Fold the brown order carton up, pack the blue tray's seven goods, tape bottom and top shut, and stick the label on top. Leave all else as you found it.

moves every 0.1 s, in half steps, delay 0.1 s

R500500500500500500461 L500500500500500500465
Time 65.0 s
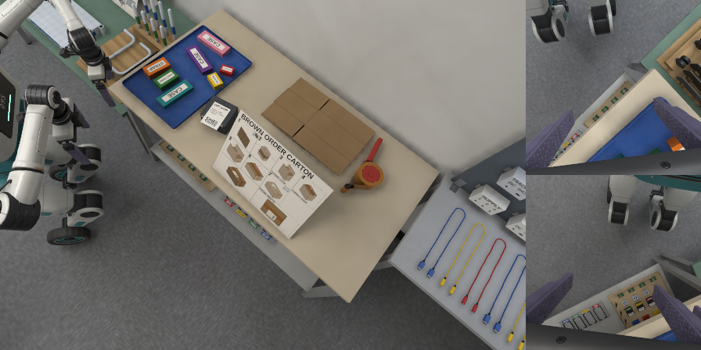C568 R371749372500600500479500598128e367694298 L372770443500600500479500598128e327705503

R508494496508518504500 L500490506498482496500
R520484491520546511460 L501472516494454492460
R531476487527564515500 L503460522490436488460
R535474485529570517500 L503458524488432488460
R533474485527570523460e468520445 L503458524488432488463
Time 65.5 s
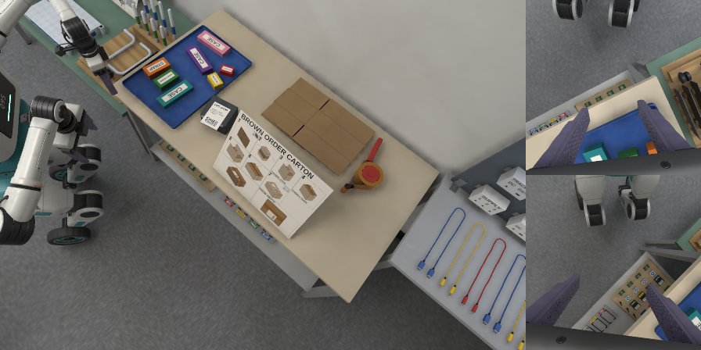C568 R377745369494598520523482596088e362699286 L373763447509599496441509580057e320703508

R531474487525566529462e472518455 L503458524486432489500
R533472487523564531500e475520461 L503458524484432489500
R535474485523564533500e475522463 L501458524482434491500
R533472485523562537500e477522467 L501458524480434491500
R533472485520560543500e483520475 L503458524480434491500
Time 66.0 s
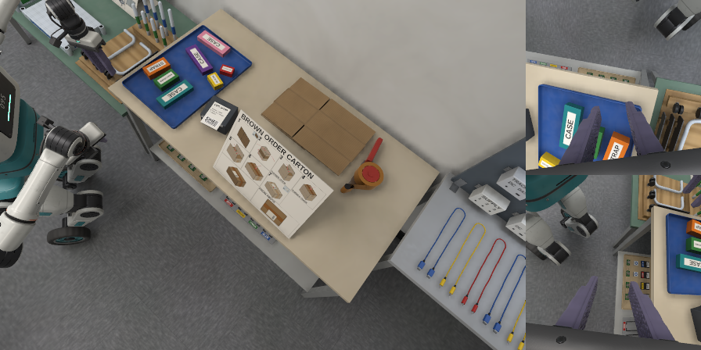C568 R386737365485587548579481558050e355704275 L373751454524597491407525527040e308701514

R533472485520558547500e487518481 L503458524478434493500
R535470485520556547500e485516481 L503458524474434493500
R533470485520552551500 L503456524472436493500
R531470485518548557500 L503456524472438493500e464500511
R533470483516546559500 L503458524470438495500e462500511
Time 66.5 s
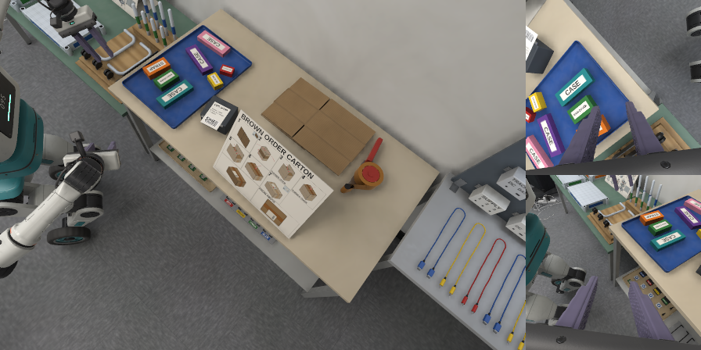C568 R395729361478567571597521510050e352709271 L374739460537592487413530462040e297702518

R535468483516544559500 L503458524468438497500
R527478487512532545500 L503458524466438497500
R512492494 L503458524464440497500
R500498500502502502500 L501456524462442497500
L501456524462442497500
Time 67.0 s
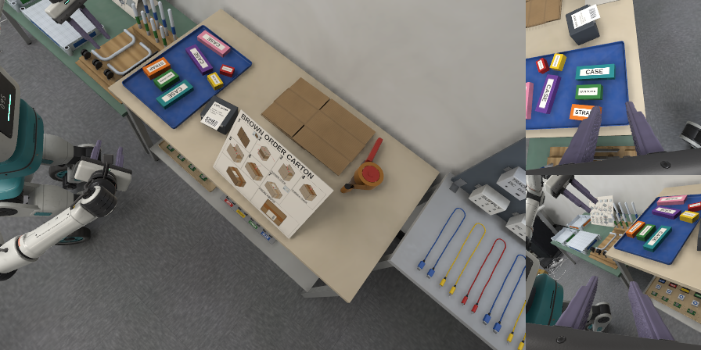C568 R400724359477553581586550492050e352711270 L375728467550585482451511414040e288704520

R500500500500500500500 L501468518472456497500
L502486508488480498500
hold
hold
R500498500 L500500500
R500488500e498486500 L500490500e498484498
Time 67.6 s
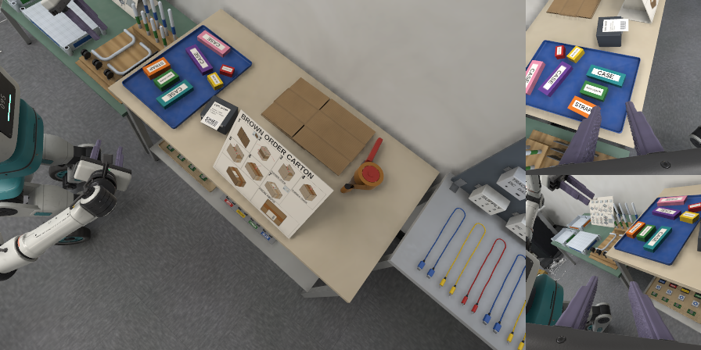C568 R400724359477553581586550492050e352711270 L375723469555582482469500405040e286705521

R500472500e498470500 L500472500e498468498
R500458500e500462500 L500456500e500458498
R500452500e502458502 L500450500e504456498
R500456500e500460500 L500456500e502458500
R500460500e500458500 L500462500e500458500
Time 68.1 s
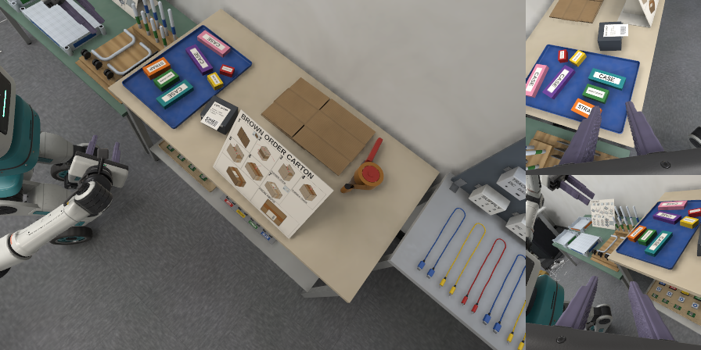C568 R400714359477553581586550492050e352701271 L375713469555582482469500405040e286695520

R500464500e498460498 L500464500e498460500
R500474500e498466498 L500474500e496466502
R500490500
hold
L500500500
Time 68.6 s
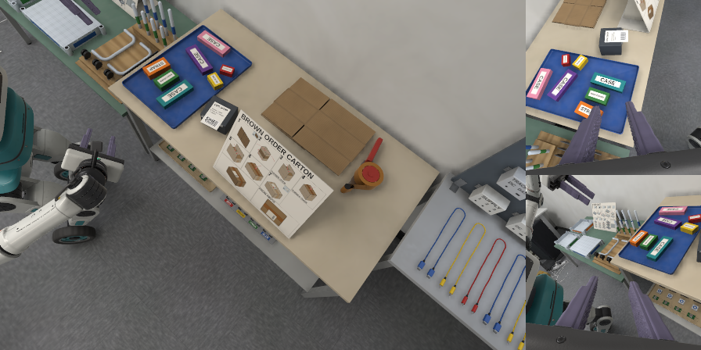C568 R400708359477553581586550492050e352694270 L375707469555582482469500405040e285688521

hold
hold
B500500499
B503500494
B507500484
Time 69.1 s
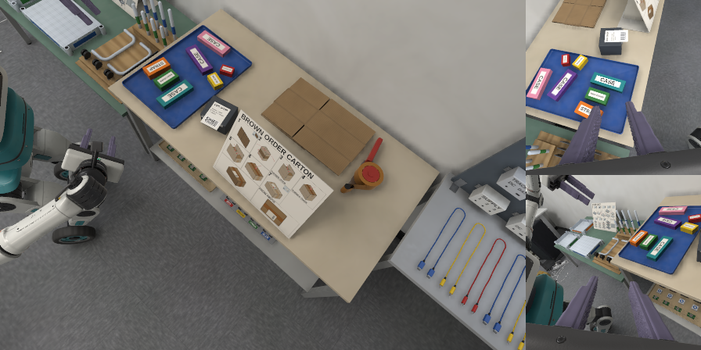C568 R400708358477553581586550492050e352694270 L375707469555582482469500405040e287688521

B511500474
B515499465
R500500498 L502500498 B519499456
B523499448
B526499441
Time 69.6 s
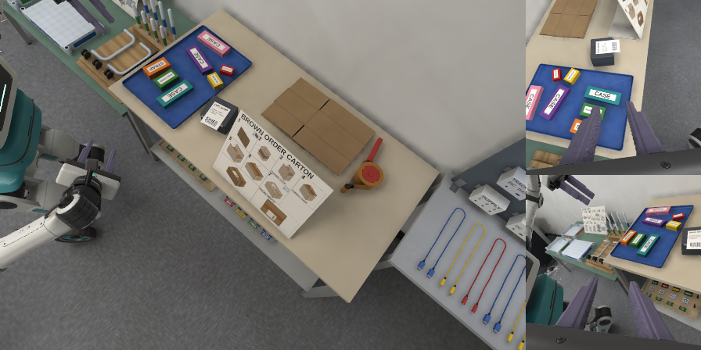C568 R403708344488553584584550481050e343694262 L393707457552582475457500410040e315688519

R500500498 B528498434
L500500498 B530498429
B532498425
B534498422
B534498421
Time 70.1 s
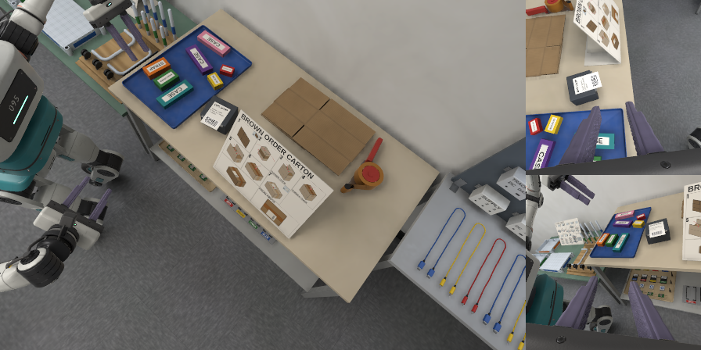C568 R404708314510553584576550459050e324694250 L424707426543582462435500424040e367688506

B534497421
B534497421
B533498423
B531498427
B529498432
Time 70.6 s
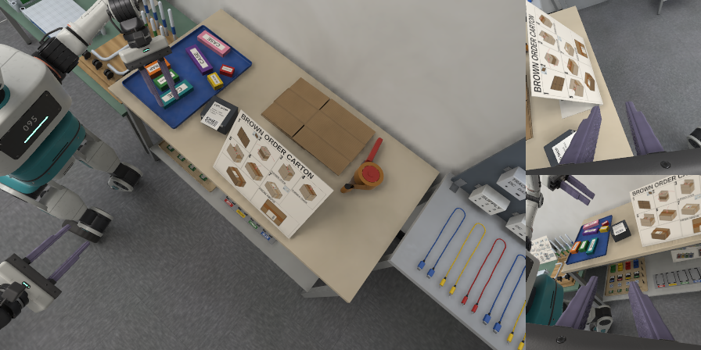C568 R395708278536553576559550437050e301694244 L450707377529582451414500449040e417688475

B527498437
B525499443
B521499451
B517499460
R500500502 B513500469
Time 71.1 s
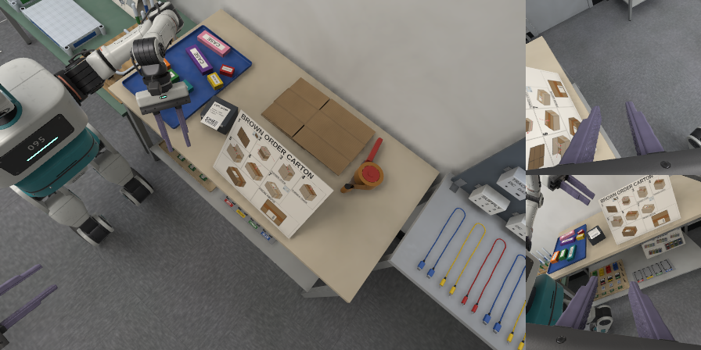C568 R383708258551553567545550426050e284694243 L457707344518582446405500468040e445688446

L500498502 B509500478
R502500502 L502500504 B505500488
R502498502 B503500497
B506500502
B513500504
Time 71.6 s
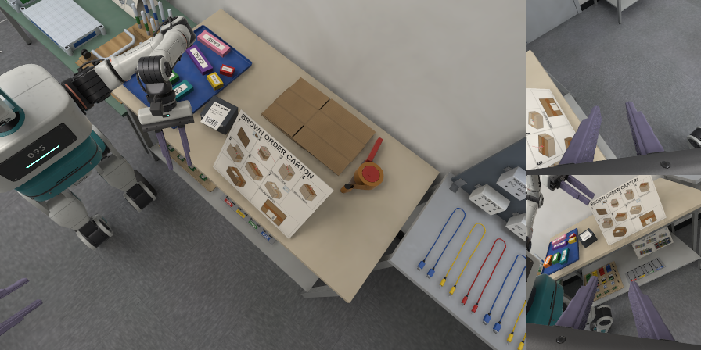C568 R381708254554553565542550424050e282694243 L458707337516582445404500472040e450688440

B521500505
B528500507
B535500509
B542501510
B547501511
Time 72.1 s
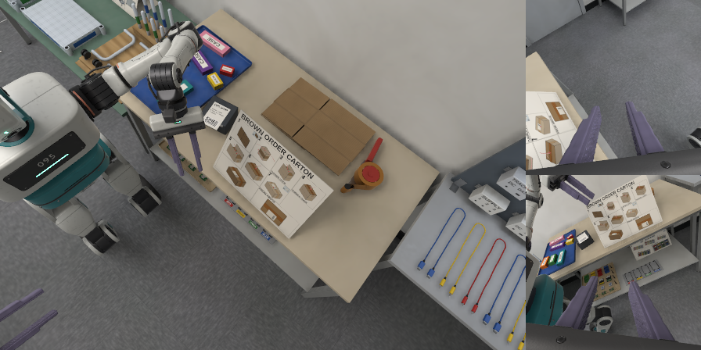C568 R395708246552553566544550425050e298694230 L470707331518582445405500469040e460688432

B552501513
L500500500 B557500515
B561501516
B564501516
B567501517
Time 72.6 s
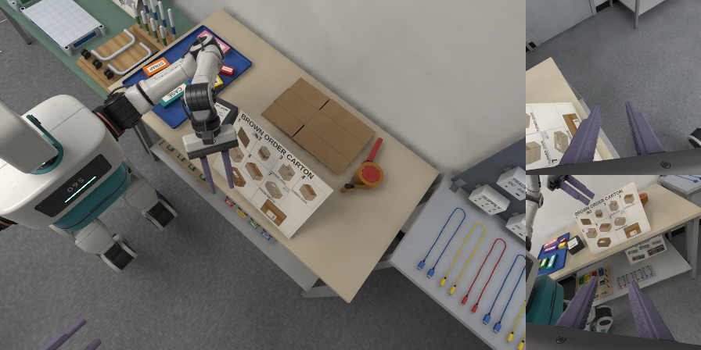C568 R428708226548553570548550428050e329694207 L497707316521582446407500464040e480688418

B569501518
B571501518
B571501518
B571501518
B570501518
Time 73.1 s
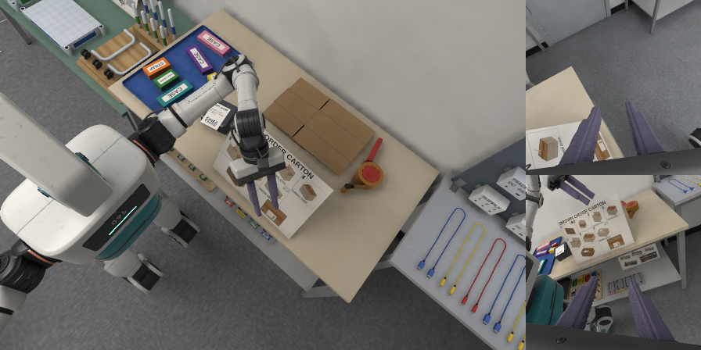C568 R466708207543553573553550432050e369694181 L530707301525582448409500457040e505688402

B568501517
B565501517
B562501516
B558501515
B554501514
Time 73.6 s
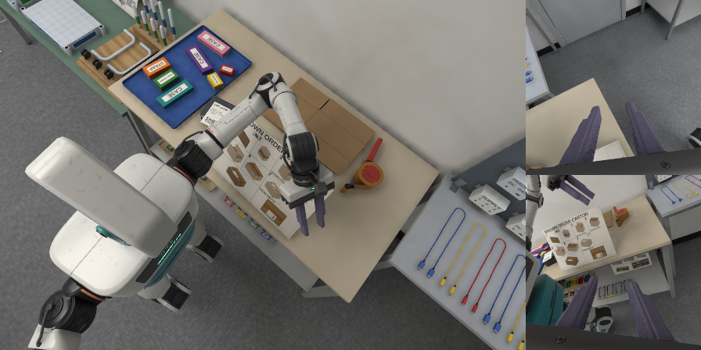C568 R503708192538553575557550435050e407694160 L560707290528582450412500452040e529688389

B549501512
B543501511
R498500500 B537500509
B530500508
B523500506
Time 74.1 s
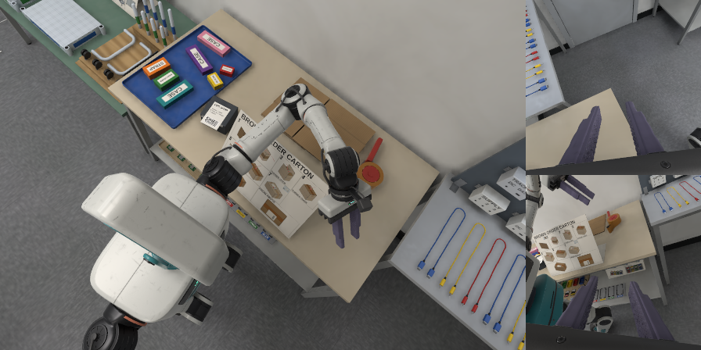C568 R525708184536553577560550437050e432694148 L578707284529582451414500449040e545688382

B516500504
B509500502
B503500502
B500500505
B499500512
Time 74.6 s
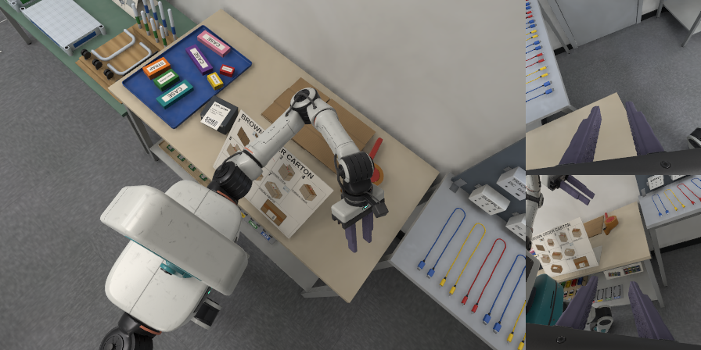C568 R531708183534553577561550438050e438694146 L583707284530582451415500447040e548688381

B500500519
B500500525
R502500502 L500500502 B500500532
B500500538
L500500502 B501500544
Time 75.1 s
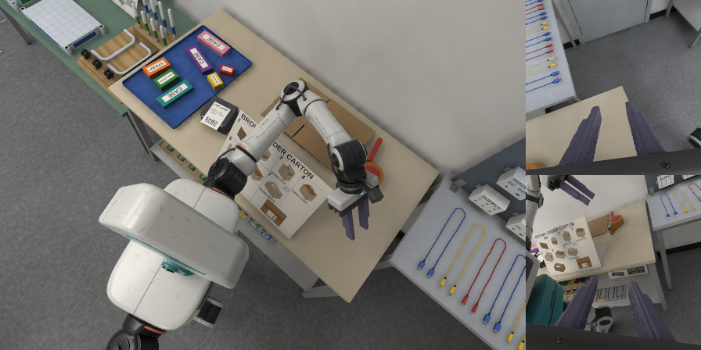C568 R540708190527553580566550444050e452694145 L582707295535582454420500440040e536688390

B501500549
B500500554
B500500559
R500500502 B500500564
L500500502 B500500568
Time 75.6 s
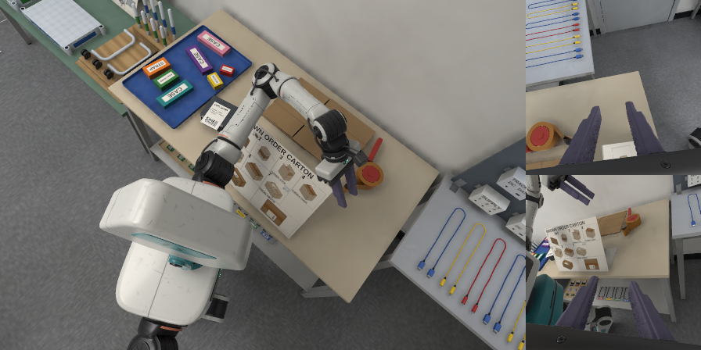C568 R557708209510553584576550459050e481694147 L577707321543582462434500425040e511688405

B500500572
B500500575
B500500578
B500500580
B500500582
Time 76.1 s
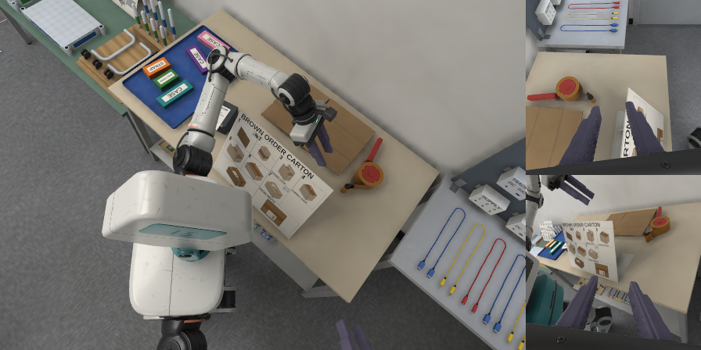C568 R573708241486553583585550482050e519694161 L561707354552582476458500409040e473688416

B500500583
B500500584
B500500584
B500500583
B500500582
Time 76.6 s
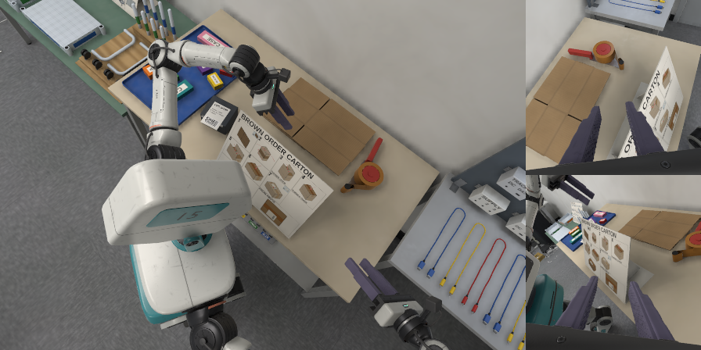C568 R579708284458553574586550512050e554694187 L529707386557582495492500400040e430688415

B500500581
B500500579
B500500577
B500500574
B500500570
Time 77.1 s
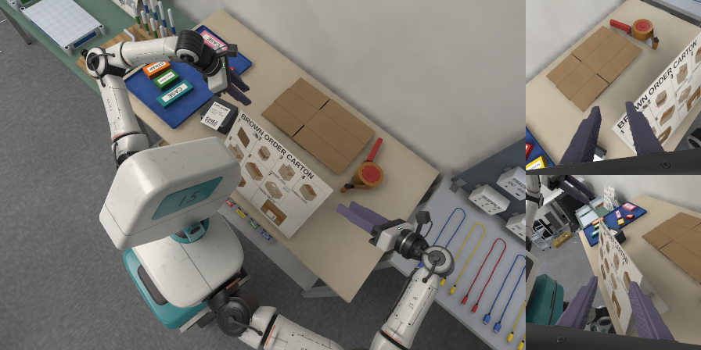C568 R574708317440553560579550535050e577694220 L498707402557582511519500402040e391688401

B500500566
B500500562
B500500558
B500500552
L502500500 B500500547
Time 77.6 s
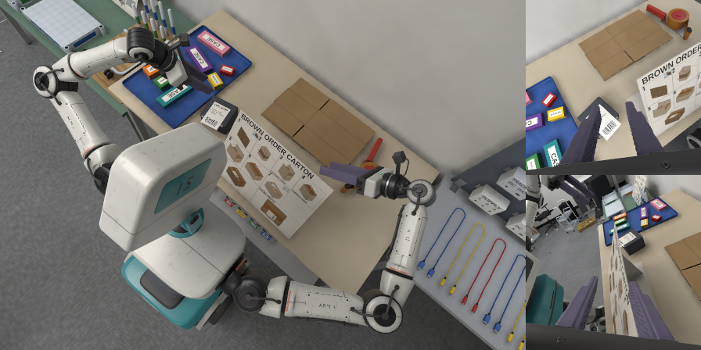C568 R562708345427553544569550553050e588694250 L468707408552582524542500409040e365688383

B500500541
B500500535
R502500498 B500500529
B500500523
B500500516
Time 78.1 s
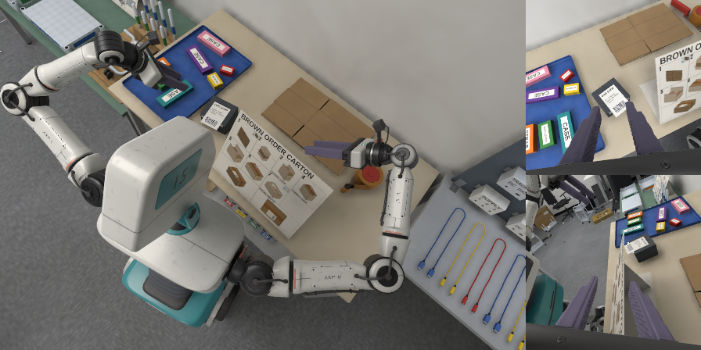C568 R552708359422553533561550562050e591694267 L450707409549582531554500416040e353688371

L502500500 B500500509
hold
hold
R496532500500500500495
R492564498500500500490
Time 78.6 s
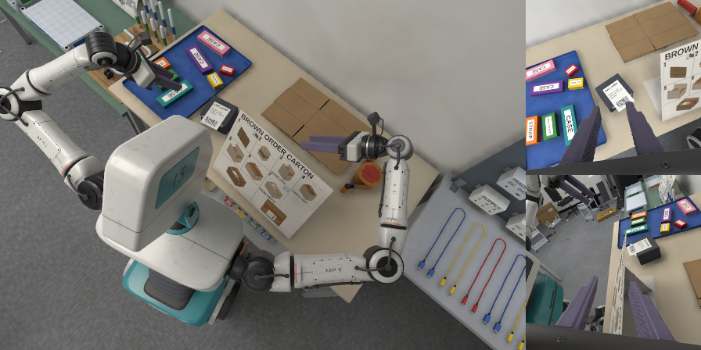C568 R550708361422553532559550563050e591695268 L448707409548582532556500417040e352688370

R490576498
R488572502500502500500
R478558507
R468544511
R461534515
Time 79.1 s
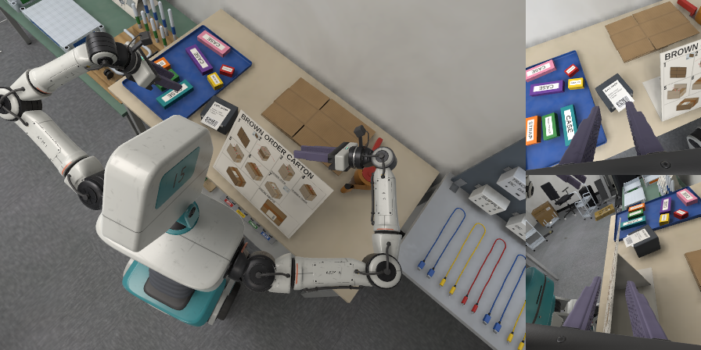C568 R546727361422553532560550563040e592701266 L448707409548582532556500417040e352688370

R459530516
R459526516e499496514
R463524517
R469520515
R476518511
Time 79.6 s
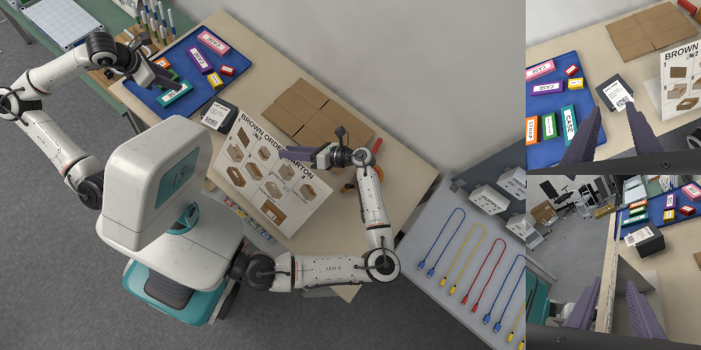C568 R535734366422553532560550563040e592701269 L448707409548582532556500417040e352688370

R486510505
hold
hold
R500500498500500500460
hold
R500500500
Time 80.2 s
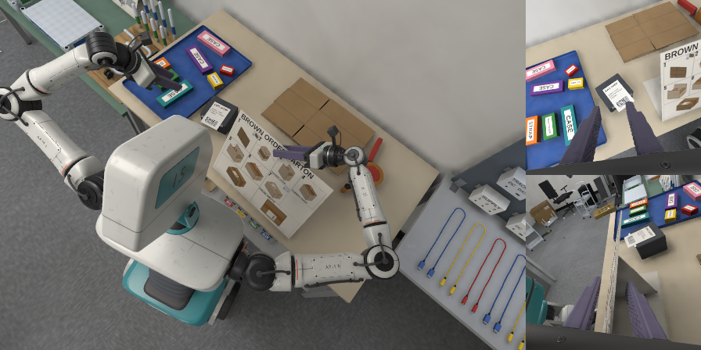C568 R532736367422554532560550563040e592701270 L448707409548582532556500417040e352688370

hold
hold
hold
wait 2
R500498500
R500494500
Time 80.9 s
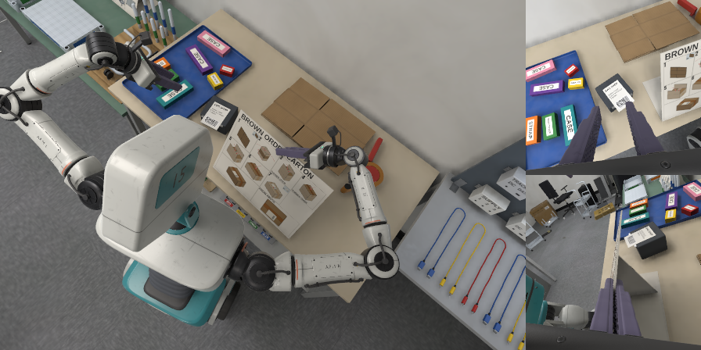C568 R533736367422553532560550563003e592701270 L448707409548582532556500417040e352688370

R500490500
R500488500
R500488500
R500488500
R500490500
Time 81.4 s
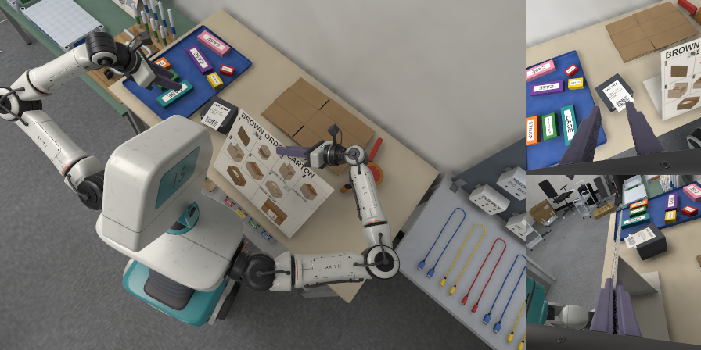C568 R533734367422554532560550563003e592701270 L448707409548582532556500417040e352688370

R500494500500500502500
hold
hold
R516488489500504500500
R533476477498508500500
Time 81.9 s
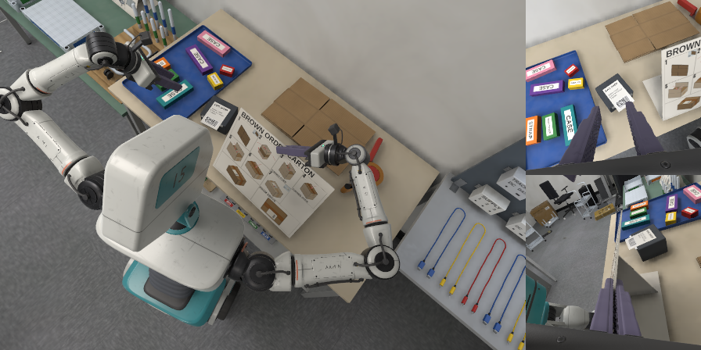C568 R534733366422554533561550562003e592701269 L448707409548582532556500417040e352688370

R543468470500510502500
R545468468500512502500
R551470466500512502500
R557470464500514500500
R565472462500518500500
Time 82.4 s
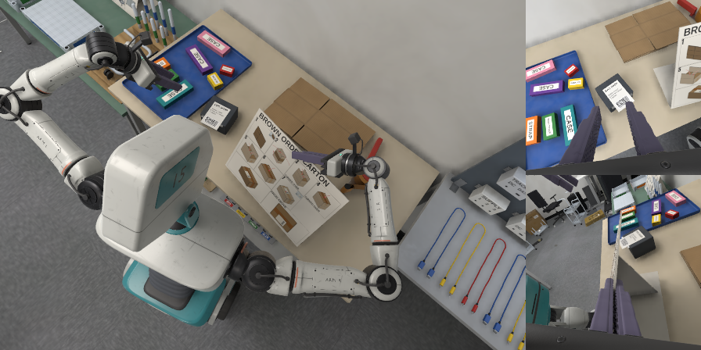C568 R548724357427554542567550554003e591702255 L448707409548582532556500417040e352688370

R572474461500520502500
R582474459500522502500
R588472459500524502500
R594474458500528502500
R600478458500530500500
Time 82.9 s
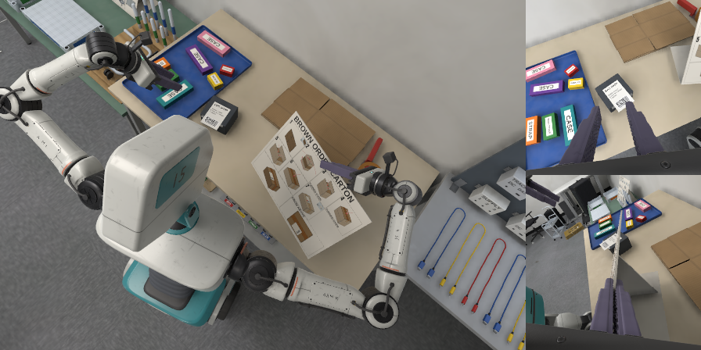C568 R571717346438554557578550538003e588706241 L448707409548582532556500417040e352688370

R604480458500532500500
R606484460500532502500
R608492460500534502500
R610496460500534502500
R614498462502536500500
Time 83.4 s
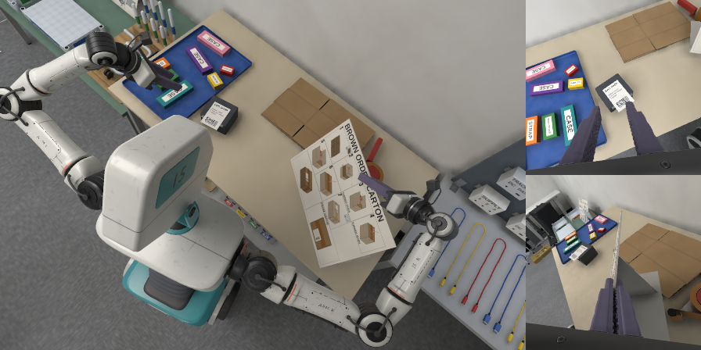C568 R600714335458554573586550512003e585709233 L448707409548582532556500417040e352688370

R615498464502536500500
R613500466500538500500
R613500470500538502500
R611498476500536502500
R607498482500536500500
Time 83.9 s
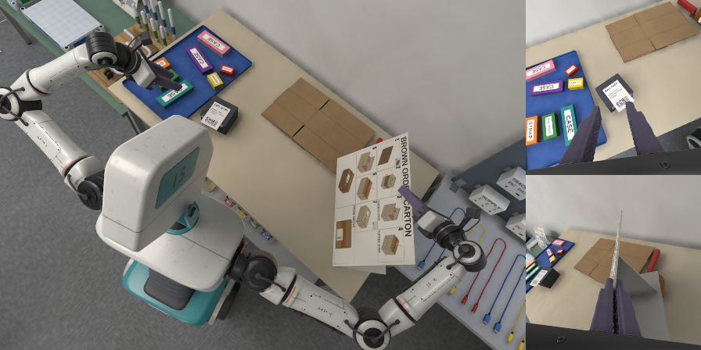C568 R635714326488554583584550480003e585709232 L448707409548582532556500417040e352688370

R602500492500536500500
R602500498500536500500
R604502504500534500500
R604502510502534500500
R595506518502532500500e513478539 Le502500500
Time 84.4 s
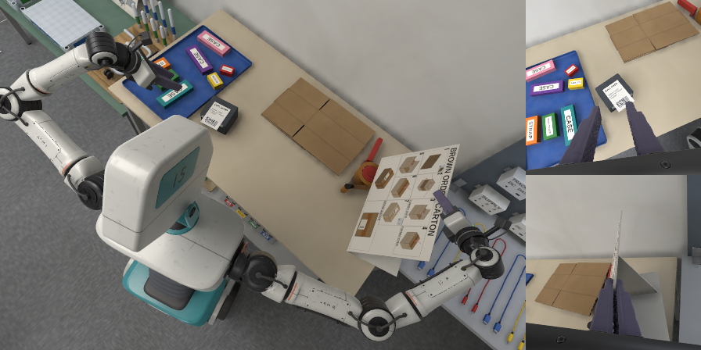C568 R660715325513554583574550456003e588706239 L448707409548582532556500417040e352688370

R581508521500526500500
R565506523500522500500
R543514526500514500500
R529524525500510500500
R519536523500506500500
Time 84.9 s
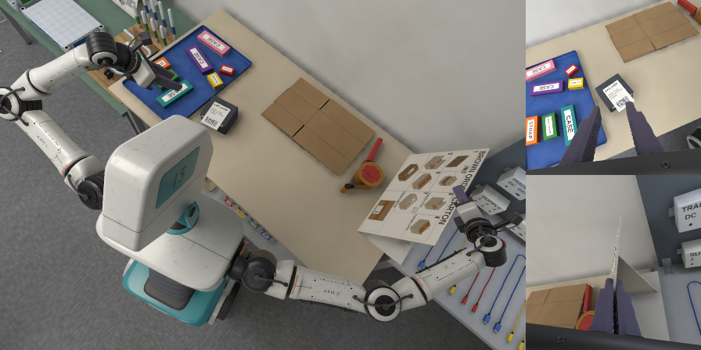C568 R676720331528553580566550444003e590702249 L448707409548582532556500417040e352688370

R513550517
R510556512500502502500
R506536506
R502528500498500502500
hold
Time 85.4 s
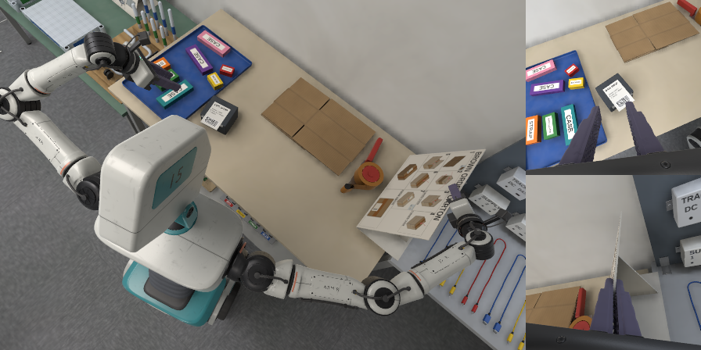C568 R678726335530553579565549443003e591704251 L447707409548582532556500417040e352688370

R504528498
R504524498
R504502500
R498478498
R480462487
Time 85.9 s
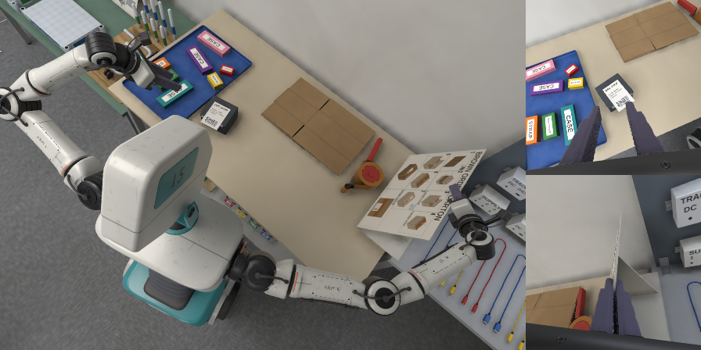C568 R678726334529554579565550442003e591704251 L448707409548582532556500417040e352688370

R459456470
R440470450
R426484437
R417492429
R413496427
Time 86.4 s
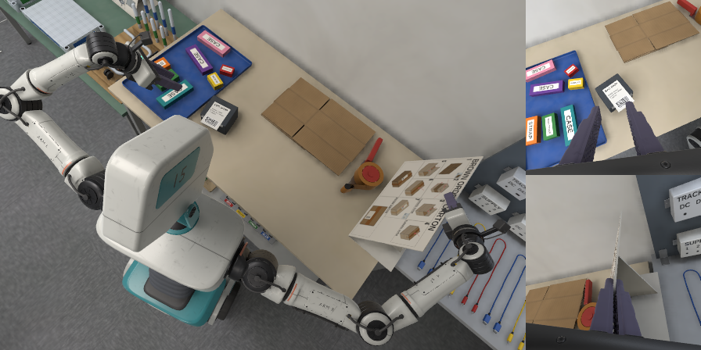C568 R662719320530554579564549441003e583711229 L448707409548582532556500417040e352688370

R411498427e445558424
R413500427502498502500
R415504429
R421508433
R432512443e446540460
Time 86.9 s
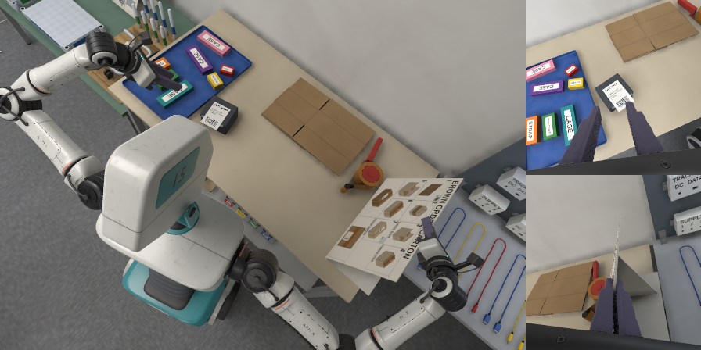C568 R639720300530554579564550442003e568725211 L448707409548582532556500417040e352688370

R448516456e455536472
R465516473
R481516485
R490510494
hold
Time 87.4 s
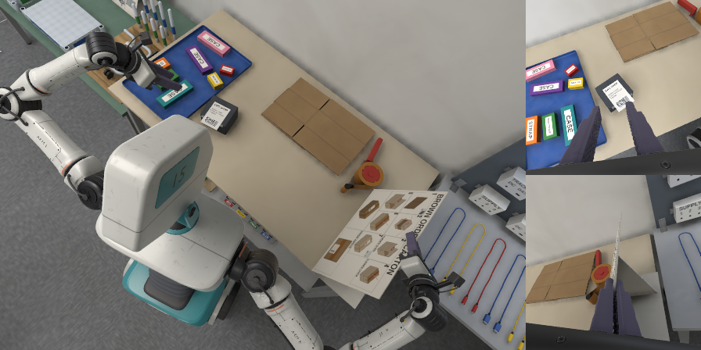C568 R631724293529554579565550442003e560731206 L448707409548582532556500417040e352688370

hold
hold
R500518500
R500538500
R500546498
R498542500e486518497
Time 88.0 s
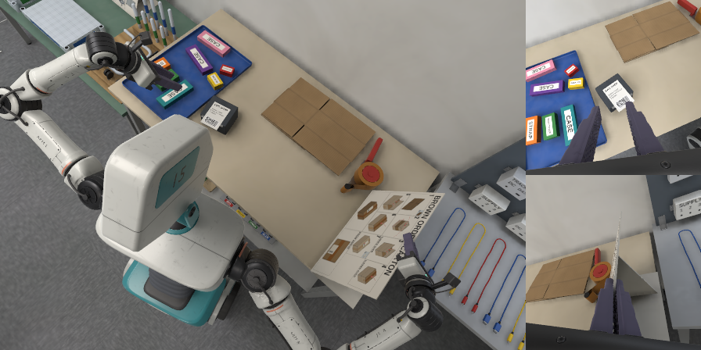C568 R631729293530553579565550442003e557733205 L448707409548582532556500417040e352688370

R498534500
R500524500500500500539
R500512500
hold
hold
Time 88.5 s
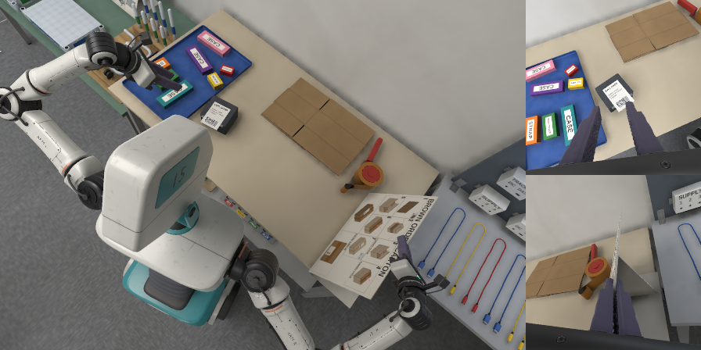C568 R631736293530553579565550443003e555735204 L448707409548582532556500417040e352688370

hold
hold
hold
hold
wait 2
R505476482
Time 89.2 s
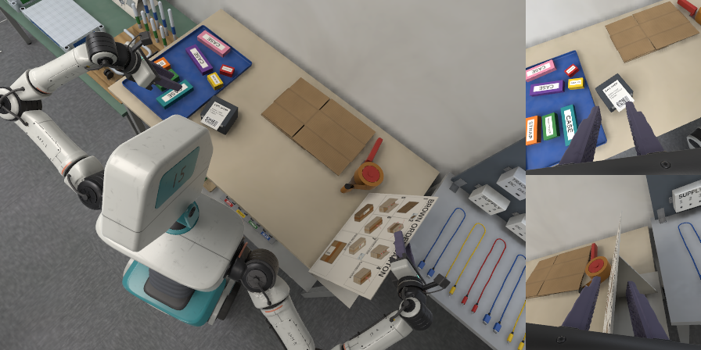C568 R631736293529553579565550442042e555735204 L448707409548582532556500417040e352688370

R511448466
R515432465e526478509
R519434479500500500507e535476515
R517454525496498496500
R513478575490496492514
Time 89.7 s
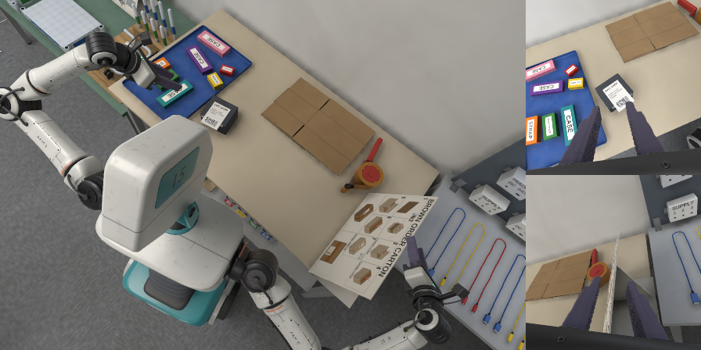C568 R635722288529553579565550443042e562729207 L448707409548582532556500417040e352688370

R508494604488496490500
R506500614490496490504e549464536
R506500616490496490500e552466546
R507502618490496490500e556460556
R505502618490494490500
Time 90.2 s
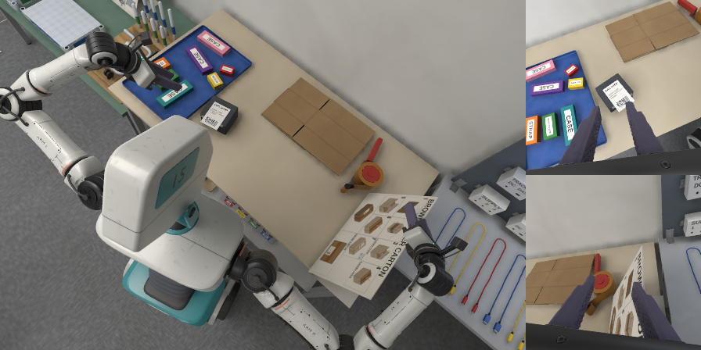C568 R637720317531559575572537441060e576718218 L448707409548582532556500417040e352688370

R506504614490494490500
R506510608490496490500
R504520604490496490500
R504538596490496490500
R507558588490494490500
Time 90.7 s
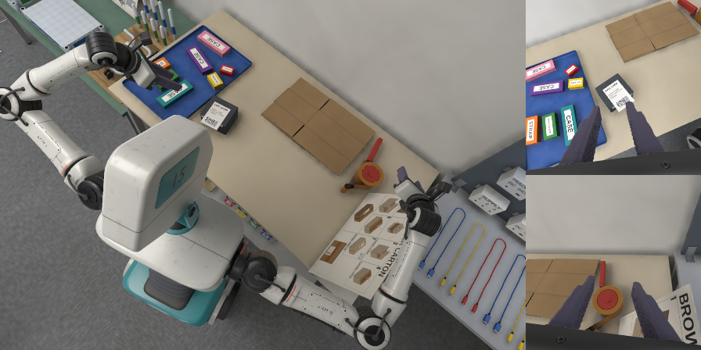C568 R638725349533564570578524442060e587708237 L448707409548582532556500417040e352688370

R505576580490494490500
R505590572490494490500
R505598566490494492500
R504600564488494492500e512498562
R504598564488494490500e511498572
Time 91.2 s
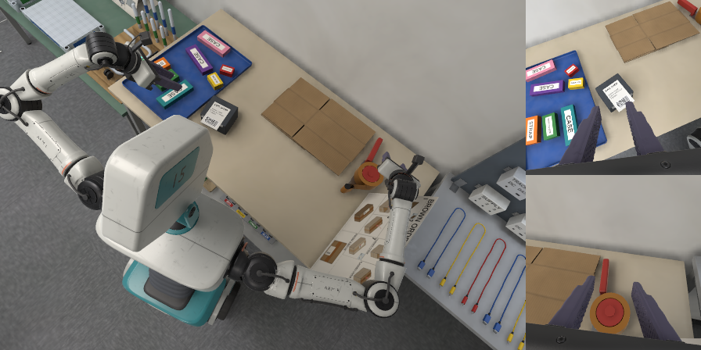C568 R638747368534567566583513445060e592706254 L448707409548582532556500417040e352688370

R506596564490494490500e507504574
R506600564490494492500
R506594558490496492500
R503558536494498494500
R502518510
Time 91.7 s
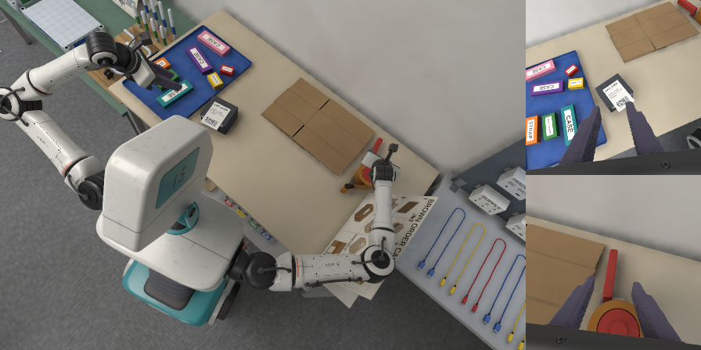C568 R639772385535571561586501449060e592709274 L448707409548582532556500417040e352688370

hold
R502500498
R502504502500500500493
R508526512
R515550523500502500486
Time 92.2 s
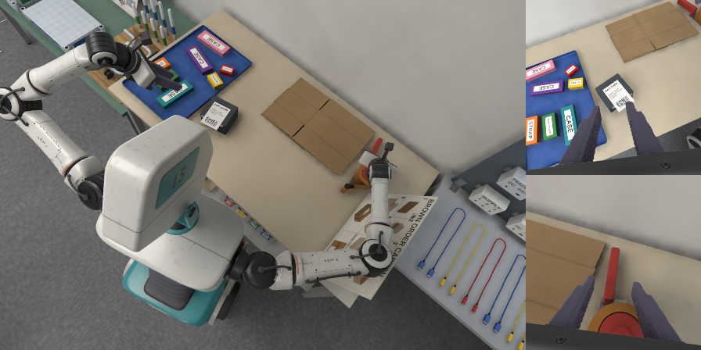C568 R639774386536571561586500449060e592710276 L448707409548582532556500417040e352688370

R517564529
R517560529
R515546523
R513532519
R511526516
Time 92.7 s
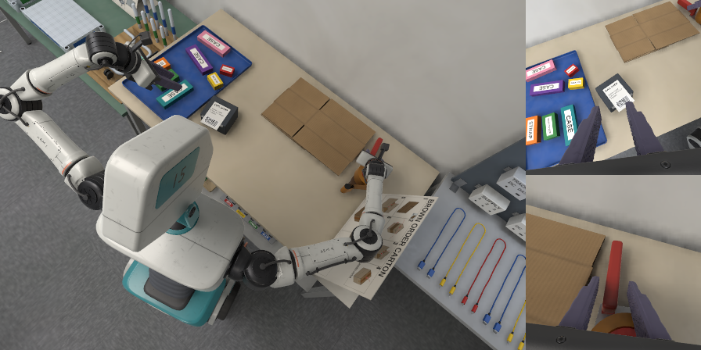C568 R644788392536571561586500448046e589718287 L448707409548582532556500417040e352688370

R509524516
R506516510
hold
hold
R500498500500502500460
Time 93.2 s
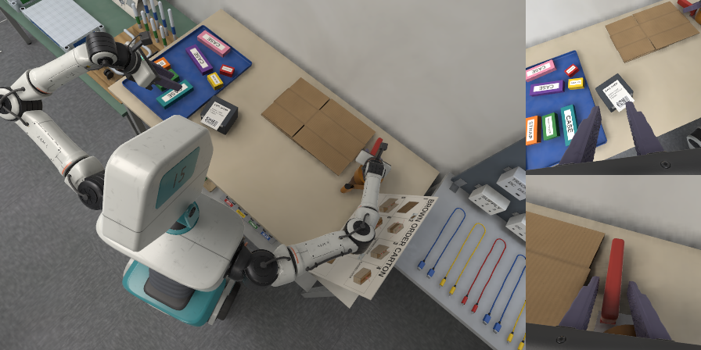C568 R645792395536571561586500448046e588720291 L448707409548582532556500417040e352688370

R500500500500502500460
R500500500500500500460
R500500500500500500465
hold
hold
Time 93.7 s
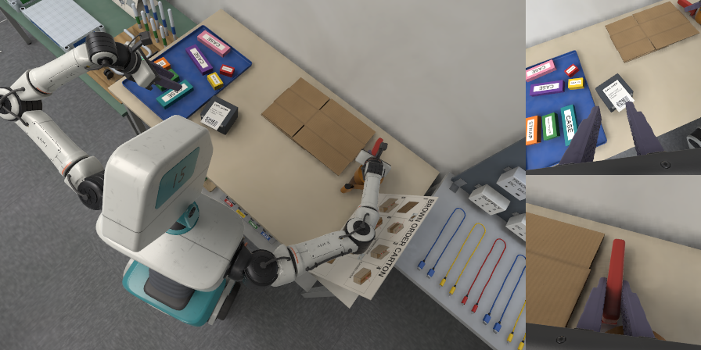C568 R645792395537571560585500447022e588720291 L448707409548582532556500417040e352688370

hold
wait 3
R490450500498496500500
R474402501498492500500
R448390502494484502500
R420414503490478502500e509450470 Le500498500
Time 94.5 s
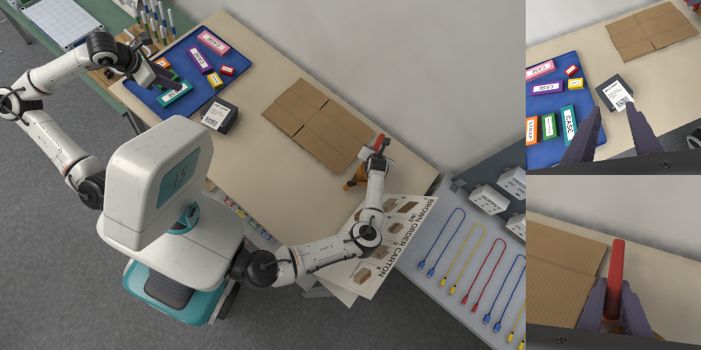C568 R637775395532572561589499455022e590713286 L448707409548582532556500417040e352688370

R400436504490474502500e507458476
R386452504490474502500e505470480
R376470503492472504500e503480486
R370486505492472504500
R370496505492472502500
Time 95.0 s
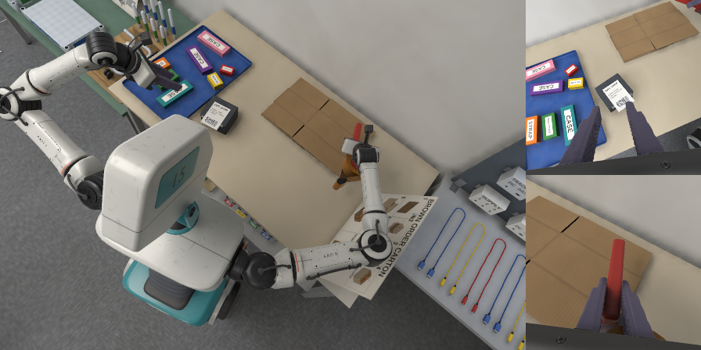C568 R609767396518576562597498475022e591705280 L448707409548582532556500417040e352688370

R370494505494472502500
R370496503494472502500
R370498503494472502500e495486520
R370496505496472502500
R370496503496472502500
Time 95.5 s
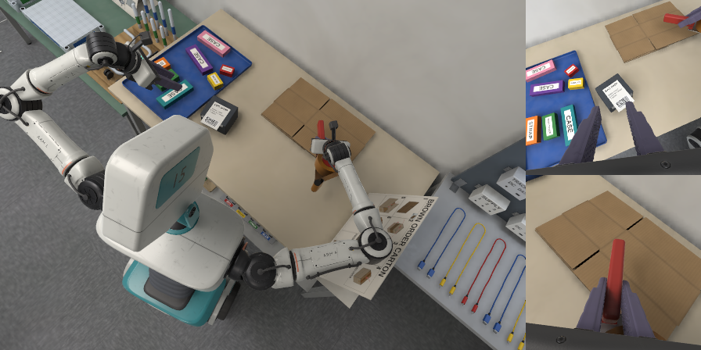C568 R570767397499579562600499503022e590703283 L448707409548582532556500417040e352688370

R372500501494472502500
R372500501494472502500
R372498503498472502500e484492547
R372496503500472502500e482488547
R372496501500472502500
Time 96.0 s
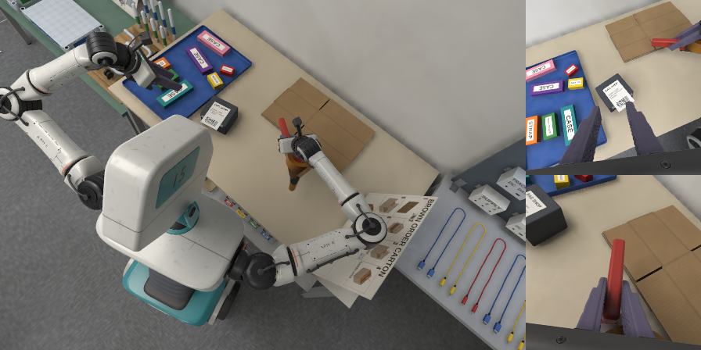C568 R539767398484579559596500526022e587702294 L448707409548582532556500417040e352688370

R372498501500472502500
R374498501500472502500
R376498501500474502500e466498563
R376498501502474502500e462496563
R374498499502474502500e458500562
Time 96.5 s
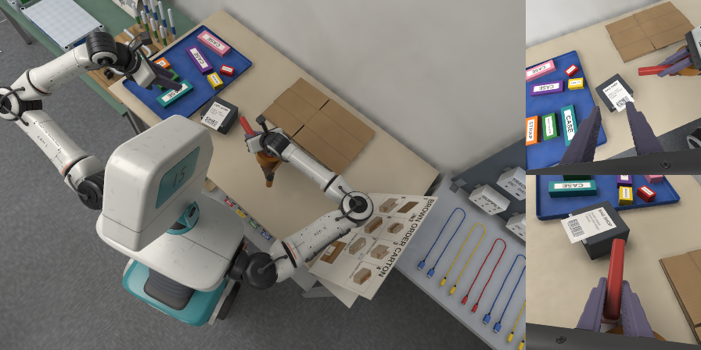C568 R504767398467578554587502550022e579702310 L448707409548582532556500417040e352688370

R374498499502474502500e454506562
R372498501504474502500e448506562
R376510501506472504500e446514558
R382522501506474504500e444524554
R392538500506474502500e442536550
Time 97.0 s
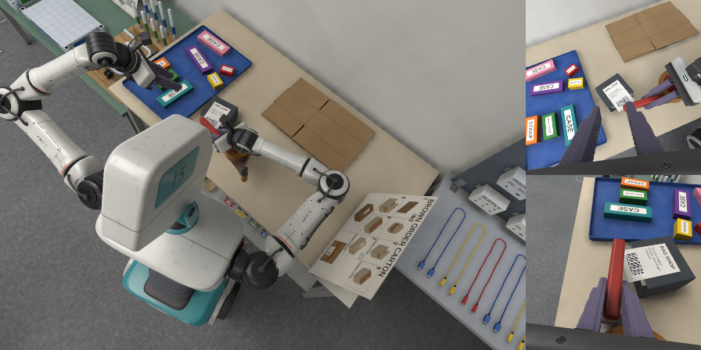C568 R466771398450573546569502572022e564707326 L448707409548582532556500417040e352688370

R404556498508476502500e446544540
R432580499506482502500e455556528
R462594499502490500500e465560517
R486576499500496500500e482546505
R500548500500500498528e490526502
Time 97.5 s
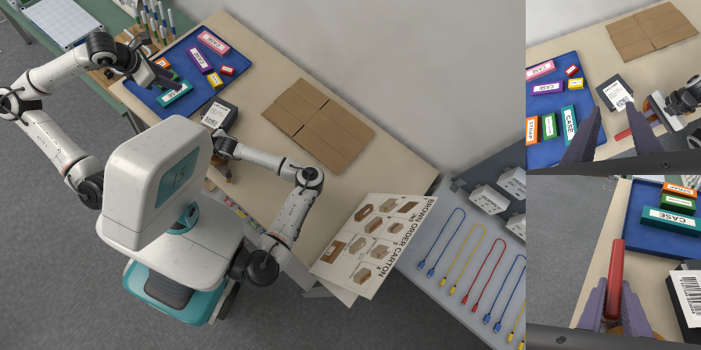C568 R452789398442570542560501580022e553721332 L448707409548582532556500417040e352688370

R504522500
R502504498
R502500498500500498500
hold
hold
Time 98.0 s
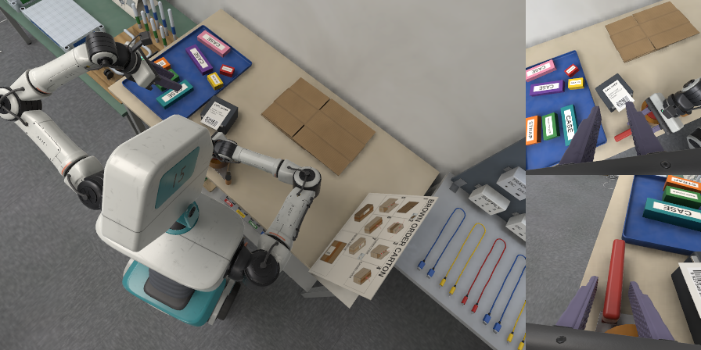C568 R453792398443571543560500580050e553722332 L448707409548582532556500417040e352688370

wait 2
R519470487 L517520521514524513534
R535438473 L532542543527546525540
R545420470 L540550552533554529540
R547416468e553436466 L538550550533556529540
R559418464498508502500 L538548550533556531540e541494530
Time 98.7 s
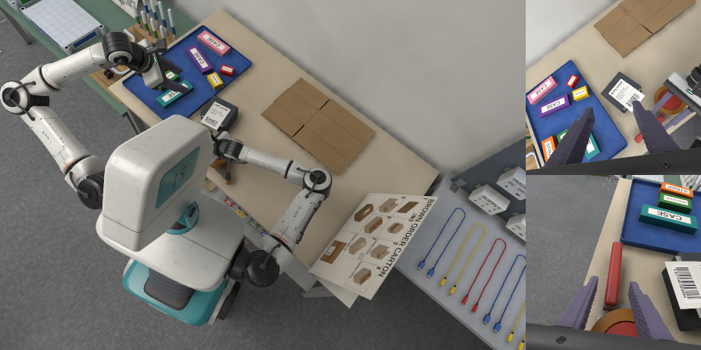C568 R460779392444571543560500580050e563712326 L454716418543584533524524406083e359687376

R576430459496518504497 L538548552531556531535e543488528
R590436457496522506500 L540548552529556529500
R596442456496526506500 L538550552529556529500
R598444456496528506500 L538548552529556531500
R600444456496528506497e556474394 L538546550529556531500
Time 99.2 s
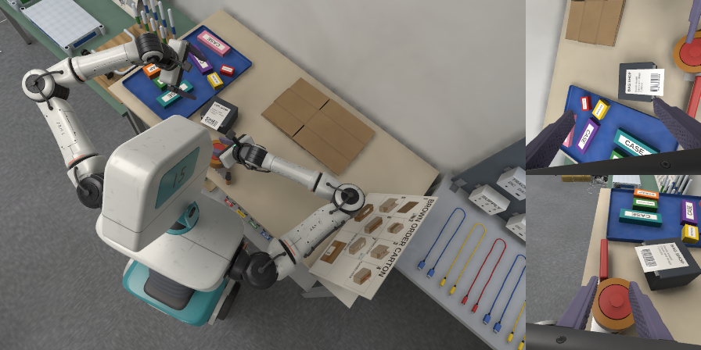C568 R483760381449569551574505567047e582703305 L465729432536586535464547420126e373686384

R600444454496528508500e548478386 L538548550527558531500
R600444454498528508500e539484379 L538548550523558531500
R600444456498528508500e529492377 L538548552523558533500
R600444456498528510500e519500373 L538548552525558533500
R598444456498526510500e509506374 L538548550523558533500
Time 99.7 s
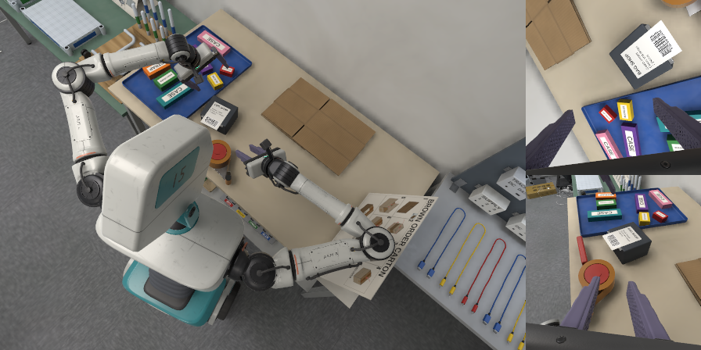C568 R513743368460567563590513543044e592700272 L476744447528589537413540471126e389688391

R598442456500526510500e497512380 L538548550521558531500
R598442456500528510500 L538548550519558533500
R600444454500528510500 L538548552519558533500
R602444454500526510500 L540546552519560533500
R602442454502526512500 L536544547517556531500
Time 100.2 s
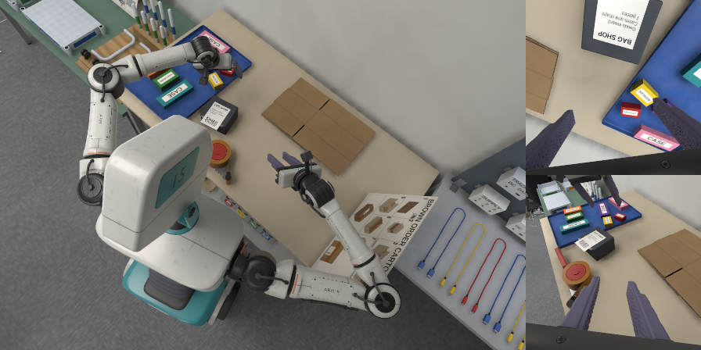C568 R537729357470564571595521522044e589706242 L486756460522590538404514523126e409695395

R598448456502526512500 L521526529511534518500
R598456456502526512500 L508508510506510506500
R612468448504526512500
R628484441506526512500e458538438
R620494443505526514500e462536450 L500498500
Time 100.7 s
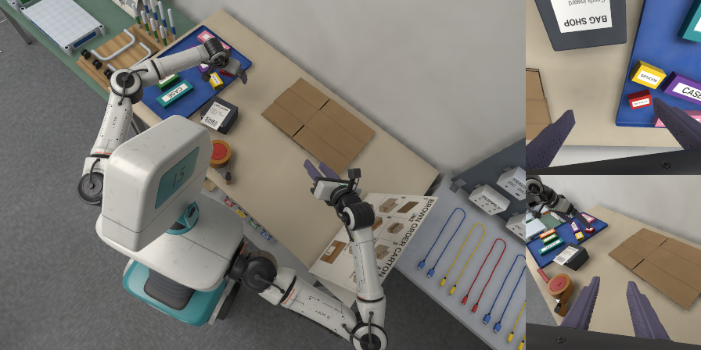C568 R569718343482558580594533497044e579714223 L490761465519590539410500543126e416697395

R604496452505524514500e468532459
R602498454505524514500e471522467
R608500450505526514500e477518477
R612500448505526514500
R604500450506524512500
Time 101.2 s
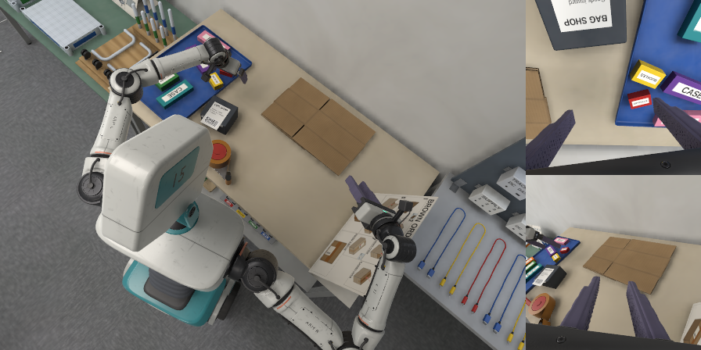C568 R596717330492552585587546480044e572720214 L490761465519590540410500543126e415697395

R563500468504514508500
R520500491
hold
hold
R500498500
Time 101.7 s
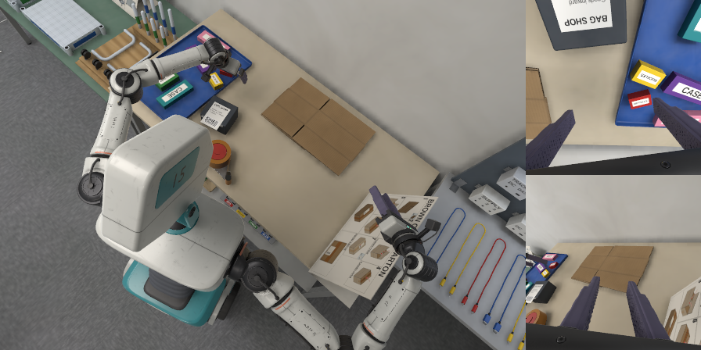C568 R607717325497550587582550474044e571721213 L489761465519590540409500543126e415697395

hold
B500500497
B501500485
B502500469
R502502498 L504500498 B503500454
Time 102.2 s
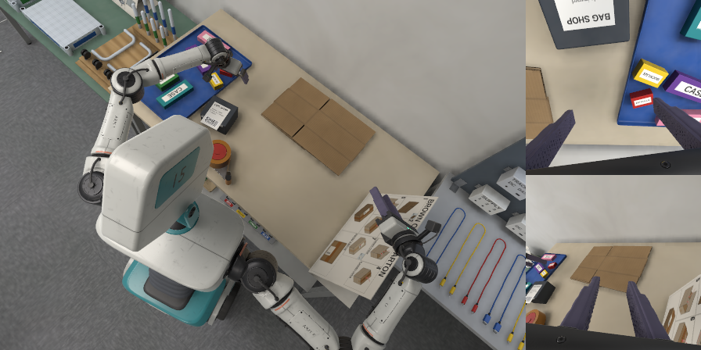C568 R608717321500550587582550472044e568720209 L495761464520590539411500545126e421697397

R502502496 B504500443
R500500496500502500500 B504500435
L502500500500502500500 B504500431
B505499432
B505499437
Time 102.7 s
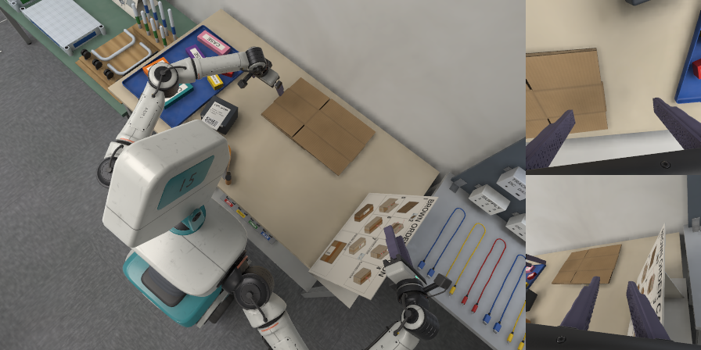C568 R615717282523550584571550451044e548721185 L542761449530590532426500567126e452697403

B504500446
B502500458
R500498502 B501500473
L498500502 B500500489
R502500504500498500500 L496500504
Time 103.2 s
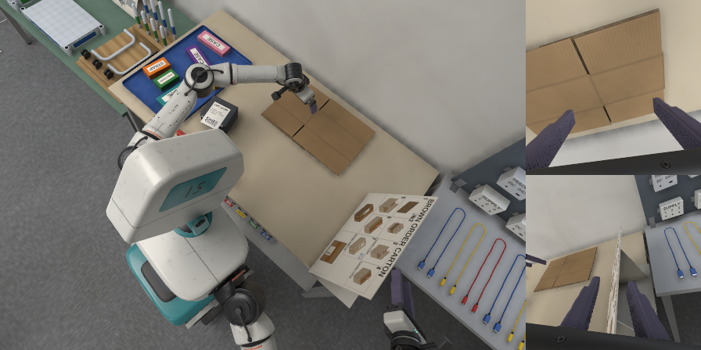C568 R614717261534550580564550442044e535721174 L565761437533590528436500577126e469697404

R500500504 L496500504500498500500
hold
hold
hold
hold
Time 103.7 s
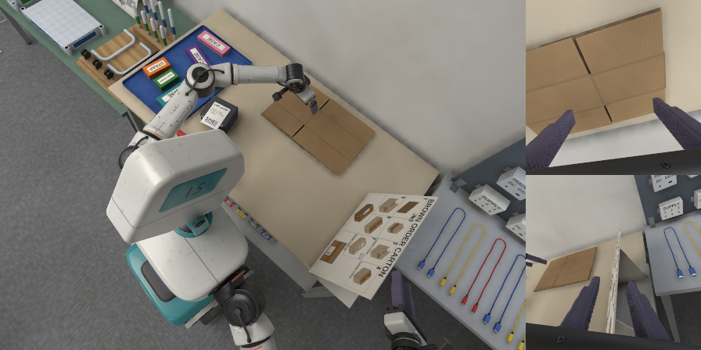C568 R614717262533550580565550442044e535720175 L564761437533590528435500576126e468697404

R505526514500500500497
R513550531500498500496
R517554539
R516542541
R516532541
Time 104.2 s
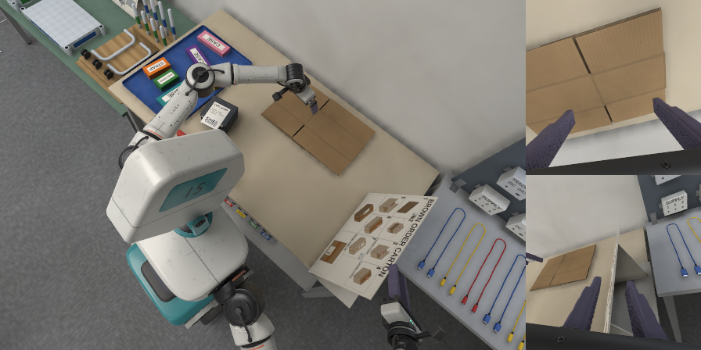C568 R618728271532550581565550443040e537719175 L564761437533590528435500576126e468697404

R516528541
R516526541
R515524537
R513518531
R511514524
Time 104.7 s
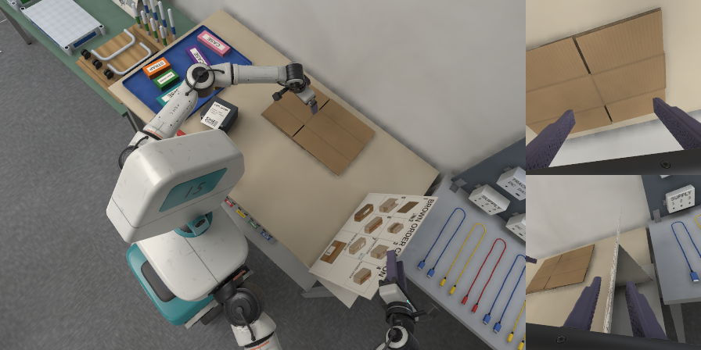C568 R621734280532550581565550443040e543716178 L564761437533590528435500576126e468697404

R506508512
hold
R500500500
R500500500500500500460
hold
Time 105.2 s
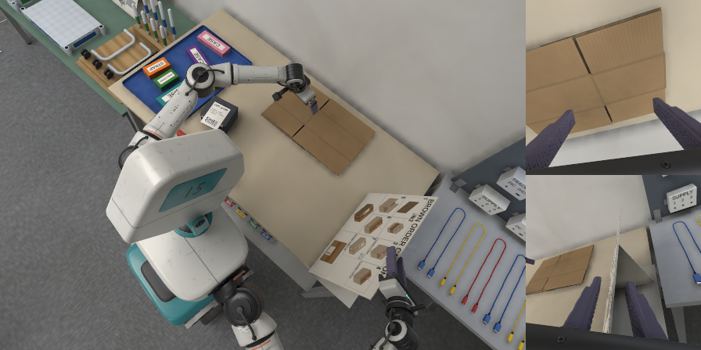C568 R622735282532550581565550443040e545715179 L564761437533590528435500576126e468697404

hold
hold
hold
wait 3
R500496500
R502492502
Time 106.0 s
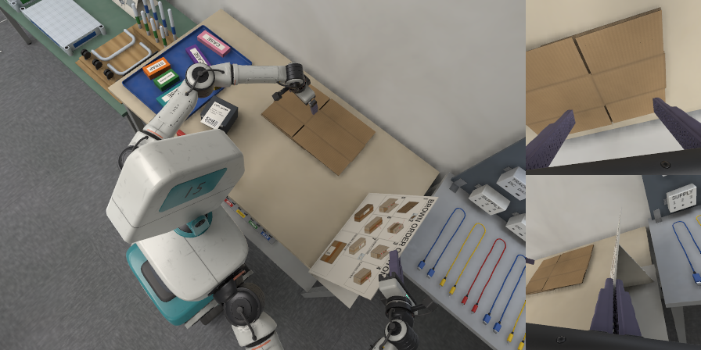C568 R622735282532550580565550443003e545715179 L564761437533590528435500576126e468697404

R513490517
R527490531
R538492544
R544494550
R550496558
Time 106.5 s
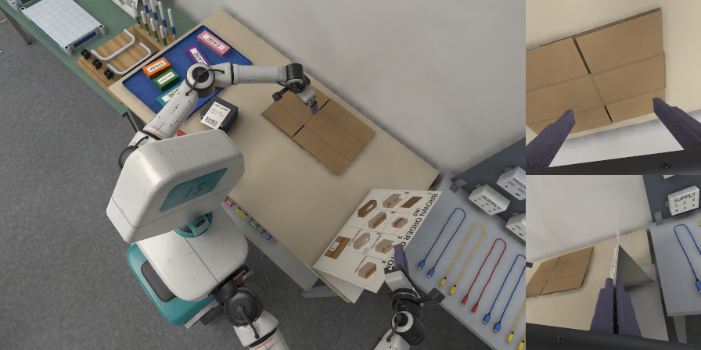C568 R630733290532550580565550443003e554711185 L564761437533590528435500576126e468697404

R556496562
R559496566
R561498568e555474566
R561496570502502498500e551472570
R561494568
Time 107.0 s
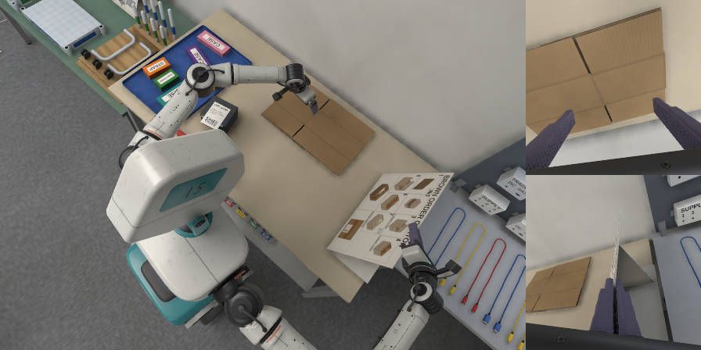C568 R646733309532550580565550443003e570704203 L564761437533590528435500576126e468697404

R559496566
R558498564
R554498558
R548498552
R540500544
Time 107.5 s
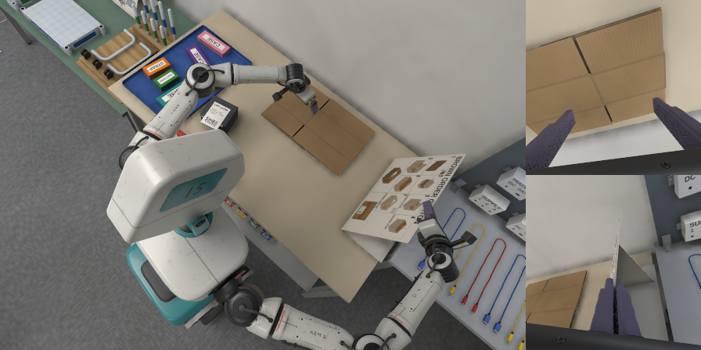C568 R659733325532550580565550443003e580702225 L565761437533590528435500576126e468697404

R533502535
R519504519
R506506506500502500540
R500502498500502500540
R500500498500500500540
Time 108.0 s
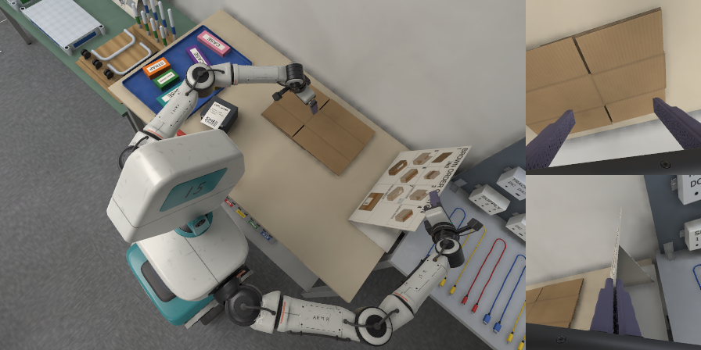C568 R665735331533550580565550442003e582703233 L564761437533590528435500576126e468697404

R500500498500500500537
hold
R500502500
hold
hold
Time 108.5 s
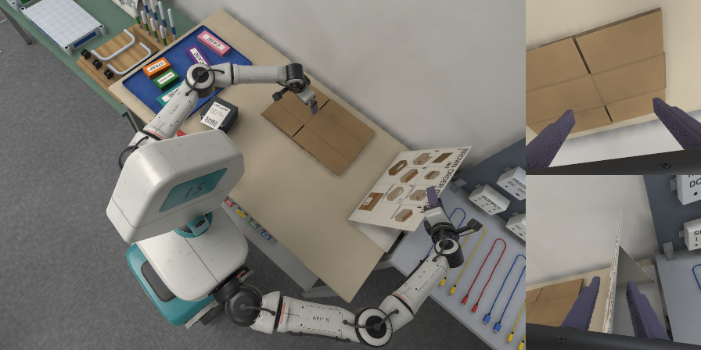C568 R665735331533550580565550442044e582703233 L564761437533590528435500576126e468697404

hold
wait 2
R505472482 L496534508500494500500
R509444466 L491562516500488500500
R511428462 L494548512
R501432476500500504503
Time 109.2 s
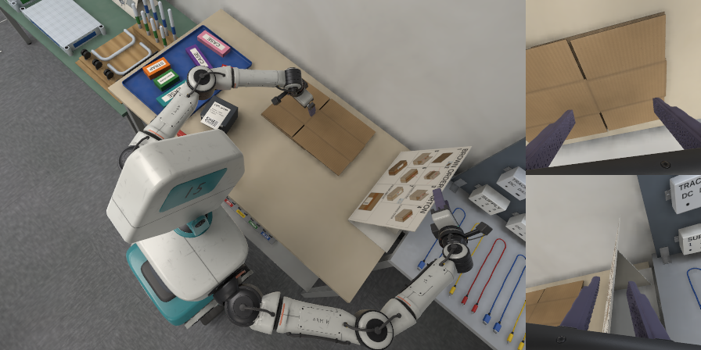C568 R667725325533550580565550442044e581700231 L563770439532590530431500572126e469701404

R465456515502506512500
R426484555501510520505
R405500574499512524500e490460490
R403506576499512526500
R405516574501514526500
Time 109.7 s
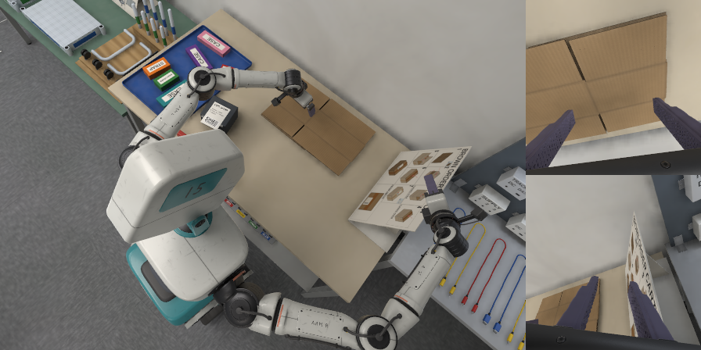C568 R648719338531555577550560437049e579691229 L563769439532590530431500573126e469701404

R407530572501514524500
R409548571501512524500
R411564569501512526500e498472540
R415574567499514526500e496470550
R417576565499516524500e502488556
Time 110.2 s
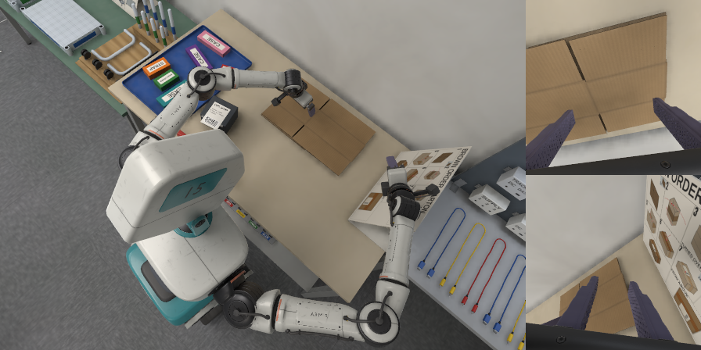C568 R624734357527562574526569432049e578682238 L563770439532590530431500573126e469701404

R420578563499516524500e504500558
R420576561499516524500e504506564 L500500500
R420576561499516522500e503516568
R420576563501516522500e503528570
R420576563499516524500
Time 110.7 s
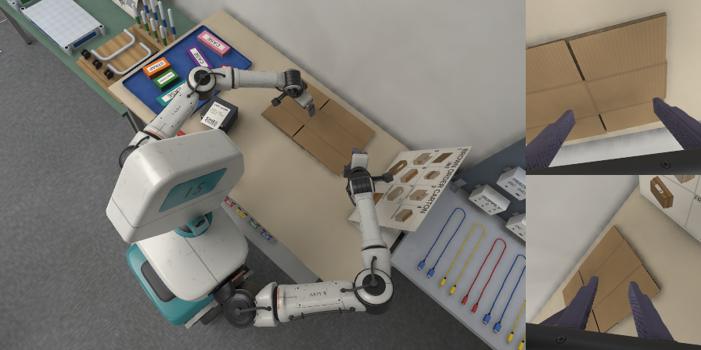C568 R601755374524568569501571430049e579686256 L563770439532590530431500573126e469701404

R420574563499518522500
R418576563499518522500
R424570557499516520500
R455542534500510512500
R486514511
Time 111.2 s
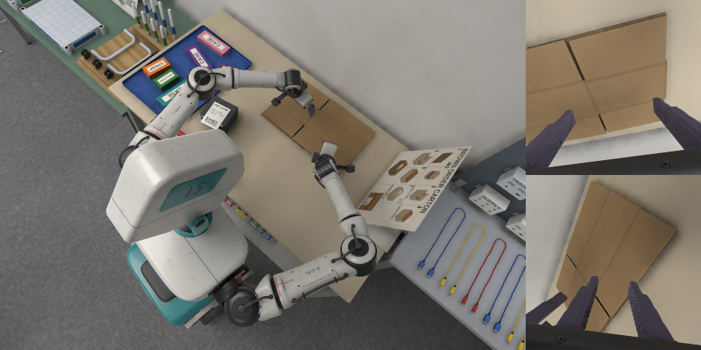C568 R582773389521573565479568430049e576695276 L563770440532590530431500573126e469701404

hold
hold
R500526500e500510504 L506526502
R500554498e502530510 L512552504
R502568498e506552504 L516564505
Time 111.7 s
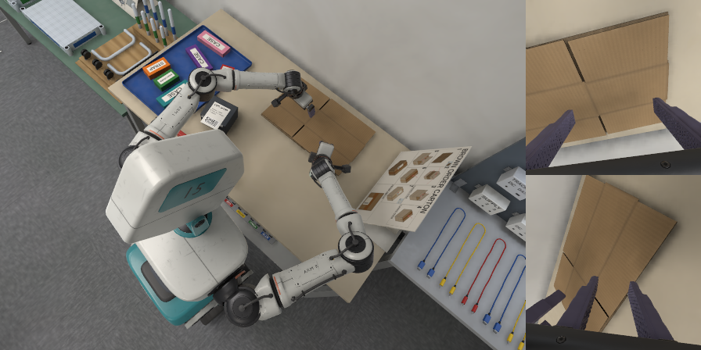C568 R581779389521573565479568430049e576698277 L564775440531590530431500572126e471704403

R502560500e506558500 L516560503
R502542500 L514558503
R504524502 L514558503
R502516502 L506552498
R502514502 L498546494
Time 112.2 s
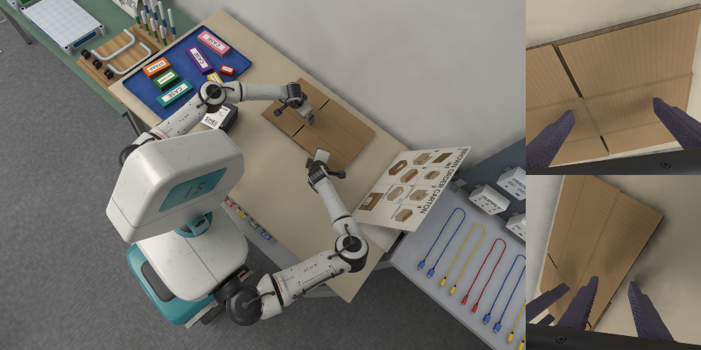C568 R582790389521573565479568430049e576708278 L568791440532590530431500572126e476713400

R502508502 L492544494
L490558492
R508504508 L488558492
R513506515 L488558492500500510500
R515506517
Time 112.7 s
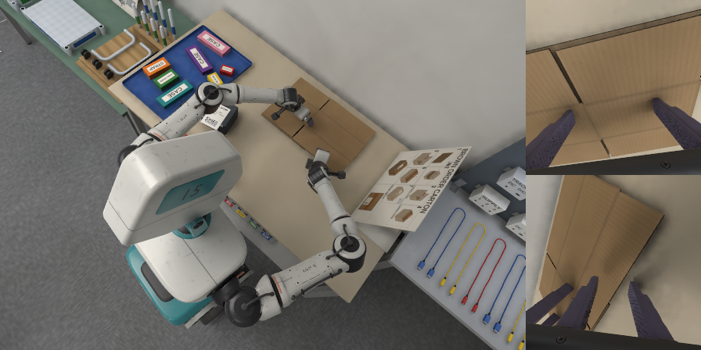C568 R583790391521573565479569430049e576709279 L568792440536588531431503572125e474714401

R515504517
R512494512
R506482508500500502500e498478502
R508470508
R510464512
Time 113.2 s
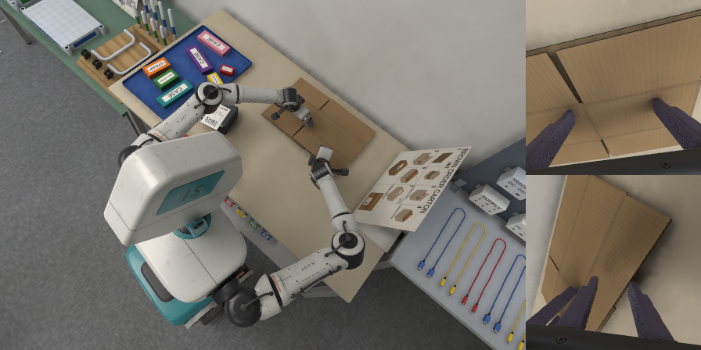C568 R585786392520573565478568430049e575706280 L568792440536588531431503572125e474715402

R517456517508504506500
R525454521513510515500
R533456527517512523500
R537466535517512525500
R534496545515512525500
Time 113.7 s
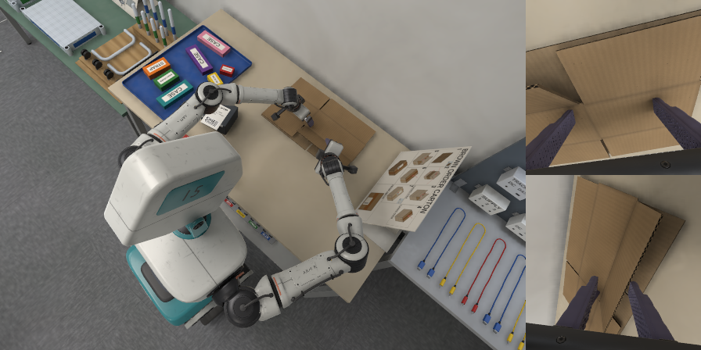C568 R589776396514570570462569439050e576706278 L568792440536588531431503572125e474715401

R530524553513510521500
R524540551508506512500
R522542543504504504476
R511536522
R500528502500500498460
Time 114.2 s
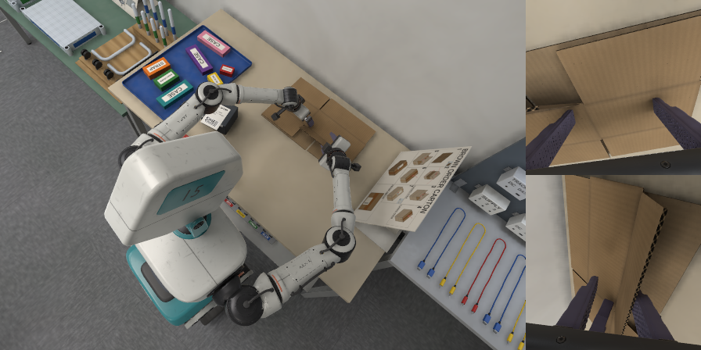C568 R593784405510567573451568445034e572719286 L568792440536588531431503572125e474715401

R494522492500500498466
R498514496
R500508498
hold
hold
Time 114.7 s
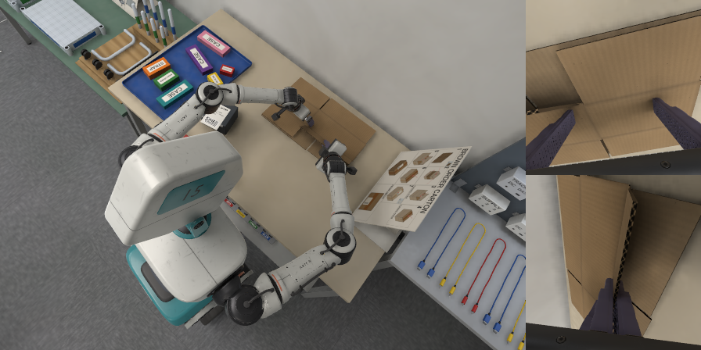C568 R592787404512566574453569446003e573718284 L568792440536588531430503571125e474715401

L490530494
L488504498498502512460
L468478505500502510460
L447460512504504504460
L454464498510510494500
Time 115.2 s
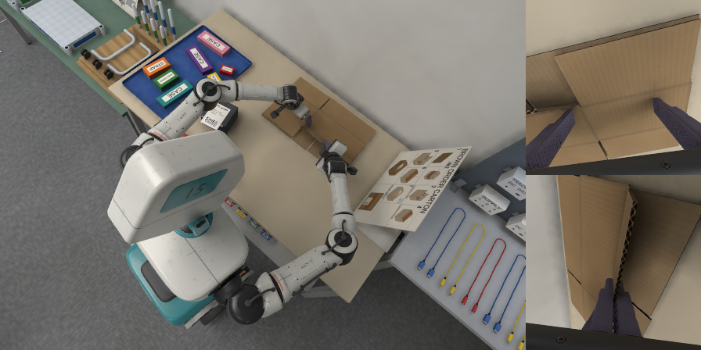C568 R592787404511566575453569446003e573718283 L562787441533589531431500572122e468710405

L473488473513516482460
L484498459515520479460e435480530
L486498457517520479460e437490524
L486498455517520477460e441500520
L488500453515518479460e447514516
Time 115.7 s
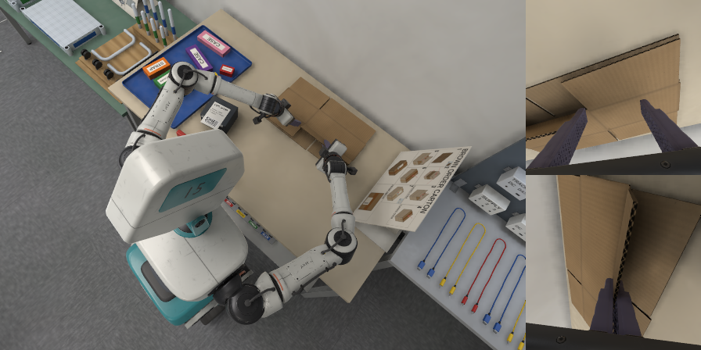C568 R592787404511566575453569446003e573718284 L556785430557574536446500584056e450706413

L504500452509512486460e484518505
L522504449502504496460e520510495
L530508447500500500473
L534510447
L554516450
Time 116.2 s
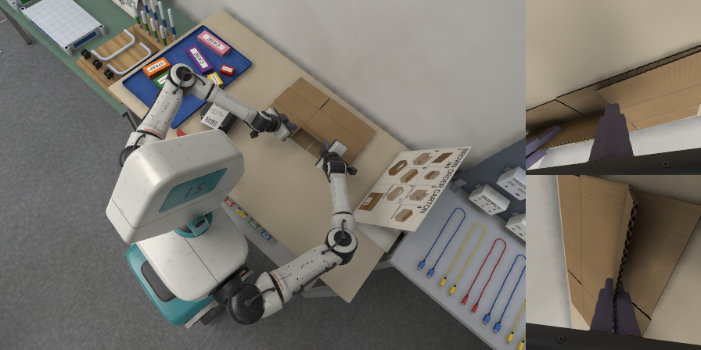C568 R592787404511566575453569446003e573718284 L563786416561571536449500586000e454710412

L572520457
L559522472
L532526489
L512526500
L504526500
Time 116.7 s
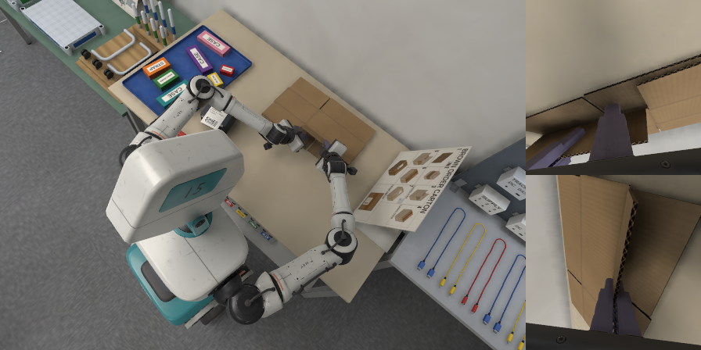C568 R592787404511566575452569446003e573718284 L574793411560571536449500586000e467715406

L500526502
R500504498 L498530500
R498490500 L498532500
R496468502
R492444506 L492532500
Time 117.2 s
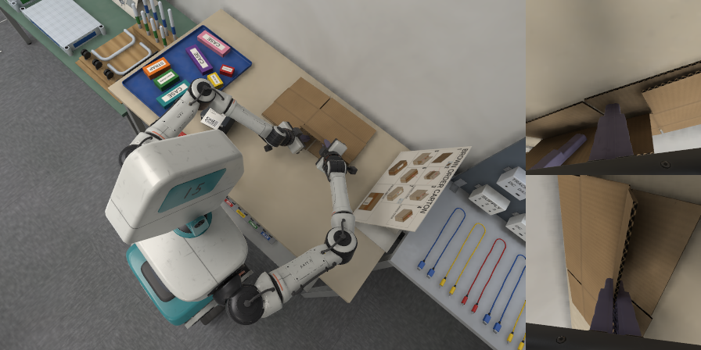C568 R592784404512566574453569446003e573716284 L575793411562569537449500586000e467717406

R486428511
R477422519
R469418527
R459420536
R450422544
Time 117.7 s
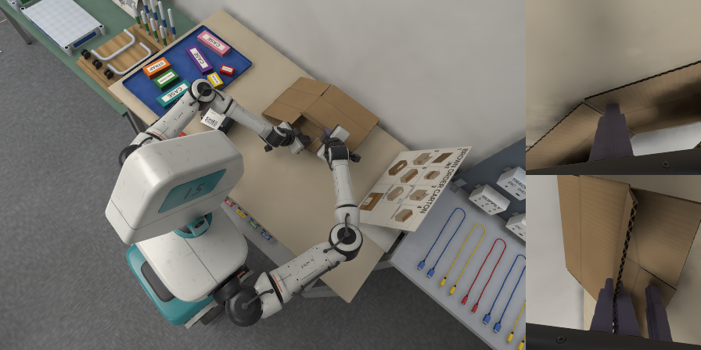C568 R586762409512566574452569446003e572704286 L575793411563569537449500586000e467717406

R442432552e464456545
R438442558
R434456561
R432468561
R434480559
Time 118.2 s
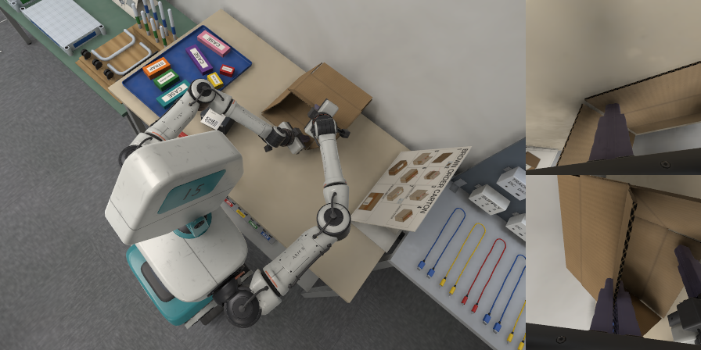C568 R568745425512566574452569446003e560696299 L575793411563569537449500586000e467717406

R438490558
R448500548
R458506538
R475514525
R487520514
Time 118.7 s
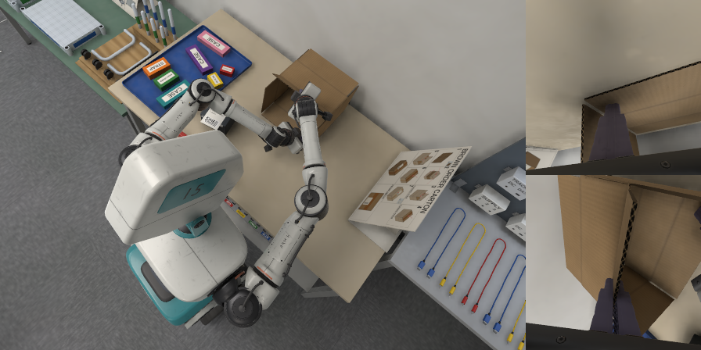C568 R557743434512566574453569446003e548697310 L575793411563569537449500586000e467717406

hold
hold
hold
L490510500
R502520502 L480488499
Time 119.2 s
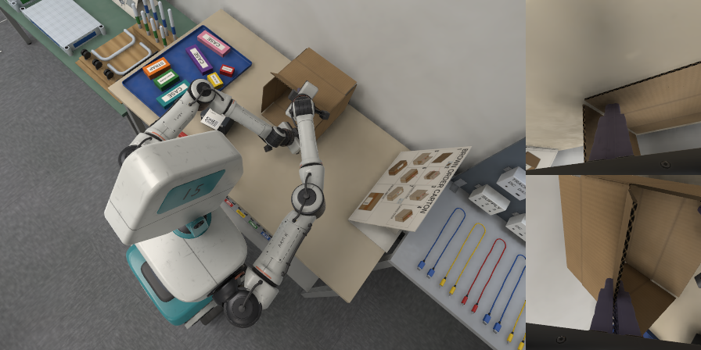C568 R556743435513565575453570446003e547697310 L574793411562569537449500586000e466716406

L454472492
L429466481
L415472485
L414478497e425474529
L419480525e419474523
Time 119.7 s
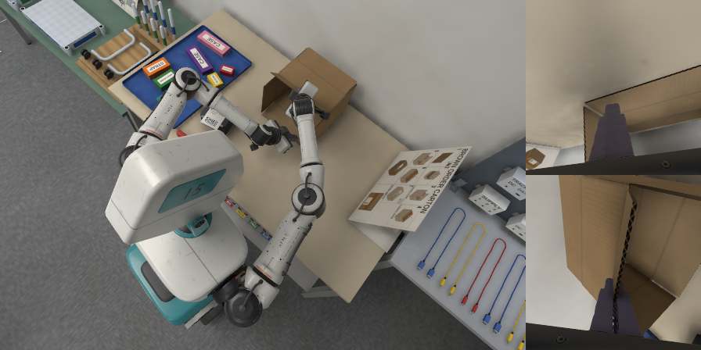C568 R556744435512565575453570446003e547697310 L555785407561570536449500586000e451710413

L424482549
L426486561
L427484565
L427484565
L427484565
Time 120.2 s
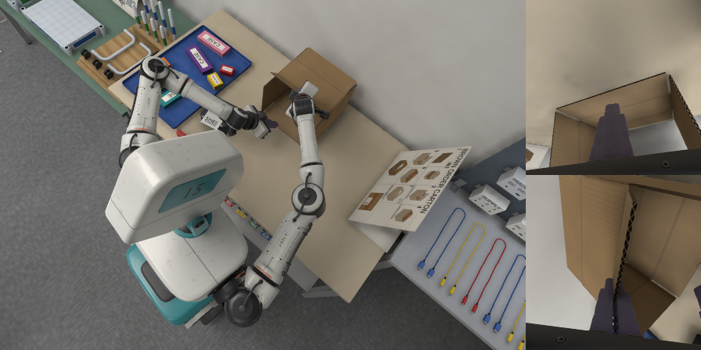C568 R556744435512565575453570446003e547697310 L534780423561570537449500586000e425706416

L427484565
L431486565e419490485
L447488568
L469490573
L503494578
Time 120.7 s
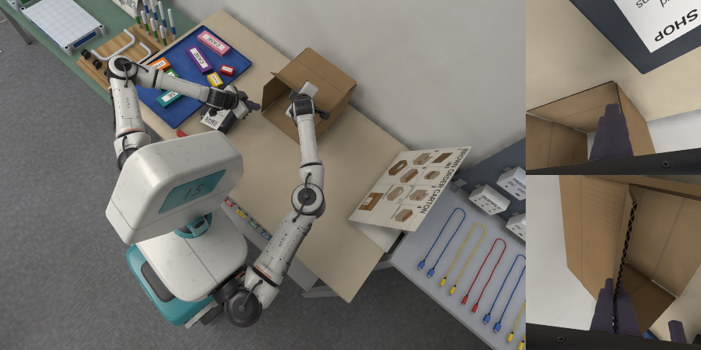C568 R556744435513565575453570447003e547698310 L518775441561570536449500586000e406705412

L533498573
L543500534
L538502489
L537502471500500500500
L539504469
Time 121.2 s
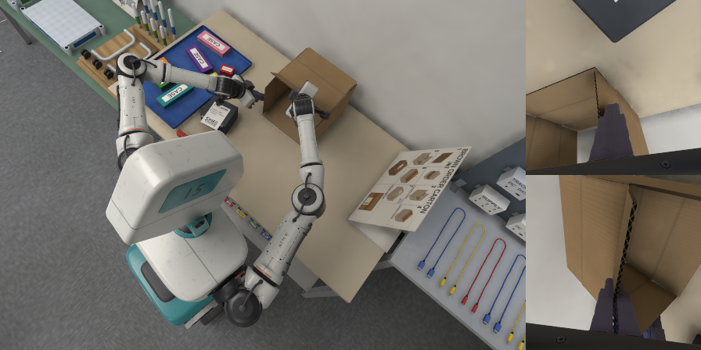C568 R557744435512565575453570446003e548698310 L527774447561571537448500586000e416703415

L549504472
L559504474
L567504485e566490503
L568504497
L560504506
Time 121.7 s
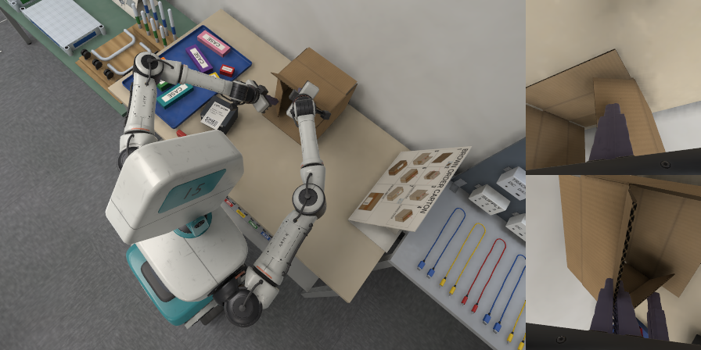C568 R557744435512565575453570446003e548697310 L542774444560571537448499585000e431701416

L548504510
L534502513
L518498509
L483484479
L452464448
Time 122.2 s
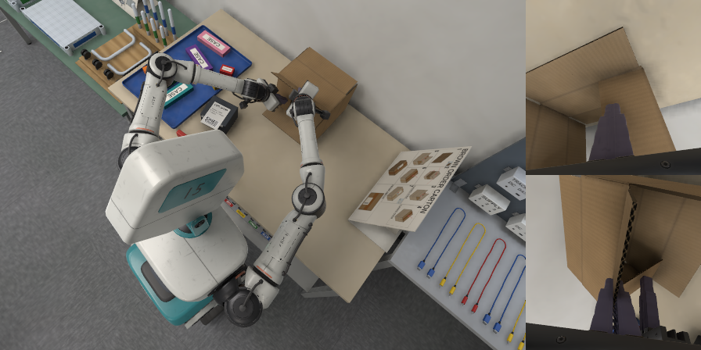C568 R557744435513565575453571447003e547697310 L547774444560571536449500586000e435701415

L434452439
L434446443
L433436461
L431428477
L431424483e421484481
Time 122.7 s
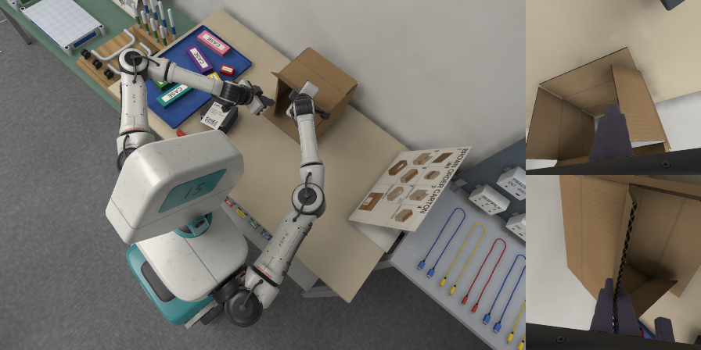C568 R557744435513565575453571447003e547697310 L529757431561570536449500586000e413697414

L437426486
L460456490
L486488497
hold
hold
hold
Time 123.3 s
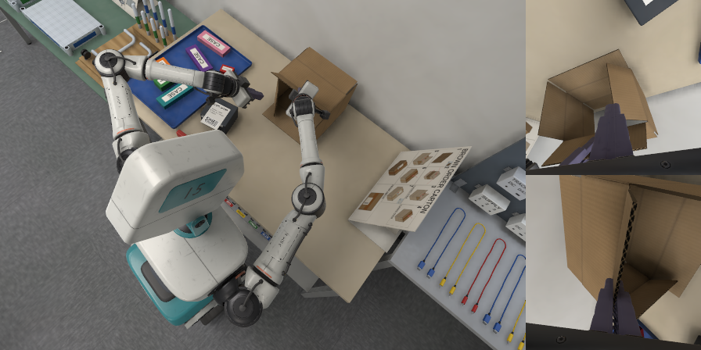C568 R557744435513565575453571447003e547697310 L520747429561571536449500586000e404696411

hold
L502502502
L502502504
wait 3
L455488520
L410476539
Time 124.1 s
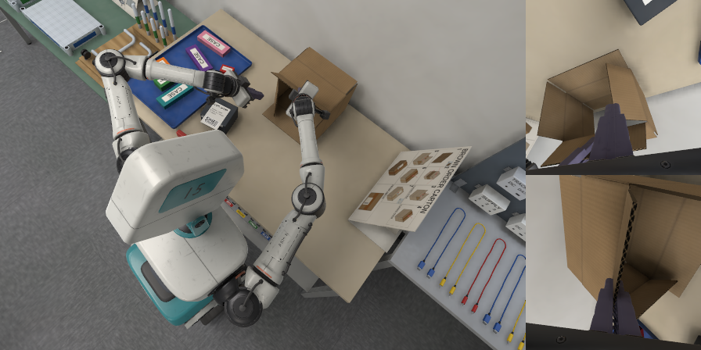C568 R557744435513565575453571447003e547697310 L513745432561571536449500586000e400698410

L392470546
R496516496 L402472542
R496502496 L441484526
R494486494 L480496511
R488464492
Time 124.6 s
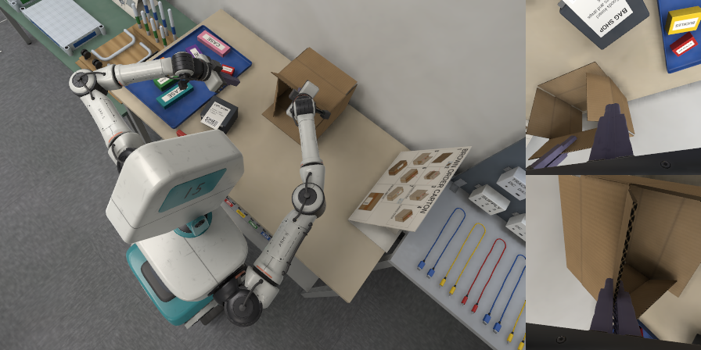C568 R556742435512567574452569445003e547697310 L496740439561571536449500586000e383709401

R485448485
R481444483
R479448483 L500500500
R484468489
R496488496
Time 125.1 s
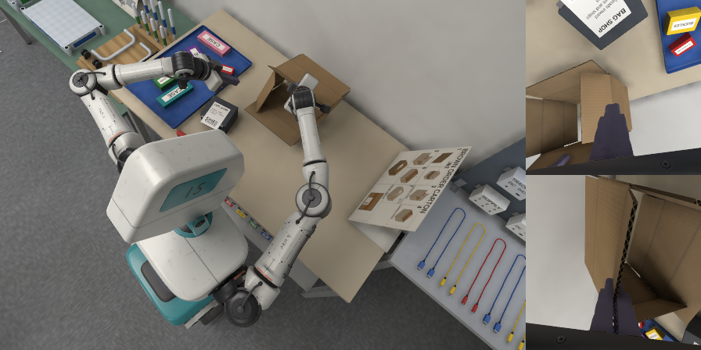C568 R552730431511567573452568445003e548688307 L496740439561571536449500586000e383708401

hold
R500500500
hold
hold
R500500500500500502500
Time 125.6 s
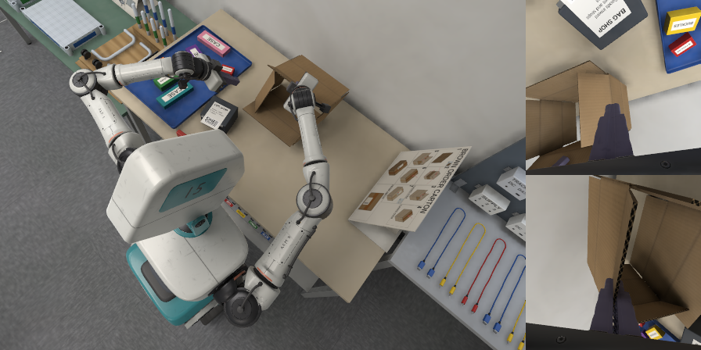C568 R552730431511567573452568445003e549688306 L496740439561571536449500586000e383708401

hold
hold
L498498500
hold
L500500500
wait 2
R502488456
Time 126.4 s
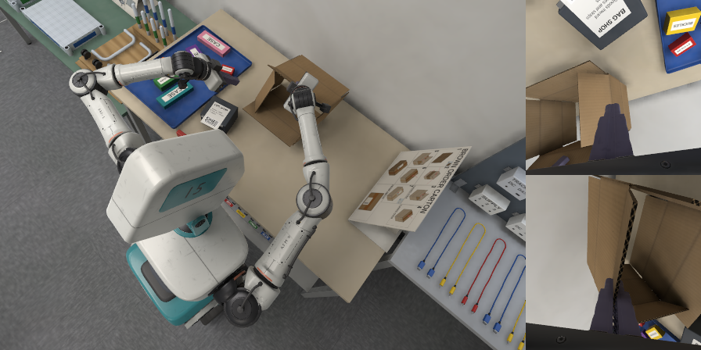C568 R552730431511567573452568445003e549688306 L496740439561571536449500586000e383709401

R503476412
R508466386
R504466384500498502500
R504466384e544450394
R504466384
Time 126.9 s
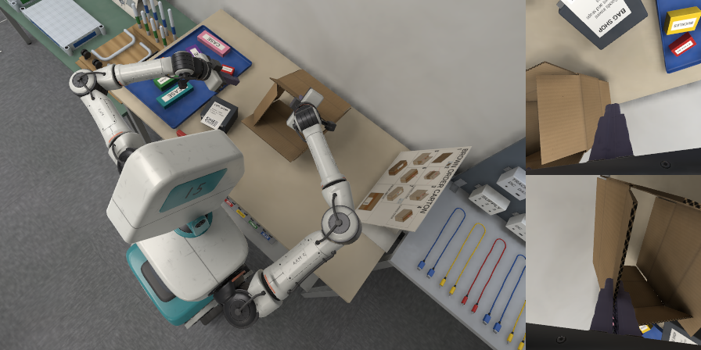C568 R553722403510566574451568446003e565673280 L496740439561571536449500586000e383709401

R505466382
R505468382
R504468384
R504468384
R504466384
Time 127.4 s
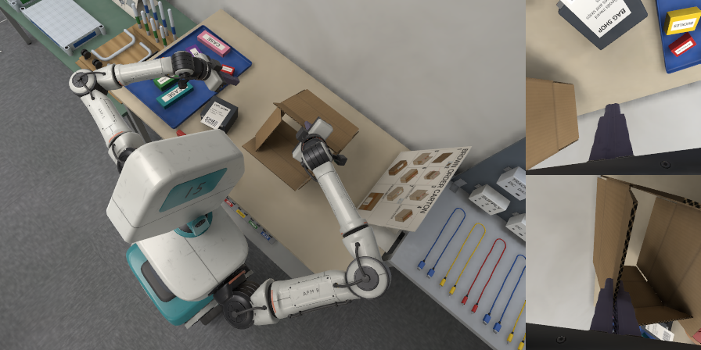C568 R555713371510567574451568445003e571669250 L496740439561571536449500586000e383709401

R506466384e498506386
R507466382e492514386
R505466382
R504468384
R504470388
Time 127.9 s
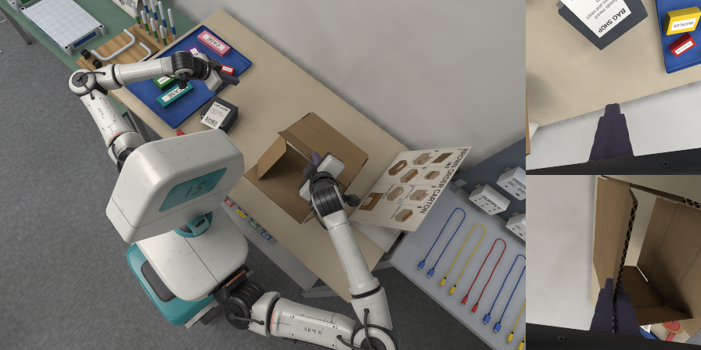C568 R556705343510567574451568445003e570675219 L496740439561571536449500586000e383708401

R503478424
R501490468
hold
L500500500
hold
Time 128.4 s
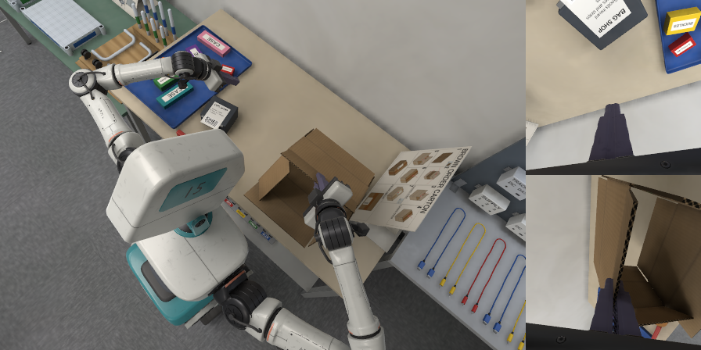C568 R557702330510567573451568445003e569680211 L496740439561571536449500586000e383708401

R500498500
R500498500500500498500 B500500498
B500500488
B500500473
L502500498 B500500457
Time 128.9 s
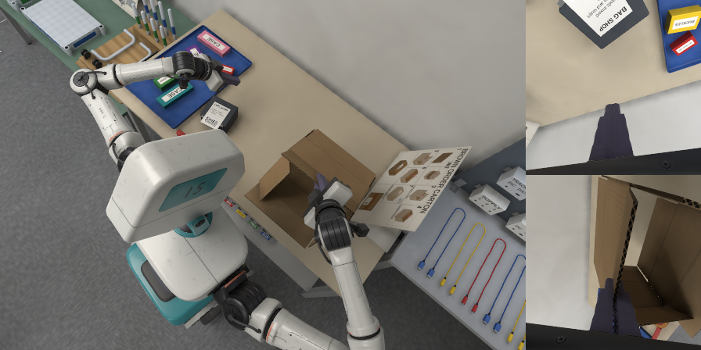C568 R558702327512567573450568446003e566679207 L500740438562571535451500587000e388708404

R502500498 L504500498 B500500445
B500500436
R500500498 B500500432
L500500500 B500500431
B500500434
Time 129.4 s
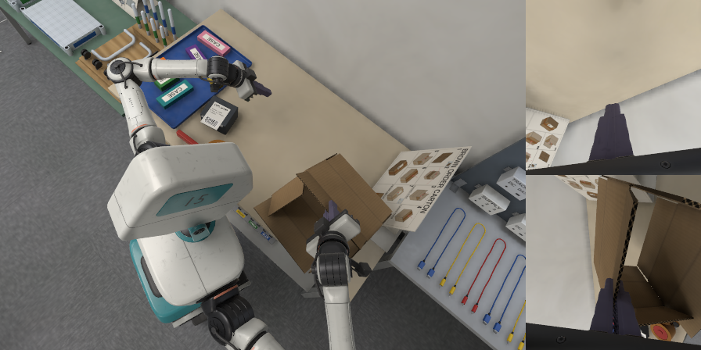C568 R565702303528567568440568459003e544680183 L534740424568571520472500596000e419708417

B500500442
B500500453
B500500466
R500498502 L498500502 B500500481
B497500495
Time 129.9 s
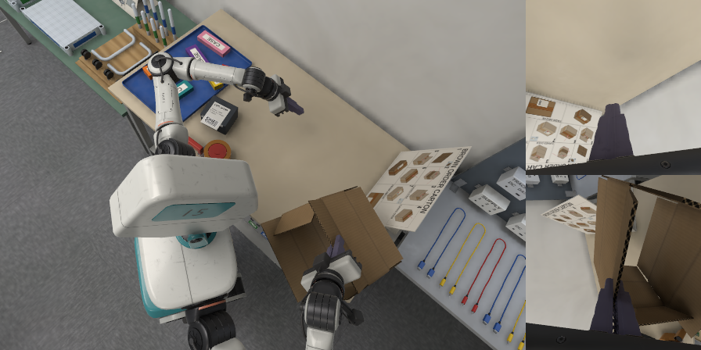C568 R567702283540567562433568470003e527680171 L558740408570571507490500599000e440708422

R500498504 L496500502 B487500501
R498498502 B472500502
B458500502
B449500502
B443500501
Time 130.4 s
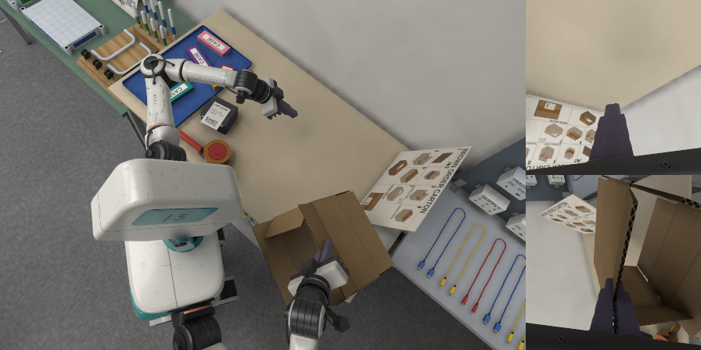C568 R554702281540567562433568470003e512679167 L544740405570571507490500599000e423708417

B441500501
B442500502
B448500502
B458500501
B470500501
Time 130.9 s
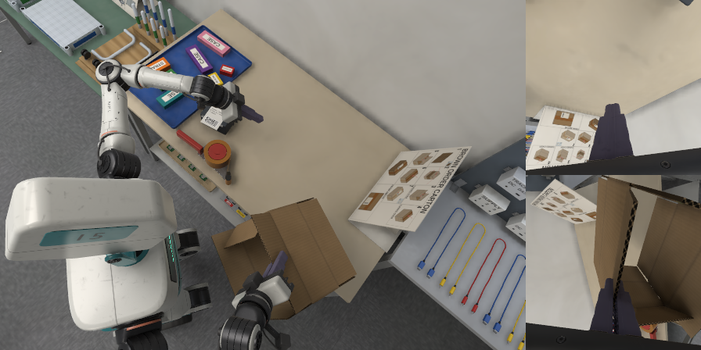C568 R524702273540567562433568470003e484679160 L514739397571570508489500599000e393708410

B484500501
B497500504
B505500514
B508500530
L498500502 B510500546
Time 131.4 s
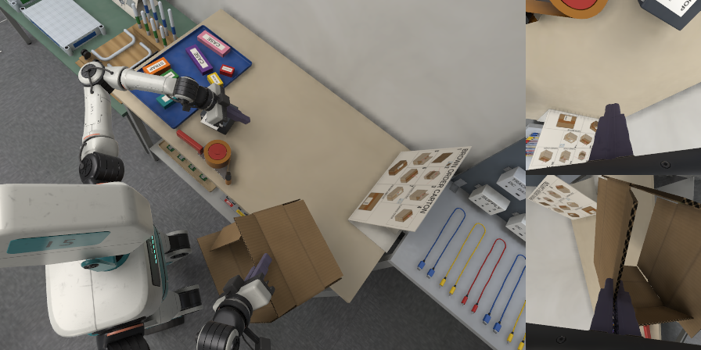C568 R519702275538567564434568468003e487680163 L506740399570571510486500599000e385708408

R498498502 L496500504 B512500557
R500500504 B514501565
B515501569
B514501569
B513501565
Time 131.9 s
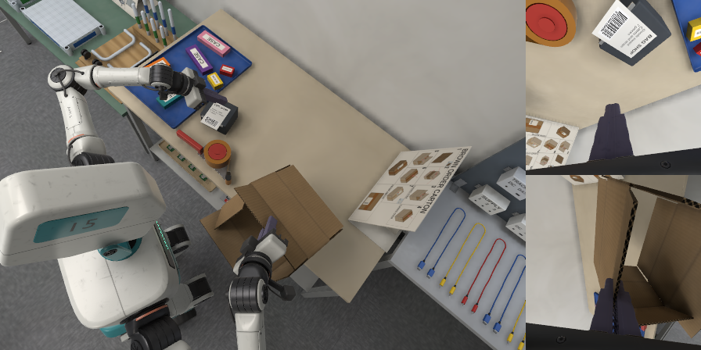C568 R522702307520567571445568452003e518679188 L477740423565571527461500592000e359709401

B512501556
B510501545
B507500531
R500498496 L502498498 B503500515
L504498498
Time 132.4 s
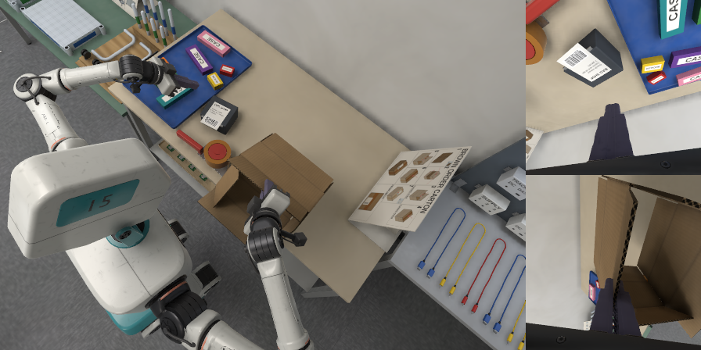C568 R520702325510567573452568444003e533679206 L458740433561571537448500585000e345708393

hold
hold
hold
R502504502489486478500
R504508504480474455500
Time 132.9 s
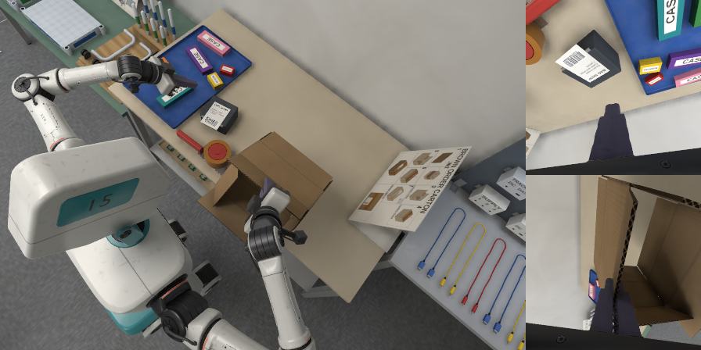C568 R520702324511569572459569440003e533678207 L458740433560571537448500585000e345708394

R506514512474468449500
R507520518474466451500
R509528526472466453500
R509532532470466455500e497460566
R511534538468464457500e495462574
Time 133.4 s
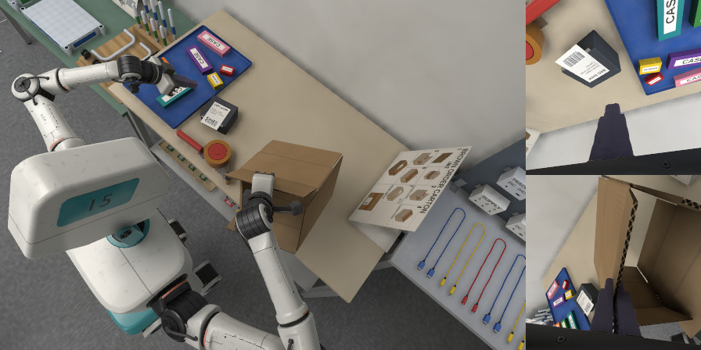C568 R522708329524577559508559420003e533668223 L458740433560571537448500585000e345708394

R510534542468462459500e493468580
R512534547465462461500
R512532549463462463500
R512532551463460465500
R512530553461460466500
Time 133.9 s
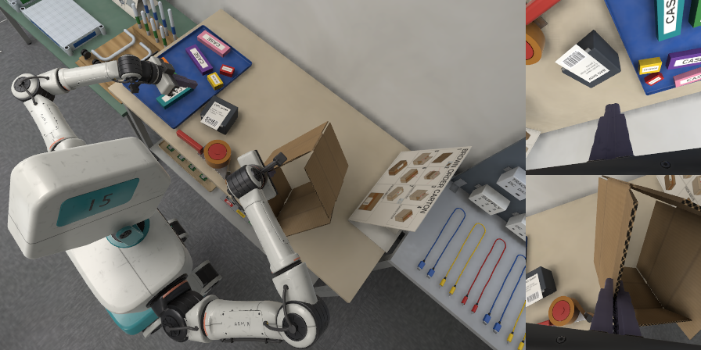C568 R525717342535583542554518418003e531662247 L458740433560571537448500585000e345708394

R512526553461460468500
R510522550459458470500
R512520547457458472500
R510518542457458474500
R509516538455458476500
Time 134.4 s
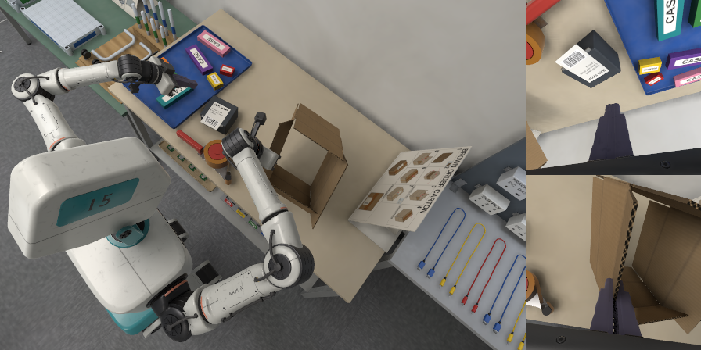C568 R528725357546586522582468453003e523662271 L458740433560571537448500585000e345708394

R509512532455460478500
R507512526455460482500
R507510518453458484500
R506512510450458486500
R504512504450460488500
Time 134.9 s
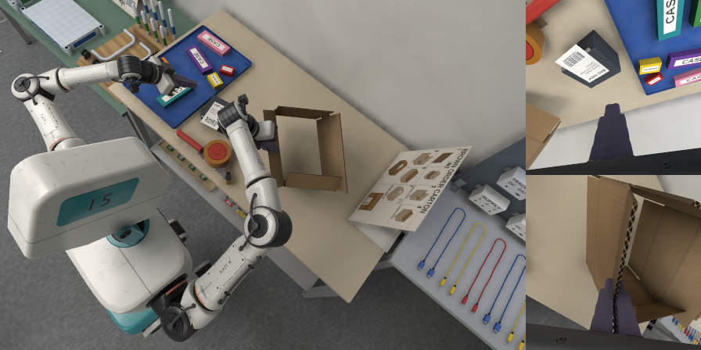C568 R530728363554584504584446501003e513667289 L458740433560571537448500585000e345708394

R502518498448460492500
R502522494452464494500
R500526496470478495500
R500528498
R500526500
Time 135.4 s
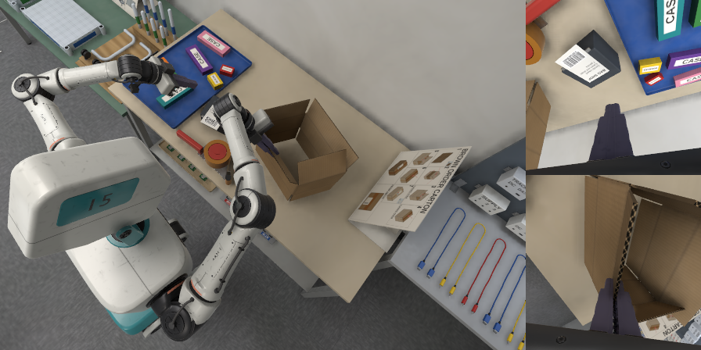C568 R530735362560579489574450545003e508673297 L458740433560571537448500585000e345708394

R500522500
R500512500
R500504500
hold
hold
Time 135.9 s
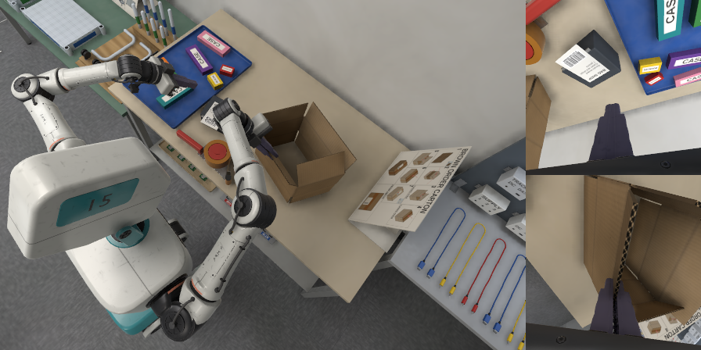C568 R530738362560579490574450545003e508674297 L458740433560571537448500585000e345708394

R500500500
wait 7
R500500500500500500533
hold
hold
hold
hold
hold
R496494500
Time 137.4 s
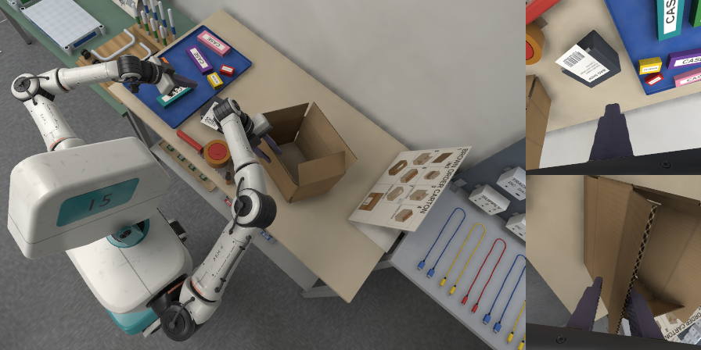C568 R530738362560579490574450545036e508674297 L458740433560571537448500585000e345708394

R480474505498498500500
R468456503
R479456479
R504464452500502500504
R527472427
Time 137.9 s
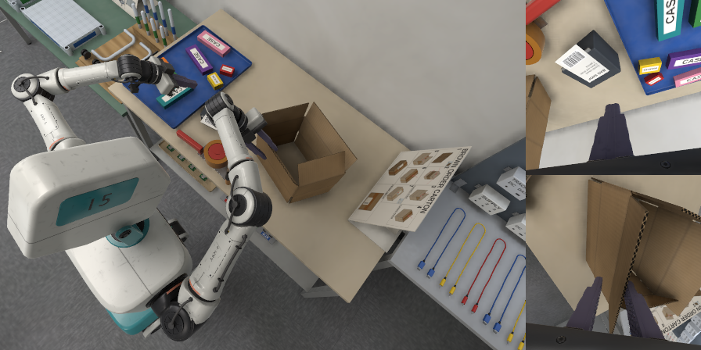C568 R526729359561579489573450546036e508668293 L458740433560571537448500585000e345708394

R535480421
R524490449
hold
hold
hold
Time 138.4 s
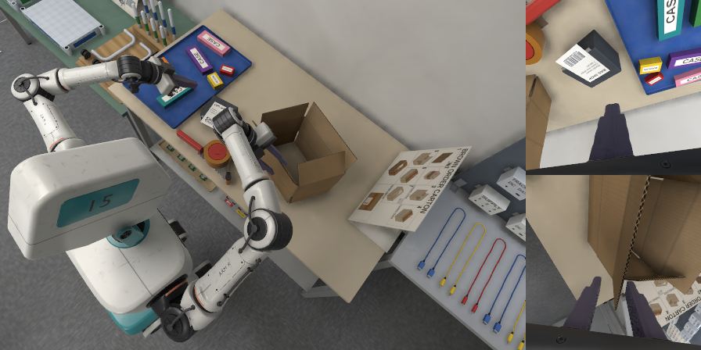C568 R531726347560579489574450545040e515664283 L458740433560571537448500585000e345708394

R500500498500500500500
hold
hold
R502500500504498504500
R506498500517490523500
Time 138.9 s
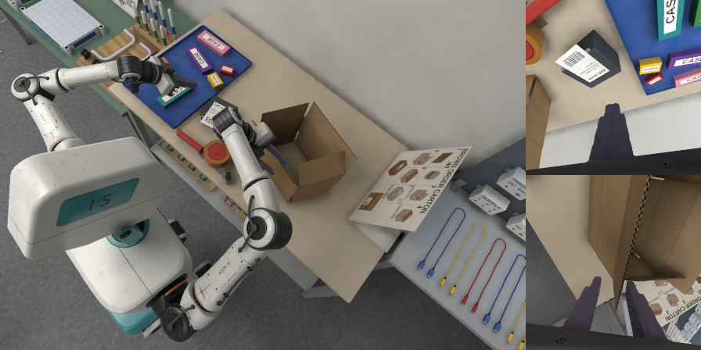C568 R531726347560579490574450545040e516664282 L458740433560571537448500585000e345708394

R510496498534480543500
R510492494542476554500
R508490494544476556500
R506486498544476556500
R506482496544476556500
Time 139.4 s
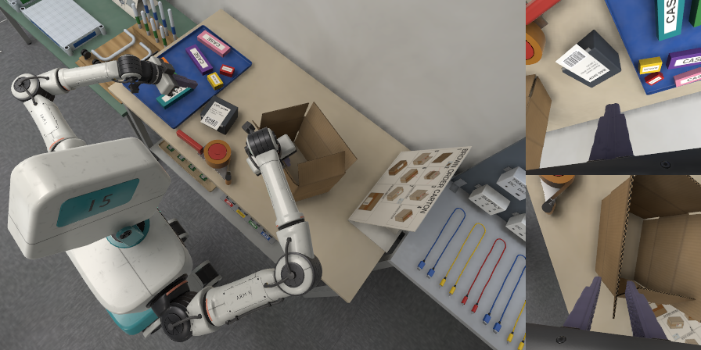C568 R533724346520594527583469547040e538674252 L458740433561571537448500585000e345708394

R508480494542476554500e542576406
R508478494542476554500
R506476492542476556500
R508474490544476556500
R510470488544476554500
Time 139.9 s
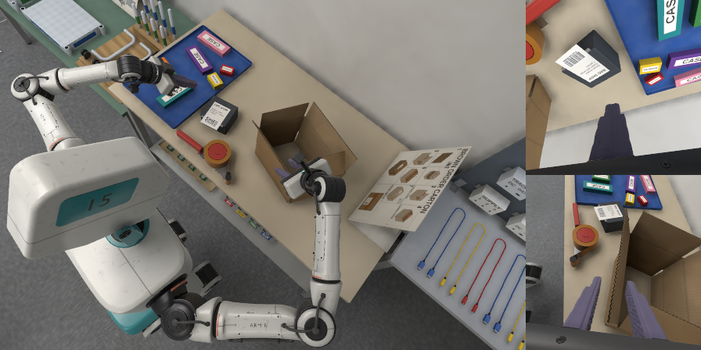C568 R536717344460567562580493559040e546696233 L458740433560571537448500585000e345708394

R510470488540478550500
R506482492525486531500
hold
R496498502502498502500
hold
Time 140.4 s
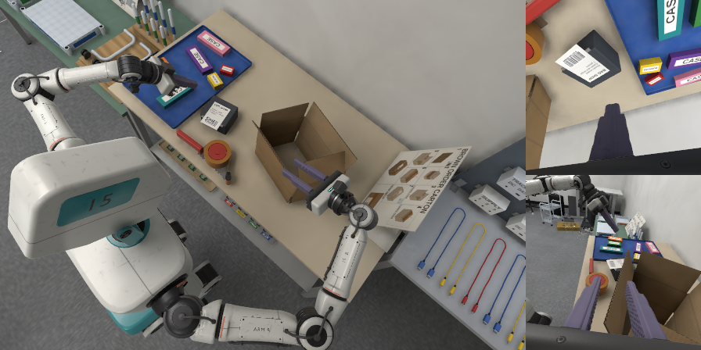C568 R537713342439542568574500567040e547706232 L458740433560571537448500585000e345708394

R500502500
B501500499
B509500490
B524499475
R506504500 L506502500 B540499459
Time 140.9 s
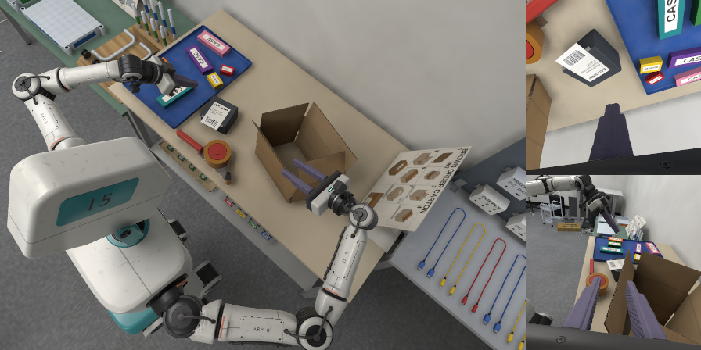C568 R542712341442542569576499565040e549706230 L466739434562570535451500587000e353708399

B549498449
L504502500 B550498447
B544498454
B531499467
B514499484
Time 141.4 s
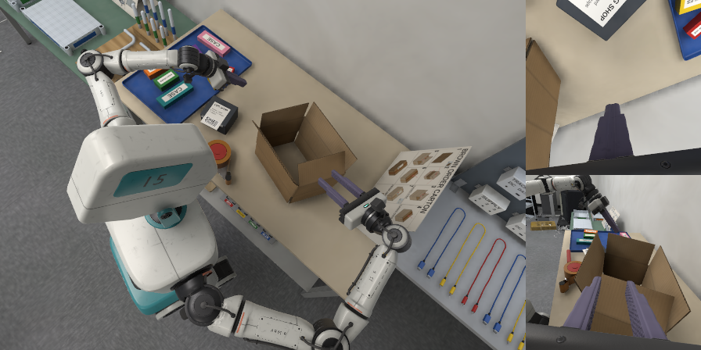C568 R572713333454542578586500550040e558706223 L514740438566571523467500594000e395707423

R494496500 L494496500
hold
L498500502
R502502502
hold
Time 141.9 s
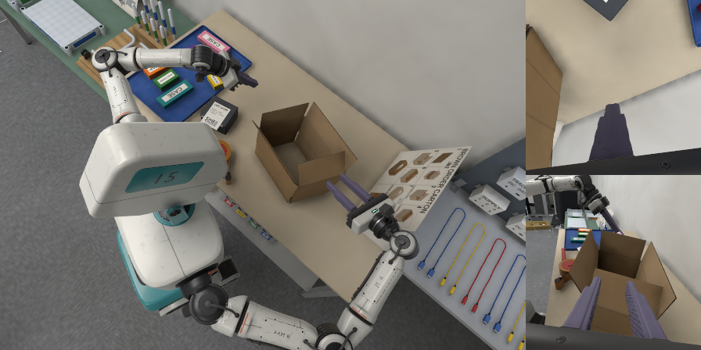C568 R572713332455542579587500550040e558706222 L514740437567571523467500594000e395708423

hold
R487524516 L506484494480478495523
R477550529 L515466487460454492540
R475560535 L519458483454446490540
R477554531 L519460483452446490540
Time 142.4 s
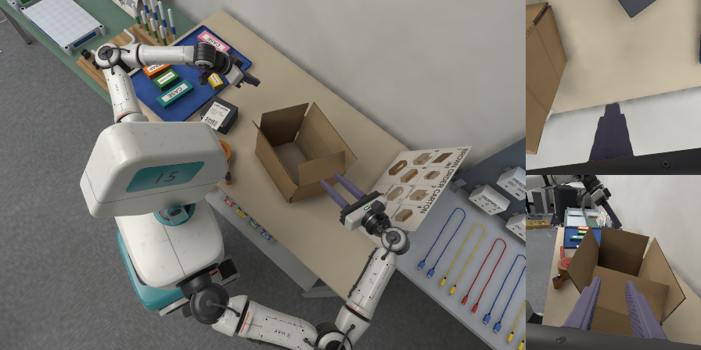C568 R568721337455542579587500550040e559710223 L517734435564573524444523580000e401703425

R483532519 L517460483452446490540
R494510506 L517460483452446490540
R500500500 L519460483454444488531
L519460483456442488500e536460501
L517460485458442490500
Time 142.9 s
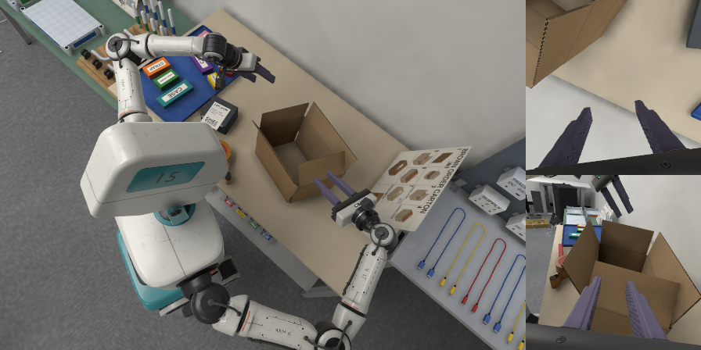C568 R566726340455542579587500550040e559712223 L521723431559577524420554524070e411694427

L517462483458442490500
L521468481458442488500
L523472479458442488500
L525478477458442488500e538464491
L527484475460440490500
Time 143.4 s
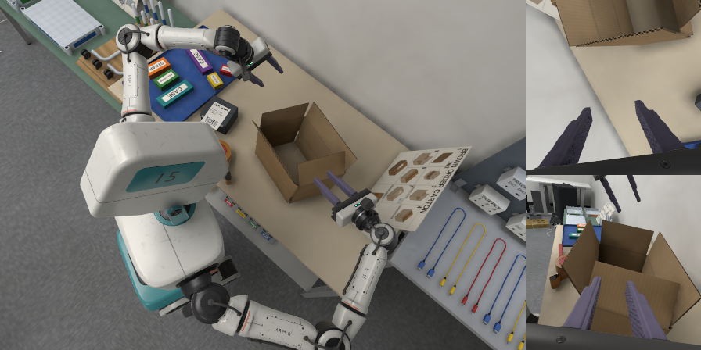C568 R566726340455542579587500550040e559712223 L528714425553581524434557452070e422684426

L529490473462440489500
L533498469462440489500
L533500467462438489500
L535500467464438491500
L535500467464438489500e545472482
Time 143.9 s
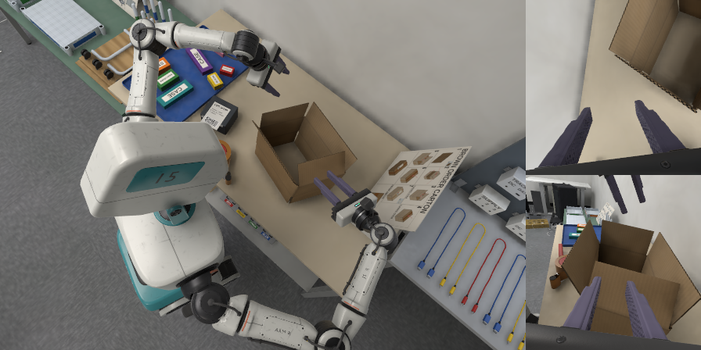C568 R566725340455542579587500550040e559712223 L537713416547585524481536409070e435676423

L535502469466438489500e543472480
L533500469468436489500
L533502467468436489500
L533500467466436489500
L531500471468442489500
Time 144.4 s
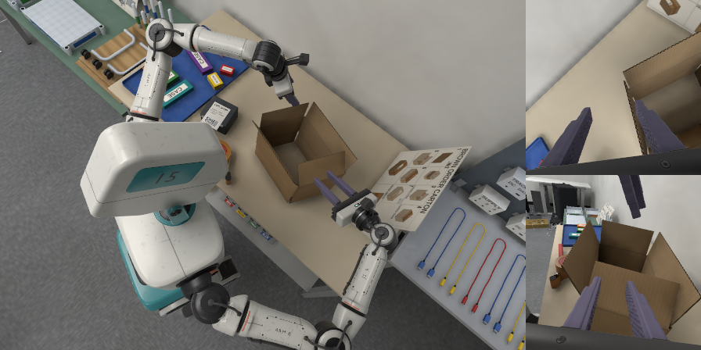C568 R566726340455542579587500550040e559712223 L546713408542588524535509407070e448670417

L519502481482464493500
L506500494
hold
hold
R496512510 L508530496
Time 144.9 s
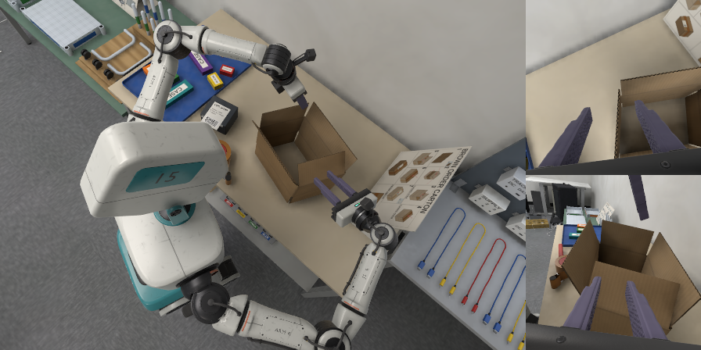C568 R566726340455542579587500550040e559712223 L548714406541588524550500413070e451669415

R493524520500502500500 L516558491500502500500
R493530526500504500500 L520572489498504500500e514518505
R491530524500504500500 L520564489
R491522522 L517538485500502500500
R491516522 L513514478
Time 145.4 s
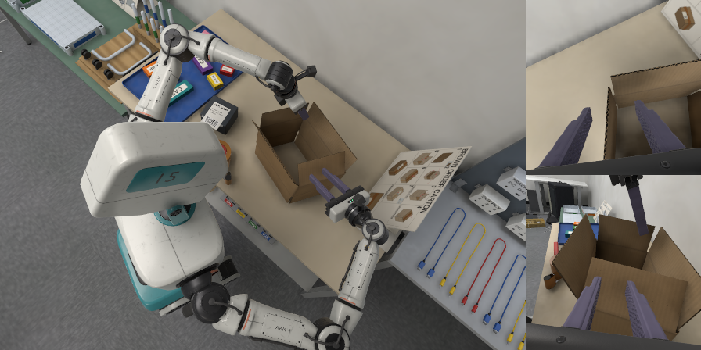C568 R564732346456542580588500548040e559715226 L553729402541589522548500412070e456673416

R489514520 L513502474
R487512520 L513500474
R489514520 L513504474
R489518520 L515506473
R489526518498500500500 L517512471
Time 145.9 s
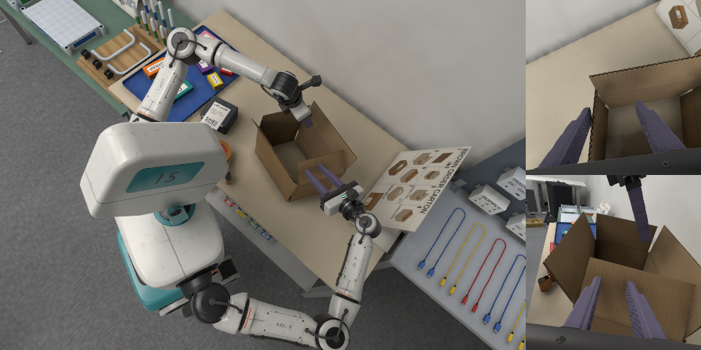C568 R561735351457542580588499547040e560716229 L556729396541588523548501412070e461672412

R487532520 L519518469
R487538518 L517522469498502498500
R487544516e502510512 L517526471498502498514
R489548514e502510512 L517530469
R492552510e502510512 L519532465498502500534
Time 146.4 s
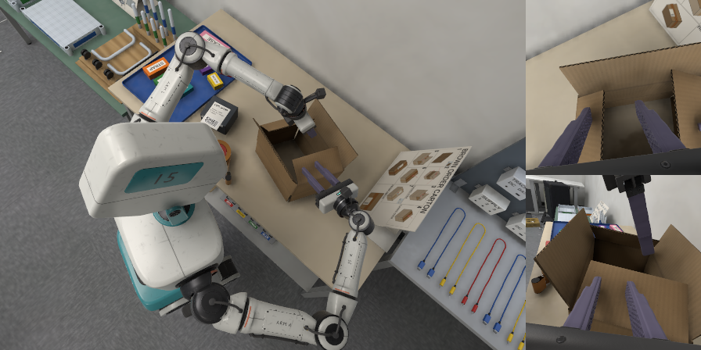C568 R559739354458540582588497547040e560718230 L560735389542588523548501412072e467673409

R496548506 L519534465
R498530504 L519534469498500500527
L517532471
L513530476496500500505
L509528480
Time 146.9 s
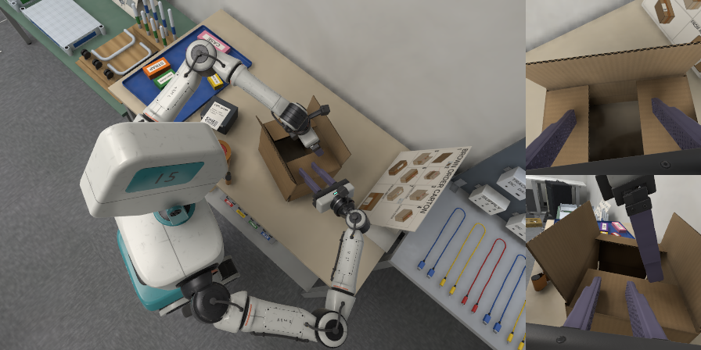C568 R559744355457541580588500548040e560719231 L565742381541588523548501412127e474675405

L506526490498500500500
L502518494
hold
L500506498
hold
R502504492498500500480
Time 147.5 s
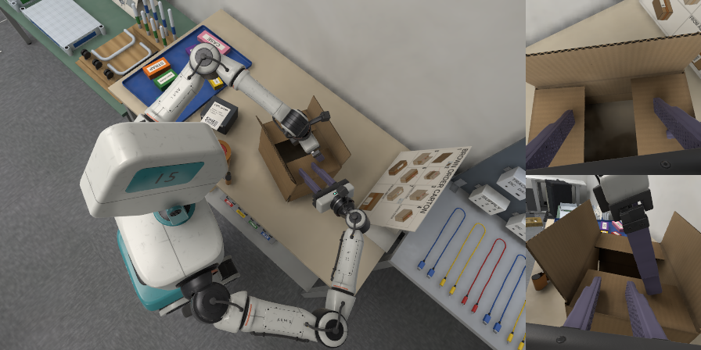C568 R559744355457542580588500548040e560719231 L565745380541588524548501412127e475676404

R512486460498502500500
R521464425498506498460
R517450411500508498500
R501452416500508500500
R468466435494510500500
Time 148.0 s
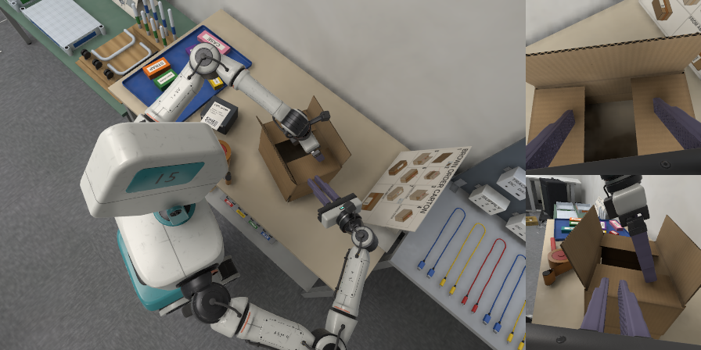C568 R561734336463543582591500541000e555715215 L565745380541588523548501412127e475676405

R436478449488514498500
R416484457486518495500
R409488460486518495500
R415490477488516498500
R424492499488514498500
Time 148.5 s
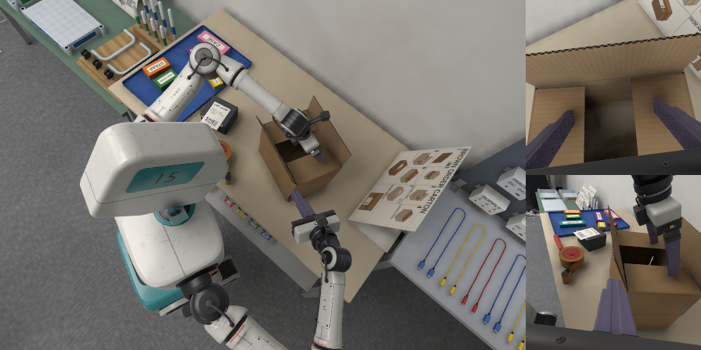C568 R540731326477553582596500527000e545707198 L565745380541588523548500412127e475676405

R441496536e523470533
R453500570
R464504591500500502500
R468504601
R470502605
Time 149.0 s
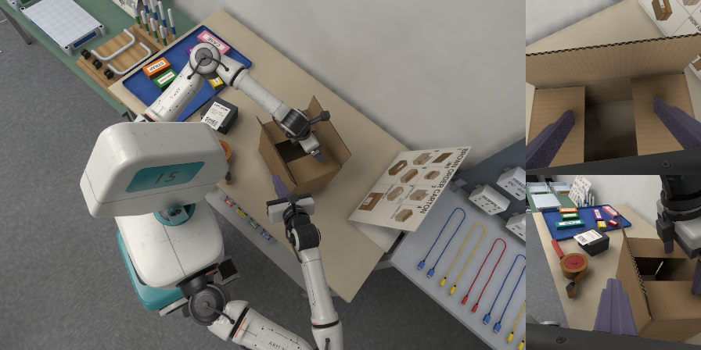C568 R527730345480556581597500524000e556700217 L565745379541588523548500412126e475676405

R476502599e530472609
R505490568
R537478539
R561476528
R571482531
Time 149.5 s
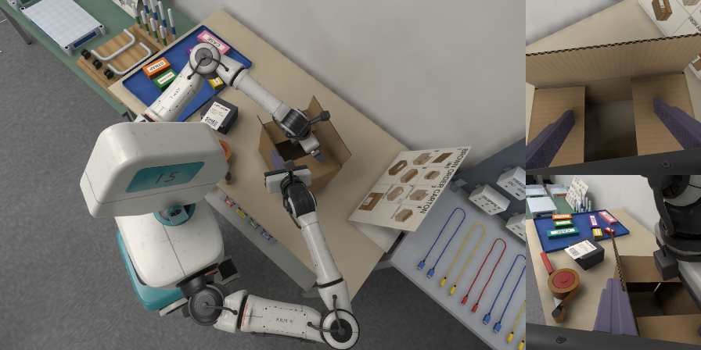C568 R531727362480556580597500524000e560696234 L565745379542588523548500412126e475676405

R571492531
R563506528
R555522524
R549538522
R539552518
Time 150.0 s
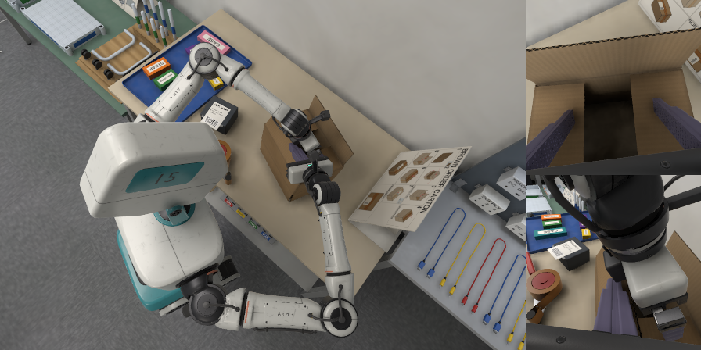C568 R546729369479555581597500525000e562703240 L566745380542588523548500412126e475676405

R530566511
R518570505
R504562500
R498546496
R494524496
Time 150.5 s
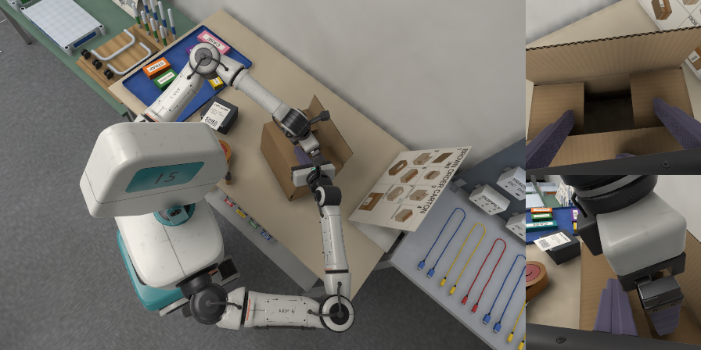C568 R550741371481554582597499523000e562709241 L565745379541588522548500412126e475677405

R492484496e500478504
R488446494
R465426485
R445432476498500500500 L500498502500500502478
R435484483 L502462510500502502500
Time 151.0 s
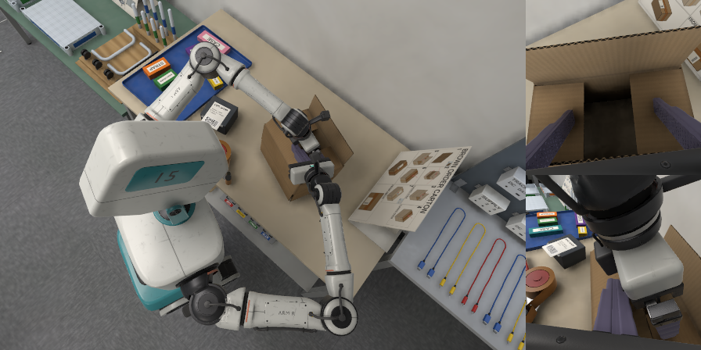C568 R543728368481556581597500523000e561700239 L566745380541588523548500412126e475676405

R436542498 L505420520500504500460
R438570506 L509398526500506500460
R444574504e501512516 L511396526500506500460
R468582503e502522512 L525416531500504500471e499480482
R494580506e504532508 L545444540500502500500
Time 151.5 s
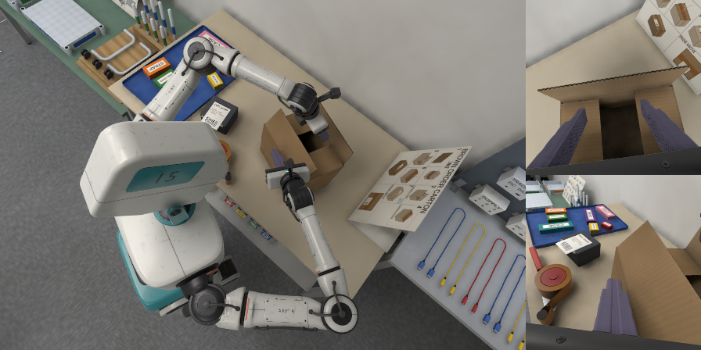C568 R528747368481556581597500523000e562703241 L570719387542588520543500410080e472670403

R510552506 L568476547
R516520507 L576500549
L549504532
L518502511
R500498500 L502498502
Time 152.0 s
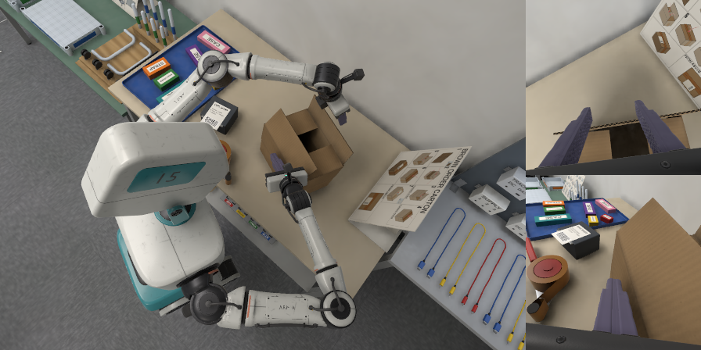C568 R531752369480556581597500524000e562706242 L582718396542589520543500410069e482674396

hold
L500506500
L498534500
L490560498
L468544489
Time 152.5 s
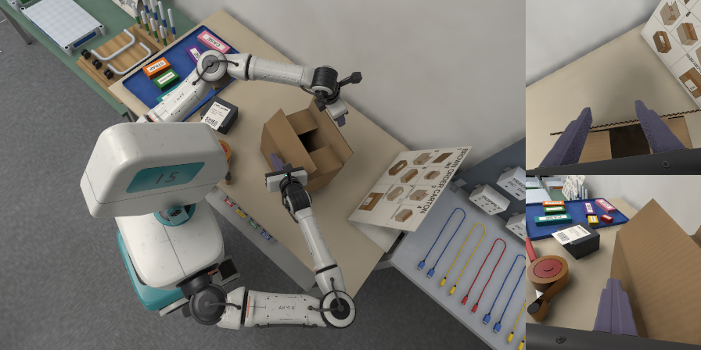C568 R531752369480556581597500524000e562706242 L581725395542588521543500410069e480675399

L447516476
L437510470
L435520465
L443538466e467492523
L455550470
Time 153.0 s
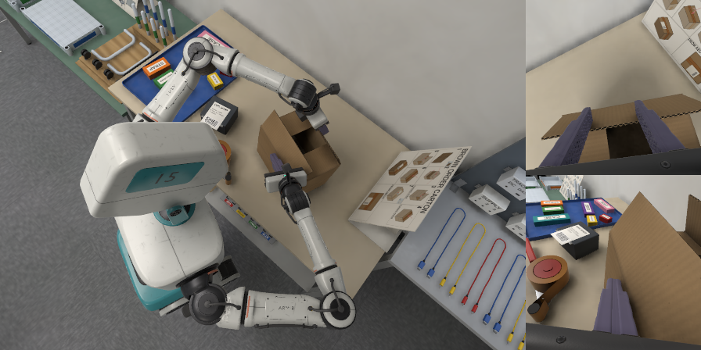C568 R530752368482556581597500522000e562705242 L567730389544587522545500410069e469673407

L467560479
L480560489
L490556496
L498544500
L500530502
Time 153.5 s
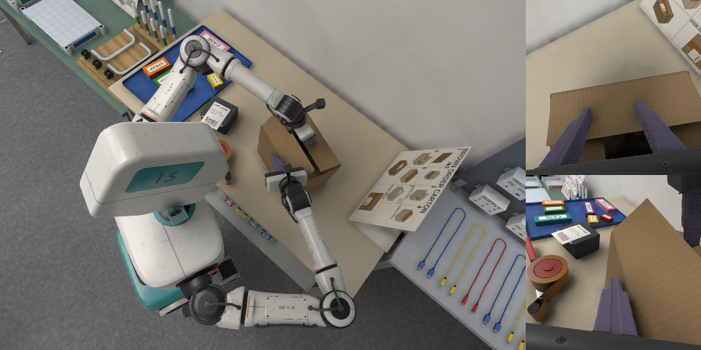C568 R531752369481556580597500523000e562706242 L562742386543588521544500410070e468676410

L502516502
L504480502
L510442504
L526424513
R498498496 L535424519500500500500
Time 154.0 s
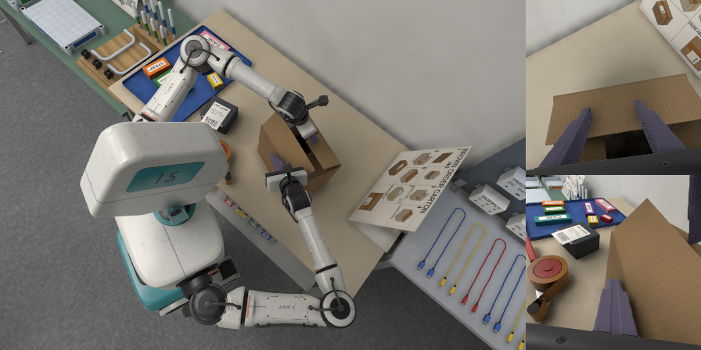C568 R531752369481556581597500524000e562706242 L564733388542588520543500410069e469674408

R489486474502498500500 L509426514494494498500
R484472449504494500500 L468430507486486495496
R499466430506490502500 L426444507474474491500e425480537
R521466421508488504500 L400462510466466489493
R533466417510486504500 L390472510462462489500
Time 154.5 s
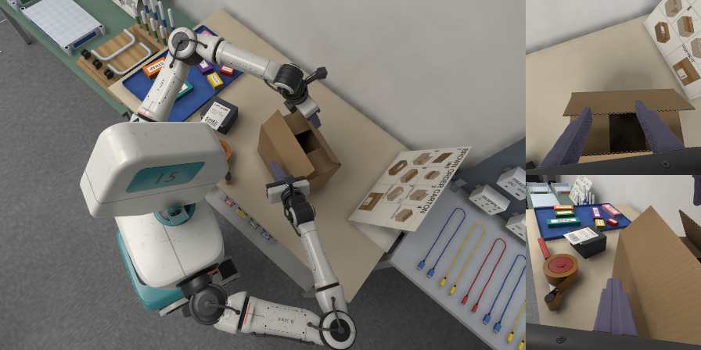C568 R532744352474551582595500530000e559706225 L550716391546588511560478423063e455670414

R535466415510486502500 L390474508462462491500
R535466415510486502500 L396484508462462493500
R535468417510486504510 L400498508460462492500
R541468432510486504509 L400520510460462494500
R548470454512488504540 L400540508458464496497
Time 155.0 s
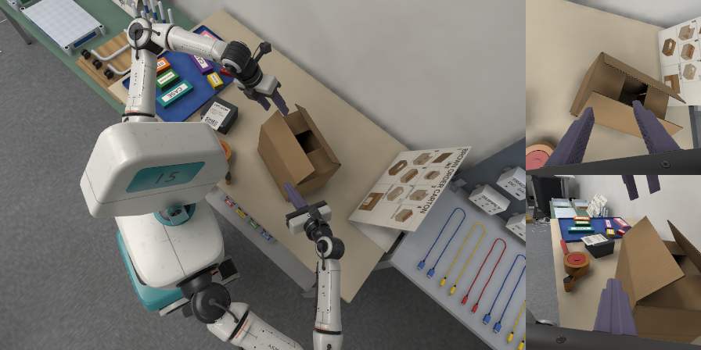C568 R542736333464544582592500540000e550714204 L524715393552585499577452458063e425681425

R562474492516492509540 L404558508458464498500
R575478527520496511540 L408572508458464500500
R580480545522500511540 L410578507458466502500
R580480549524502511540e528526559 L412576507456466504500
R582478549524502509540 L412574505456468506500
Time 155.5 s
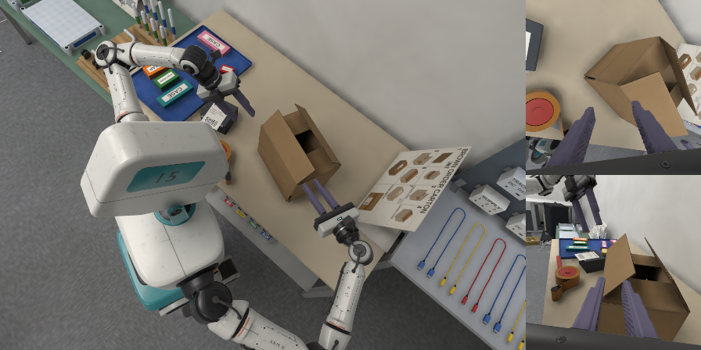C568 R561729339458524587590500544049e554721214 L499733394557580484582443506060e393708422

R578480545520500509540 L412574507458468506500e401608430
R547490528512500506540 L412574507458468508500e409606414
R516496511504502502540 L414572507456468508500e416596399
R502500500500504500540 L412572507456470510500e428572393
R500500500500502500538 L410574507457472512500e440552392
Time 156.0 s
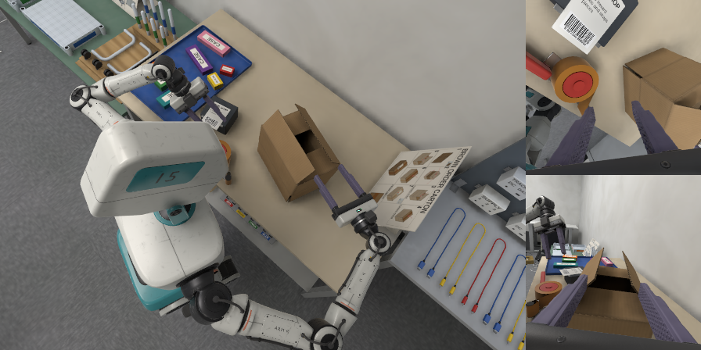C568 R572726345457514589590500543088e557724224 L475753396560573469576460552060e369735397

L410574507457472514500e452534398
L412572507455472516500e453502410
L412572507455472516500e451452430
L418566507459474514500e454420452
L448542506476484509500e475444479
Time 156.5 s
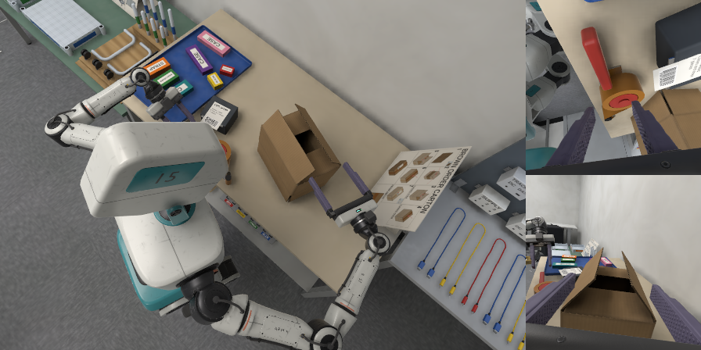C568 R572727345457514589590500543121e557724224 L449773398562564455559499581060e356730374

hold
hold
hold
R493498516 L518524493500502500493e501478520
R487498532500498500500 L537550485500502500486e507468538
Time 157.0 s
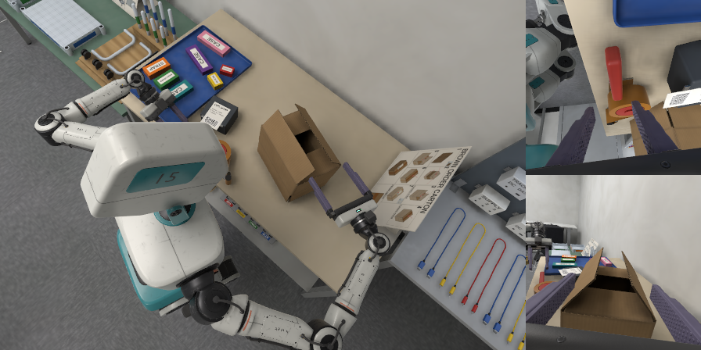C568 R571726347457514589590500543121e557724225 L451778397562564454559500580060e355726375

R482500541500496500500 L543560484500502502500e510480542
R485502537500496500489 L541556484502502500500e517502539
R491518522 L533544485502502500500e513510527
R498538506500500500479 L523530487
R500550500 L517524487
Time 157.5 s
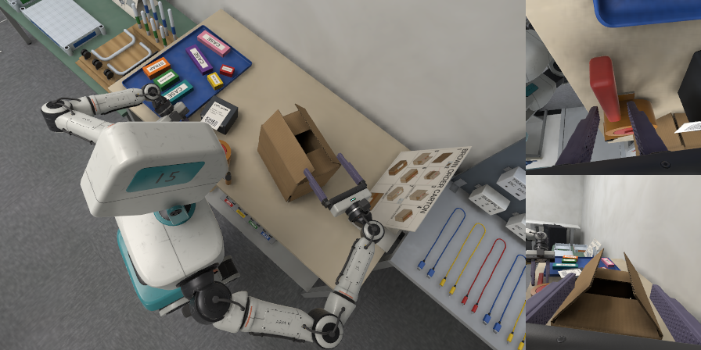C568 R568731353455513588589500545100e559726231 L460790392561564453561500579046e359725384

R500552498500500500496 L516522489500500500460
R500552500 L510514494500500500460
R502550500 L502506498500498500476
R500550500
R500548500
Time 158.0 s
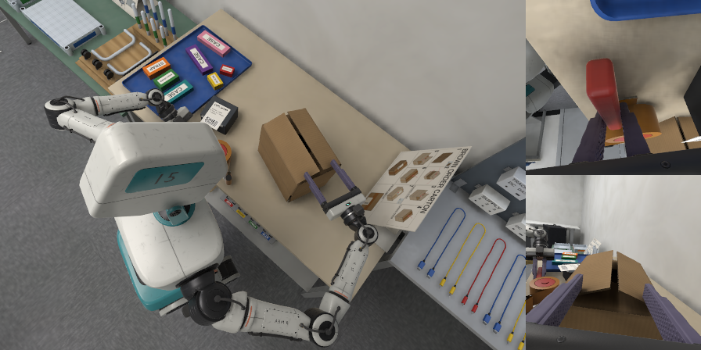C568 R568740353455512588589500545097e557732231 L462792391561564454560500580022e359725386

R500540500
R500530500494500498500
R500524500494500498497
hold
hold
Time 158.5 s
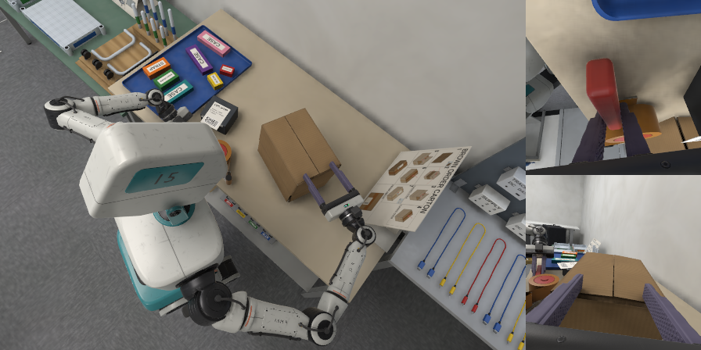C568 R568742353455511589589499545097e557733231 L462792391561564454560500580022e359725386

hold
hold
hold
hold
L512448498504504498500e496494496
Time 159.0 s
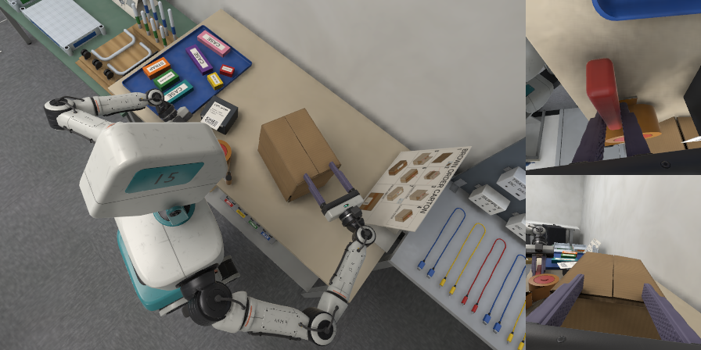C568 R568742353455511589589499545094e557733231 L462792391561564454560500580022e359725386

L526396495512508494500e496488496
L545386488520514489500e500492506
L553402488527518483500e511502520
L564406488531520481500e521502539
L571406485533520481500e534498555
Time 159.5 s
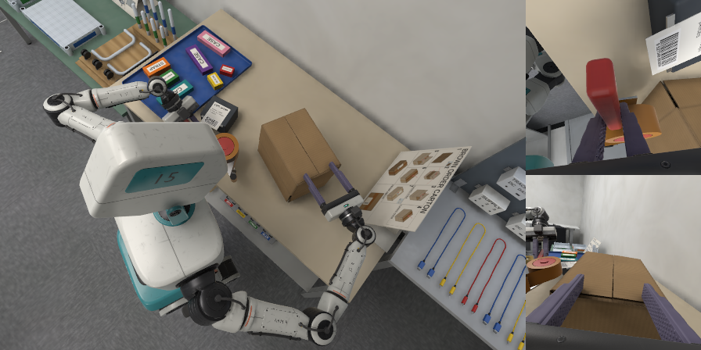C568 R568742353455512589589499545094e557733231 L476763388561569462570474566022e362723391

L575404485533520479500e544492566
L575402485531522479500e559484576
L575402485531522483500e573470585
L575404485533522485500e587456585
L575404487533522485500e599446576
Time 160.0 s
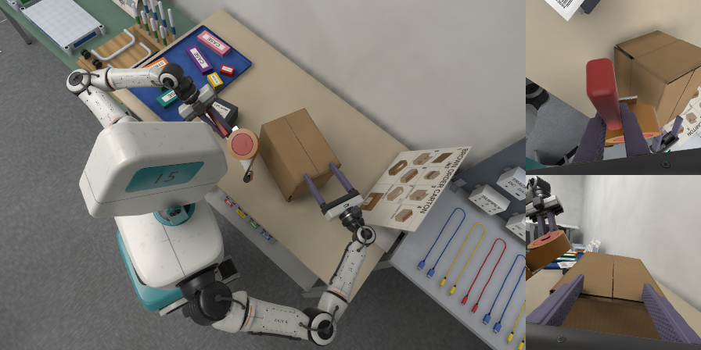C568 R568742353455512589589499545094e557733231 L493739385563572471576449541022e381715414

L575404487533522485500
L575402485533522485500
L575402483533522487500
L575402485533522487500
L575404485532522489500
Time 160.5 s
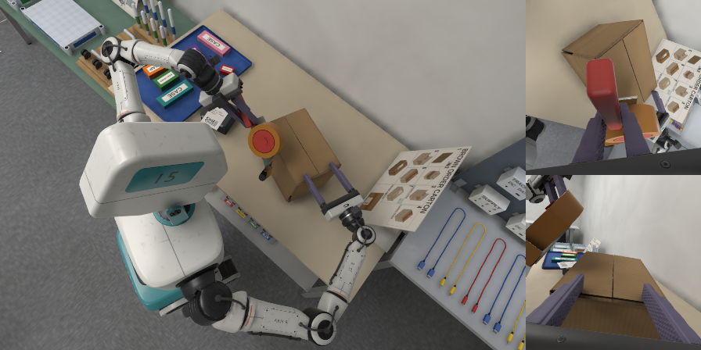C568 R568742353455512589589500545094e557733231 L515710380565574483575434501022e411695427

L575402487534522491500
L575402485534524491500
L575406483532524491500e581428471
L575410481532522491500e576430461
L577422473534522491500e578438455
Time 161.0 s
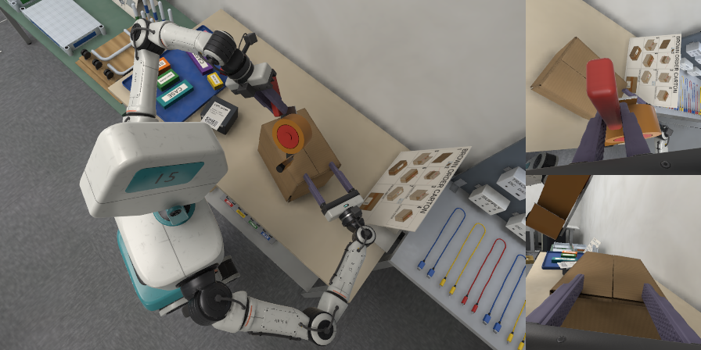C568 R568742354455512589589500545094e557733231 L533687376565576492569437466022e437673421

L581438463534522493500e578444447
L586458451534522495500e580450439
L588474441534522497500e581458433
L591488433534524497500e581466425
L591496429534524499500e577474421
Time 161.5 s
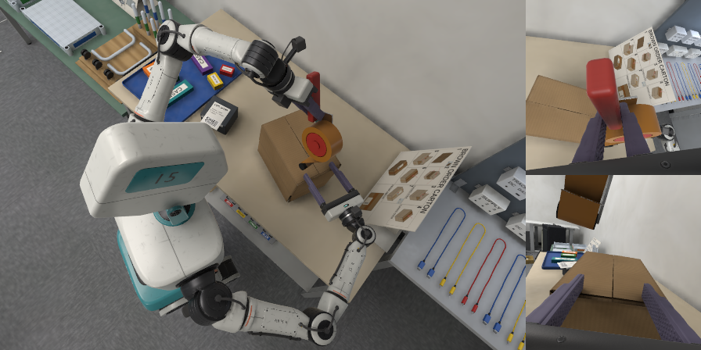C568 R568742354455512589589500545094e557733231 L559677360565576505556457429022e461659402

L583506435534524499500e569484423
L570516445530522499500e555494436
L554548460522516499500
L539576473512510498500
L521560487
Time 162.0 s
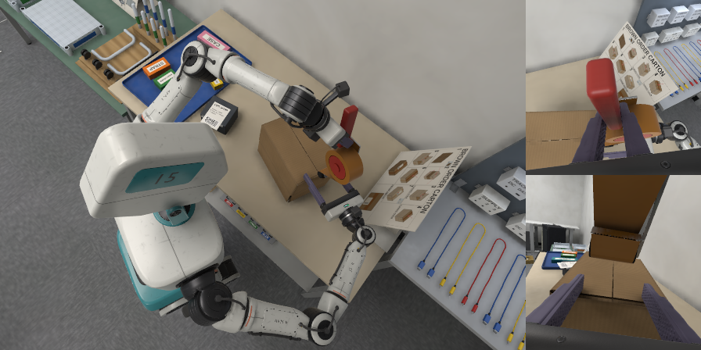C568 R568742354455512589589500545094e557733231 L574687348566574512545475414022e476659388

L506520498
L500500502
hold
hold
hold
R498528498 L500524502
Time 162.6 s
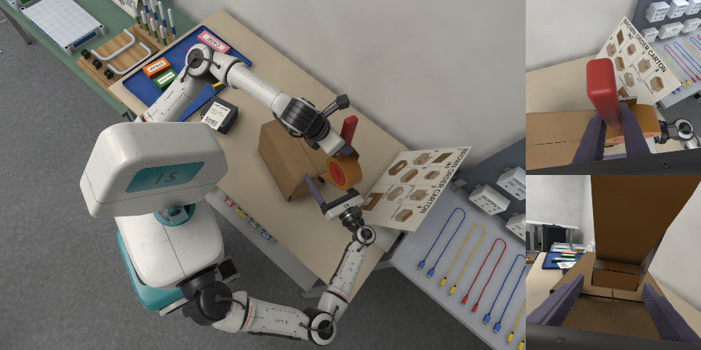C568 R568742354455511589589500545094e557733231 L574690348566574512544474414022e476660388

R498534498 L500552504
R500542500 L500564506
R500548500 L500562504
L500562504
L502562506
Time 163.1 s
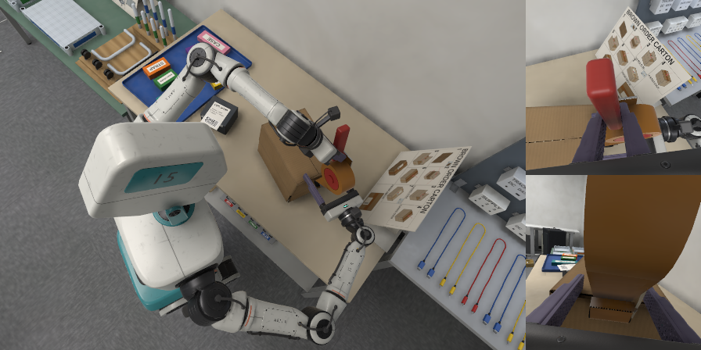C568 R568742354455509589589500545094e556735232 L574706348566574512544474414022e477665394

L500558508
L498550510
L498530510506500504500
L500510508512500506500
hold
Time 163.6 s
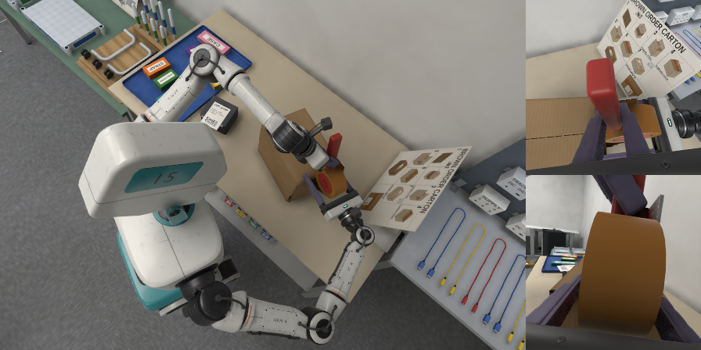C568 R568742354455508589589500545094e556735232 L573716349566574513544476413022e478669396

hold
L498500512
hold
L500492512
L499480514e497482486
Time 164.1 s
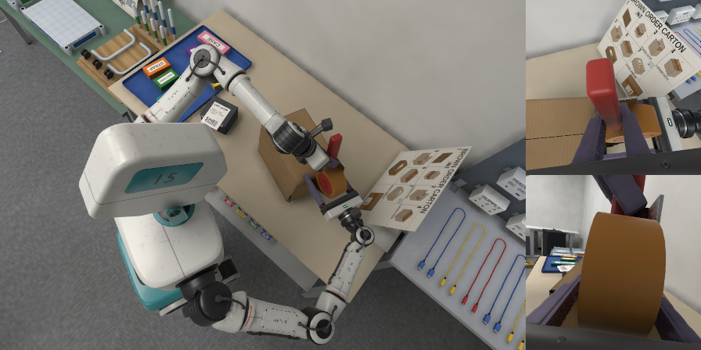C568 R568742354455508589589500545094e556735232 L573715349566574512544476413022e478669396

L497468516506498502500e490480490
L495462520504498502500e488482496
L495460520504500502500
L495462520504498502500
L495476516506498502500
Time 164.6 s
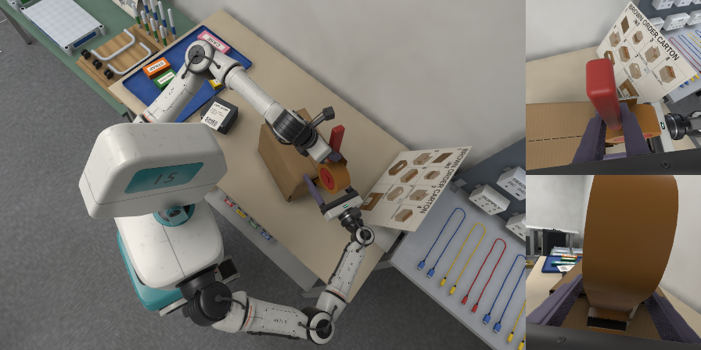C568 R568742354455508589589500545094e556735232 L572705351567574510543472414022e475666397

L497492514
hold
hold
L499490514506498502500
L499480516
L497480520502498500500
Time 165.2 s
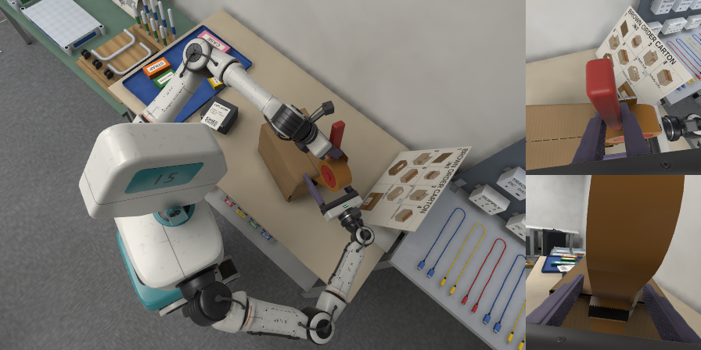C568 R568742354455508589589500545094e556735232 L572702352568573509543470415022e473665397

L493488526500498500500
L489494534496500498500
L484500541492500498500
L478504555492500498500
L471510567492498498500
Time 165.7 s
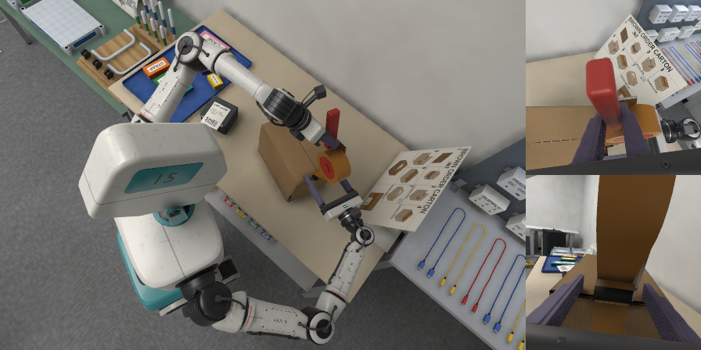C568 R568742354455508589589500545094e556735232 L568699360572570502541461418022e465669407

L469516569492498500500
L469516567490500498500
L474516561492500498500e444528540
L476516555494500500500e453524530
L478516551494500500500e455526526
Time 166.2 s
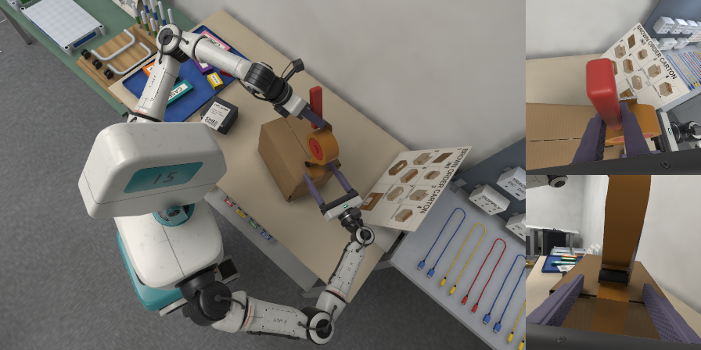C568 R568742354455508589589500545094e556735232 L559701378575566495539450423022e450677420

L478516553494500498500e453530526
L480516553494500498500e455528522
L480516551494500500500
L478516551494500500500
L478516551494500500500
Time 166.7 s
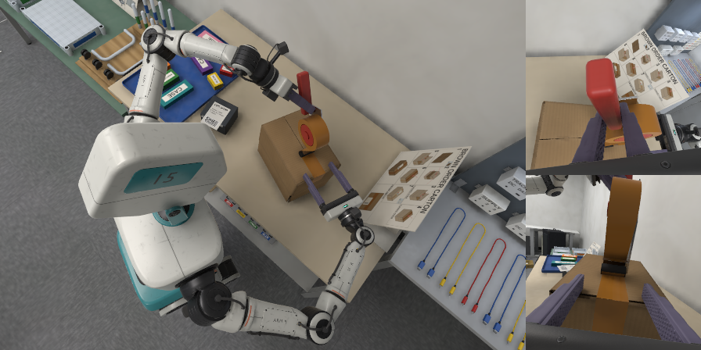C568 R568742354455508589589500545094e556735232 L552702389578562490537442427022e436686426

L480518551492500498500
L480518551492500498500
L480516551494500498500
L480516551496500500500
L480516551494500498500
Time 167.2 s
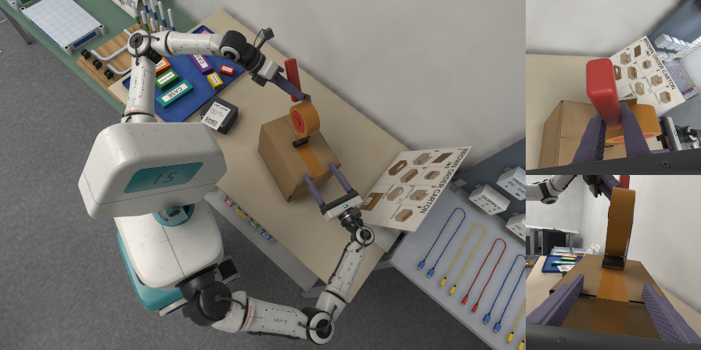C568 R568742354455508589589500545094e556735232 L546704402581557484534434433022e424695429

L480518549494500498500
L480516549494500498500
L480516549494500498500
L480516551494500498500
L480516551496500498500
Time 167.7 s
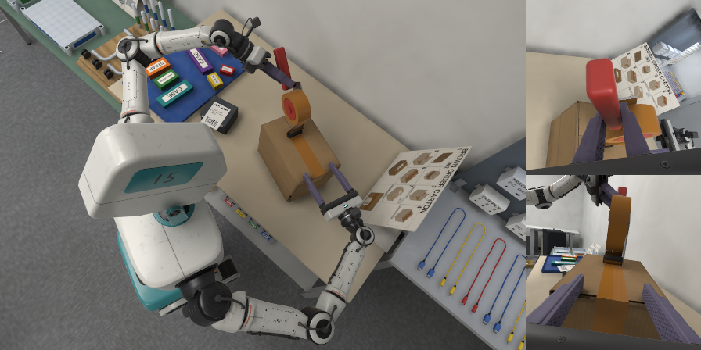C568 R568742354455508589589500545094e556735232 L539707415583551478530426440022e414701429

L478516555496500500500
R502544496 L476516561496500500500
R504518494 L473516565496498498500
R511492486 L474516563496498498500
R521486465 L478510557498500500500
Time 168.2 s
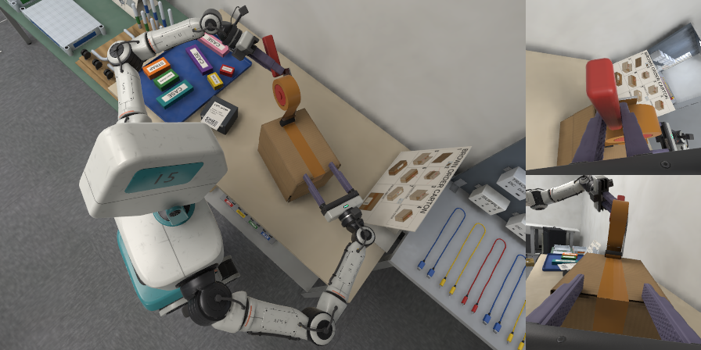C568 R569742352455512588589500545094e557733231 L531710431585545474527419447022e406705427

R528494447 L480506547502500500500
R519536463498498498500 L485510535502498500500
R504570492e494522508 L487514528498498500500
R491560516e497520516 L493512518494500496500
R487530524e499512516 L498514506494500496500
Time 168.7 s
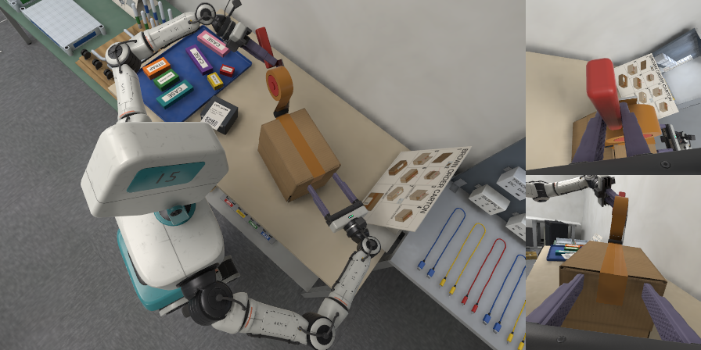C568 R572751347454514588589500546094e556735229 L527714440585545474527419448022e405706427

R491512516 L504514488
R498504504 L511510476496498498500
L509516478
L505522484
L504526490
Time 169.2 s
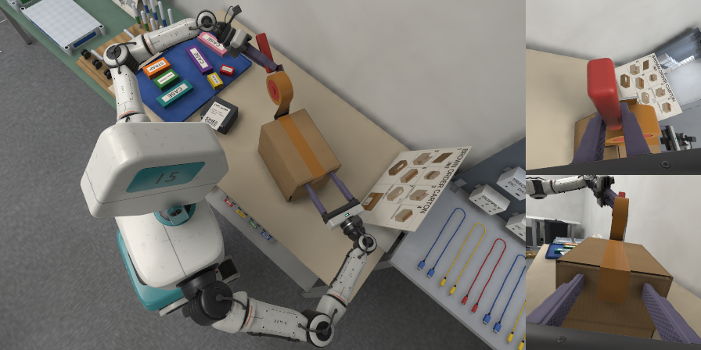C568 R571752348454514588589500546094e556735230 L528720438585546475528420447022e403707426

L502526490
L502524490
L504522488494502498500
L511504478502502502500
L517484467512502506500
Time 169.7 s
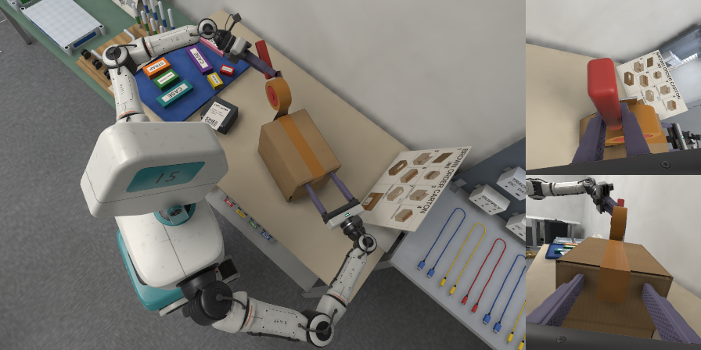C568 R571752348454514588589500546094e556736230 L529725436584550478530424443022e403708426

L519470463518502509500
L519470465518502509500e528480505
L519470467518502509500e532478507
L515470473518502509500e530478505
L504478488508502502500
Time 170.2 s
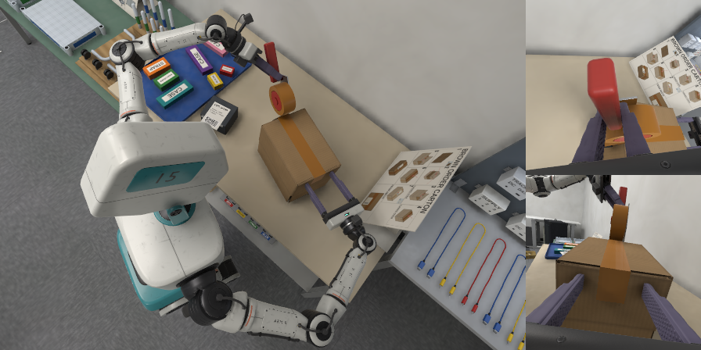C568 R571752348455514588589500546094e556736230 L534718429577563490538442428022e411702428

L492484510
L483490523
L485492523
L492494512
hold
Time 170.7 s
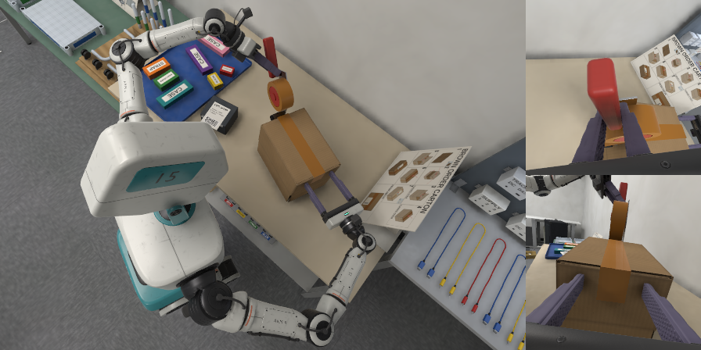C568 R571752349454514588589500546094e556736230 L531717433578562488537440429022e409702428

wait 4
L498496498
hold
hold
hold
R507494486494502512507 L468464505
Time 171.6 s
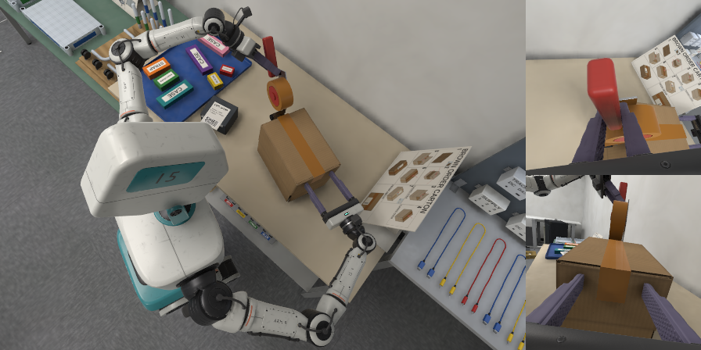C568 R571752349454514588589500546094e556736230 L530716433578562489537441428022e409702428

R513488472485504527518 L444430510496496500500
R509492476476508543500 L469416513486488501500
R504502488470510555530 L519430515472480503500
R504508496466510561500 L563464524460470504500
R504510496466510563504 L587496533452460506500
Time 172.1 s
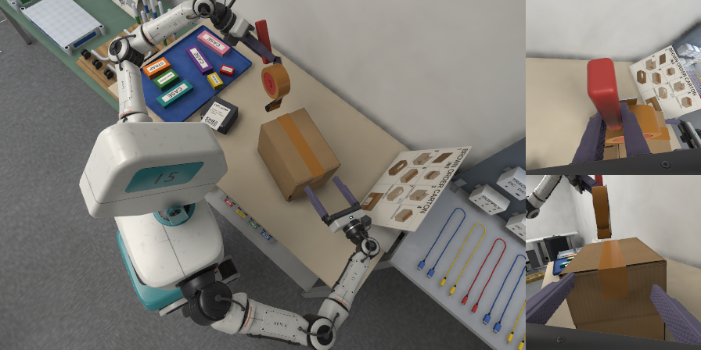C568 R573751344455516588584540536124e556732228 L527701437578562488545432442022e415698428

R502508496466512563500 L599514540448458508500e590472503
R502510496466512561500 L604520542448458508500e596476498
R502508496466514561500 L591536538448458508500e582488495
R502510496466514561500 L571558529448458508500
R500508496466512561500 L541586518450456508500
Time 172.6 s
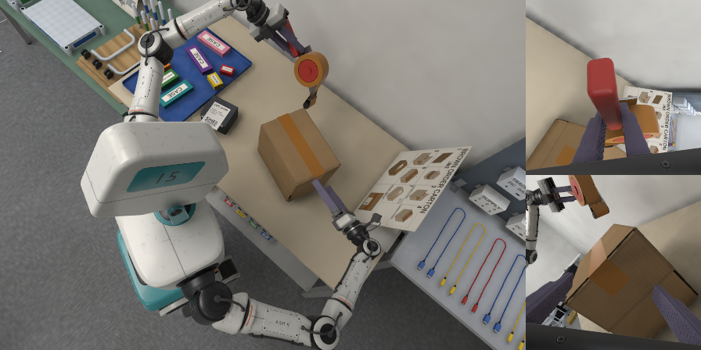C568 R574754343455518587542591502128e557728227 L554710448577563488564423507022e438694428

R500508496466512561500e506480502 L518612507448458508500
R500508498466514561500e506478502 L504618502448458506500
R502508496466516561500 L502612502448458508500
R500510496466514561500 L502608500448460508500
R502510496466514561500 L502612500448460508500
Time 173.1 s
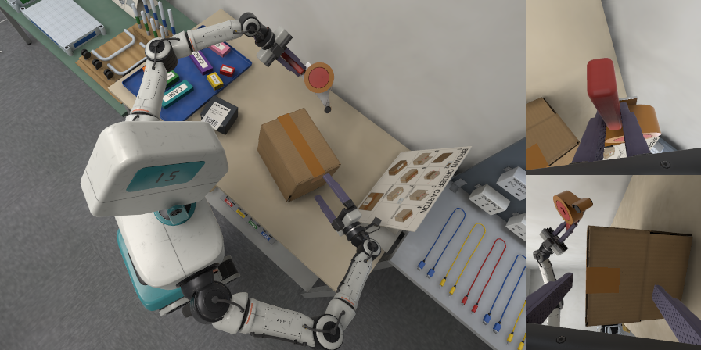C568 R574756342455521587484594469128e559723228 L557740449577563488554446565022e436704430

R500510496466516561500 L502616502448460508500
R500508496466516561500 L504614500448460508500
R502508496466516561500 L504610502450458508500
R502508496468516561500 L502608502452460508500
R500510496468516561500e504480506 L500612500464472505500
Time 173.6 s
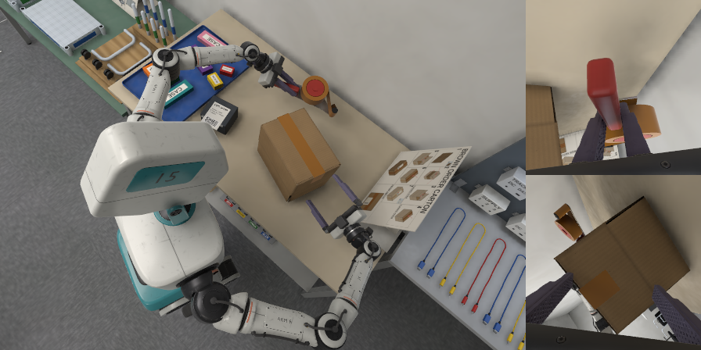C568 R575759342455523586437560451128e559720228 L558769450576564488527486595022e439715429

R502508496466518559500 L500614500480484503500
R502508496466518559500 L500584500492492500500
R502508496468516557500 L500544500500498500528
R500504496481510535500 L500514500
R500502498
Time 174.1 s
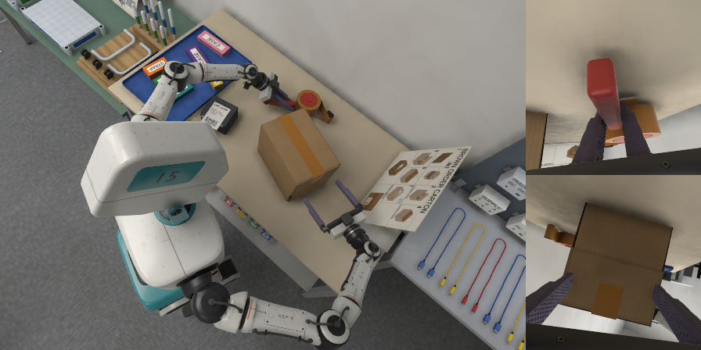C568 R575761341455526586412502453128e560715230 L558792450575565488516500599022e443724427

hold
hold
L498502500500500500500
hold
hold
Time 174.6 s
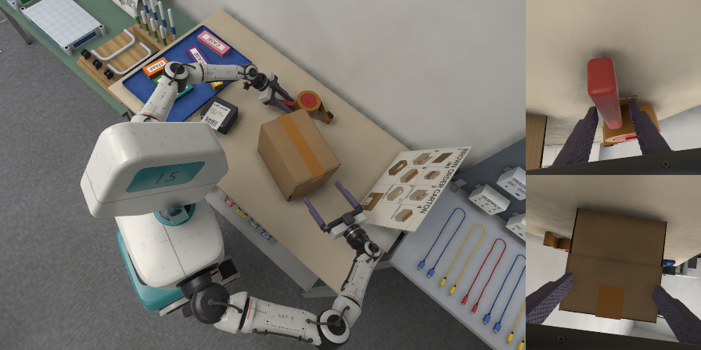C568 R575761341456526586411500454128e560715230 L558791450576564488516500599050e443724427

L500502500
hold
hold
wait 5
L478472505
L454442508
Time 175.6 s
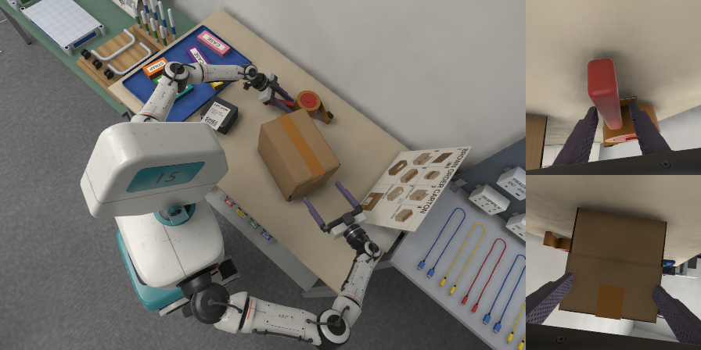C568 R575761341455526586411500454128e560715230 L555787451576564488516500599050e441723428

L442422510
L444422504498504500540
L453434482494522496540
L464448455488542492540
L472460435485556485540
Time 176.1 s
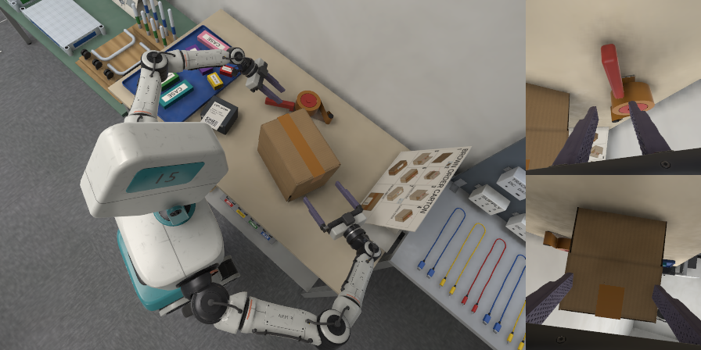C568 R575761341456526586411500454128e560715230 L542770445574560469536504593078e427716430

L475464421481566481540
L475464417479568475540
L473462419477566471500
L471464421477562469500
L473466427477556469500
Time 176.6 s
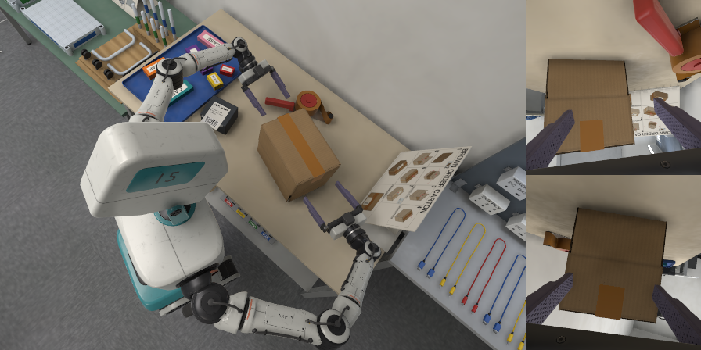C568 R575761341456526586411500454128e560715230 L536761426555536425580503560128e443724427

L482478453485536481500
L495492482492514494500
hold
L500502500
R498502504 L502504498
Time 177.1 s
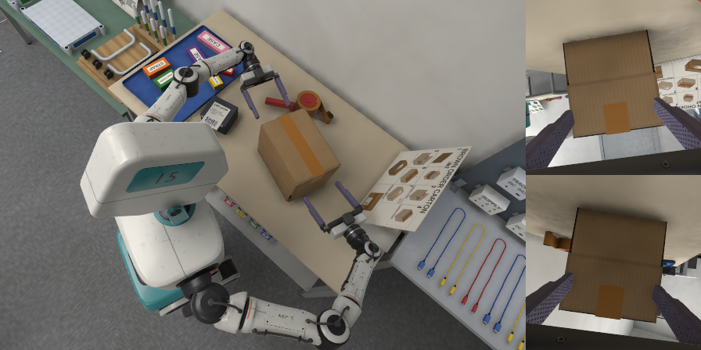C568 R575761341456526586411500454128e560715230 L533758420545525414589500546128e453726424

R487510524 L509512484
R478518539 L517522473
R483514531 L521526469
R496506512500502500500 L521524467500502500500
R496500510 L517514469e500502498
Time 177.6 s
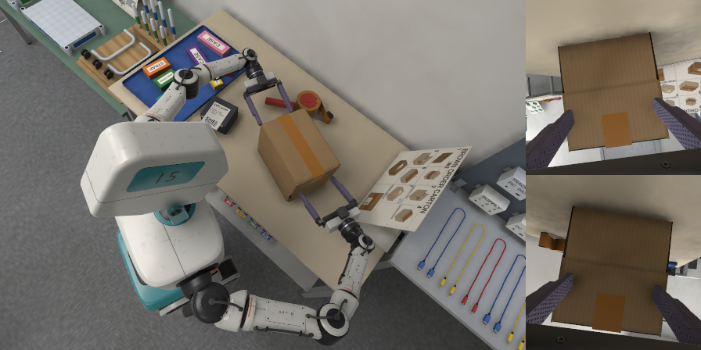C568 R572764347456526586411500454128e561717233 L538763413544525414589500546128e453729424

R491500518 L513506474e492494504
R487498524 L509500480e486496503
R489498522 L509500480
R491498518 L509500482500500500500
L511500480
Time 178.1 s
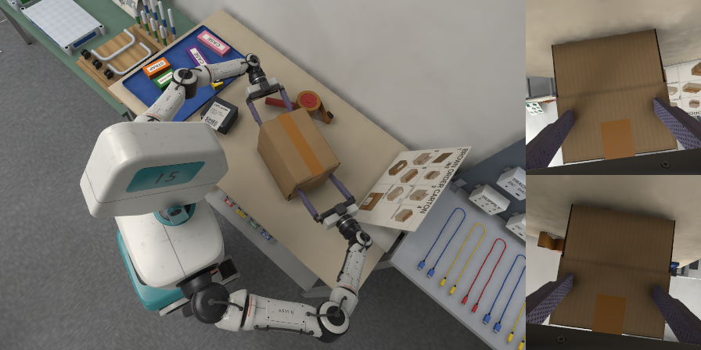C568 R571764349456526586411500454128e561717235 L539764410545526414589500546128e451728424

hold
hold
R487482516 L509482482
R487464516502500496500 L509464482502502496500
R489454514513500476500 L509456478511500474500
R490458512526500457500 L509460476520500453500
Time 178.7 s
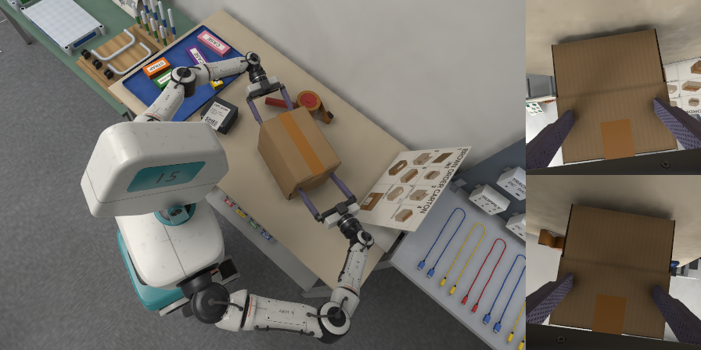C568 R571759349458526587412509454128e561715232 L539759410547526415588492546128e446726426

R490466512532498447500 L509468474524502443500
R490476512534498445500 L509478474524502439500
R488484510536494447500 L507486472522504439500
R488488512538492447500 L507488472520506439500
R486496511538490447500 L507496472520508439500
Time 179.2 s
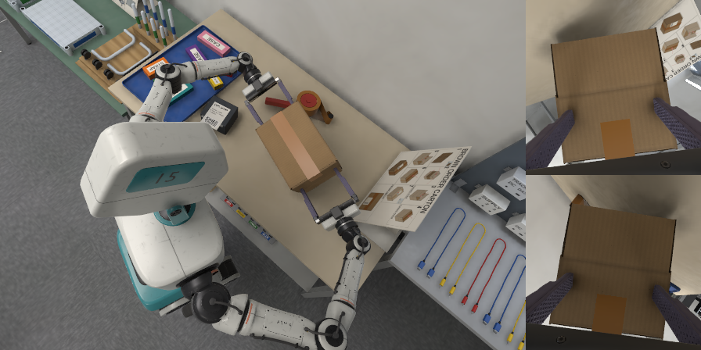C568 R572753348465518592428558462128e558721224 L540753408557518420572442538128e435729427

R486500511538488447500e494546510 L507500474520510439500
R486504511538486447500e495544520 L507506474522512439500
R486510509538484447500e497542528 L507508472522514439500
R486512509536482447500 L507512472524516439500
R486514511534480445500 L509514474526516441500
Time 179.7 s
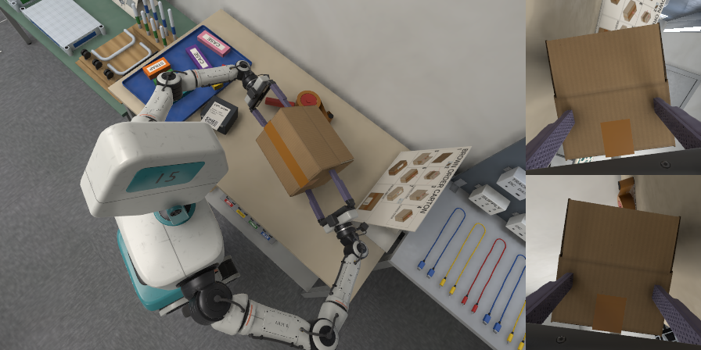C568 R572755347461503592470594484128e556733228 L539755406555503417530406516128e440737424

R486516511532480445500 L509514474528516441500
R488516510530480443500 L507514474530518443500
R488516510528482443500 L507514476532518445500
R488516510526482441500 L507514476534518445500
R488516508524482441500 L505514476536516445500
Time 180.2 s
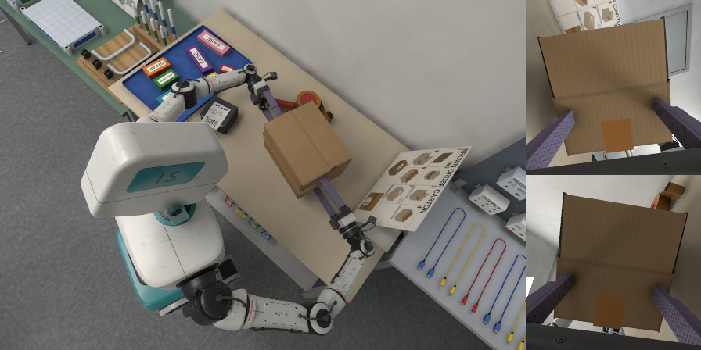C568 R572759346447501585522597513128e556738239 L539759404544502410478403487128e453740419

R488516508522482439500 L507514476536514447500
R488518510520484439500 L507516478538514447500e510490496
R490520510520488439500 L507518476540512448500e498492506
R490522510522490439500 L507520476540510448500
R492524510522492439500 L507522476538508447500
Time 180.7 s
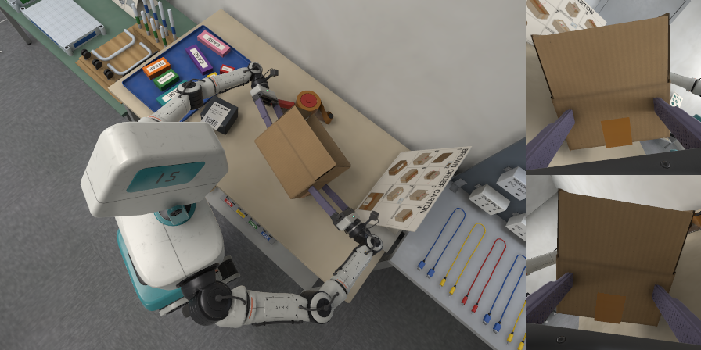C568 R573763344440513579566565538128e557737243 L539764402539515409435435462128e453738420

R490526512522494439500 L507522476538504447500
R490526510524496441500e497500470 L507524474538504447500
R492530510526498441500 L507530474536502447500
R492536512526500447500 L507534476530502449500
R489534514517500467500 L507534478519502467500
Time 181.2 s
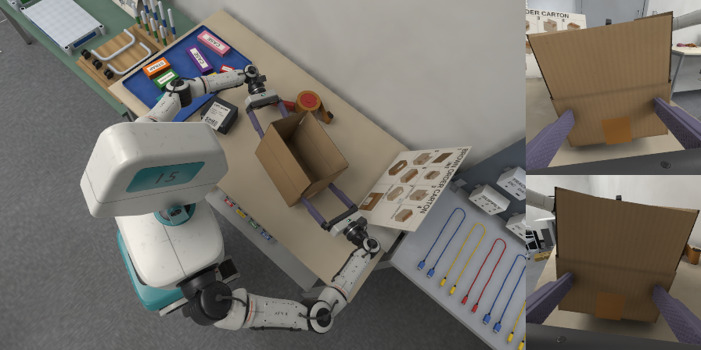C568 R573772342449525582586506551128e555739235 L539772401548526417414494449128e441742422

R489530516 L507530480
R489524518 L507524480
R489518516 L507518482
R494508508 L502508488
R500506496 L496506500
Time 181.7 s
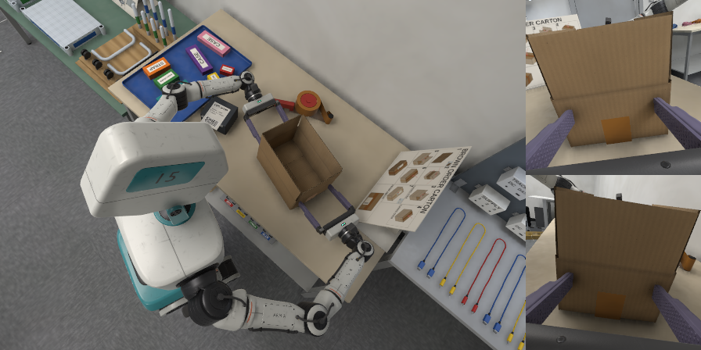C568 R573777342450525583586500552128e554741236 L539777401550526417414500448128e441744421

R513498474 L483498521
R524486457 L474484541
R519484467 L481484533
R506494488
hold
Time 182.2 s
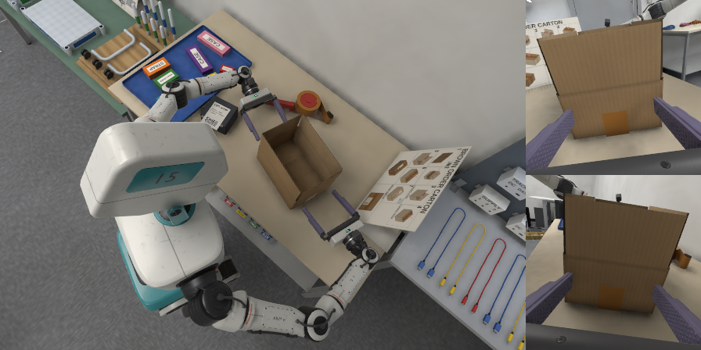C568 R577775336451526583586500551128e555740232 L535775406549526417414500449128e440742422

L500500500
R500496494 L498492500504502500471
R497476462 L492454498524510499500
R493454428 L486412495546520496460
R489442410 L480390493556528494460
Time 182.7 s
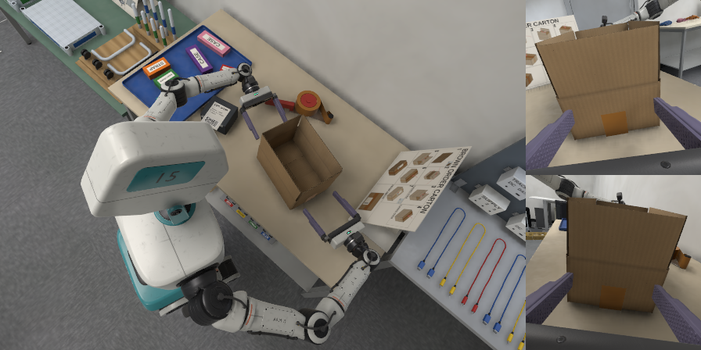C568 R576770328451526583586500551128e553737224 L533765406543540419410510457115e438735425

R489442410500500500500 L478392493556530496467
R491442410 L470400491554532498500
R489446416 L457408480552534500500
R494466450 L437432468548538502500e506438508
R497490484e496490490 L420456455546542506500e496452504
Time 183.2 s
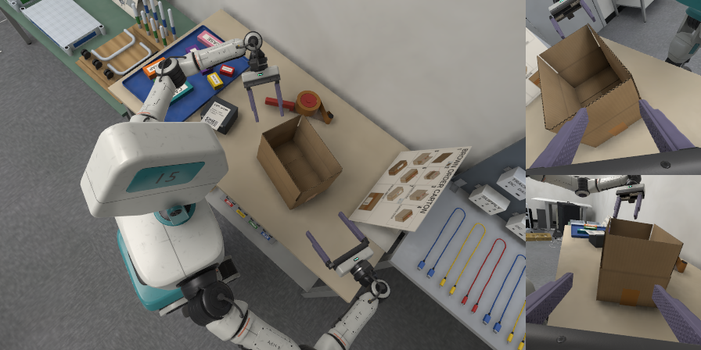C568 R574756307452526584587500550128e547729205 L525741402524574437403524492082e440716429

Re504490502 L406472448544544508500e492464502
Re504490502 L400474444544544508500e488452504
L394474440542546510500e490434500
L398482440538546513500e494426496
R500500500 L424526453526536513500e490456498
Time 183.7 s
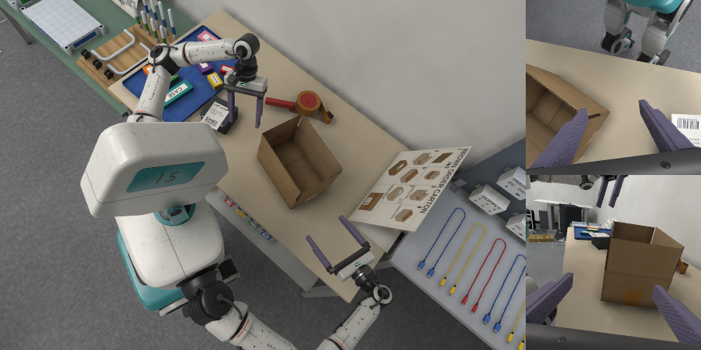C568 R574756306451526583586500551128e548727205 L496733386495596474410507543082e437701429

L453566466514522511500e494494500
L479554481504510506500
hold
hold
L500500498
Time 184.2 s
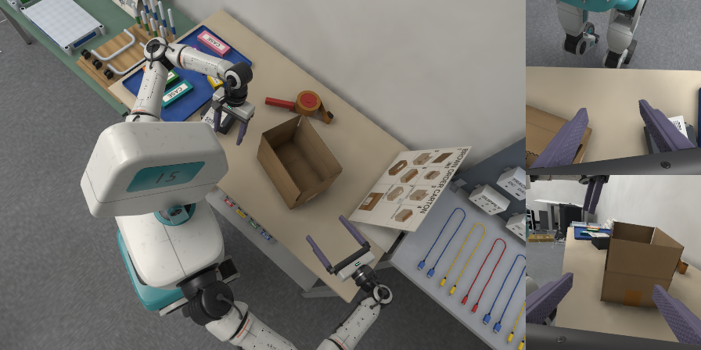C568 R574756306451526583586500551128e548727205 L490742381489598481415500552082e436700429

hold
B499500495
L500500500 B499500487
B500500477
R502500498 B501500467
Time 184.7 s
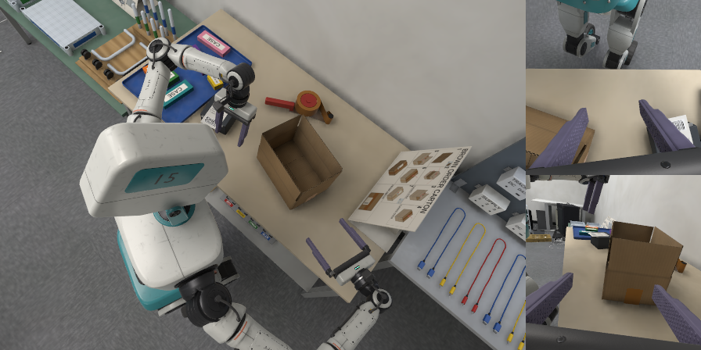C568 R574756301454526585588500548128e544727201 L493742379488597481417500555082e440700430

B500500458
R500500498 L502500498500502500500 B500500450
B500500443
B500500436
B500500431
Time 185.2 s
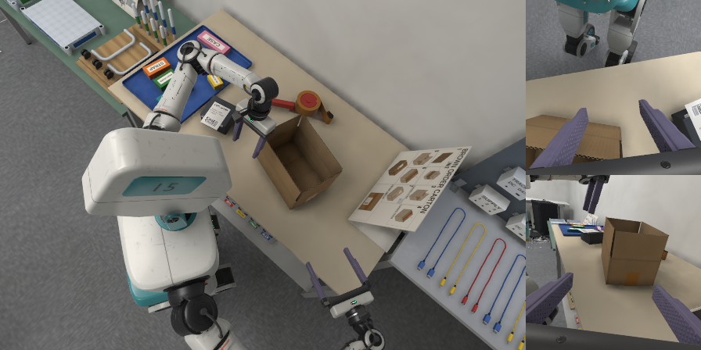C568 R573756275472526592596500529128e524727183 L509742368484597484430500571082e468700428

R498500498 B500500426
B500500423
B500500421
B500500420
B500500420
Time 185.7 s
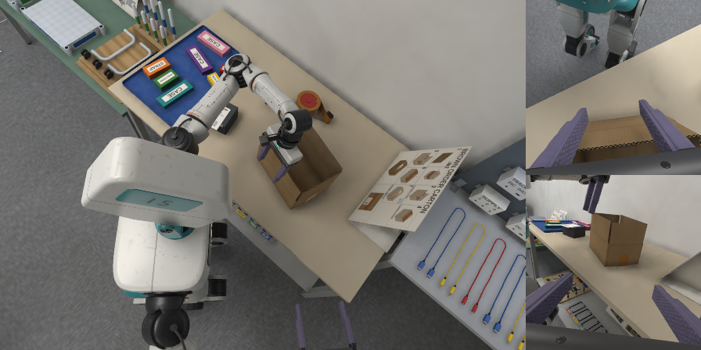C568 R560756235503526597600500497128e488727165 L530742343480597490456500590082e506700415

B500500421
B500500424
B500500428
B500500433
B500500439
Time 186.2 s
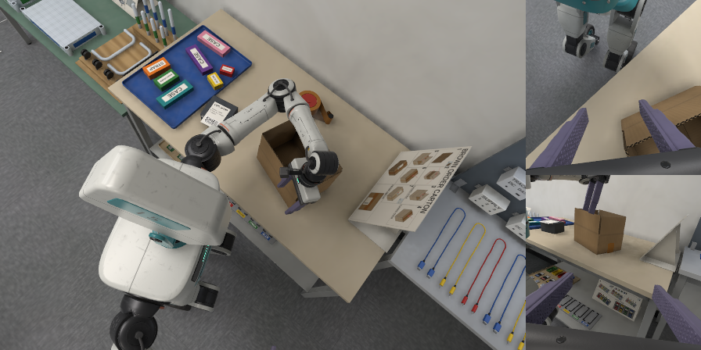C568 R540756205529526592595500470128e450727158 L540742318478597496483500599082e538700393

B500500446
B500500454
R502500502 B500500462
L500500502 B500500471
B500500481
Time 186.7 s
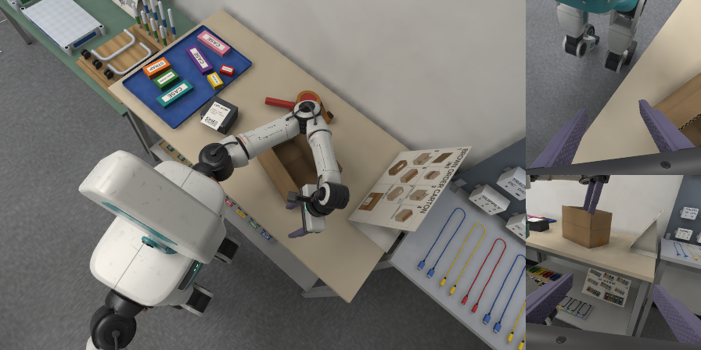C568 R527756193542526587590500456128e428727159 L543742304477597499497500600082e553700376

B500500490
R502500502 L500500502 B497500498
B488500505
R500498500 B476500509
B463499512
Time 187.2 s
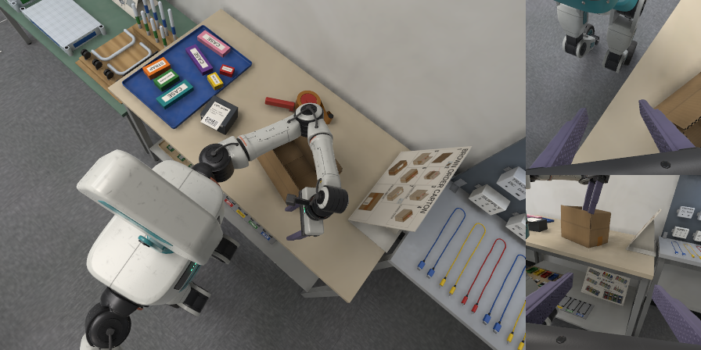C568 R522756195542526587590500456128e424727162 L539742307477597499497500600082e549700379

B453499515
B446499519
B441499521
R500500502 B437499521
B436499521
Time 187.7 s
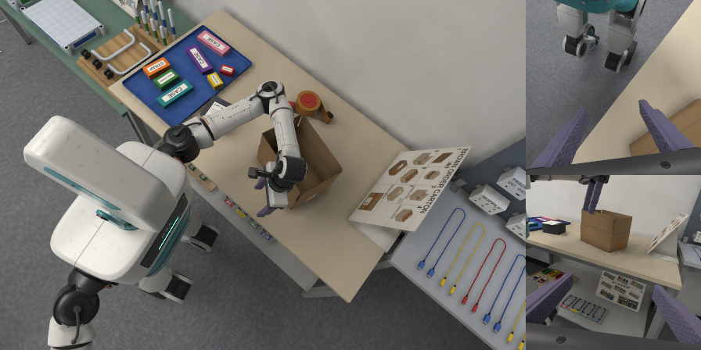C568 R502756215536526590593500463128e406727174 L510742327477597497490500600082e516700399

B438499522
B442499521
B448499518
B456499515
B466499512
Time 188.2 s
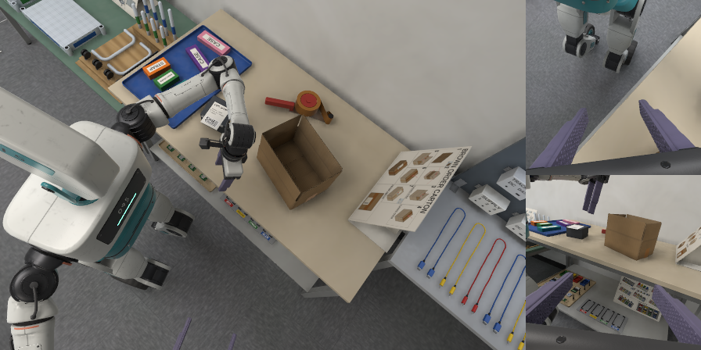C568 R481756233529526592595500470128e388727185 L480742346478597496483501599082e481700418

B477500508
B489500504
B500500505
B509500515
B515501530
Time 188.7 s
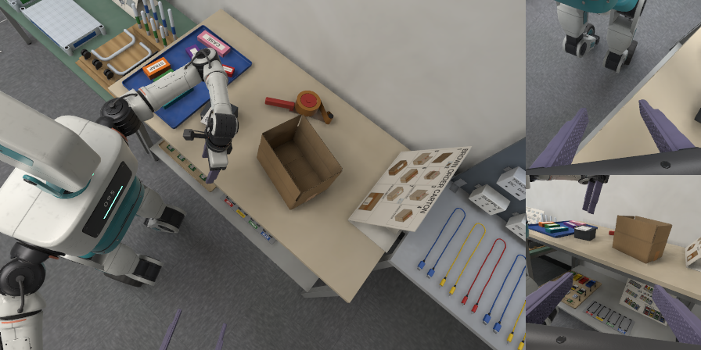C568 R481756238525526593597500474128e388727187 L476742351478597495478500598082e473700423

R502500502 B520501544
L500502502500498500500 B525501555
R502500502 L500500502 B529501563
B532502569
B533503572
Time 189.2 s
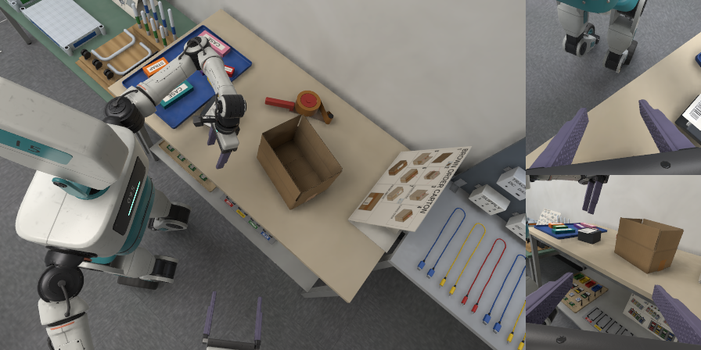C568 R509756258506526596600500494128e431727189 L481742367480598491458500591082e463700437

B533503572
B532502569
B529501563
B525501554
B520501543
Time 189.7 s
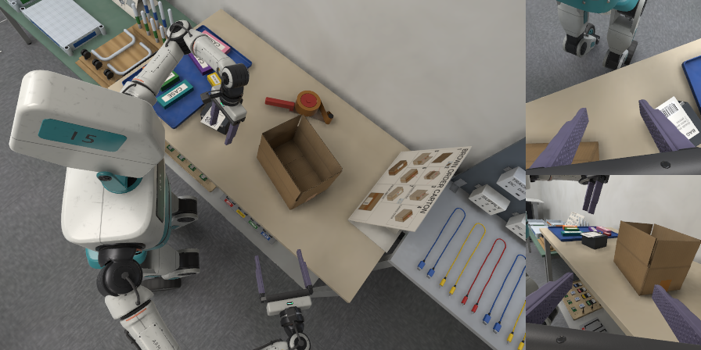C568 R538756288481526595598500519128e479728202 L483742387483597486437500578082e448700451

L500500500 B514501530
R498500498 L500500498 B507500516
R498500496
hold
hold
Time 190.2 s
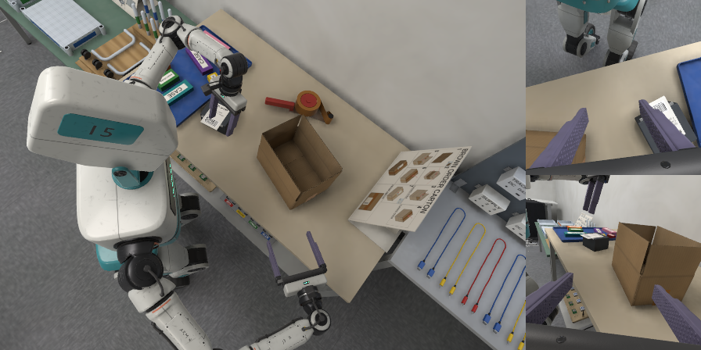C568 R543756296476526594597500525128e489727207 L483742392484597485433500574082e445700453

hold
hold
hold
L481512523506468500500
L462524547514436501500
L454526556516426501500
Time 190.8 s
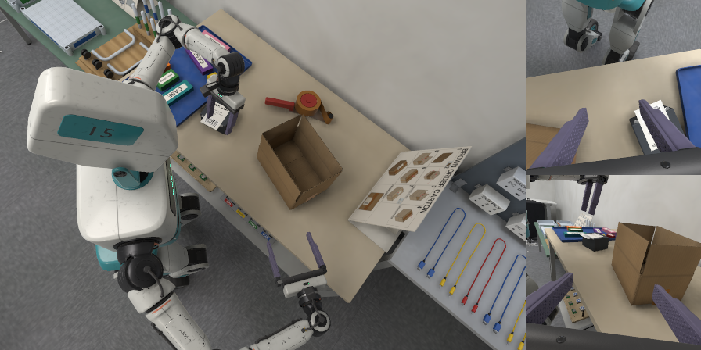C568 R543756296476526594597500524128e489727207 L477745398488598487414496550082e437702456

L456526556516426501500
L456528554516426503500
L454528554516426503500
L456526556514426499500
L456526556510424496500
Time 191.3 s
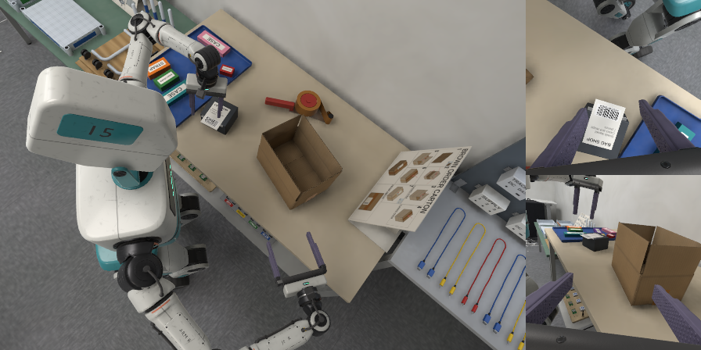C568 R543756296476526594597500524128e489727207 L465753413495600494402494481082e413706460

L456526554510424496500
L456526554510426496500
Re500500500 L456526554510426494500e403520474
L454526556508424492500
L456526554506426492500
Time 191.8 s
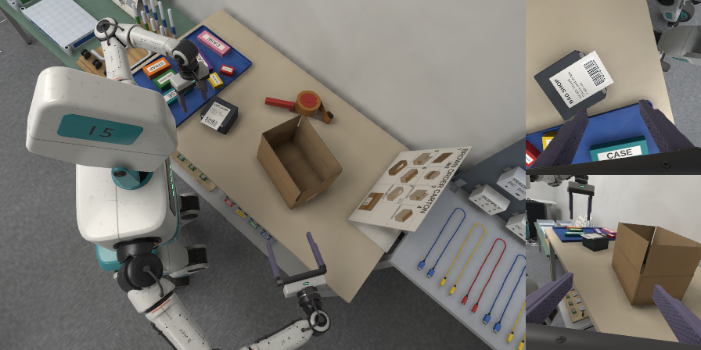C568 R543756296476526594597500524128e489727207 L454759427502600500434502425082e385711453

L454526554504426492500
L456526554504426490500e416518447
L454526556504426490500
L456524556502426488500
L456524554501426486500e433514433
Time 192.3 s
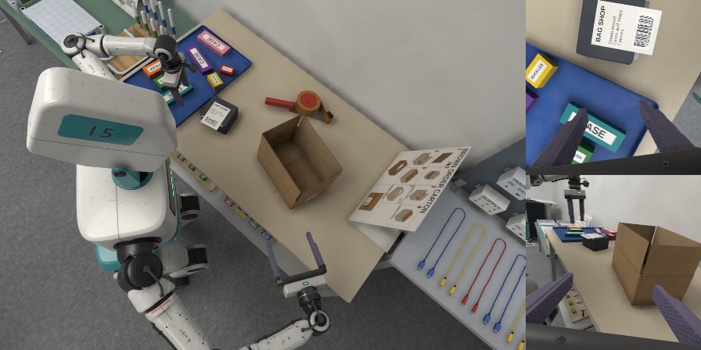C568 R543756296476526594597500525128e489728207 L441767442509599507500507400082e362714438

L456526554499426486500e439520434
L456526554499426484500e452516436
L456526556499426484500e458520438
L458522550499432486500e470522449
L473514531500458492500
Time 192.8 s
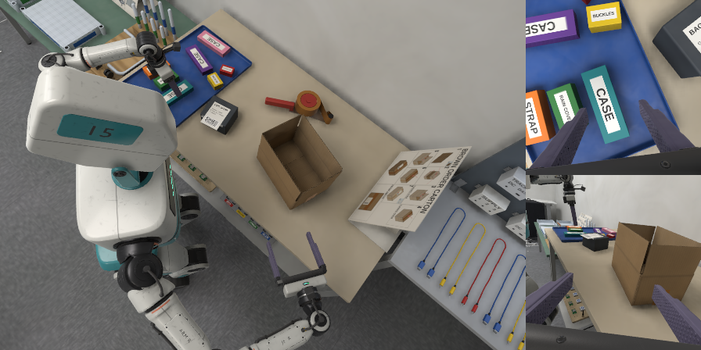C568 R543756296476526594597500524128e489727207 L429774457516598514565500424082e349720421

hold
L500500502502498500500
hold
L500504500500500500493
L504522502
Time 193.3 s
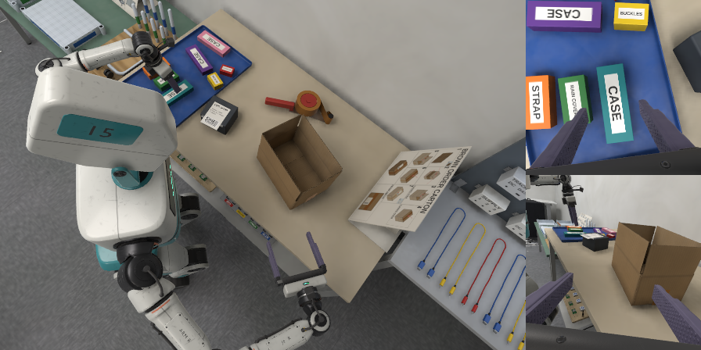C568 R543756296476526594597500525128e489728207 L428775458516597516570500428082e348720420

L506540504500500500487
L506548504
L506548504e504512502
L504544504e504510502
L502540502e500494502
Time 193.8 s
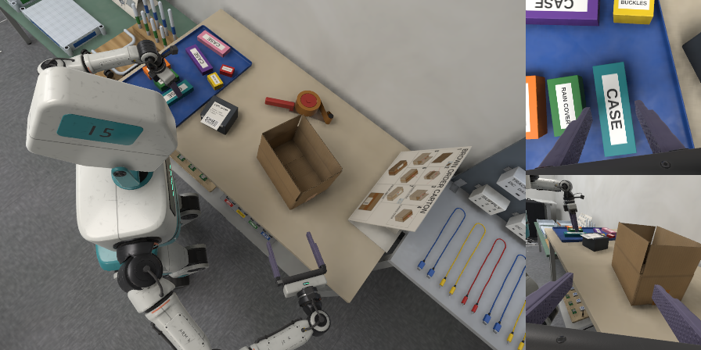C568 R543756296476526594597500524128e489727207 L430787459516597516570500428069e349722420

L500538500e500476506
L500534500e502468510
L500522500e502476508
Le502496502
hold
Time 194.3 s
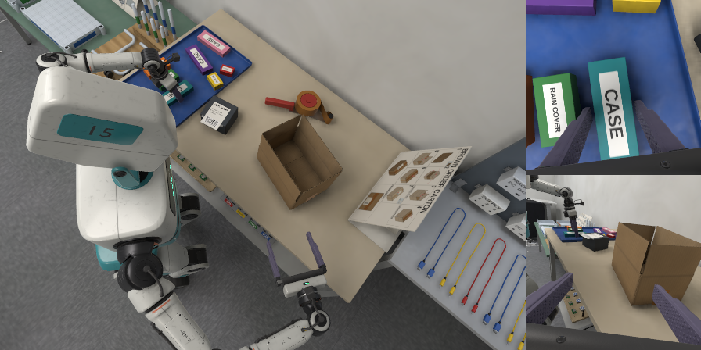C568 R543756296476526594597500525128e489728207 L430794459516597516570500428069e349717422

L498500500500500500460
L500500500500500500460
L500500500500500500460
L500498500500500500460
L500500500500500500490
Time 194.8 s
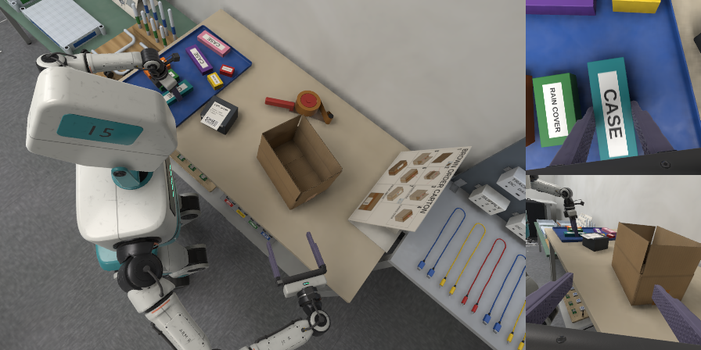C568 R543756296476526594597500524128e489727207 L429794459516597516570500428054e349717422

L500500500500500500490
L500500500500500500490
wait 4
L514444495
L530394489500502500500e515486523
L547398482500504502500
L565424476498504502500
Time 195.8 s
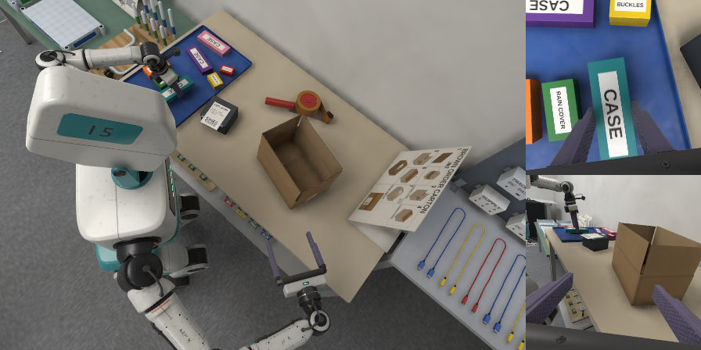C568 R543756296476526594597500524128e489727207 L434779458516597516569500428054e352715427

L581436469498506502500
L593436466e587492587
L599436464500506500500e609494588
L601434464498506500500
L600436462498506500500
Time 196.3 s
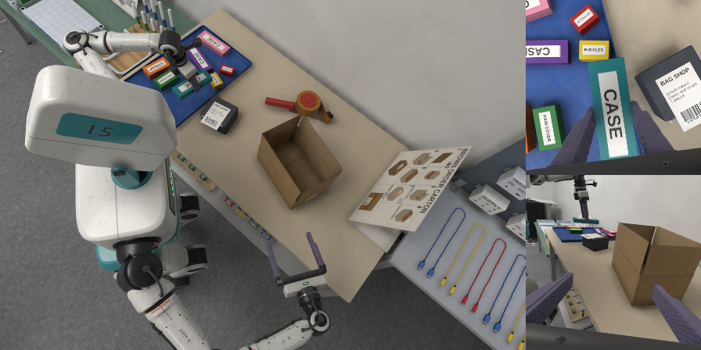C568 R543756296476526594597500525128e489728207 L458762449516598514565501424054e378711450

L599434464500504500500
L601434464500504500500
L599436464500506500500
L595438466500506500500
L593440466500506500500
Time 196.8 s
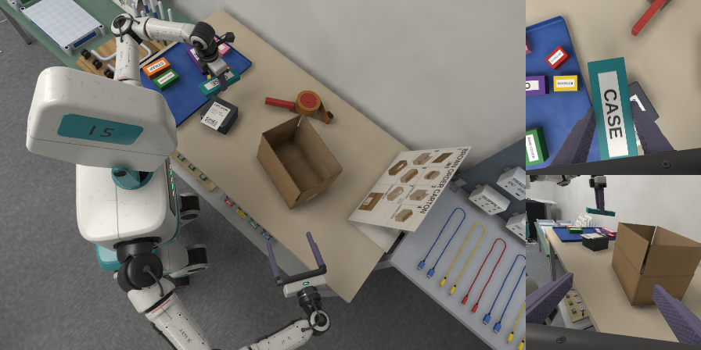C568 R543756296476526594597500524128e489728207 L485744440515598513562501421054e415705460

L600438462500506500500e621462485
L606438456e613452474
L600456442500504498500e597446466
L591482429500506498500e582448461
L585504415500506498500e580452453
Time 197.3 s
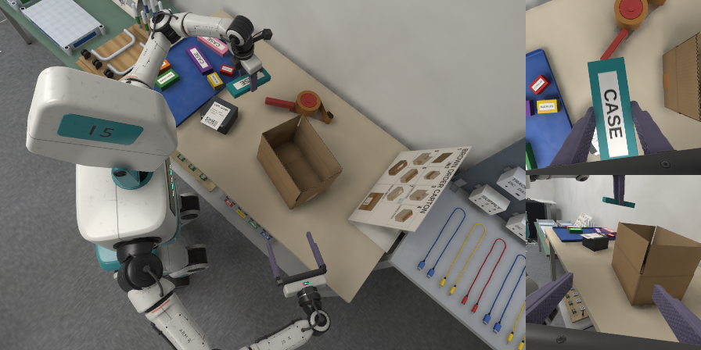C568 R543756296476526594597500524128e489728207 L512729427514598511558501419054e445693452

L584518403498506498500e582466447
L580522403498506498500
L576524409498506500500
L574524409
L576524407500504498500
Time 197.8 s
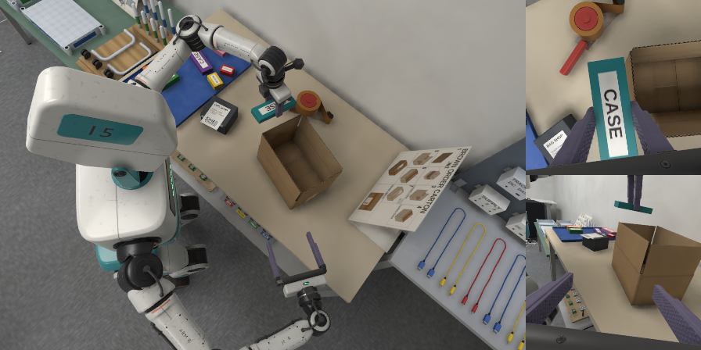C568 R543756296476526594597500524128e489727207 L534734402514599510554501416054e468687435

L578524405500506498500
L573524411498506498500
L546516446498504498500
L517506483
L502502502
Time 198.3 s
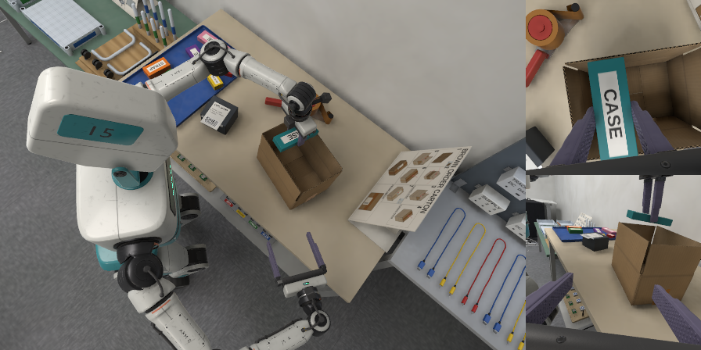C568 R543756296476526594597500524128e489727207 L550738381514599509551501414054e481688418

hold
hold
hold
L500528500
L500556500
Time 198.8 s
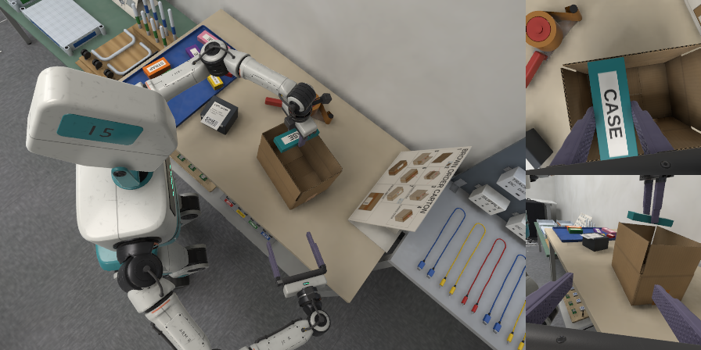C568 R543756296476526594597500525128e489727207 L550741382515598509551500414054e481689419

L500572500
L500574500
L500576500
L500576500
L500576500
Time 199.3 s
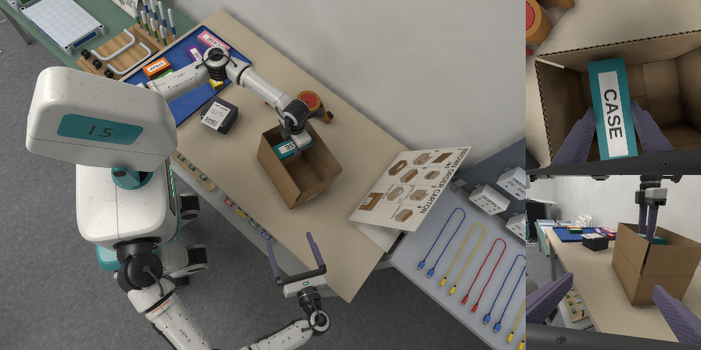C568 R543756296476526594597500525128e489727207 L550761382515599509551500414054e481699422

L500576500
L500576500
L500576500e502530500
L500576500e502530500
L500572500e502530498
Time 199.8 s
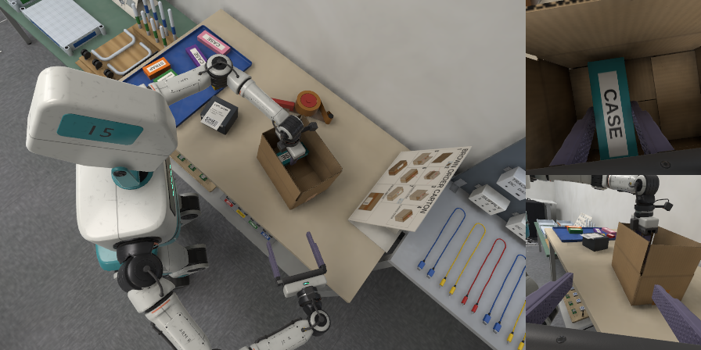C568 R543756296476526594597500524128e489727207 L550783382515599509551500414054e482708422

L500556500
L500536500500500500516
L500516500
hold
hold
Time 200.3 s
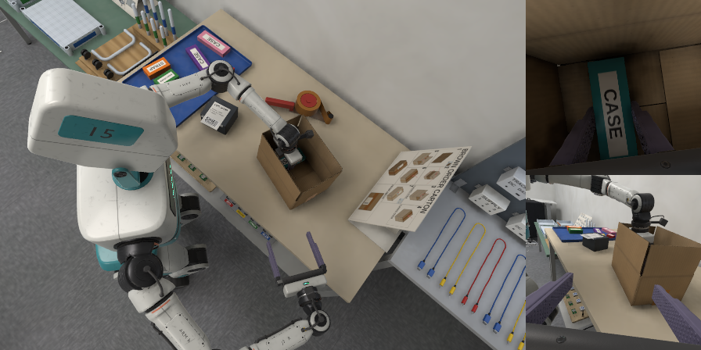C568 R543756296476526594597500525128e489728207 L550792382515599509551500414054e482712421

hold
L500500500
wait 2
L500446500
L500392500
L500368500
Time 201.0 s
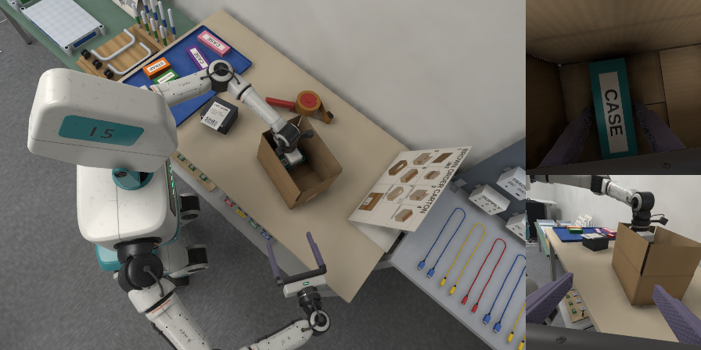C568 R543756296476526594597500525128e489728207 L551784382515598509551500414070e482707422

L500374500
L500374500
L498374500500500500512
L492376512500498500500
L481386527500494502500
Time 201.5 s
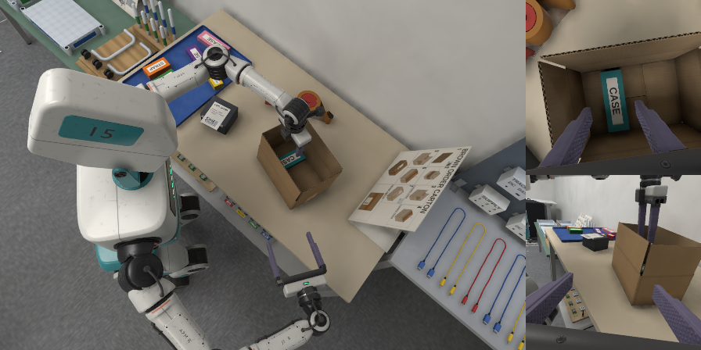C568 R543756296476526594597500525128e489728207 L550745383515598509551500414070e480691421

L464428547498484502500
L449472566498472502500
L437496586496466502500
L428500595496464502500
L426500595496464504500
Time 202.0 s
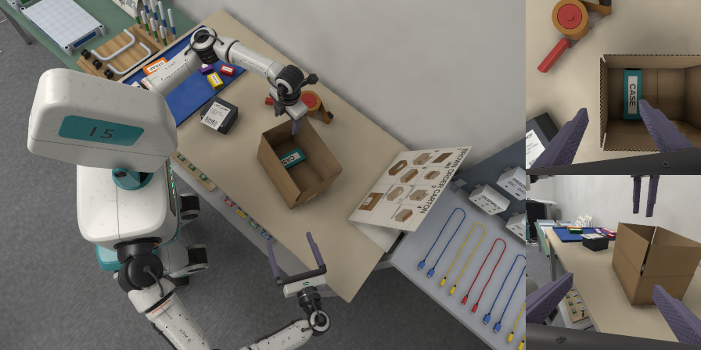C568 R543756296476526594597500525128e489728207 L537736399513599509569498427082e467689436

L428502591496464504500e430508563
L420506603498464504500e413510565
L412510615498464502500
L416520609498466502500
L426530595498466504500
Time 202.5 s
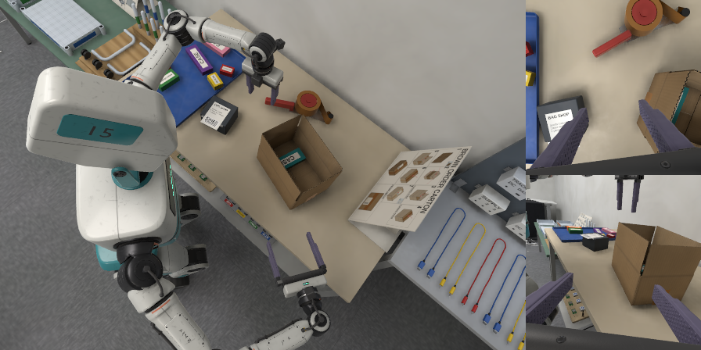C568 R543756296476526594597500524128e489728207 L515737427509599509589496455082e442694453

L428540593498464504500
L426546597500464504500
L426546597500466504500
L430542591500466502500
L430542591500464502500
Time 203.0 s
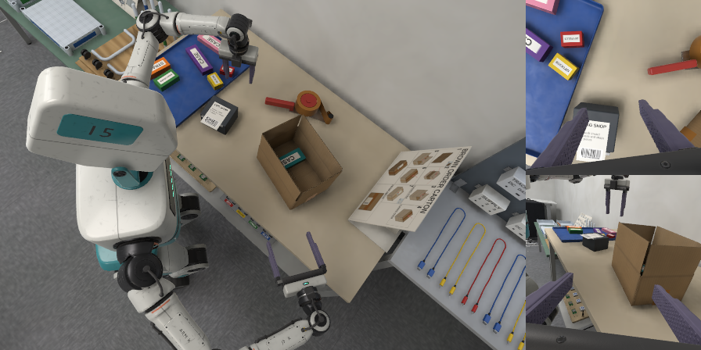C568 R543756296476526594597500524128e489728207 L493750455503600509599498490082e419703459

L428542593502464502500
L426544595502466502500
L428544595500466502500
L428544595502464502500
L428542595502464502500
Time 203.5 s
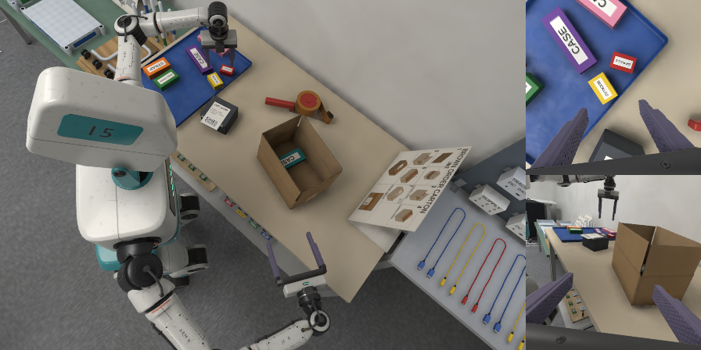C568 R543756296476526594597500524128e489728207 L473762481498600509597500523082e402709458

L428542595502466500500
L426544595504466502500
L426544593504464502500
Re498500500 L433540587504466500500e490510498
L458524554504480500500
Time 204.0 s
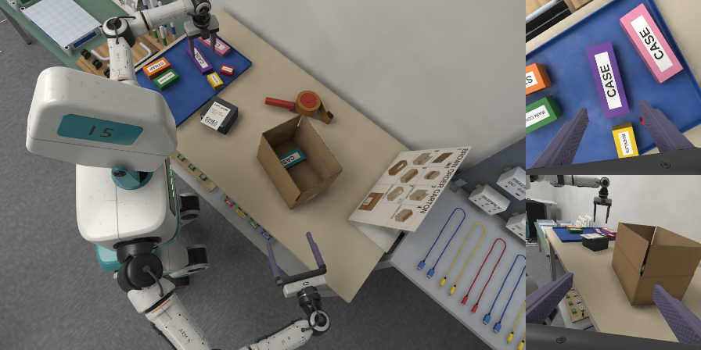C568 R543756296476526594597500524128e489728207 L454773504494599509586501551082e395711457

L489508518
L502500500
L502498500
L502502500500500500494
L504520500
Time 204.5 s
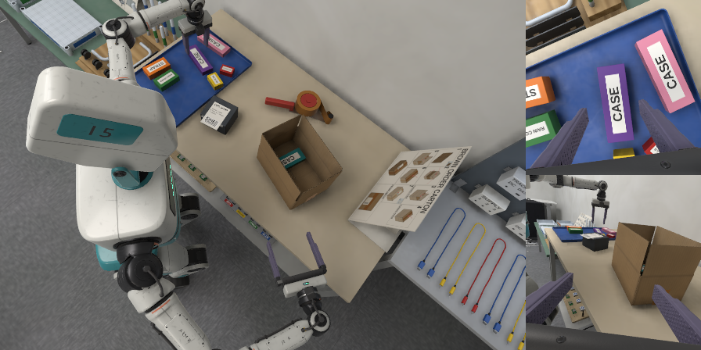C568 R543756296476526594597500524128e489728207 L451775509493599510583500556082e395711457

L504540500500502500487
L502550500
L504550500
L502544500
L500540500
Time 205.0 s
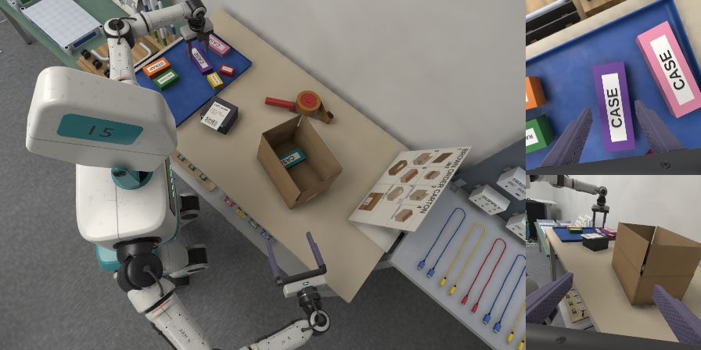C568 R543756296476526594597500524128e489728207 L452787509493599510583500555069e397711457

L500538500
L500536500
L502522500
hold
hold
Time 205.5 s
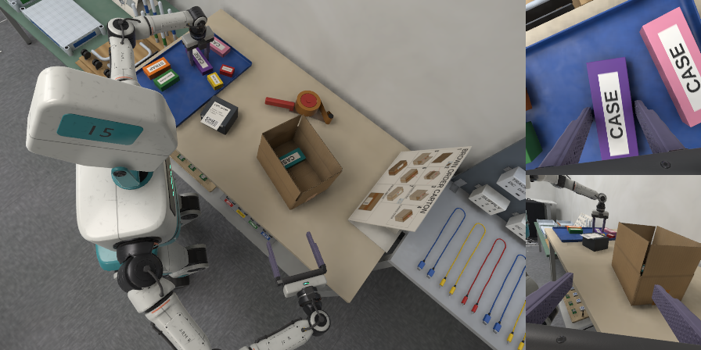C568 R543756296476526594597500525128e489728207 L452794509493599510583500555069e398711458

L498498500500500500460
L500498500500500500460
L500500500500500500460
hold
L500500500500500500460
L500500500500500500490
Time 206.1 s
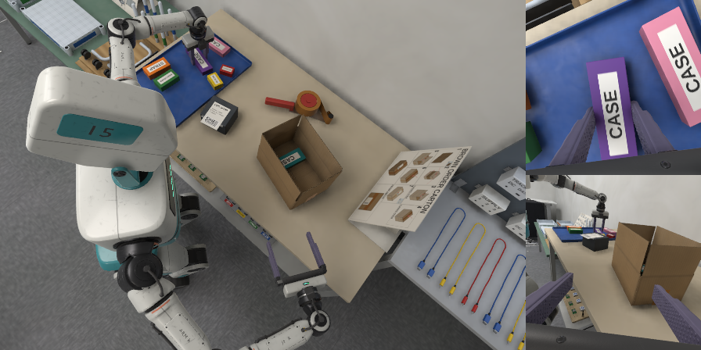C568 R543756296476526594597500525128e489728207 L452794509493599510583500555053e398711458

L500500500500500500490
L500500500500500500490
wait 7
L502500500
hold
hold
hold
L509446486500504500500
L521398471500508500500
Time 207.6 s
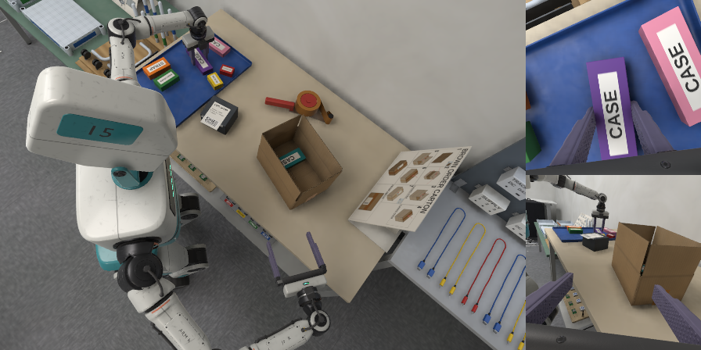C568 R543756296476526594597500525128e489728207 L453786507494599511584499554053e397711457

L534402453498516500500
L544434440496524502500
L559448424498530502500
L565450410498530500500
L568450405496530500500
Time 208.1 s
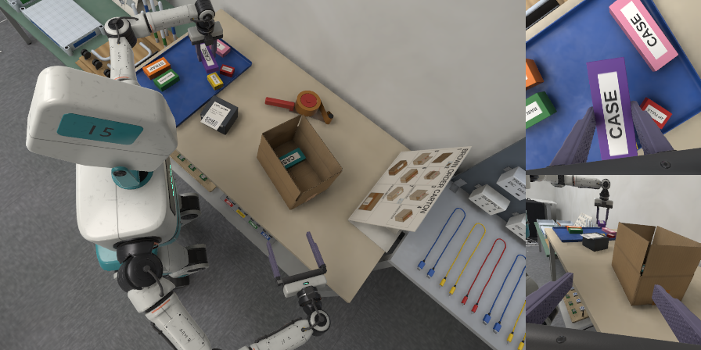C568 R543756296476526594597500525128e489728207 L468769488496599511595500532053e398710458

L570450405496530500500
L572450405496530500500
L570448405496530500500
L570448405498530500500e564476502
L570450407498530500500e570472499
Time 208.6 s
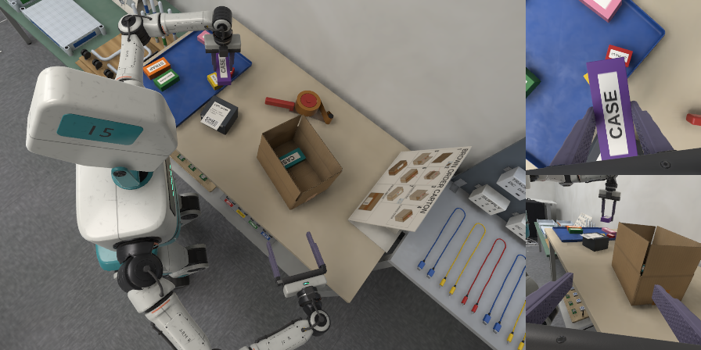C568 R543756296476526594597500525128e489727207 L485756464499600510600501507053e413706460

L570452407498530500500e574470495
L570450407498528500500e578468489
L570448407498528498500e581464483
L568450407498530498500e581464477
L570450407500530498500
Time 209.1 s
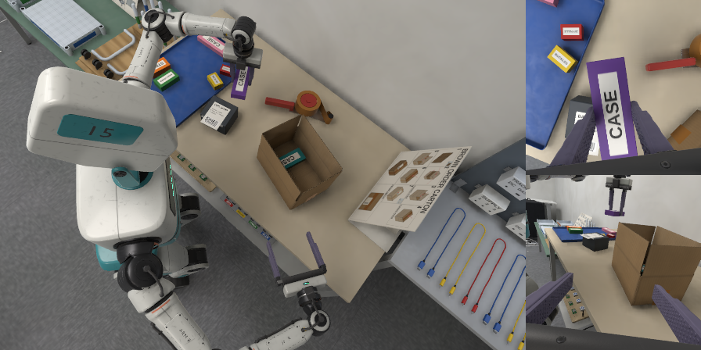C568 R543756296476526594597500525128e489728207 L505742439501600508598500479053e435696456

L570450407500530498500
L568454407498530498500e578458455
L565460410500530498500e570450449
L570472407500530498500e572458441
L576486397500530498500
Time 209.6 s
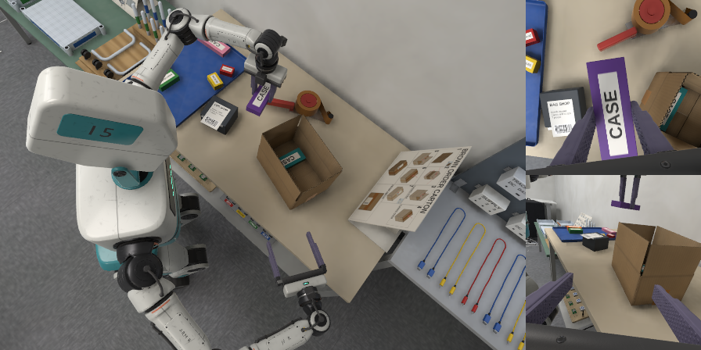C568 R543756296476526594597500525128e489728207 L524731413504600508588500452053e457685443

L580504393500530498500
L578516395500530498500
L574522401500528496500
L574522403502528496500
L574522403502530496500
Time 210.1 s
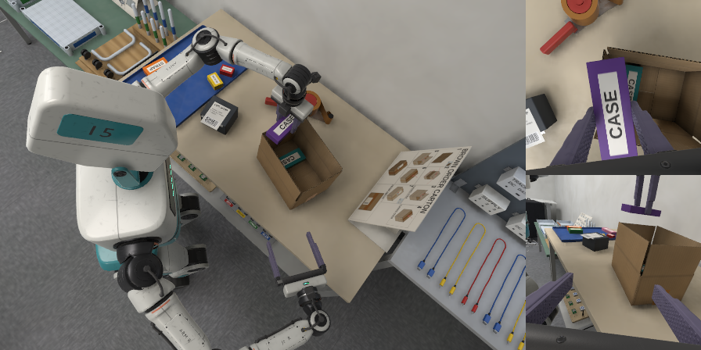C568 R543756296476526594597500525128e489728207 L545735385507600507571500430053e478684420

L574522401502530496500
L576522401500530496500
L572522407500528496500
L544514444502516496500
L515504483
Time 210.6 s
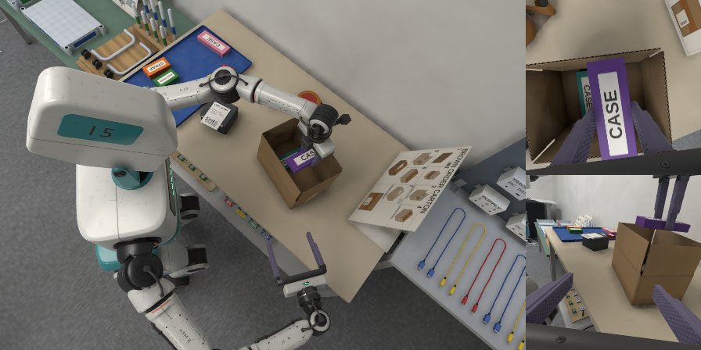C568 R543756296476526594597500524128e489728207 L562740361509599507552501414053e490688390

hold
L502500504498500500500
hold
L500500500
L498504502
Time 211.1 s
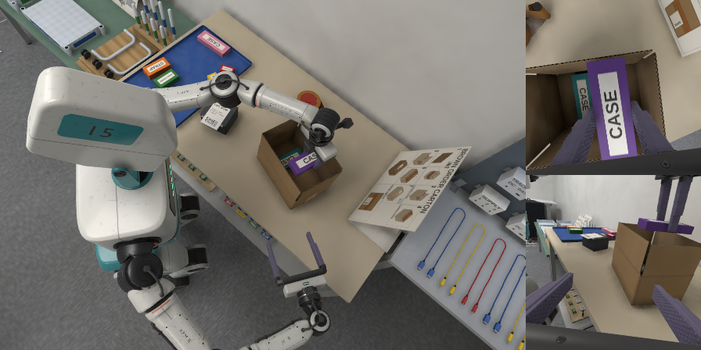C568 R543756296476526594597500524128e489728207 L563740361510599506552500414053e490688390

L498526502
L500554504
L502570504500502500500
L500574500
L498576500500500500500
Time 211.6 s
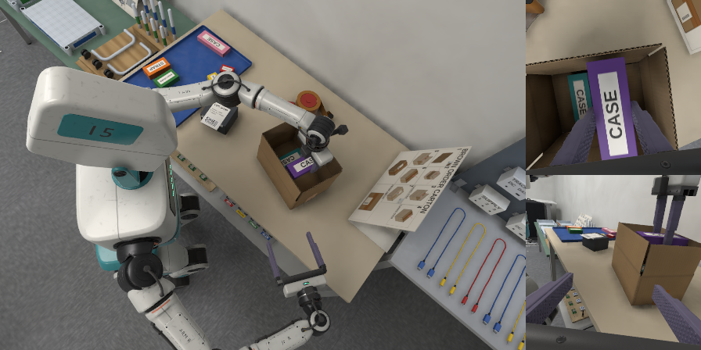C568 R543756296476526594597500524128e489728207 L562754362510599506551500414053e491694395

L500576500
L500576500
L500574500
L500574500
L500576500
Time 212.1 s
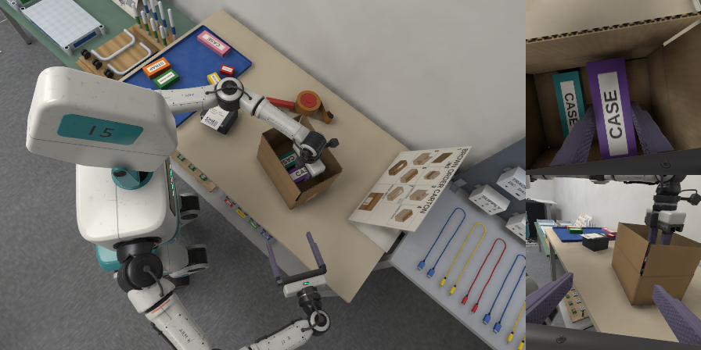C568 R543756296476526594597500524128e489728207 L562775362510599506551500414053e491705397

L500576500
L500572500
L502556500
L502538500500500500517
L500518500
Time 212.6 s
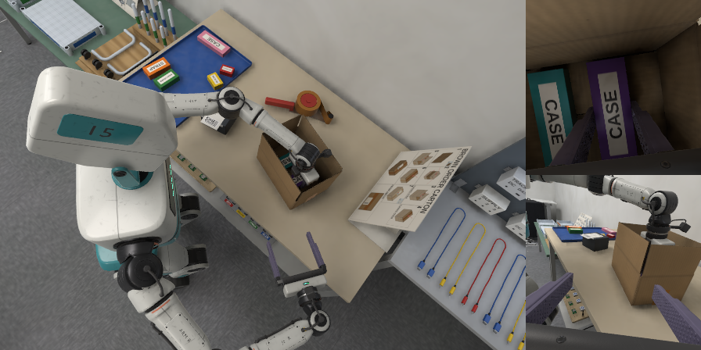C568 R543756296476526594597500524128e489728207 L562793362510599506551500414053e492714395

hold
hold
hold
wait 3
L500448500
L500394500
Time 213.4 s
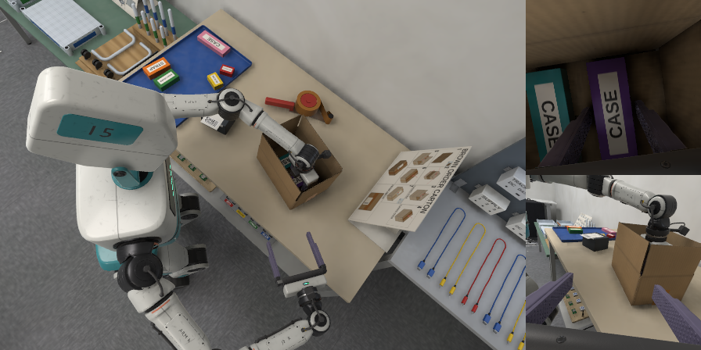C568 R543756296476526594597500524128e489728207 L563789362510599506551500414070e492712396

L500372500
L498378500500500500500
L500378500
L500376500500500500506
L500376500
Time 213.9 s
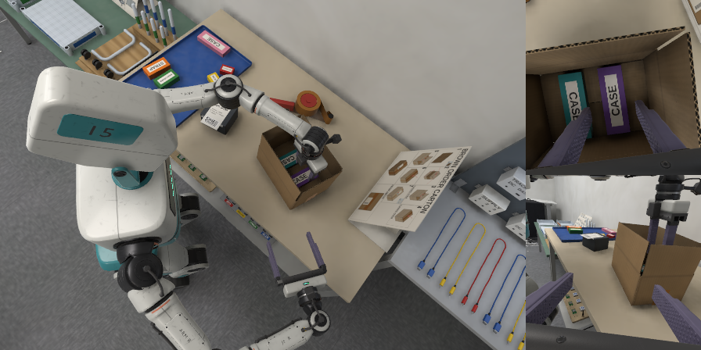C568 R543756296476526594597500525128e489728207 L563758362511599506551499414070e490695395

L496386506500496502512
L476422539502486502500
L459460576502476500500
L448486600500468500500
L444496606500466502500e458488606
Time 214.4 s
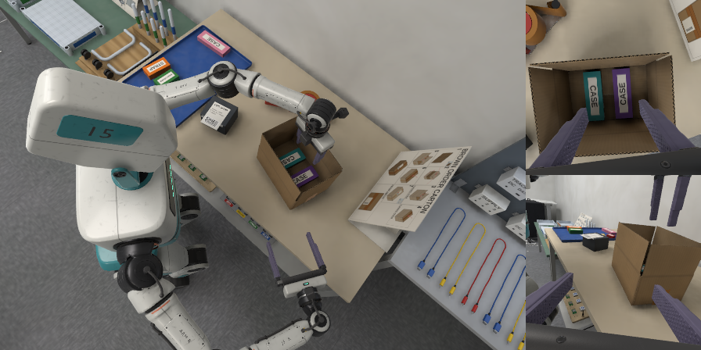C568 R543756296476526594597500525128e489728207 L555736376510599508564500423082e485685407

L442502608500466502500
L440504608500464502500
L442504608500464502500
L442502608502464502500
L438504614502464502500
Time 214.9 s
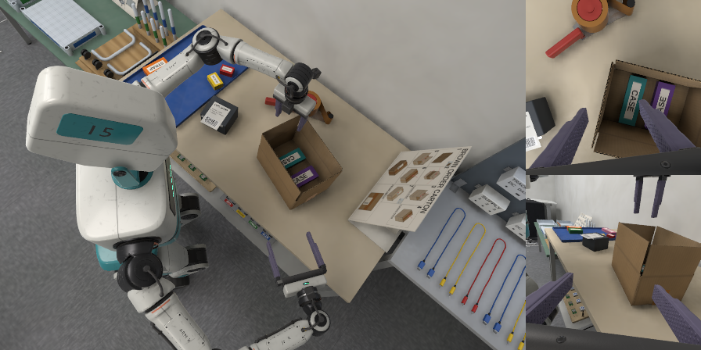C568 R543756296476526594597500525128e489728207 L541736402507599510584500445082e470685432

L435506618502466502500
L438512614502466502500
L440520608502466500500
L444528604502466500500
L444534604504466500500
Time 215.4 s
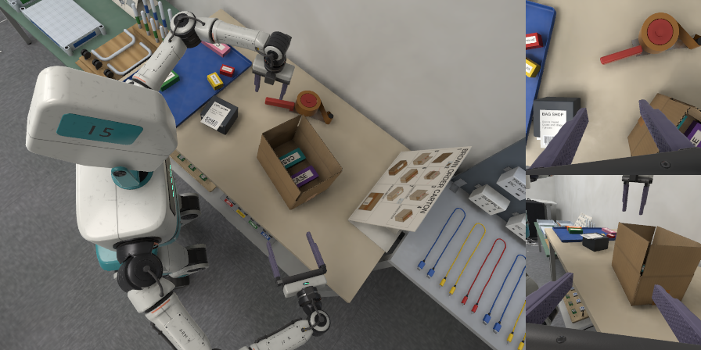C568 R543756296476526594597500524128e489728207 L522740435503599513598500479082e450690449

L442536606504466500500e435520536
L442534606504464500500
L444532604504464498500
L444534604504466498500
L444534604504466498500
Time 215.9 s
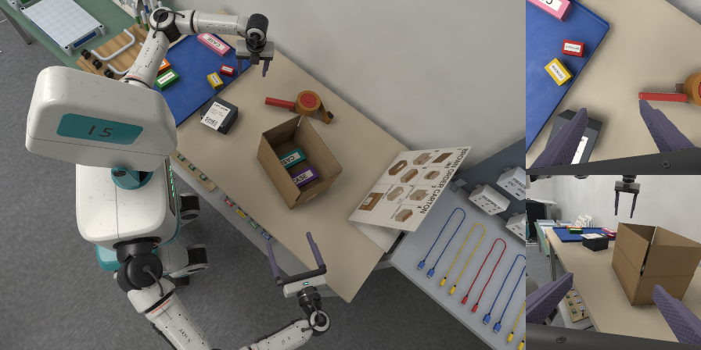C568 R543756296476526594597500524128e489728207 L508748461499599516600499509082e433697457

L444534604504466498500
L444534604506466498500
L442534606506466498500
L442534606506466496500
L444534606506466496500
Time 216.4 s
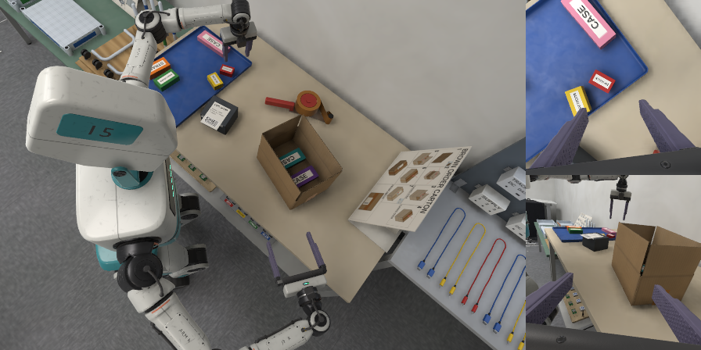C568 R543756296476526594597500524128e489728207 L492758490496598519591496540082e421703459

L444534604506466496500
L444534604508468496500
L444534606508468496500
L444534606506466494500e514498499
L446532602506466494500
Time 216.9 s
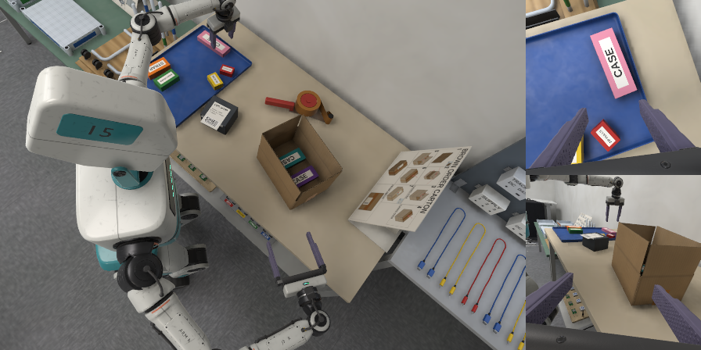C568 R543756296476526594597500524128e489728207 L475768518492597522574491567082e420705459

L450528596508470496500
L470518561506482498500
L493506524504494498500
L504498504
hold
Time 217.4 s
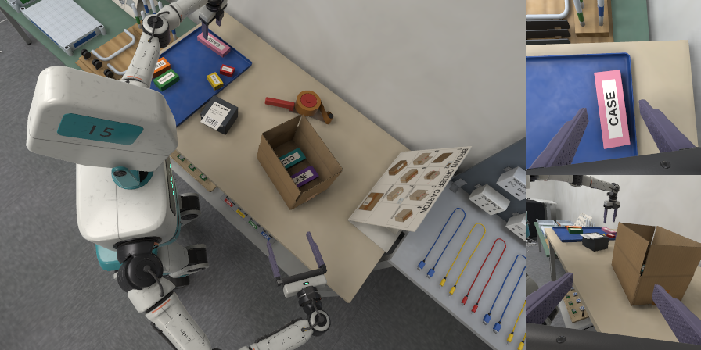C568 R543756296476526594597500524128e489728207 L466773535490597524560486579082e427706459

hold
hold
L502500500
hold
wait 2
L502522500500500500493
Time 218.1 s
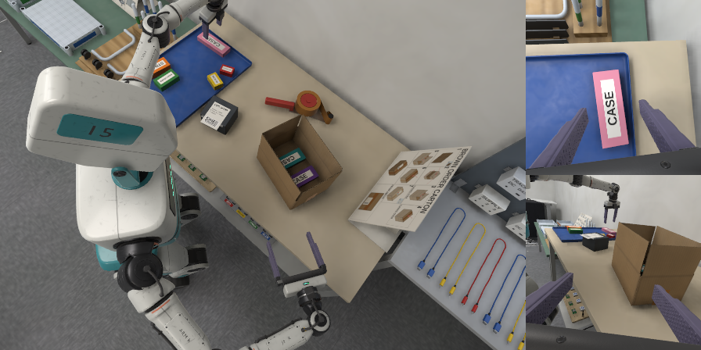C568 R543756296476526594597500525128e489728207 L466773535490596525560486579082e427706459

L504542500500500500487
L504552502
L502550502
L502544500
L502540500
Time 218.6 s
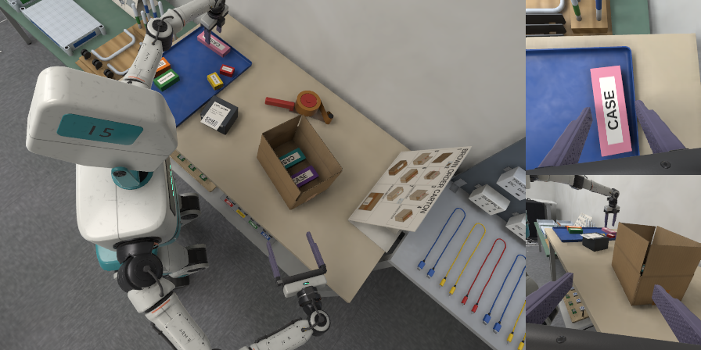C568 R543756296476526594597500525128e489728207 L467784535490596524560486579069e430710458

L500538502
L500536500
L500520500
L500506500
hold
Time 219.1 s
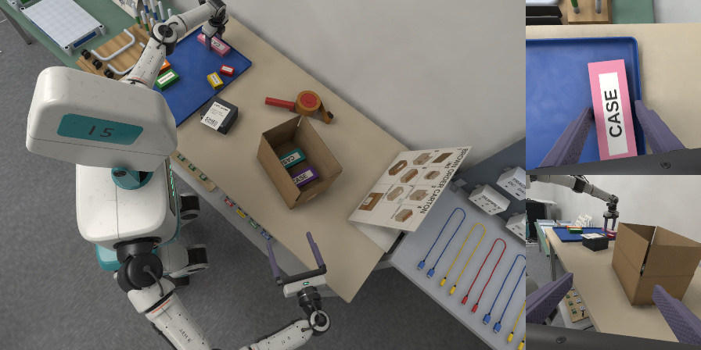C568 R543756296476526594597500525128e489728207 L467792535491596525560486579069e432713458

L500502500500502500460
L500502500500502500460
L500502500500500500460
hold
L500502500498500502460
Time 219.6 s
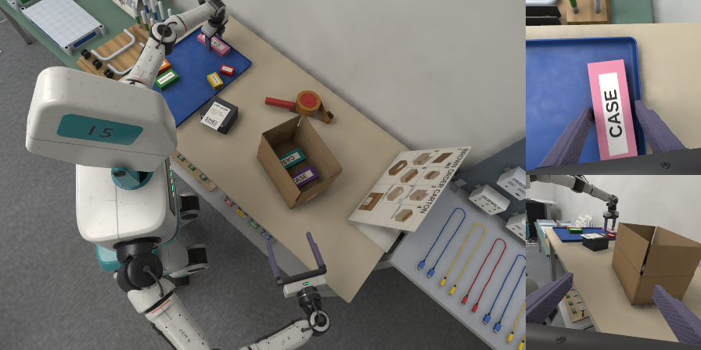C568 R543756296476526594597500524128e489728207 L467792535491596525560485578058e431713458

L498502500498500502490
L500502500500500500490
L498502498500500500490
hold
hold
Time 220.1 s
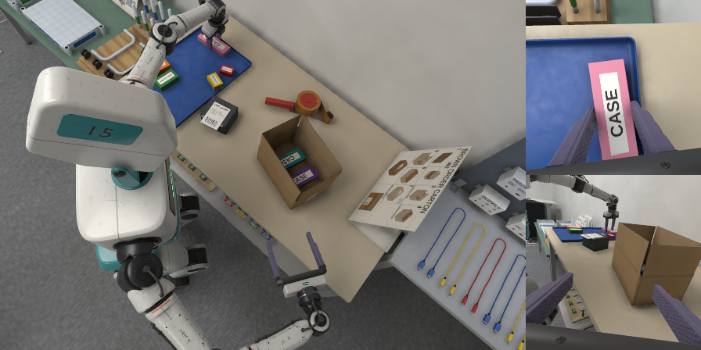C568 R543756296476526594597500525128e489728207 L467792535491596525561486578055e431713458

L500502500
hold
hold
L506444488500502500500
L513392474498508502500
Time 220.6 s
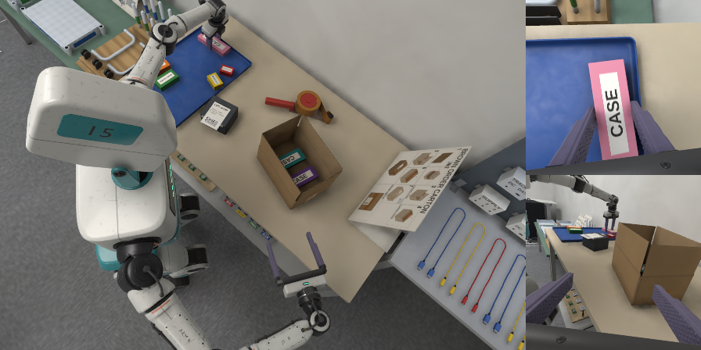C568 R543756296476526594597500524128e489728207 L468788534491596525561486578055e429711458

L520388459496520502500
L528414445496530502500
L537422431494534502500
L543420422494536504500
L545418416494536504500
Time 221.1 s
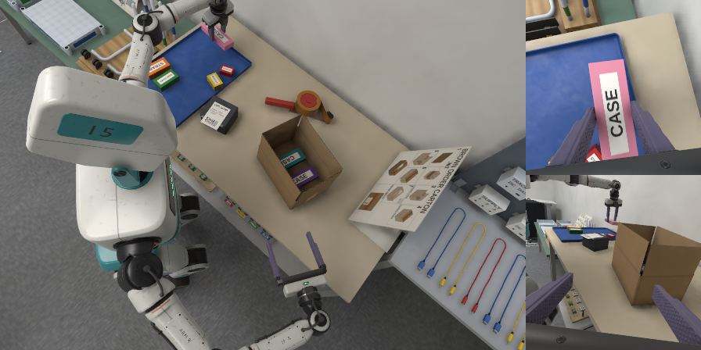C568 R543756296476526594597500525128e489728207 L475764521495597523578489562055e419704459

L545418414494536504500
L545418414494536502500
L547418414494536502500e516472495
L547418414496536502500
L547418414496536502500
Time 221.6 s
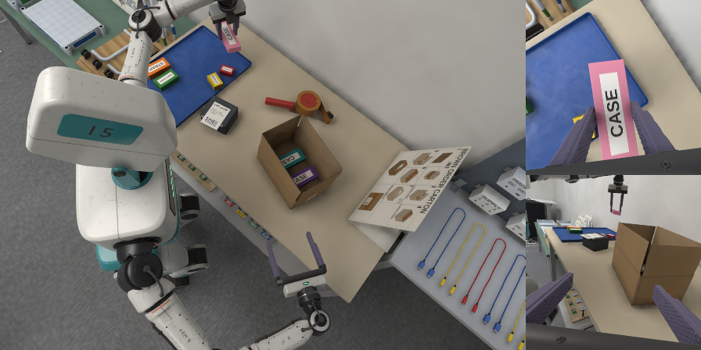C568 R543756296476526594597500525128e489728207 L488742498500598520594493533055e421698459

L547430414496536502500
L548444410496538502500
L556470392498538502500
L565492378498536500500
L563506384498534500500e541482488
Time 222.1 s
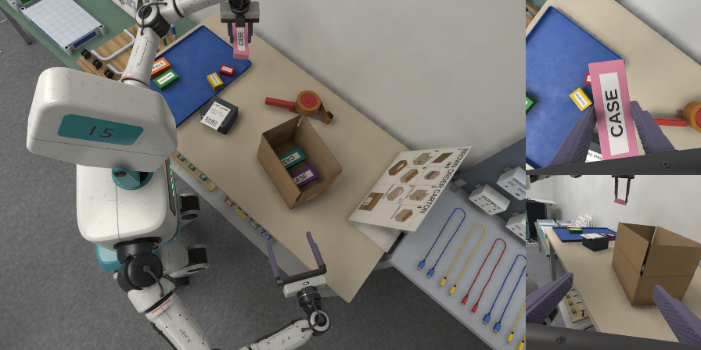C568 R543756296476526594597500525128e489728207 L502728471505598518600495499055e431692456

L556510398498536500500
L554512398498536498500
L558514392498536498500
L560512390500536500500
L560512388500536500500
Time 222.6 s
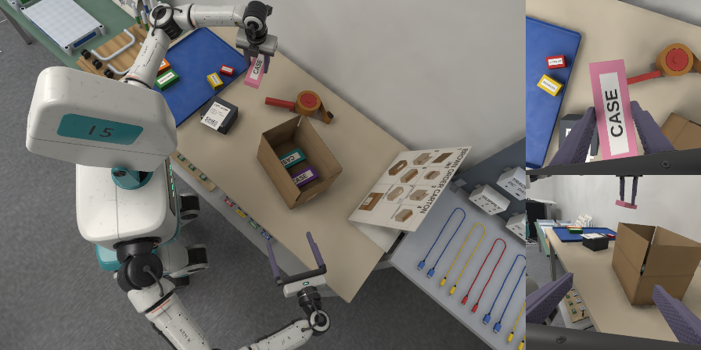C568 R543756296476526594597500525128e489728207 L520731439511598514592495462055e445689451

L560512388500536498500e559484464
L558512390500536498500
L558510390502536496500
L560512390502536496500
L560514390502536496500
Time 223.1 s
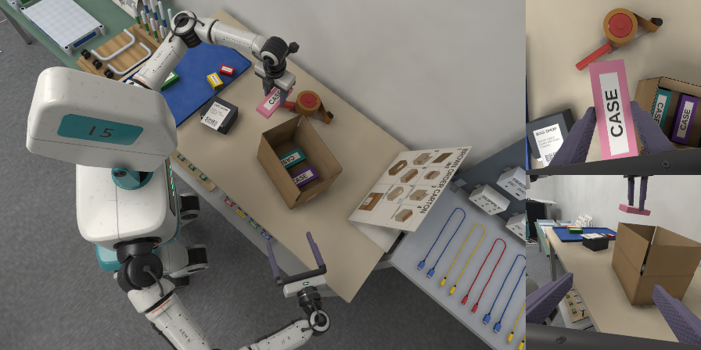C568 R543756296476526594597500525128e489728207 L536735408517598511574495433055e463686439

L560512388502536496500
L558512388502536496500
L554510396502532496500
L534506437502520498500
hold
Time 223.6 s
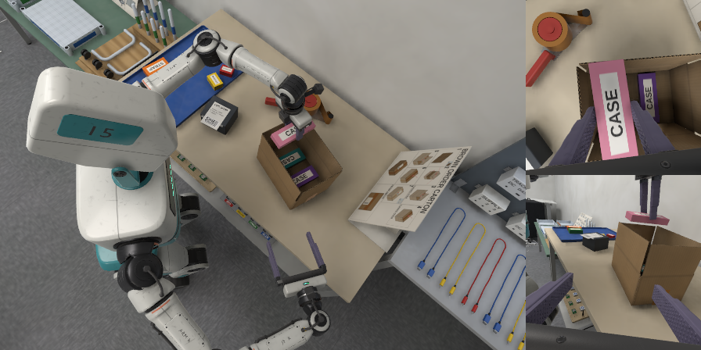C568 R543756296476526594597500524128e489728207 L550738382521597508552496415055e478686421

L500500502
hold
hold
hold
L498498502
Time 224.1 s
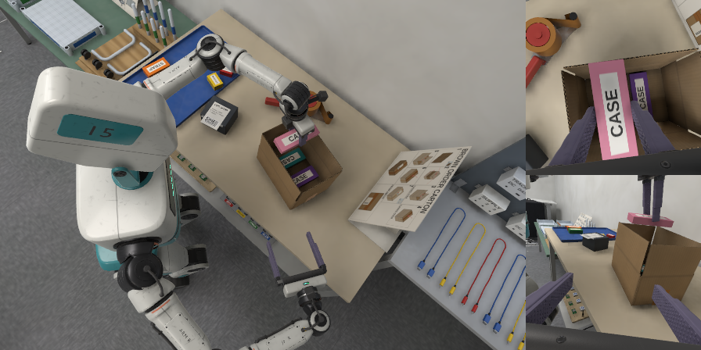C568 R543756296476526594597500524128e489728207 L551738382522597508551496414055e478686422

hold
hold
hold
L500530498
L500560498e502520510
L500578500e502526512
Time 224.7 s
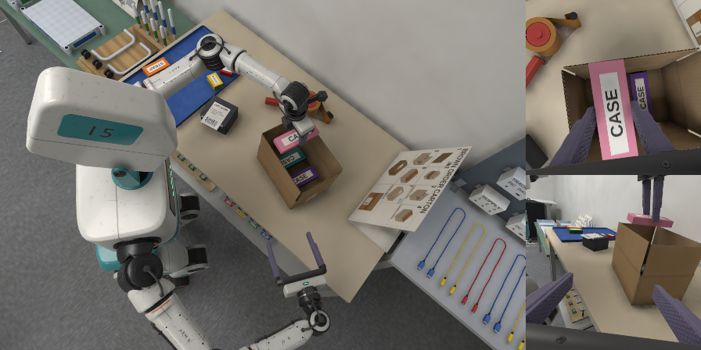C568 R543756296476526594597500525128e489728207 L551742382521597508551496414055e478688423

L500578500
L500580500
L502580500
L500580498
L500580500
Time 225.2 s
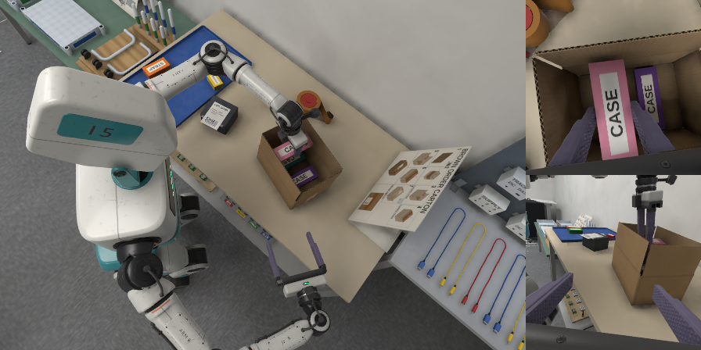C568 R543756296476526594597500524128e489728207 L551766382521597508551496414055e479698425

L500580500
L500576500
L500558500
L500538500500500500515
L500518500
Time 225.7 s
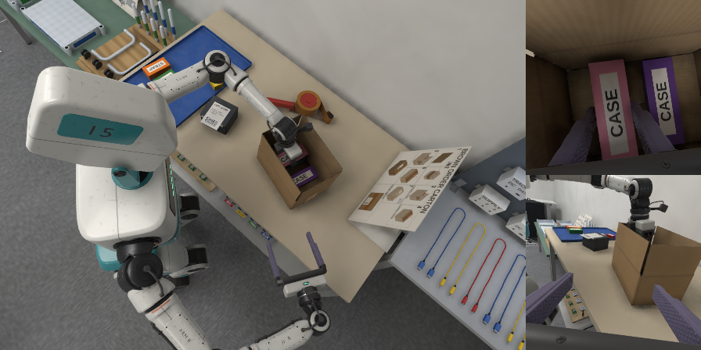C568 R543756296476526594597500524128e489728207 L551783382521597508551496414055e480706425

hold
hold
hold
hold
L500446500
L500392500
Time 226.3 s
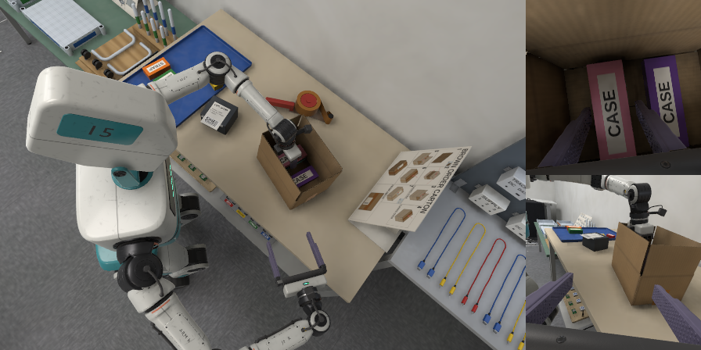C568 R543756296476526594597500524128e489728207 L551784382521597508551496414070e480705425

L500370500
L500376500500500500500e492436494
L502376500
L496378502498498500511
L473400519496486502500
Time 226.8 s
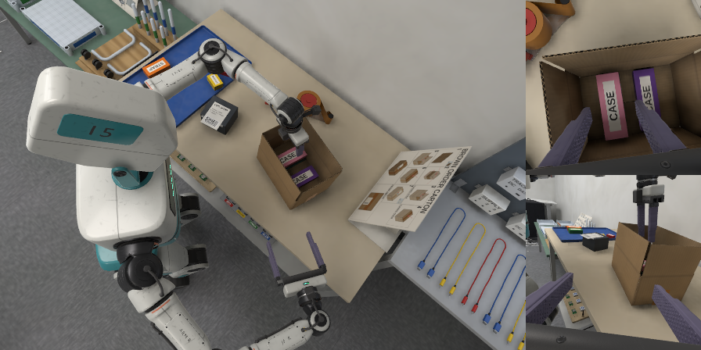C568 R543756296476526594597500525128e489728207 L551749382522597508551495414070e477689424

L448430540494470504500
L428464557488454506500
L415486565486442507500
L407498572486438507500
L403502574484436507500
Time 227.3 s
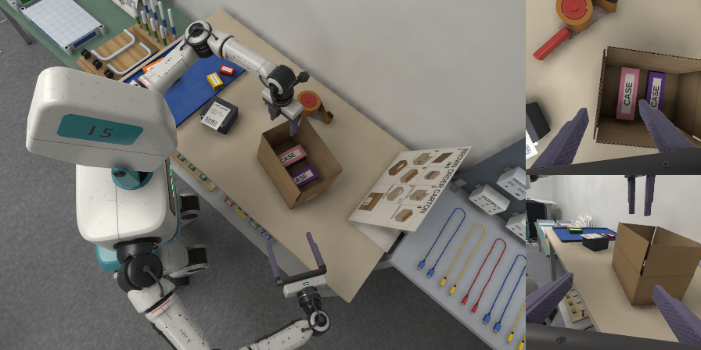C568 R543756296476526594597500525128e489728207 L533735395516599505580490440081e463685439

L401504576484436509500
L403504576486436511500
L397506580488436512500
L389510584490436512500
L393518582491436514500
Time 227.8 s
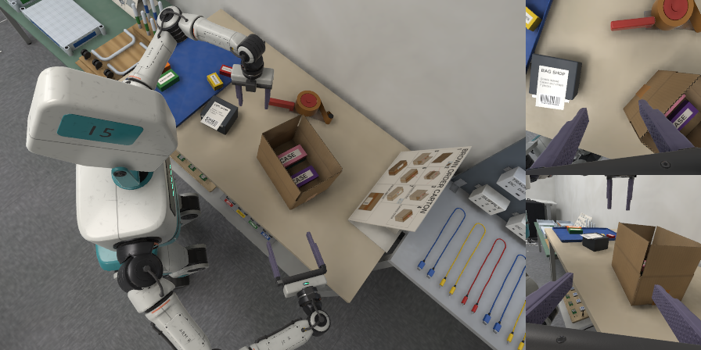C568 R543756296476526594597500524128e489728207 L506736416508600499600492497081e436693455

L403526576491436514500
L405534572493436516500
L401540574493436516500
L401542576495436516500
L405540574499438516500
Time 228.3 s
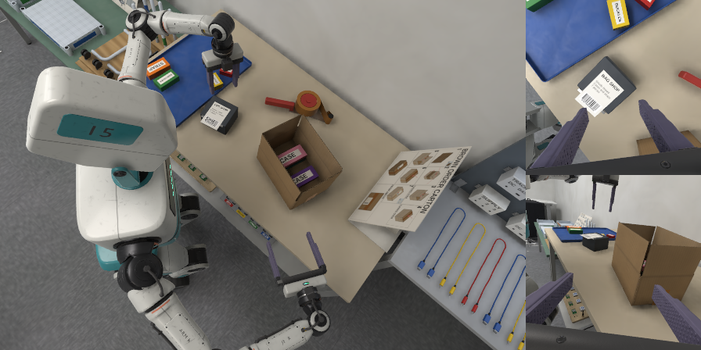C568 R543756296476526594597500525128e489728207 L476745438498600492580507560081e409705459

L411534567501442516500
L418532563501446516500
L415534567501444516500
L409538571499442516500e427508479
L405538572501440518500e425486475
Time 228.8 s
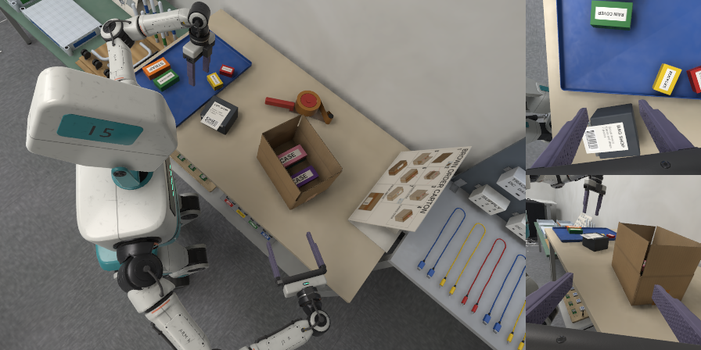C568 R543756296476526594597500524128e489728207 L452755457489599487535516592081e388712455

Re500500500 L403538572503438518500e435466471
L405538574505438518500e445454472
L405538574507440520500e463440477
L405536574509440522500e479434481
L405536574511440522500e493440486
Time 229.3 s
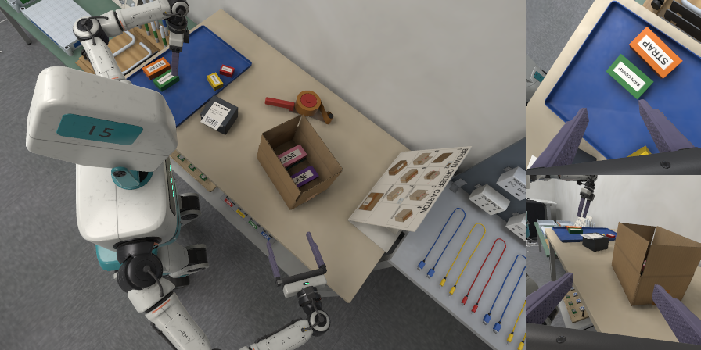C568 R543756296476526594597500524128e489728207 L425765477479596482475513596081e376699448

L405538574511440520500e502462494
L405538574509440520500
L430528553507456516500
L471514523
L496504502502498502500
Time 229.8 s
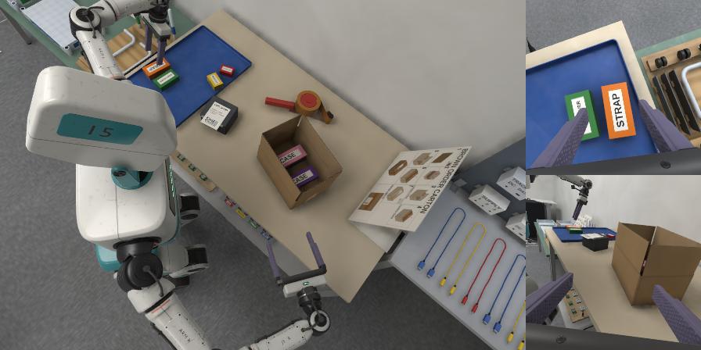C568 R543756296476526594597500524128e489728207 L405773492474594478436500577081e378694448

hold
hold
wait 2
L502500500
hold
hold
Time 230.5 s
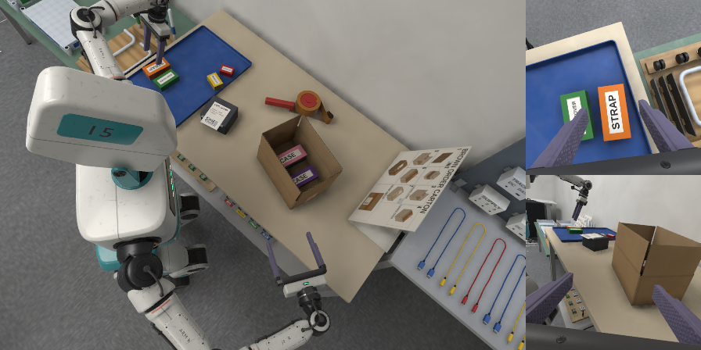C568 R543756296476526594597500525128e489728207 L405773492474594478436500577081e378694448

L500504500500500500493
L500522500
L502542498500500500487
L502550498
L502550498
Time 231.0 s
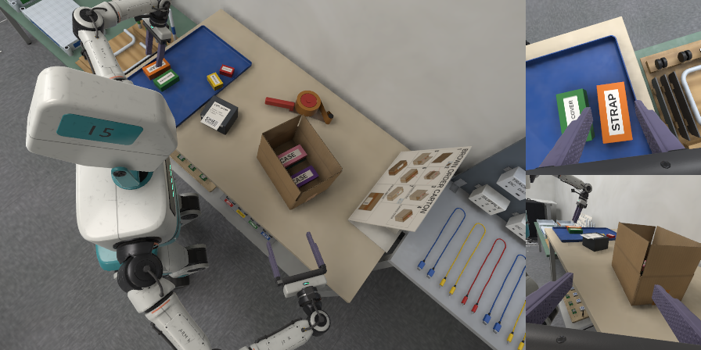C568 R543756296476526594597500525128e489728207 L405781491473594478436500577068e379695449

L502544498
L502540500
L500538500
L500536500
L500522500e502510502
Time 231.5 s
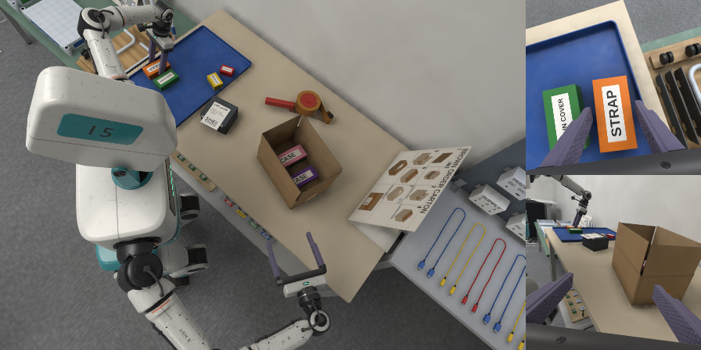C568 R543756296476526594597500525128e489728207 L406792491473594478436500577068e382698451

hold
hold
L500498500500500500460
L500500500500500500460
L500500500500500500460
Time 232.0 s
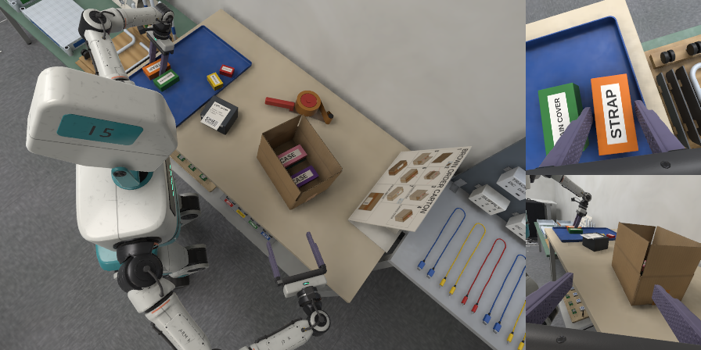C568 R543756296476526594597500525128e489728207 L406793491474594478436500577068e382698451

hold
L500500500500500500460
L500500500500500500490
L500500500500500500490
L500500500500500500490
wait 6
L512448490500506498500
L529402477498514496500
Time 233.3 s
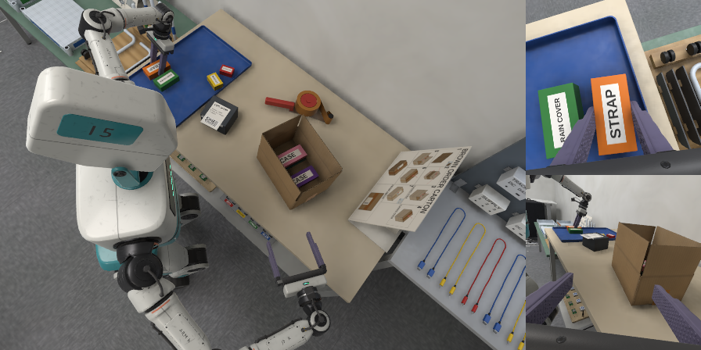C568 R543756296476526594597500524128e489728207 L407789490474594479438500578053e381697450

L544408462496530490500
L560442448493546486500
L577460435491552484500
L587462425491554482500
L591462421493554482500
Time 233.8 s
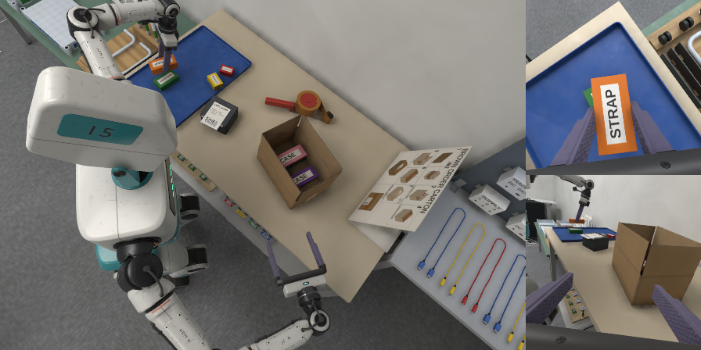C568 R543756296476526594597500525128e489728207 L425771476479596484474510596053e376693447

L593462422493554482500
L595462422493554484500e529526521
L595462422493556484500
L593462422495556486500
L593462422499556486500
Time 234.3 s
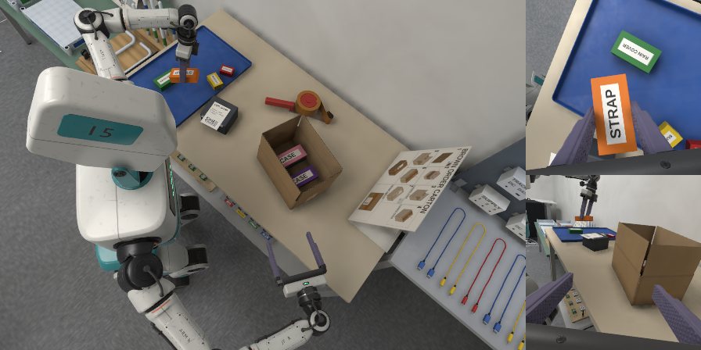C568 R543756296476526594597500525128e489728207 L448762457486598488523515596053e385699453

L593462422499556486500
L593462422498556488500
L595464422498554488500
L595464422499554486500e622538513
L593462422500556488500e624522501
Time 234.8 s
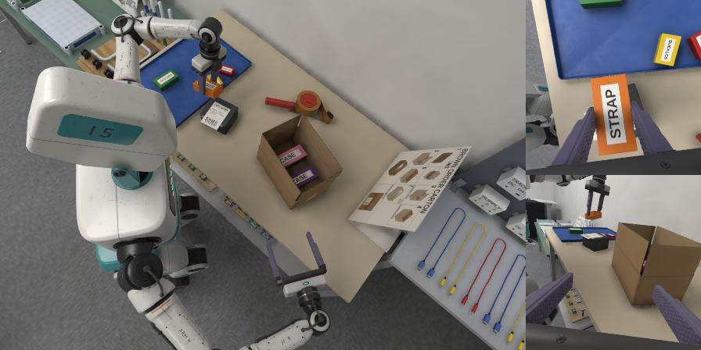C568 R543756296476526594597500525128e489728207 L474751435493600494570509571053e414711460

L593460422502556488500e627498489
L593462424504556488500e619482479
Re500500500 L591464423504556490500e607466470
L589468423504556490500e591452465
L589472425504556488500e578442461
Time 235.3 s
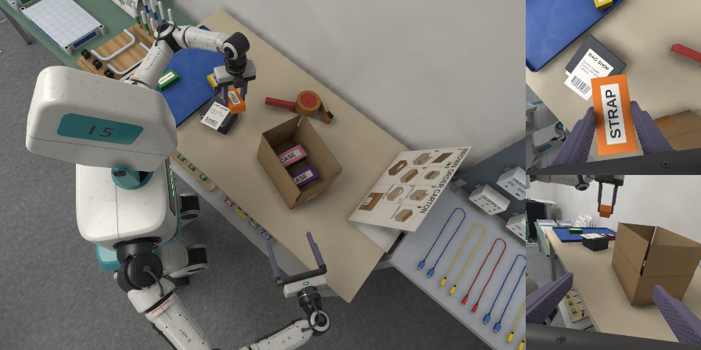C568 R543756296476526594597500524128e489728207 L499741414500600499597500524053e446704453

L597480418504556490500e576434451
L608488410506556490500e585434433
L607496414510556492500e585452423
L599500420510556492500
L595500422510556492500
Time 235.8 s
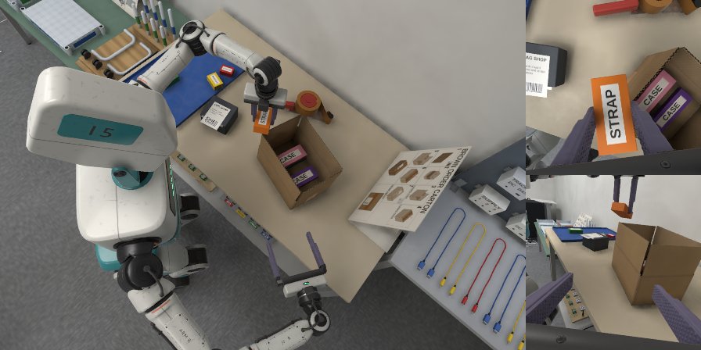C568 R543756296476526594597500524128e489728207 L526737392507600505596495471053e470690434

L595502422512556492500
L599502418512556494500
L601502418512556494500
L601502418512556494500
L593502424510552494500
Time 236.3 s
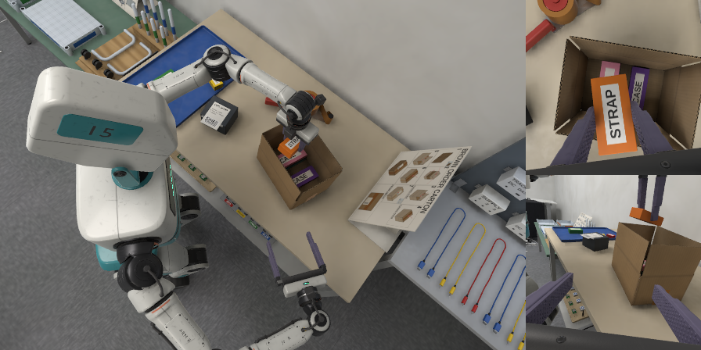C568 R543756296476526594597500524128e489728207 L555737368515598511563499422053e487688404

L558502454506532494500
L523502487
hold
L500502502498500500500
L500506500
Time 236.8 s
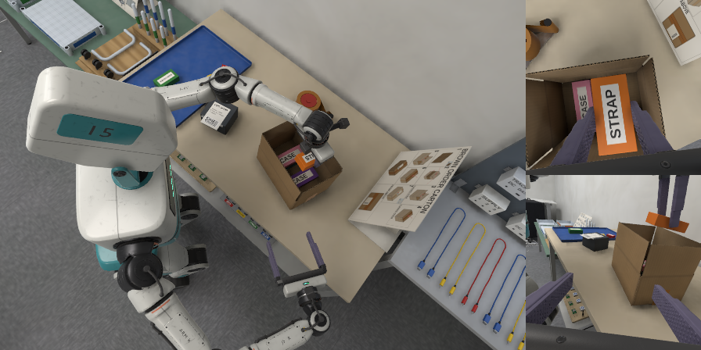C568 R543756296476526594597500525128e489728207 L563737362520597512551500414053e489688395

L502530504
L504556508
L502574506
L500580502
L500582500
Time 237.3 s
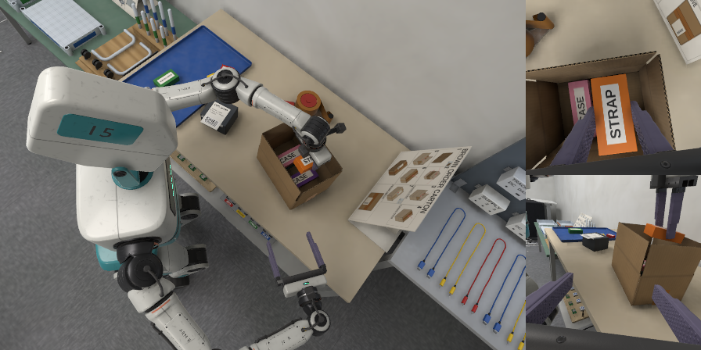C568 R543756296476526594597500524128e489728207 L563752363519597512551500414053e490696399

L500582500
L500582500
L500582500
L500582500
L500578500
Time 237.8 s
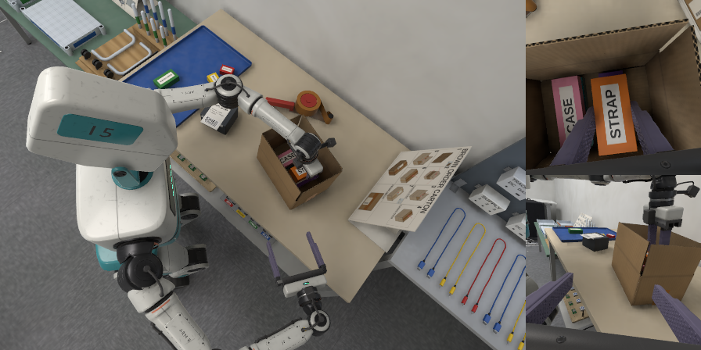C568 R543756296476526594597500524128e489728207 L563775363519597512551500414053e491707400

L500560500
L500538500500500500516
L500516498
hold
L500500500
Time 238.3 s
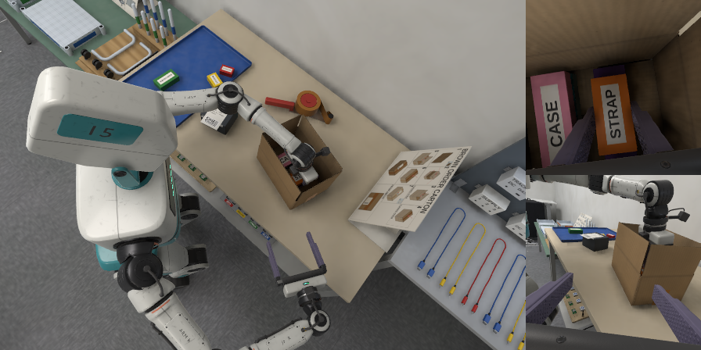C568 R543756296476526594597500524128e489728207 L563784363519597512551500414053e491712400

hold
hold
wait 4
L498500500
hold
hold
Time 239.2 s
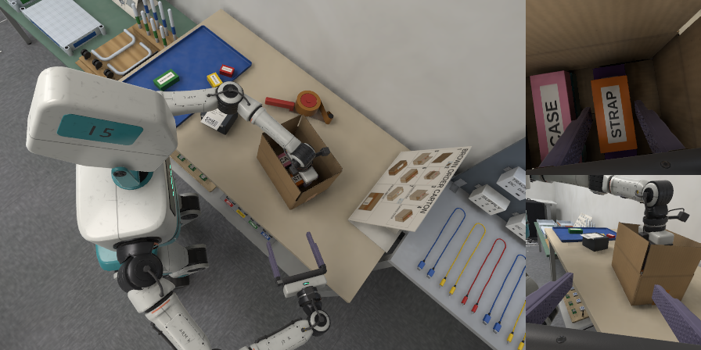C568 R543756296476526594597500525128e489728207 L563784363519597512551500414069e491712400

hold
L500446500
L500392500
L500368500
L500374500
L500374500
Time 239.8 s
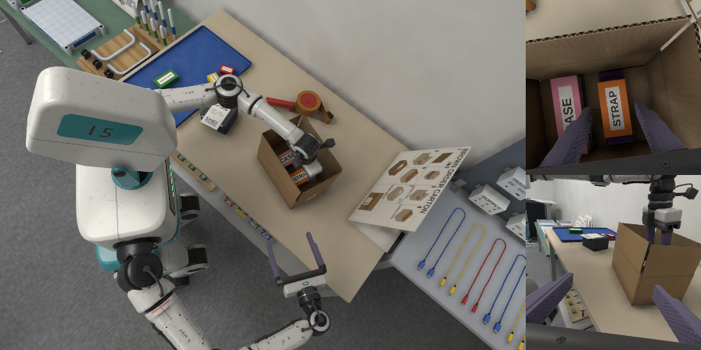C568 R543756296476526594597500525128e489728207 L563762363519597511551500414069e490699400

L494378502500502500512
L473402521500514502500
L448434542502528506500
L428466559502542510500
L415490569501552514500
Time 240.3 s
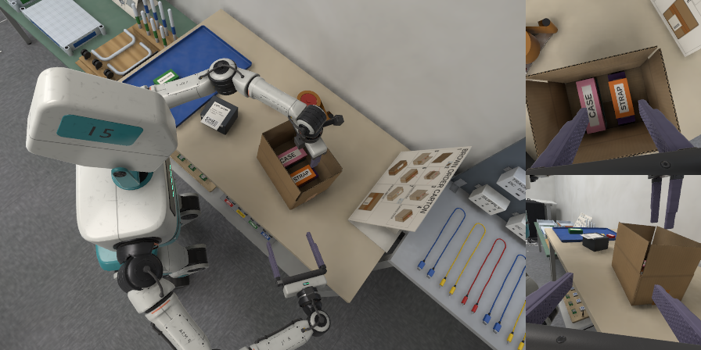C568 R543756296476526594597500525128e489728207 L555736369519598509538502407081e484688411

L407500576501554514500
L403504578501556514500
L401504578501556514500e428500593
L399504578499556514500e421496585
L393506584499556514500e415514583
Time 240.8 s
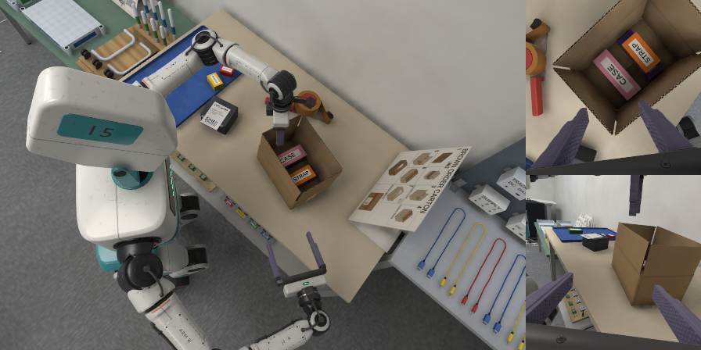C568 R543756296476526594597500525128e489728207 L530735389511599503486505401081e466689437

L389512588497556514500e405526580
L395520584496556512500
L403528576494556510500
L405536574494558510500
L403540576494558510500
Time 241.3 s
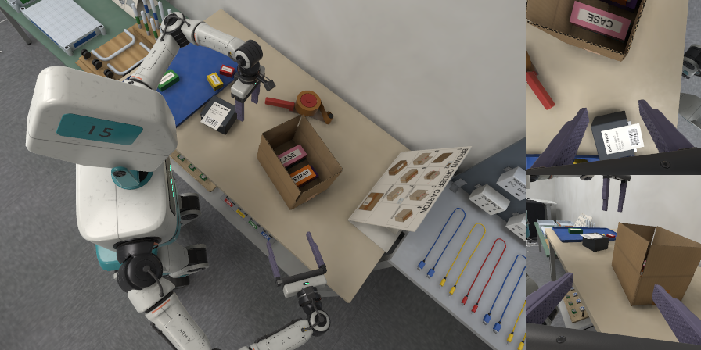C568 R543756296476526594597500525128e489728207 L502740411503600496438498422081e439698455

L403542576494556508500
L405540574492556506500
L405538574490556504500
L405538574490556504500
L405538574490556504500
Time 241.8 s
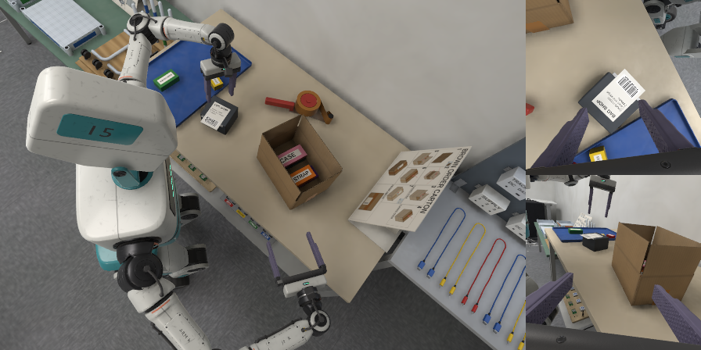C568 R543756296476526594597500525128e489728207 L473752433494599488405490470081e407707459

L405538576490556504500
L405538576490556504500
L405538576488556502500
L405538576486554499500
L405538574484554499500e439484472
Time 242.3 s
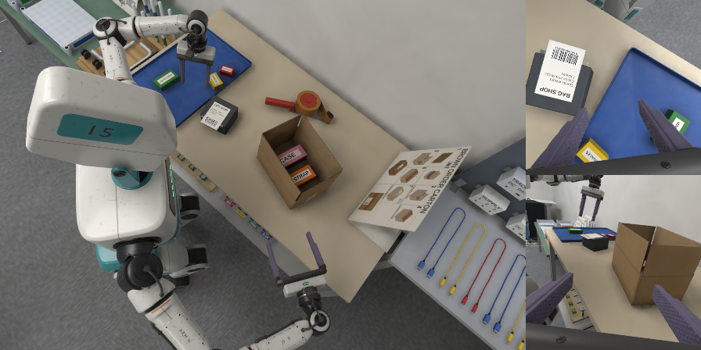C568 R543756296476526594597500524128e489728207 L449761452486597482402489518081e383709453

L407538576484556497500e453460474
L407536576484556497500e465460479
L405536576486556497500e477482485
L413534573486552497500e486494491
L446522546492532500500e496500498
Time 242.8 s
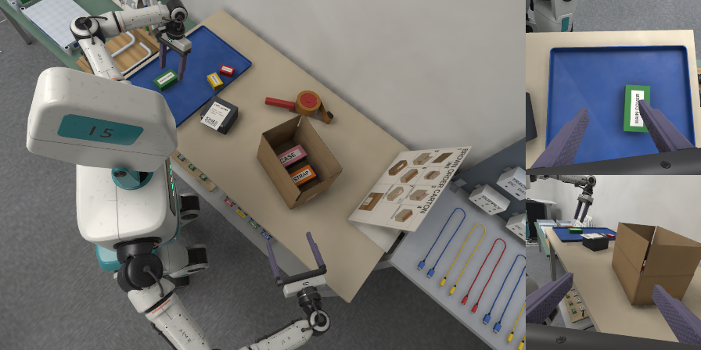C568 R543756296476526594597500524128e489728207 L423771472478594476423499564081e374702448

L483508515
L502500502
L502500500
L502504500500500500494
L500522500
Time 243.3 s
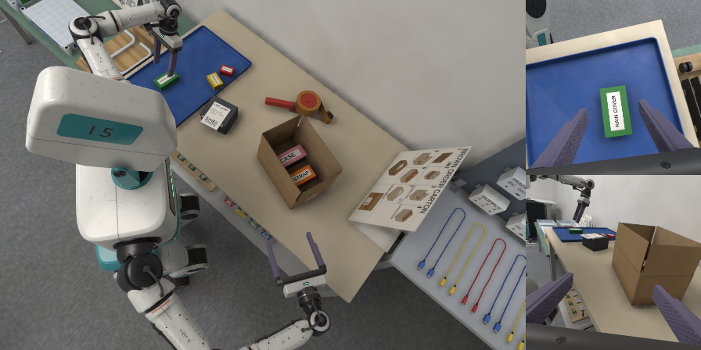C568 R543756296476526594597500524128e489728207 L418773476476594476430500571081e375702448

L500540500500502500487
L498548500
L498550500
L500546500
L502540500
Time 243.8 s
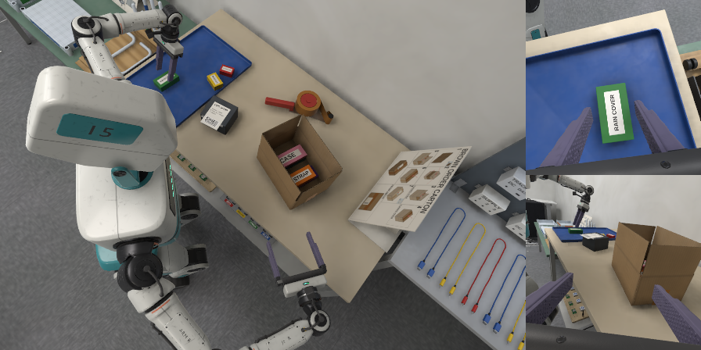C568 R543756296476526594597500525128e489728207 L418785476475594476430500572068e376703449

L500538500
L500534500
L500522500
hold
hold
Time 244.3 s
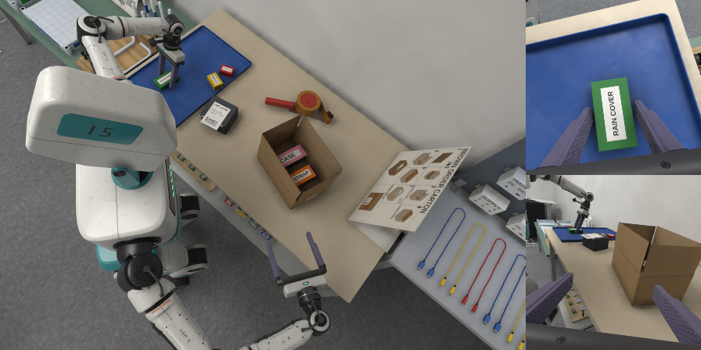C568 R543756296476526594597500525128e489728207 L418793476475594476430500572068e378703450

L500498500502500500460
L500498500500500500460
L500500500500500500460
L500500500500500500460
L500500500500500500490
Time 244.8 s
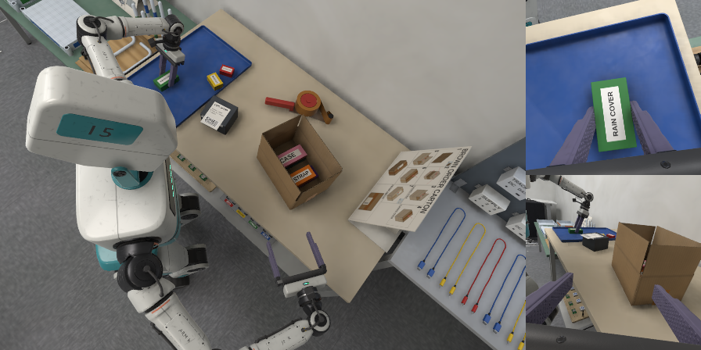C568 R543756296476526594597500525128e489728207 L418792476475594476430500572052e378703450

L500500500500500500490
L500500500500500500490
L500500500500500500490
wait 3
L512450490502496500500e488502494
L527402479504488500500e480502489
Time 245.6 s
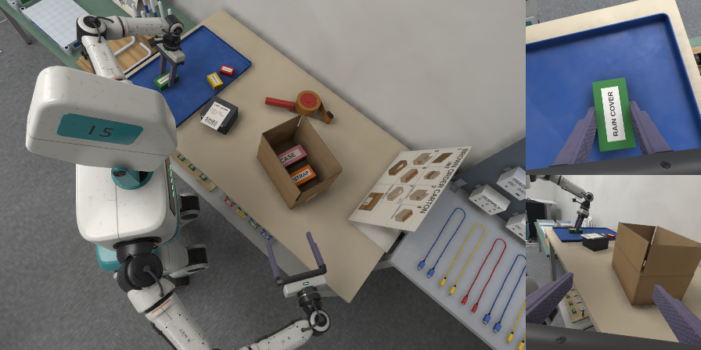C568 R543756296476526594597500524128e489728207 L418791476475594476430500571049e377703449

L543408464510472500500
L560440452512456502500
L574458439514448505500
L587460431514448503500
L591458427514448501500
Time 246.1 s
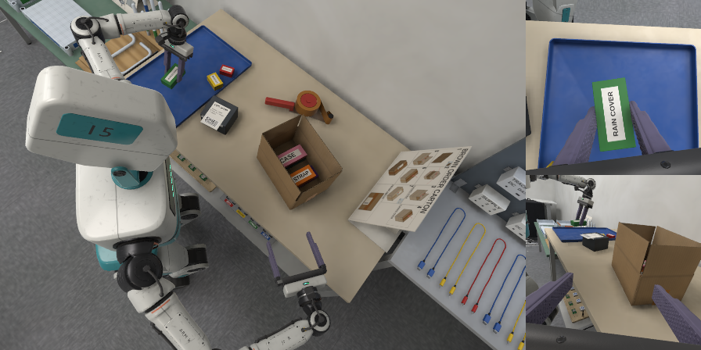C568 R543756296476526594597500525128e489727207 L434772463481596480410491543049e378703450

L591458425514448501500
L593460426514448501500
L593460426512446500500
L593460428510446498500
L593460428510446496500
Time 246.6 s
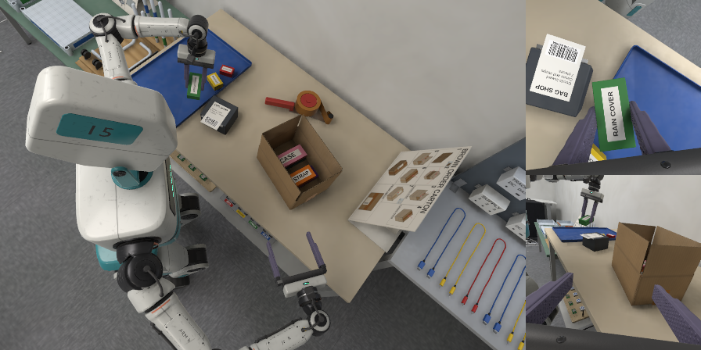C568 R543756296476526594597500525128e489727207 L459761443488598486401487494049e395706457

L591460427510446496500
L591460425510446496500
L591460427508444496500
Re502500500 L591460429508444496500e622496491
L591460427508446496500e619480479
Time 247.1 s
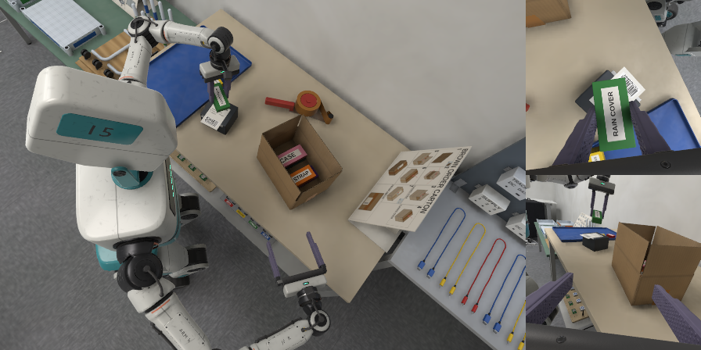C568 R543756296476526594597500525128e489727207 L485750424497600492417493445049e427709459

L593458426506446494500e609460470
L591462427504446492500e593446464
L587466431504446490500e584444457
L593472428504446490500e586452447
L599480420504446490500e585444435
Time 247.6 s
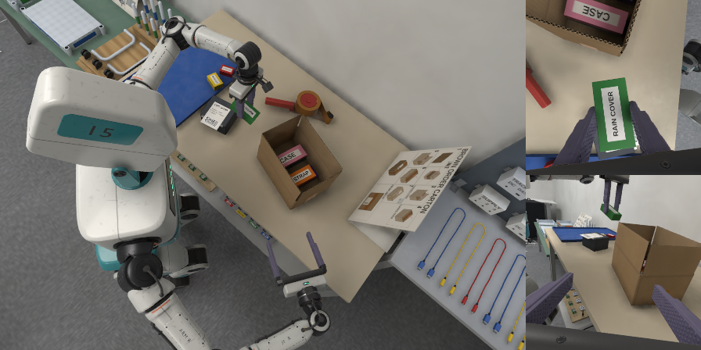C568 R543756296476526594597500525128e489727207 L509739404504600499454501411049e455696448

L603490418502446490500e583452425
L603496420500446488500e579472421
L599500422499446486500e571480419
L595502426499446486500
L595500426499446486500
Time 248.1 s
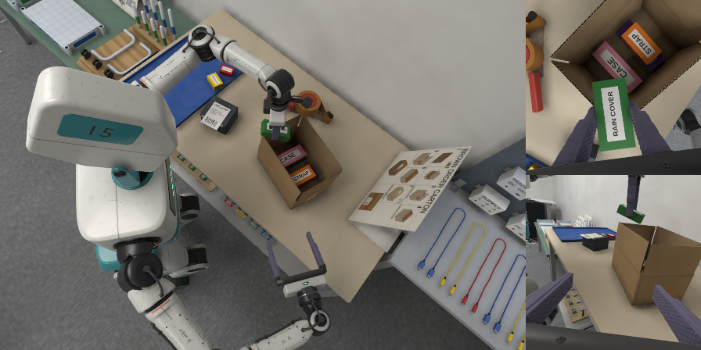C568 R543756296476526594597500524128e489727207 L537737382511599505504504400049e476686425

L599502424499446486500
L601502424499448484500
L591502429499452486500
L556502456498468490500
L521502487
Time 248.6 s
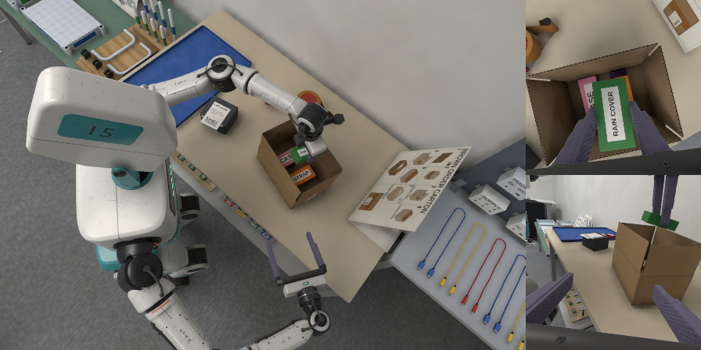C568 R543756296476526594597500524128e489727207 L561737363518598511549501413049e488686395

hold
hold
hold
hold
L500532500
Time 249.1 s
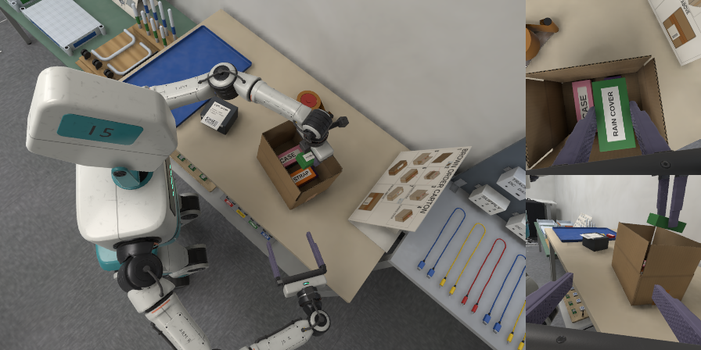C568 R543756296476526594597500524128e489727207 L563737362520597511551500414049e488686396

L502564498
L502582500
L500582500
L498584500
L500584500
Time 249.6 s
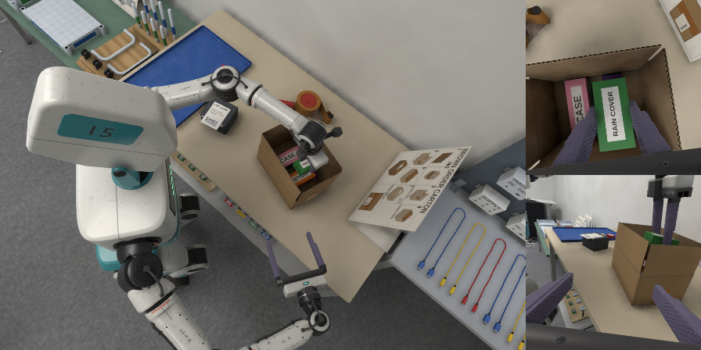C568 R543756296476526594597500525128e489727207 L563755362519597511551500414049e490696400

L500584498
L500580500
L500562500
L500540500500500500519
L500518500
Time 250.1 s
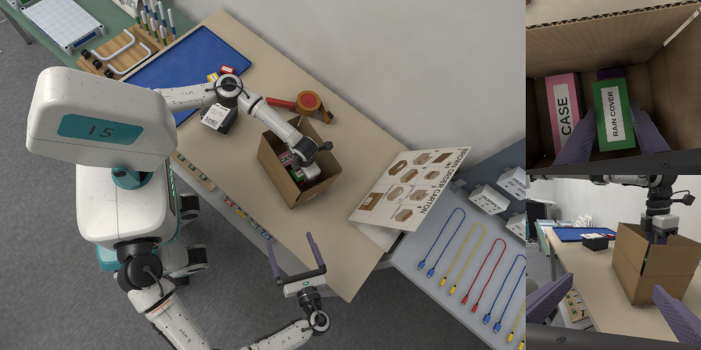C568 R543756296476526594597500524128e489727207 L563775362519597511551500414049e491705401

hold
hold
hold
hold
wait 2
L500446500
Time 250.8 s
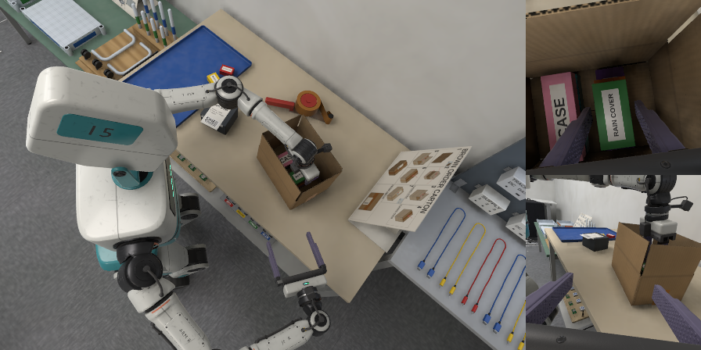C568 R543756296476526594597500524128e489727207 L563777362519597511551500414068e491705401

L500392500
L500368498
L498374502500500500503
L489380516500498500500
L477392531500494502500
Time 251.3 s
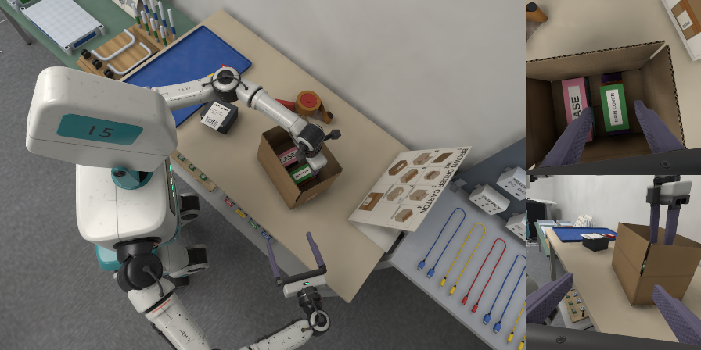C568 R543756296476526594597500525128e489727207 L562748363520597511551499414070e488690400

L460432550496482502500
L447476568492468502500
L439498586490462502500
L430502595492462502500
L422502601492464502500
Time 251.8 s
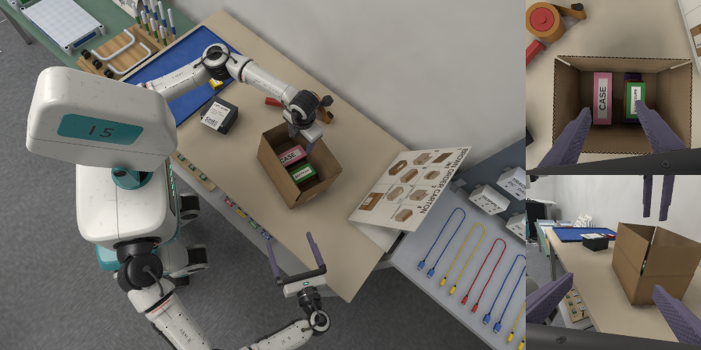C568 R543756296476526594597500525128e489727207 L547735383517598510573494431071e478685421

L420504603492462504500
L420512605492462504500
L420522605492462504500e417518583
L424534601492462504500e413524575
L426542597492462504500e416530563
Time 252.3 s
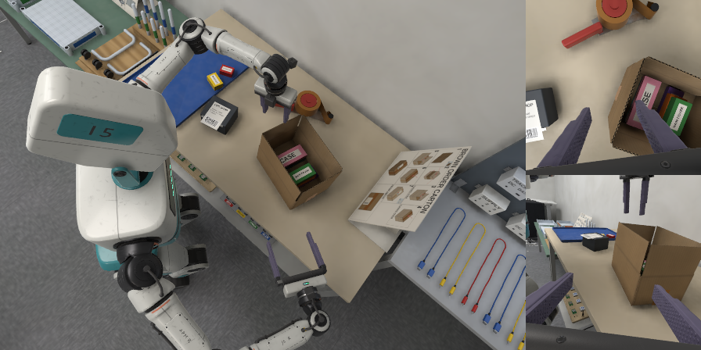C568 R543756296476526594597500525128e489727207 L528738408513599507590491458071e456690446

L426550595494462506500
L426548595494462506500
L428548595494462506500
L428548593496462504500
L430546593496462504500
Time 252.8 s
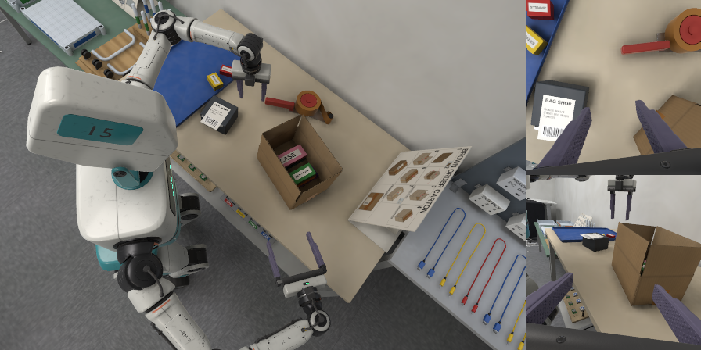C568 R543756296476526594597500525128e489728207 L508751434508600504599492493071e431700458

L430546593496464504500
L428546593496462504500
L428546593496462506500
L428546595496464506500
L428548595498464504500
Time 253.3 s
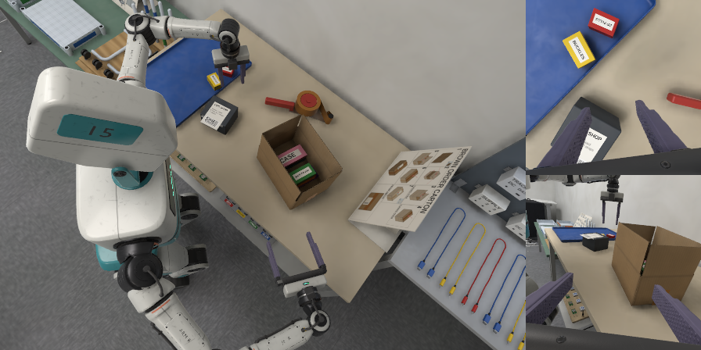C568 R543756296476526594597500524128e489728207 L488764459503600502596496529071e409708459

L428546593498462504500
L433542587498464504500
L460526554500478504500
L487510518
L500500500
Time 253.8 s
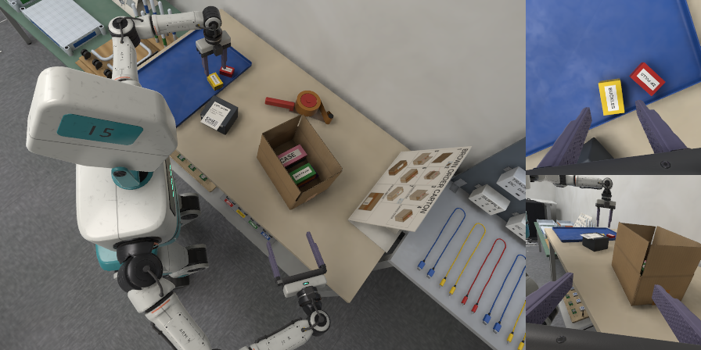C568 R543756296476526594597500524128e489728207 L472774479500600500584500554071e400710458

hold
L500502500500500500493
L500520498
L498540498500502500486
L496550498
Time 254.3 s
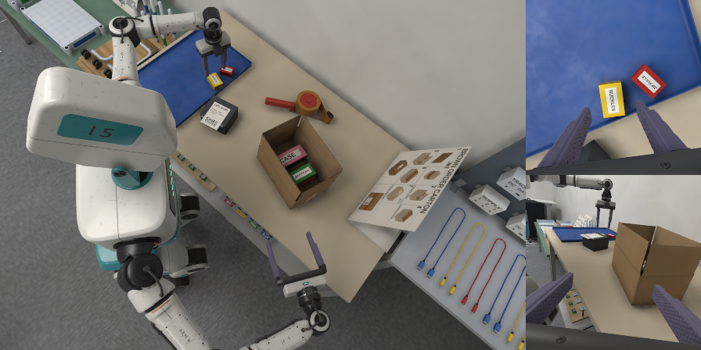C568 R543756296476526594597500524128e489728207 L472777479500600500584500554059e400710458

L496550498500502498500
L498544498
L500540500
L502538500500500500500
L500536500
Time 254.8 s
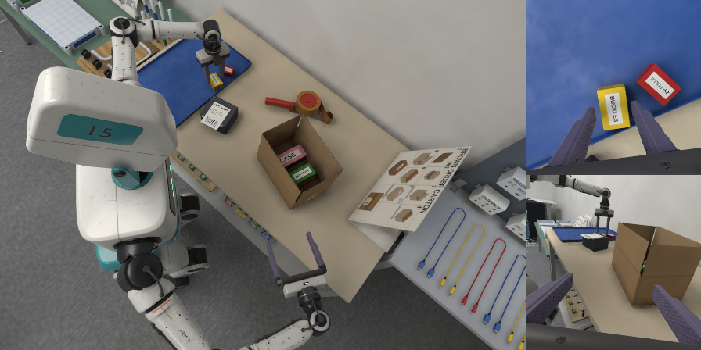C568 R543756296476526594597500524128e489728207 L472789479500600500585500553057e400710458

L500522500
hold
L500500500
L500500500500500500460
L500500500500500500460
L500500500500500500460
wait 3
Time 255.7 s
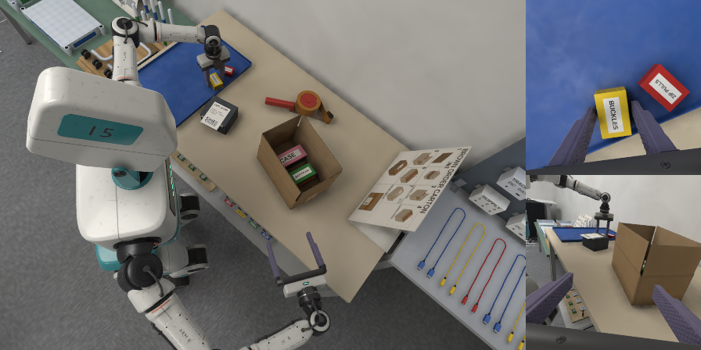C568 R543756296476526594597500524128e489728207 L472793479500600500585500553057e401710458

hold
L500500500500500500460
L500500500500500500490
L500500500500500500490
L500500500500500500490
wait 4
L506442490500504500500
L515388479500510500500
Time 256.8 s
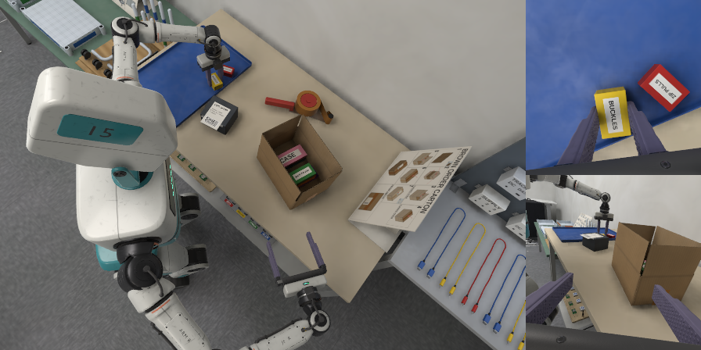C568 R543756296476526594597500524128e489728207 L472789478500600500586500552043e400710458

L523386463500522500500
L534410449500534502500
L545418436500540502500
L551416428500542502500
L551414424500542500500
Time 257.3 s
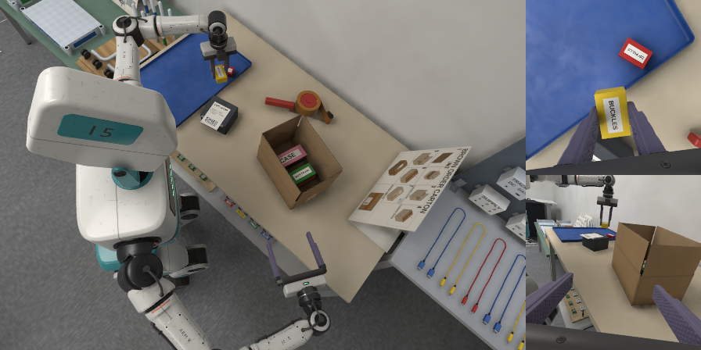C568 R543756296476526594597500525128e489728207 L481764465500600500596500528043e409708459

L553414422498540500500
L555418418498540500500e578468495
L557426414498540500500e580466491
L559444412500540500500e585472485
L562466408500540500500e585474479
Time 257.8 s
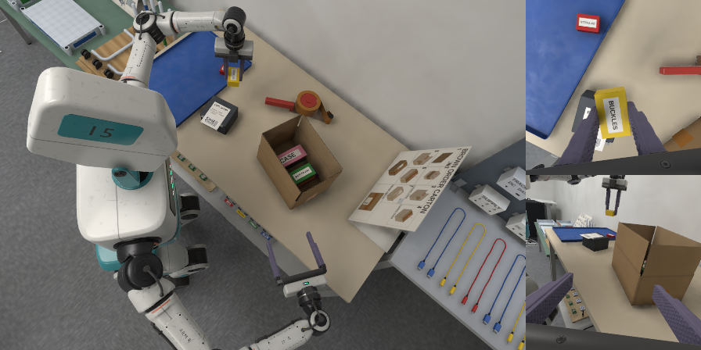C568 R543756296476526594597500525128e489727207 L496742443500600500599500489043e430701458

L566484404500540500500
L570492399498540500500e585472465
L572498397498542500500e586468457
L572500397500542498500e584474451
L572500397500540498500e584482443
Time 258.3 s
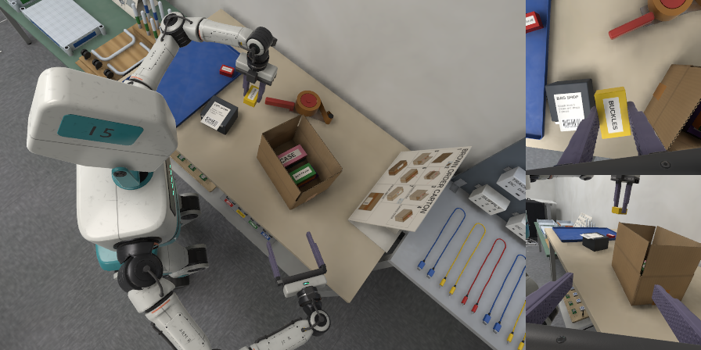C568 R543756296476526594597500525128e489727207 L515739416499600500587501452043e454693447

L572500397498540498500e583486435
L572500397498540498500
L572500395500540498500
L572500395500540498500
L566500402500538498500
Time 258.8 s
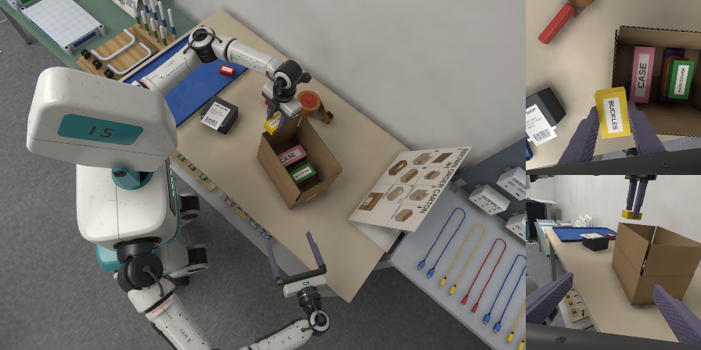C568 R543756296476526594597500525128e489728207 L535739388499600500563501422043e477690425

L540500442498522498500
L515500483
L502500502498500498500
L500500504500500498500
hold
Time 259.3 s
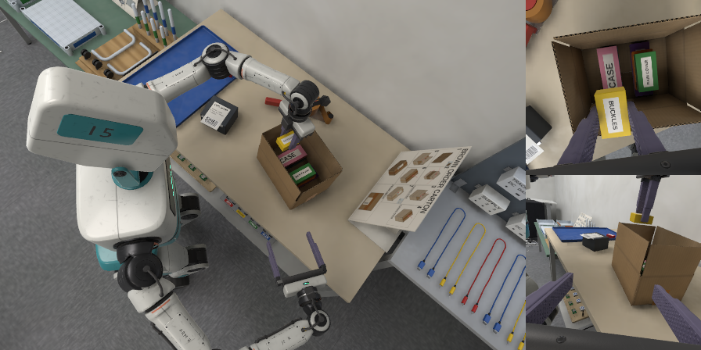C568 R543756296476526594597500525128e489728207 L542739377500600500551500414043e481690418

hold
L500524498500498500500
L498550494500496500500
L498566496
L500566498
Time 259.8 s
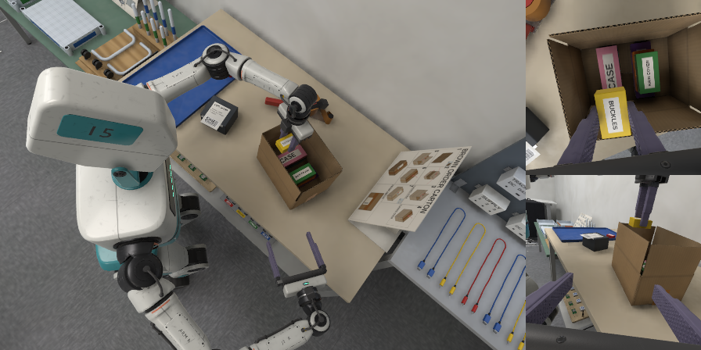C568 R543756296476526594597500524128e489728207 L542746376500600500553500415043e482694419

L500568500
L500570500
L500572500
L500570500
L500570500
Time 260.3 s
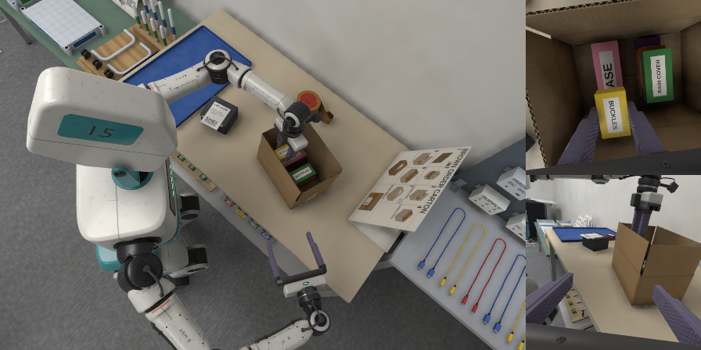C568 R543756296476526594597500525128e489728207 L542766376500600500553500415043e482703421

L500566500
L500552500
L500536500500500500516
L500518500
hold
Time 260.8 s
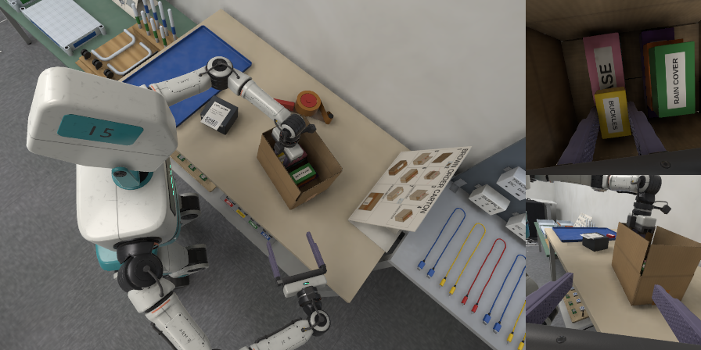C568 R543756296476526594597500524128e489728207 L542780376500600500553500415043e482709422

hold
hold
hold
hold
hold
L500450500
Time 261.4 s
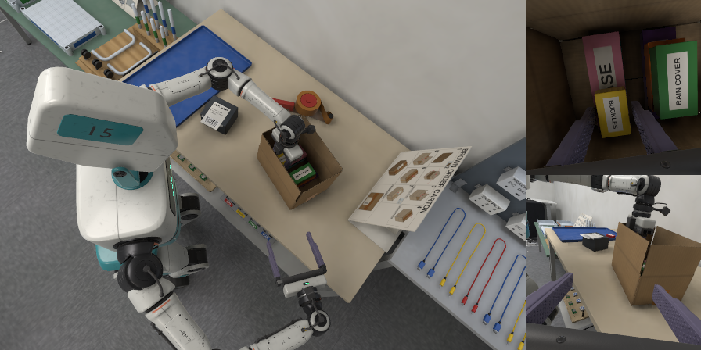C568 R543756296476526594597500524128e489728207 L542780376500600500553500415059e482709422

L500398500
L500378500
L500382500500500502503
L500382500
L496386504500496500507
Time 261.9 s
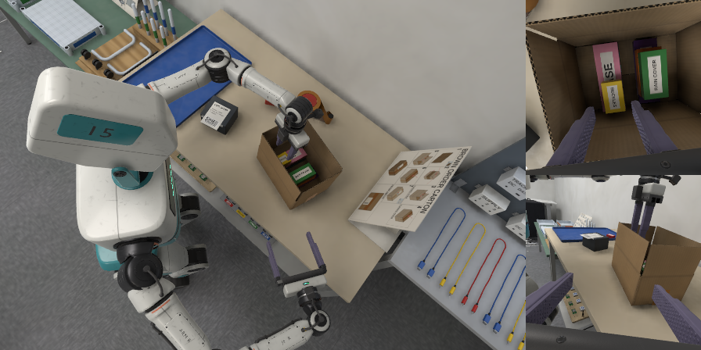C568 R543756296476526594597500525128e489728207 L542749377500600500553500415059e482695420

L483414533502482500500
L469448567502466502500e462458541
L461476587500454504500e448466560
L456492594502448504500
L454500596502446504500
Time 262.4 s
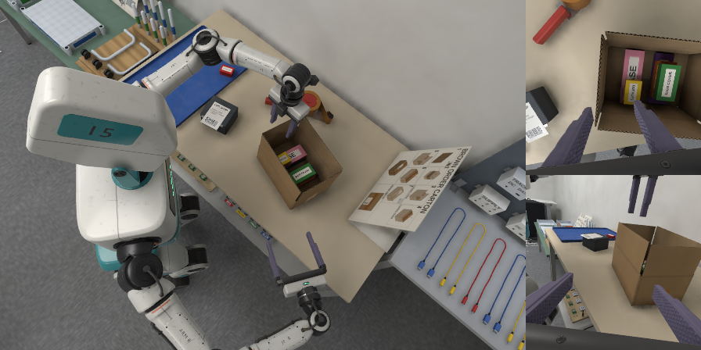C568 R543756296476526594597500525128e489728207 L534736394499600501578502437066e472686430

L454502596502444502500
L448506610502444502500
L443514622504446504500
L446526614504446504500
L452536600504444504500
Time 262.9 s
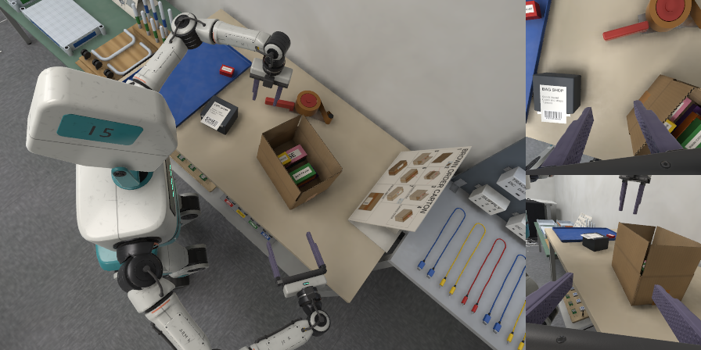C568 R543756296476526594597500525128e489728207 L519739424496600501599504485066e453690447

L454546598504444504500
L452550600506446502500
L452550598506446502500
L454546594506446502500
L456546596506444502500e449518518
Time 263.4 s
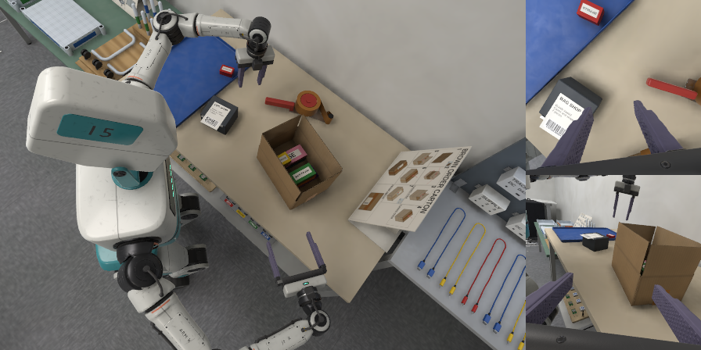C568 R543756296476526594597500524128e489728207 L505753453493600502591506542066e437698456

L454548598506444502500e453516514
L454548598506446502500e460516510
L454550598506446500500
L454548598508446500500
L452548598508446502500
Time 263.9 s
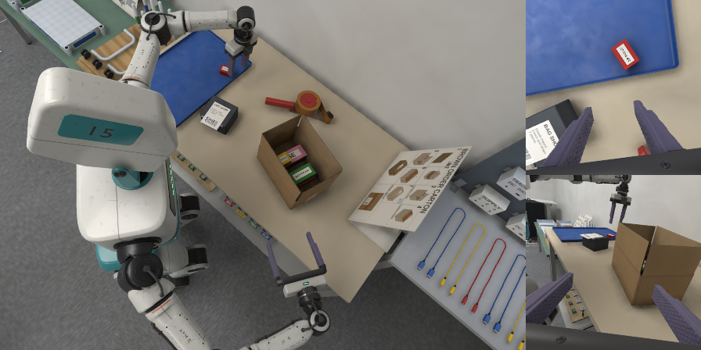C568 R543756296476526594597500524128e489728207 L492767480490599503557503582066e426703459

L454548598508446502500
L458546592508448500500
L474528557506468500500
hold
hold
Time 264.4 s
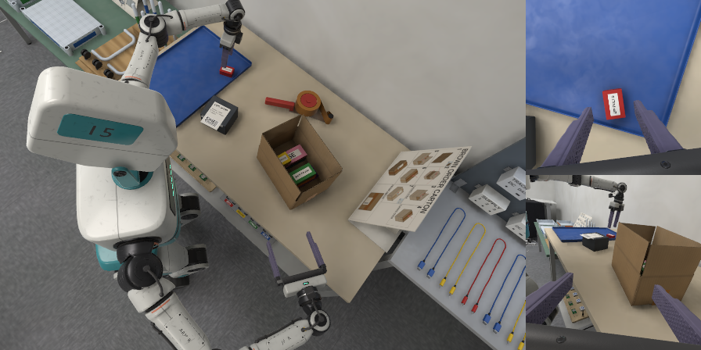C568 R543756296476526594597500524128e489728207 L484774495488599503530500596066e425706459

hold
hold
L500500500
L500512500500500500494
L500532500
L500546498500500500487
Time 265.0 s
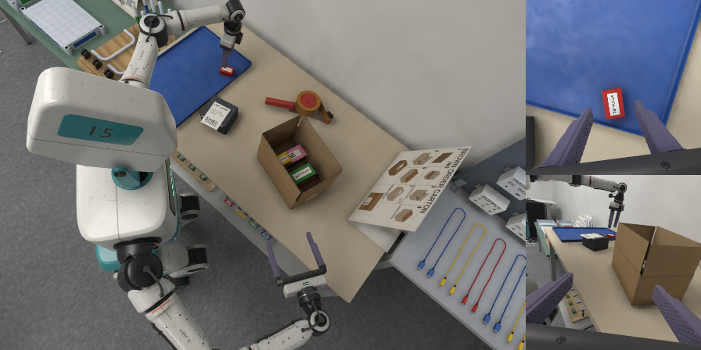C568 R543756296476526594597500524128e489728207 L484776495488599504530500595066e425706459

L500550498
L500548498
L500542500
L500538500
L500538500
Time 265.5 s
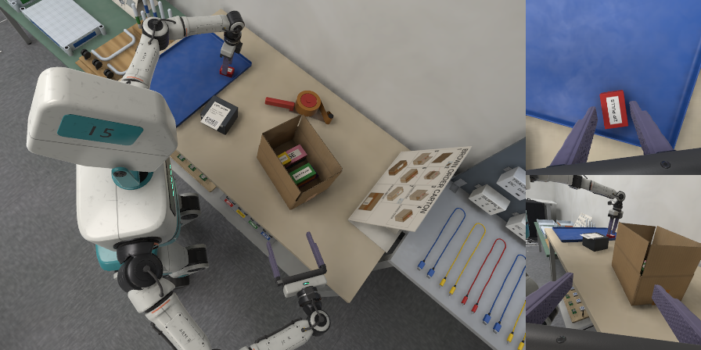C568 R543756296476526594597500525128e489728207 L484789495488599504530500595053e426709459

L502530500
hold
L500502500
L498500502500498498460
L498500502500498500460
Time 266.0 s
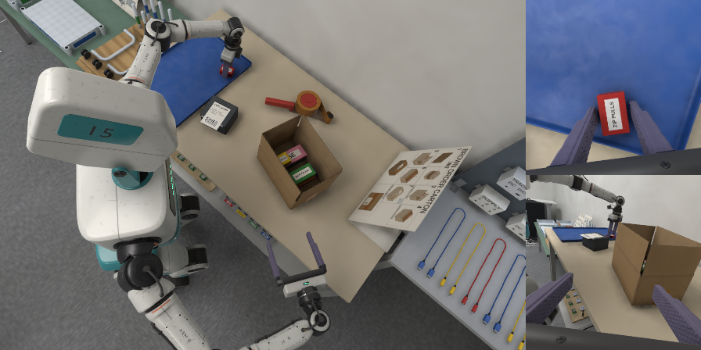C568 R543756296476526594597500525128e489728207 L484794495488599504530500595053e427710459

L500500500500500500460
hold
L500500500500500500460
L500500500500500500490
L500500500500500500490
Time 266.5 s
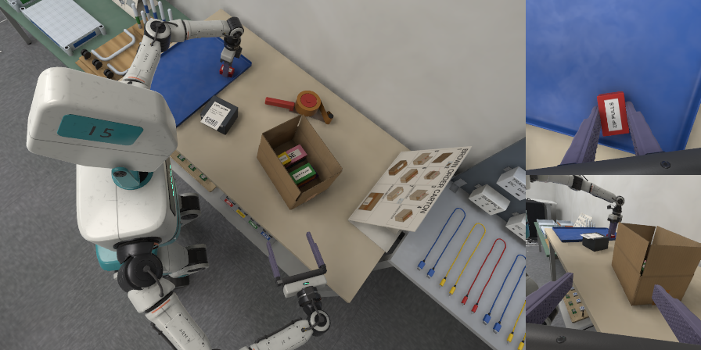C568 R543756296476526594597500524128e489728207 L484794495488599504530500596038e427710459

L500500500500500500490
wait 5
L508446488498506500500
L517396473498514500500e488470500
L530400451498532498500e492468500
L541432436496550498500
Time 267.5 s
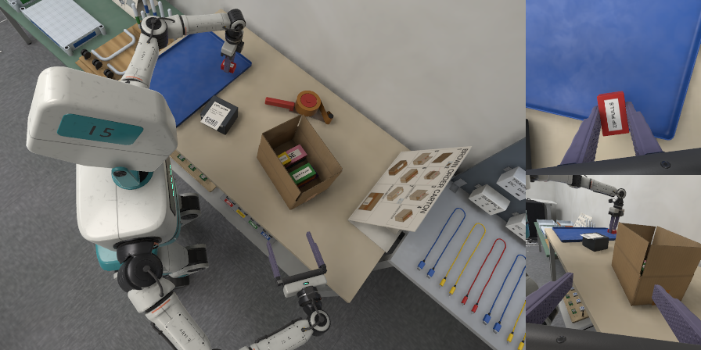C568 R543756296476526594597500525128e489727207 L488778489490599504541500591038e425706459

L553446420494558500500
L562444408494558498500
L564444402496558498500
L564446402496558498500
L564448404496558498500
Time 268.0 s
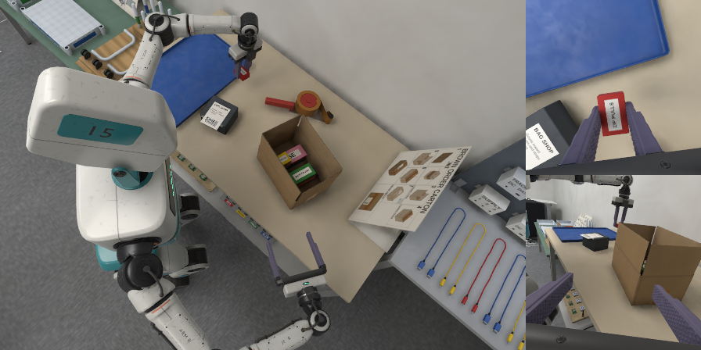C568 R543756296476526594597500525128e489728207 L506762462495600505586502551038e433701457

L564446404498558496500
L562446406498558496500
L560448408498558498500e557468472
L564448404498558498500e563464464
L568446401500558496500
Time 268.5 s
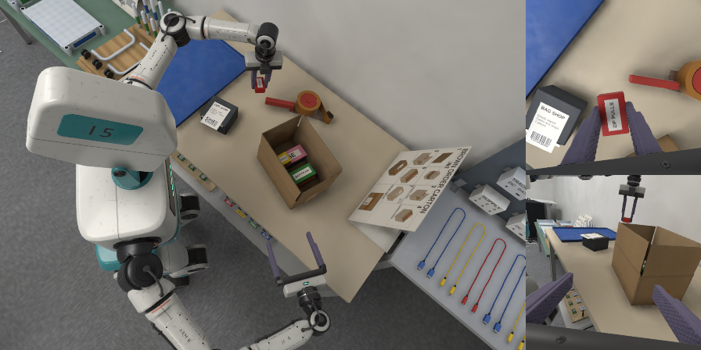C568 R543756296476526594597500525128e489727207 L522748439500600505600500503038e449693450

L568452397502558496500
L568464395502558498500
L568478397502558498500
L566490400504558496500
L568496399504558496500
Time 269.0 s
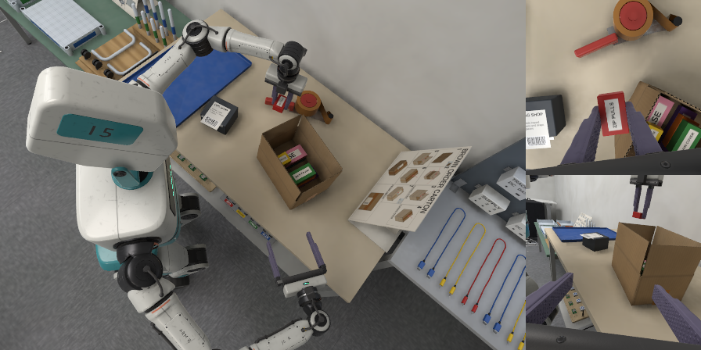C568 R543756296476526594597500525128e489727207 L541740411505600507586499449038e469688434

L570498395504558496500
L570500393504558496500
L566500402504554496500
L540500440502534496500
L515500481
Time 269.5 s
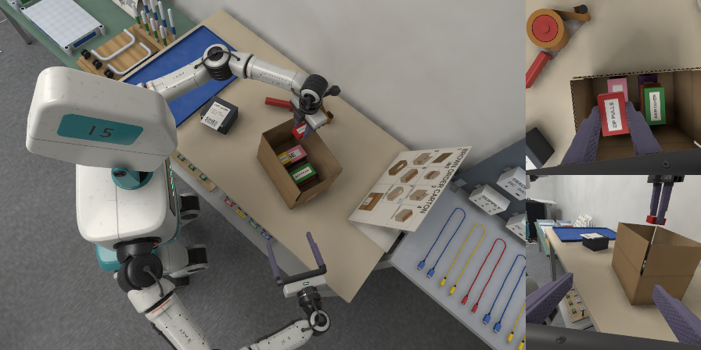C568 R543756296476526594597500524128e489727207 L557740386510599507553501415038e484688412

L502500502
hold
hold
hold
L504524504500502500500
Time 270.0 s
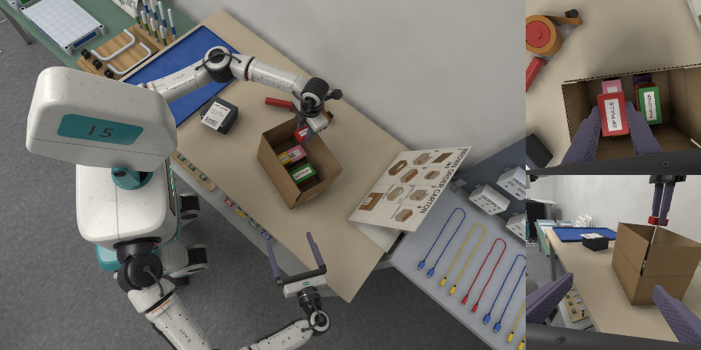C568 R543756296476526594597500524128e489727207 L558740386511599506553500415038e484688413

L508548504
L506564504500502500500
L502568502
L500570500
L500570500
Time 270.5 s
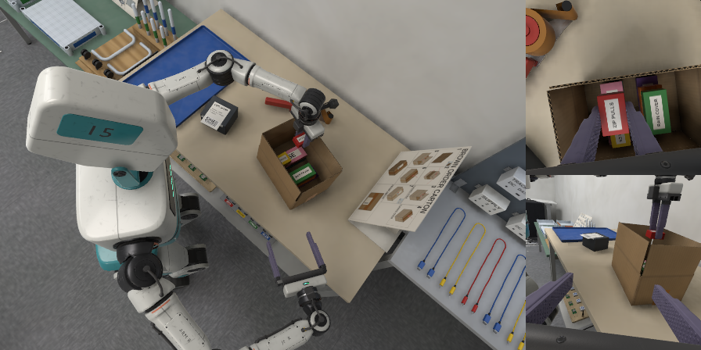C568 R543756296476526594597500525128e489727207 L559756387511599506551500414038e484696415

L500570500
L500570498
L500570500
L500566500e504526500
L500552500e504520498
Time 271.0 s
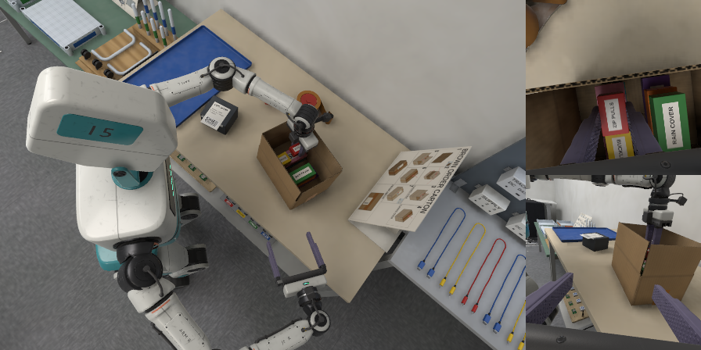C568 R543756296476526594597500524128e489727207 L559776387510599506551500414038e485704417

L500536500500500500516e502516498
L500518500e500510500
hold
L500500500
hold
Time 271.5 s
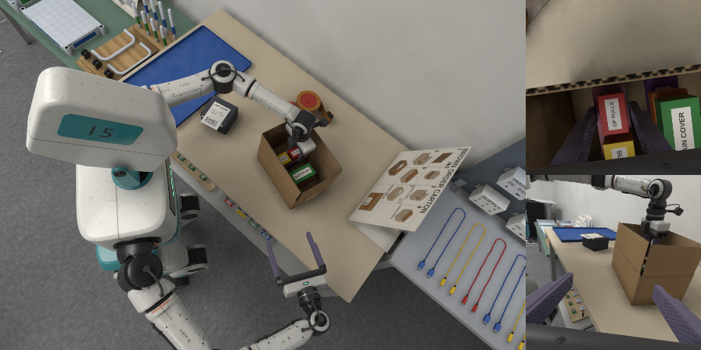C568 R543756296476526594597500524128e489728207 L559781387510599506551500414054e485707416

hold
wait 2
L500450500
L500402500
L500380498
L500386500
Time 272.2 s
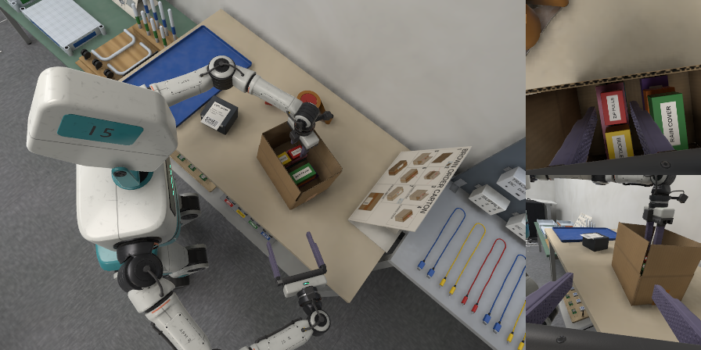C568 R543756296476526594597500525128e489728207 L559760387511599506551500414054e484699416

L500386500
L498388502502500498500
L489408520506500488500
L480434541515500477500
L470466563519500467500
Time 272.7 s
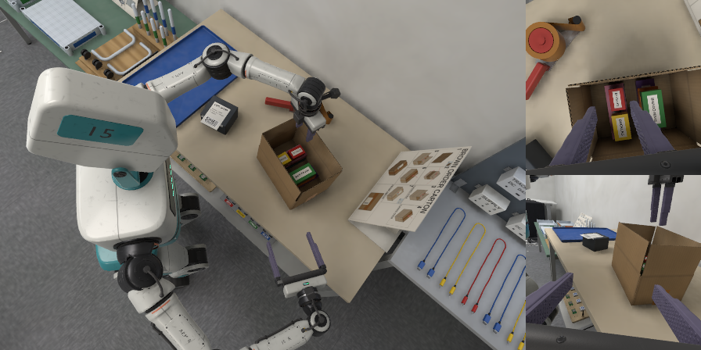C568 R543756296476526594597500525128e489728207 L556737391520597512551500414054e479686420

L463490571521500463500
L466500563519500469500e433494575
L481500531511500484500
hold
hold
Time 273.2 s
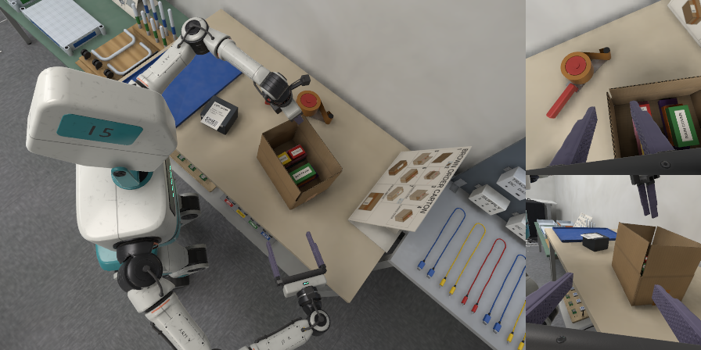C568 R543756296476526594597500525128e489728207 L550736403541588524551500414054e466684435

hold
B499500498
B495500490
B488500477
B481501464
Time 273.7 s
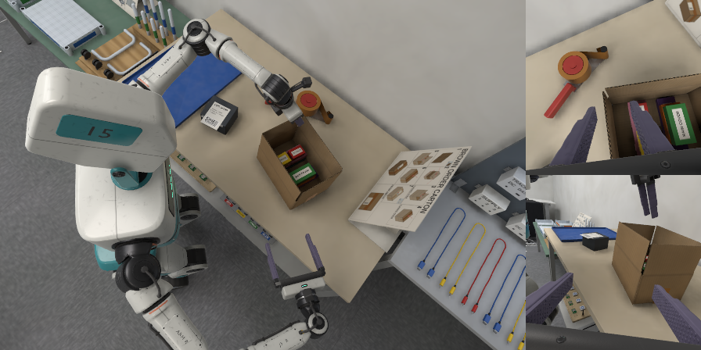C568 R540756292479526594598500521128e483728204 L551736398541589523549500413054e468684433

R498498496 L498498496 B475501452
B470501442
R498500498 L500500498 B466502434
L500498498 B464503429
B462503427
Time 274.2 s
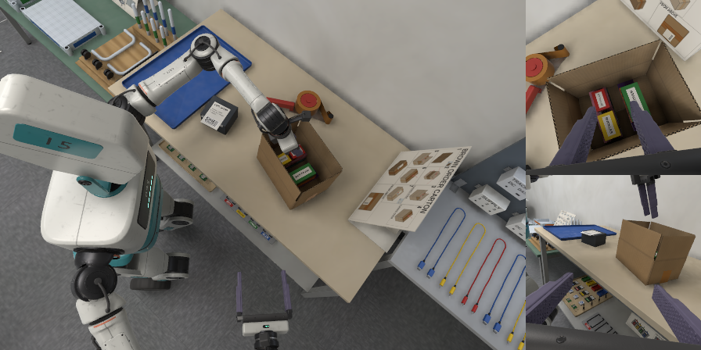C568 R509756259504526597600500496128e438728190 L547736359545588512525501403054e475684416

R500500500 B462502427
L500500500 B464502429
B467502433
B470502441
B474502450
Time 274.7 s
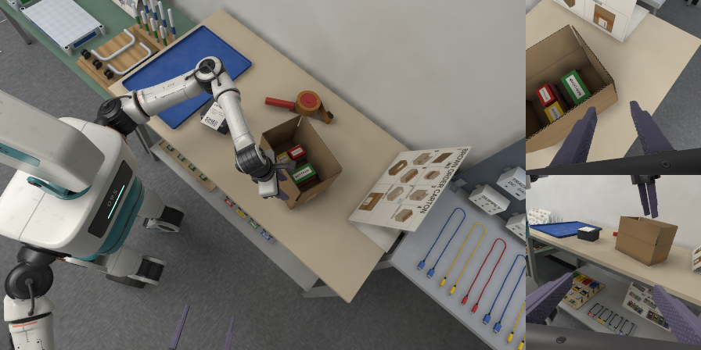C568 R475756238526526593596500473128e384728187 L535736326547588502502501400054e479684396

R502500502 L500500502 B480501462
B487500474
L502502502 B494500488
R504500502 L502502504 B503500496
B512500498
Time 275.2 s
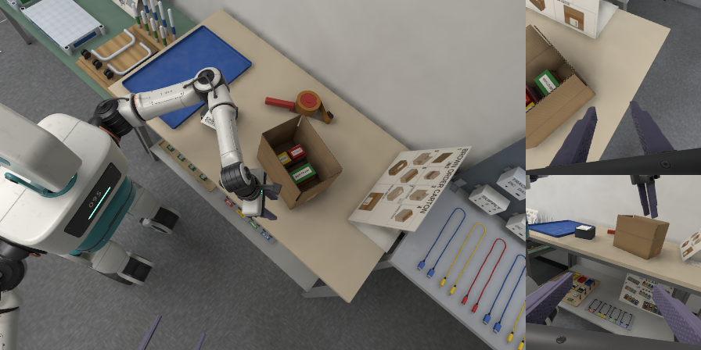C568 R463756232534526590594500465128e368728189 L529736316547588497493500400054e479684390

R502502500 B522500495
B532500492
B541499489
B549499487
L502502498500500500500 B556499486
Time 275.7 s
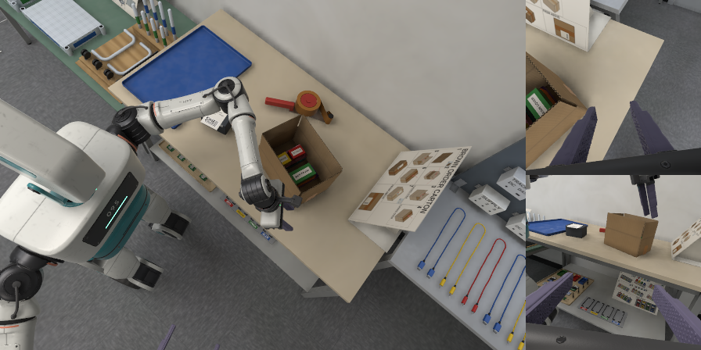C568 R477756222537526589592500462128e380728182 L546736303547588496490500400054e498684379

B561499485
B564499484
B566499483
B567499483
B566499483
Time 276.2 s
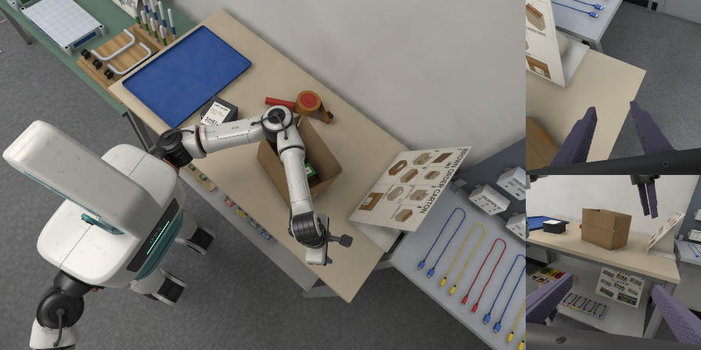C568 R502756200542526587590500456128e404728167 L577736277546588493484500401054e534684356

B563499484
B558499485
B551500487
B544500489
B536500491
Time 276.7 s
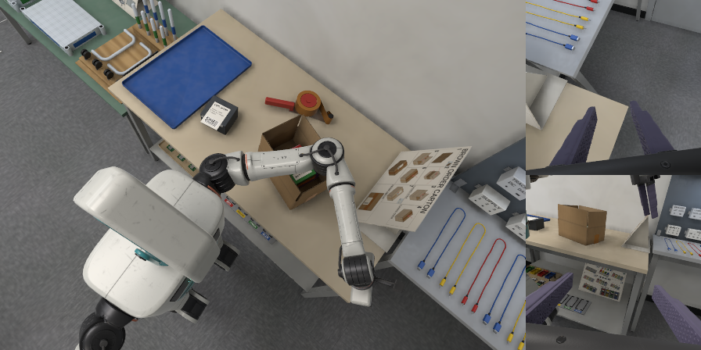C568 R525756180547526584587500451128e423728153 L604736252546588490478500402054e563684334

B527500493
B517500495
B507500499
B500500505
B499500513
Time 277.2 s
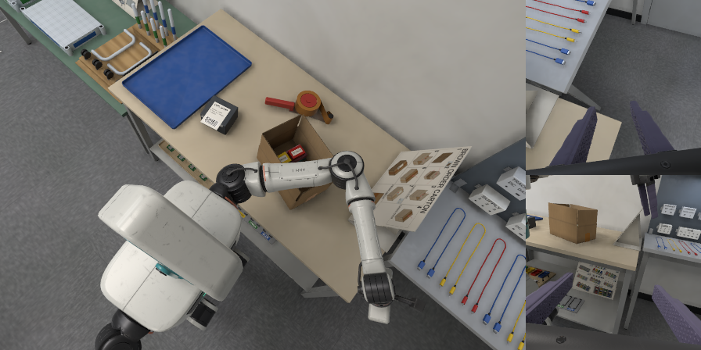C568 R530756176547526584587500451128e429728148 L608736249546588490478500402054e570684329

B500500522
L502500500 B500500531
R502500500 B500500539
R502498502 L500498504 B501500547
R502500502 B501500554
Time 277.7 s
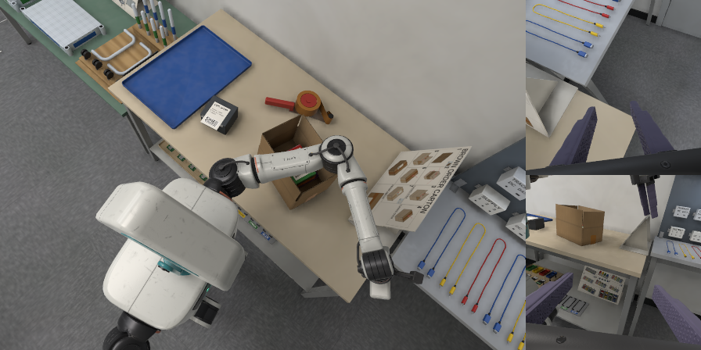C568 R544756188535526590593500464128e446728146 L612736272547588497492500400054e563684344

B500500561
B500500567
B500500572
R502500500 B500500575
L500500502 B500500578
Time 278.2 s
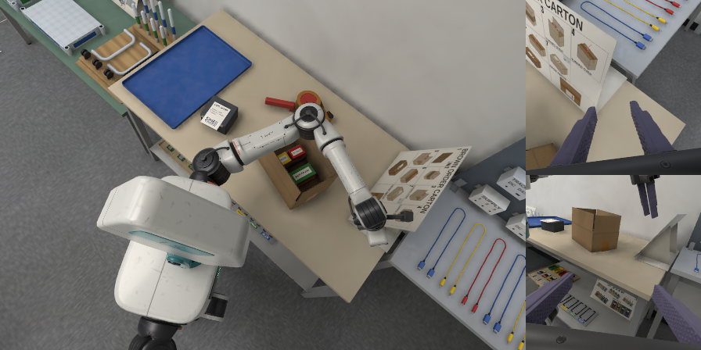C568 R564756213512526596599500487128e481728149 L610736309546588508516500401054e543685370

B500500580
R500500502 B500500581
B500500580
B500500579
R500500500500500500500 B500500577
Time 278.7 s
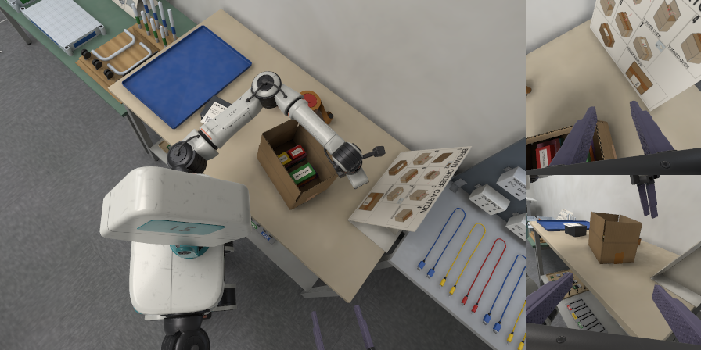C568 R580756249483526595598500518128e520728163 L594736355542588521545500411054e512685393

B500500574
R500500498 B500500569
B500500563
L500500498 B500500557
B500500551
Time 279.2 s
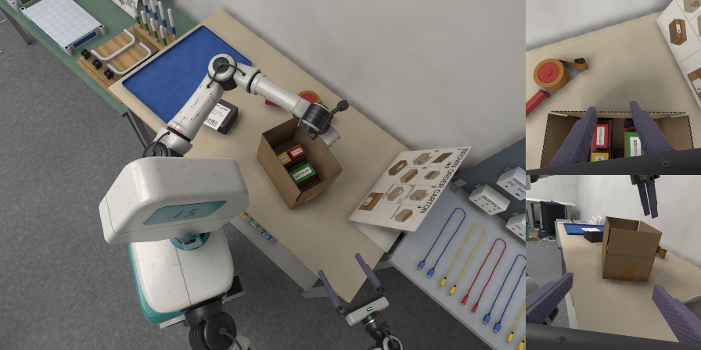C568 R584756285457526587590500544128e548728184 L569736390534588532568500427054e482685404

B500500544
B500500535
R500500498 L502500498 B500500526
B500500517
R500500496 L502500498 B500500508
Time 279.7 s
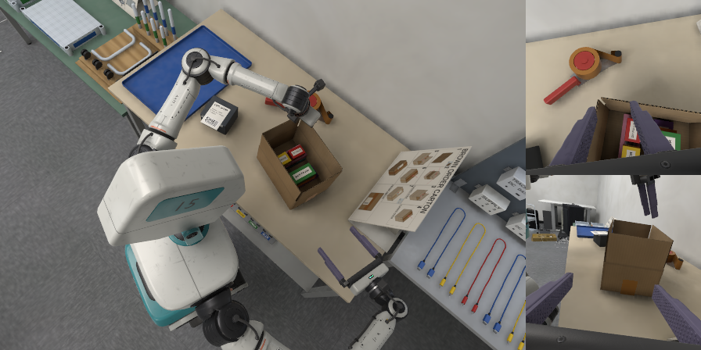C568 R583756298448526582585500553128e559728196 L557736401531588535575500434054e467685407

hold
hold
hold
hold
R490492540494500496460 L490500502500518500516
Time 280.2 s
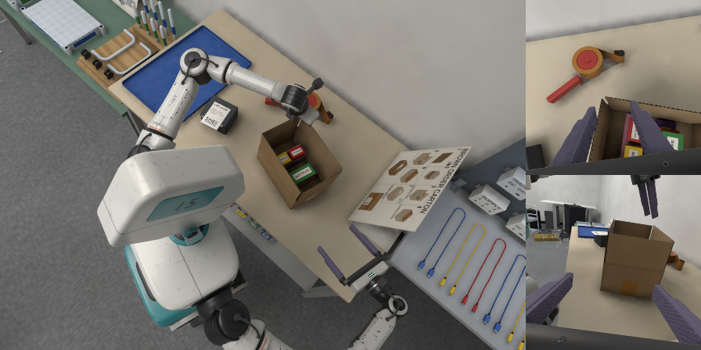C568 R583756298448526582585500553128e559728196 L557736402531588535575500434054e467684406

R481486579488502494460 L480502503500534500500
R476482597486502491460 L474502509498540500500
R480482593486502491500 L476502505498538500500
R480482591488504492460 L486500501500524500500
R481484585488504492460
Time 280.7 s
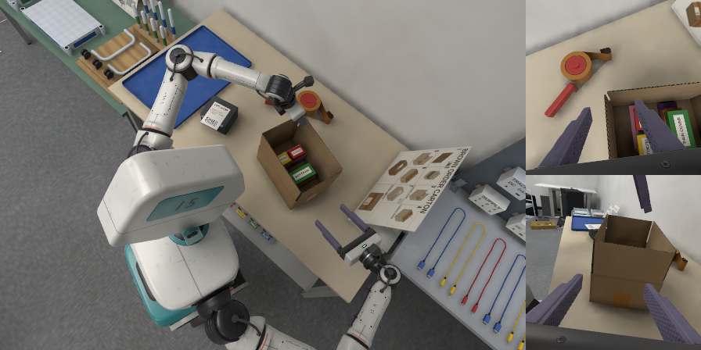C568 R577752322452539579585500552088e566725208 L551736403540588524552500415070e455688412

R488490552492502496460 L500500500
R497496518498502498460
R502500500502502500478
hold
R500500500500500500500
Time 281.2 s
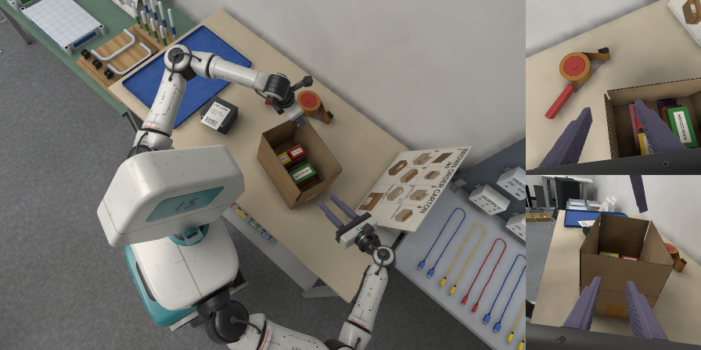C568 R576750328454542578586500551040e567724212 L551736403540588524552500414070e455688412

hold
hold
hold
R489508514e502496504 L500530496
R481514527 L498558494
R477516533 L498570496
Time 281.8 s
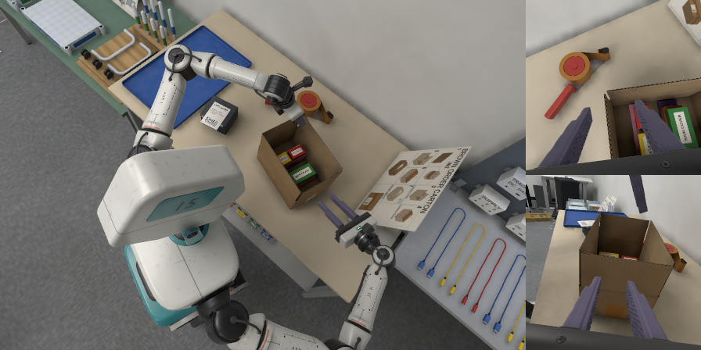C568 R573752331454542578586500551040e568724213 L551742402540588524552500414070e455691413

R477516531 L500564494
R481510529 L507540486
R485504525 L511514478
R485500525 L513502474
R485500523 L513500476
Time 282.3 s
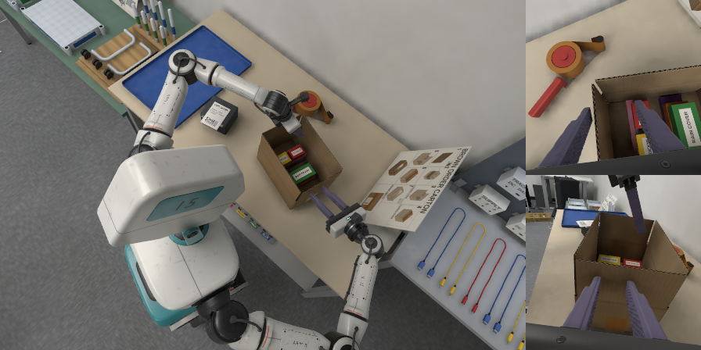C568 R568754339454542578586500551040e569726218 L553751398540588525552500414070e458694413

R491500516 L509500486
R496500506
hold
hold
R489506518 L509502486e506492496
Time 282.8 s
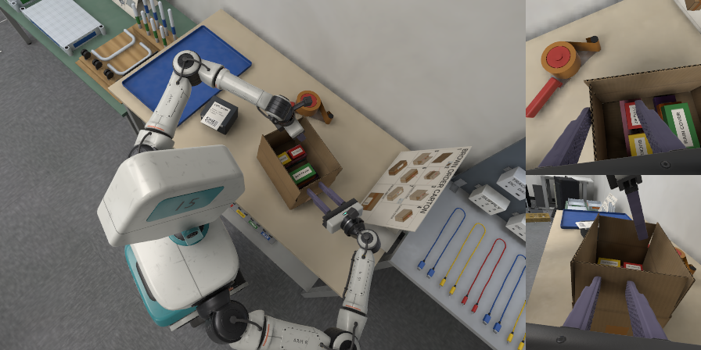C568 R567754341454542578586500551040e569726219 L554751396540588525552501415070e460694412

R481512533 L515506475
R479518535 L519512469
R483520529 L519516469
R485524527 L517522469
R485528527 L517524471498502498513
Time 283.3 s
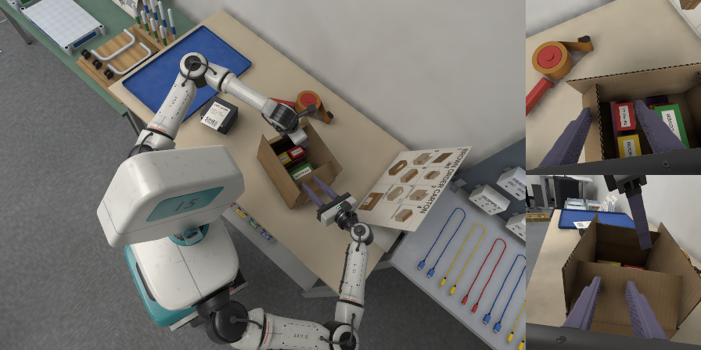C568 R563758348454543578586500551040e570728225 L558755389540588525552501415070e466693410

R487530524 L517528469
R487532520 L519530467498502500534
R489536516 L521532465
R494538512 L519532467498500500540
R498530506 L515534475498500500524
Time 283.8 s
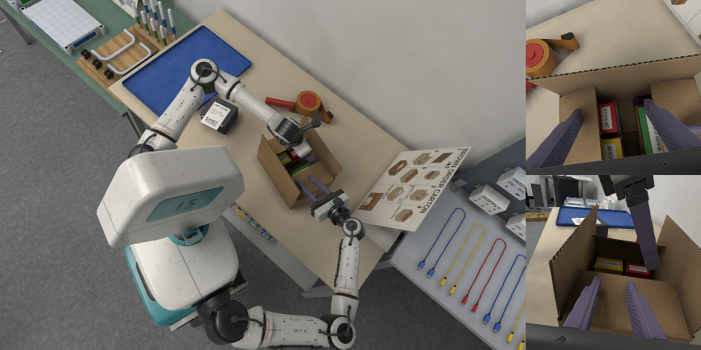C568 R560765353453542578586500551040e569732229 L563761381540588525552501414117e474696406

R500518502 L513534480498500500510
R500512500 L511530482
L506528488
L502520492
R502504498
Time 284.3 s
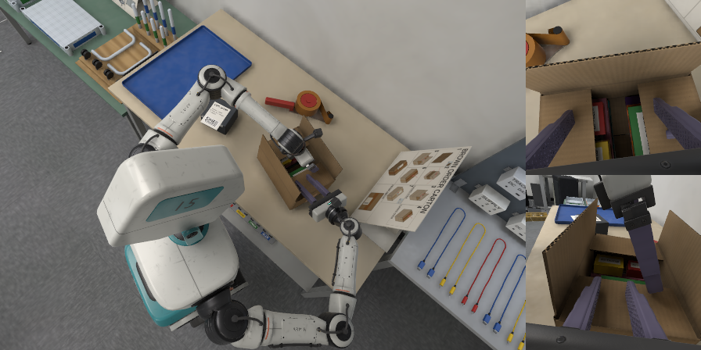C568 R559767353454542578586500551040e569733229 L565768378540588525552501414127e478699404

hold
hold
R514488460498500500484 L500504500
R525470423498500500469e497474432
R532458409e493468422
R525460415500502500473
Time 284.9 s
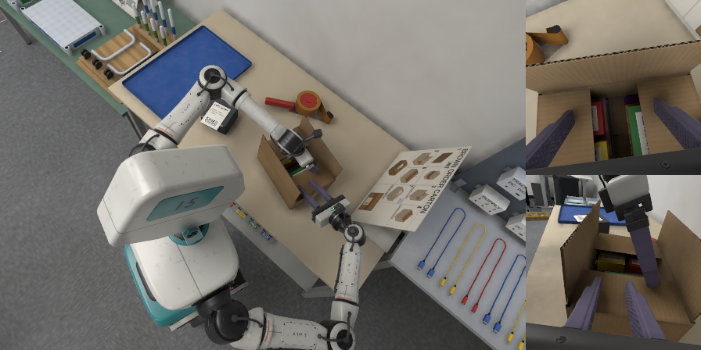C568 R563763343454543578586500551016e568729218 L565767378540588525552501414127e478699404

R503464424496506498500
R476468435492510498500
R450476448488518496500
R431482461484522493500
R429484483484520493500
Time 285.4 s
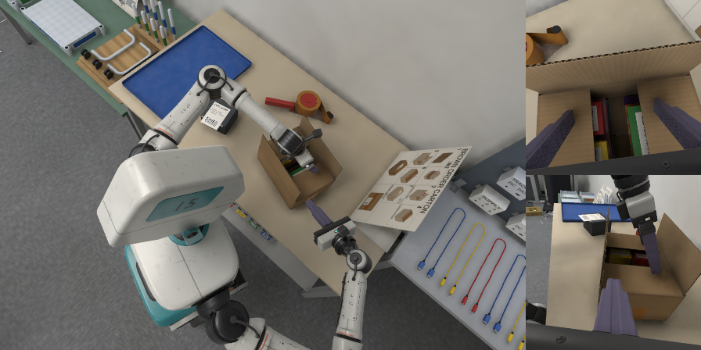C568 R555754324467551579592500538000e562718197 L565767378540588525552500414127e477699404

R434486509488516496500
R442488542494508500500
R451490568e537480571
R457490584e541484592
R457490588e536488599
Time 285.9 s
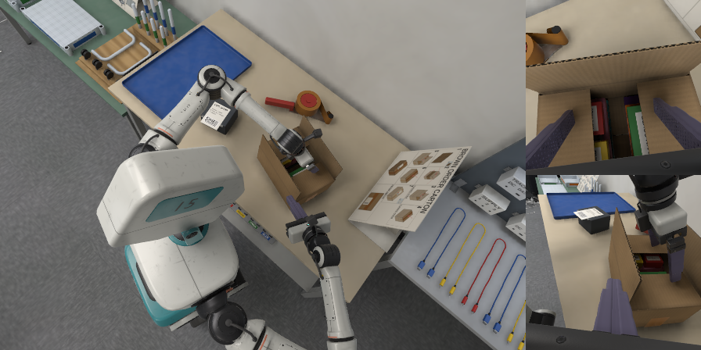C568 R540750336474556579595500532000e568712209 L565767378540588525552500414127e478698404

R459492588e530484601
R467492585e522488599
R499492566e511496566
R534496543
R555502530
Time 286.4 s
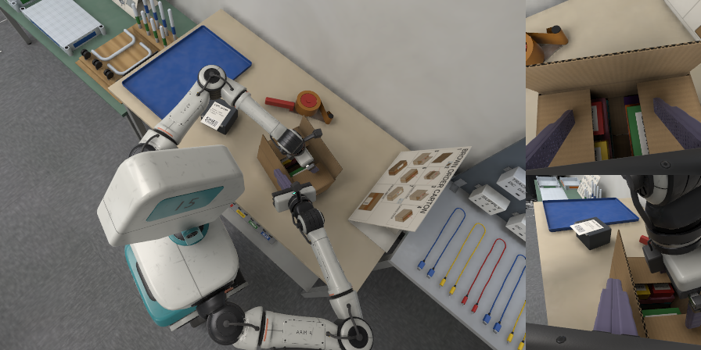C568 R536748355474556578595500532000e572710230 L565767378540588525552500414127e478699404

R557510530
R555524528
R551540526
R539556520
R526566513
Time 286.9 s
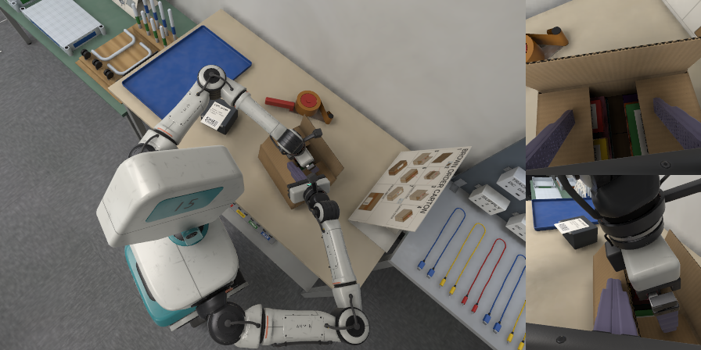C568 R549754363473555579595500532000e572717234 L566767378541588525552500414127e478699404

R512566504
R500560498
R496544494
R494524494
R494484494
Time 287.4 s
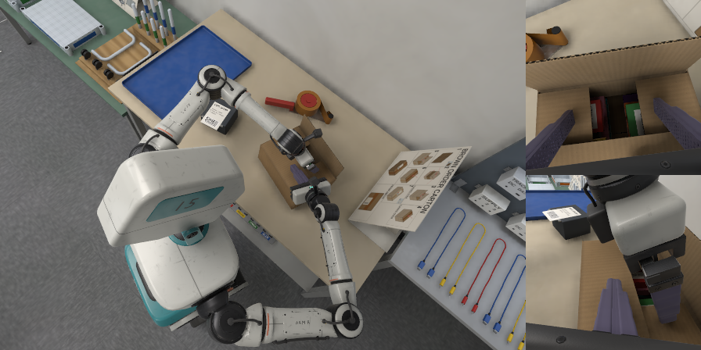C568 R550764363474555579595499532000e572722235 L566767378541588525552500414127e478699404

R492446492
R471424481e505446486
R449430472e503444480 L498500500498500502477
R437484478e502470488 L500462504
R438544492 L502420508500502500460e488460498
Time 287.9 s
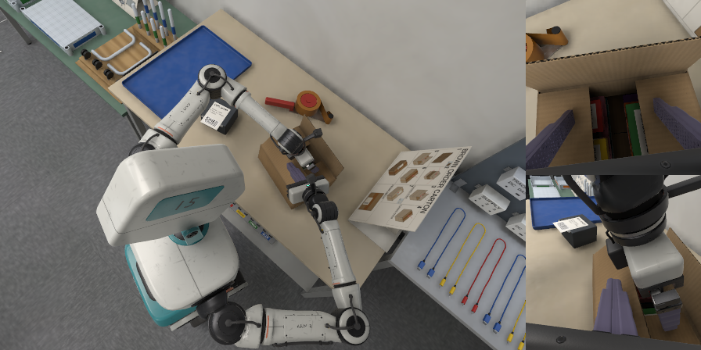C568 R542750359474556579595499531000e572711232 L565766378540588524552500414127e477698404

R440570500e499528516 L506396512500502500460e488448496
R444572500 L510394512500500500460
R468584501 L523422521500500502465
R494582506 L543446536
R510552506 L562476550
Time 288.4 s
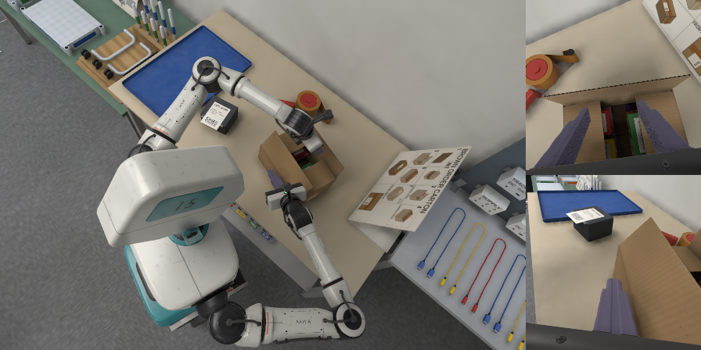C568 R529770359474556579595500532000e571723236 L570742382540588524551500414070e477688402

R514516507e500498506 L570498553
R510502504e502488506 L547504536
R504500502
hold
L500500500
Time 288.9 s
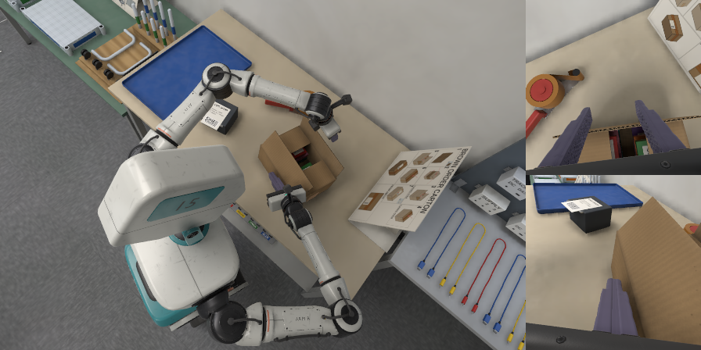C568 R532774360474556579595500532000e572722236 L580740391540589523551500414070e482689398

hold
hold
hold
L502502500
hold
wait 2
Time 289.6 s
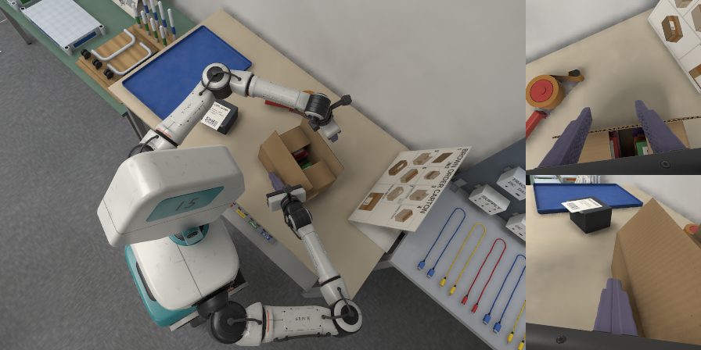C568 R532774360474556579595500532000e572722236 L581741391540588524551500414070e483689398

L496534500
L490562496
L471548485
L449514472
L437508464
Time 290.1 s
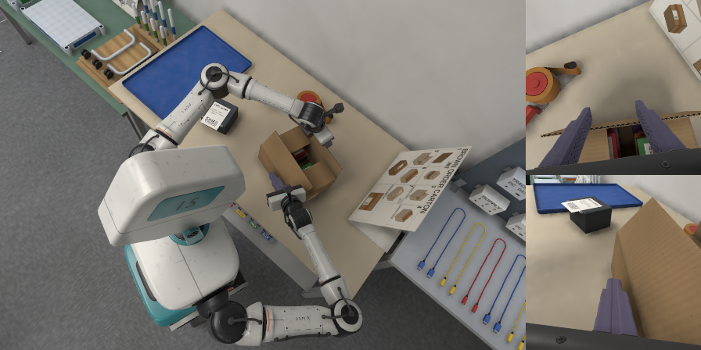C568 R532774360474556579595500532000e572722236 L575749388541588524551500414070e479692402

L437516462
L447536466e477502515
L459548474
L469558481
L478562487
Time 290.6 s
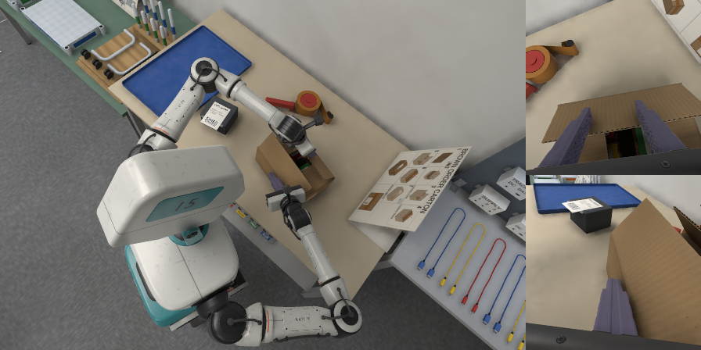C568 R531774360474556579595500532000e571722236 L563757381542588524551499414070e473694406

L488556496
L496546500
L502532504
L502516504
L504478504
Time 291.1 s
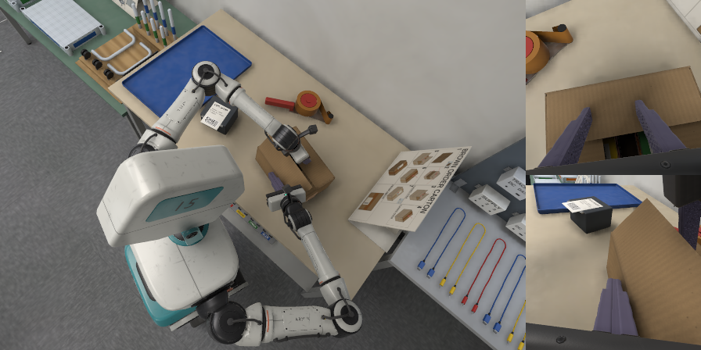C568 R531774360474556579595500532000e571722236 L561766380541588524551500414070e473698407

L508444506
L525426517
R500498496 L537424523500498500497
R493486474502498500500 L523424531492490496497e492468496
R488472447504494502500 L501428536484478489500
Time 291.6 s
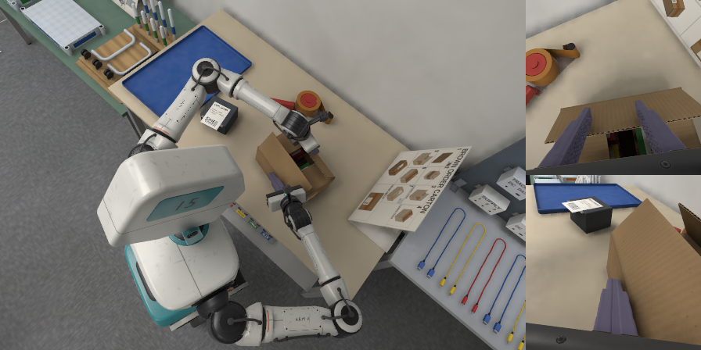C568 R531773358473555579595500532000e572722234 L567748385540589523554497416070e473691405

R505466430506490502500 L484440553473462481500
R529468423508488504500e486492403 L477456569463450479494
R543468420508488504500e472524395 L477470575459446476500
R541468418508486504500e466528401 L477478573459444476500
R539466417510484504500 L475490573459444478500
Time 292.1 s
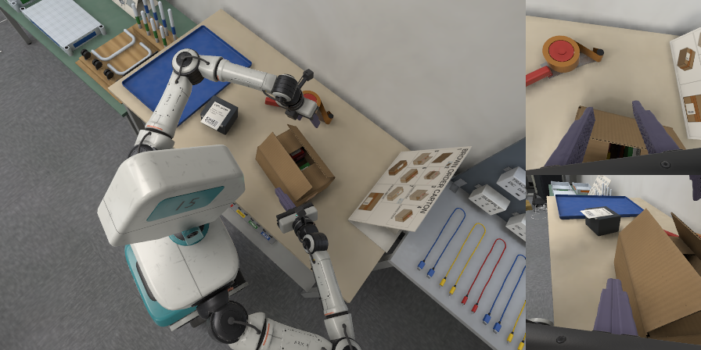C568 R539763335463549579591500543000e567722209 L560736404551585513581457460061e456693413

R541466422510486504510 L477506573457446478500
R547468436510486506509 L477530571455448480500
R552470458512488506540 L477548569453448482500
R562474496518492509540 L479556565451450484500
R571476531520498511540 L480558561449452486500
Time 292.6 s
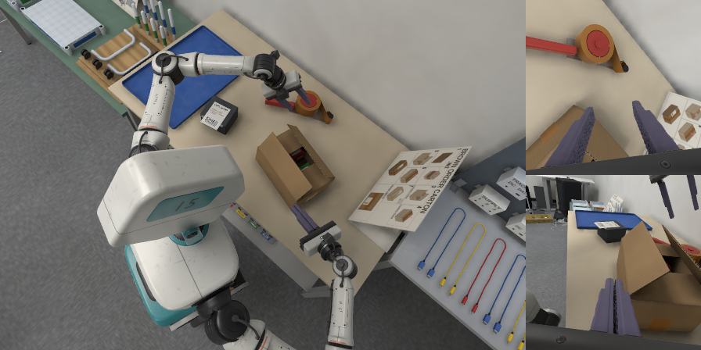C568 R552755324453538580586500550010e561726198 L555745421560580505578440518061e440703417

R574478551522500513540 L480558561446452488500
R576480557522500513540 L480558563446452488500
R578482557522500513540 L480558563446452490500
R572480553520502511540e517522577 L480558563446454490500
R545488532512502506540 L480556563444456492500
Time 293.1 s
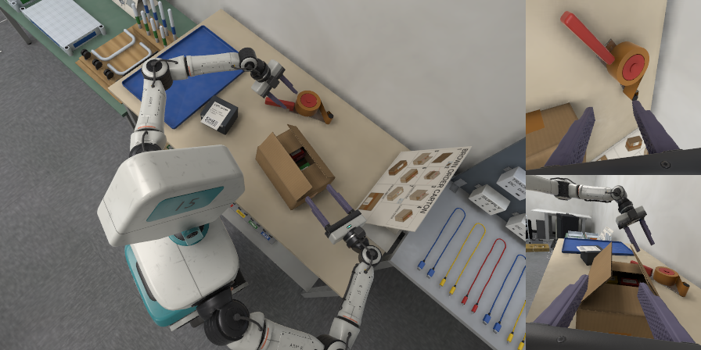C568 R574749339449515585586500551109e566735218 L548762440570571494546462581061e431712418

R516496511 L478556561442458494500
L478556561442458496500
L482552557446460496500
L489534536468476497500
L496512512490492498500
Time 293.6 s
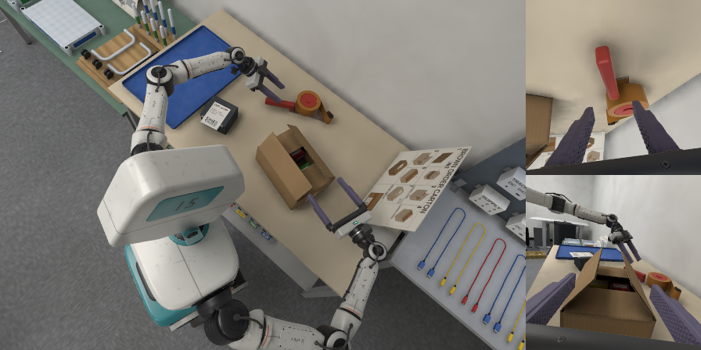C568 R574749340450514585586500551120e566735220 L543774453576564487516500599061e433719417

hold
hold
R493500516500498500500 L522524495502500500492
R485498529500496500500 L542548490500500500485
R483498535500494500500 L551562488
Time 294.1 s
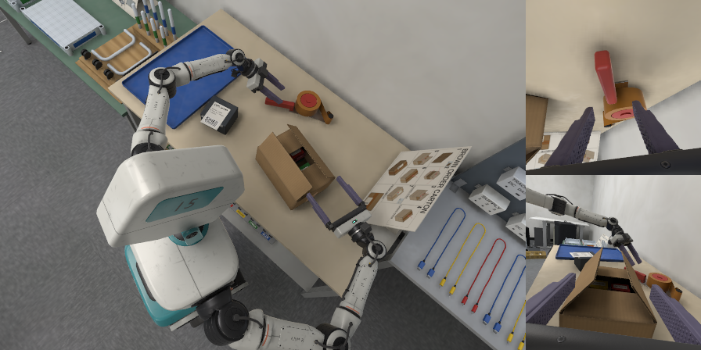C568 R573749343449514585585500552120e567736223 L548779452576564487516500599060e438722417

R485502531500496500490 L546556490
R489520518 L536544491
R498540506500500500480 L528530495
R500550500 L522526497
R500548500500500500478 L520524497502500500460
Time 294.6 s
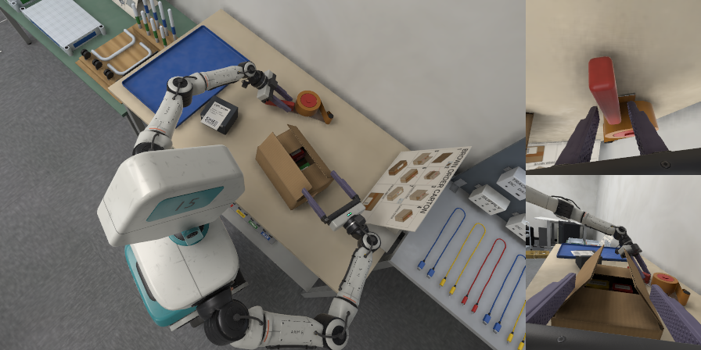C568 R571755347447513584584500554103e566739228 L558791450576564487516500599046e449728414

R500546500498500500492 L512514498500500500460
R500548500 L504506500500500502460
R500550498 L500502502500500502464
R500548498
R500540498
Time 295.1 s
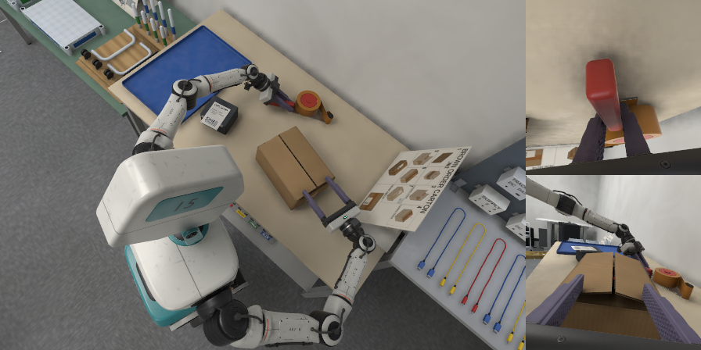C568 R571763347447512584584499554094e564744230 L559792450576564487517500599022e452729413

hold
hold
hold
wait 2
L503446486508504500500
L505394472516510501500e453434522
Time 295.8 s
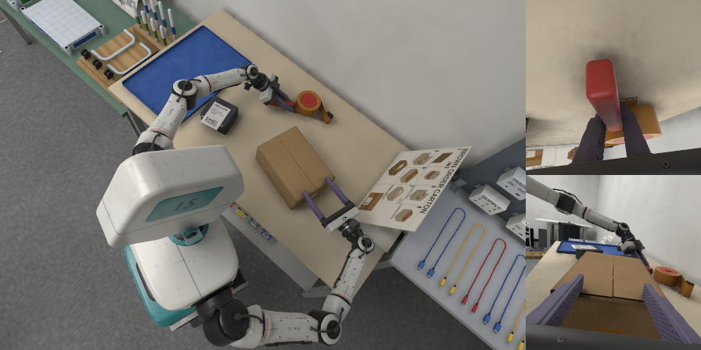C568 R571764347447511584584500554095e564744230 L559790449575566488518498598022e449727414

L512380456528520495500e453430518
L510404444538528495500
L513414434542532496500
L517406429544534494500
L515408421544534496500
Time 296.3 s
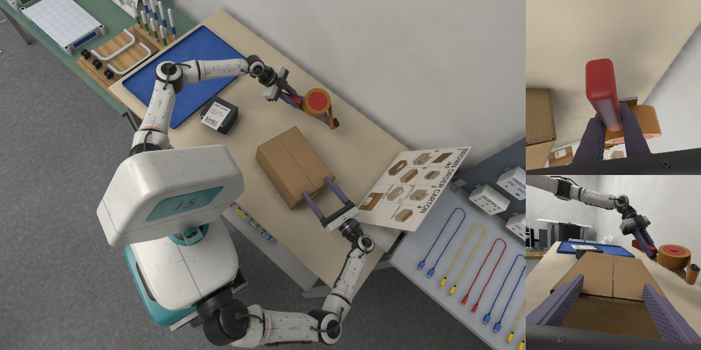C568 R570764347446511584584500554095e564744230 L562762433573568494541465584022e441711418

L515408421544534496500
L515408423542534498500
L515408423542534500500
L517408423542534500500
L517410423542534500500
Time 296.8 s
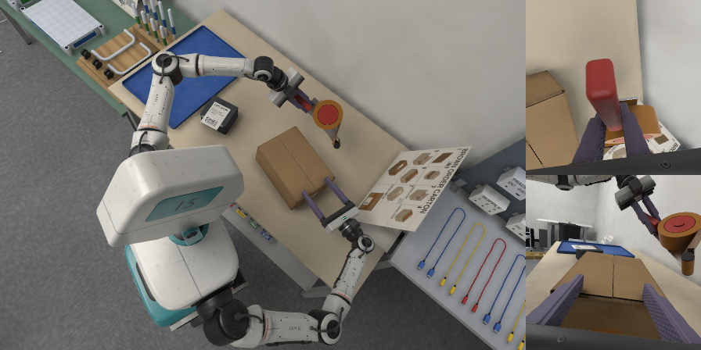C568 R570764347446511584584500554095e564744230 L566737412571571500563437546022e444700417

L515410423542534500500e531450487
L515408423542534500500e535442481
L515408423542534502500
L515412423540534504500
L517420421540534504500
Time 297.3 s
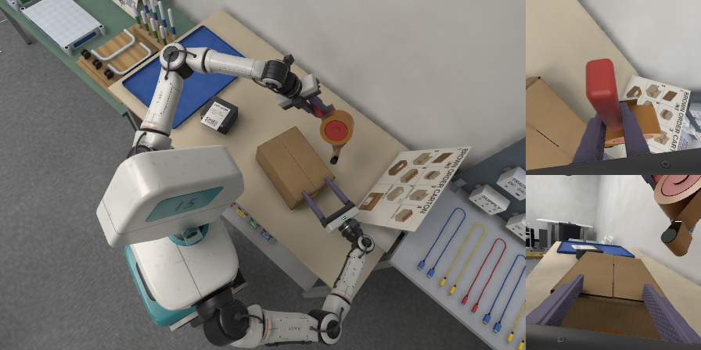C568 R570764347446511584584500554095e564744230 L569712391568573507573432495022e455684411

L517432415540534504500
L518448407540536506500
L518462399540536508500
L520480393540536508500e554454442
L522492391540536508500e553458436
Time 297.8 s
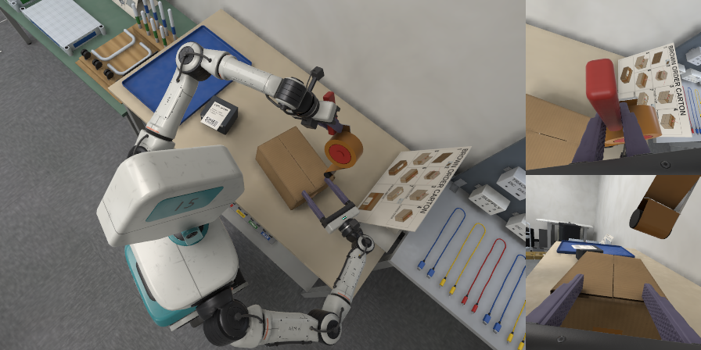C568 R571764347446511584584500554095e564744230 L574700364566574513568450446022e471670397

L518504401540536508500e548468438
L515516415536534507500e542480446
L512548436524524505500
L510576456512514502500
L505558478504506502500
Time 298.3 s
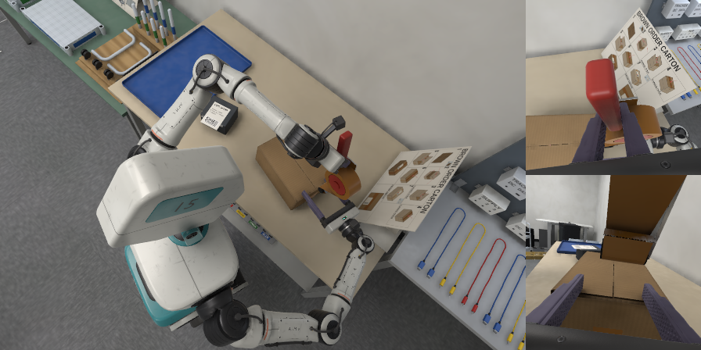C568 R570764347446511584584500554095e564744230 L578710343565574518553474419022e482667385

hold
L500498498
hold
R502524498 L502504502500500498500
R502532498 L500526504
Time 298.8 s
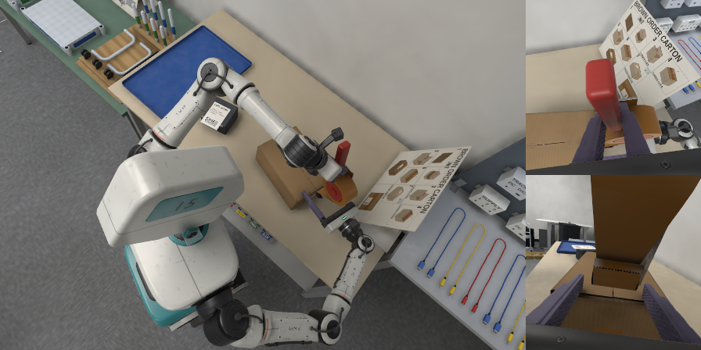C568 R571764347446511584584500554095e564744230 L578713342564574518552475419022e483668384

R500542498 L500550504
R500544498 L500562504
R500544496 L500562506
L500562506
L500560506e506518508
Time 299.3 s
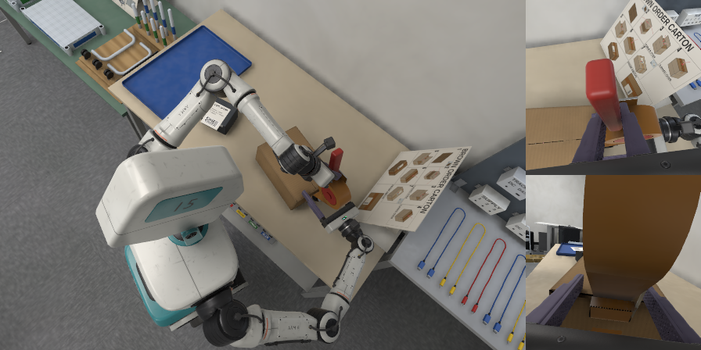C568 R571765347446509584584500554095e564745231 L577728343565574519552475419022e485674388

L498558508e504518508
L496550510e504518508
L496532510504500506500
L500508506510500508500
hold
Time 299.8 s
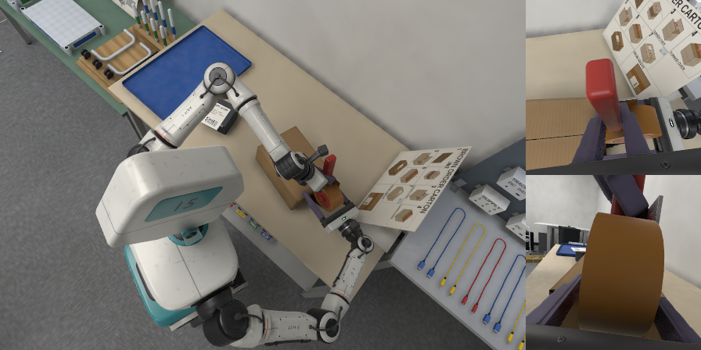C568 R571765347446509584584500554095e564745231 L577739344563575520553477418022e487677388

L498500510
L498500512508500504500
L498498510
L498490512
L497480514506500504500
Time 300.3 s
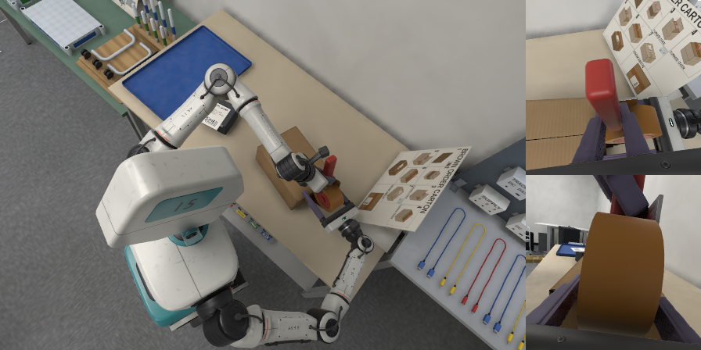C568 R571765347446508584584500554095e564745231 L577737344564575519552477418022e487676388

L495470518504498504500
L493462518504498502500
L493460518504500502500
L493462518504500502500
L495476516
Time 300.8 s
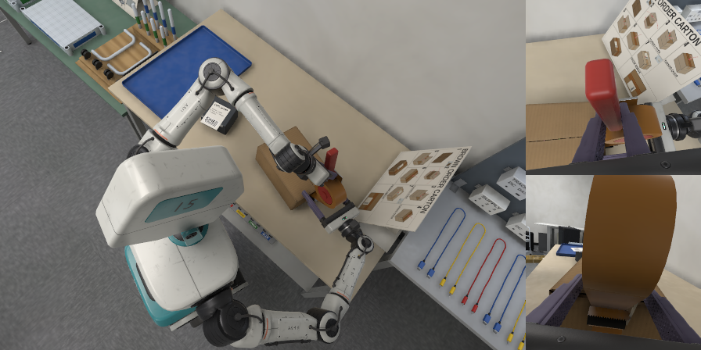C568 R571765347446509584584500554095e564745231 L576728345565574517552472419022e482674391

hold
L498500512
hold
L498498512508500504500
L498490512506500504500
L495482514504498502500
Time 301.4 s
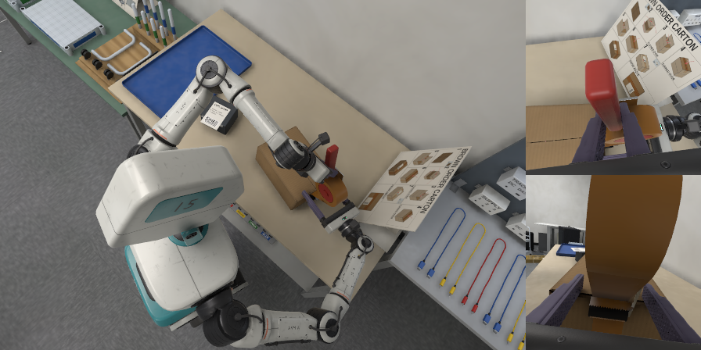C568 R571765347446509584584500554095e564745231 L575726346566574516552471419022e481673391

L493482518502498502500
L491488524500500500500
L487496532496500498500
L481500537492500496500e459508534
L472504551492500496500e446512542
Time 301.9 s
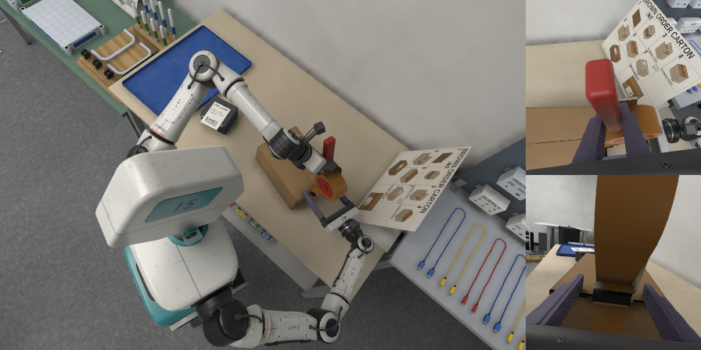C568 R571765347446509584584500554095e564745231 L572723351569571511550464422022e474675398

L464508563494500498500
L459514568494500498500
R500544496 L463516565490500498500
L468516559490498498500
L470516551492498498500
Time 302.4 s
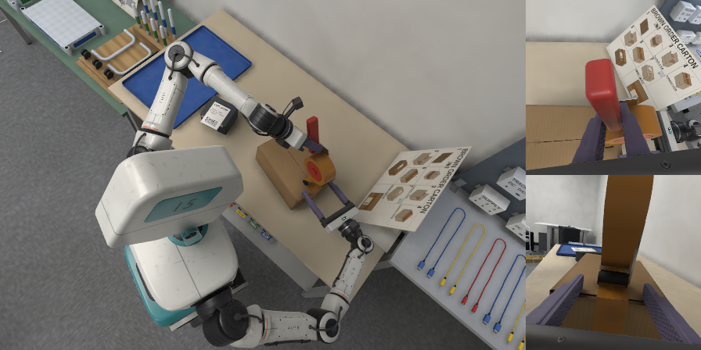C568 R570765347446509584584500554095e564745231 L562723367574567504548452426022e454683411

L472516549494500498500
L472516549494500498500e441524516
L472516551494500498500
L472514549494500498500
L474516549494500498500
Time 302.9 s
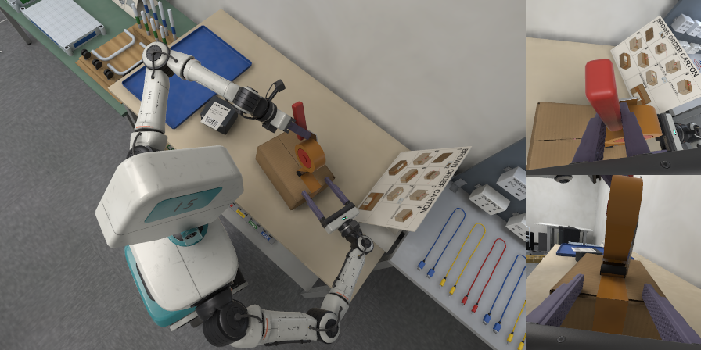C568 R571765347446509584584500554095e564745231 L554725379578563498544443430022e436692416

L474516549494500498500
L474516549494500498500
L474516549494500498500
L474516549496500498500
L474516549496500498500
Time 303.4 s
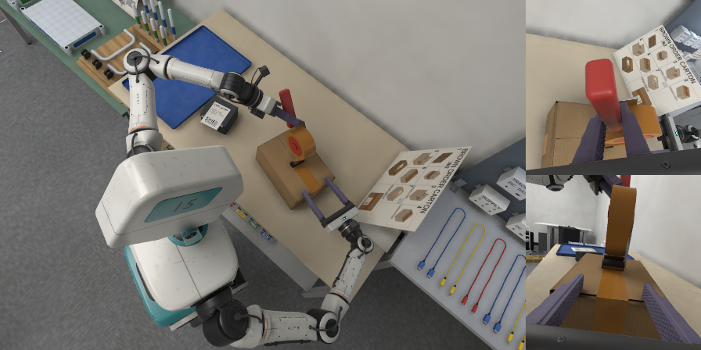C568 R570765347446509584584500554095e564745231 L546727392581558493541435436022e420701416

L474516549494498500500
L474516549494500500500
L474516547494500498500
L474518549494500498500
L476516547494500498500
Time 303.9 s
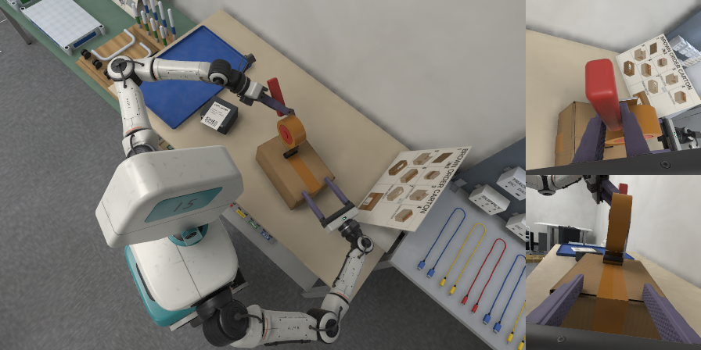C568 R570765347446509584584500554095e564745231 L538729404584553487537427442022e408706413

L476516549496498498500
L472516553496498498500
R502540496 L468516559496500498500
R502516494 L466516563496500498500
R507492486 L468514561496500500500
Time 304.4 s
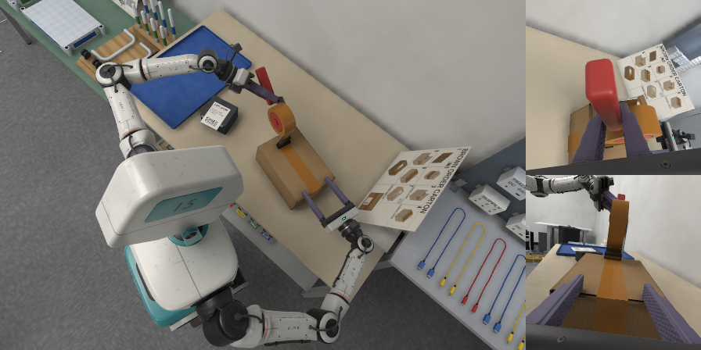C568 R571765347446510584584500554095e564745230 L529732418587547483533421448022e399709409

R523488465 L472510553498498500500
R534496451 L474506545502498500500
R521538465e498502494 L479510535502500500500
R504570492e493520518 L485514527498500500500
R491558514e491522526 L493512516
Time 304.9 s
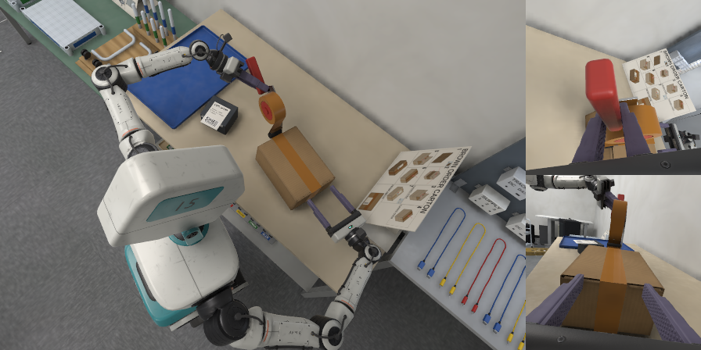C568 R576771340447514583584500554095e564744228 L523735429587546482532420450022e397710408

R485528521e495514522 L498516504494498496500
R489510516e500506512 L506514490
R496504506500500500500 L513512478
L511516480
L507522484
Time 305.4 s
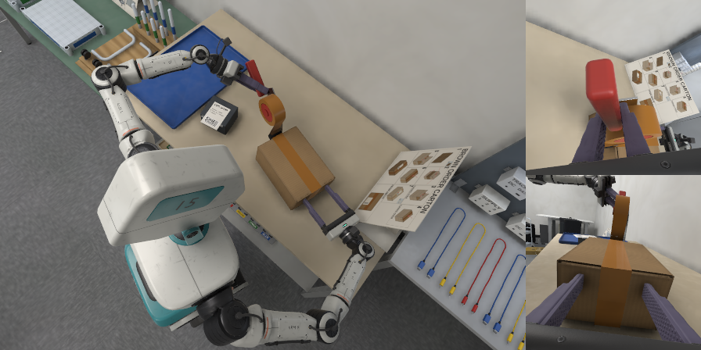C568 R574775342446514583584500554095e563746230 L524740428587546484533420450022e396710407

L504526490
L504524490
L502524488
L505522486
L513502478502502502500
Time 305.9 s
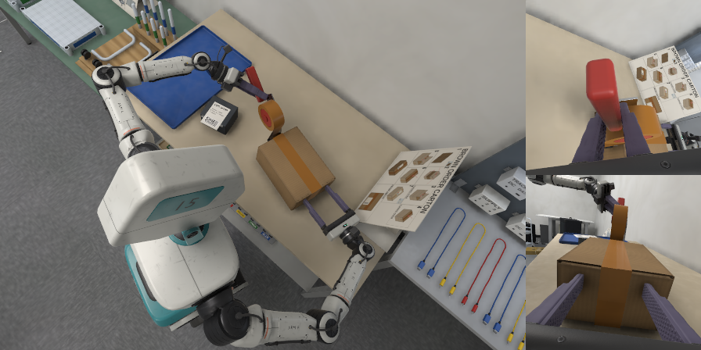C568 R574775342446514583584500554095e563746230 L524748428587546484533420449022e396710407

L519482469512502508500
L523470465516502511500
L521470465516502511500
L521470467518502511500
L519470473518502509500
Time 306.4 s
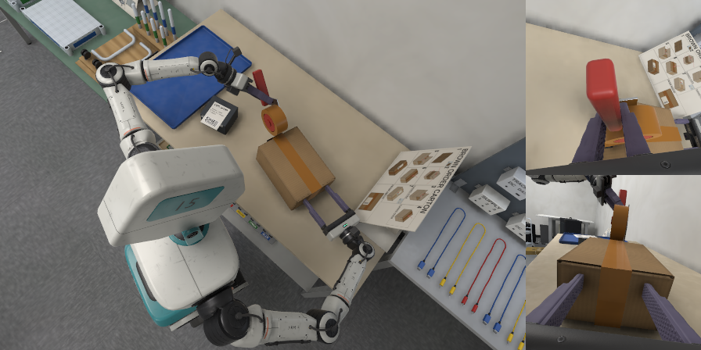C568 R574775342446514583584500554095e563746230 L528743421579561494543438435022e401709410

L506478490508500504500
L492486510
L481490521496502496500
L481492523
L489494514
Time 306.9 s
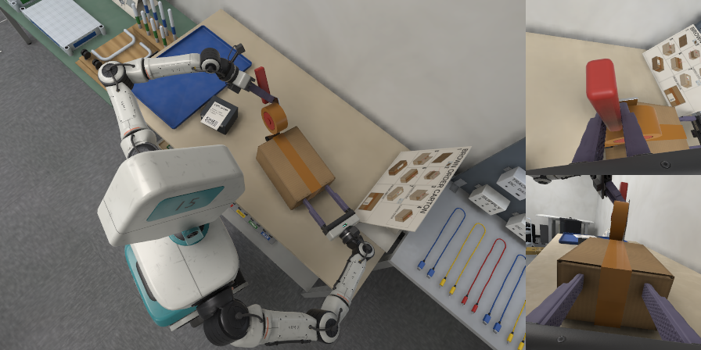C568 R574775343446514583584500554095e563746231 L526739423578562496543441432022e401709410

L498498504500498500500
L500498500
hold
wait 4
L498496498
hold
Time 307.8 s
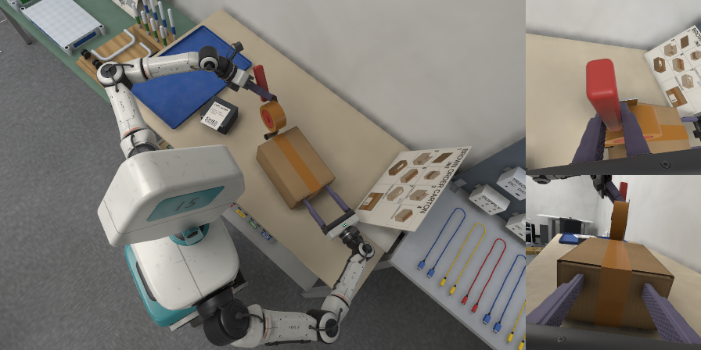C568 R574775343446514583584500554095e563746231 L526739423578563497544441432022e401709410

hold
L500498500
R506490490500500500497 L482486505
R517472471 L447464516
R517452469500502500484 L423456515494496500500
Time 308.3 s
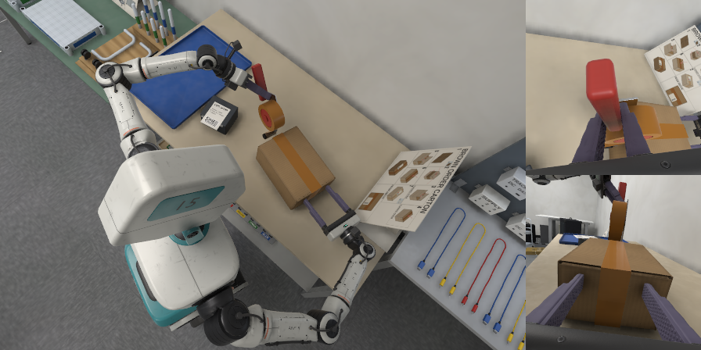C568 R575772340446514583584500554092e564745228 L521736425578563497544442432022e397709408

R503436486 L424470503484490503500
R490432504500500500487 L434490489472482509500
R484434511 L443500480463476513500
R479446515496502498494 L445508474457474514500
R475460519490506496500 L443512470457474514500
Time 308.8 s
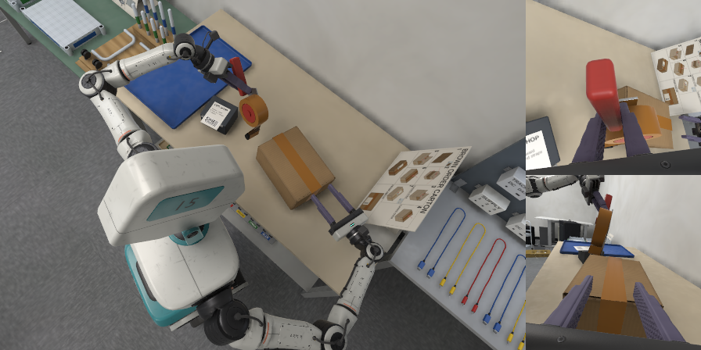C568 R572754341448517584585501552060e566738222 L501733421572569491562431463022e387711401

R471476525482510493500 L443514468457474514500e473508477
R467488529476514491500 L445512468457472514500e475512477
R465498531472516489500 L445512468455474514500
R463504533472518489500 L445514468455474514500
R461506533472518489500 L449520468457474516500
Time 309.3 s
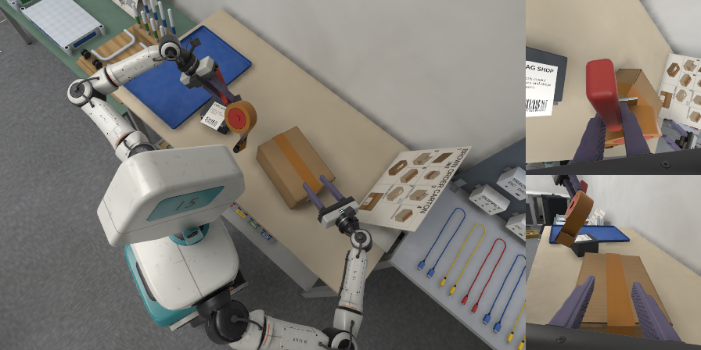C568 R564752348461538584591503541060e569725219 L488737413566573482574433504022e379713394

R459506532472516489500e519408533 L453524466457474516500
R459504532470518489500 L455532464457474514500
R459504532470518489500 L455544464457474514500
R459504532470518491500 L457552462457474514500e473502463
R459506530470518491500e485394583 L463558461457474514500e473502465
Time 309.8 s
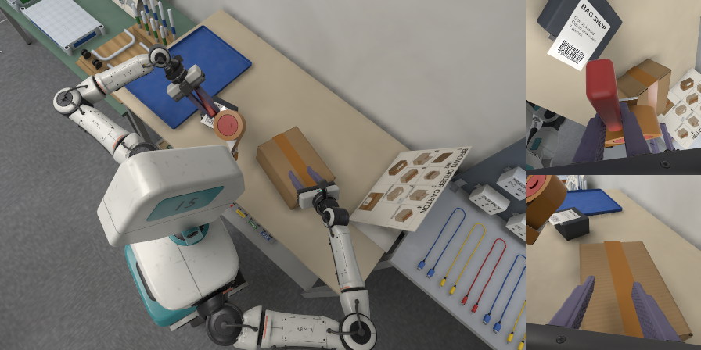C568 R552754357480563575597502525060e571697233 L476748403562572469576455546022e372713385

R469504523478514491500 L467562461457474514500e475494465
R488502510490508496500 L465564461457474514500e479492467
L469560463457474514500e485496473
L471560467457474514500e491496482
L475566473466480511500e492494488
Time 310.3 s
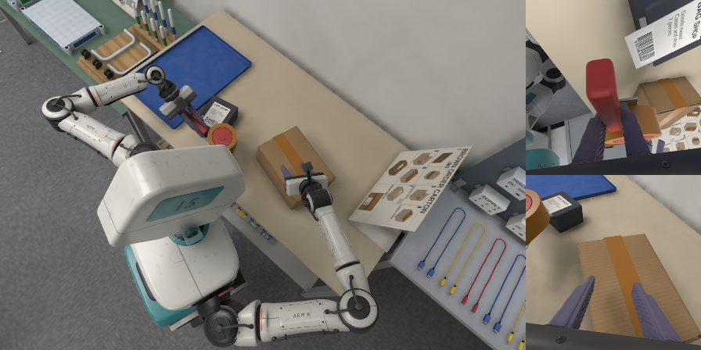C568 R548754360487571570598500518060e569686242 L467768392562565456562493578022e367712377

L479578477478488507500e498500496
L487584483490494504500e502506504
L492588492e509514514
L494576496e509512516
L498550500e509512514
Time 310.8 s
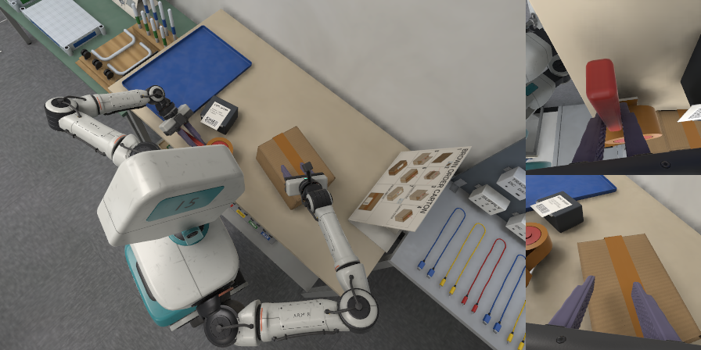C568 R548754360487571570598500518060e569686242 L464789389562564454559501581022e368713379

L498528500502500500528
hold
hold
hold
hold
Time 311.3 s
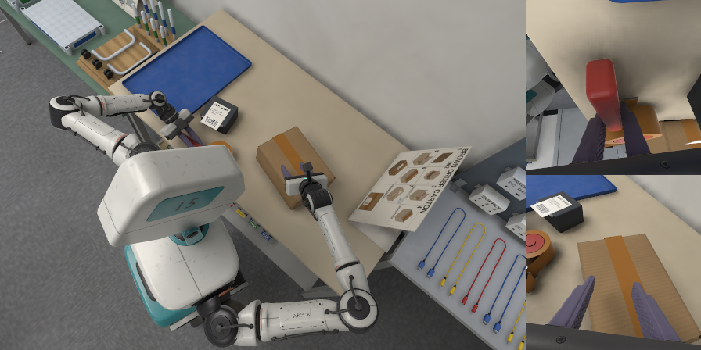C568 R548754360487571570598500518060e569687242 L464792389562564454559500581037e369714380

hold
hold
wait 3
L488480510
L473456521
L465444525
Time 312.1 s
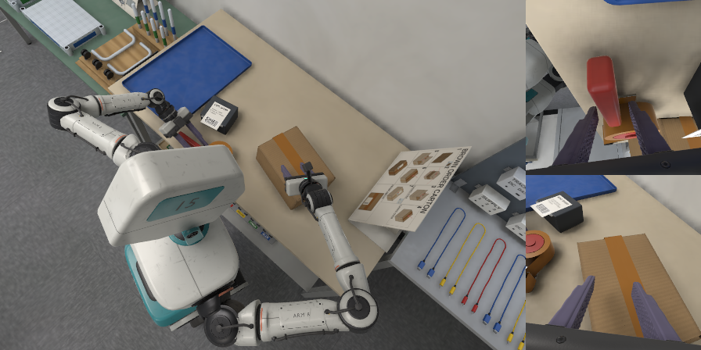C568 R548754360487571570598500519060e569687242 L460786392562564455559500581050e367713378

L465440527e487494475
L463438527e489496478
L467442525e491494482
L479464515
hold
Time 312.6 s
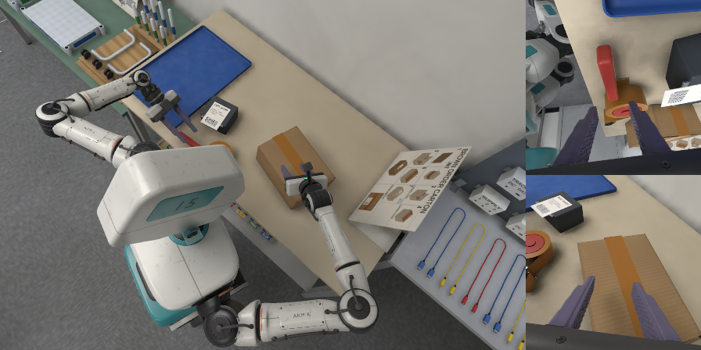C568 R548754360487570570598500518060e569687242 L452773398562564455559500581050e364711372

hold
hold
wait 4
L500500502
hold
hold
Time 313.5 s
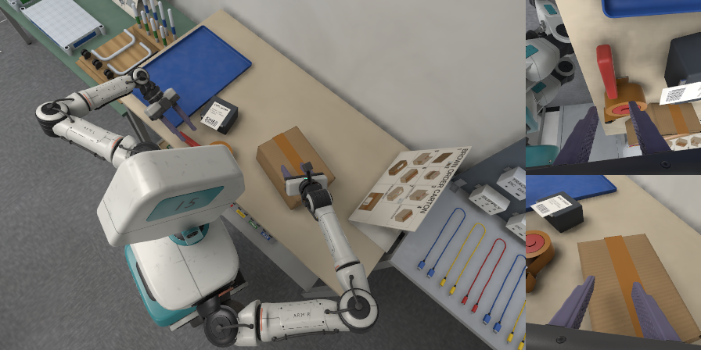C568 R548754360487571570598500518060e569687242 L452773398562564454559500581050e364711372

hold
B500500503
B500500511
B500500522
R498500502 B500500534
B500500545
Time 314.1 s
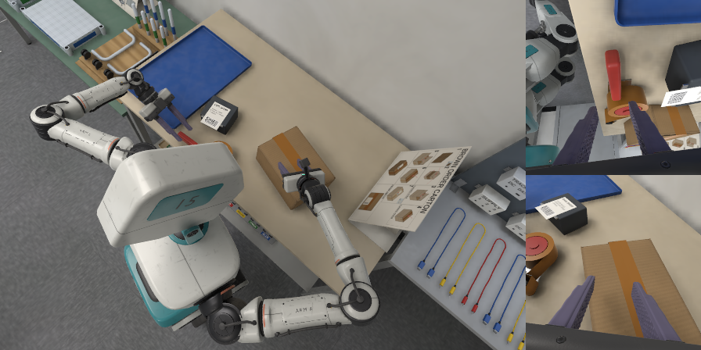C568 R541754368481571568596500526060e571687249 L443773397565564460553500585050e359711367

L498500500 B500500554
B500500562
B500500568
R498500502 B500500573
B500500576
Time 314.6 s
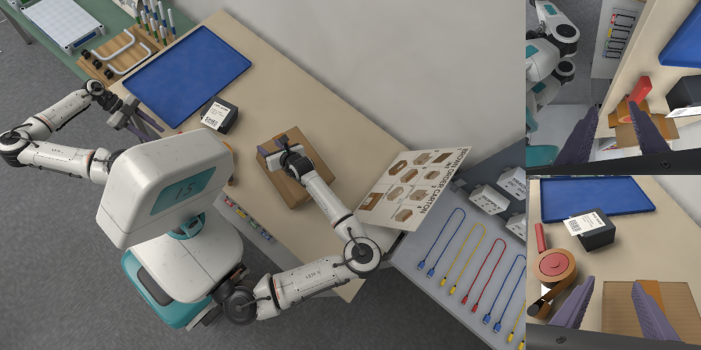C568 R520754385467571562588500547060e575687278 L417773392573564475532500595050e341711341

B500500577
B500500576
B500500573
B500500569
B500500563
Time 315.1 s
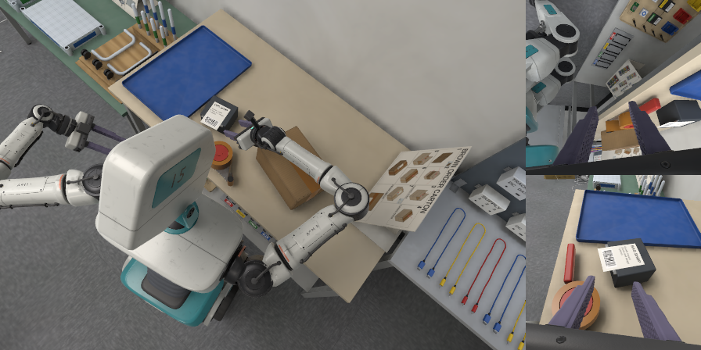C568 R488754399450571551571500570060e571686313 L388773377577564497504500600050e329711307

R502500500 B500500555
B500500545
B500500535
R502500500 B500500524
B500500512
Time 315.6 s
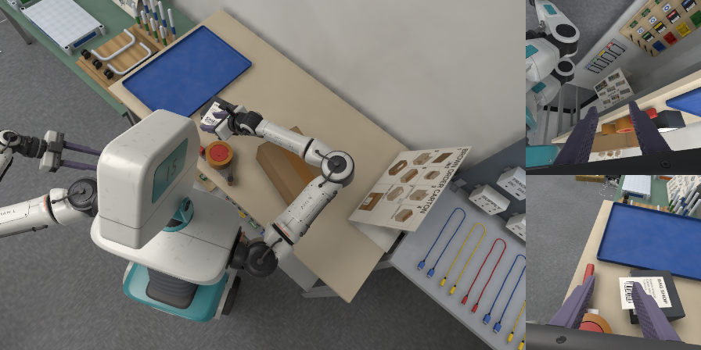C568 R469754403443571542559500580060e565687331 L373773365576564509488500599050e327711287

R502500498 L502500502 B495500503
B482500499
L500500498 B468500499
B461500500
B466500500
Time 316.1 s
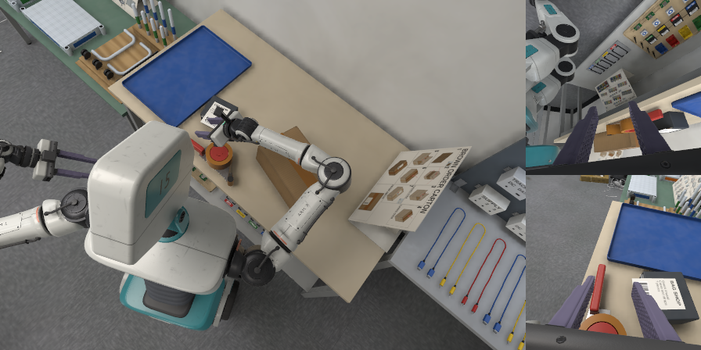C568 R465754392443570542559500581060e562687320 L370773354576564509488500599050e323711275

B482500500
hold
hold
hold
hold
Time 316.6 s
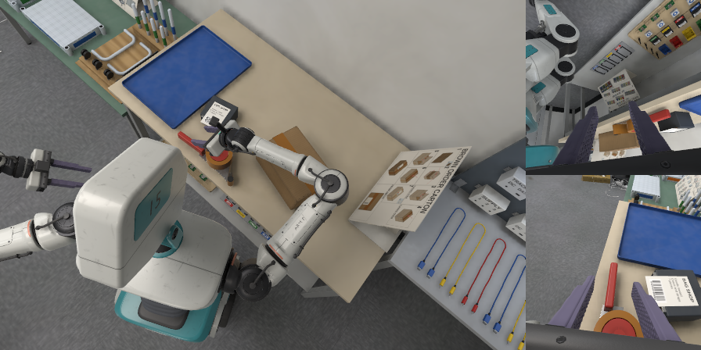C568 R464754388443571542559500581060e560687316 L369773350576564509488500599050e322711271

hold
hold
R496534504500500500496
R492568508500500500491
R492582510
R492580510500500500488
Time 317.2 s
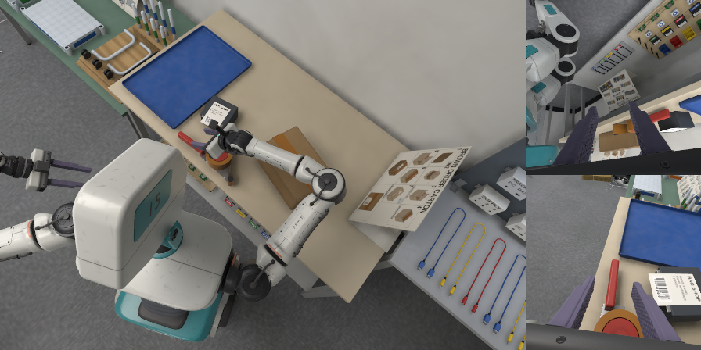C568 R463766389443571542559500581053e558692320 L368773350576564509488500599050e322711271

R490578512
R485574515e473534527
R479568517
R475558519
R479544517
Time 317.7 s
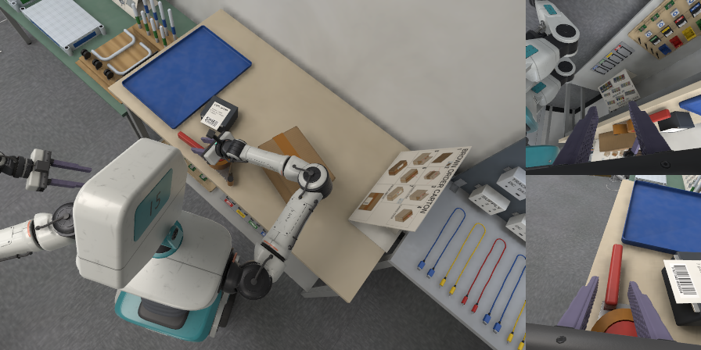C568 R458786393443571541559500581048e550702327 L368773350576564509488500599050e322711271

R483532515
R483526513
R485524513
R492514508
R498504502
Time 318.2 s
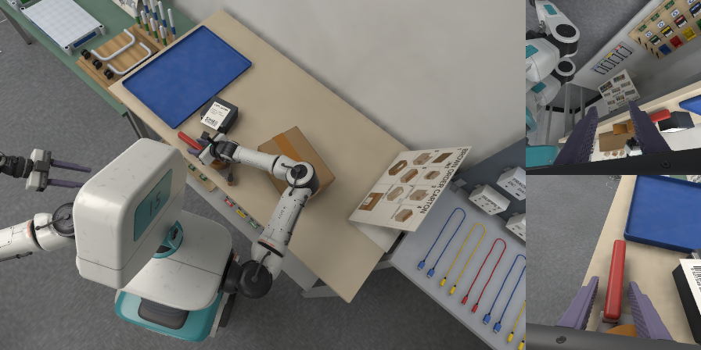C568 R454793396443571541559500581048e545708330 L368773350576564509488500599050e322711271

hold
R500500500500500500460
R500500500500500500460
R500500500500500500460
R500500500500500500465
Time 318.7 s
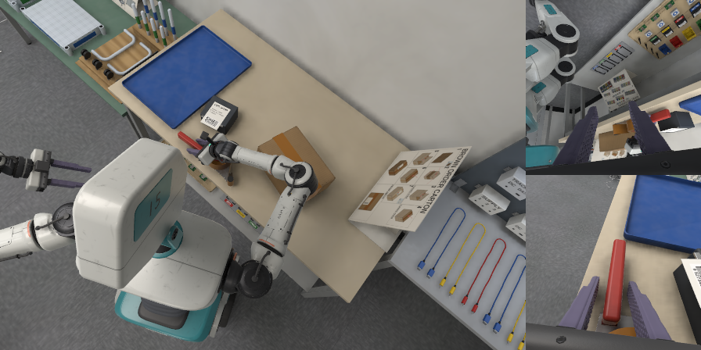C568 R454793396443571542559500581022e545708330 L368773350576564509488500599050e322711271

hold
hold
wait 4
R500468500e502474498
R502436502500502500500e506454494
R506408504e515440487
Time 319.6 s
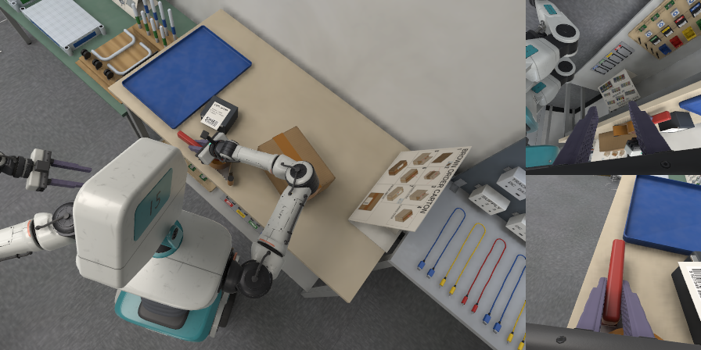C568 R454786397443570542560500580022e546704329 L369773350576564509488500599050e322711271

R508398500
R512396502
R518404503
R534418503500502500500
R552434502500510500500
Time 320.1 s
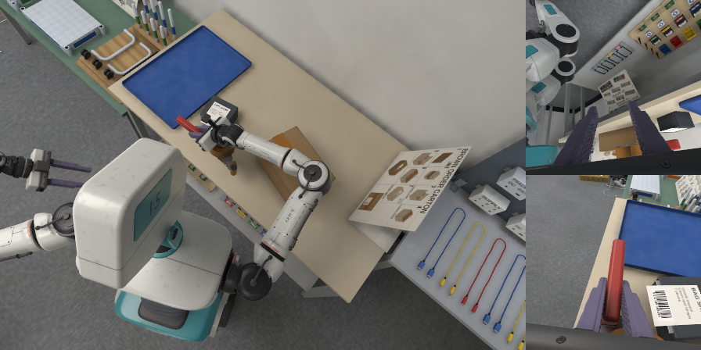C568 R459761398443570543560500580022e553692323 L368773350576564509488500599050e322711271

R576456505500518498500
R592472506498522498500
R604484506498524498500e542476452
R612492504498526498500e540478450
R612492504498526498500
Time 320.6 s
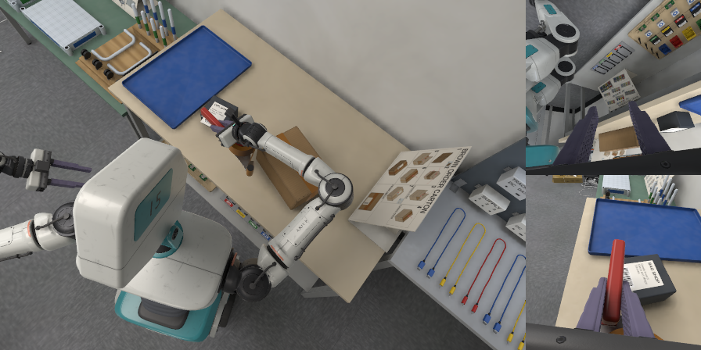C568 R487753399454570555577501563022e566686310 L368773350576564509488500599050e322711271

R612492504498526498500
R614492504498526498500
R614494504498526498500
R612492504500526498500e526496453
R612492504500526496500e522494457
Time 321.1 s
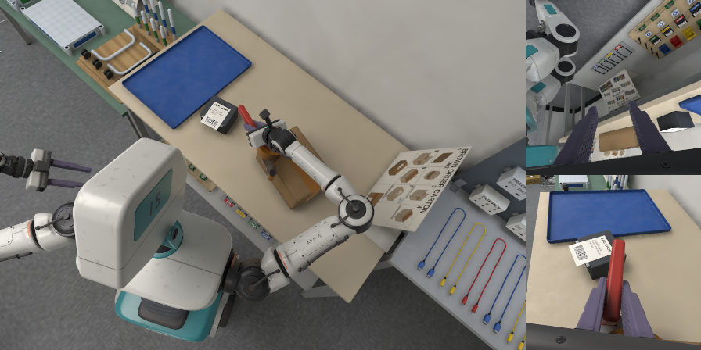C568 R515752401467570564589501545022e576686296 L369773350576564509488500599050e322711271

R612492502498526498500e520500461
R614494502496526498500e517504463
R614496502498526498500e515506467
R614496500498526498500e513506468
R614498496498528498500e511506472
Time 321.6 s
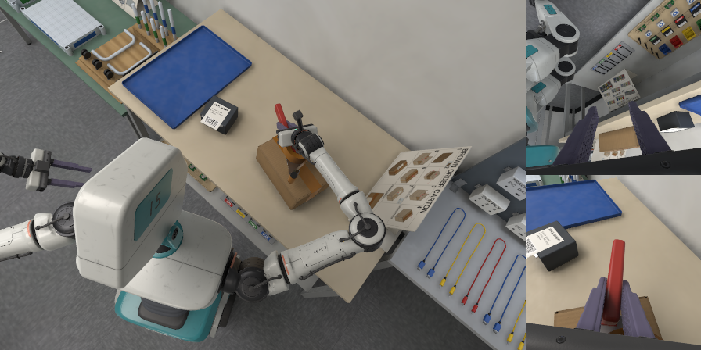C568 R550751402486570570598501519022e581688285 L368773350576564509488500599050e322711271

R612500496498528498500e513516472
R614502496498528498500e513524478
R614504494498526500500e509516482
R614504492498526500500
R614500492498528498500
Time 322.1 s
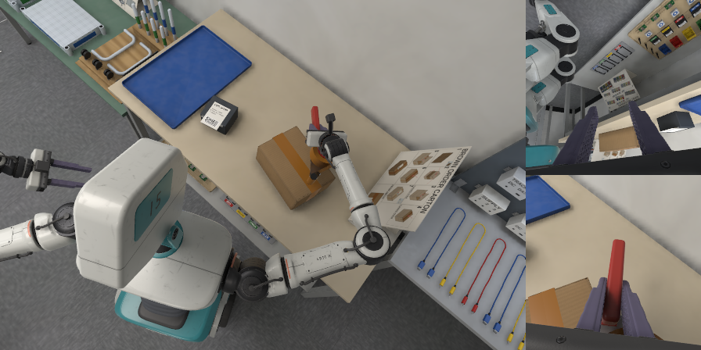C568 R578752401502570571600501497022e584693279 L369773350576564509488500599050e322711271

R612502492498528498500
R612504494498528498500
R612504492498528500500
R612502492498528500500e495496518
R610504492498528498500
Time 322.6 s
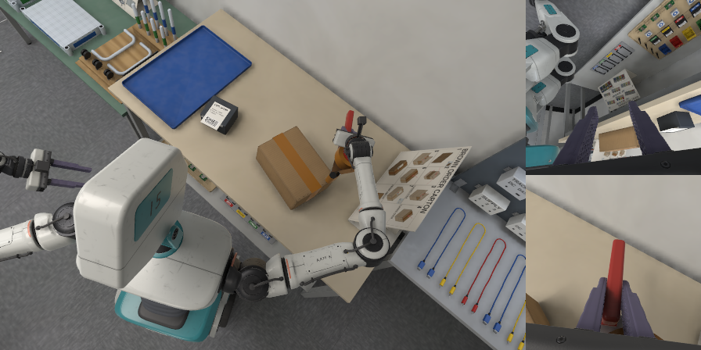C568 R609754400520570568596501471022e585695280 L369773350576564509488500599050e322711271

R606504494498526498500
R594520494498524500500
R578536493498520500500
R558554494498516498500
R542566496498510498500
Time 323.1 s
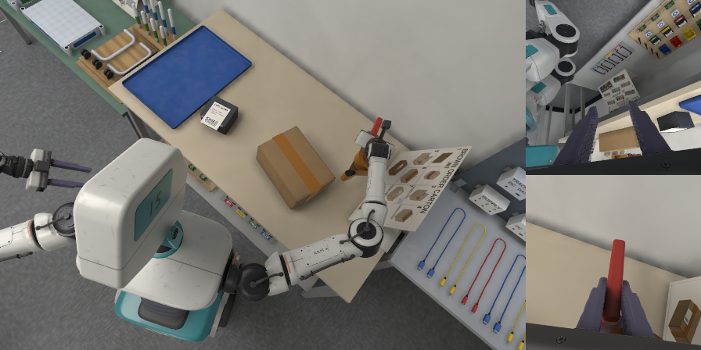C568 R633761398534570563588501452022e583700287 L369773350576564509488500599050e322711271

R532578495498508500500
R526578495498508500500
R514550497
hold
hold
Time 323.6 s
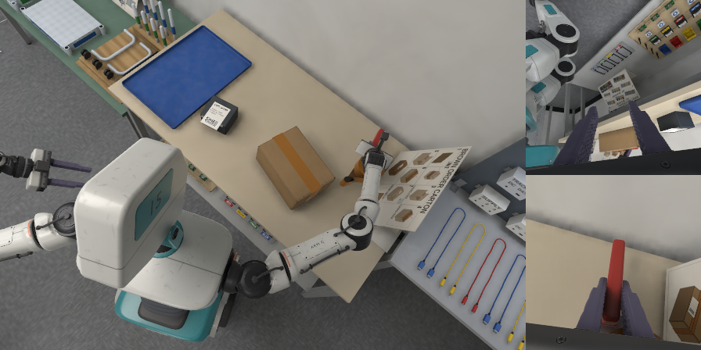C568 R639776398537570561585500448022e582708292 L369773350576564509488500599050e322711271

R496496500496500502500
hold
hold
R500522498
R504548498
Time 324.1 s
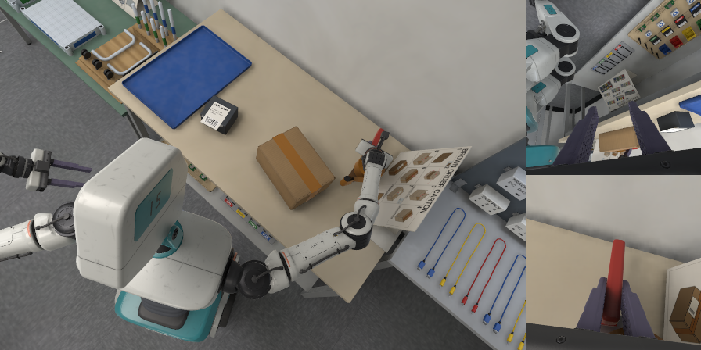C568 R639778398537570561585500448022e581709293 L368773350576564509488500599050e322711271

R506560498
R504554498
R500542498
R500530498
R500516498
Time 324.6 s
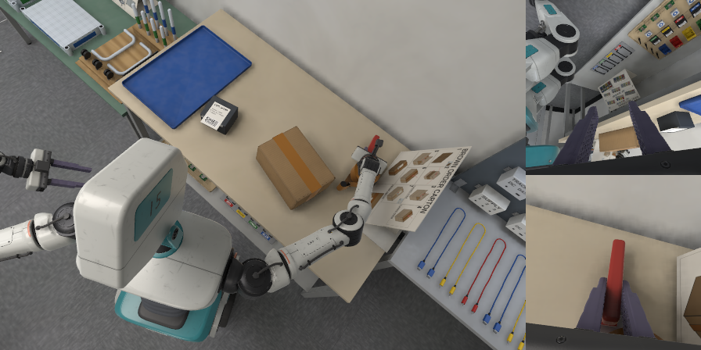C568 R640792398537570561585500448022e579718297 L369773350576564509488500599050e322711271

hold
hold
R498500500500500500528
hold
hold
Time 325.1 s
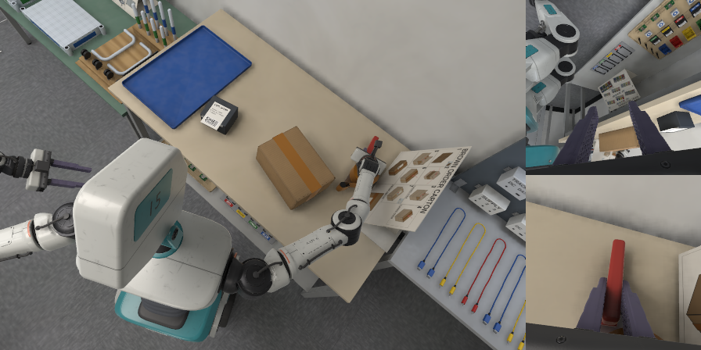C568 R640792398537570561585500448030e579718297 L368773350576564509488500599050e322711271

hold
hold
hold
R500496498
R494474490
R487448479
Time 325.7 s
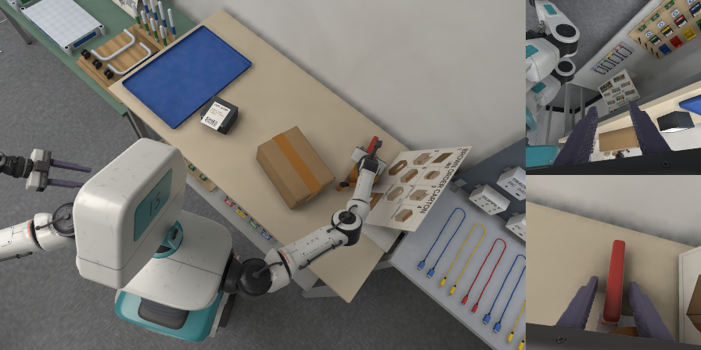C568 R640789396537570561585500448050e580716295 L369773350576564509488500599050e322711271

R487430477
R489424482
R492420488
R492416490
R492416490
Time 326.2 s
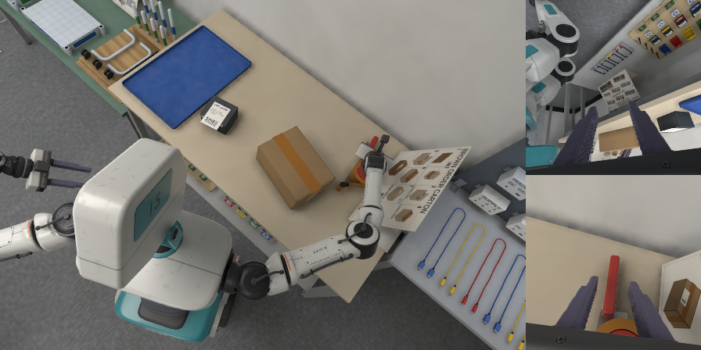C568 R637769392537570561585500448050e584703284 L368773350576564509488500599050e322711271

R492424490
R496452494
hold
hold
hold
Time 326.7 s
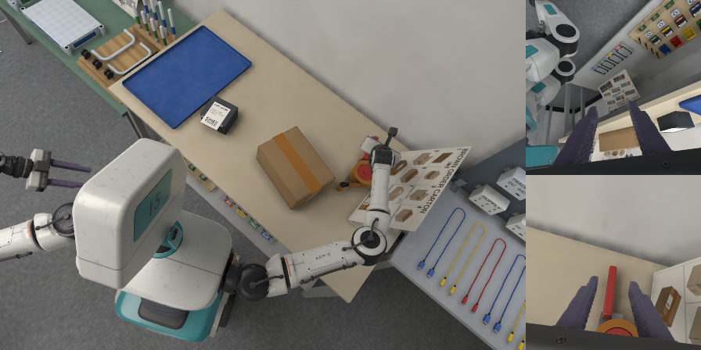C568 R636759391537571561585500448050e585699281 L368773350576564509488500599050e322711271

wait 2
R496500502
R483500513502496500500
R459502536508490504500
R426504559512482508500
R391502580518474511500e493504522
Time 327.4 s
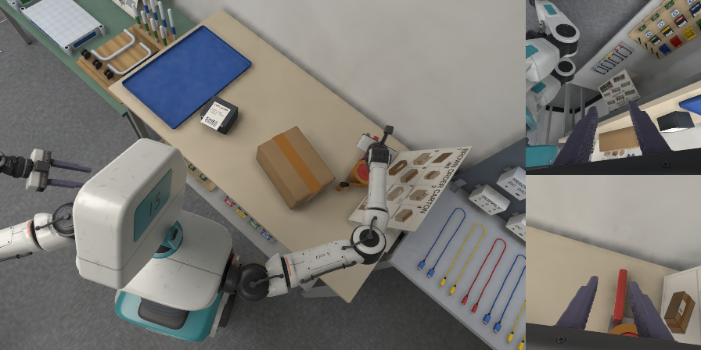C568 R627759398530568567589505455050e585700283 L368773350576564509488500599050e322711271

R358498595524470513500e491504528
R330494600527468519500e491516534
R302490598533464525500e489522538
R278482592537464529500e484524543
R263472577539468536500e482532543
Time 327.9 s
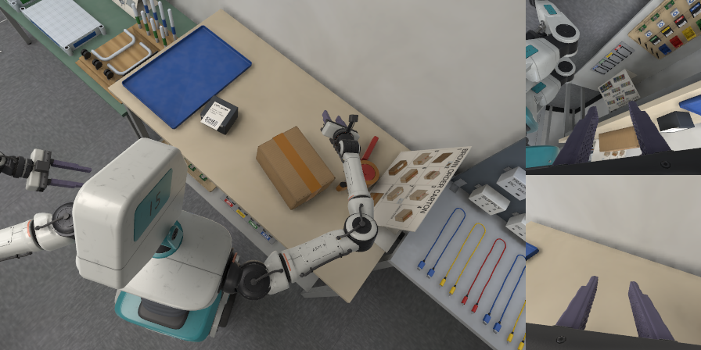C568 R578757424494549587594532488050e581703293 L368773350576564509488500599050e322711271

R258460559540472544500e480540547
R264450537538478550500e476544545
R279446516536484553500e472552545
R306448499530494555500e470562539
R334454486522502559500e464564541
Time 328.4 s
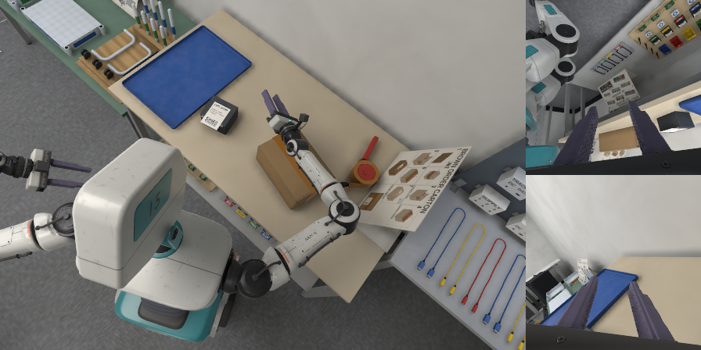C568 R513743432466505594566573520050e574715306 L368773350576564509488500599050e322711271

R365464475514510559500e460562539
R391482468504516556500e459566532
R415502463494520552500e457564528
R432518455486522548500e455562522
R444534450478522541500e455558518
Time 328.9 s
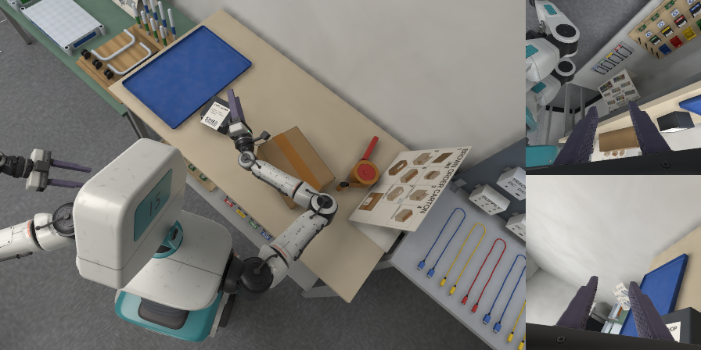C568 R489742423482495598529595510050e562731314 L368773350576564509488500599050e322711271

R454546446473522533500e455554514
R458552442471520525500e458550510
R462552441469516521500e462544507
R468548443469512517500e466538505
R472542447474508511500e470532503
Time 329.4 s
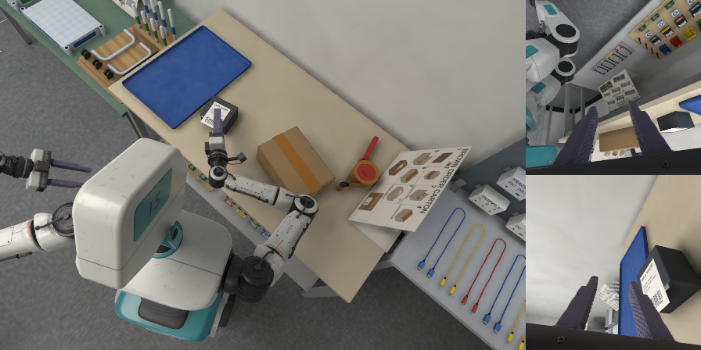C568 R477756405497523597504597477050e552744316 L368773350576564509488500599050e322711271

R476536453478506507500e474526501
R483526463482504505500e480520499
R489518476488502504500
hold
R498502498
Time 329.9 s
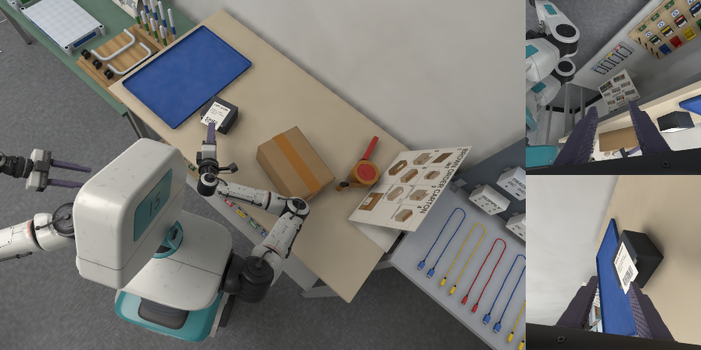C568 R474761398498534594500594466050e547749316 L368773350576564509488500599050e322711271

hold
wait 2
R502522498514502501493
R502542496528502499486
R500550494534500499500
R498546498532500499480
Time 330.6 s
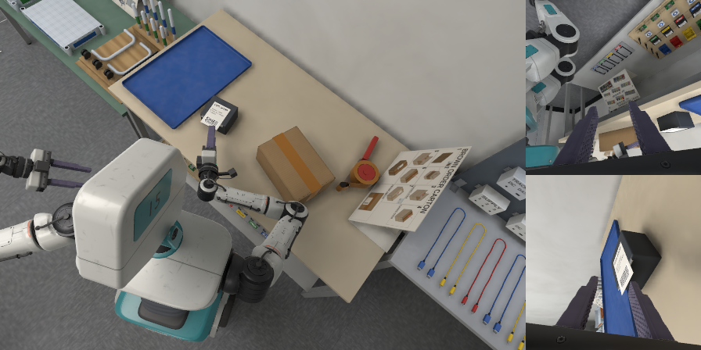C568 R474767398500521598500598479050e547756310 L368773350576564509488500599050e322711271

R498542508524498501500
R497534522514498501494
R499526536506500500500e484500511
R500518544
R501508538
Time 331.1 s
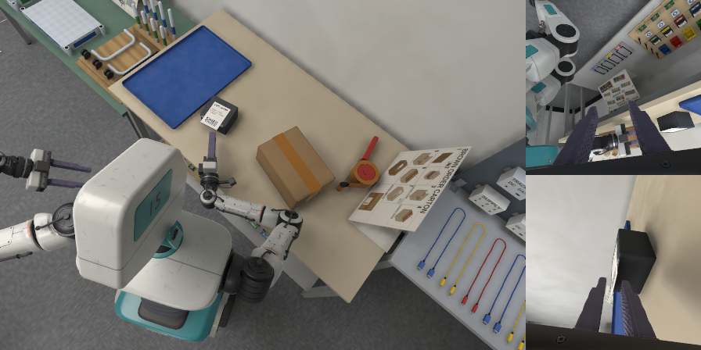C568 R474777405499505600500600495024e543760310 L368773350576564509488500599050e322711271

R499504528
R501500522
R501500522
R499500522
R499502520
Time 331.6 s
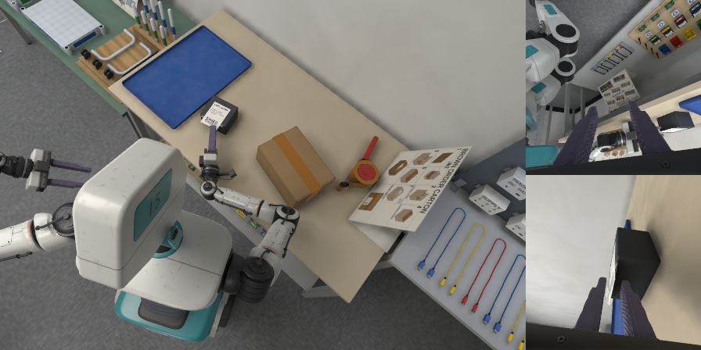C568 R474777411499505600500600495024e541759312 L368773350576564509488500599050e322711271

R500500512
hold
hold
R500500498500500500476
hold
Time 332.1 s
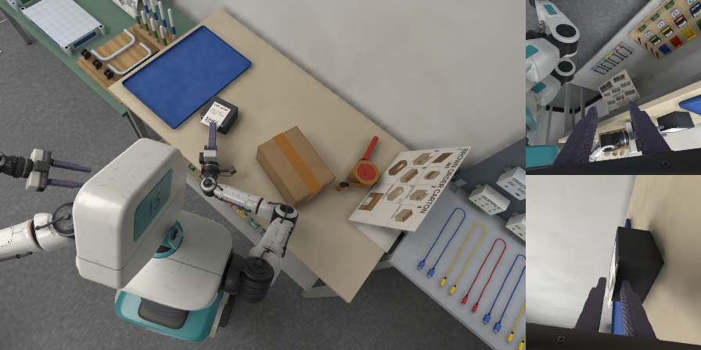C568 R474777413499505600500600495024e540758313 L368773350576564509488500599050e322711271

hold
hold
hold
hold
hold
hold
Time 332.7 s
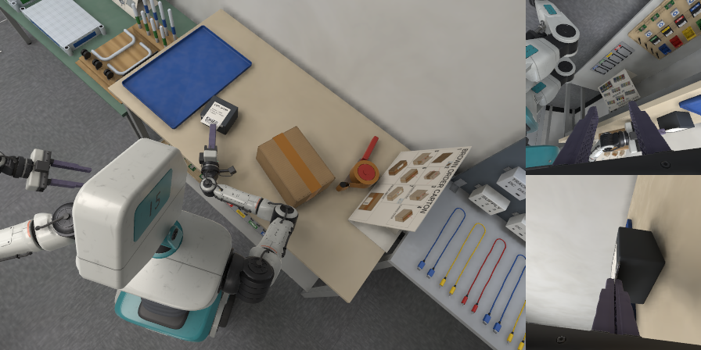C568 R474777413499505600500600495000e540759313 L368773350576564509488500599050e322711271

R498498494
R494490488
R491482482
R491474484
R491464484e506488508
R489452482
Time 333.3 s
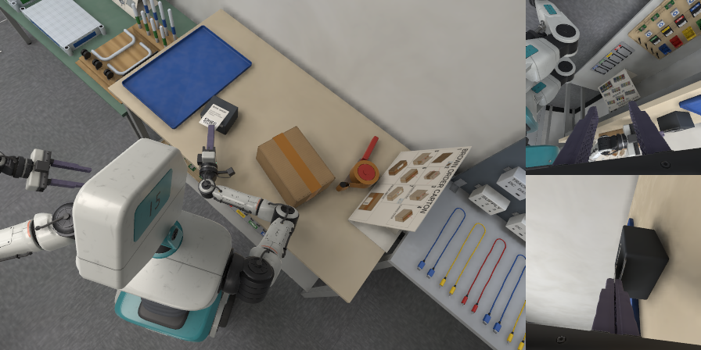C568 R472772409499506600500600494000e541757313 L368773350576564509488500599050e322711271

R489448480
R491450482
R494470488
hold
hold
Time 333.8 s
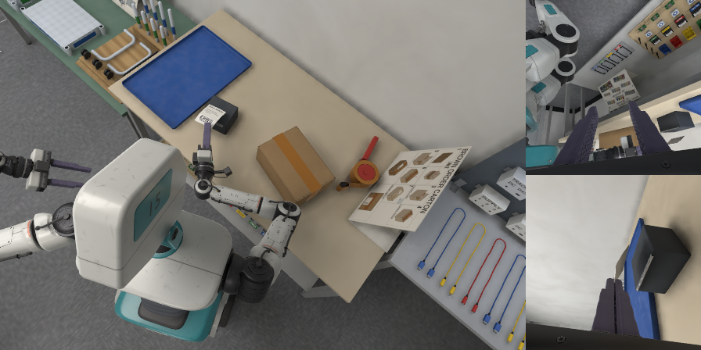C568 R470761405499506600500600494000e542755314 L368773350576564509488500599050e322711271

hold
R510466494498486500500
R523430487494472500500e586438489
R533420481492468500500e603418480
R537430477492468500500
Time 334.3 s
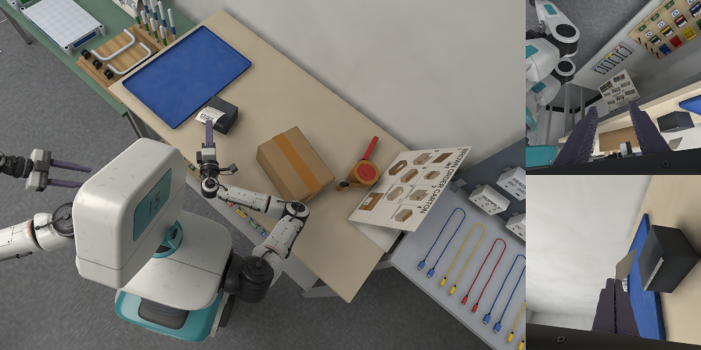C568 R474750402483509598501600491000e556745312 L369773350576564509488500599050e322711271

R547448472492470502500
R559466466494474502500
R569482463494476500500
R576492461494476500500
R578498457496476500500
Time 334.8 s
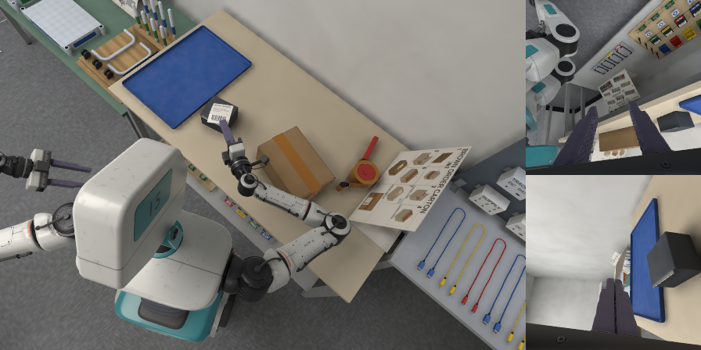C568 R489742394462515591504599485000e580727290 L368773350576564509488500599050e322711271

R578500455494476500500
R580500457494476500500
R580500457494476500500
R580500457494476502500
R582496457496476502500
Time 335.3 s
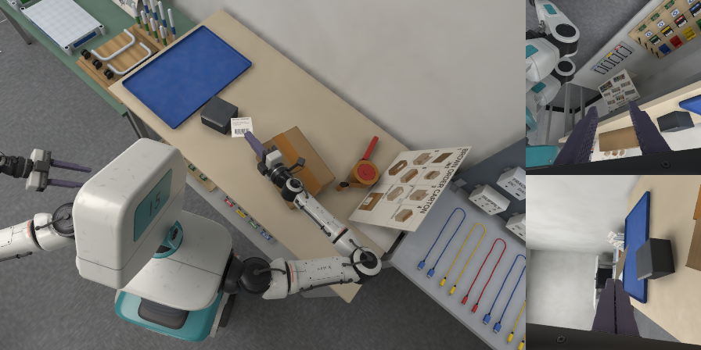C568 R511741382443519580507598481000e588711264 L368773350576564509488500599050e322711271

R582500455494476500500e500474448
R580504455492476500500e498492458
R582506455492476500500
R582502455494476498500
R582502455494476498500
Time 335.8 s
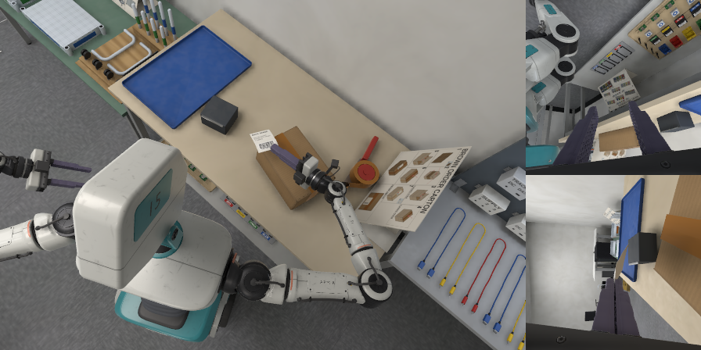C568 R534741370427522564511597478000e588708253 L368773350576564509488500599050e322711271

R582502455494476500500
R582502457494476500500
R576502461494478498500
R545502476494486498500
R514502493
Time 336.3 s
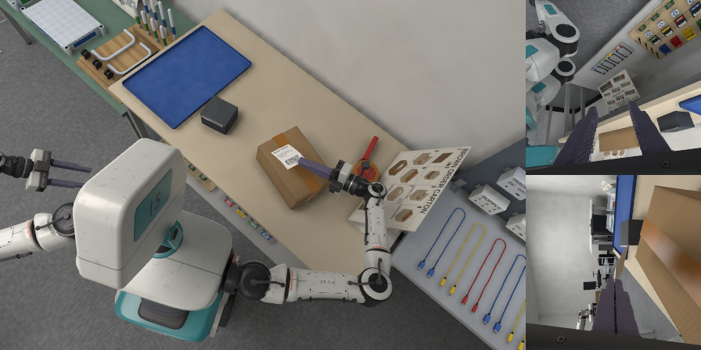C568 R555741358416525548515596477000e588708257 L368773350576564509488500599050e322711271

hold
hold
hold
hold
R500502502
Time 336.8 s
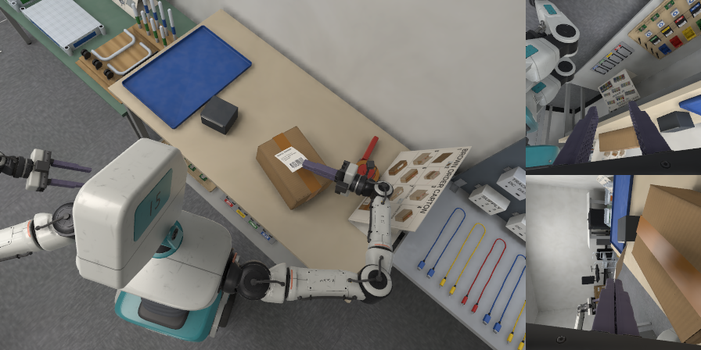C568 R556741358415526546516596476000e588707257 L368773350576564509488500599050e322711271

R500504504
hold
hold
hold
R506522500494500496500
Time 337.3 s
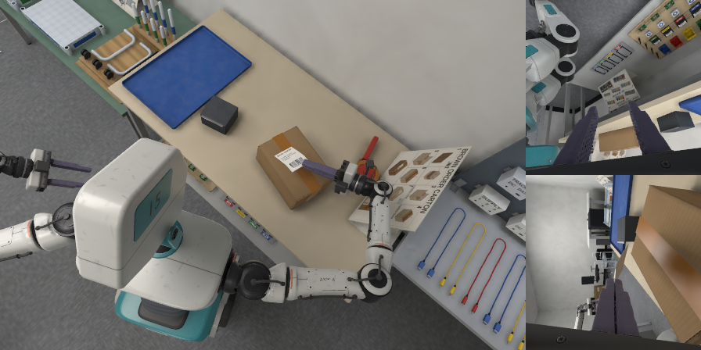C568 R555741358415526546516596476000e588707258 L368773350576564509488500599050e322711271

R510546500488500492500
R506552500480500487500e499490522
R500548500473500485500
R500542500471500481500
R500544498471500481500
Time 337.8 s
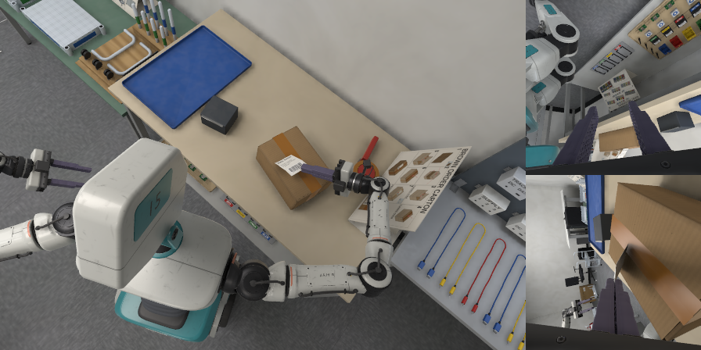C568 R557755358420548538529585455000e588705263 L368773350576564509488500599050e322711271

R500534500482500489500
R500524500494500496500
R502522500
R500520500
R500520500
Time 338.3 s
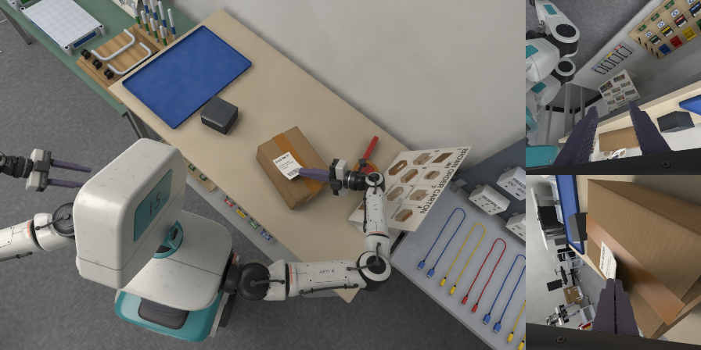C568 R557762358422552535532581451000e588705265 L368773350576564509488500599050e322711271

R500520500
R500512500
hold
hold
R498500502500500500510
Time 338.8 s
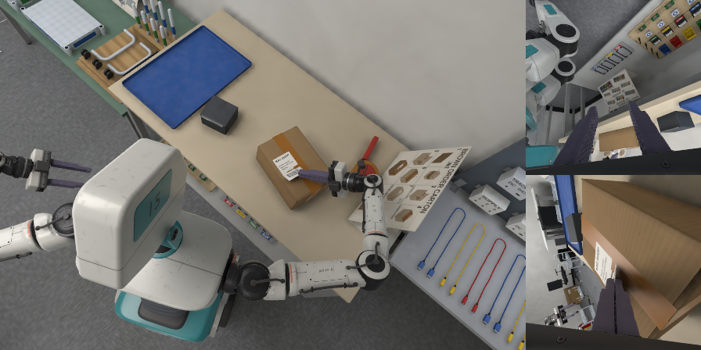C568 R557763358422552535532581451000e588706266 L368773350576564509488500599050e322711271

R498498504500500500516
R496494506
R498490506
R508484498
R524482489
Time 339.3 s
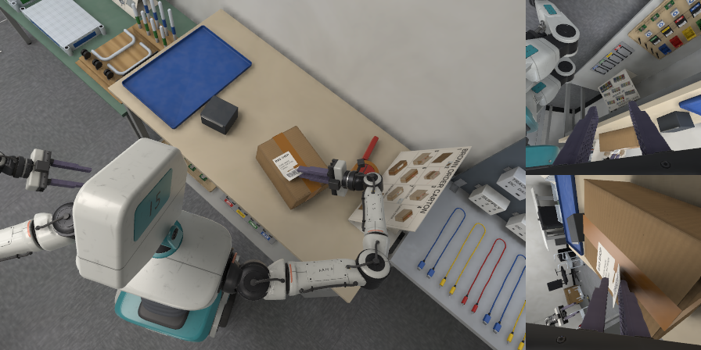C568 R557762359422552535532581451016e588705266 L368773350576564509488500599050e322711271

R533478485
R529480485500500496493
R511486484507494484500
R493488484515488471484
R485488485519486465500
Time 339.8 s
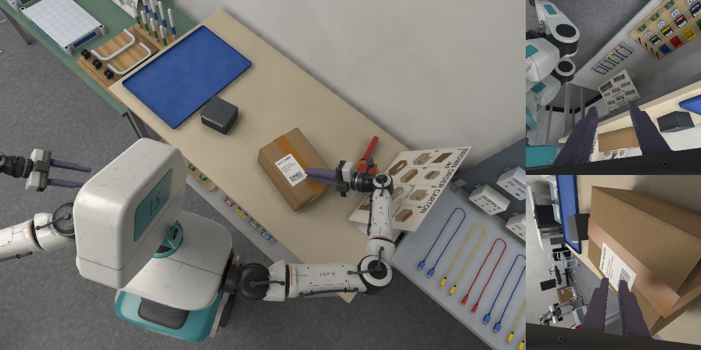C568 R561757355427559535543579457014e588704260 L368773350576564509488500599050e322711271

R487488485517488465500
R494494492511494478500
R498498498
hold
hold
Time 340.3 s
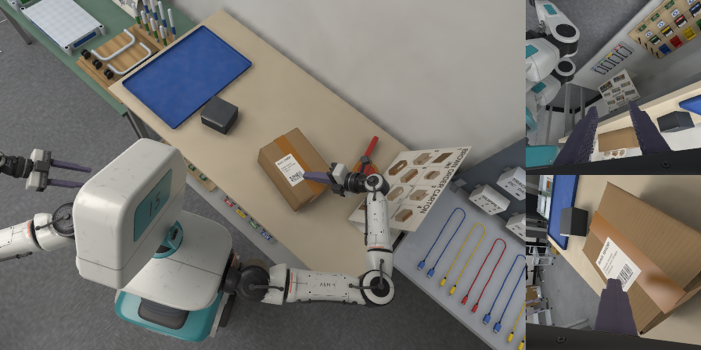C568 R560755353435567537558574467000e588705254 L368773350576564509488500599050e322711271

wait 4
R500500498
R500500496
hold
hold
hold
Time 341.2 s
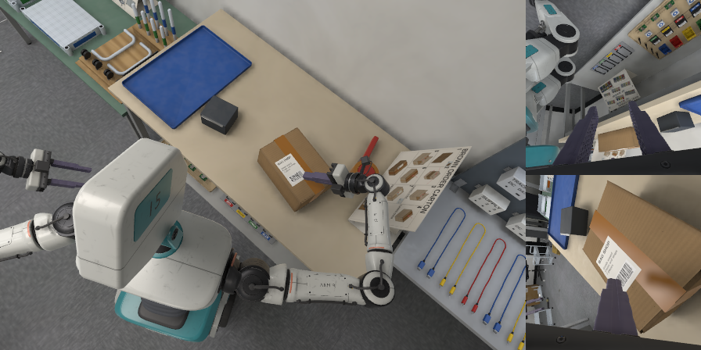C568 R560755352435567537558575467000e588705254 L368773350576564509488500599050e322711271

R488502506500494500500
R478506509500490500500
R484518507500492500500
R496530502
R500534500
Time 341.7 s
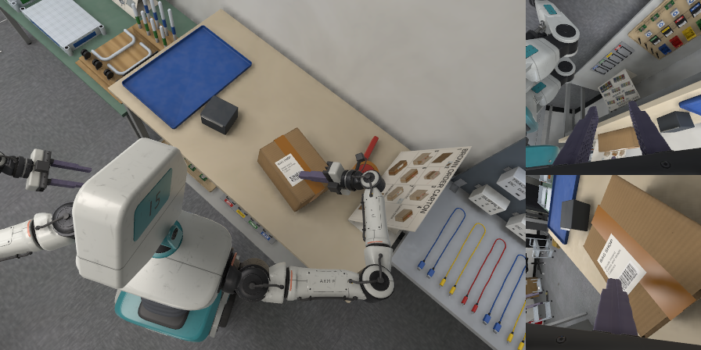C568 R557759354433567534560575470000e588704258 L368773350576564509488500599050e322711271

R500534500e500500506
R500534500e500498504
R500532500
R500522500
R502510500
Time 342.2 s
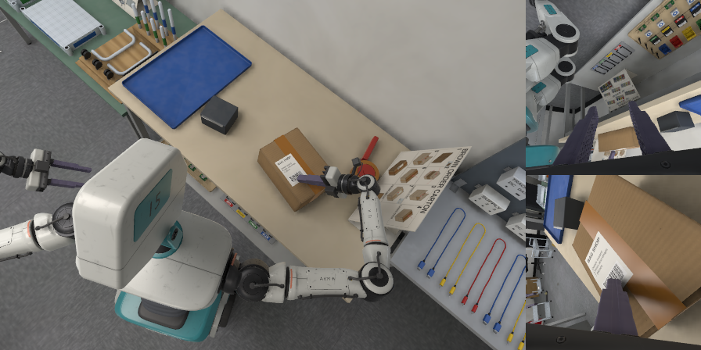C568 R557766354433566534559575471000e588705259 L368773350576564509488500599050e322711271

R502498500
R500484502
R487472518
R477470531
R483494523
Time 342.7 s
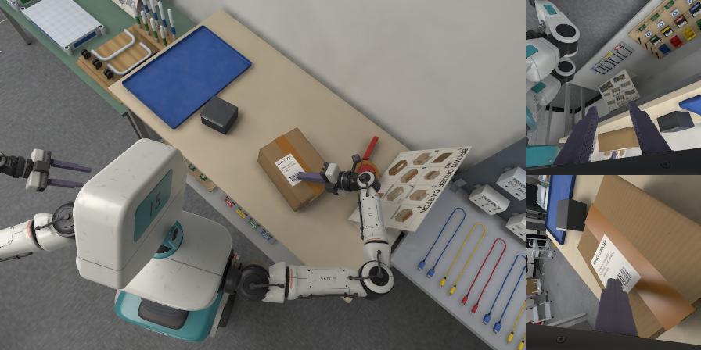C568 R554761357433567534560575470000e588703261 L368773350576564509488500599050e322711271

R496520508
R502532500
R500530500
R500520500
R500510500
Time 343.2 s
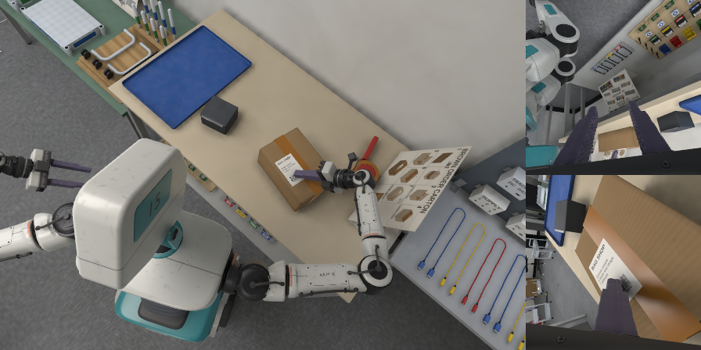C568 R554766358433566534559575471000e588704263 L368773350576564509488500599050e322711271

R500498500
R498484502498500498500
R487470518
R477470531
R483496525
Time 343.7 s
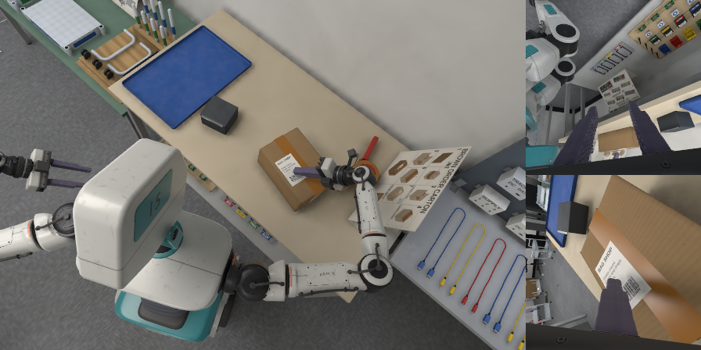C568 R551761362434567533560574470000e588702266 L368773350576564509488500599050e322711271

R494520510
R500532500
R500530500e500502506
R500520500e500500504
R500510500e500500502
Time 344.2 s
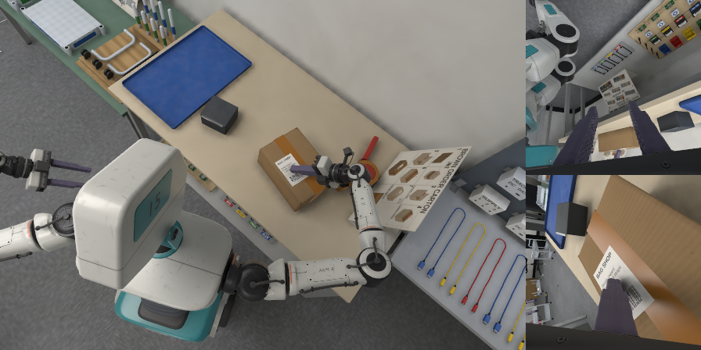C568 R550766363433566534559575470000e588703268 L368773350576564509488500599050e322711271

R500498498e500498498
R498484502e500494500
R487470518e497486514
R477470531
R483494525
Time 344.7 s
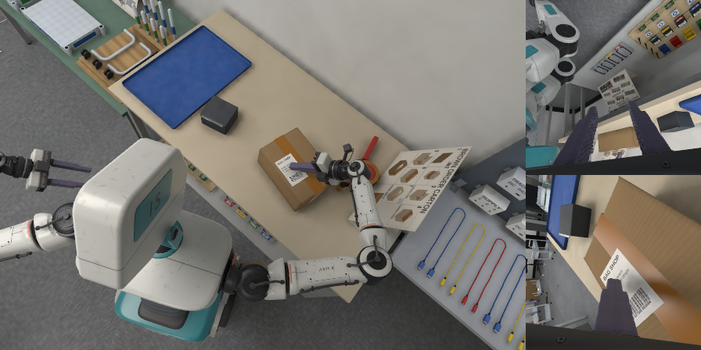C568 R547761366434567533560574470000e587701270 L368773350576564509488500599050e322711271

R496520510
R502532500
R500532500
R500518500
R500510500
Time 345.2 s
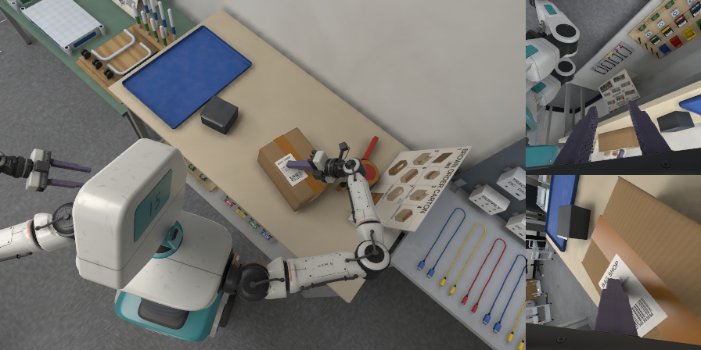C568 R547765367433566534559575470000e587702272 L368773350576564509488500599050e322711271

R500498500
R498484502
R487470518
R479470529
R483496523
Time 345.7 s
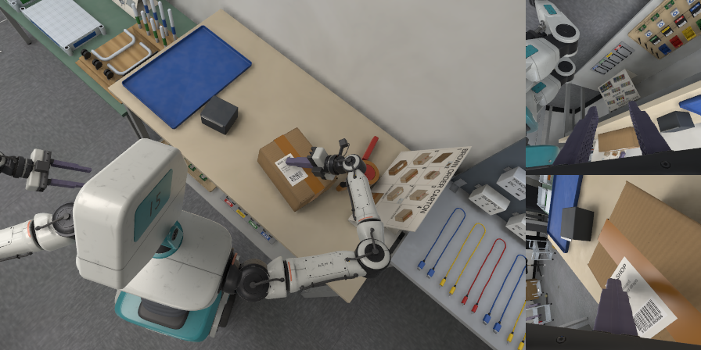C568 R544761371434567533560574470000e587700275 L368773350576564509488500599050e322711271

R494520508
R500532500
R502530500
R500518500
R502510500
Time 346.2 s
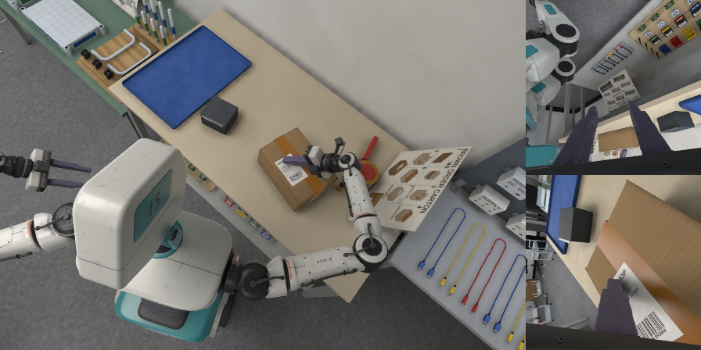C568 R544766372433566534559575470000e586702276 L368773350576564509488500599050e322711271

R502498500
R500486500
R500484500
hold
hold
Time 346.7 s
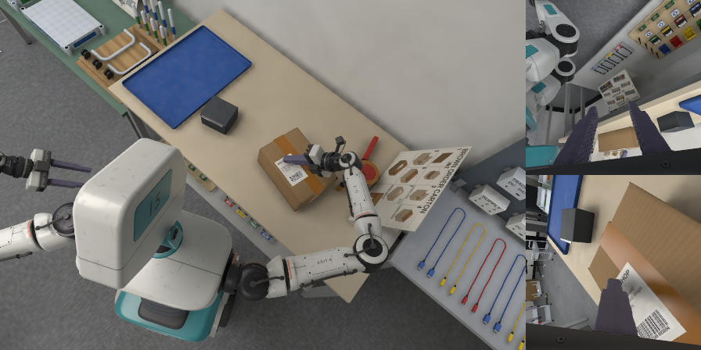C568 R544763372434567534560574470000e586701276 L368773350576564509488500599050e322711271

hold
R500464500500500500512
R502432500500500500525e498474492
R510430502498502494500e496468494
R516450505497506486540e496470496
R522476507495512474540e494466494
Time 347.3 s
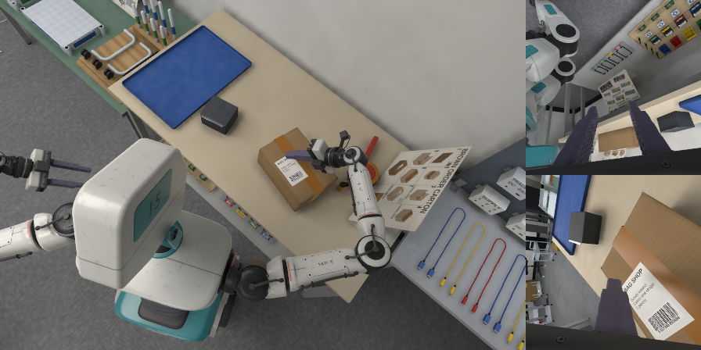C568 R545751372436569534562572469000e586695274 L368773350576564509488500599050e322711271

R528494505493518464540e492460496
R532500505492520458540e492468502
R536502507492522456540e492472508
R538504507492522454540e487468518
R538504505492522454540e485470525
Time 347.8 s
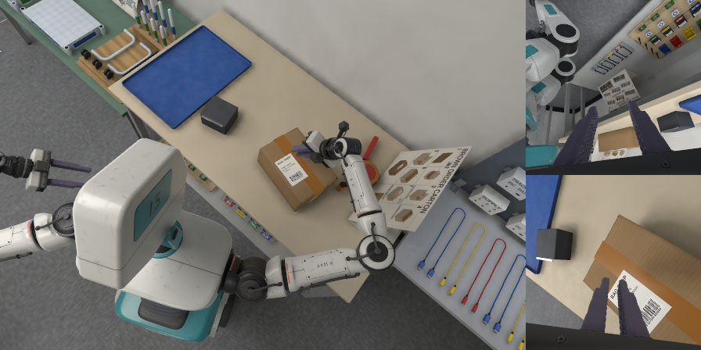C568 R554750374472589537576544452037e583686275 L368773350576564509488500599050e322711271

R540502506492522456540e483470531
R540500506492522456540e478468539
R540500504490520456526e476472545
R538498503492520458500e478484547
R524498503495512474500e487494530
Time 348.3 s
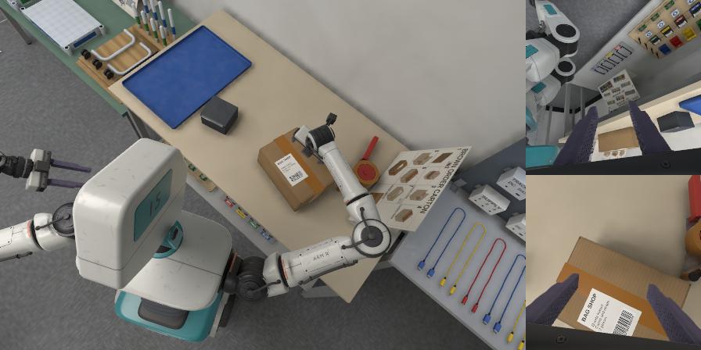C568 R564750375518593531576507435110e578679286 L368773350576564509488500599050e322711271

hold
hold
R500500498500500500500
R498506500
R498528500
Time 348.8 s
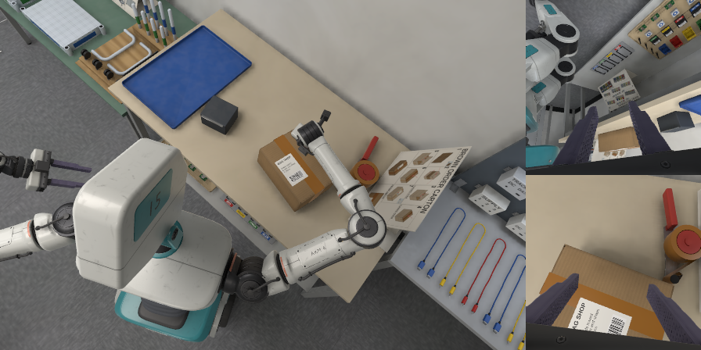C568 R566750376526592529574500432110e577679287 L368773350576564509488500599050e322711271

R500554498500502500500
R500564498
R500562498
R500546498
R500530498
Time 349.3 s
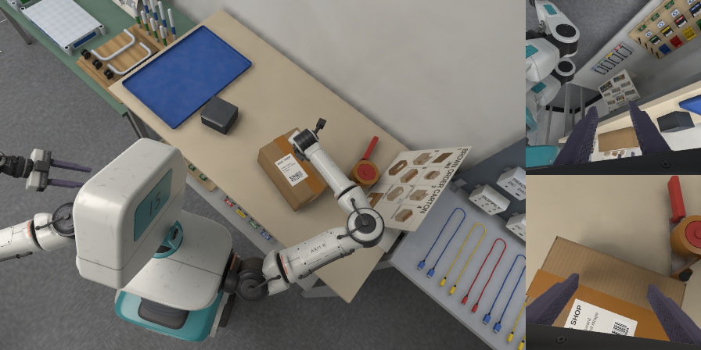C568 R566764375527592528573500432110e578685290 L368773350576564509488500599050e322711271

R500522500e506520502
R498520504e506522504
R495520516
R491520534500496502500
R486520548498492502500
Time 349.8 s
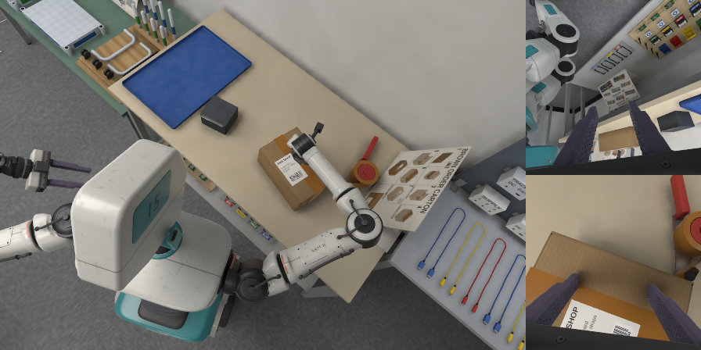C568 R566766377527592529573500432110e578687292 L368773350576564509488500599050e322711271

R486520555498492502500
R486520561500492502500
R487520566500490502500
R489520572500488500500
R493520576500488500500
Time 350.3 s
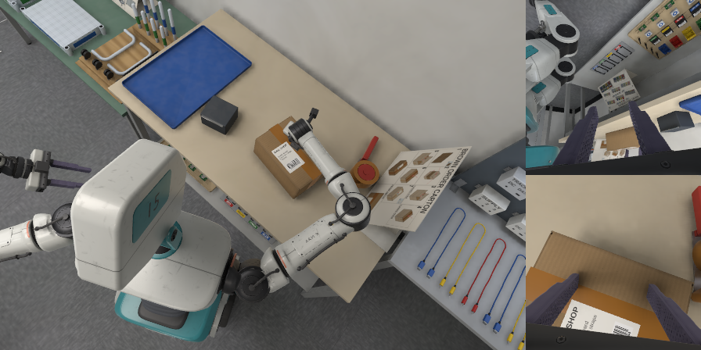C568 R562766392525592531578500438110e571689305 L368773350576564509488500599050e322711271

R499520576500490502500
R505520576500490502500
R509520574500490500500
R511520570502490500500
R514520563502490500500
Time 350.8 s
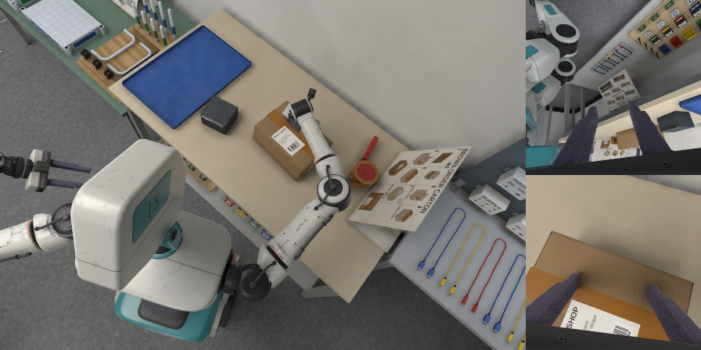C568 R563766412521592532584500445110e561695318 L368773350576564509488500599050e322711271

R514520559500490500500
R514520553500492500500
R512520543
R507520524502498500500
R502516510
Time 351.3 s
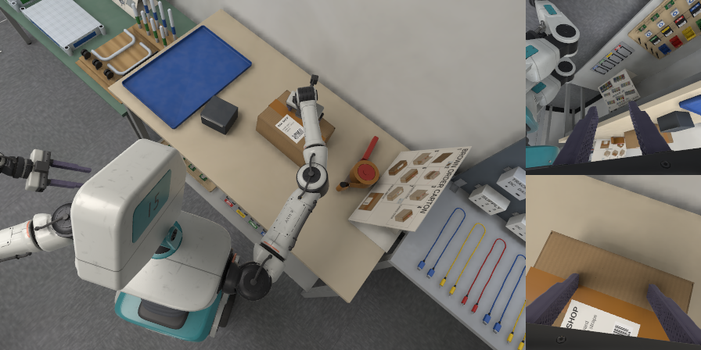C568 R566766424519592534587500450110e550700327 L368773350576564509488500599050e322711271

R502500506500498500500
R502482504
R500478504
hold
hold
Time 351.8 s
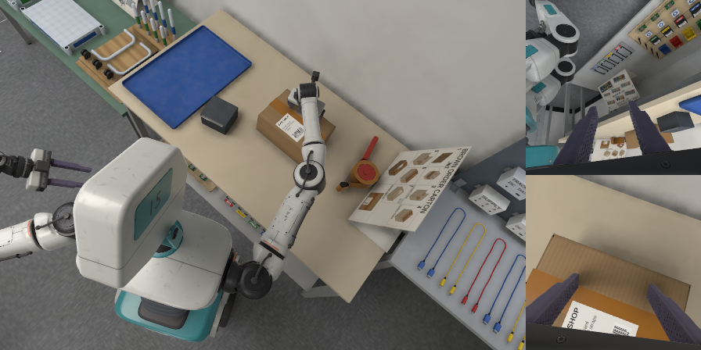C568 R566763425519592534587500451110e549699327 L368773350576564509488500599050e322711271

hold
R502458500
R504420496502500500497
R515414483504502500500
R531434463506504500500
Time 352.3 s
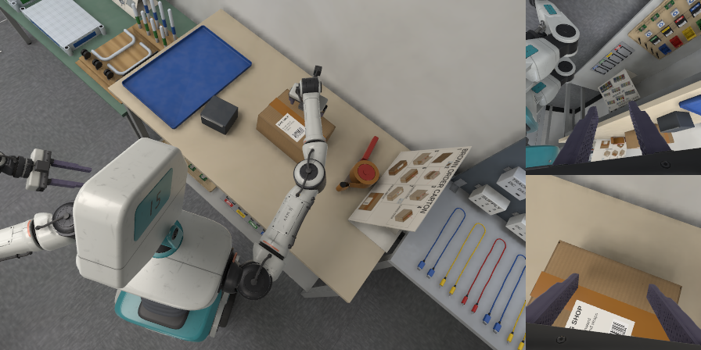C568 R566752424519592535587500451109e551693325 L368773350576564509488500599050e322711271

R554452444512506502493e583458421
R569466427516508505487
R575474419516508505500
R575474419516508503493
R573474419516508503500
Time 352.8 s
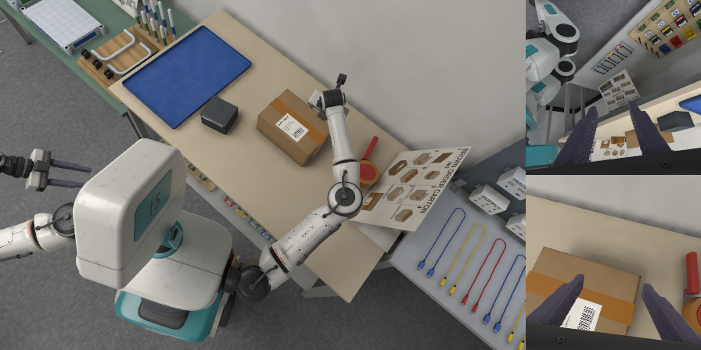C568 R583741407520587545584509446087e574686298 L369773350576564509488500599050e322711271

R573472419516508503494
R575472419516508503500
R575474419516508503493
R575474421516508503500
R575472421518508503493
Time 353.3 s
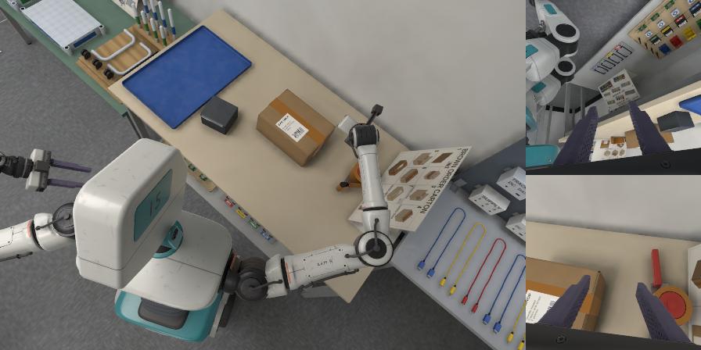C568 R604733385523579557579520442074e586693269 L368773350576564509488500599050e322711271

R575472419518508503500
R577472419516508503494
R577472419516508503500
R575472419516508503493
R575472419516508503500
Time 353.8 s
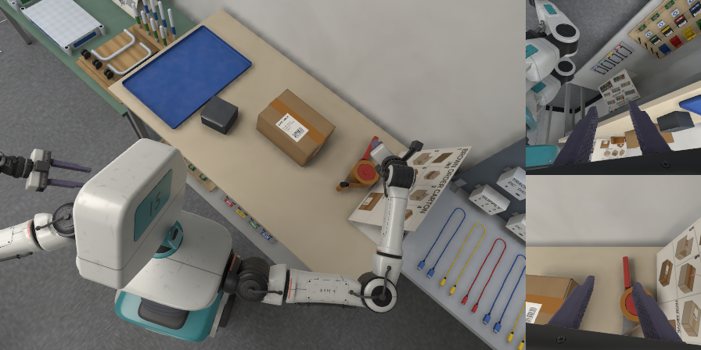C568 R625725363525569568574532441054e587704247 L368773350576564509488500599050e322711271

R575472419516508501494
R575472419518508503500
R577474421518508503495
R575486425514508501500e489528476
R571498429512508500500
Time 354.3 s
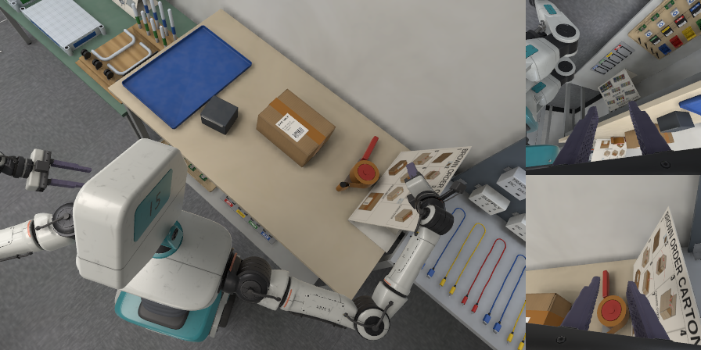C568 R648718339530557577568544442043e584713235 L368773350576564509488500599050e322711271

R566510437512506502500
R564518442510506500497
R564526444508506500500
R560526450506504500500
R537516469
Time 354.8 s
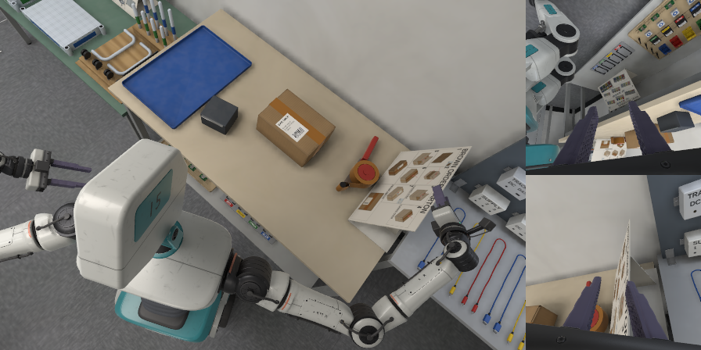C568 R666723323532550580565550443040e583715233 L368773350576564509488500599050e322711271

hold
R500500500500502500500
hold
R502502504
R505510522
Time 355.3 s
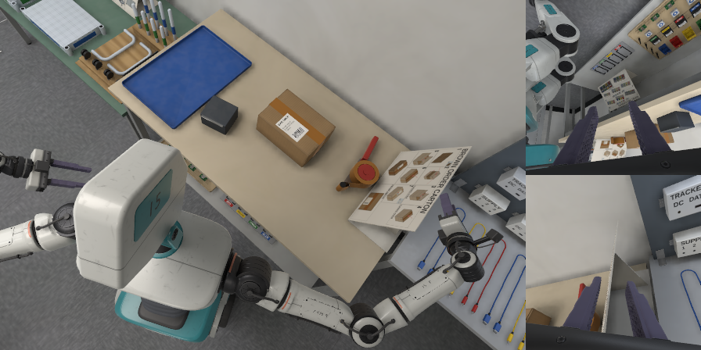C568 R667723322533550580565550443040e583715233 L368773350576564509488500599050e322711271

R510522542
R516528551
R518530551
R520530549
R520528545
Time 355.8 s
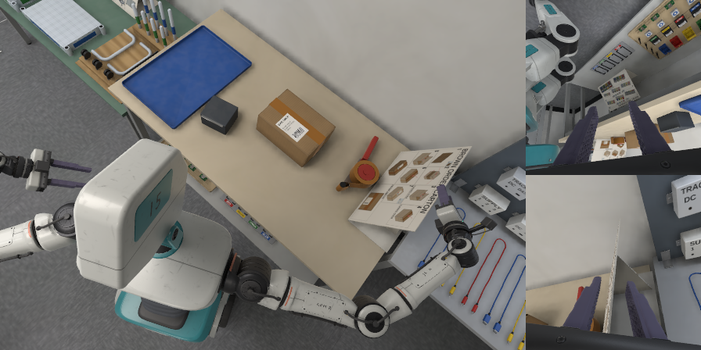C568 R671730333533550580565550443040e586709242 L368773350576564509488500599050e322711271

R515522535e507478534
R511514522e505482524
R507510516e503488520
R505510514e501492518
R506504508e502494512
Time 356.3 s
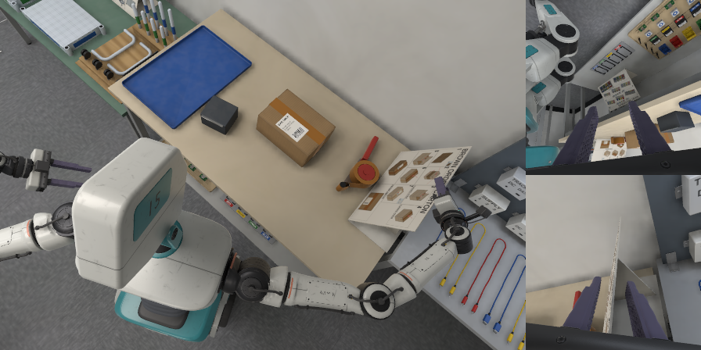C568 R674735341533550580565550443040e587705249 L368773350576564509488500599050e322711271

hold
hold
R500502500500500500460
hold
hold
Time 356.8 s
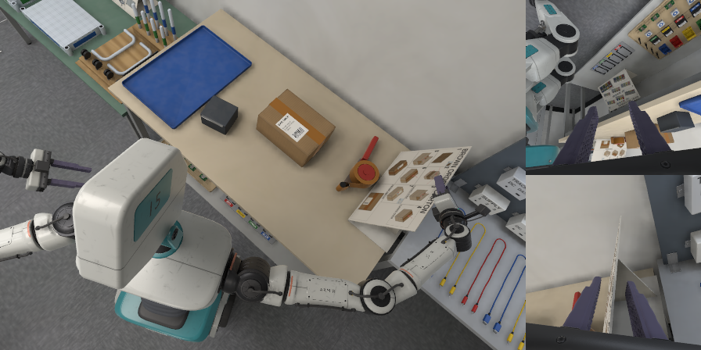C568 R674735342533550580565550443025e587704250 L368773350576564509488500599050e322711271

hold
hold
hold
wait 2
R498488500
R498478500
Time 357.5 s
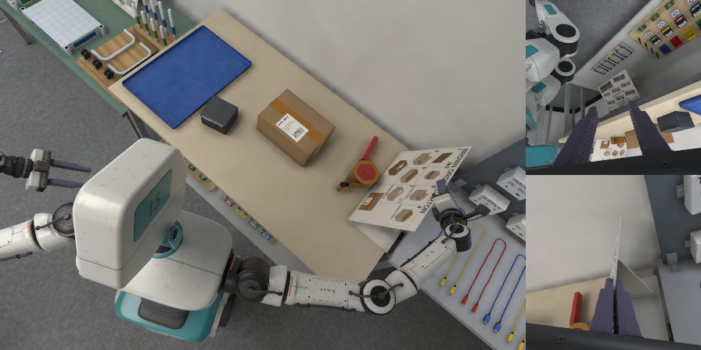C568 R674735342533550580565550442003e587704249 L368773350576564509488500599050e322711271

R500468500
R500464500
R498462500
R496460500
R496460498
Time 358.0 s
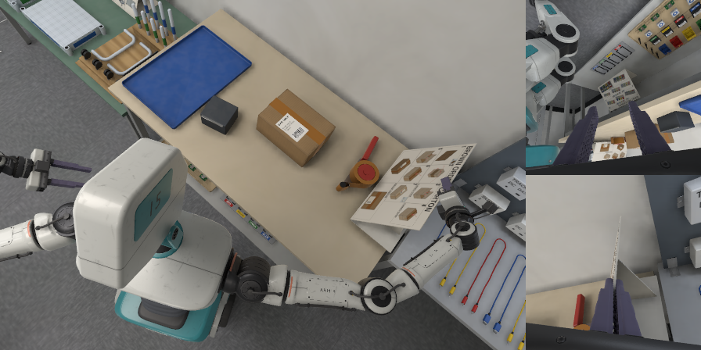C568 R674727342533550580565549442003e587702250 L369773350576564509488500599050e322711271

R494458498
R492456496504498500500
R486460491502496500500
R482470487502494500500
R475478483502490500500
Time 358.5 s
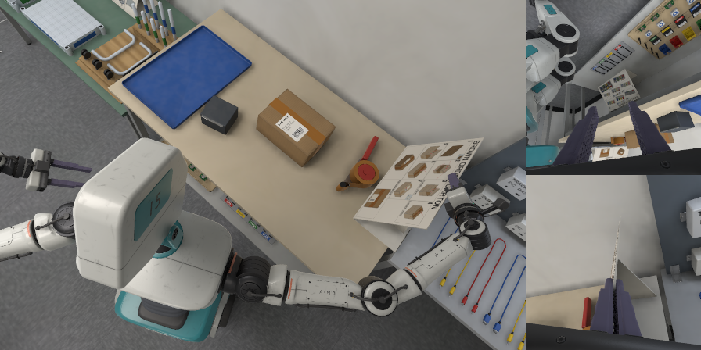C568 R672716340531550580566549443003e587701249 L369773350576564509488500599050e322711271

R465484477502482500500
R455486470502476500500
R447488466502470500500
R441490464502466500500
R437492466502464502500
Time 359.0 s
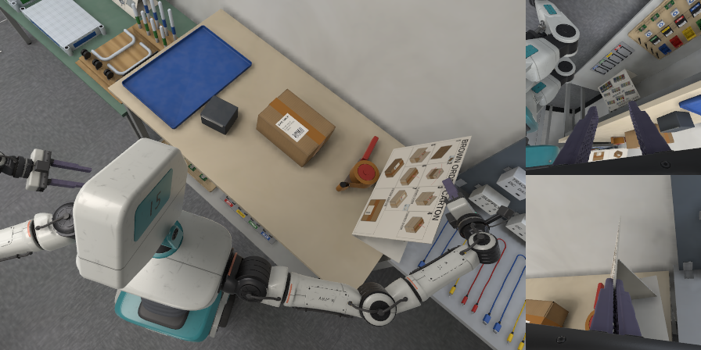C568 R660713332513550586577549459003e587703245 L369773350576564509488500599050e322711271

R435494467502464502500
R435498469502466500500
R433500471502466500500
R427500473502464500500
R423500475500464500500
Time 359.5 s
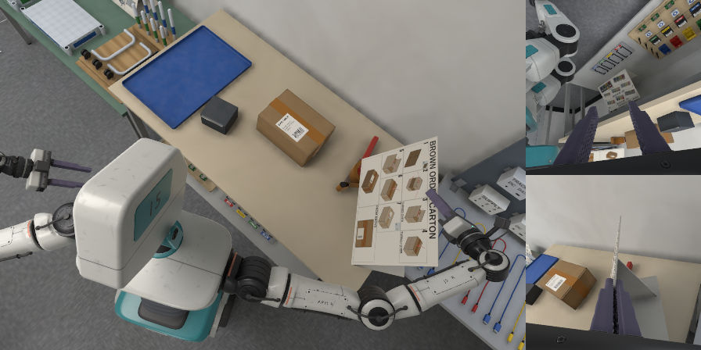C568 R641712323481549585586550490003e586705243 L369773350576564509488500599050e322711271

R419502477500464502500
R417502481500462502500
R417502485500462502500
R418502491500464500500
R422504497500468500500
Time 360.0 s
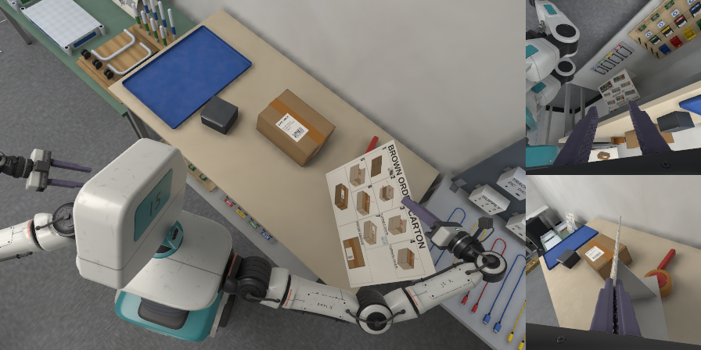C568 R621713318456550575585550517003e586708240 L369773350576564509488500599050e322711271

R426504505500472502500
R423506513500474502500
R421510519500474502500
R417512525498474502500
R415514531498476500500
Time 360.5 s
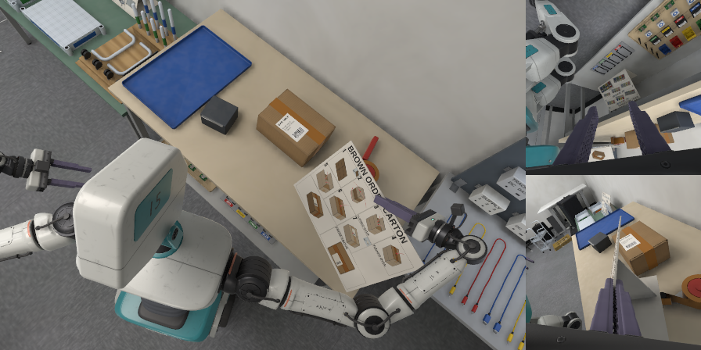C568 R599715321438549561578550539003e585710238 L368773350576564509488500599050e322711271

R415516535500478500500
R415518537500480502500e502502506
R418518541498482502500e504496512
R424516545498484500500e505488516
R430516547498488500500
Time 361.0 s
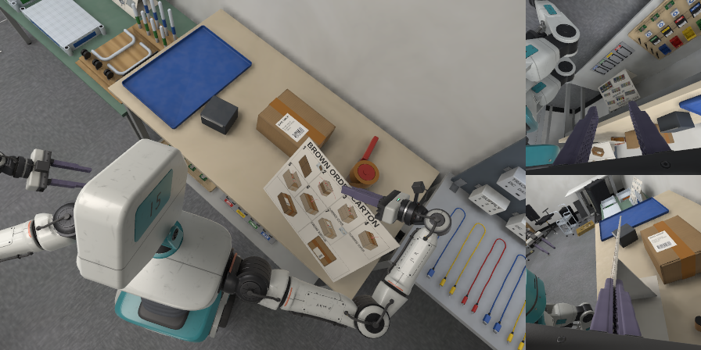C568 R576720330427549548569550553003e586710240 L369773350576564509488500599050e322711271

R436516548498490502500
R442514546500490500500
R444514546500492500500e505476530
R446514546498494500500e505472530
R448512544498494500500e503472534
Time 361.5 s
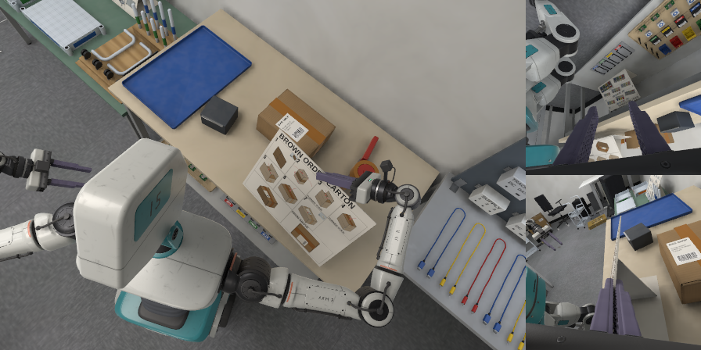C568 R559724343423549541563549560003e587705246 L369773350576564509488500599050e322710271

R452512542498496500500e503476532
R454510542500496502500
R454510538
R457512536498498500500
R459508534498496500500
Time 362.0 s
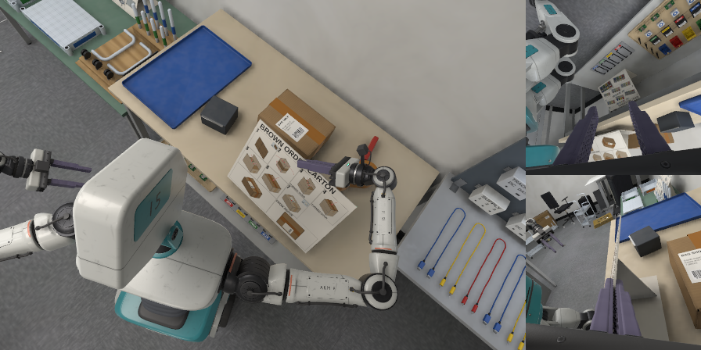C568 R545728355421549537561550562003e588699255 L369773350576564509488500599050e322711271

R463508535
R465508533
R467508529
R469508527
R473508523
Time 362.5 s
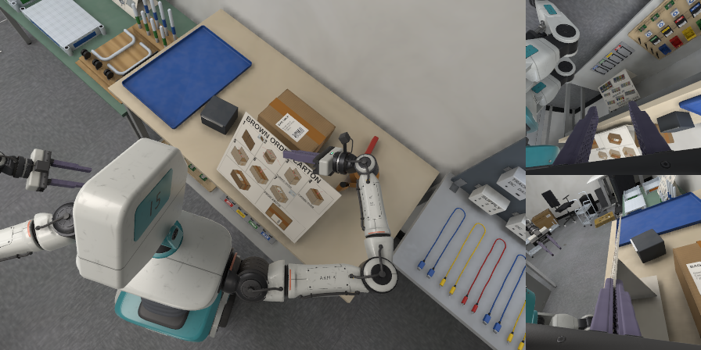C568 R535731363421549536560550563003e587696264 L368773350576564509488500599050e322711271

R483512513498498500500
R496514504
R502516500500500500500
R500514498e500498498
R500506498
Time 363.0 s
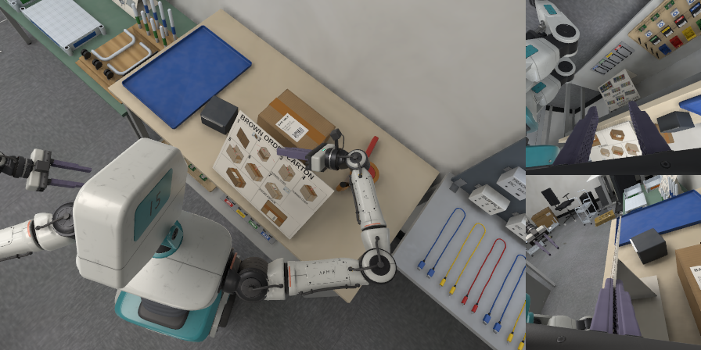C568 R533735365421550536560549563003e587696266 L368773350576564509488500599050e322711271

R500500500498500502500
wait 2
R500500498
R500502500500500500540
R500502500500500500540
R500502500500500500540
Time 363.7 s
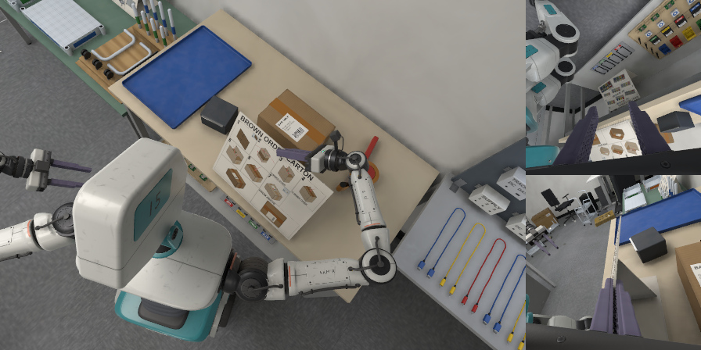C568 R533735365421550535559550563003e587695266 L368773350576564509488500599050e322711271

R500502500500500500540
R500500500500500500529
hold
R502496500
R514478503
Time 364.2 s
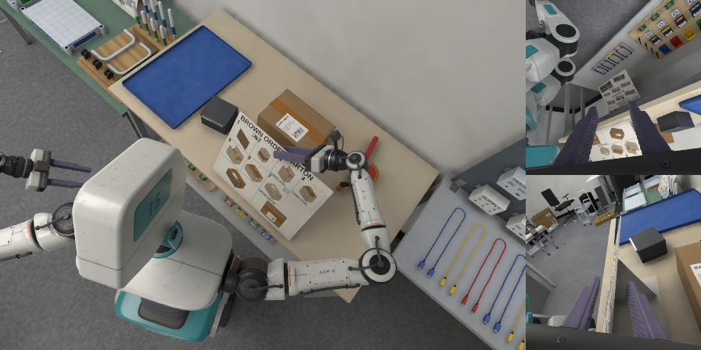C568 R533735365421550535559550563044e587695267 L368773350576564509488500599050e322711271

R528456507
R536442511
R538436513500500500514
R536438499
R537444481500500500521
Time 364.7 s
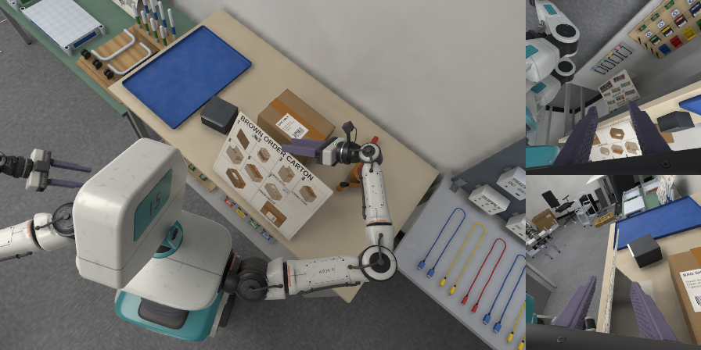C568 R541722368421550535559550563059e586692269 L368773350576564509488500599050e322711271

R537452463e501494476
R534462457e501496470
R519478471
R506492490
hold
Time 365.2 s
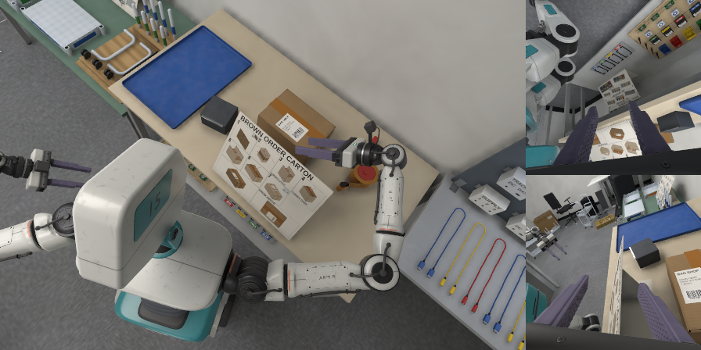C568 R549712359421550536560550563080e586691263 L368773350576564509488500599050e322711271

hold
hold
hold
hold
hold
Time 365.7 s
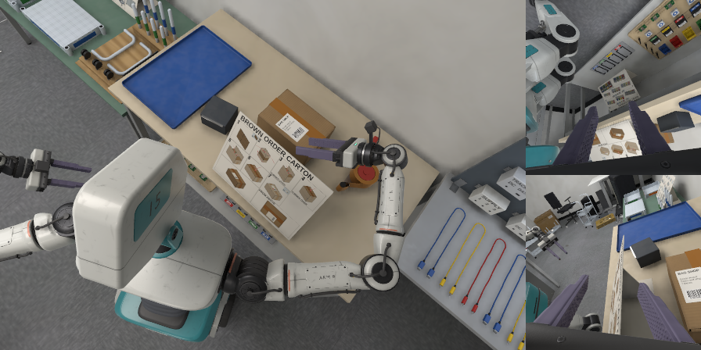C568 R549712360421550535559550563080e586691264 L368773350576564509488500599050e322711271

hold
hold
hold
hold
hold
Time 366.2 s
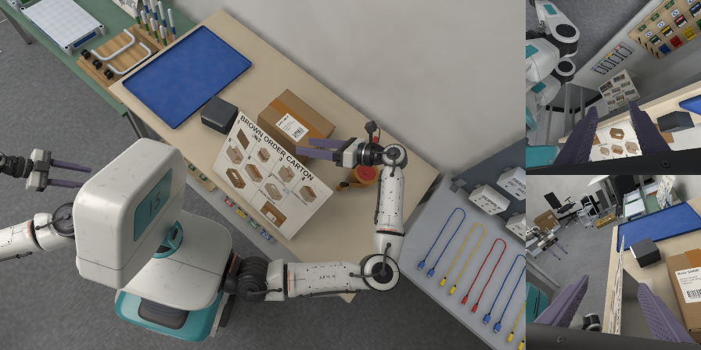C568 R549712360421550535559550563080e586691264 L368773350576564509488500599050e322711271

done
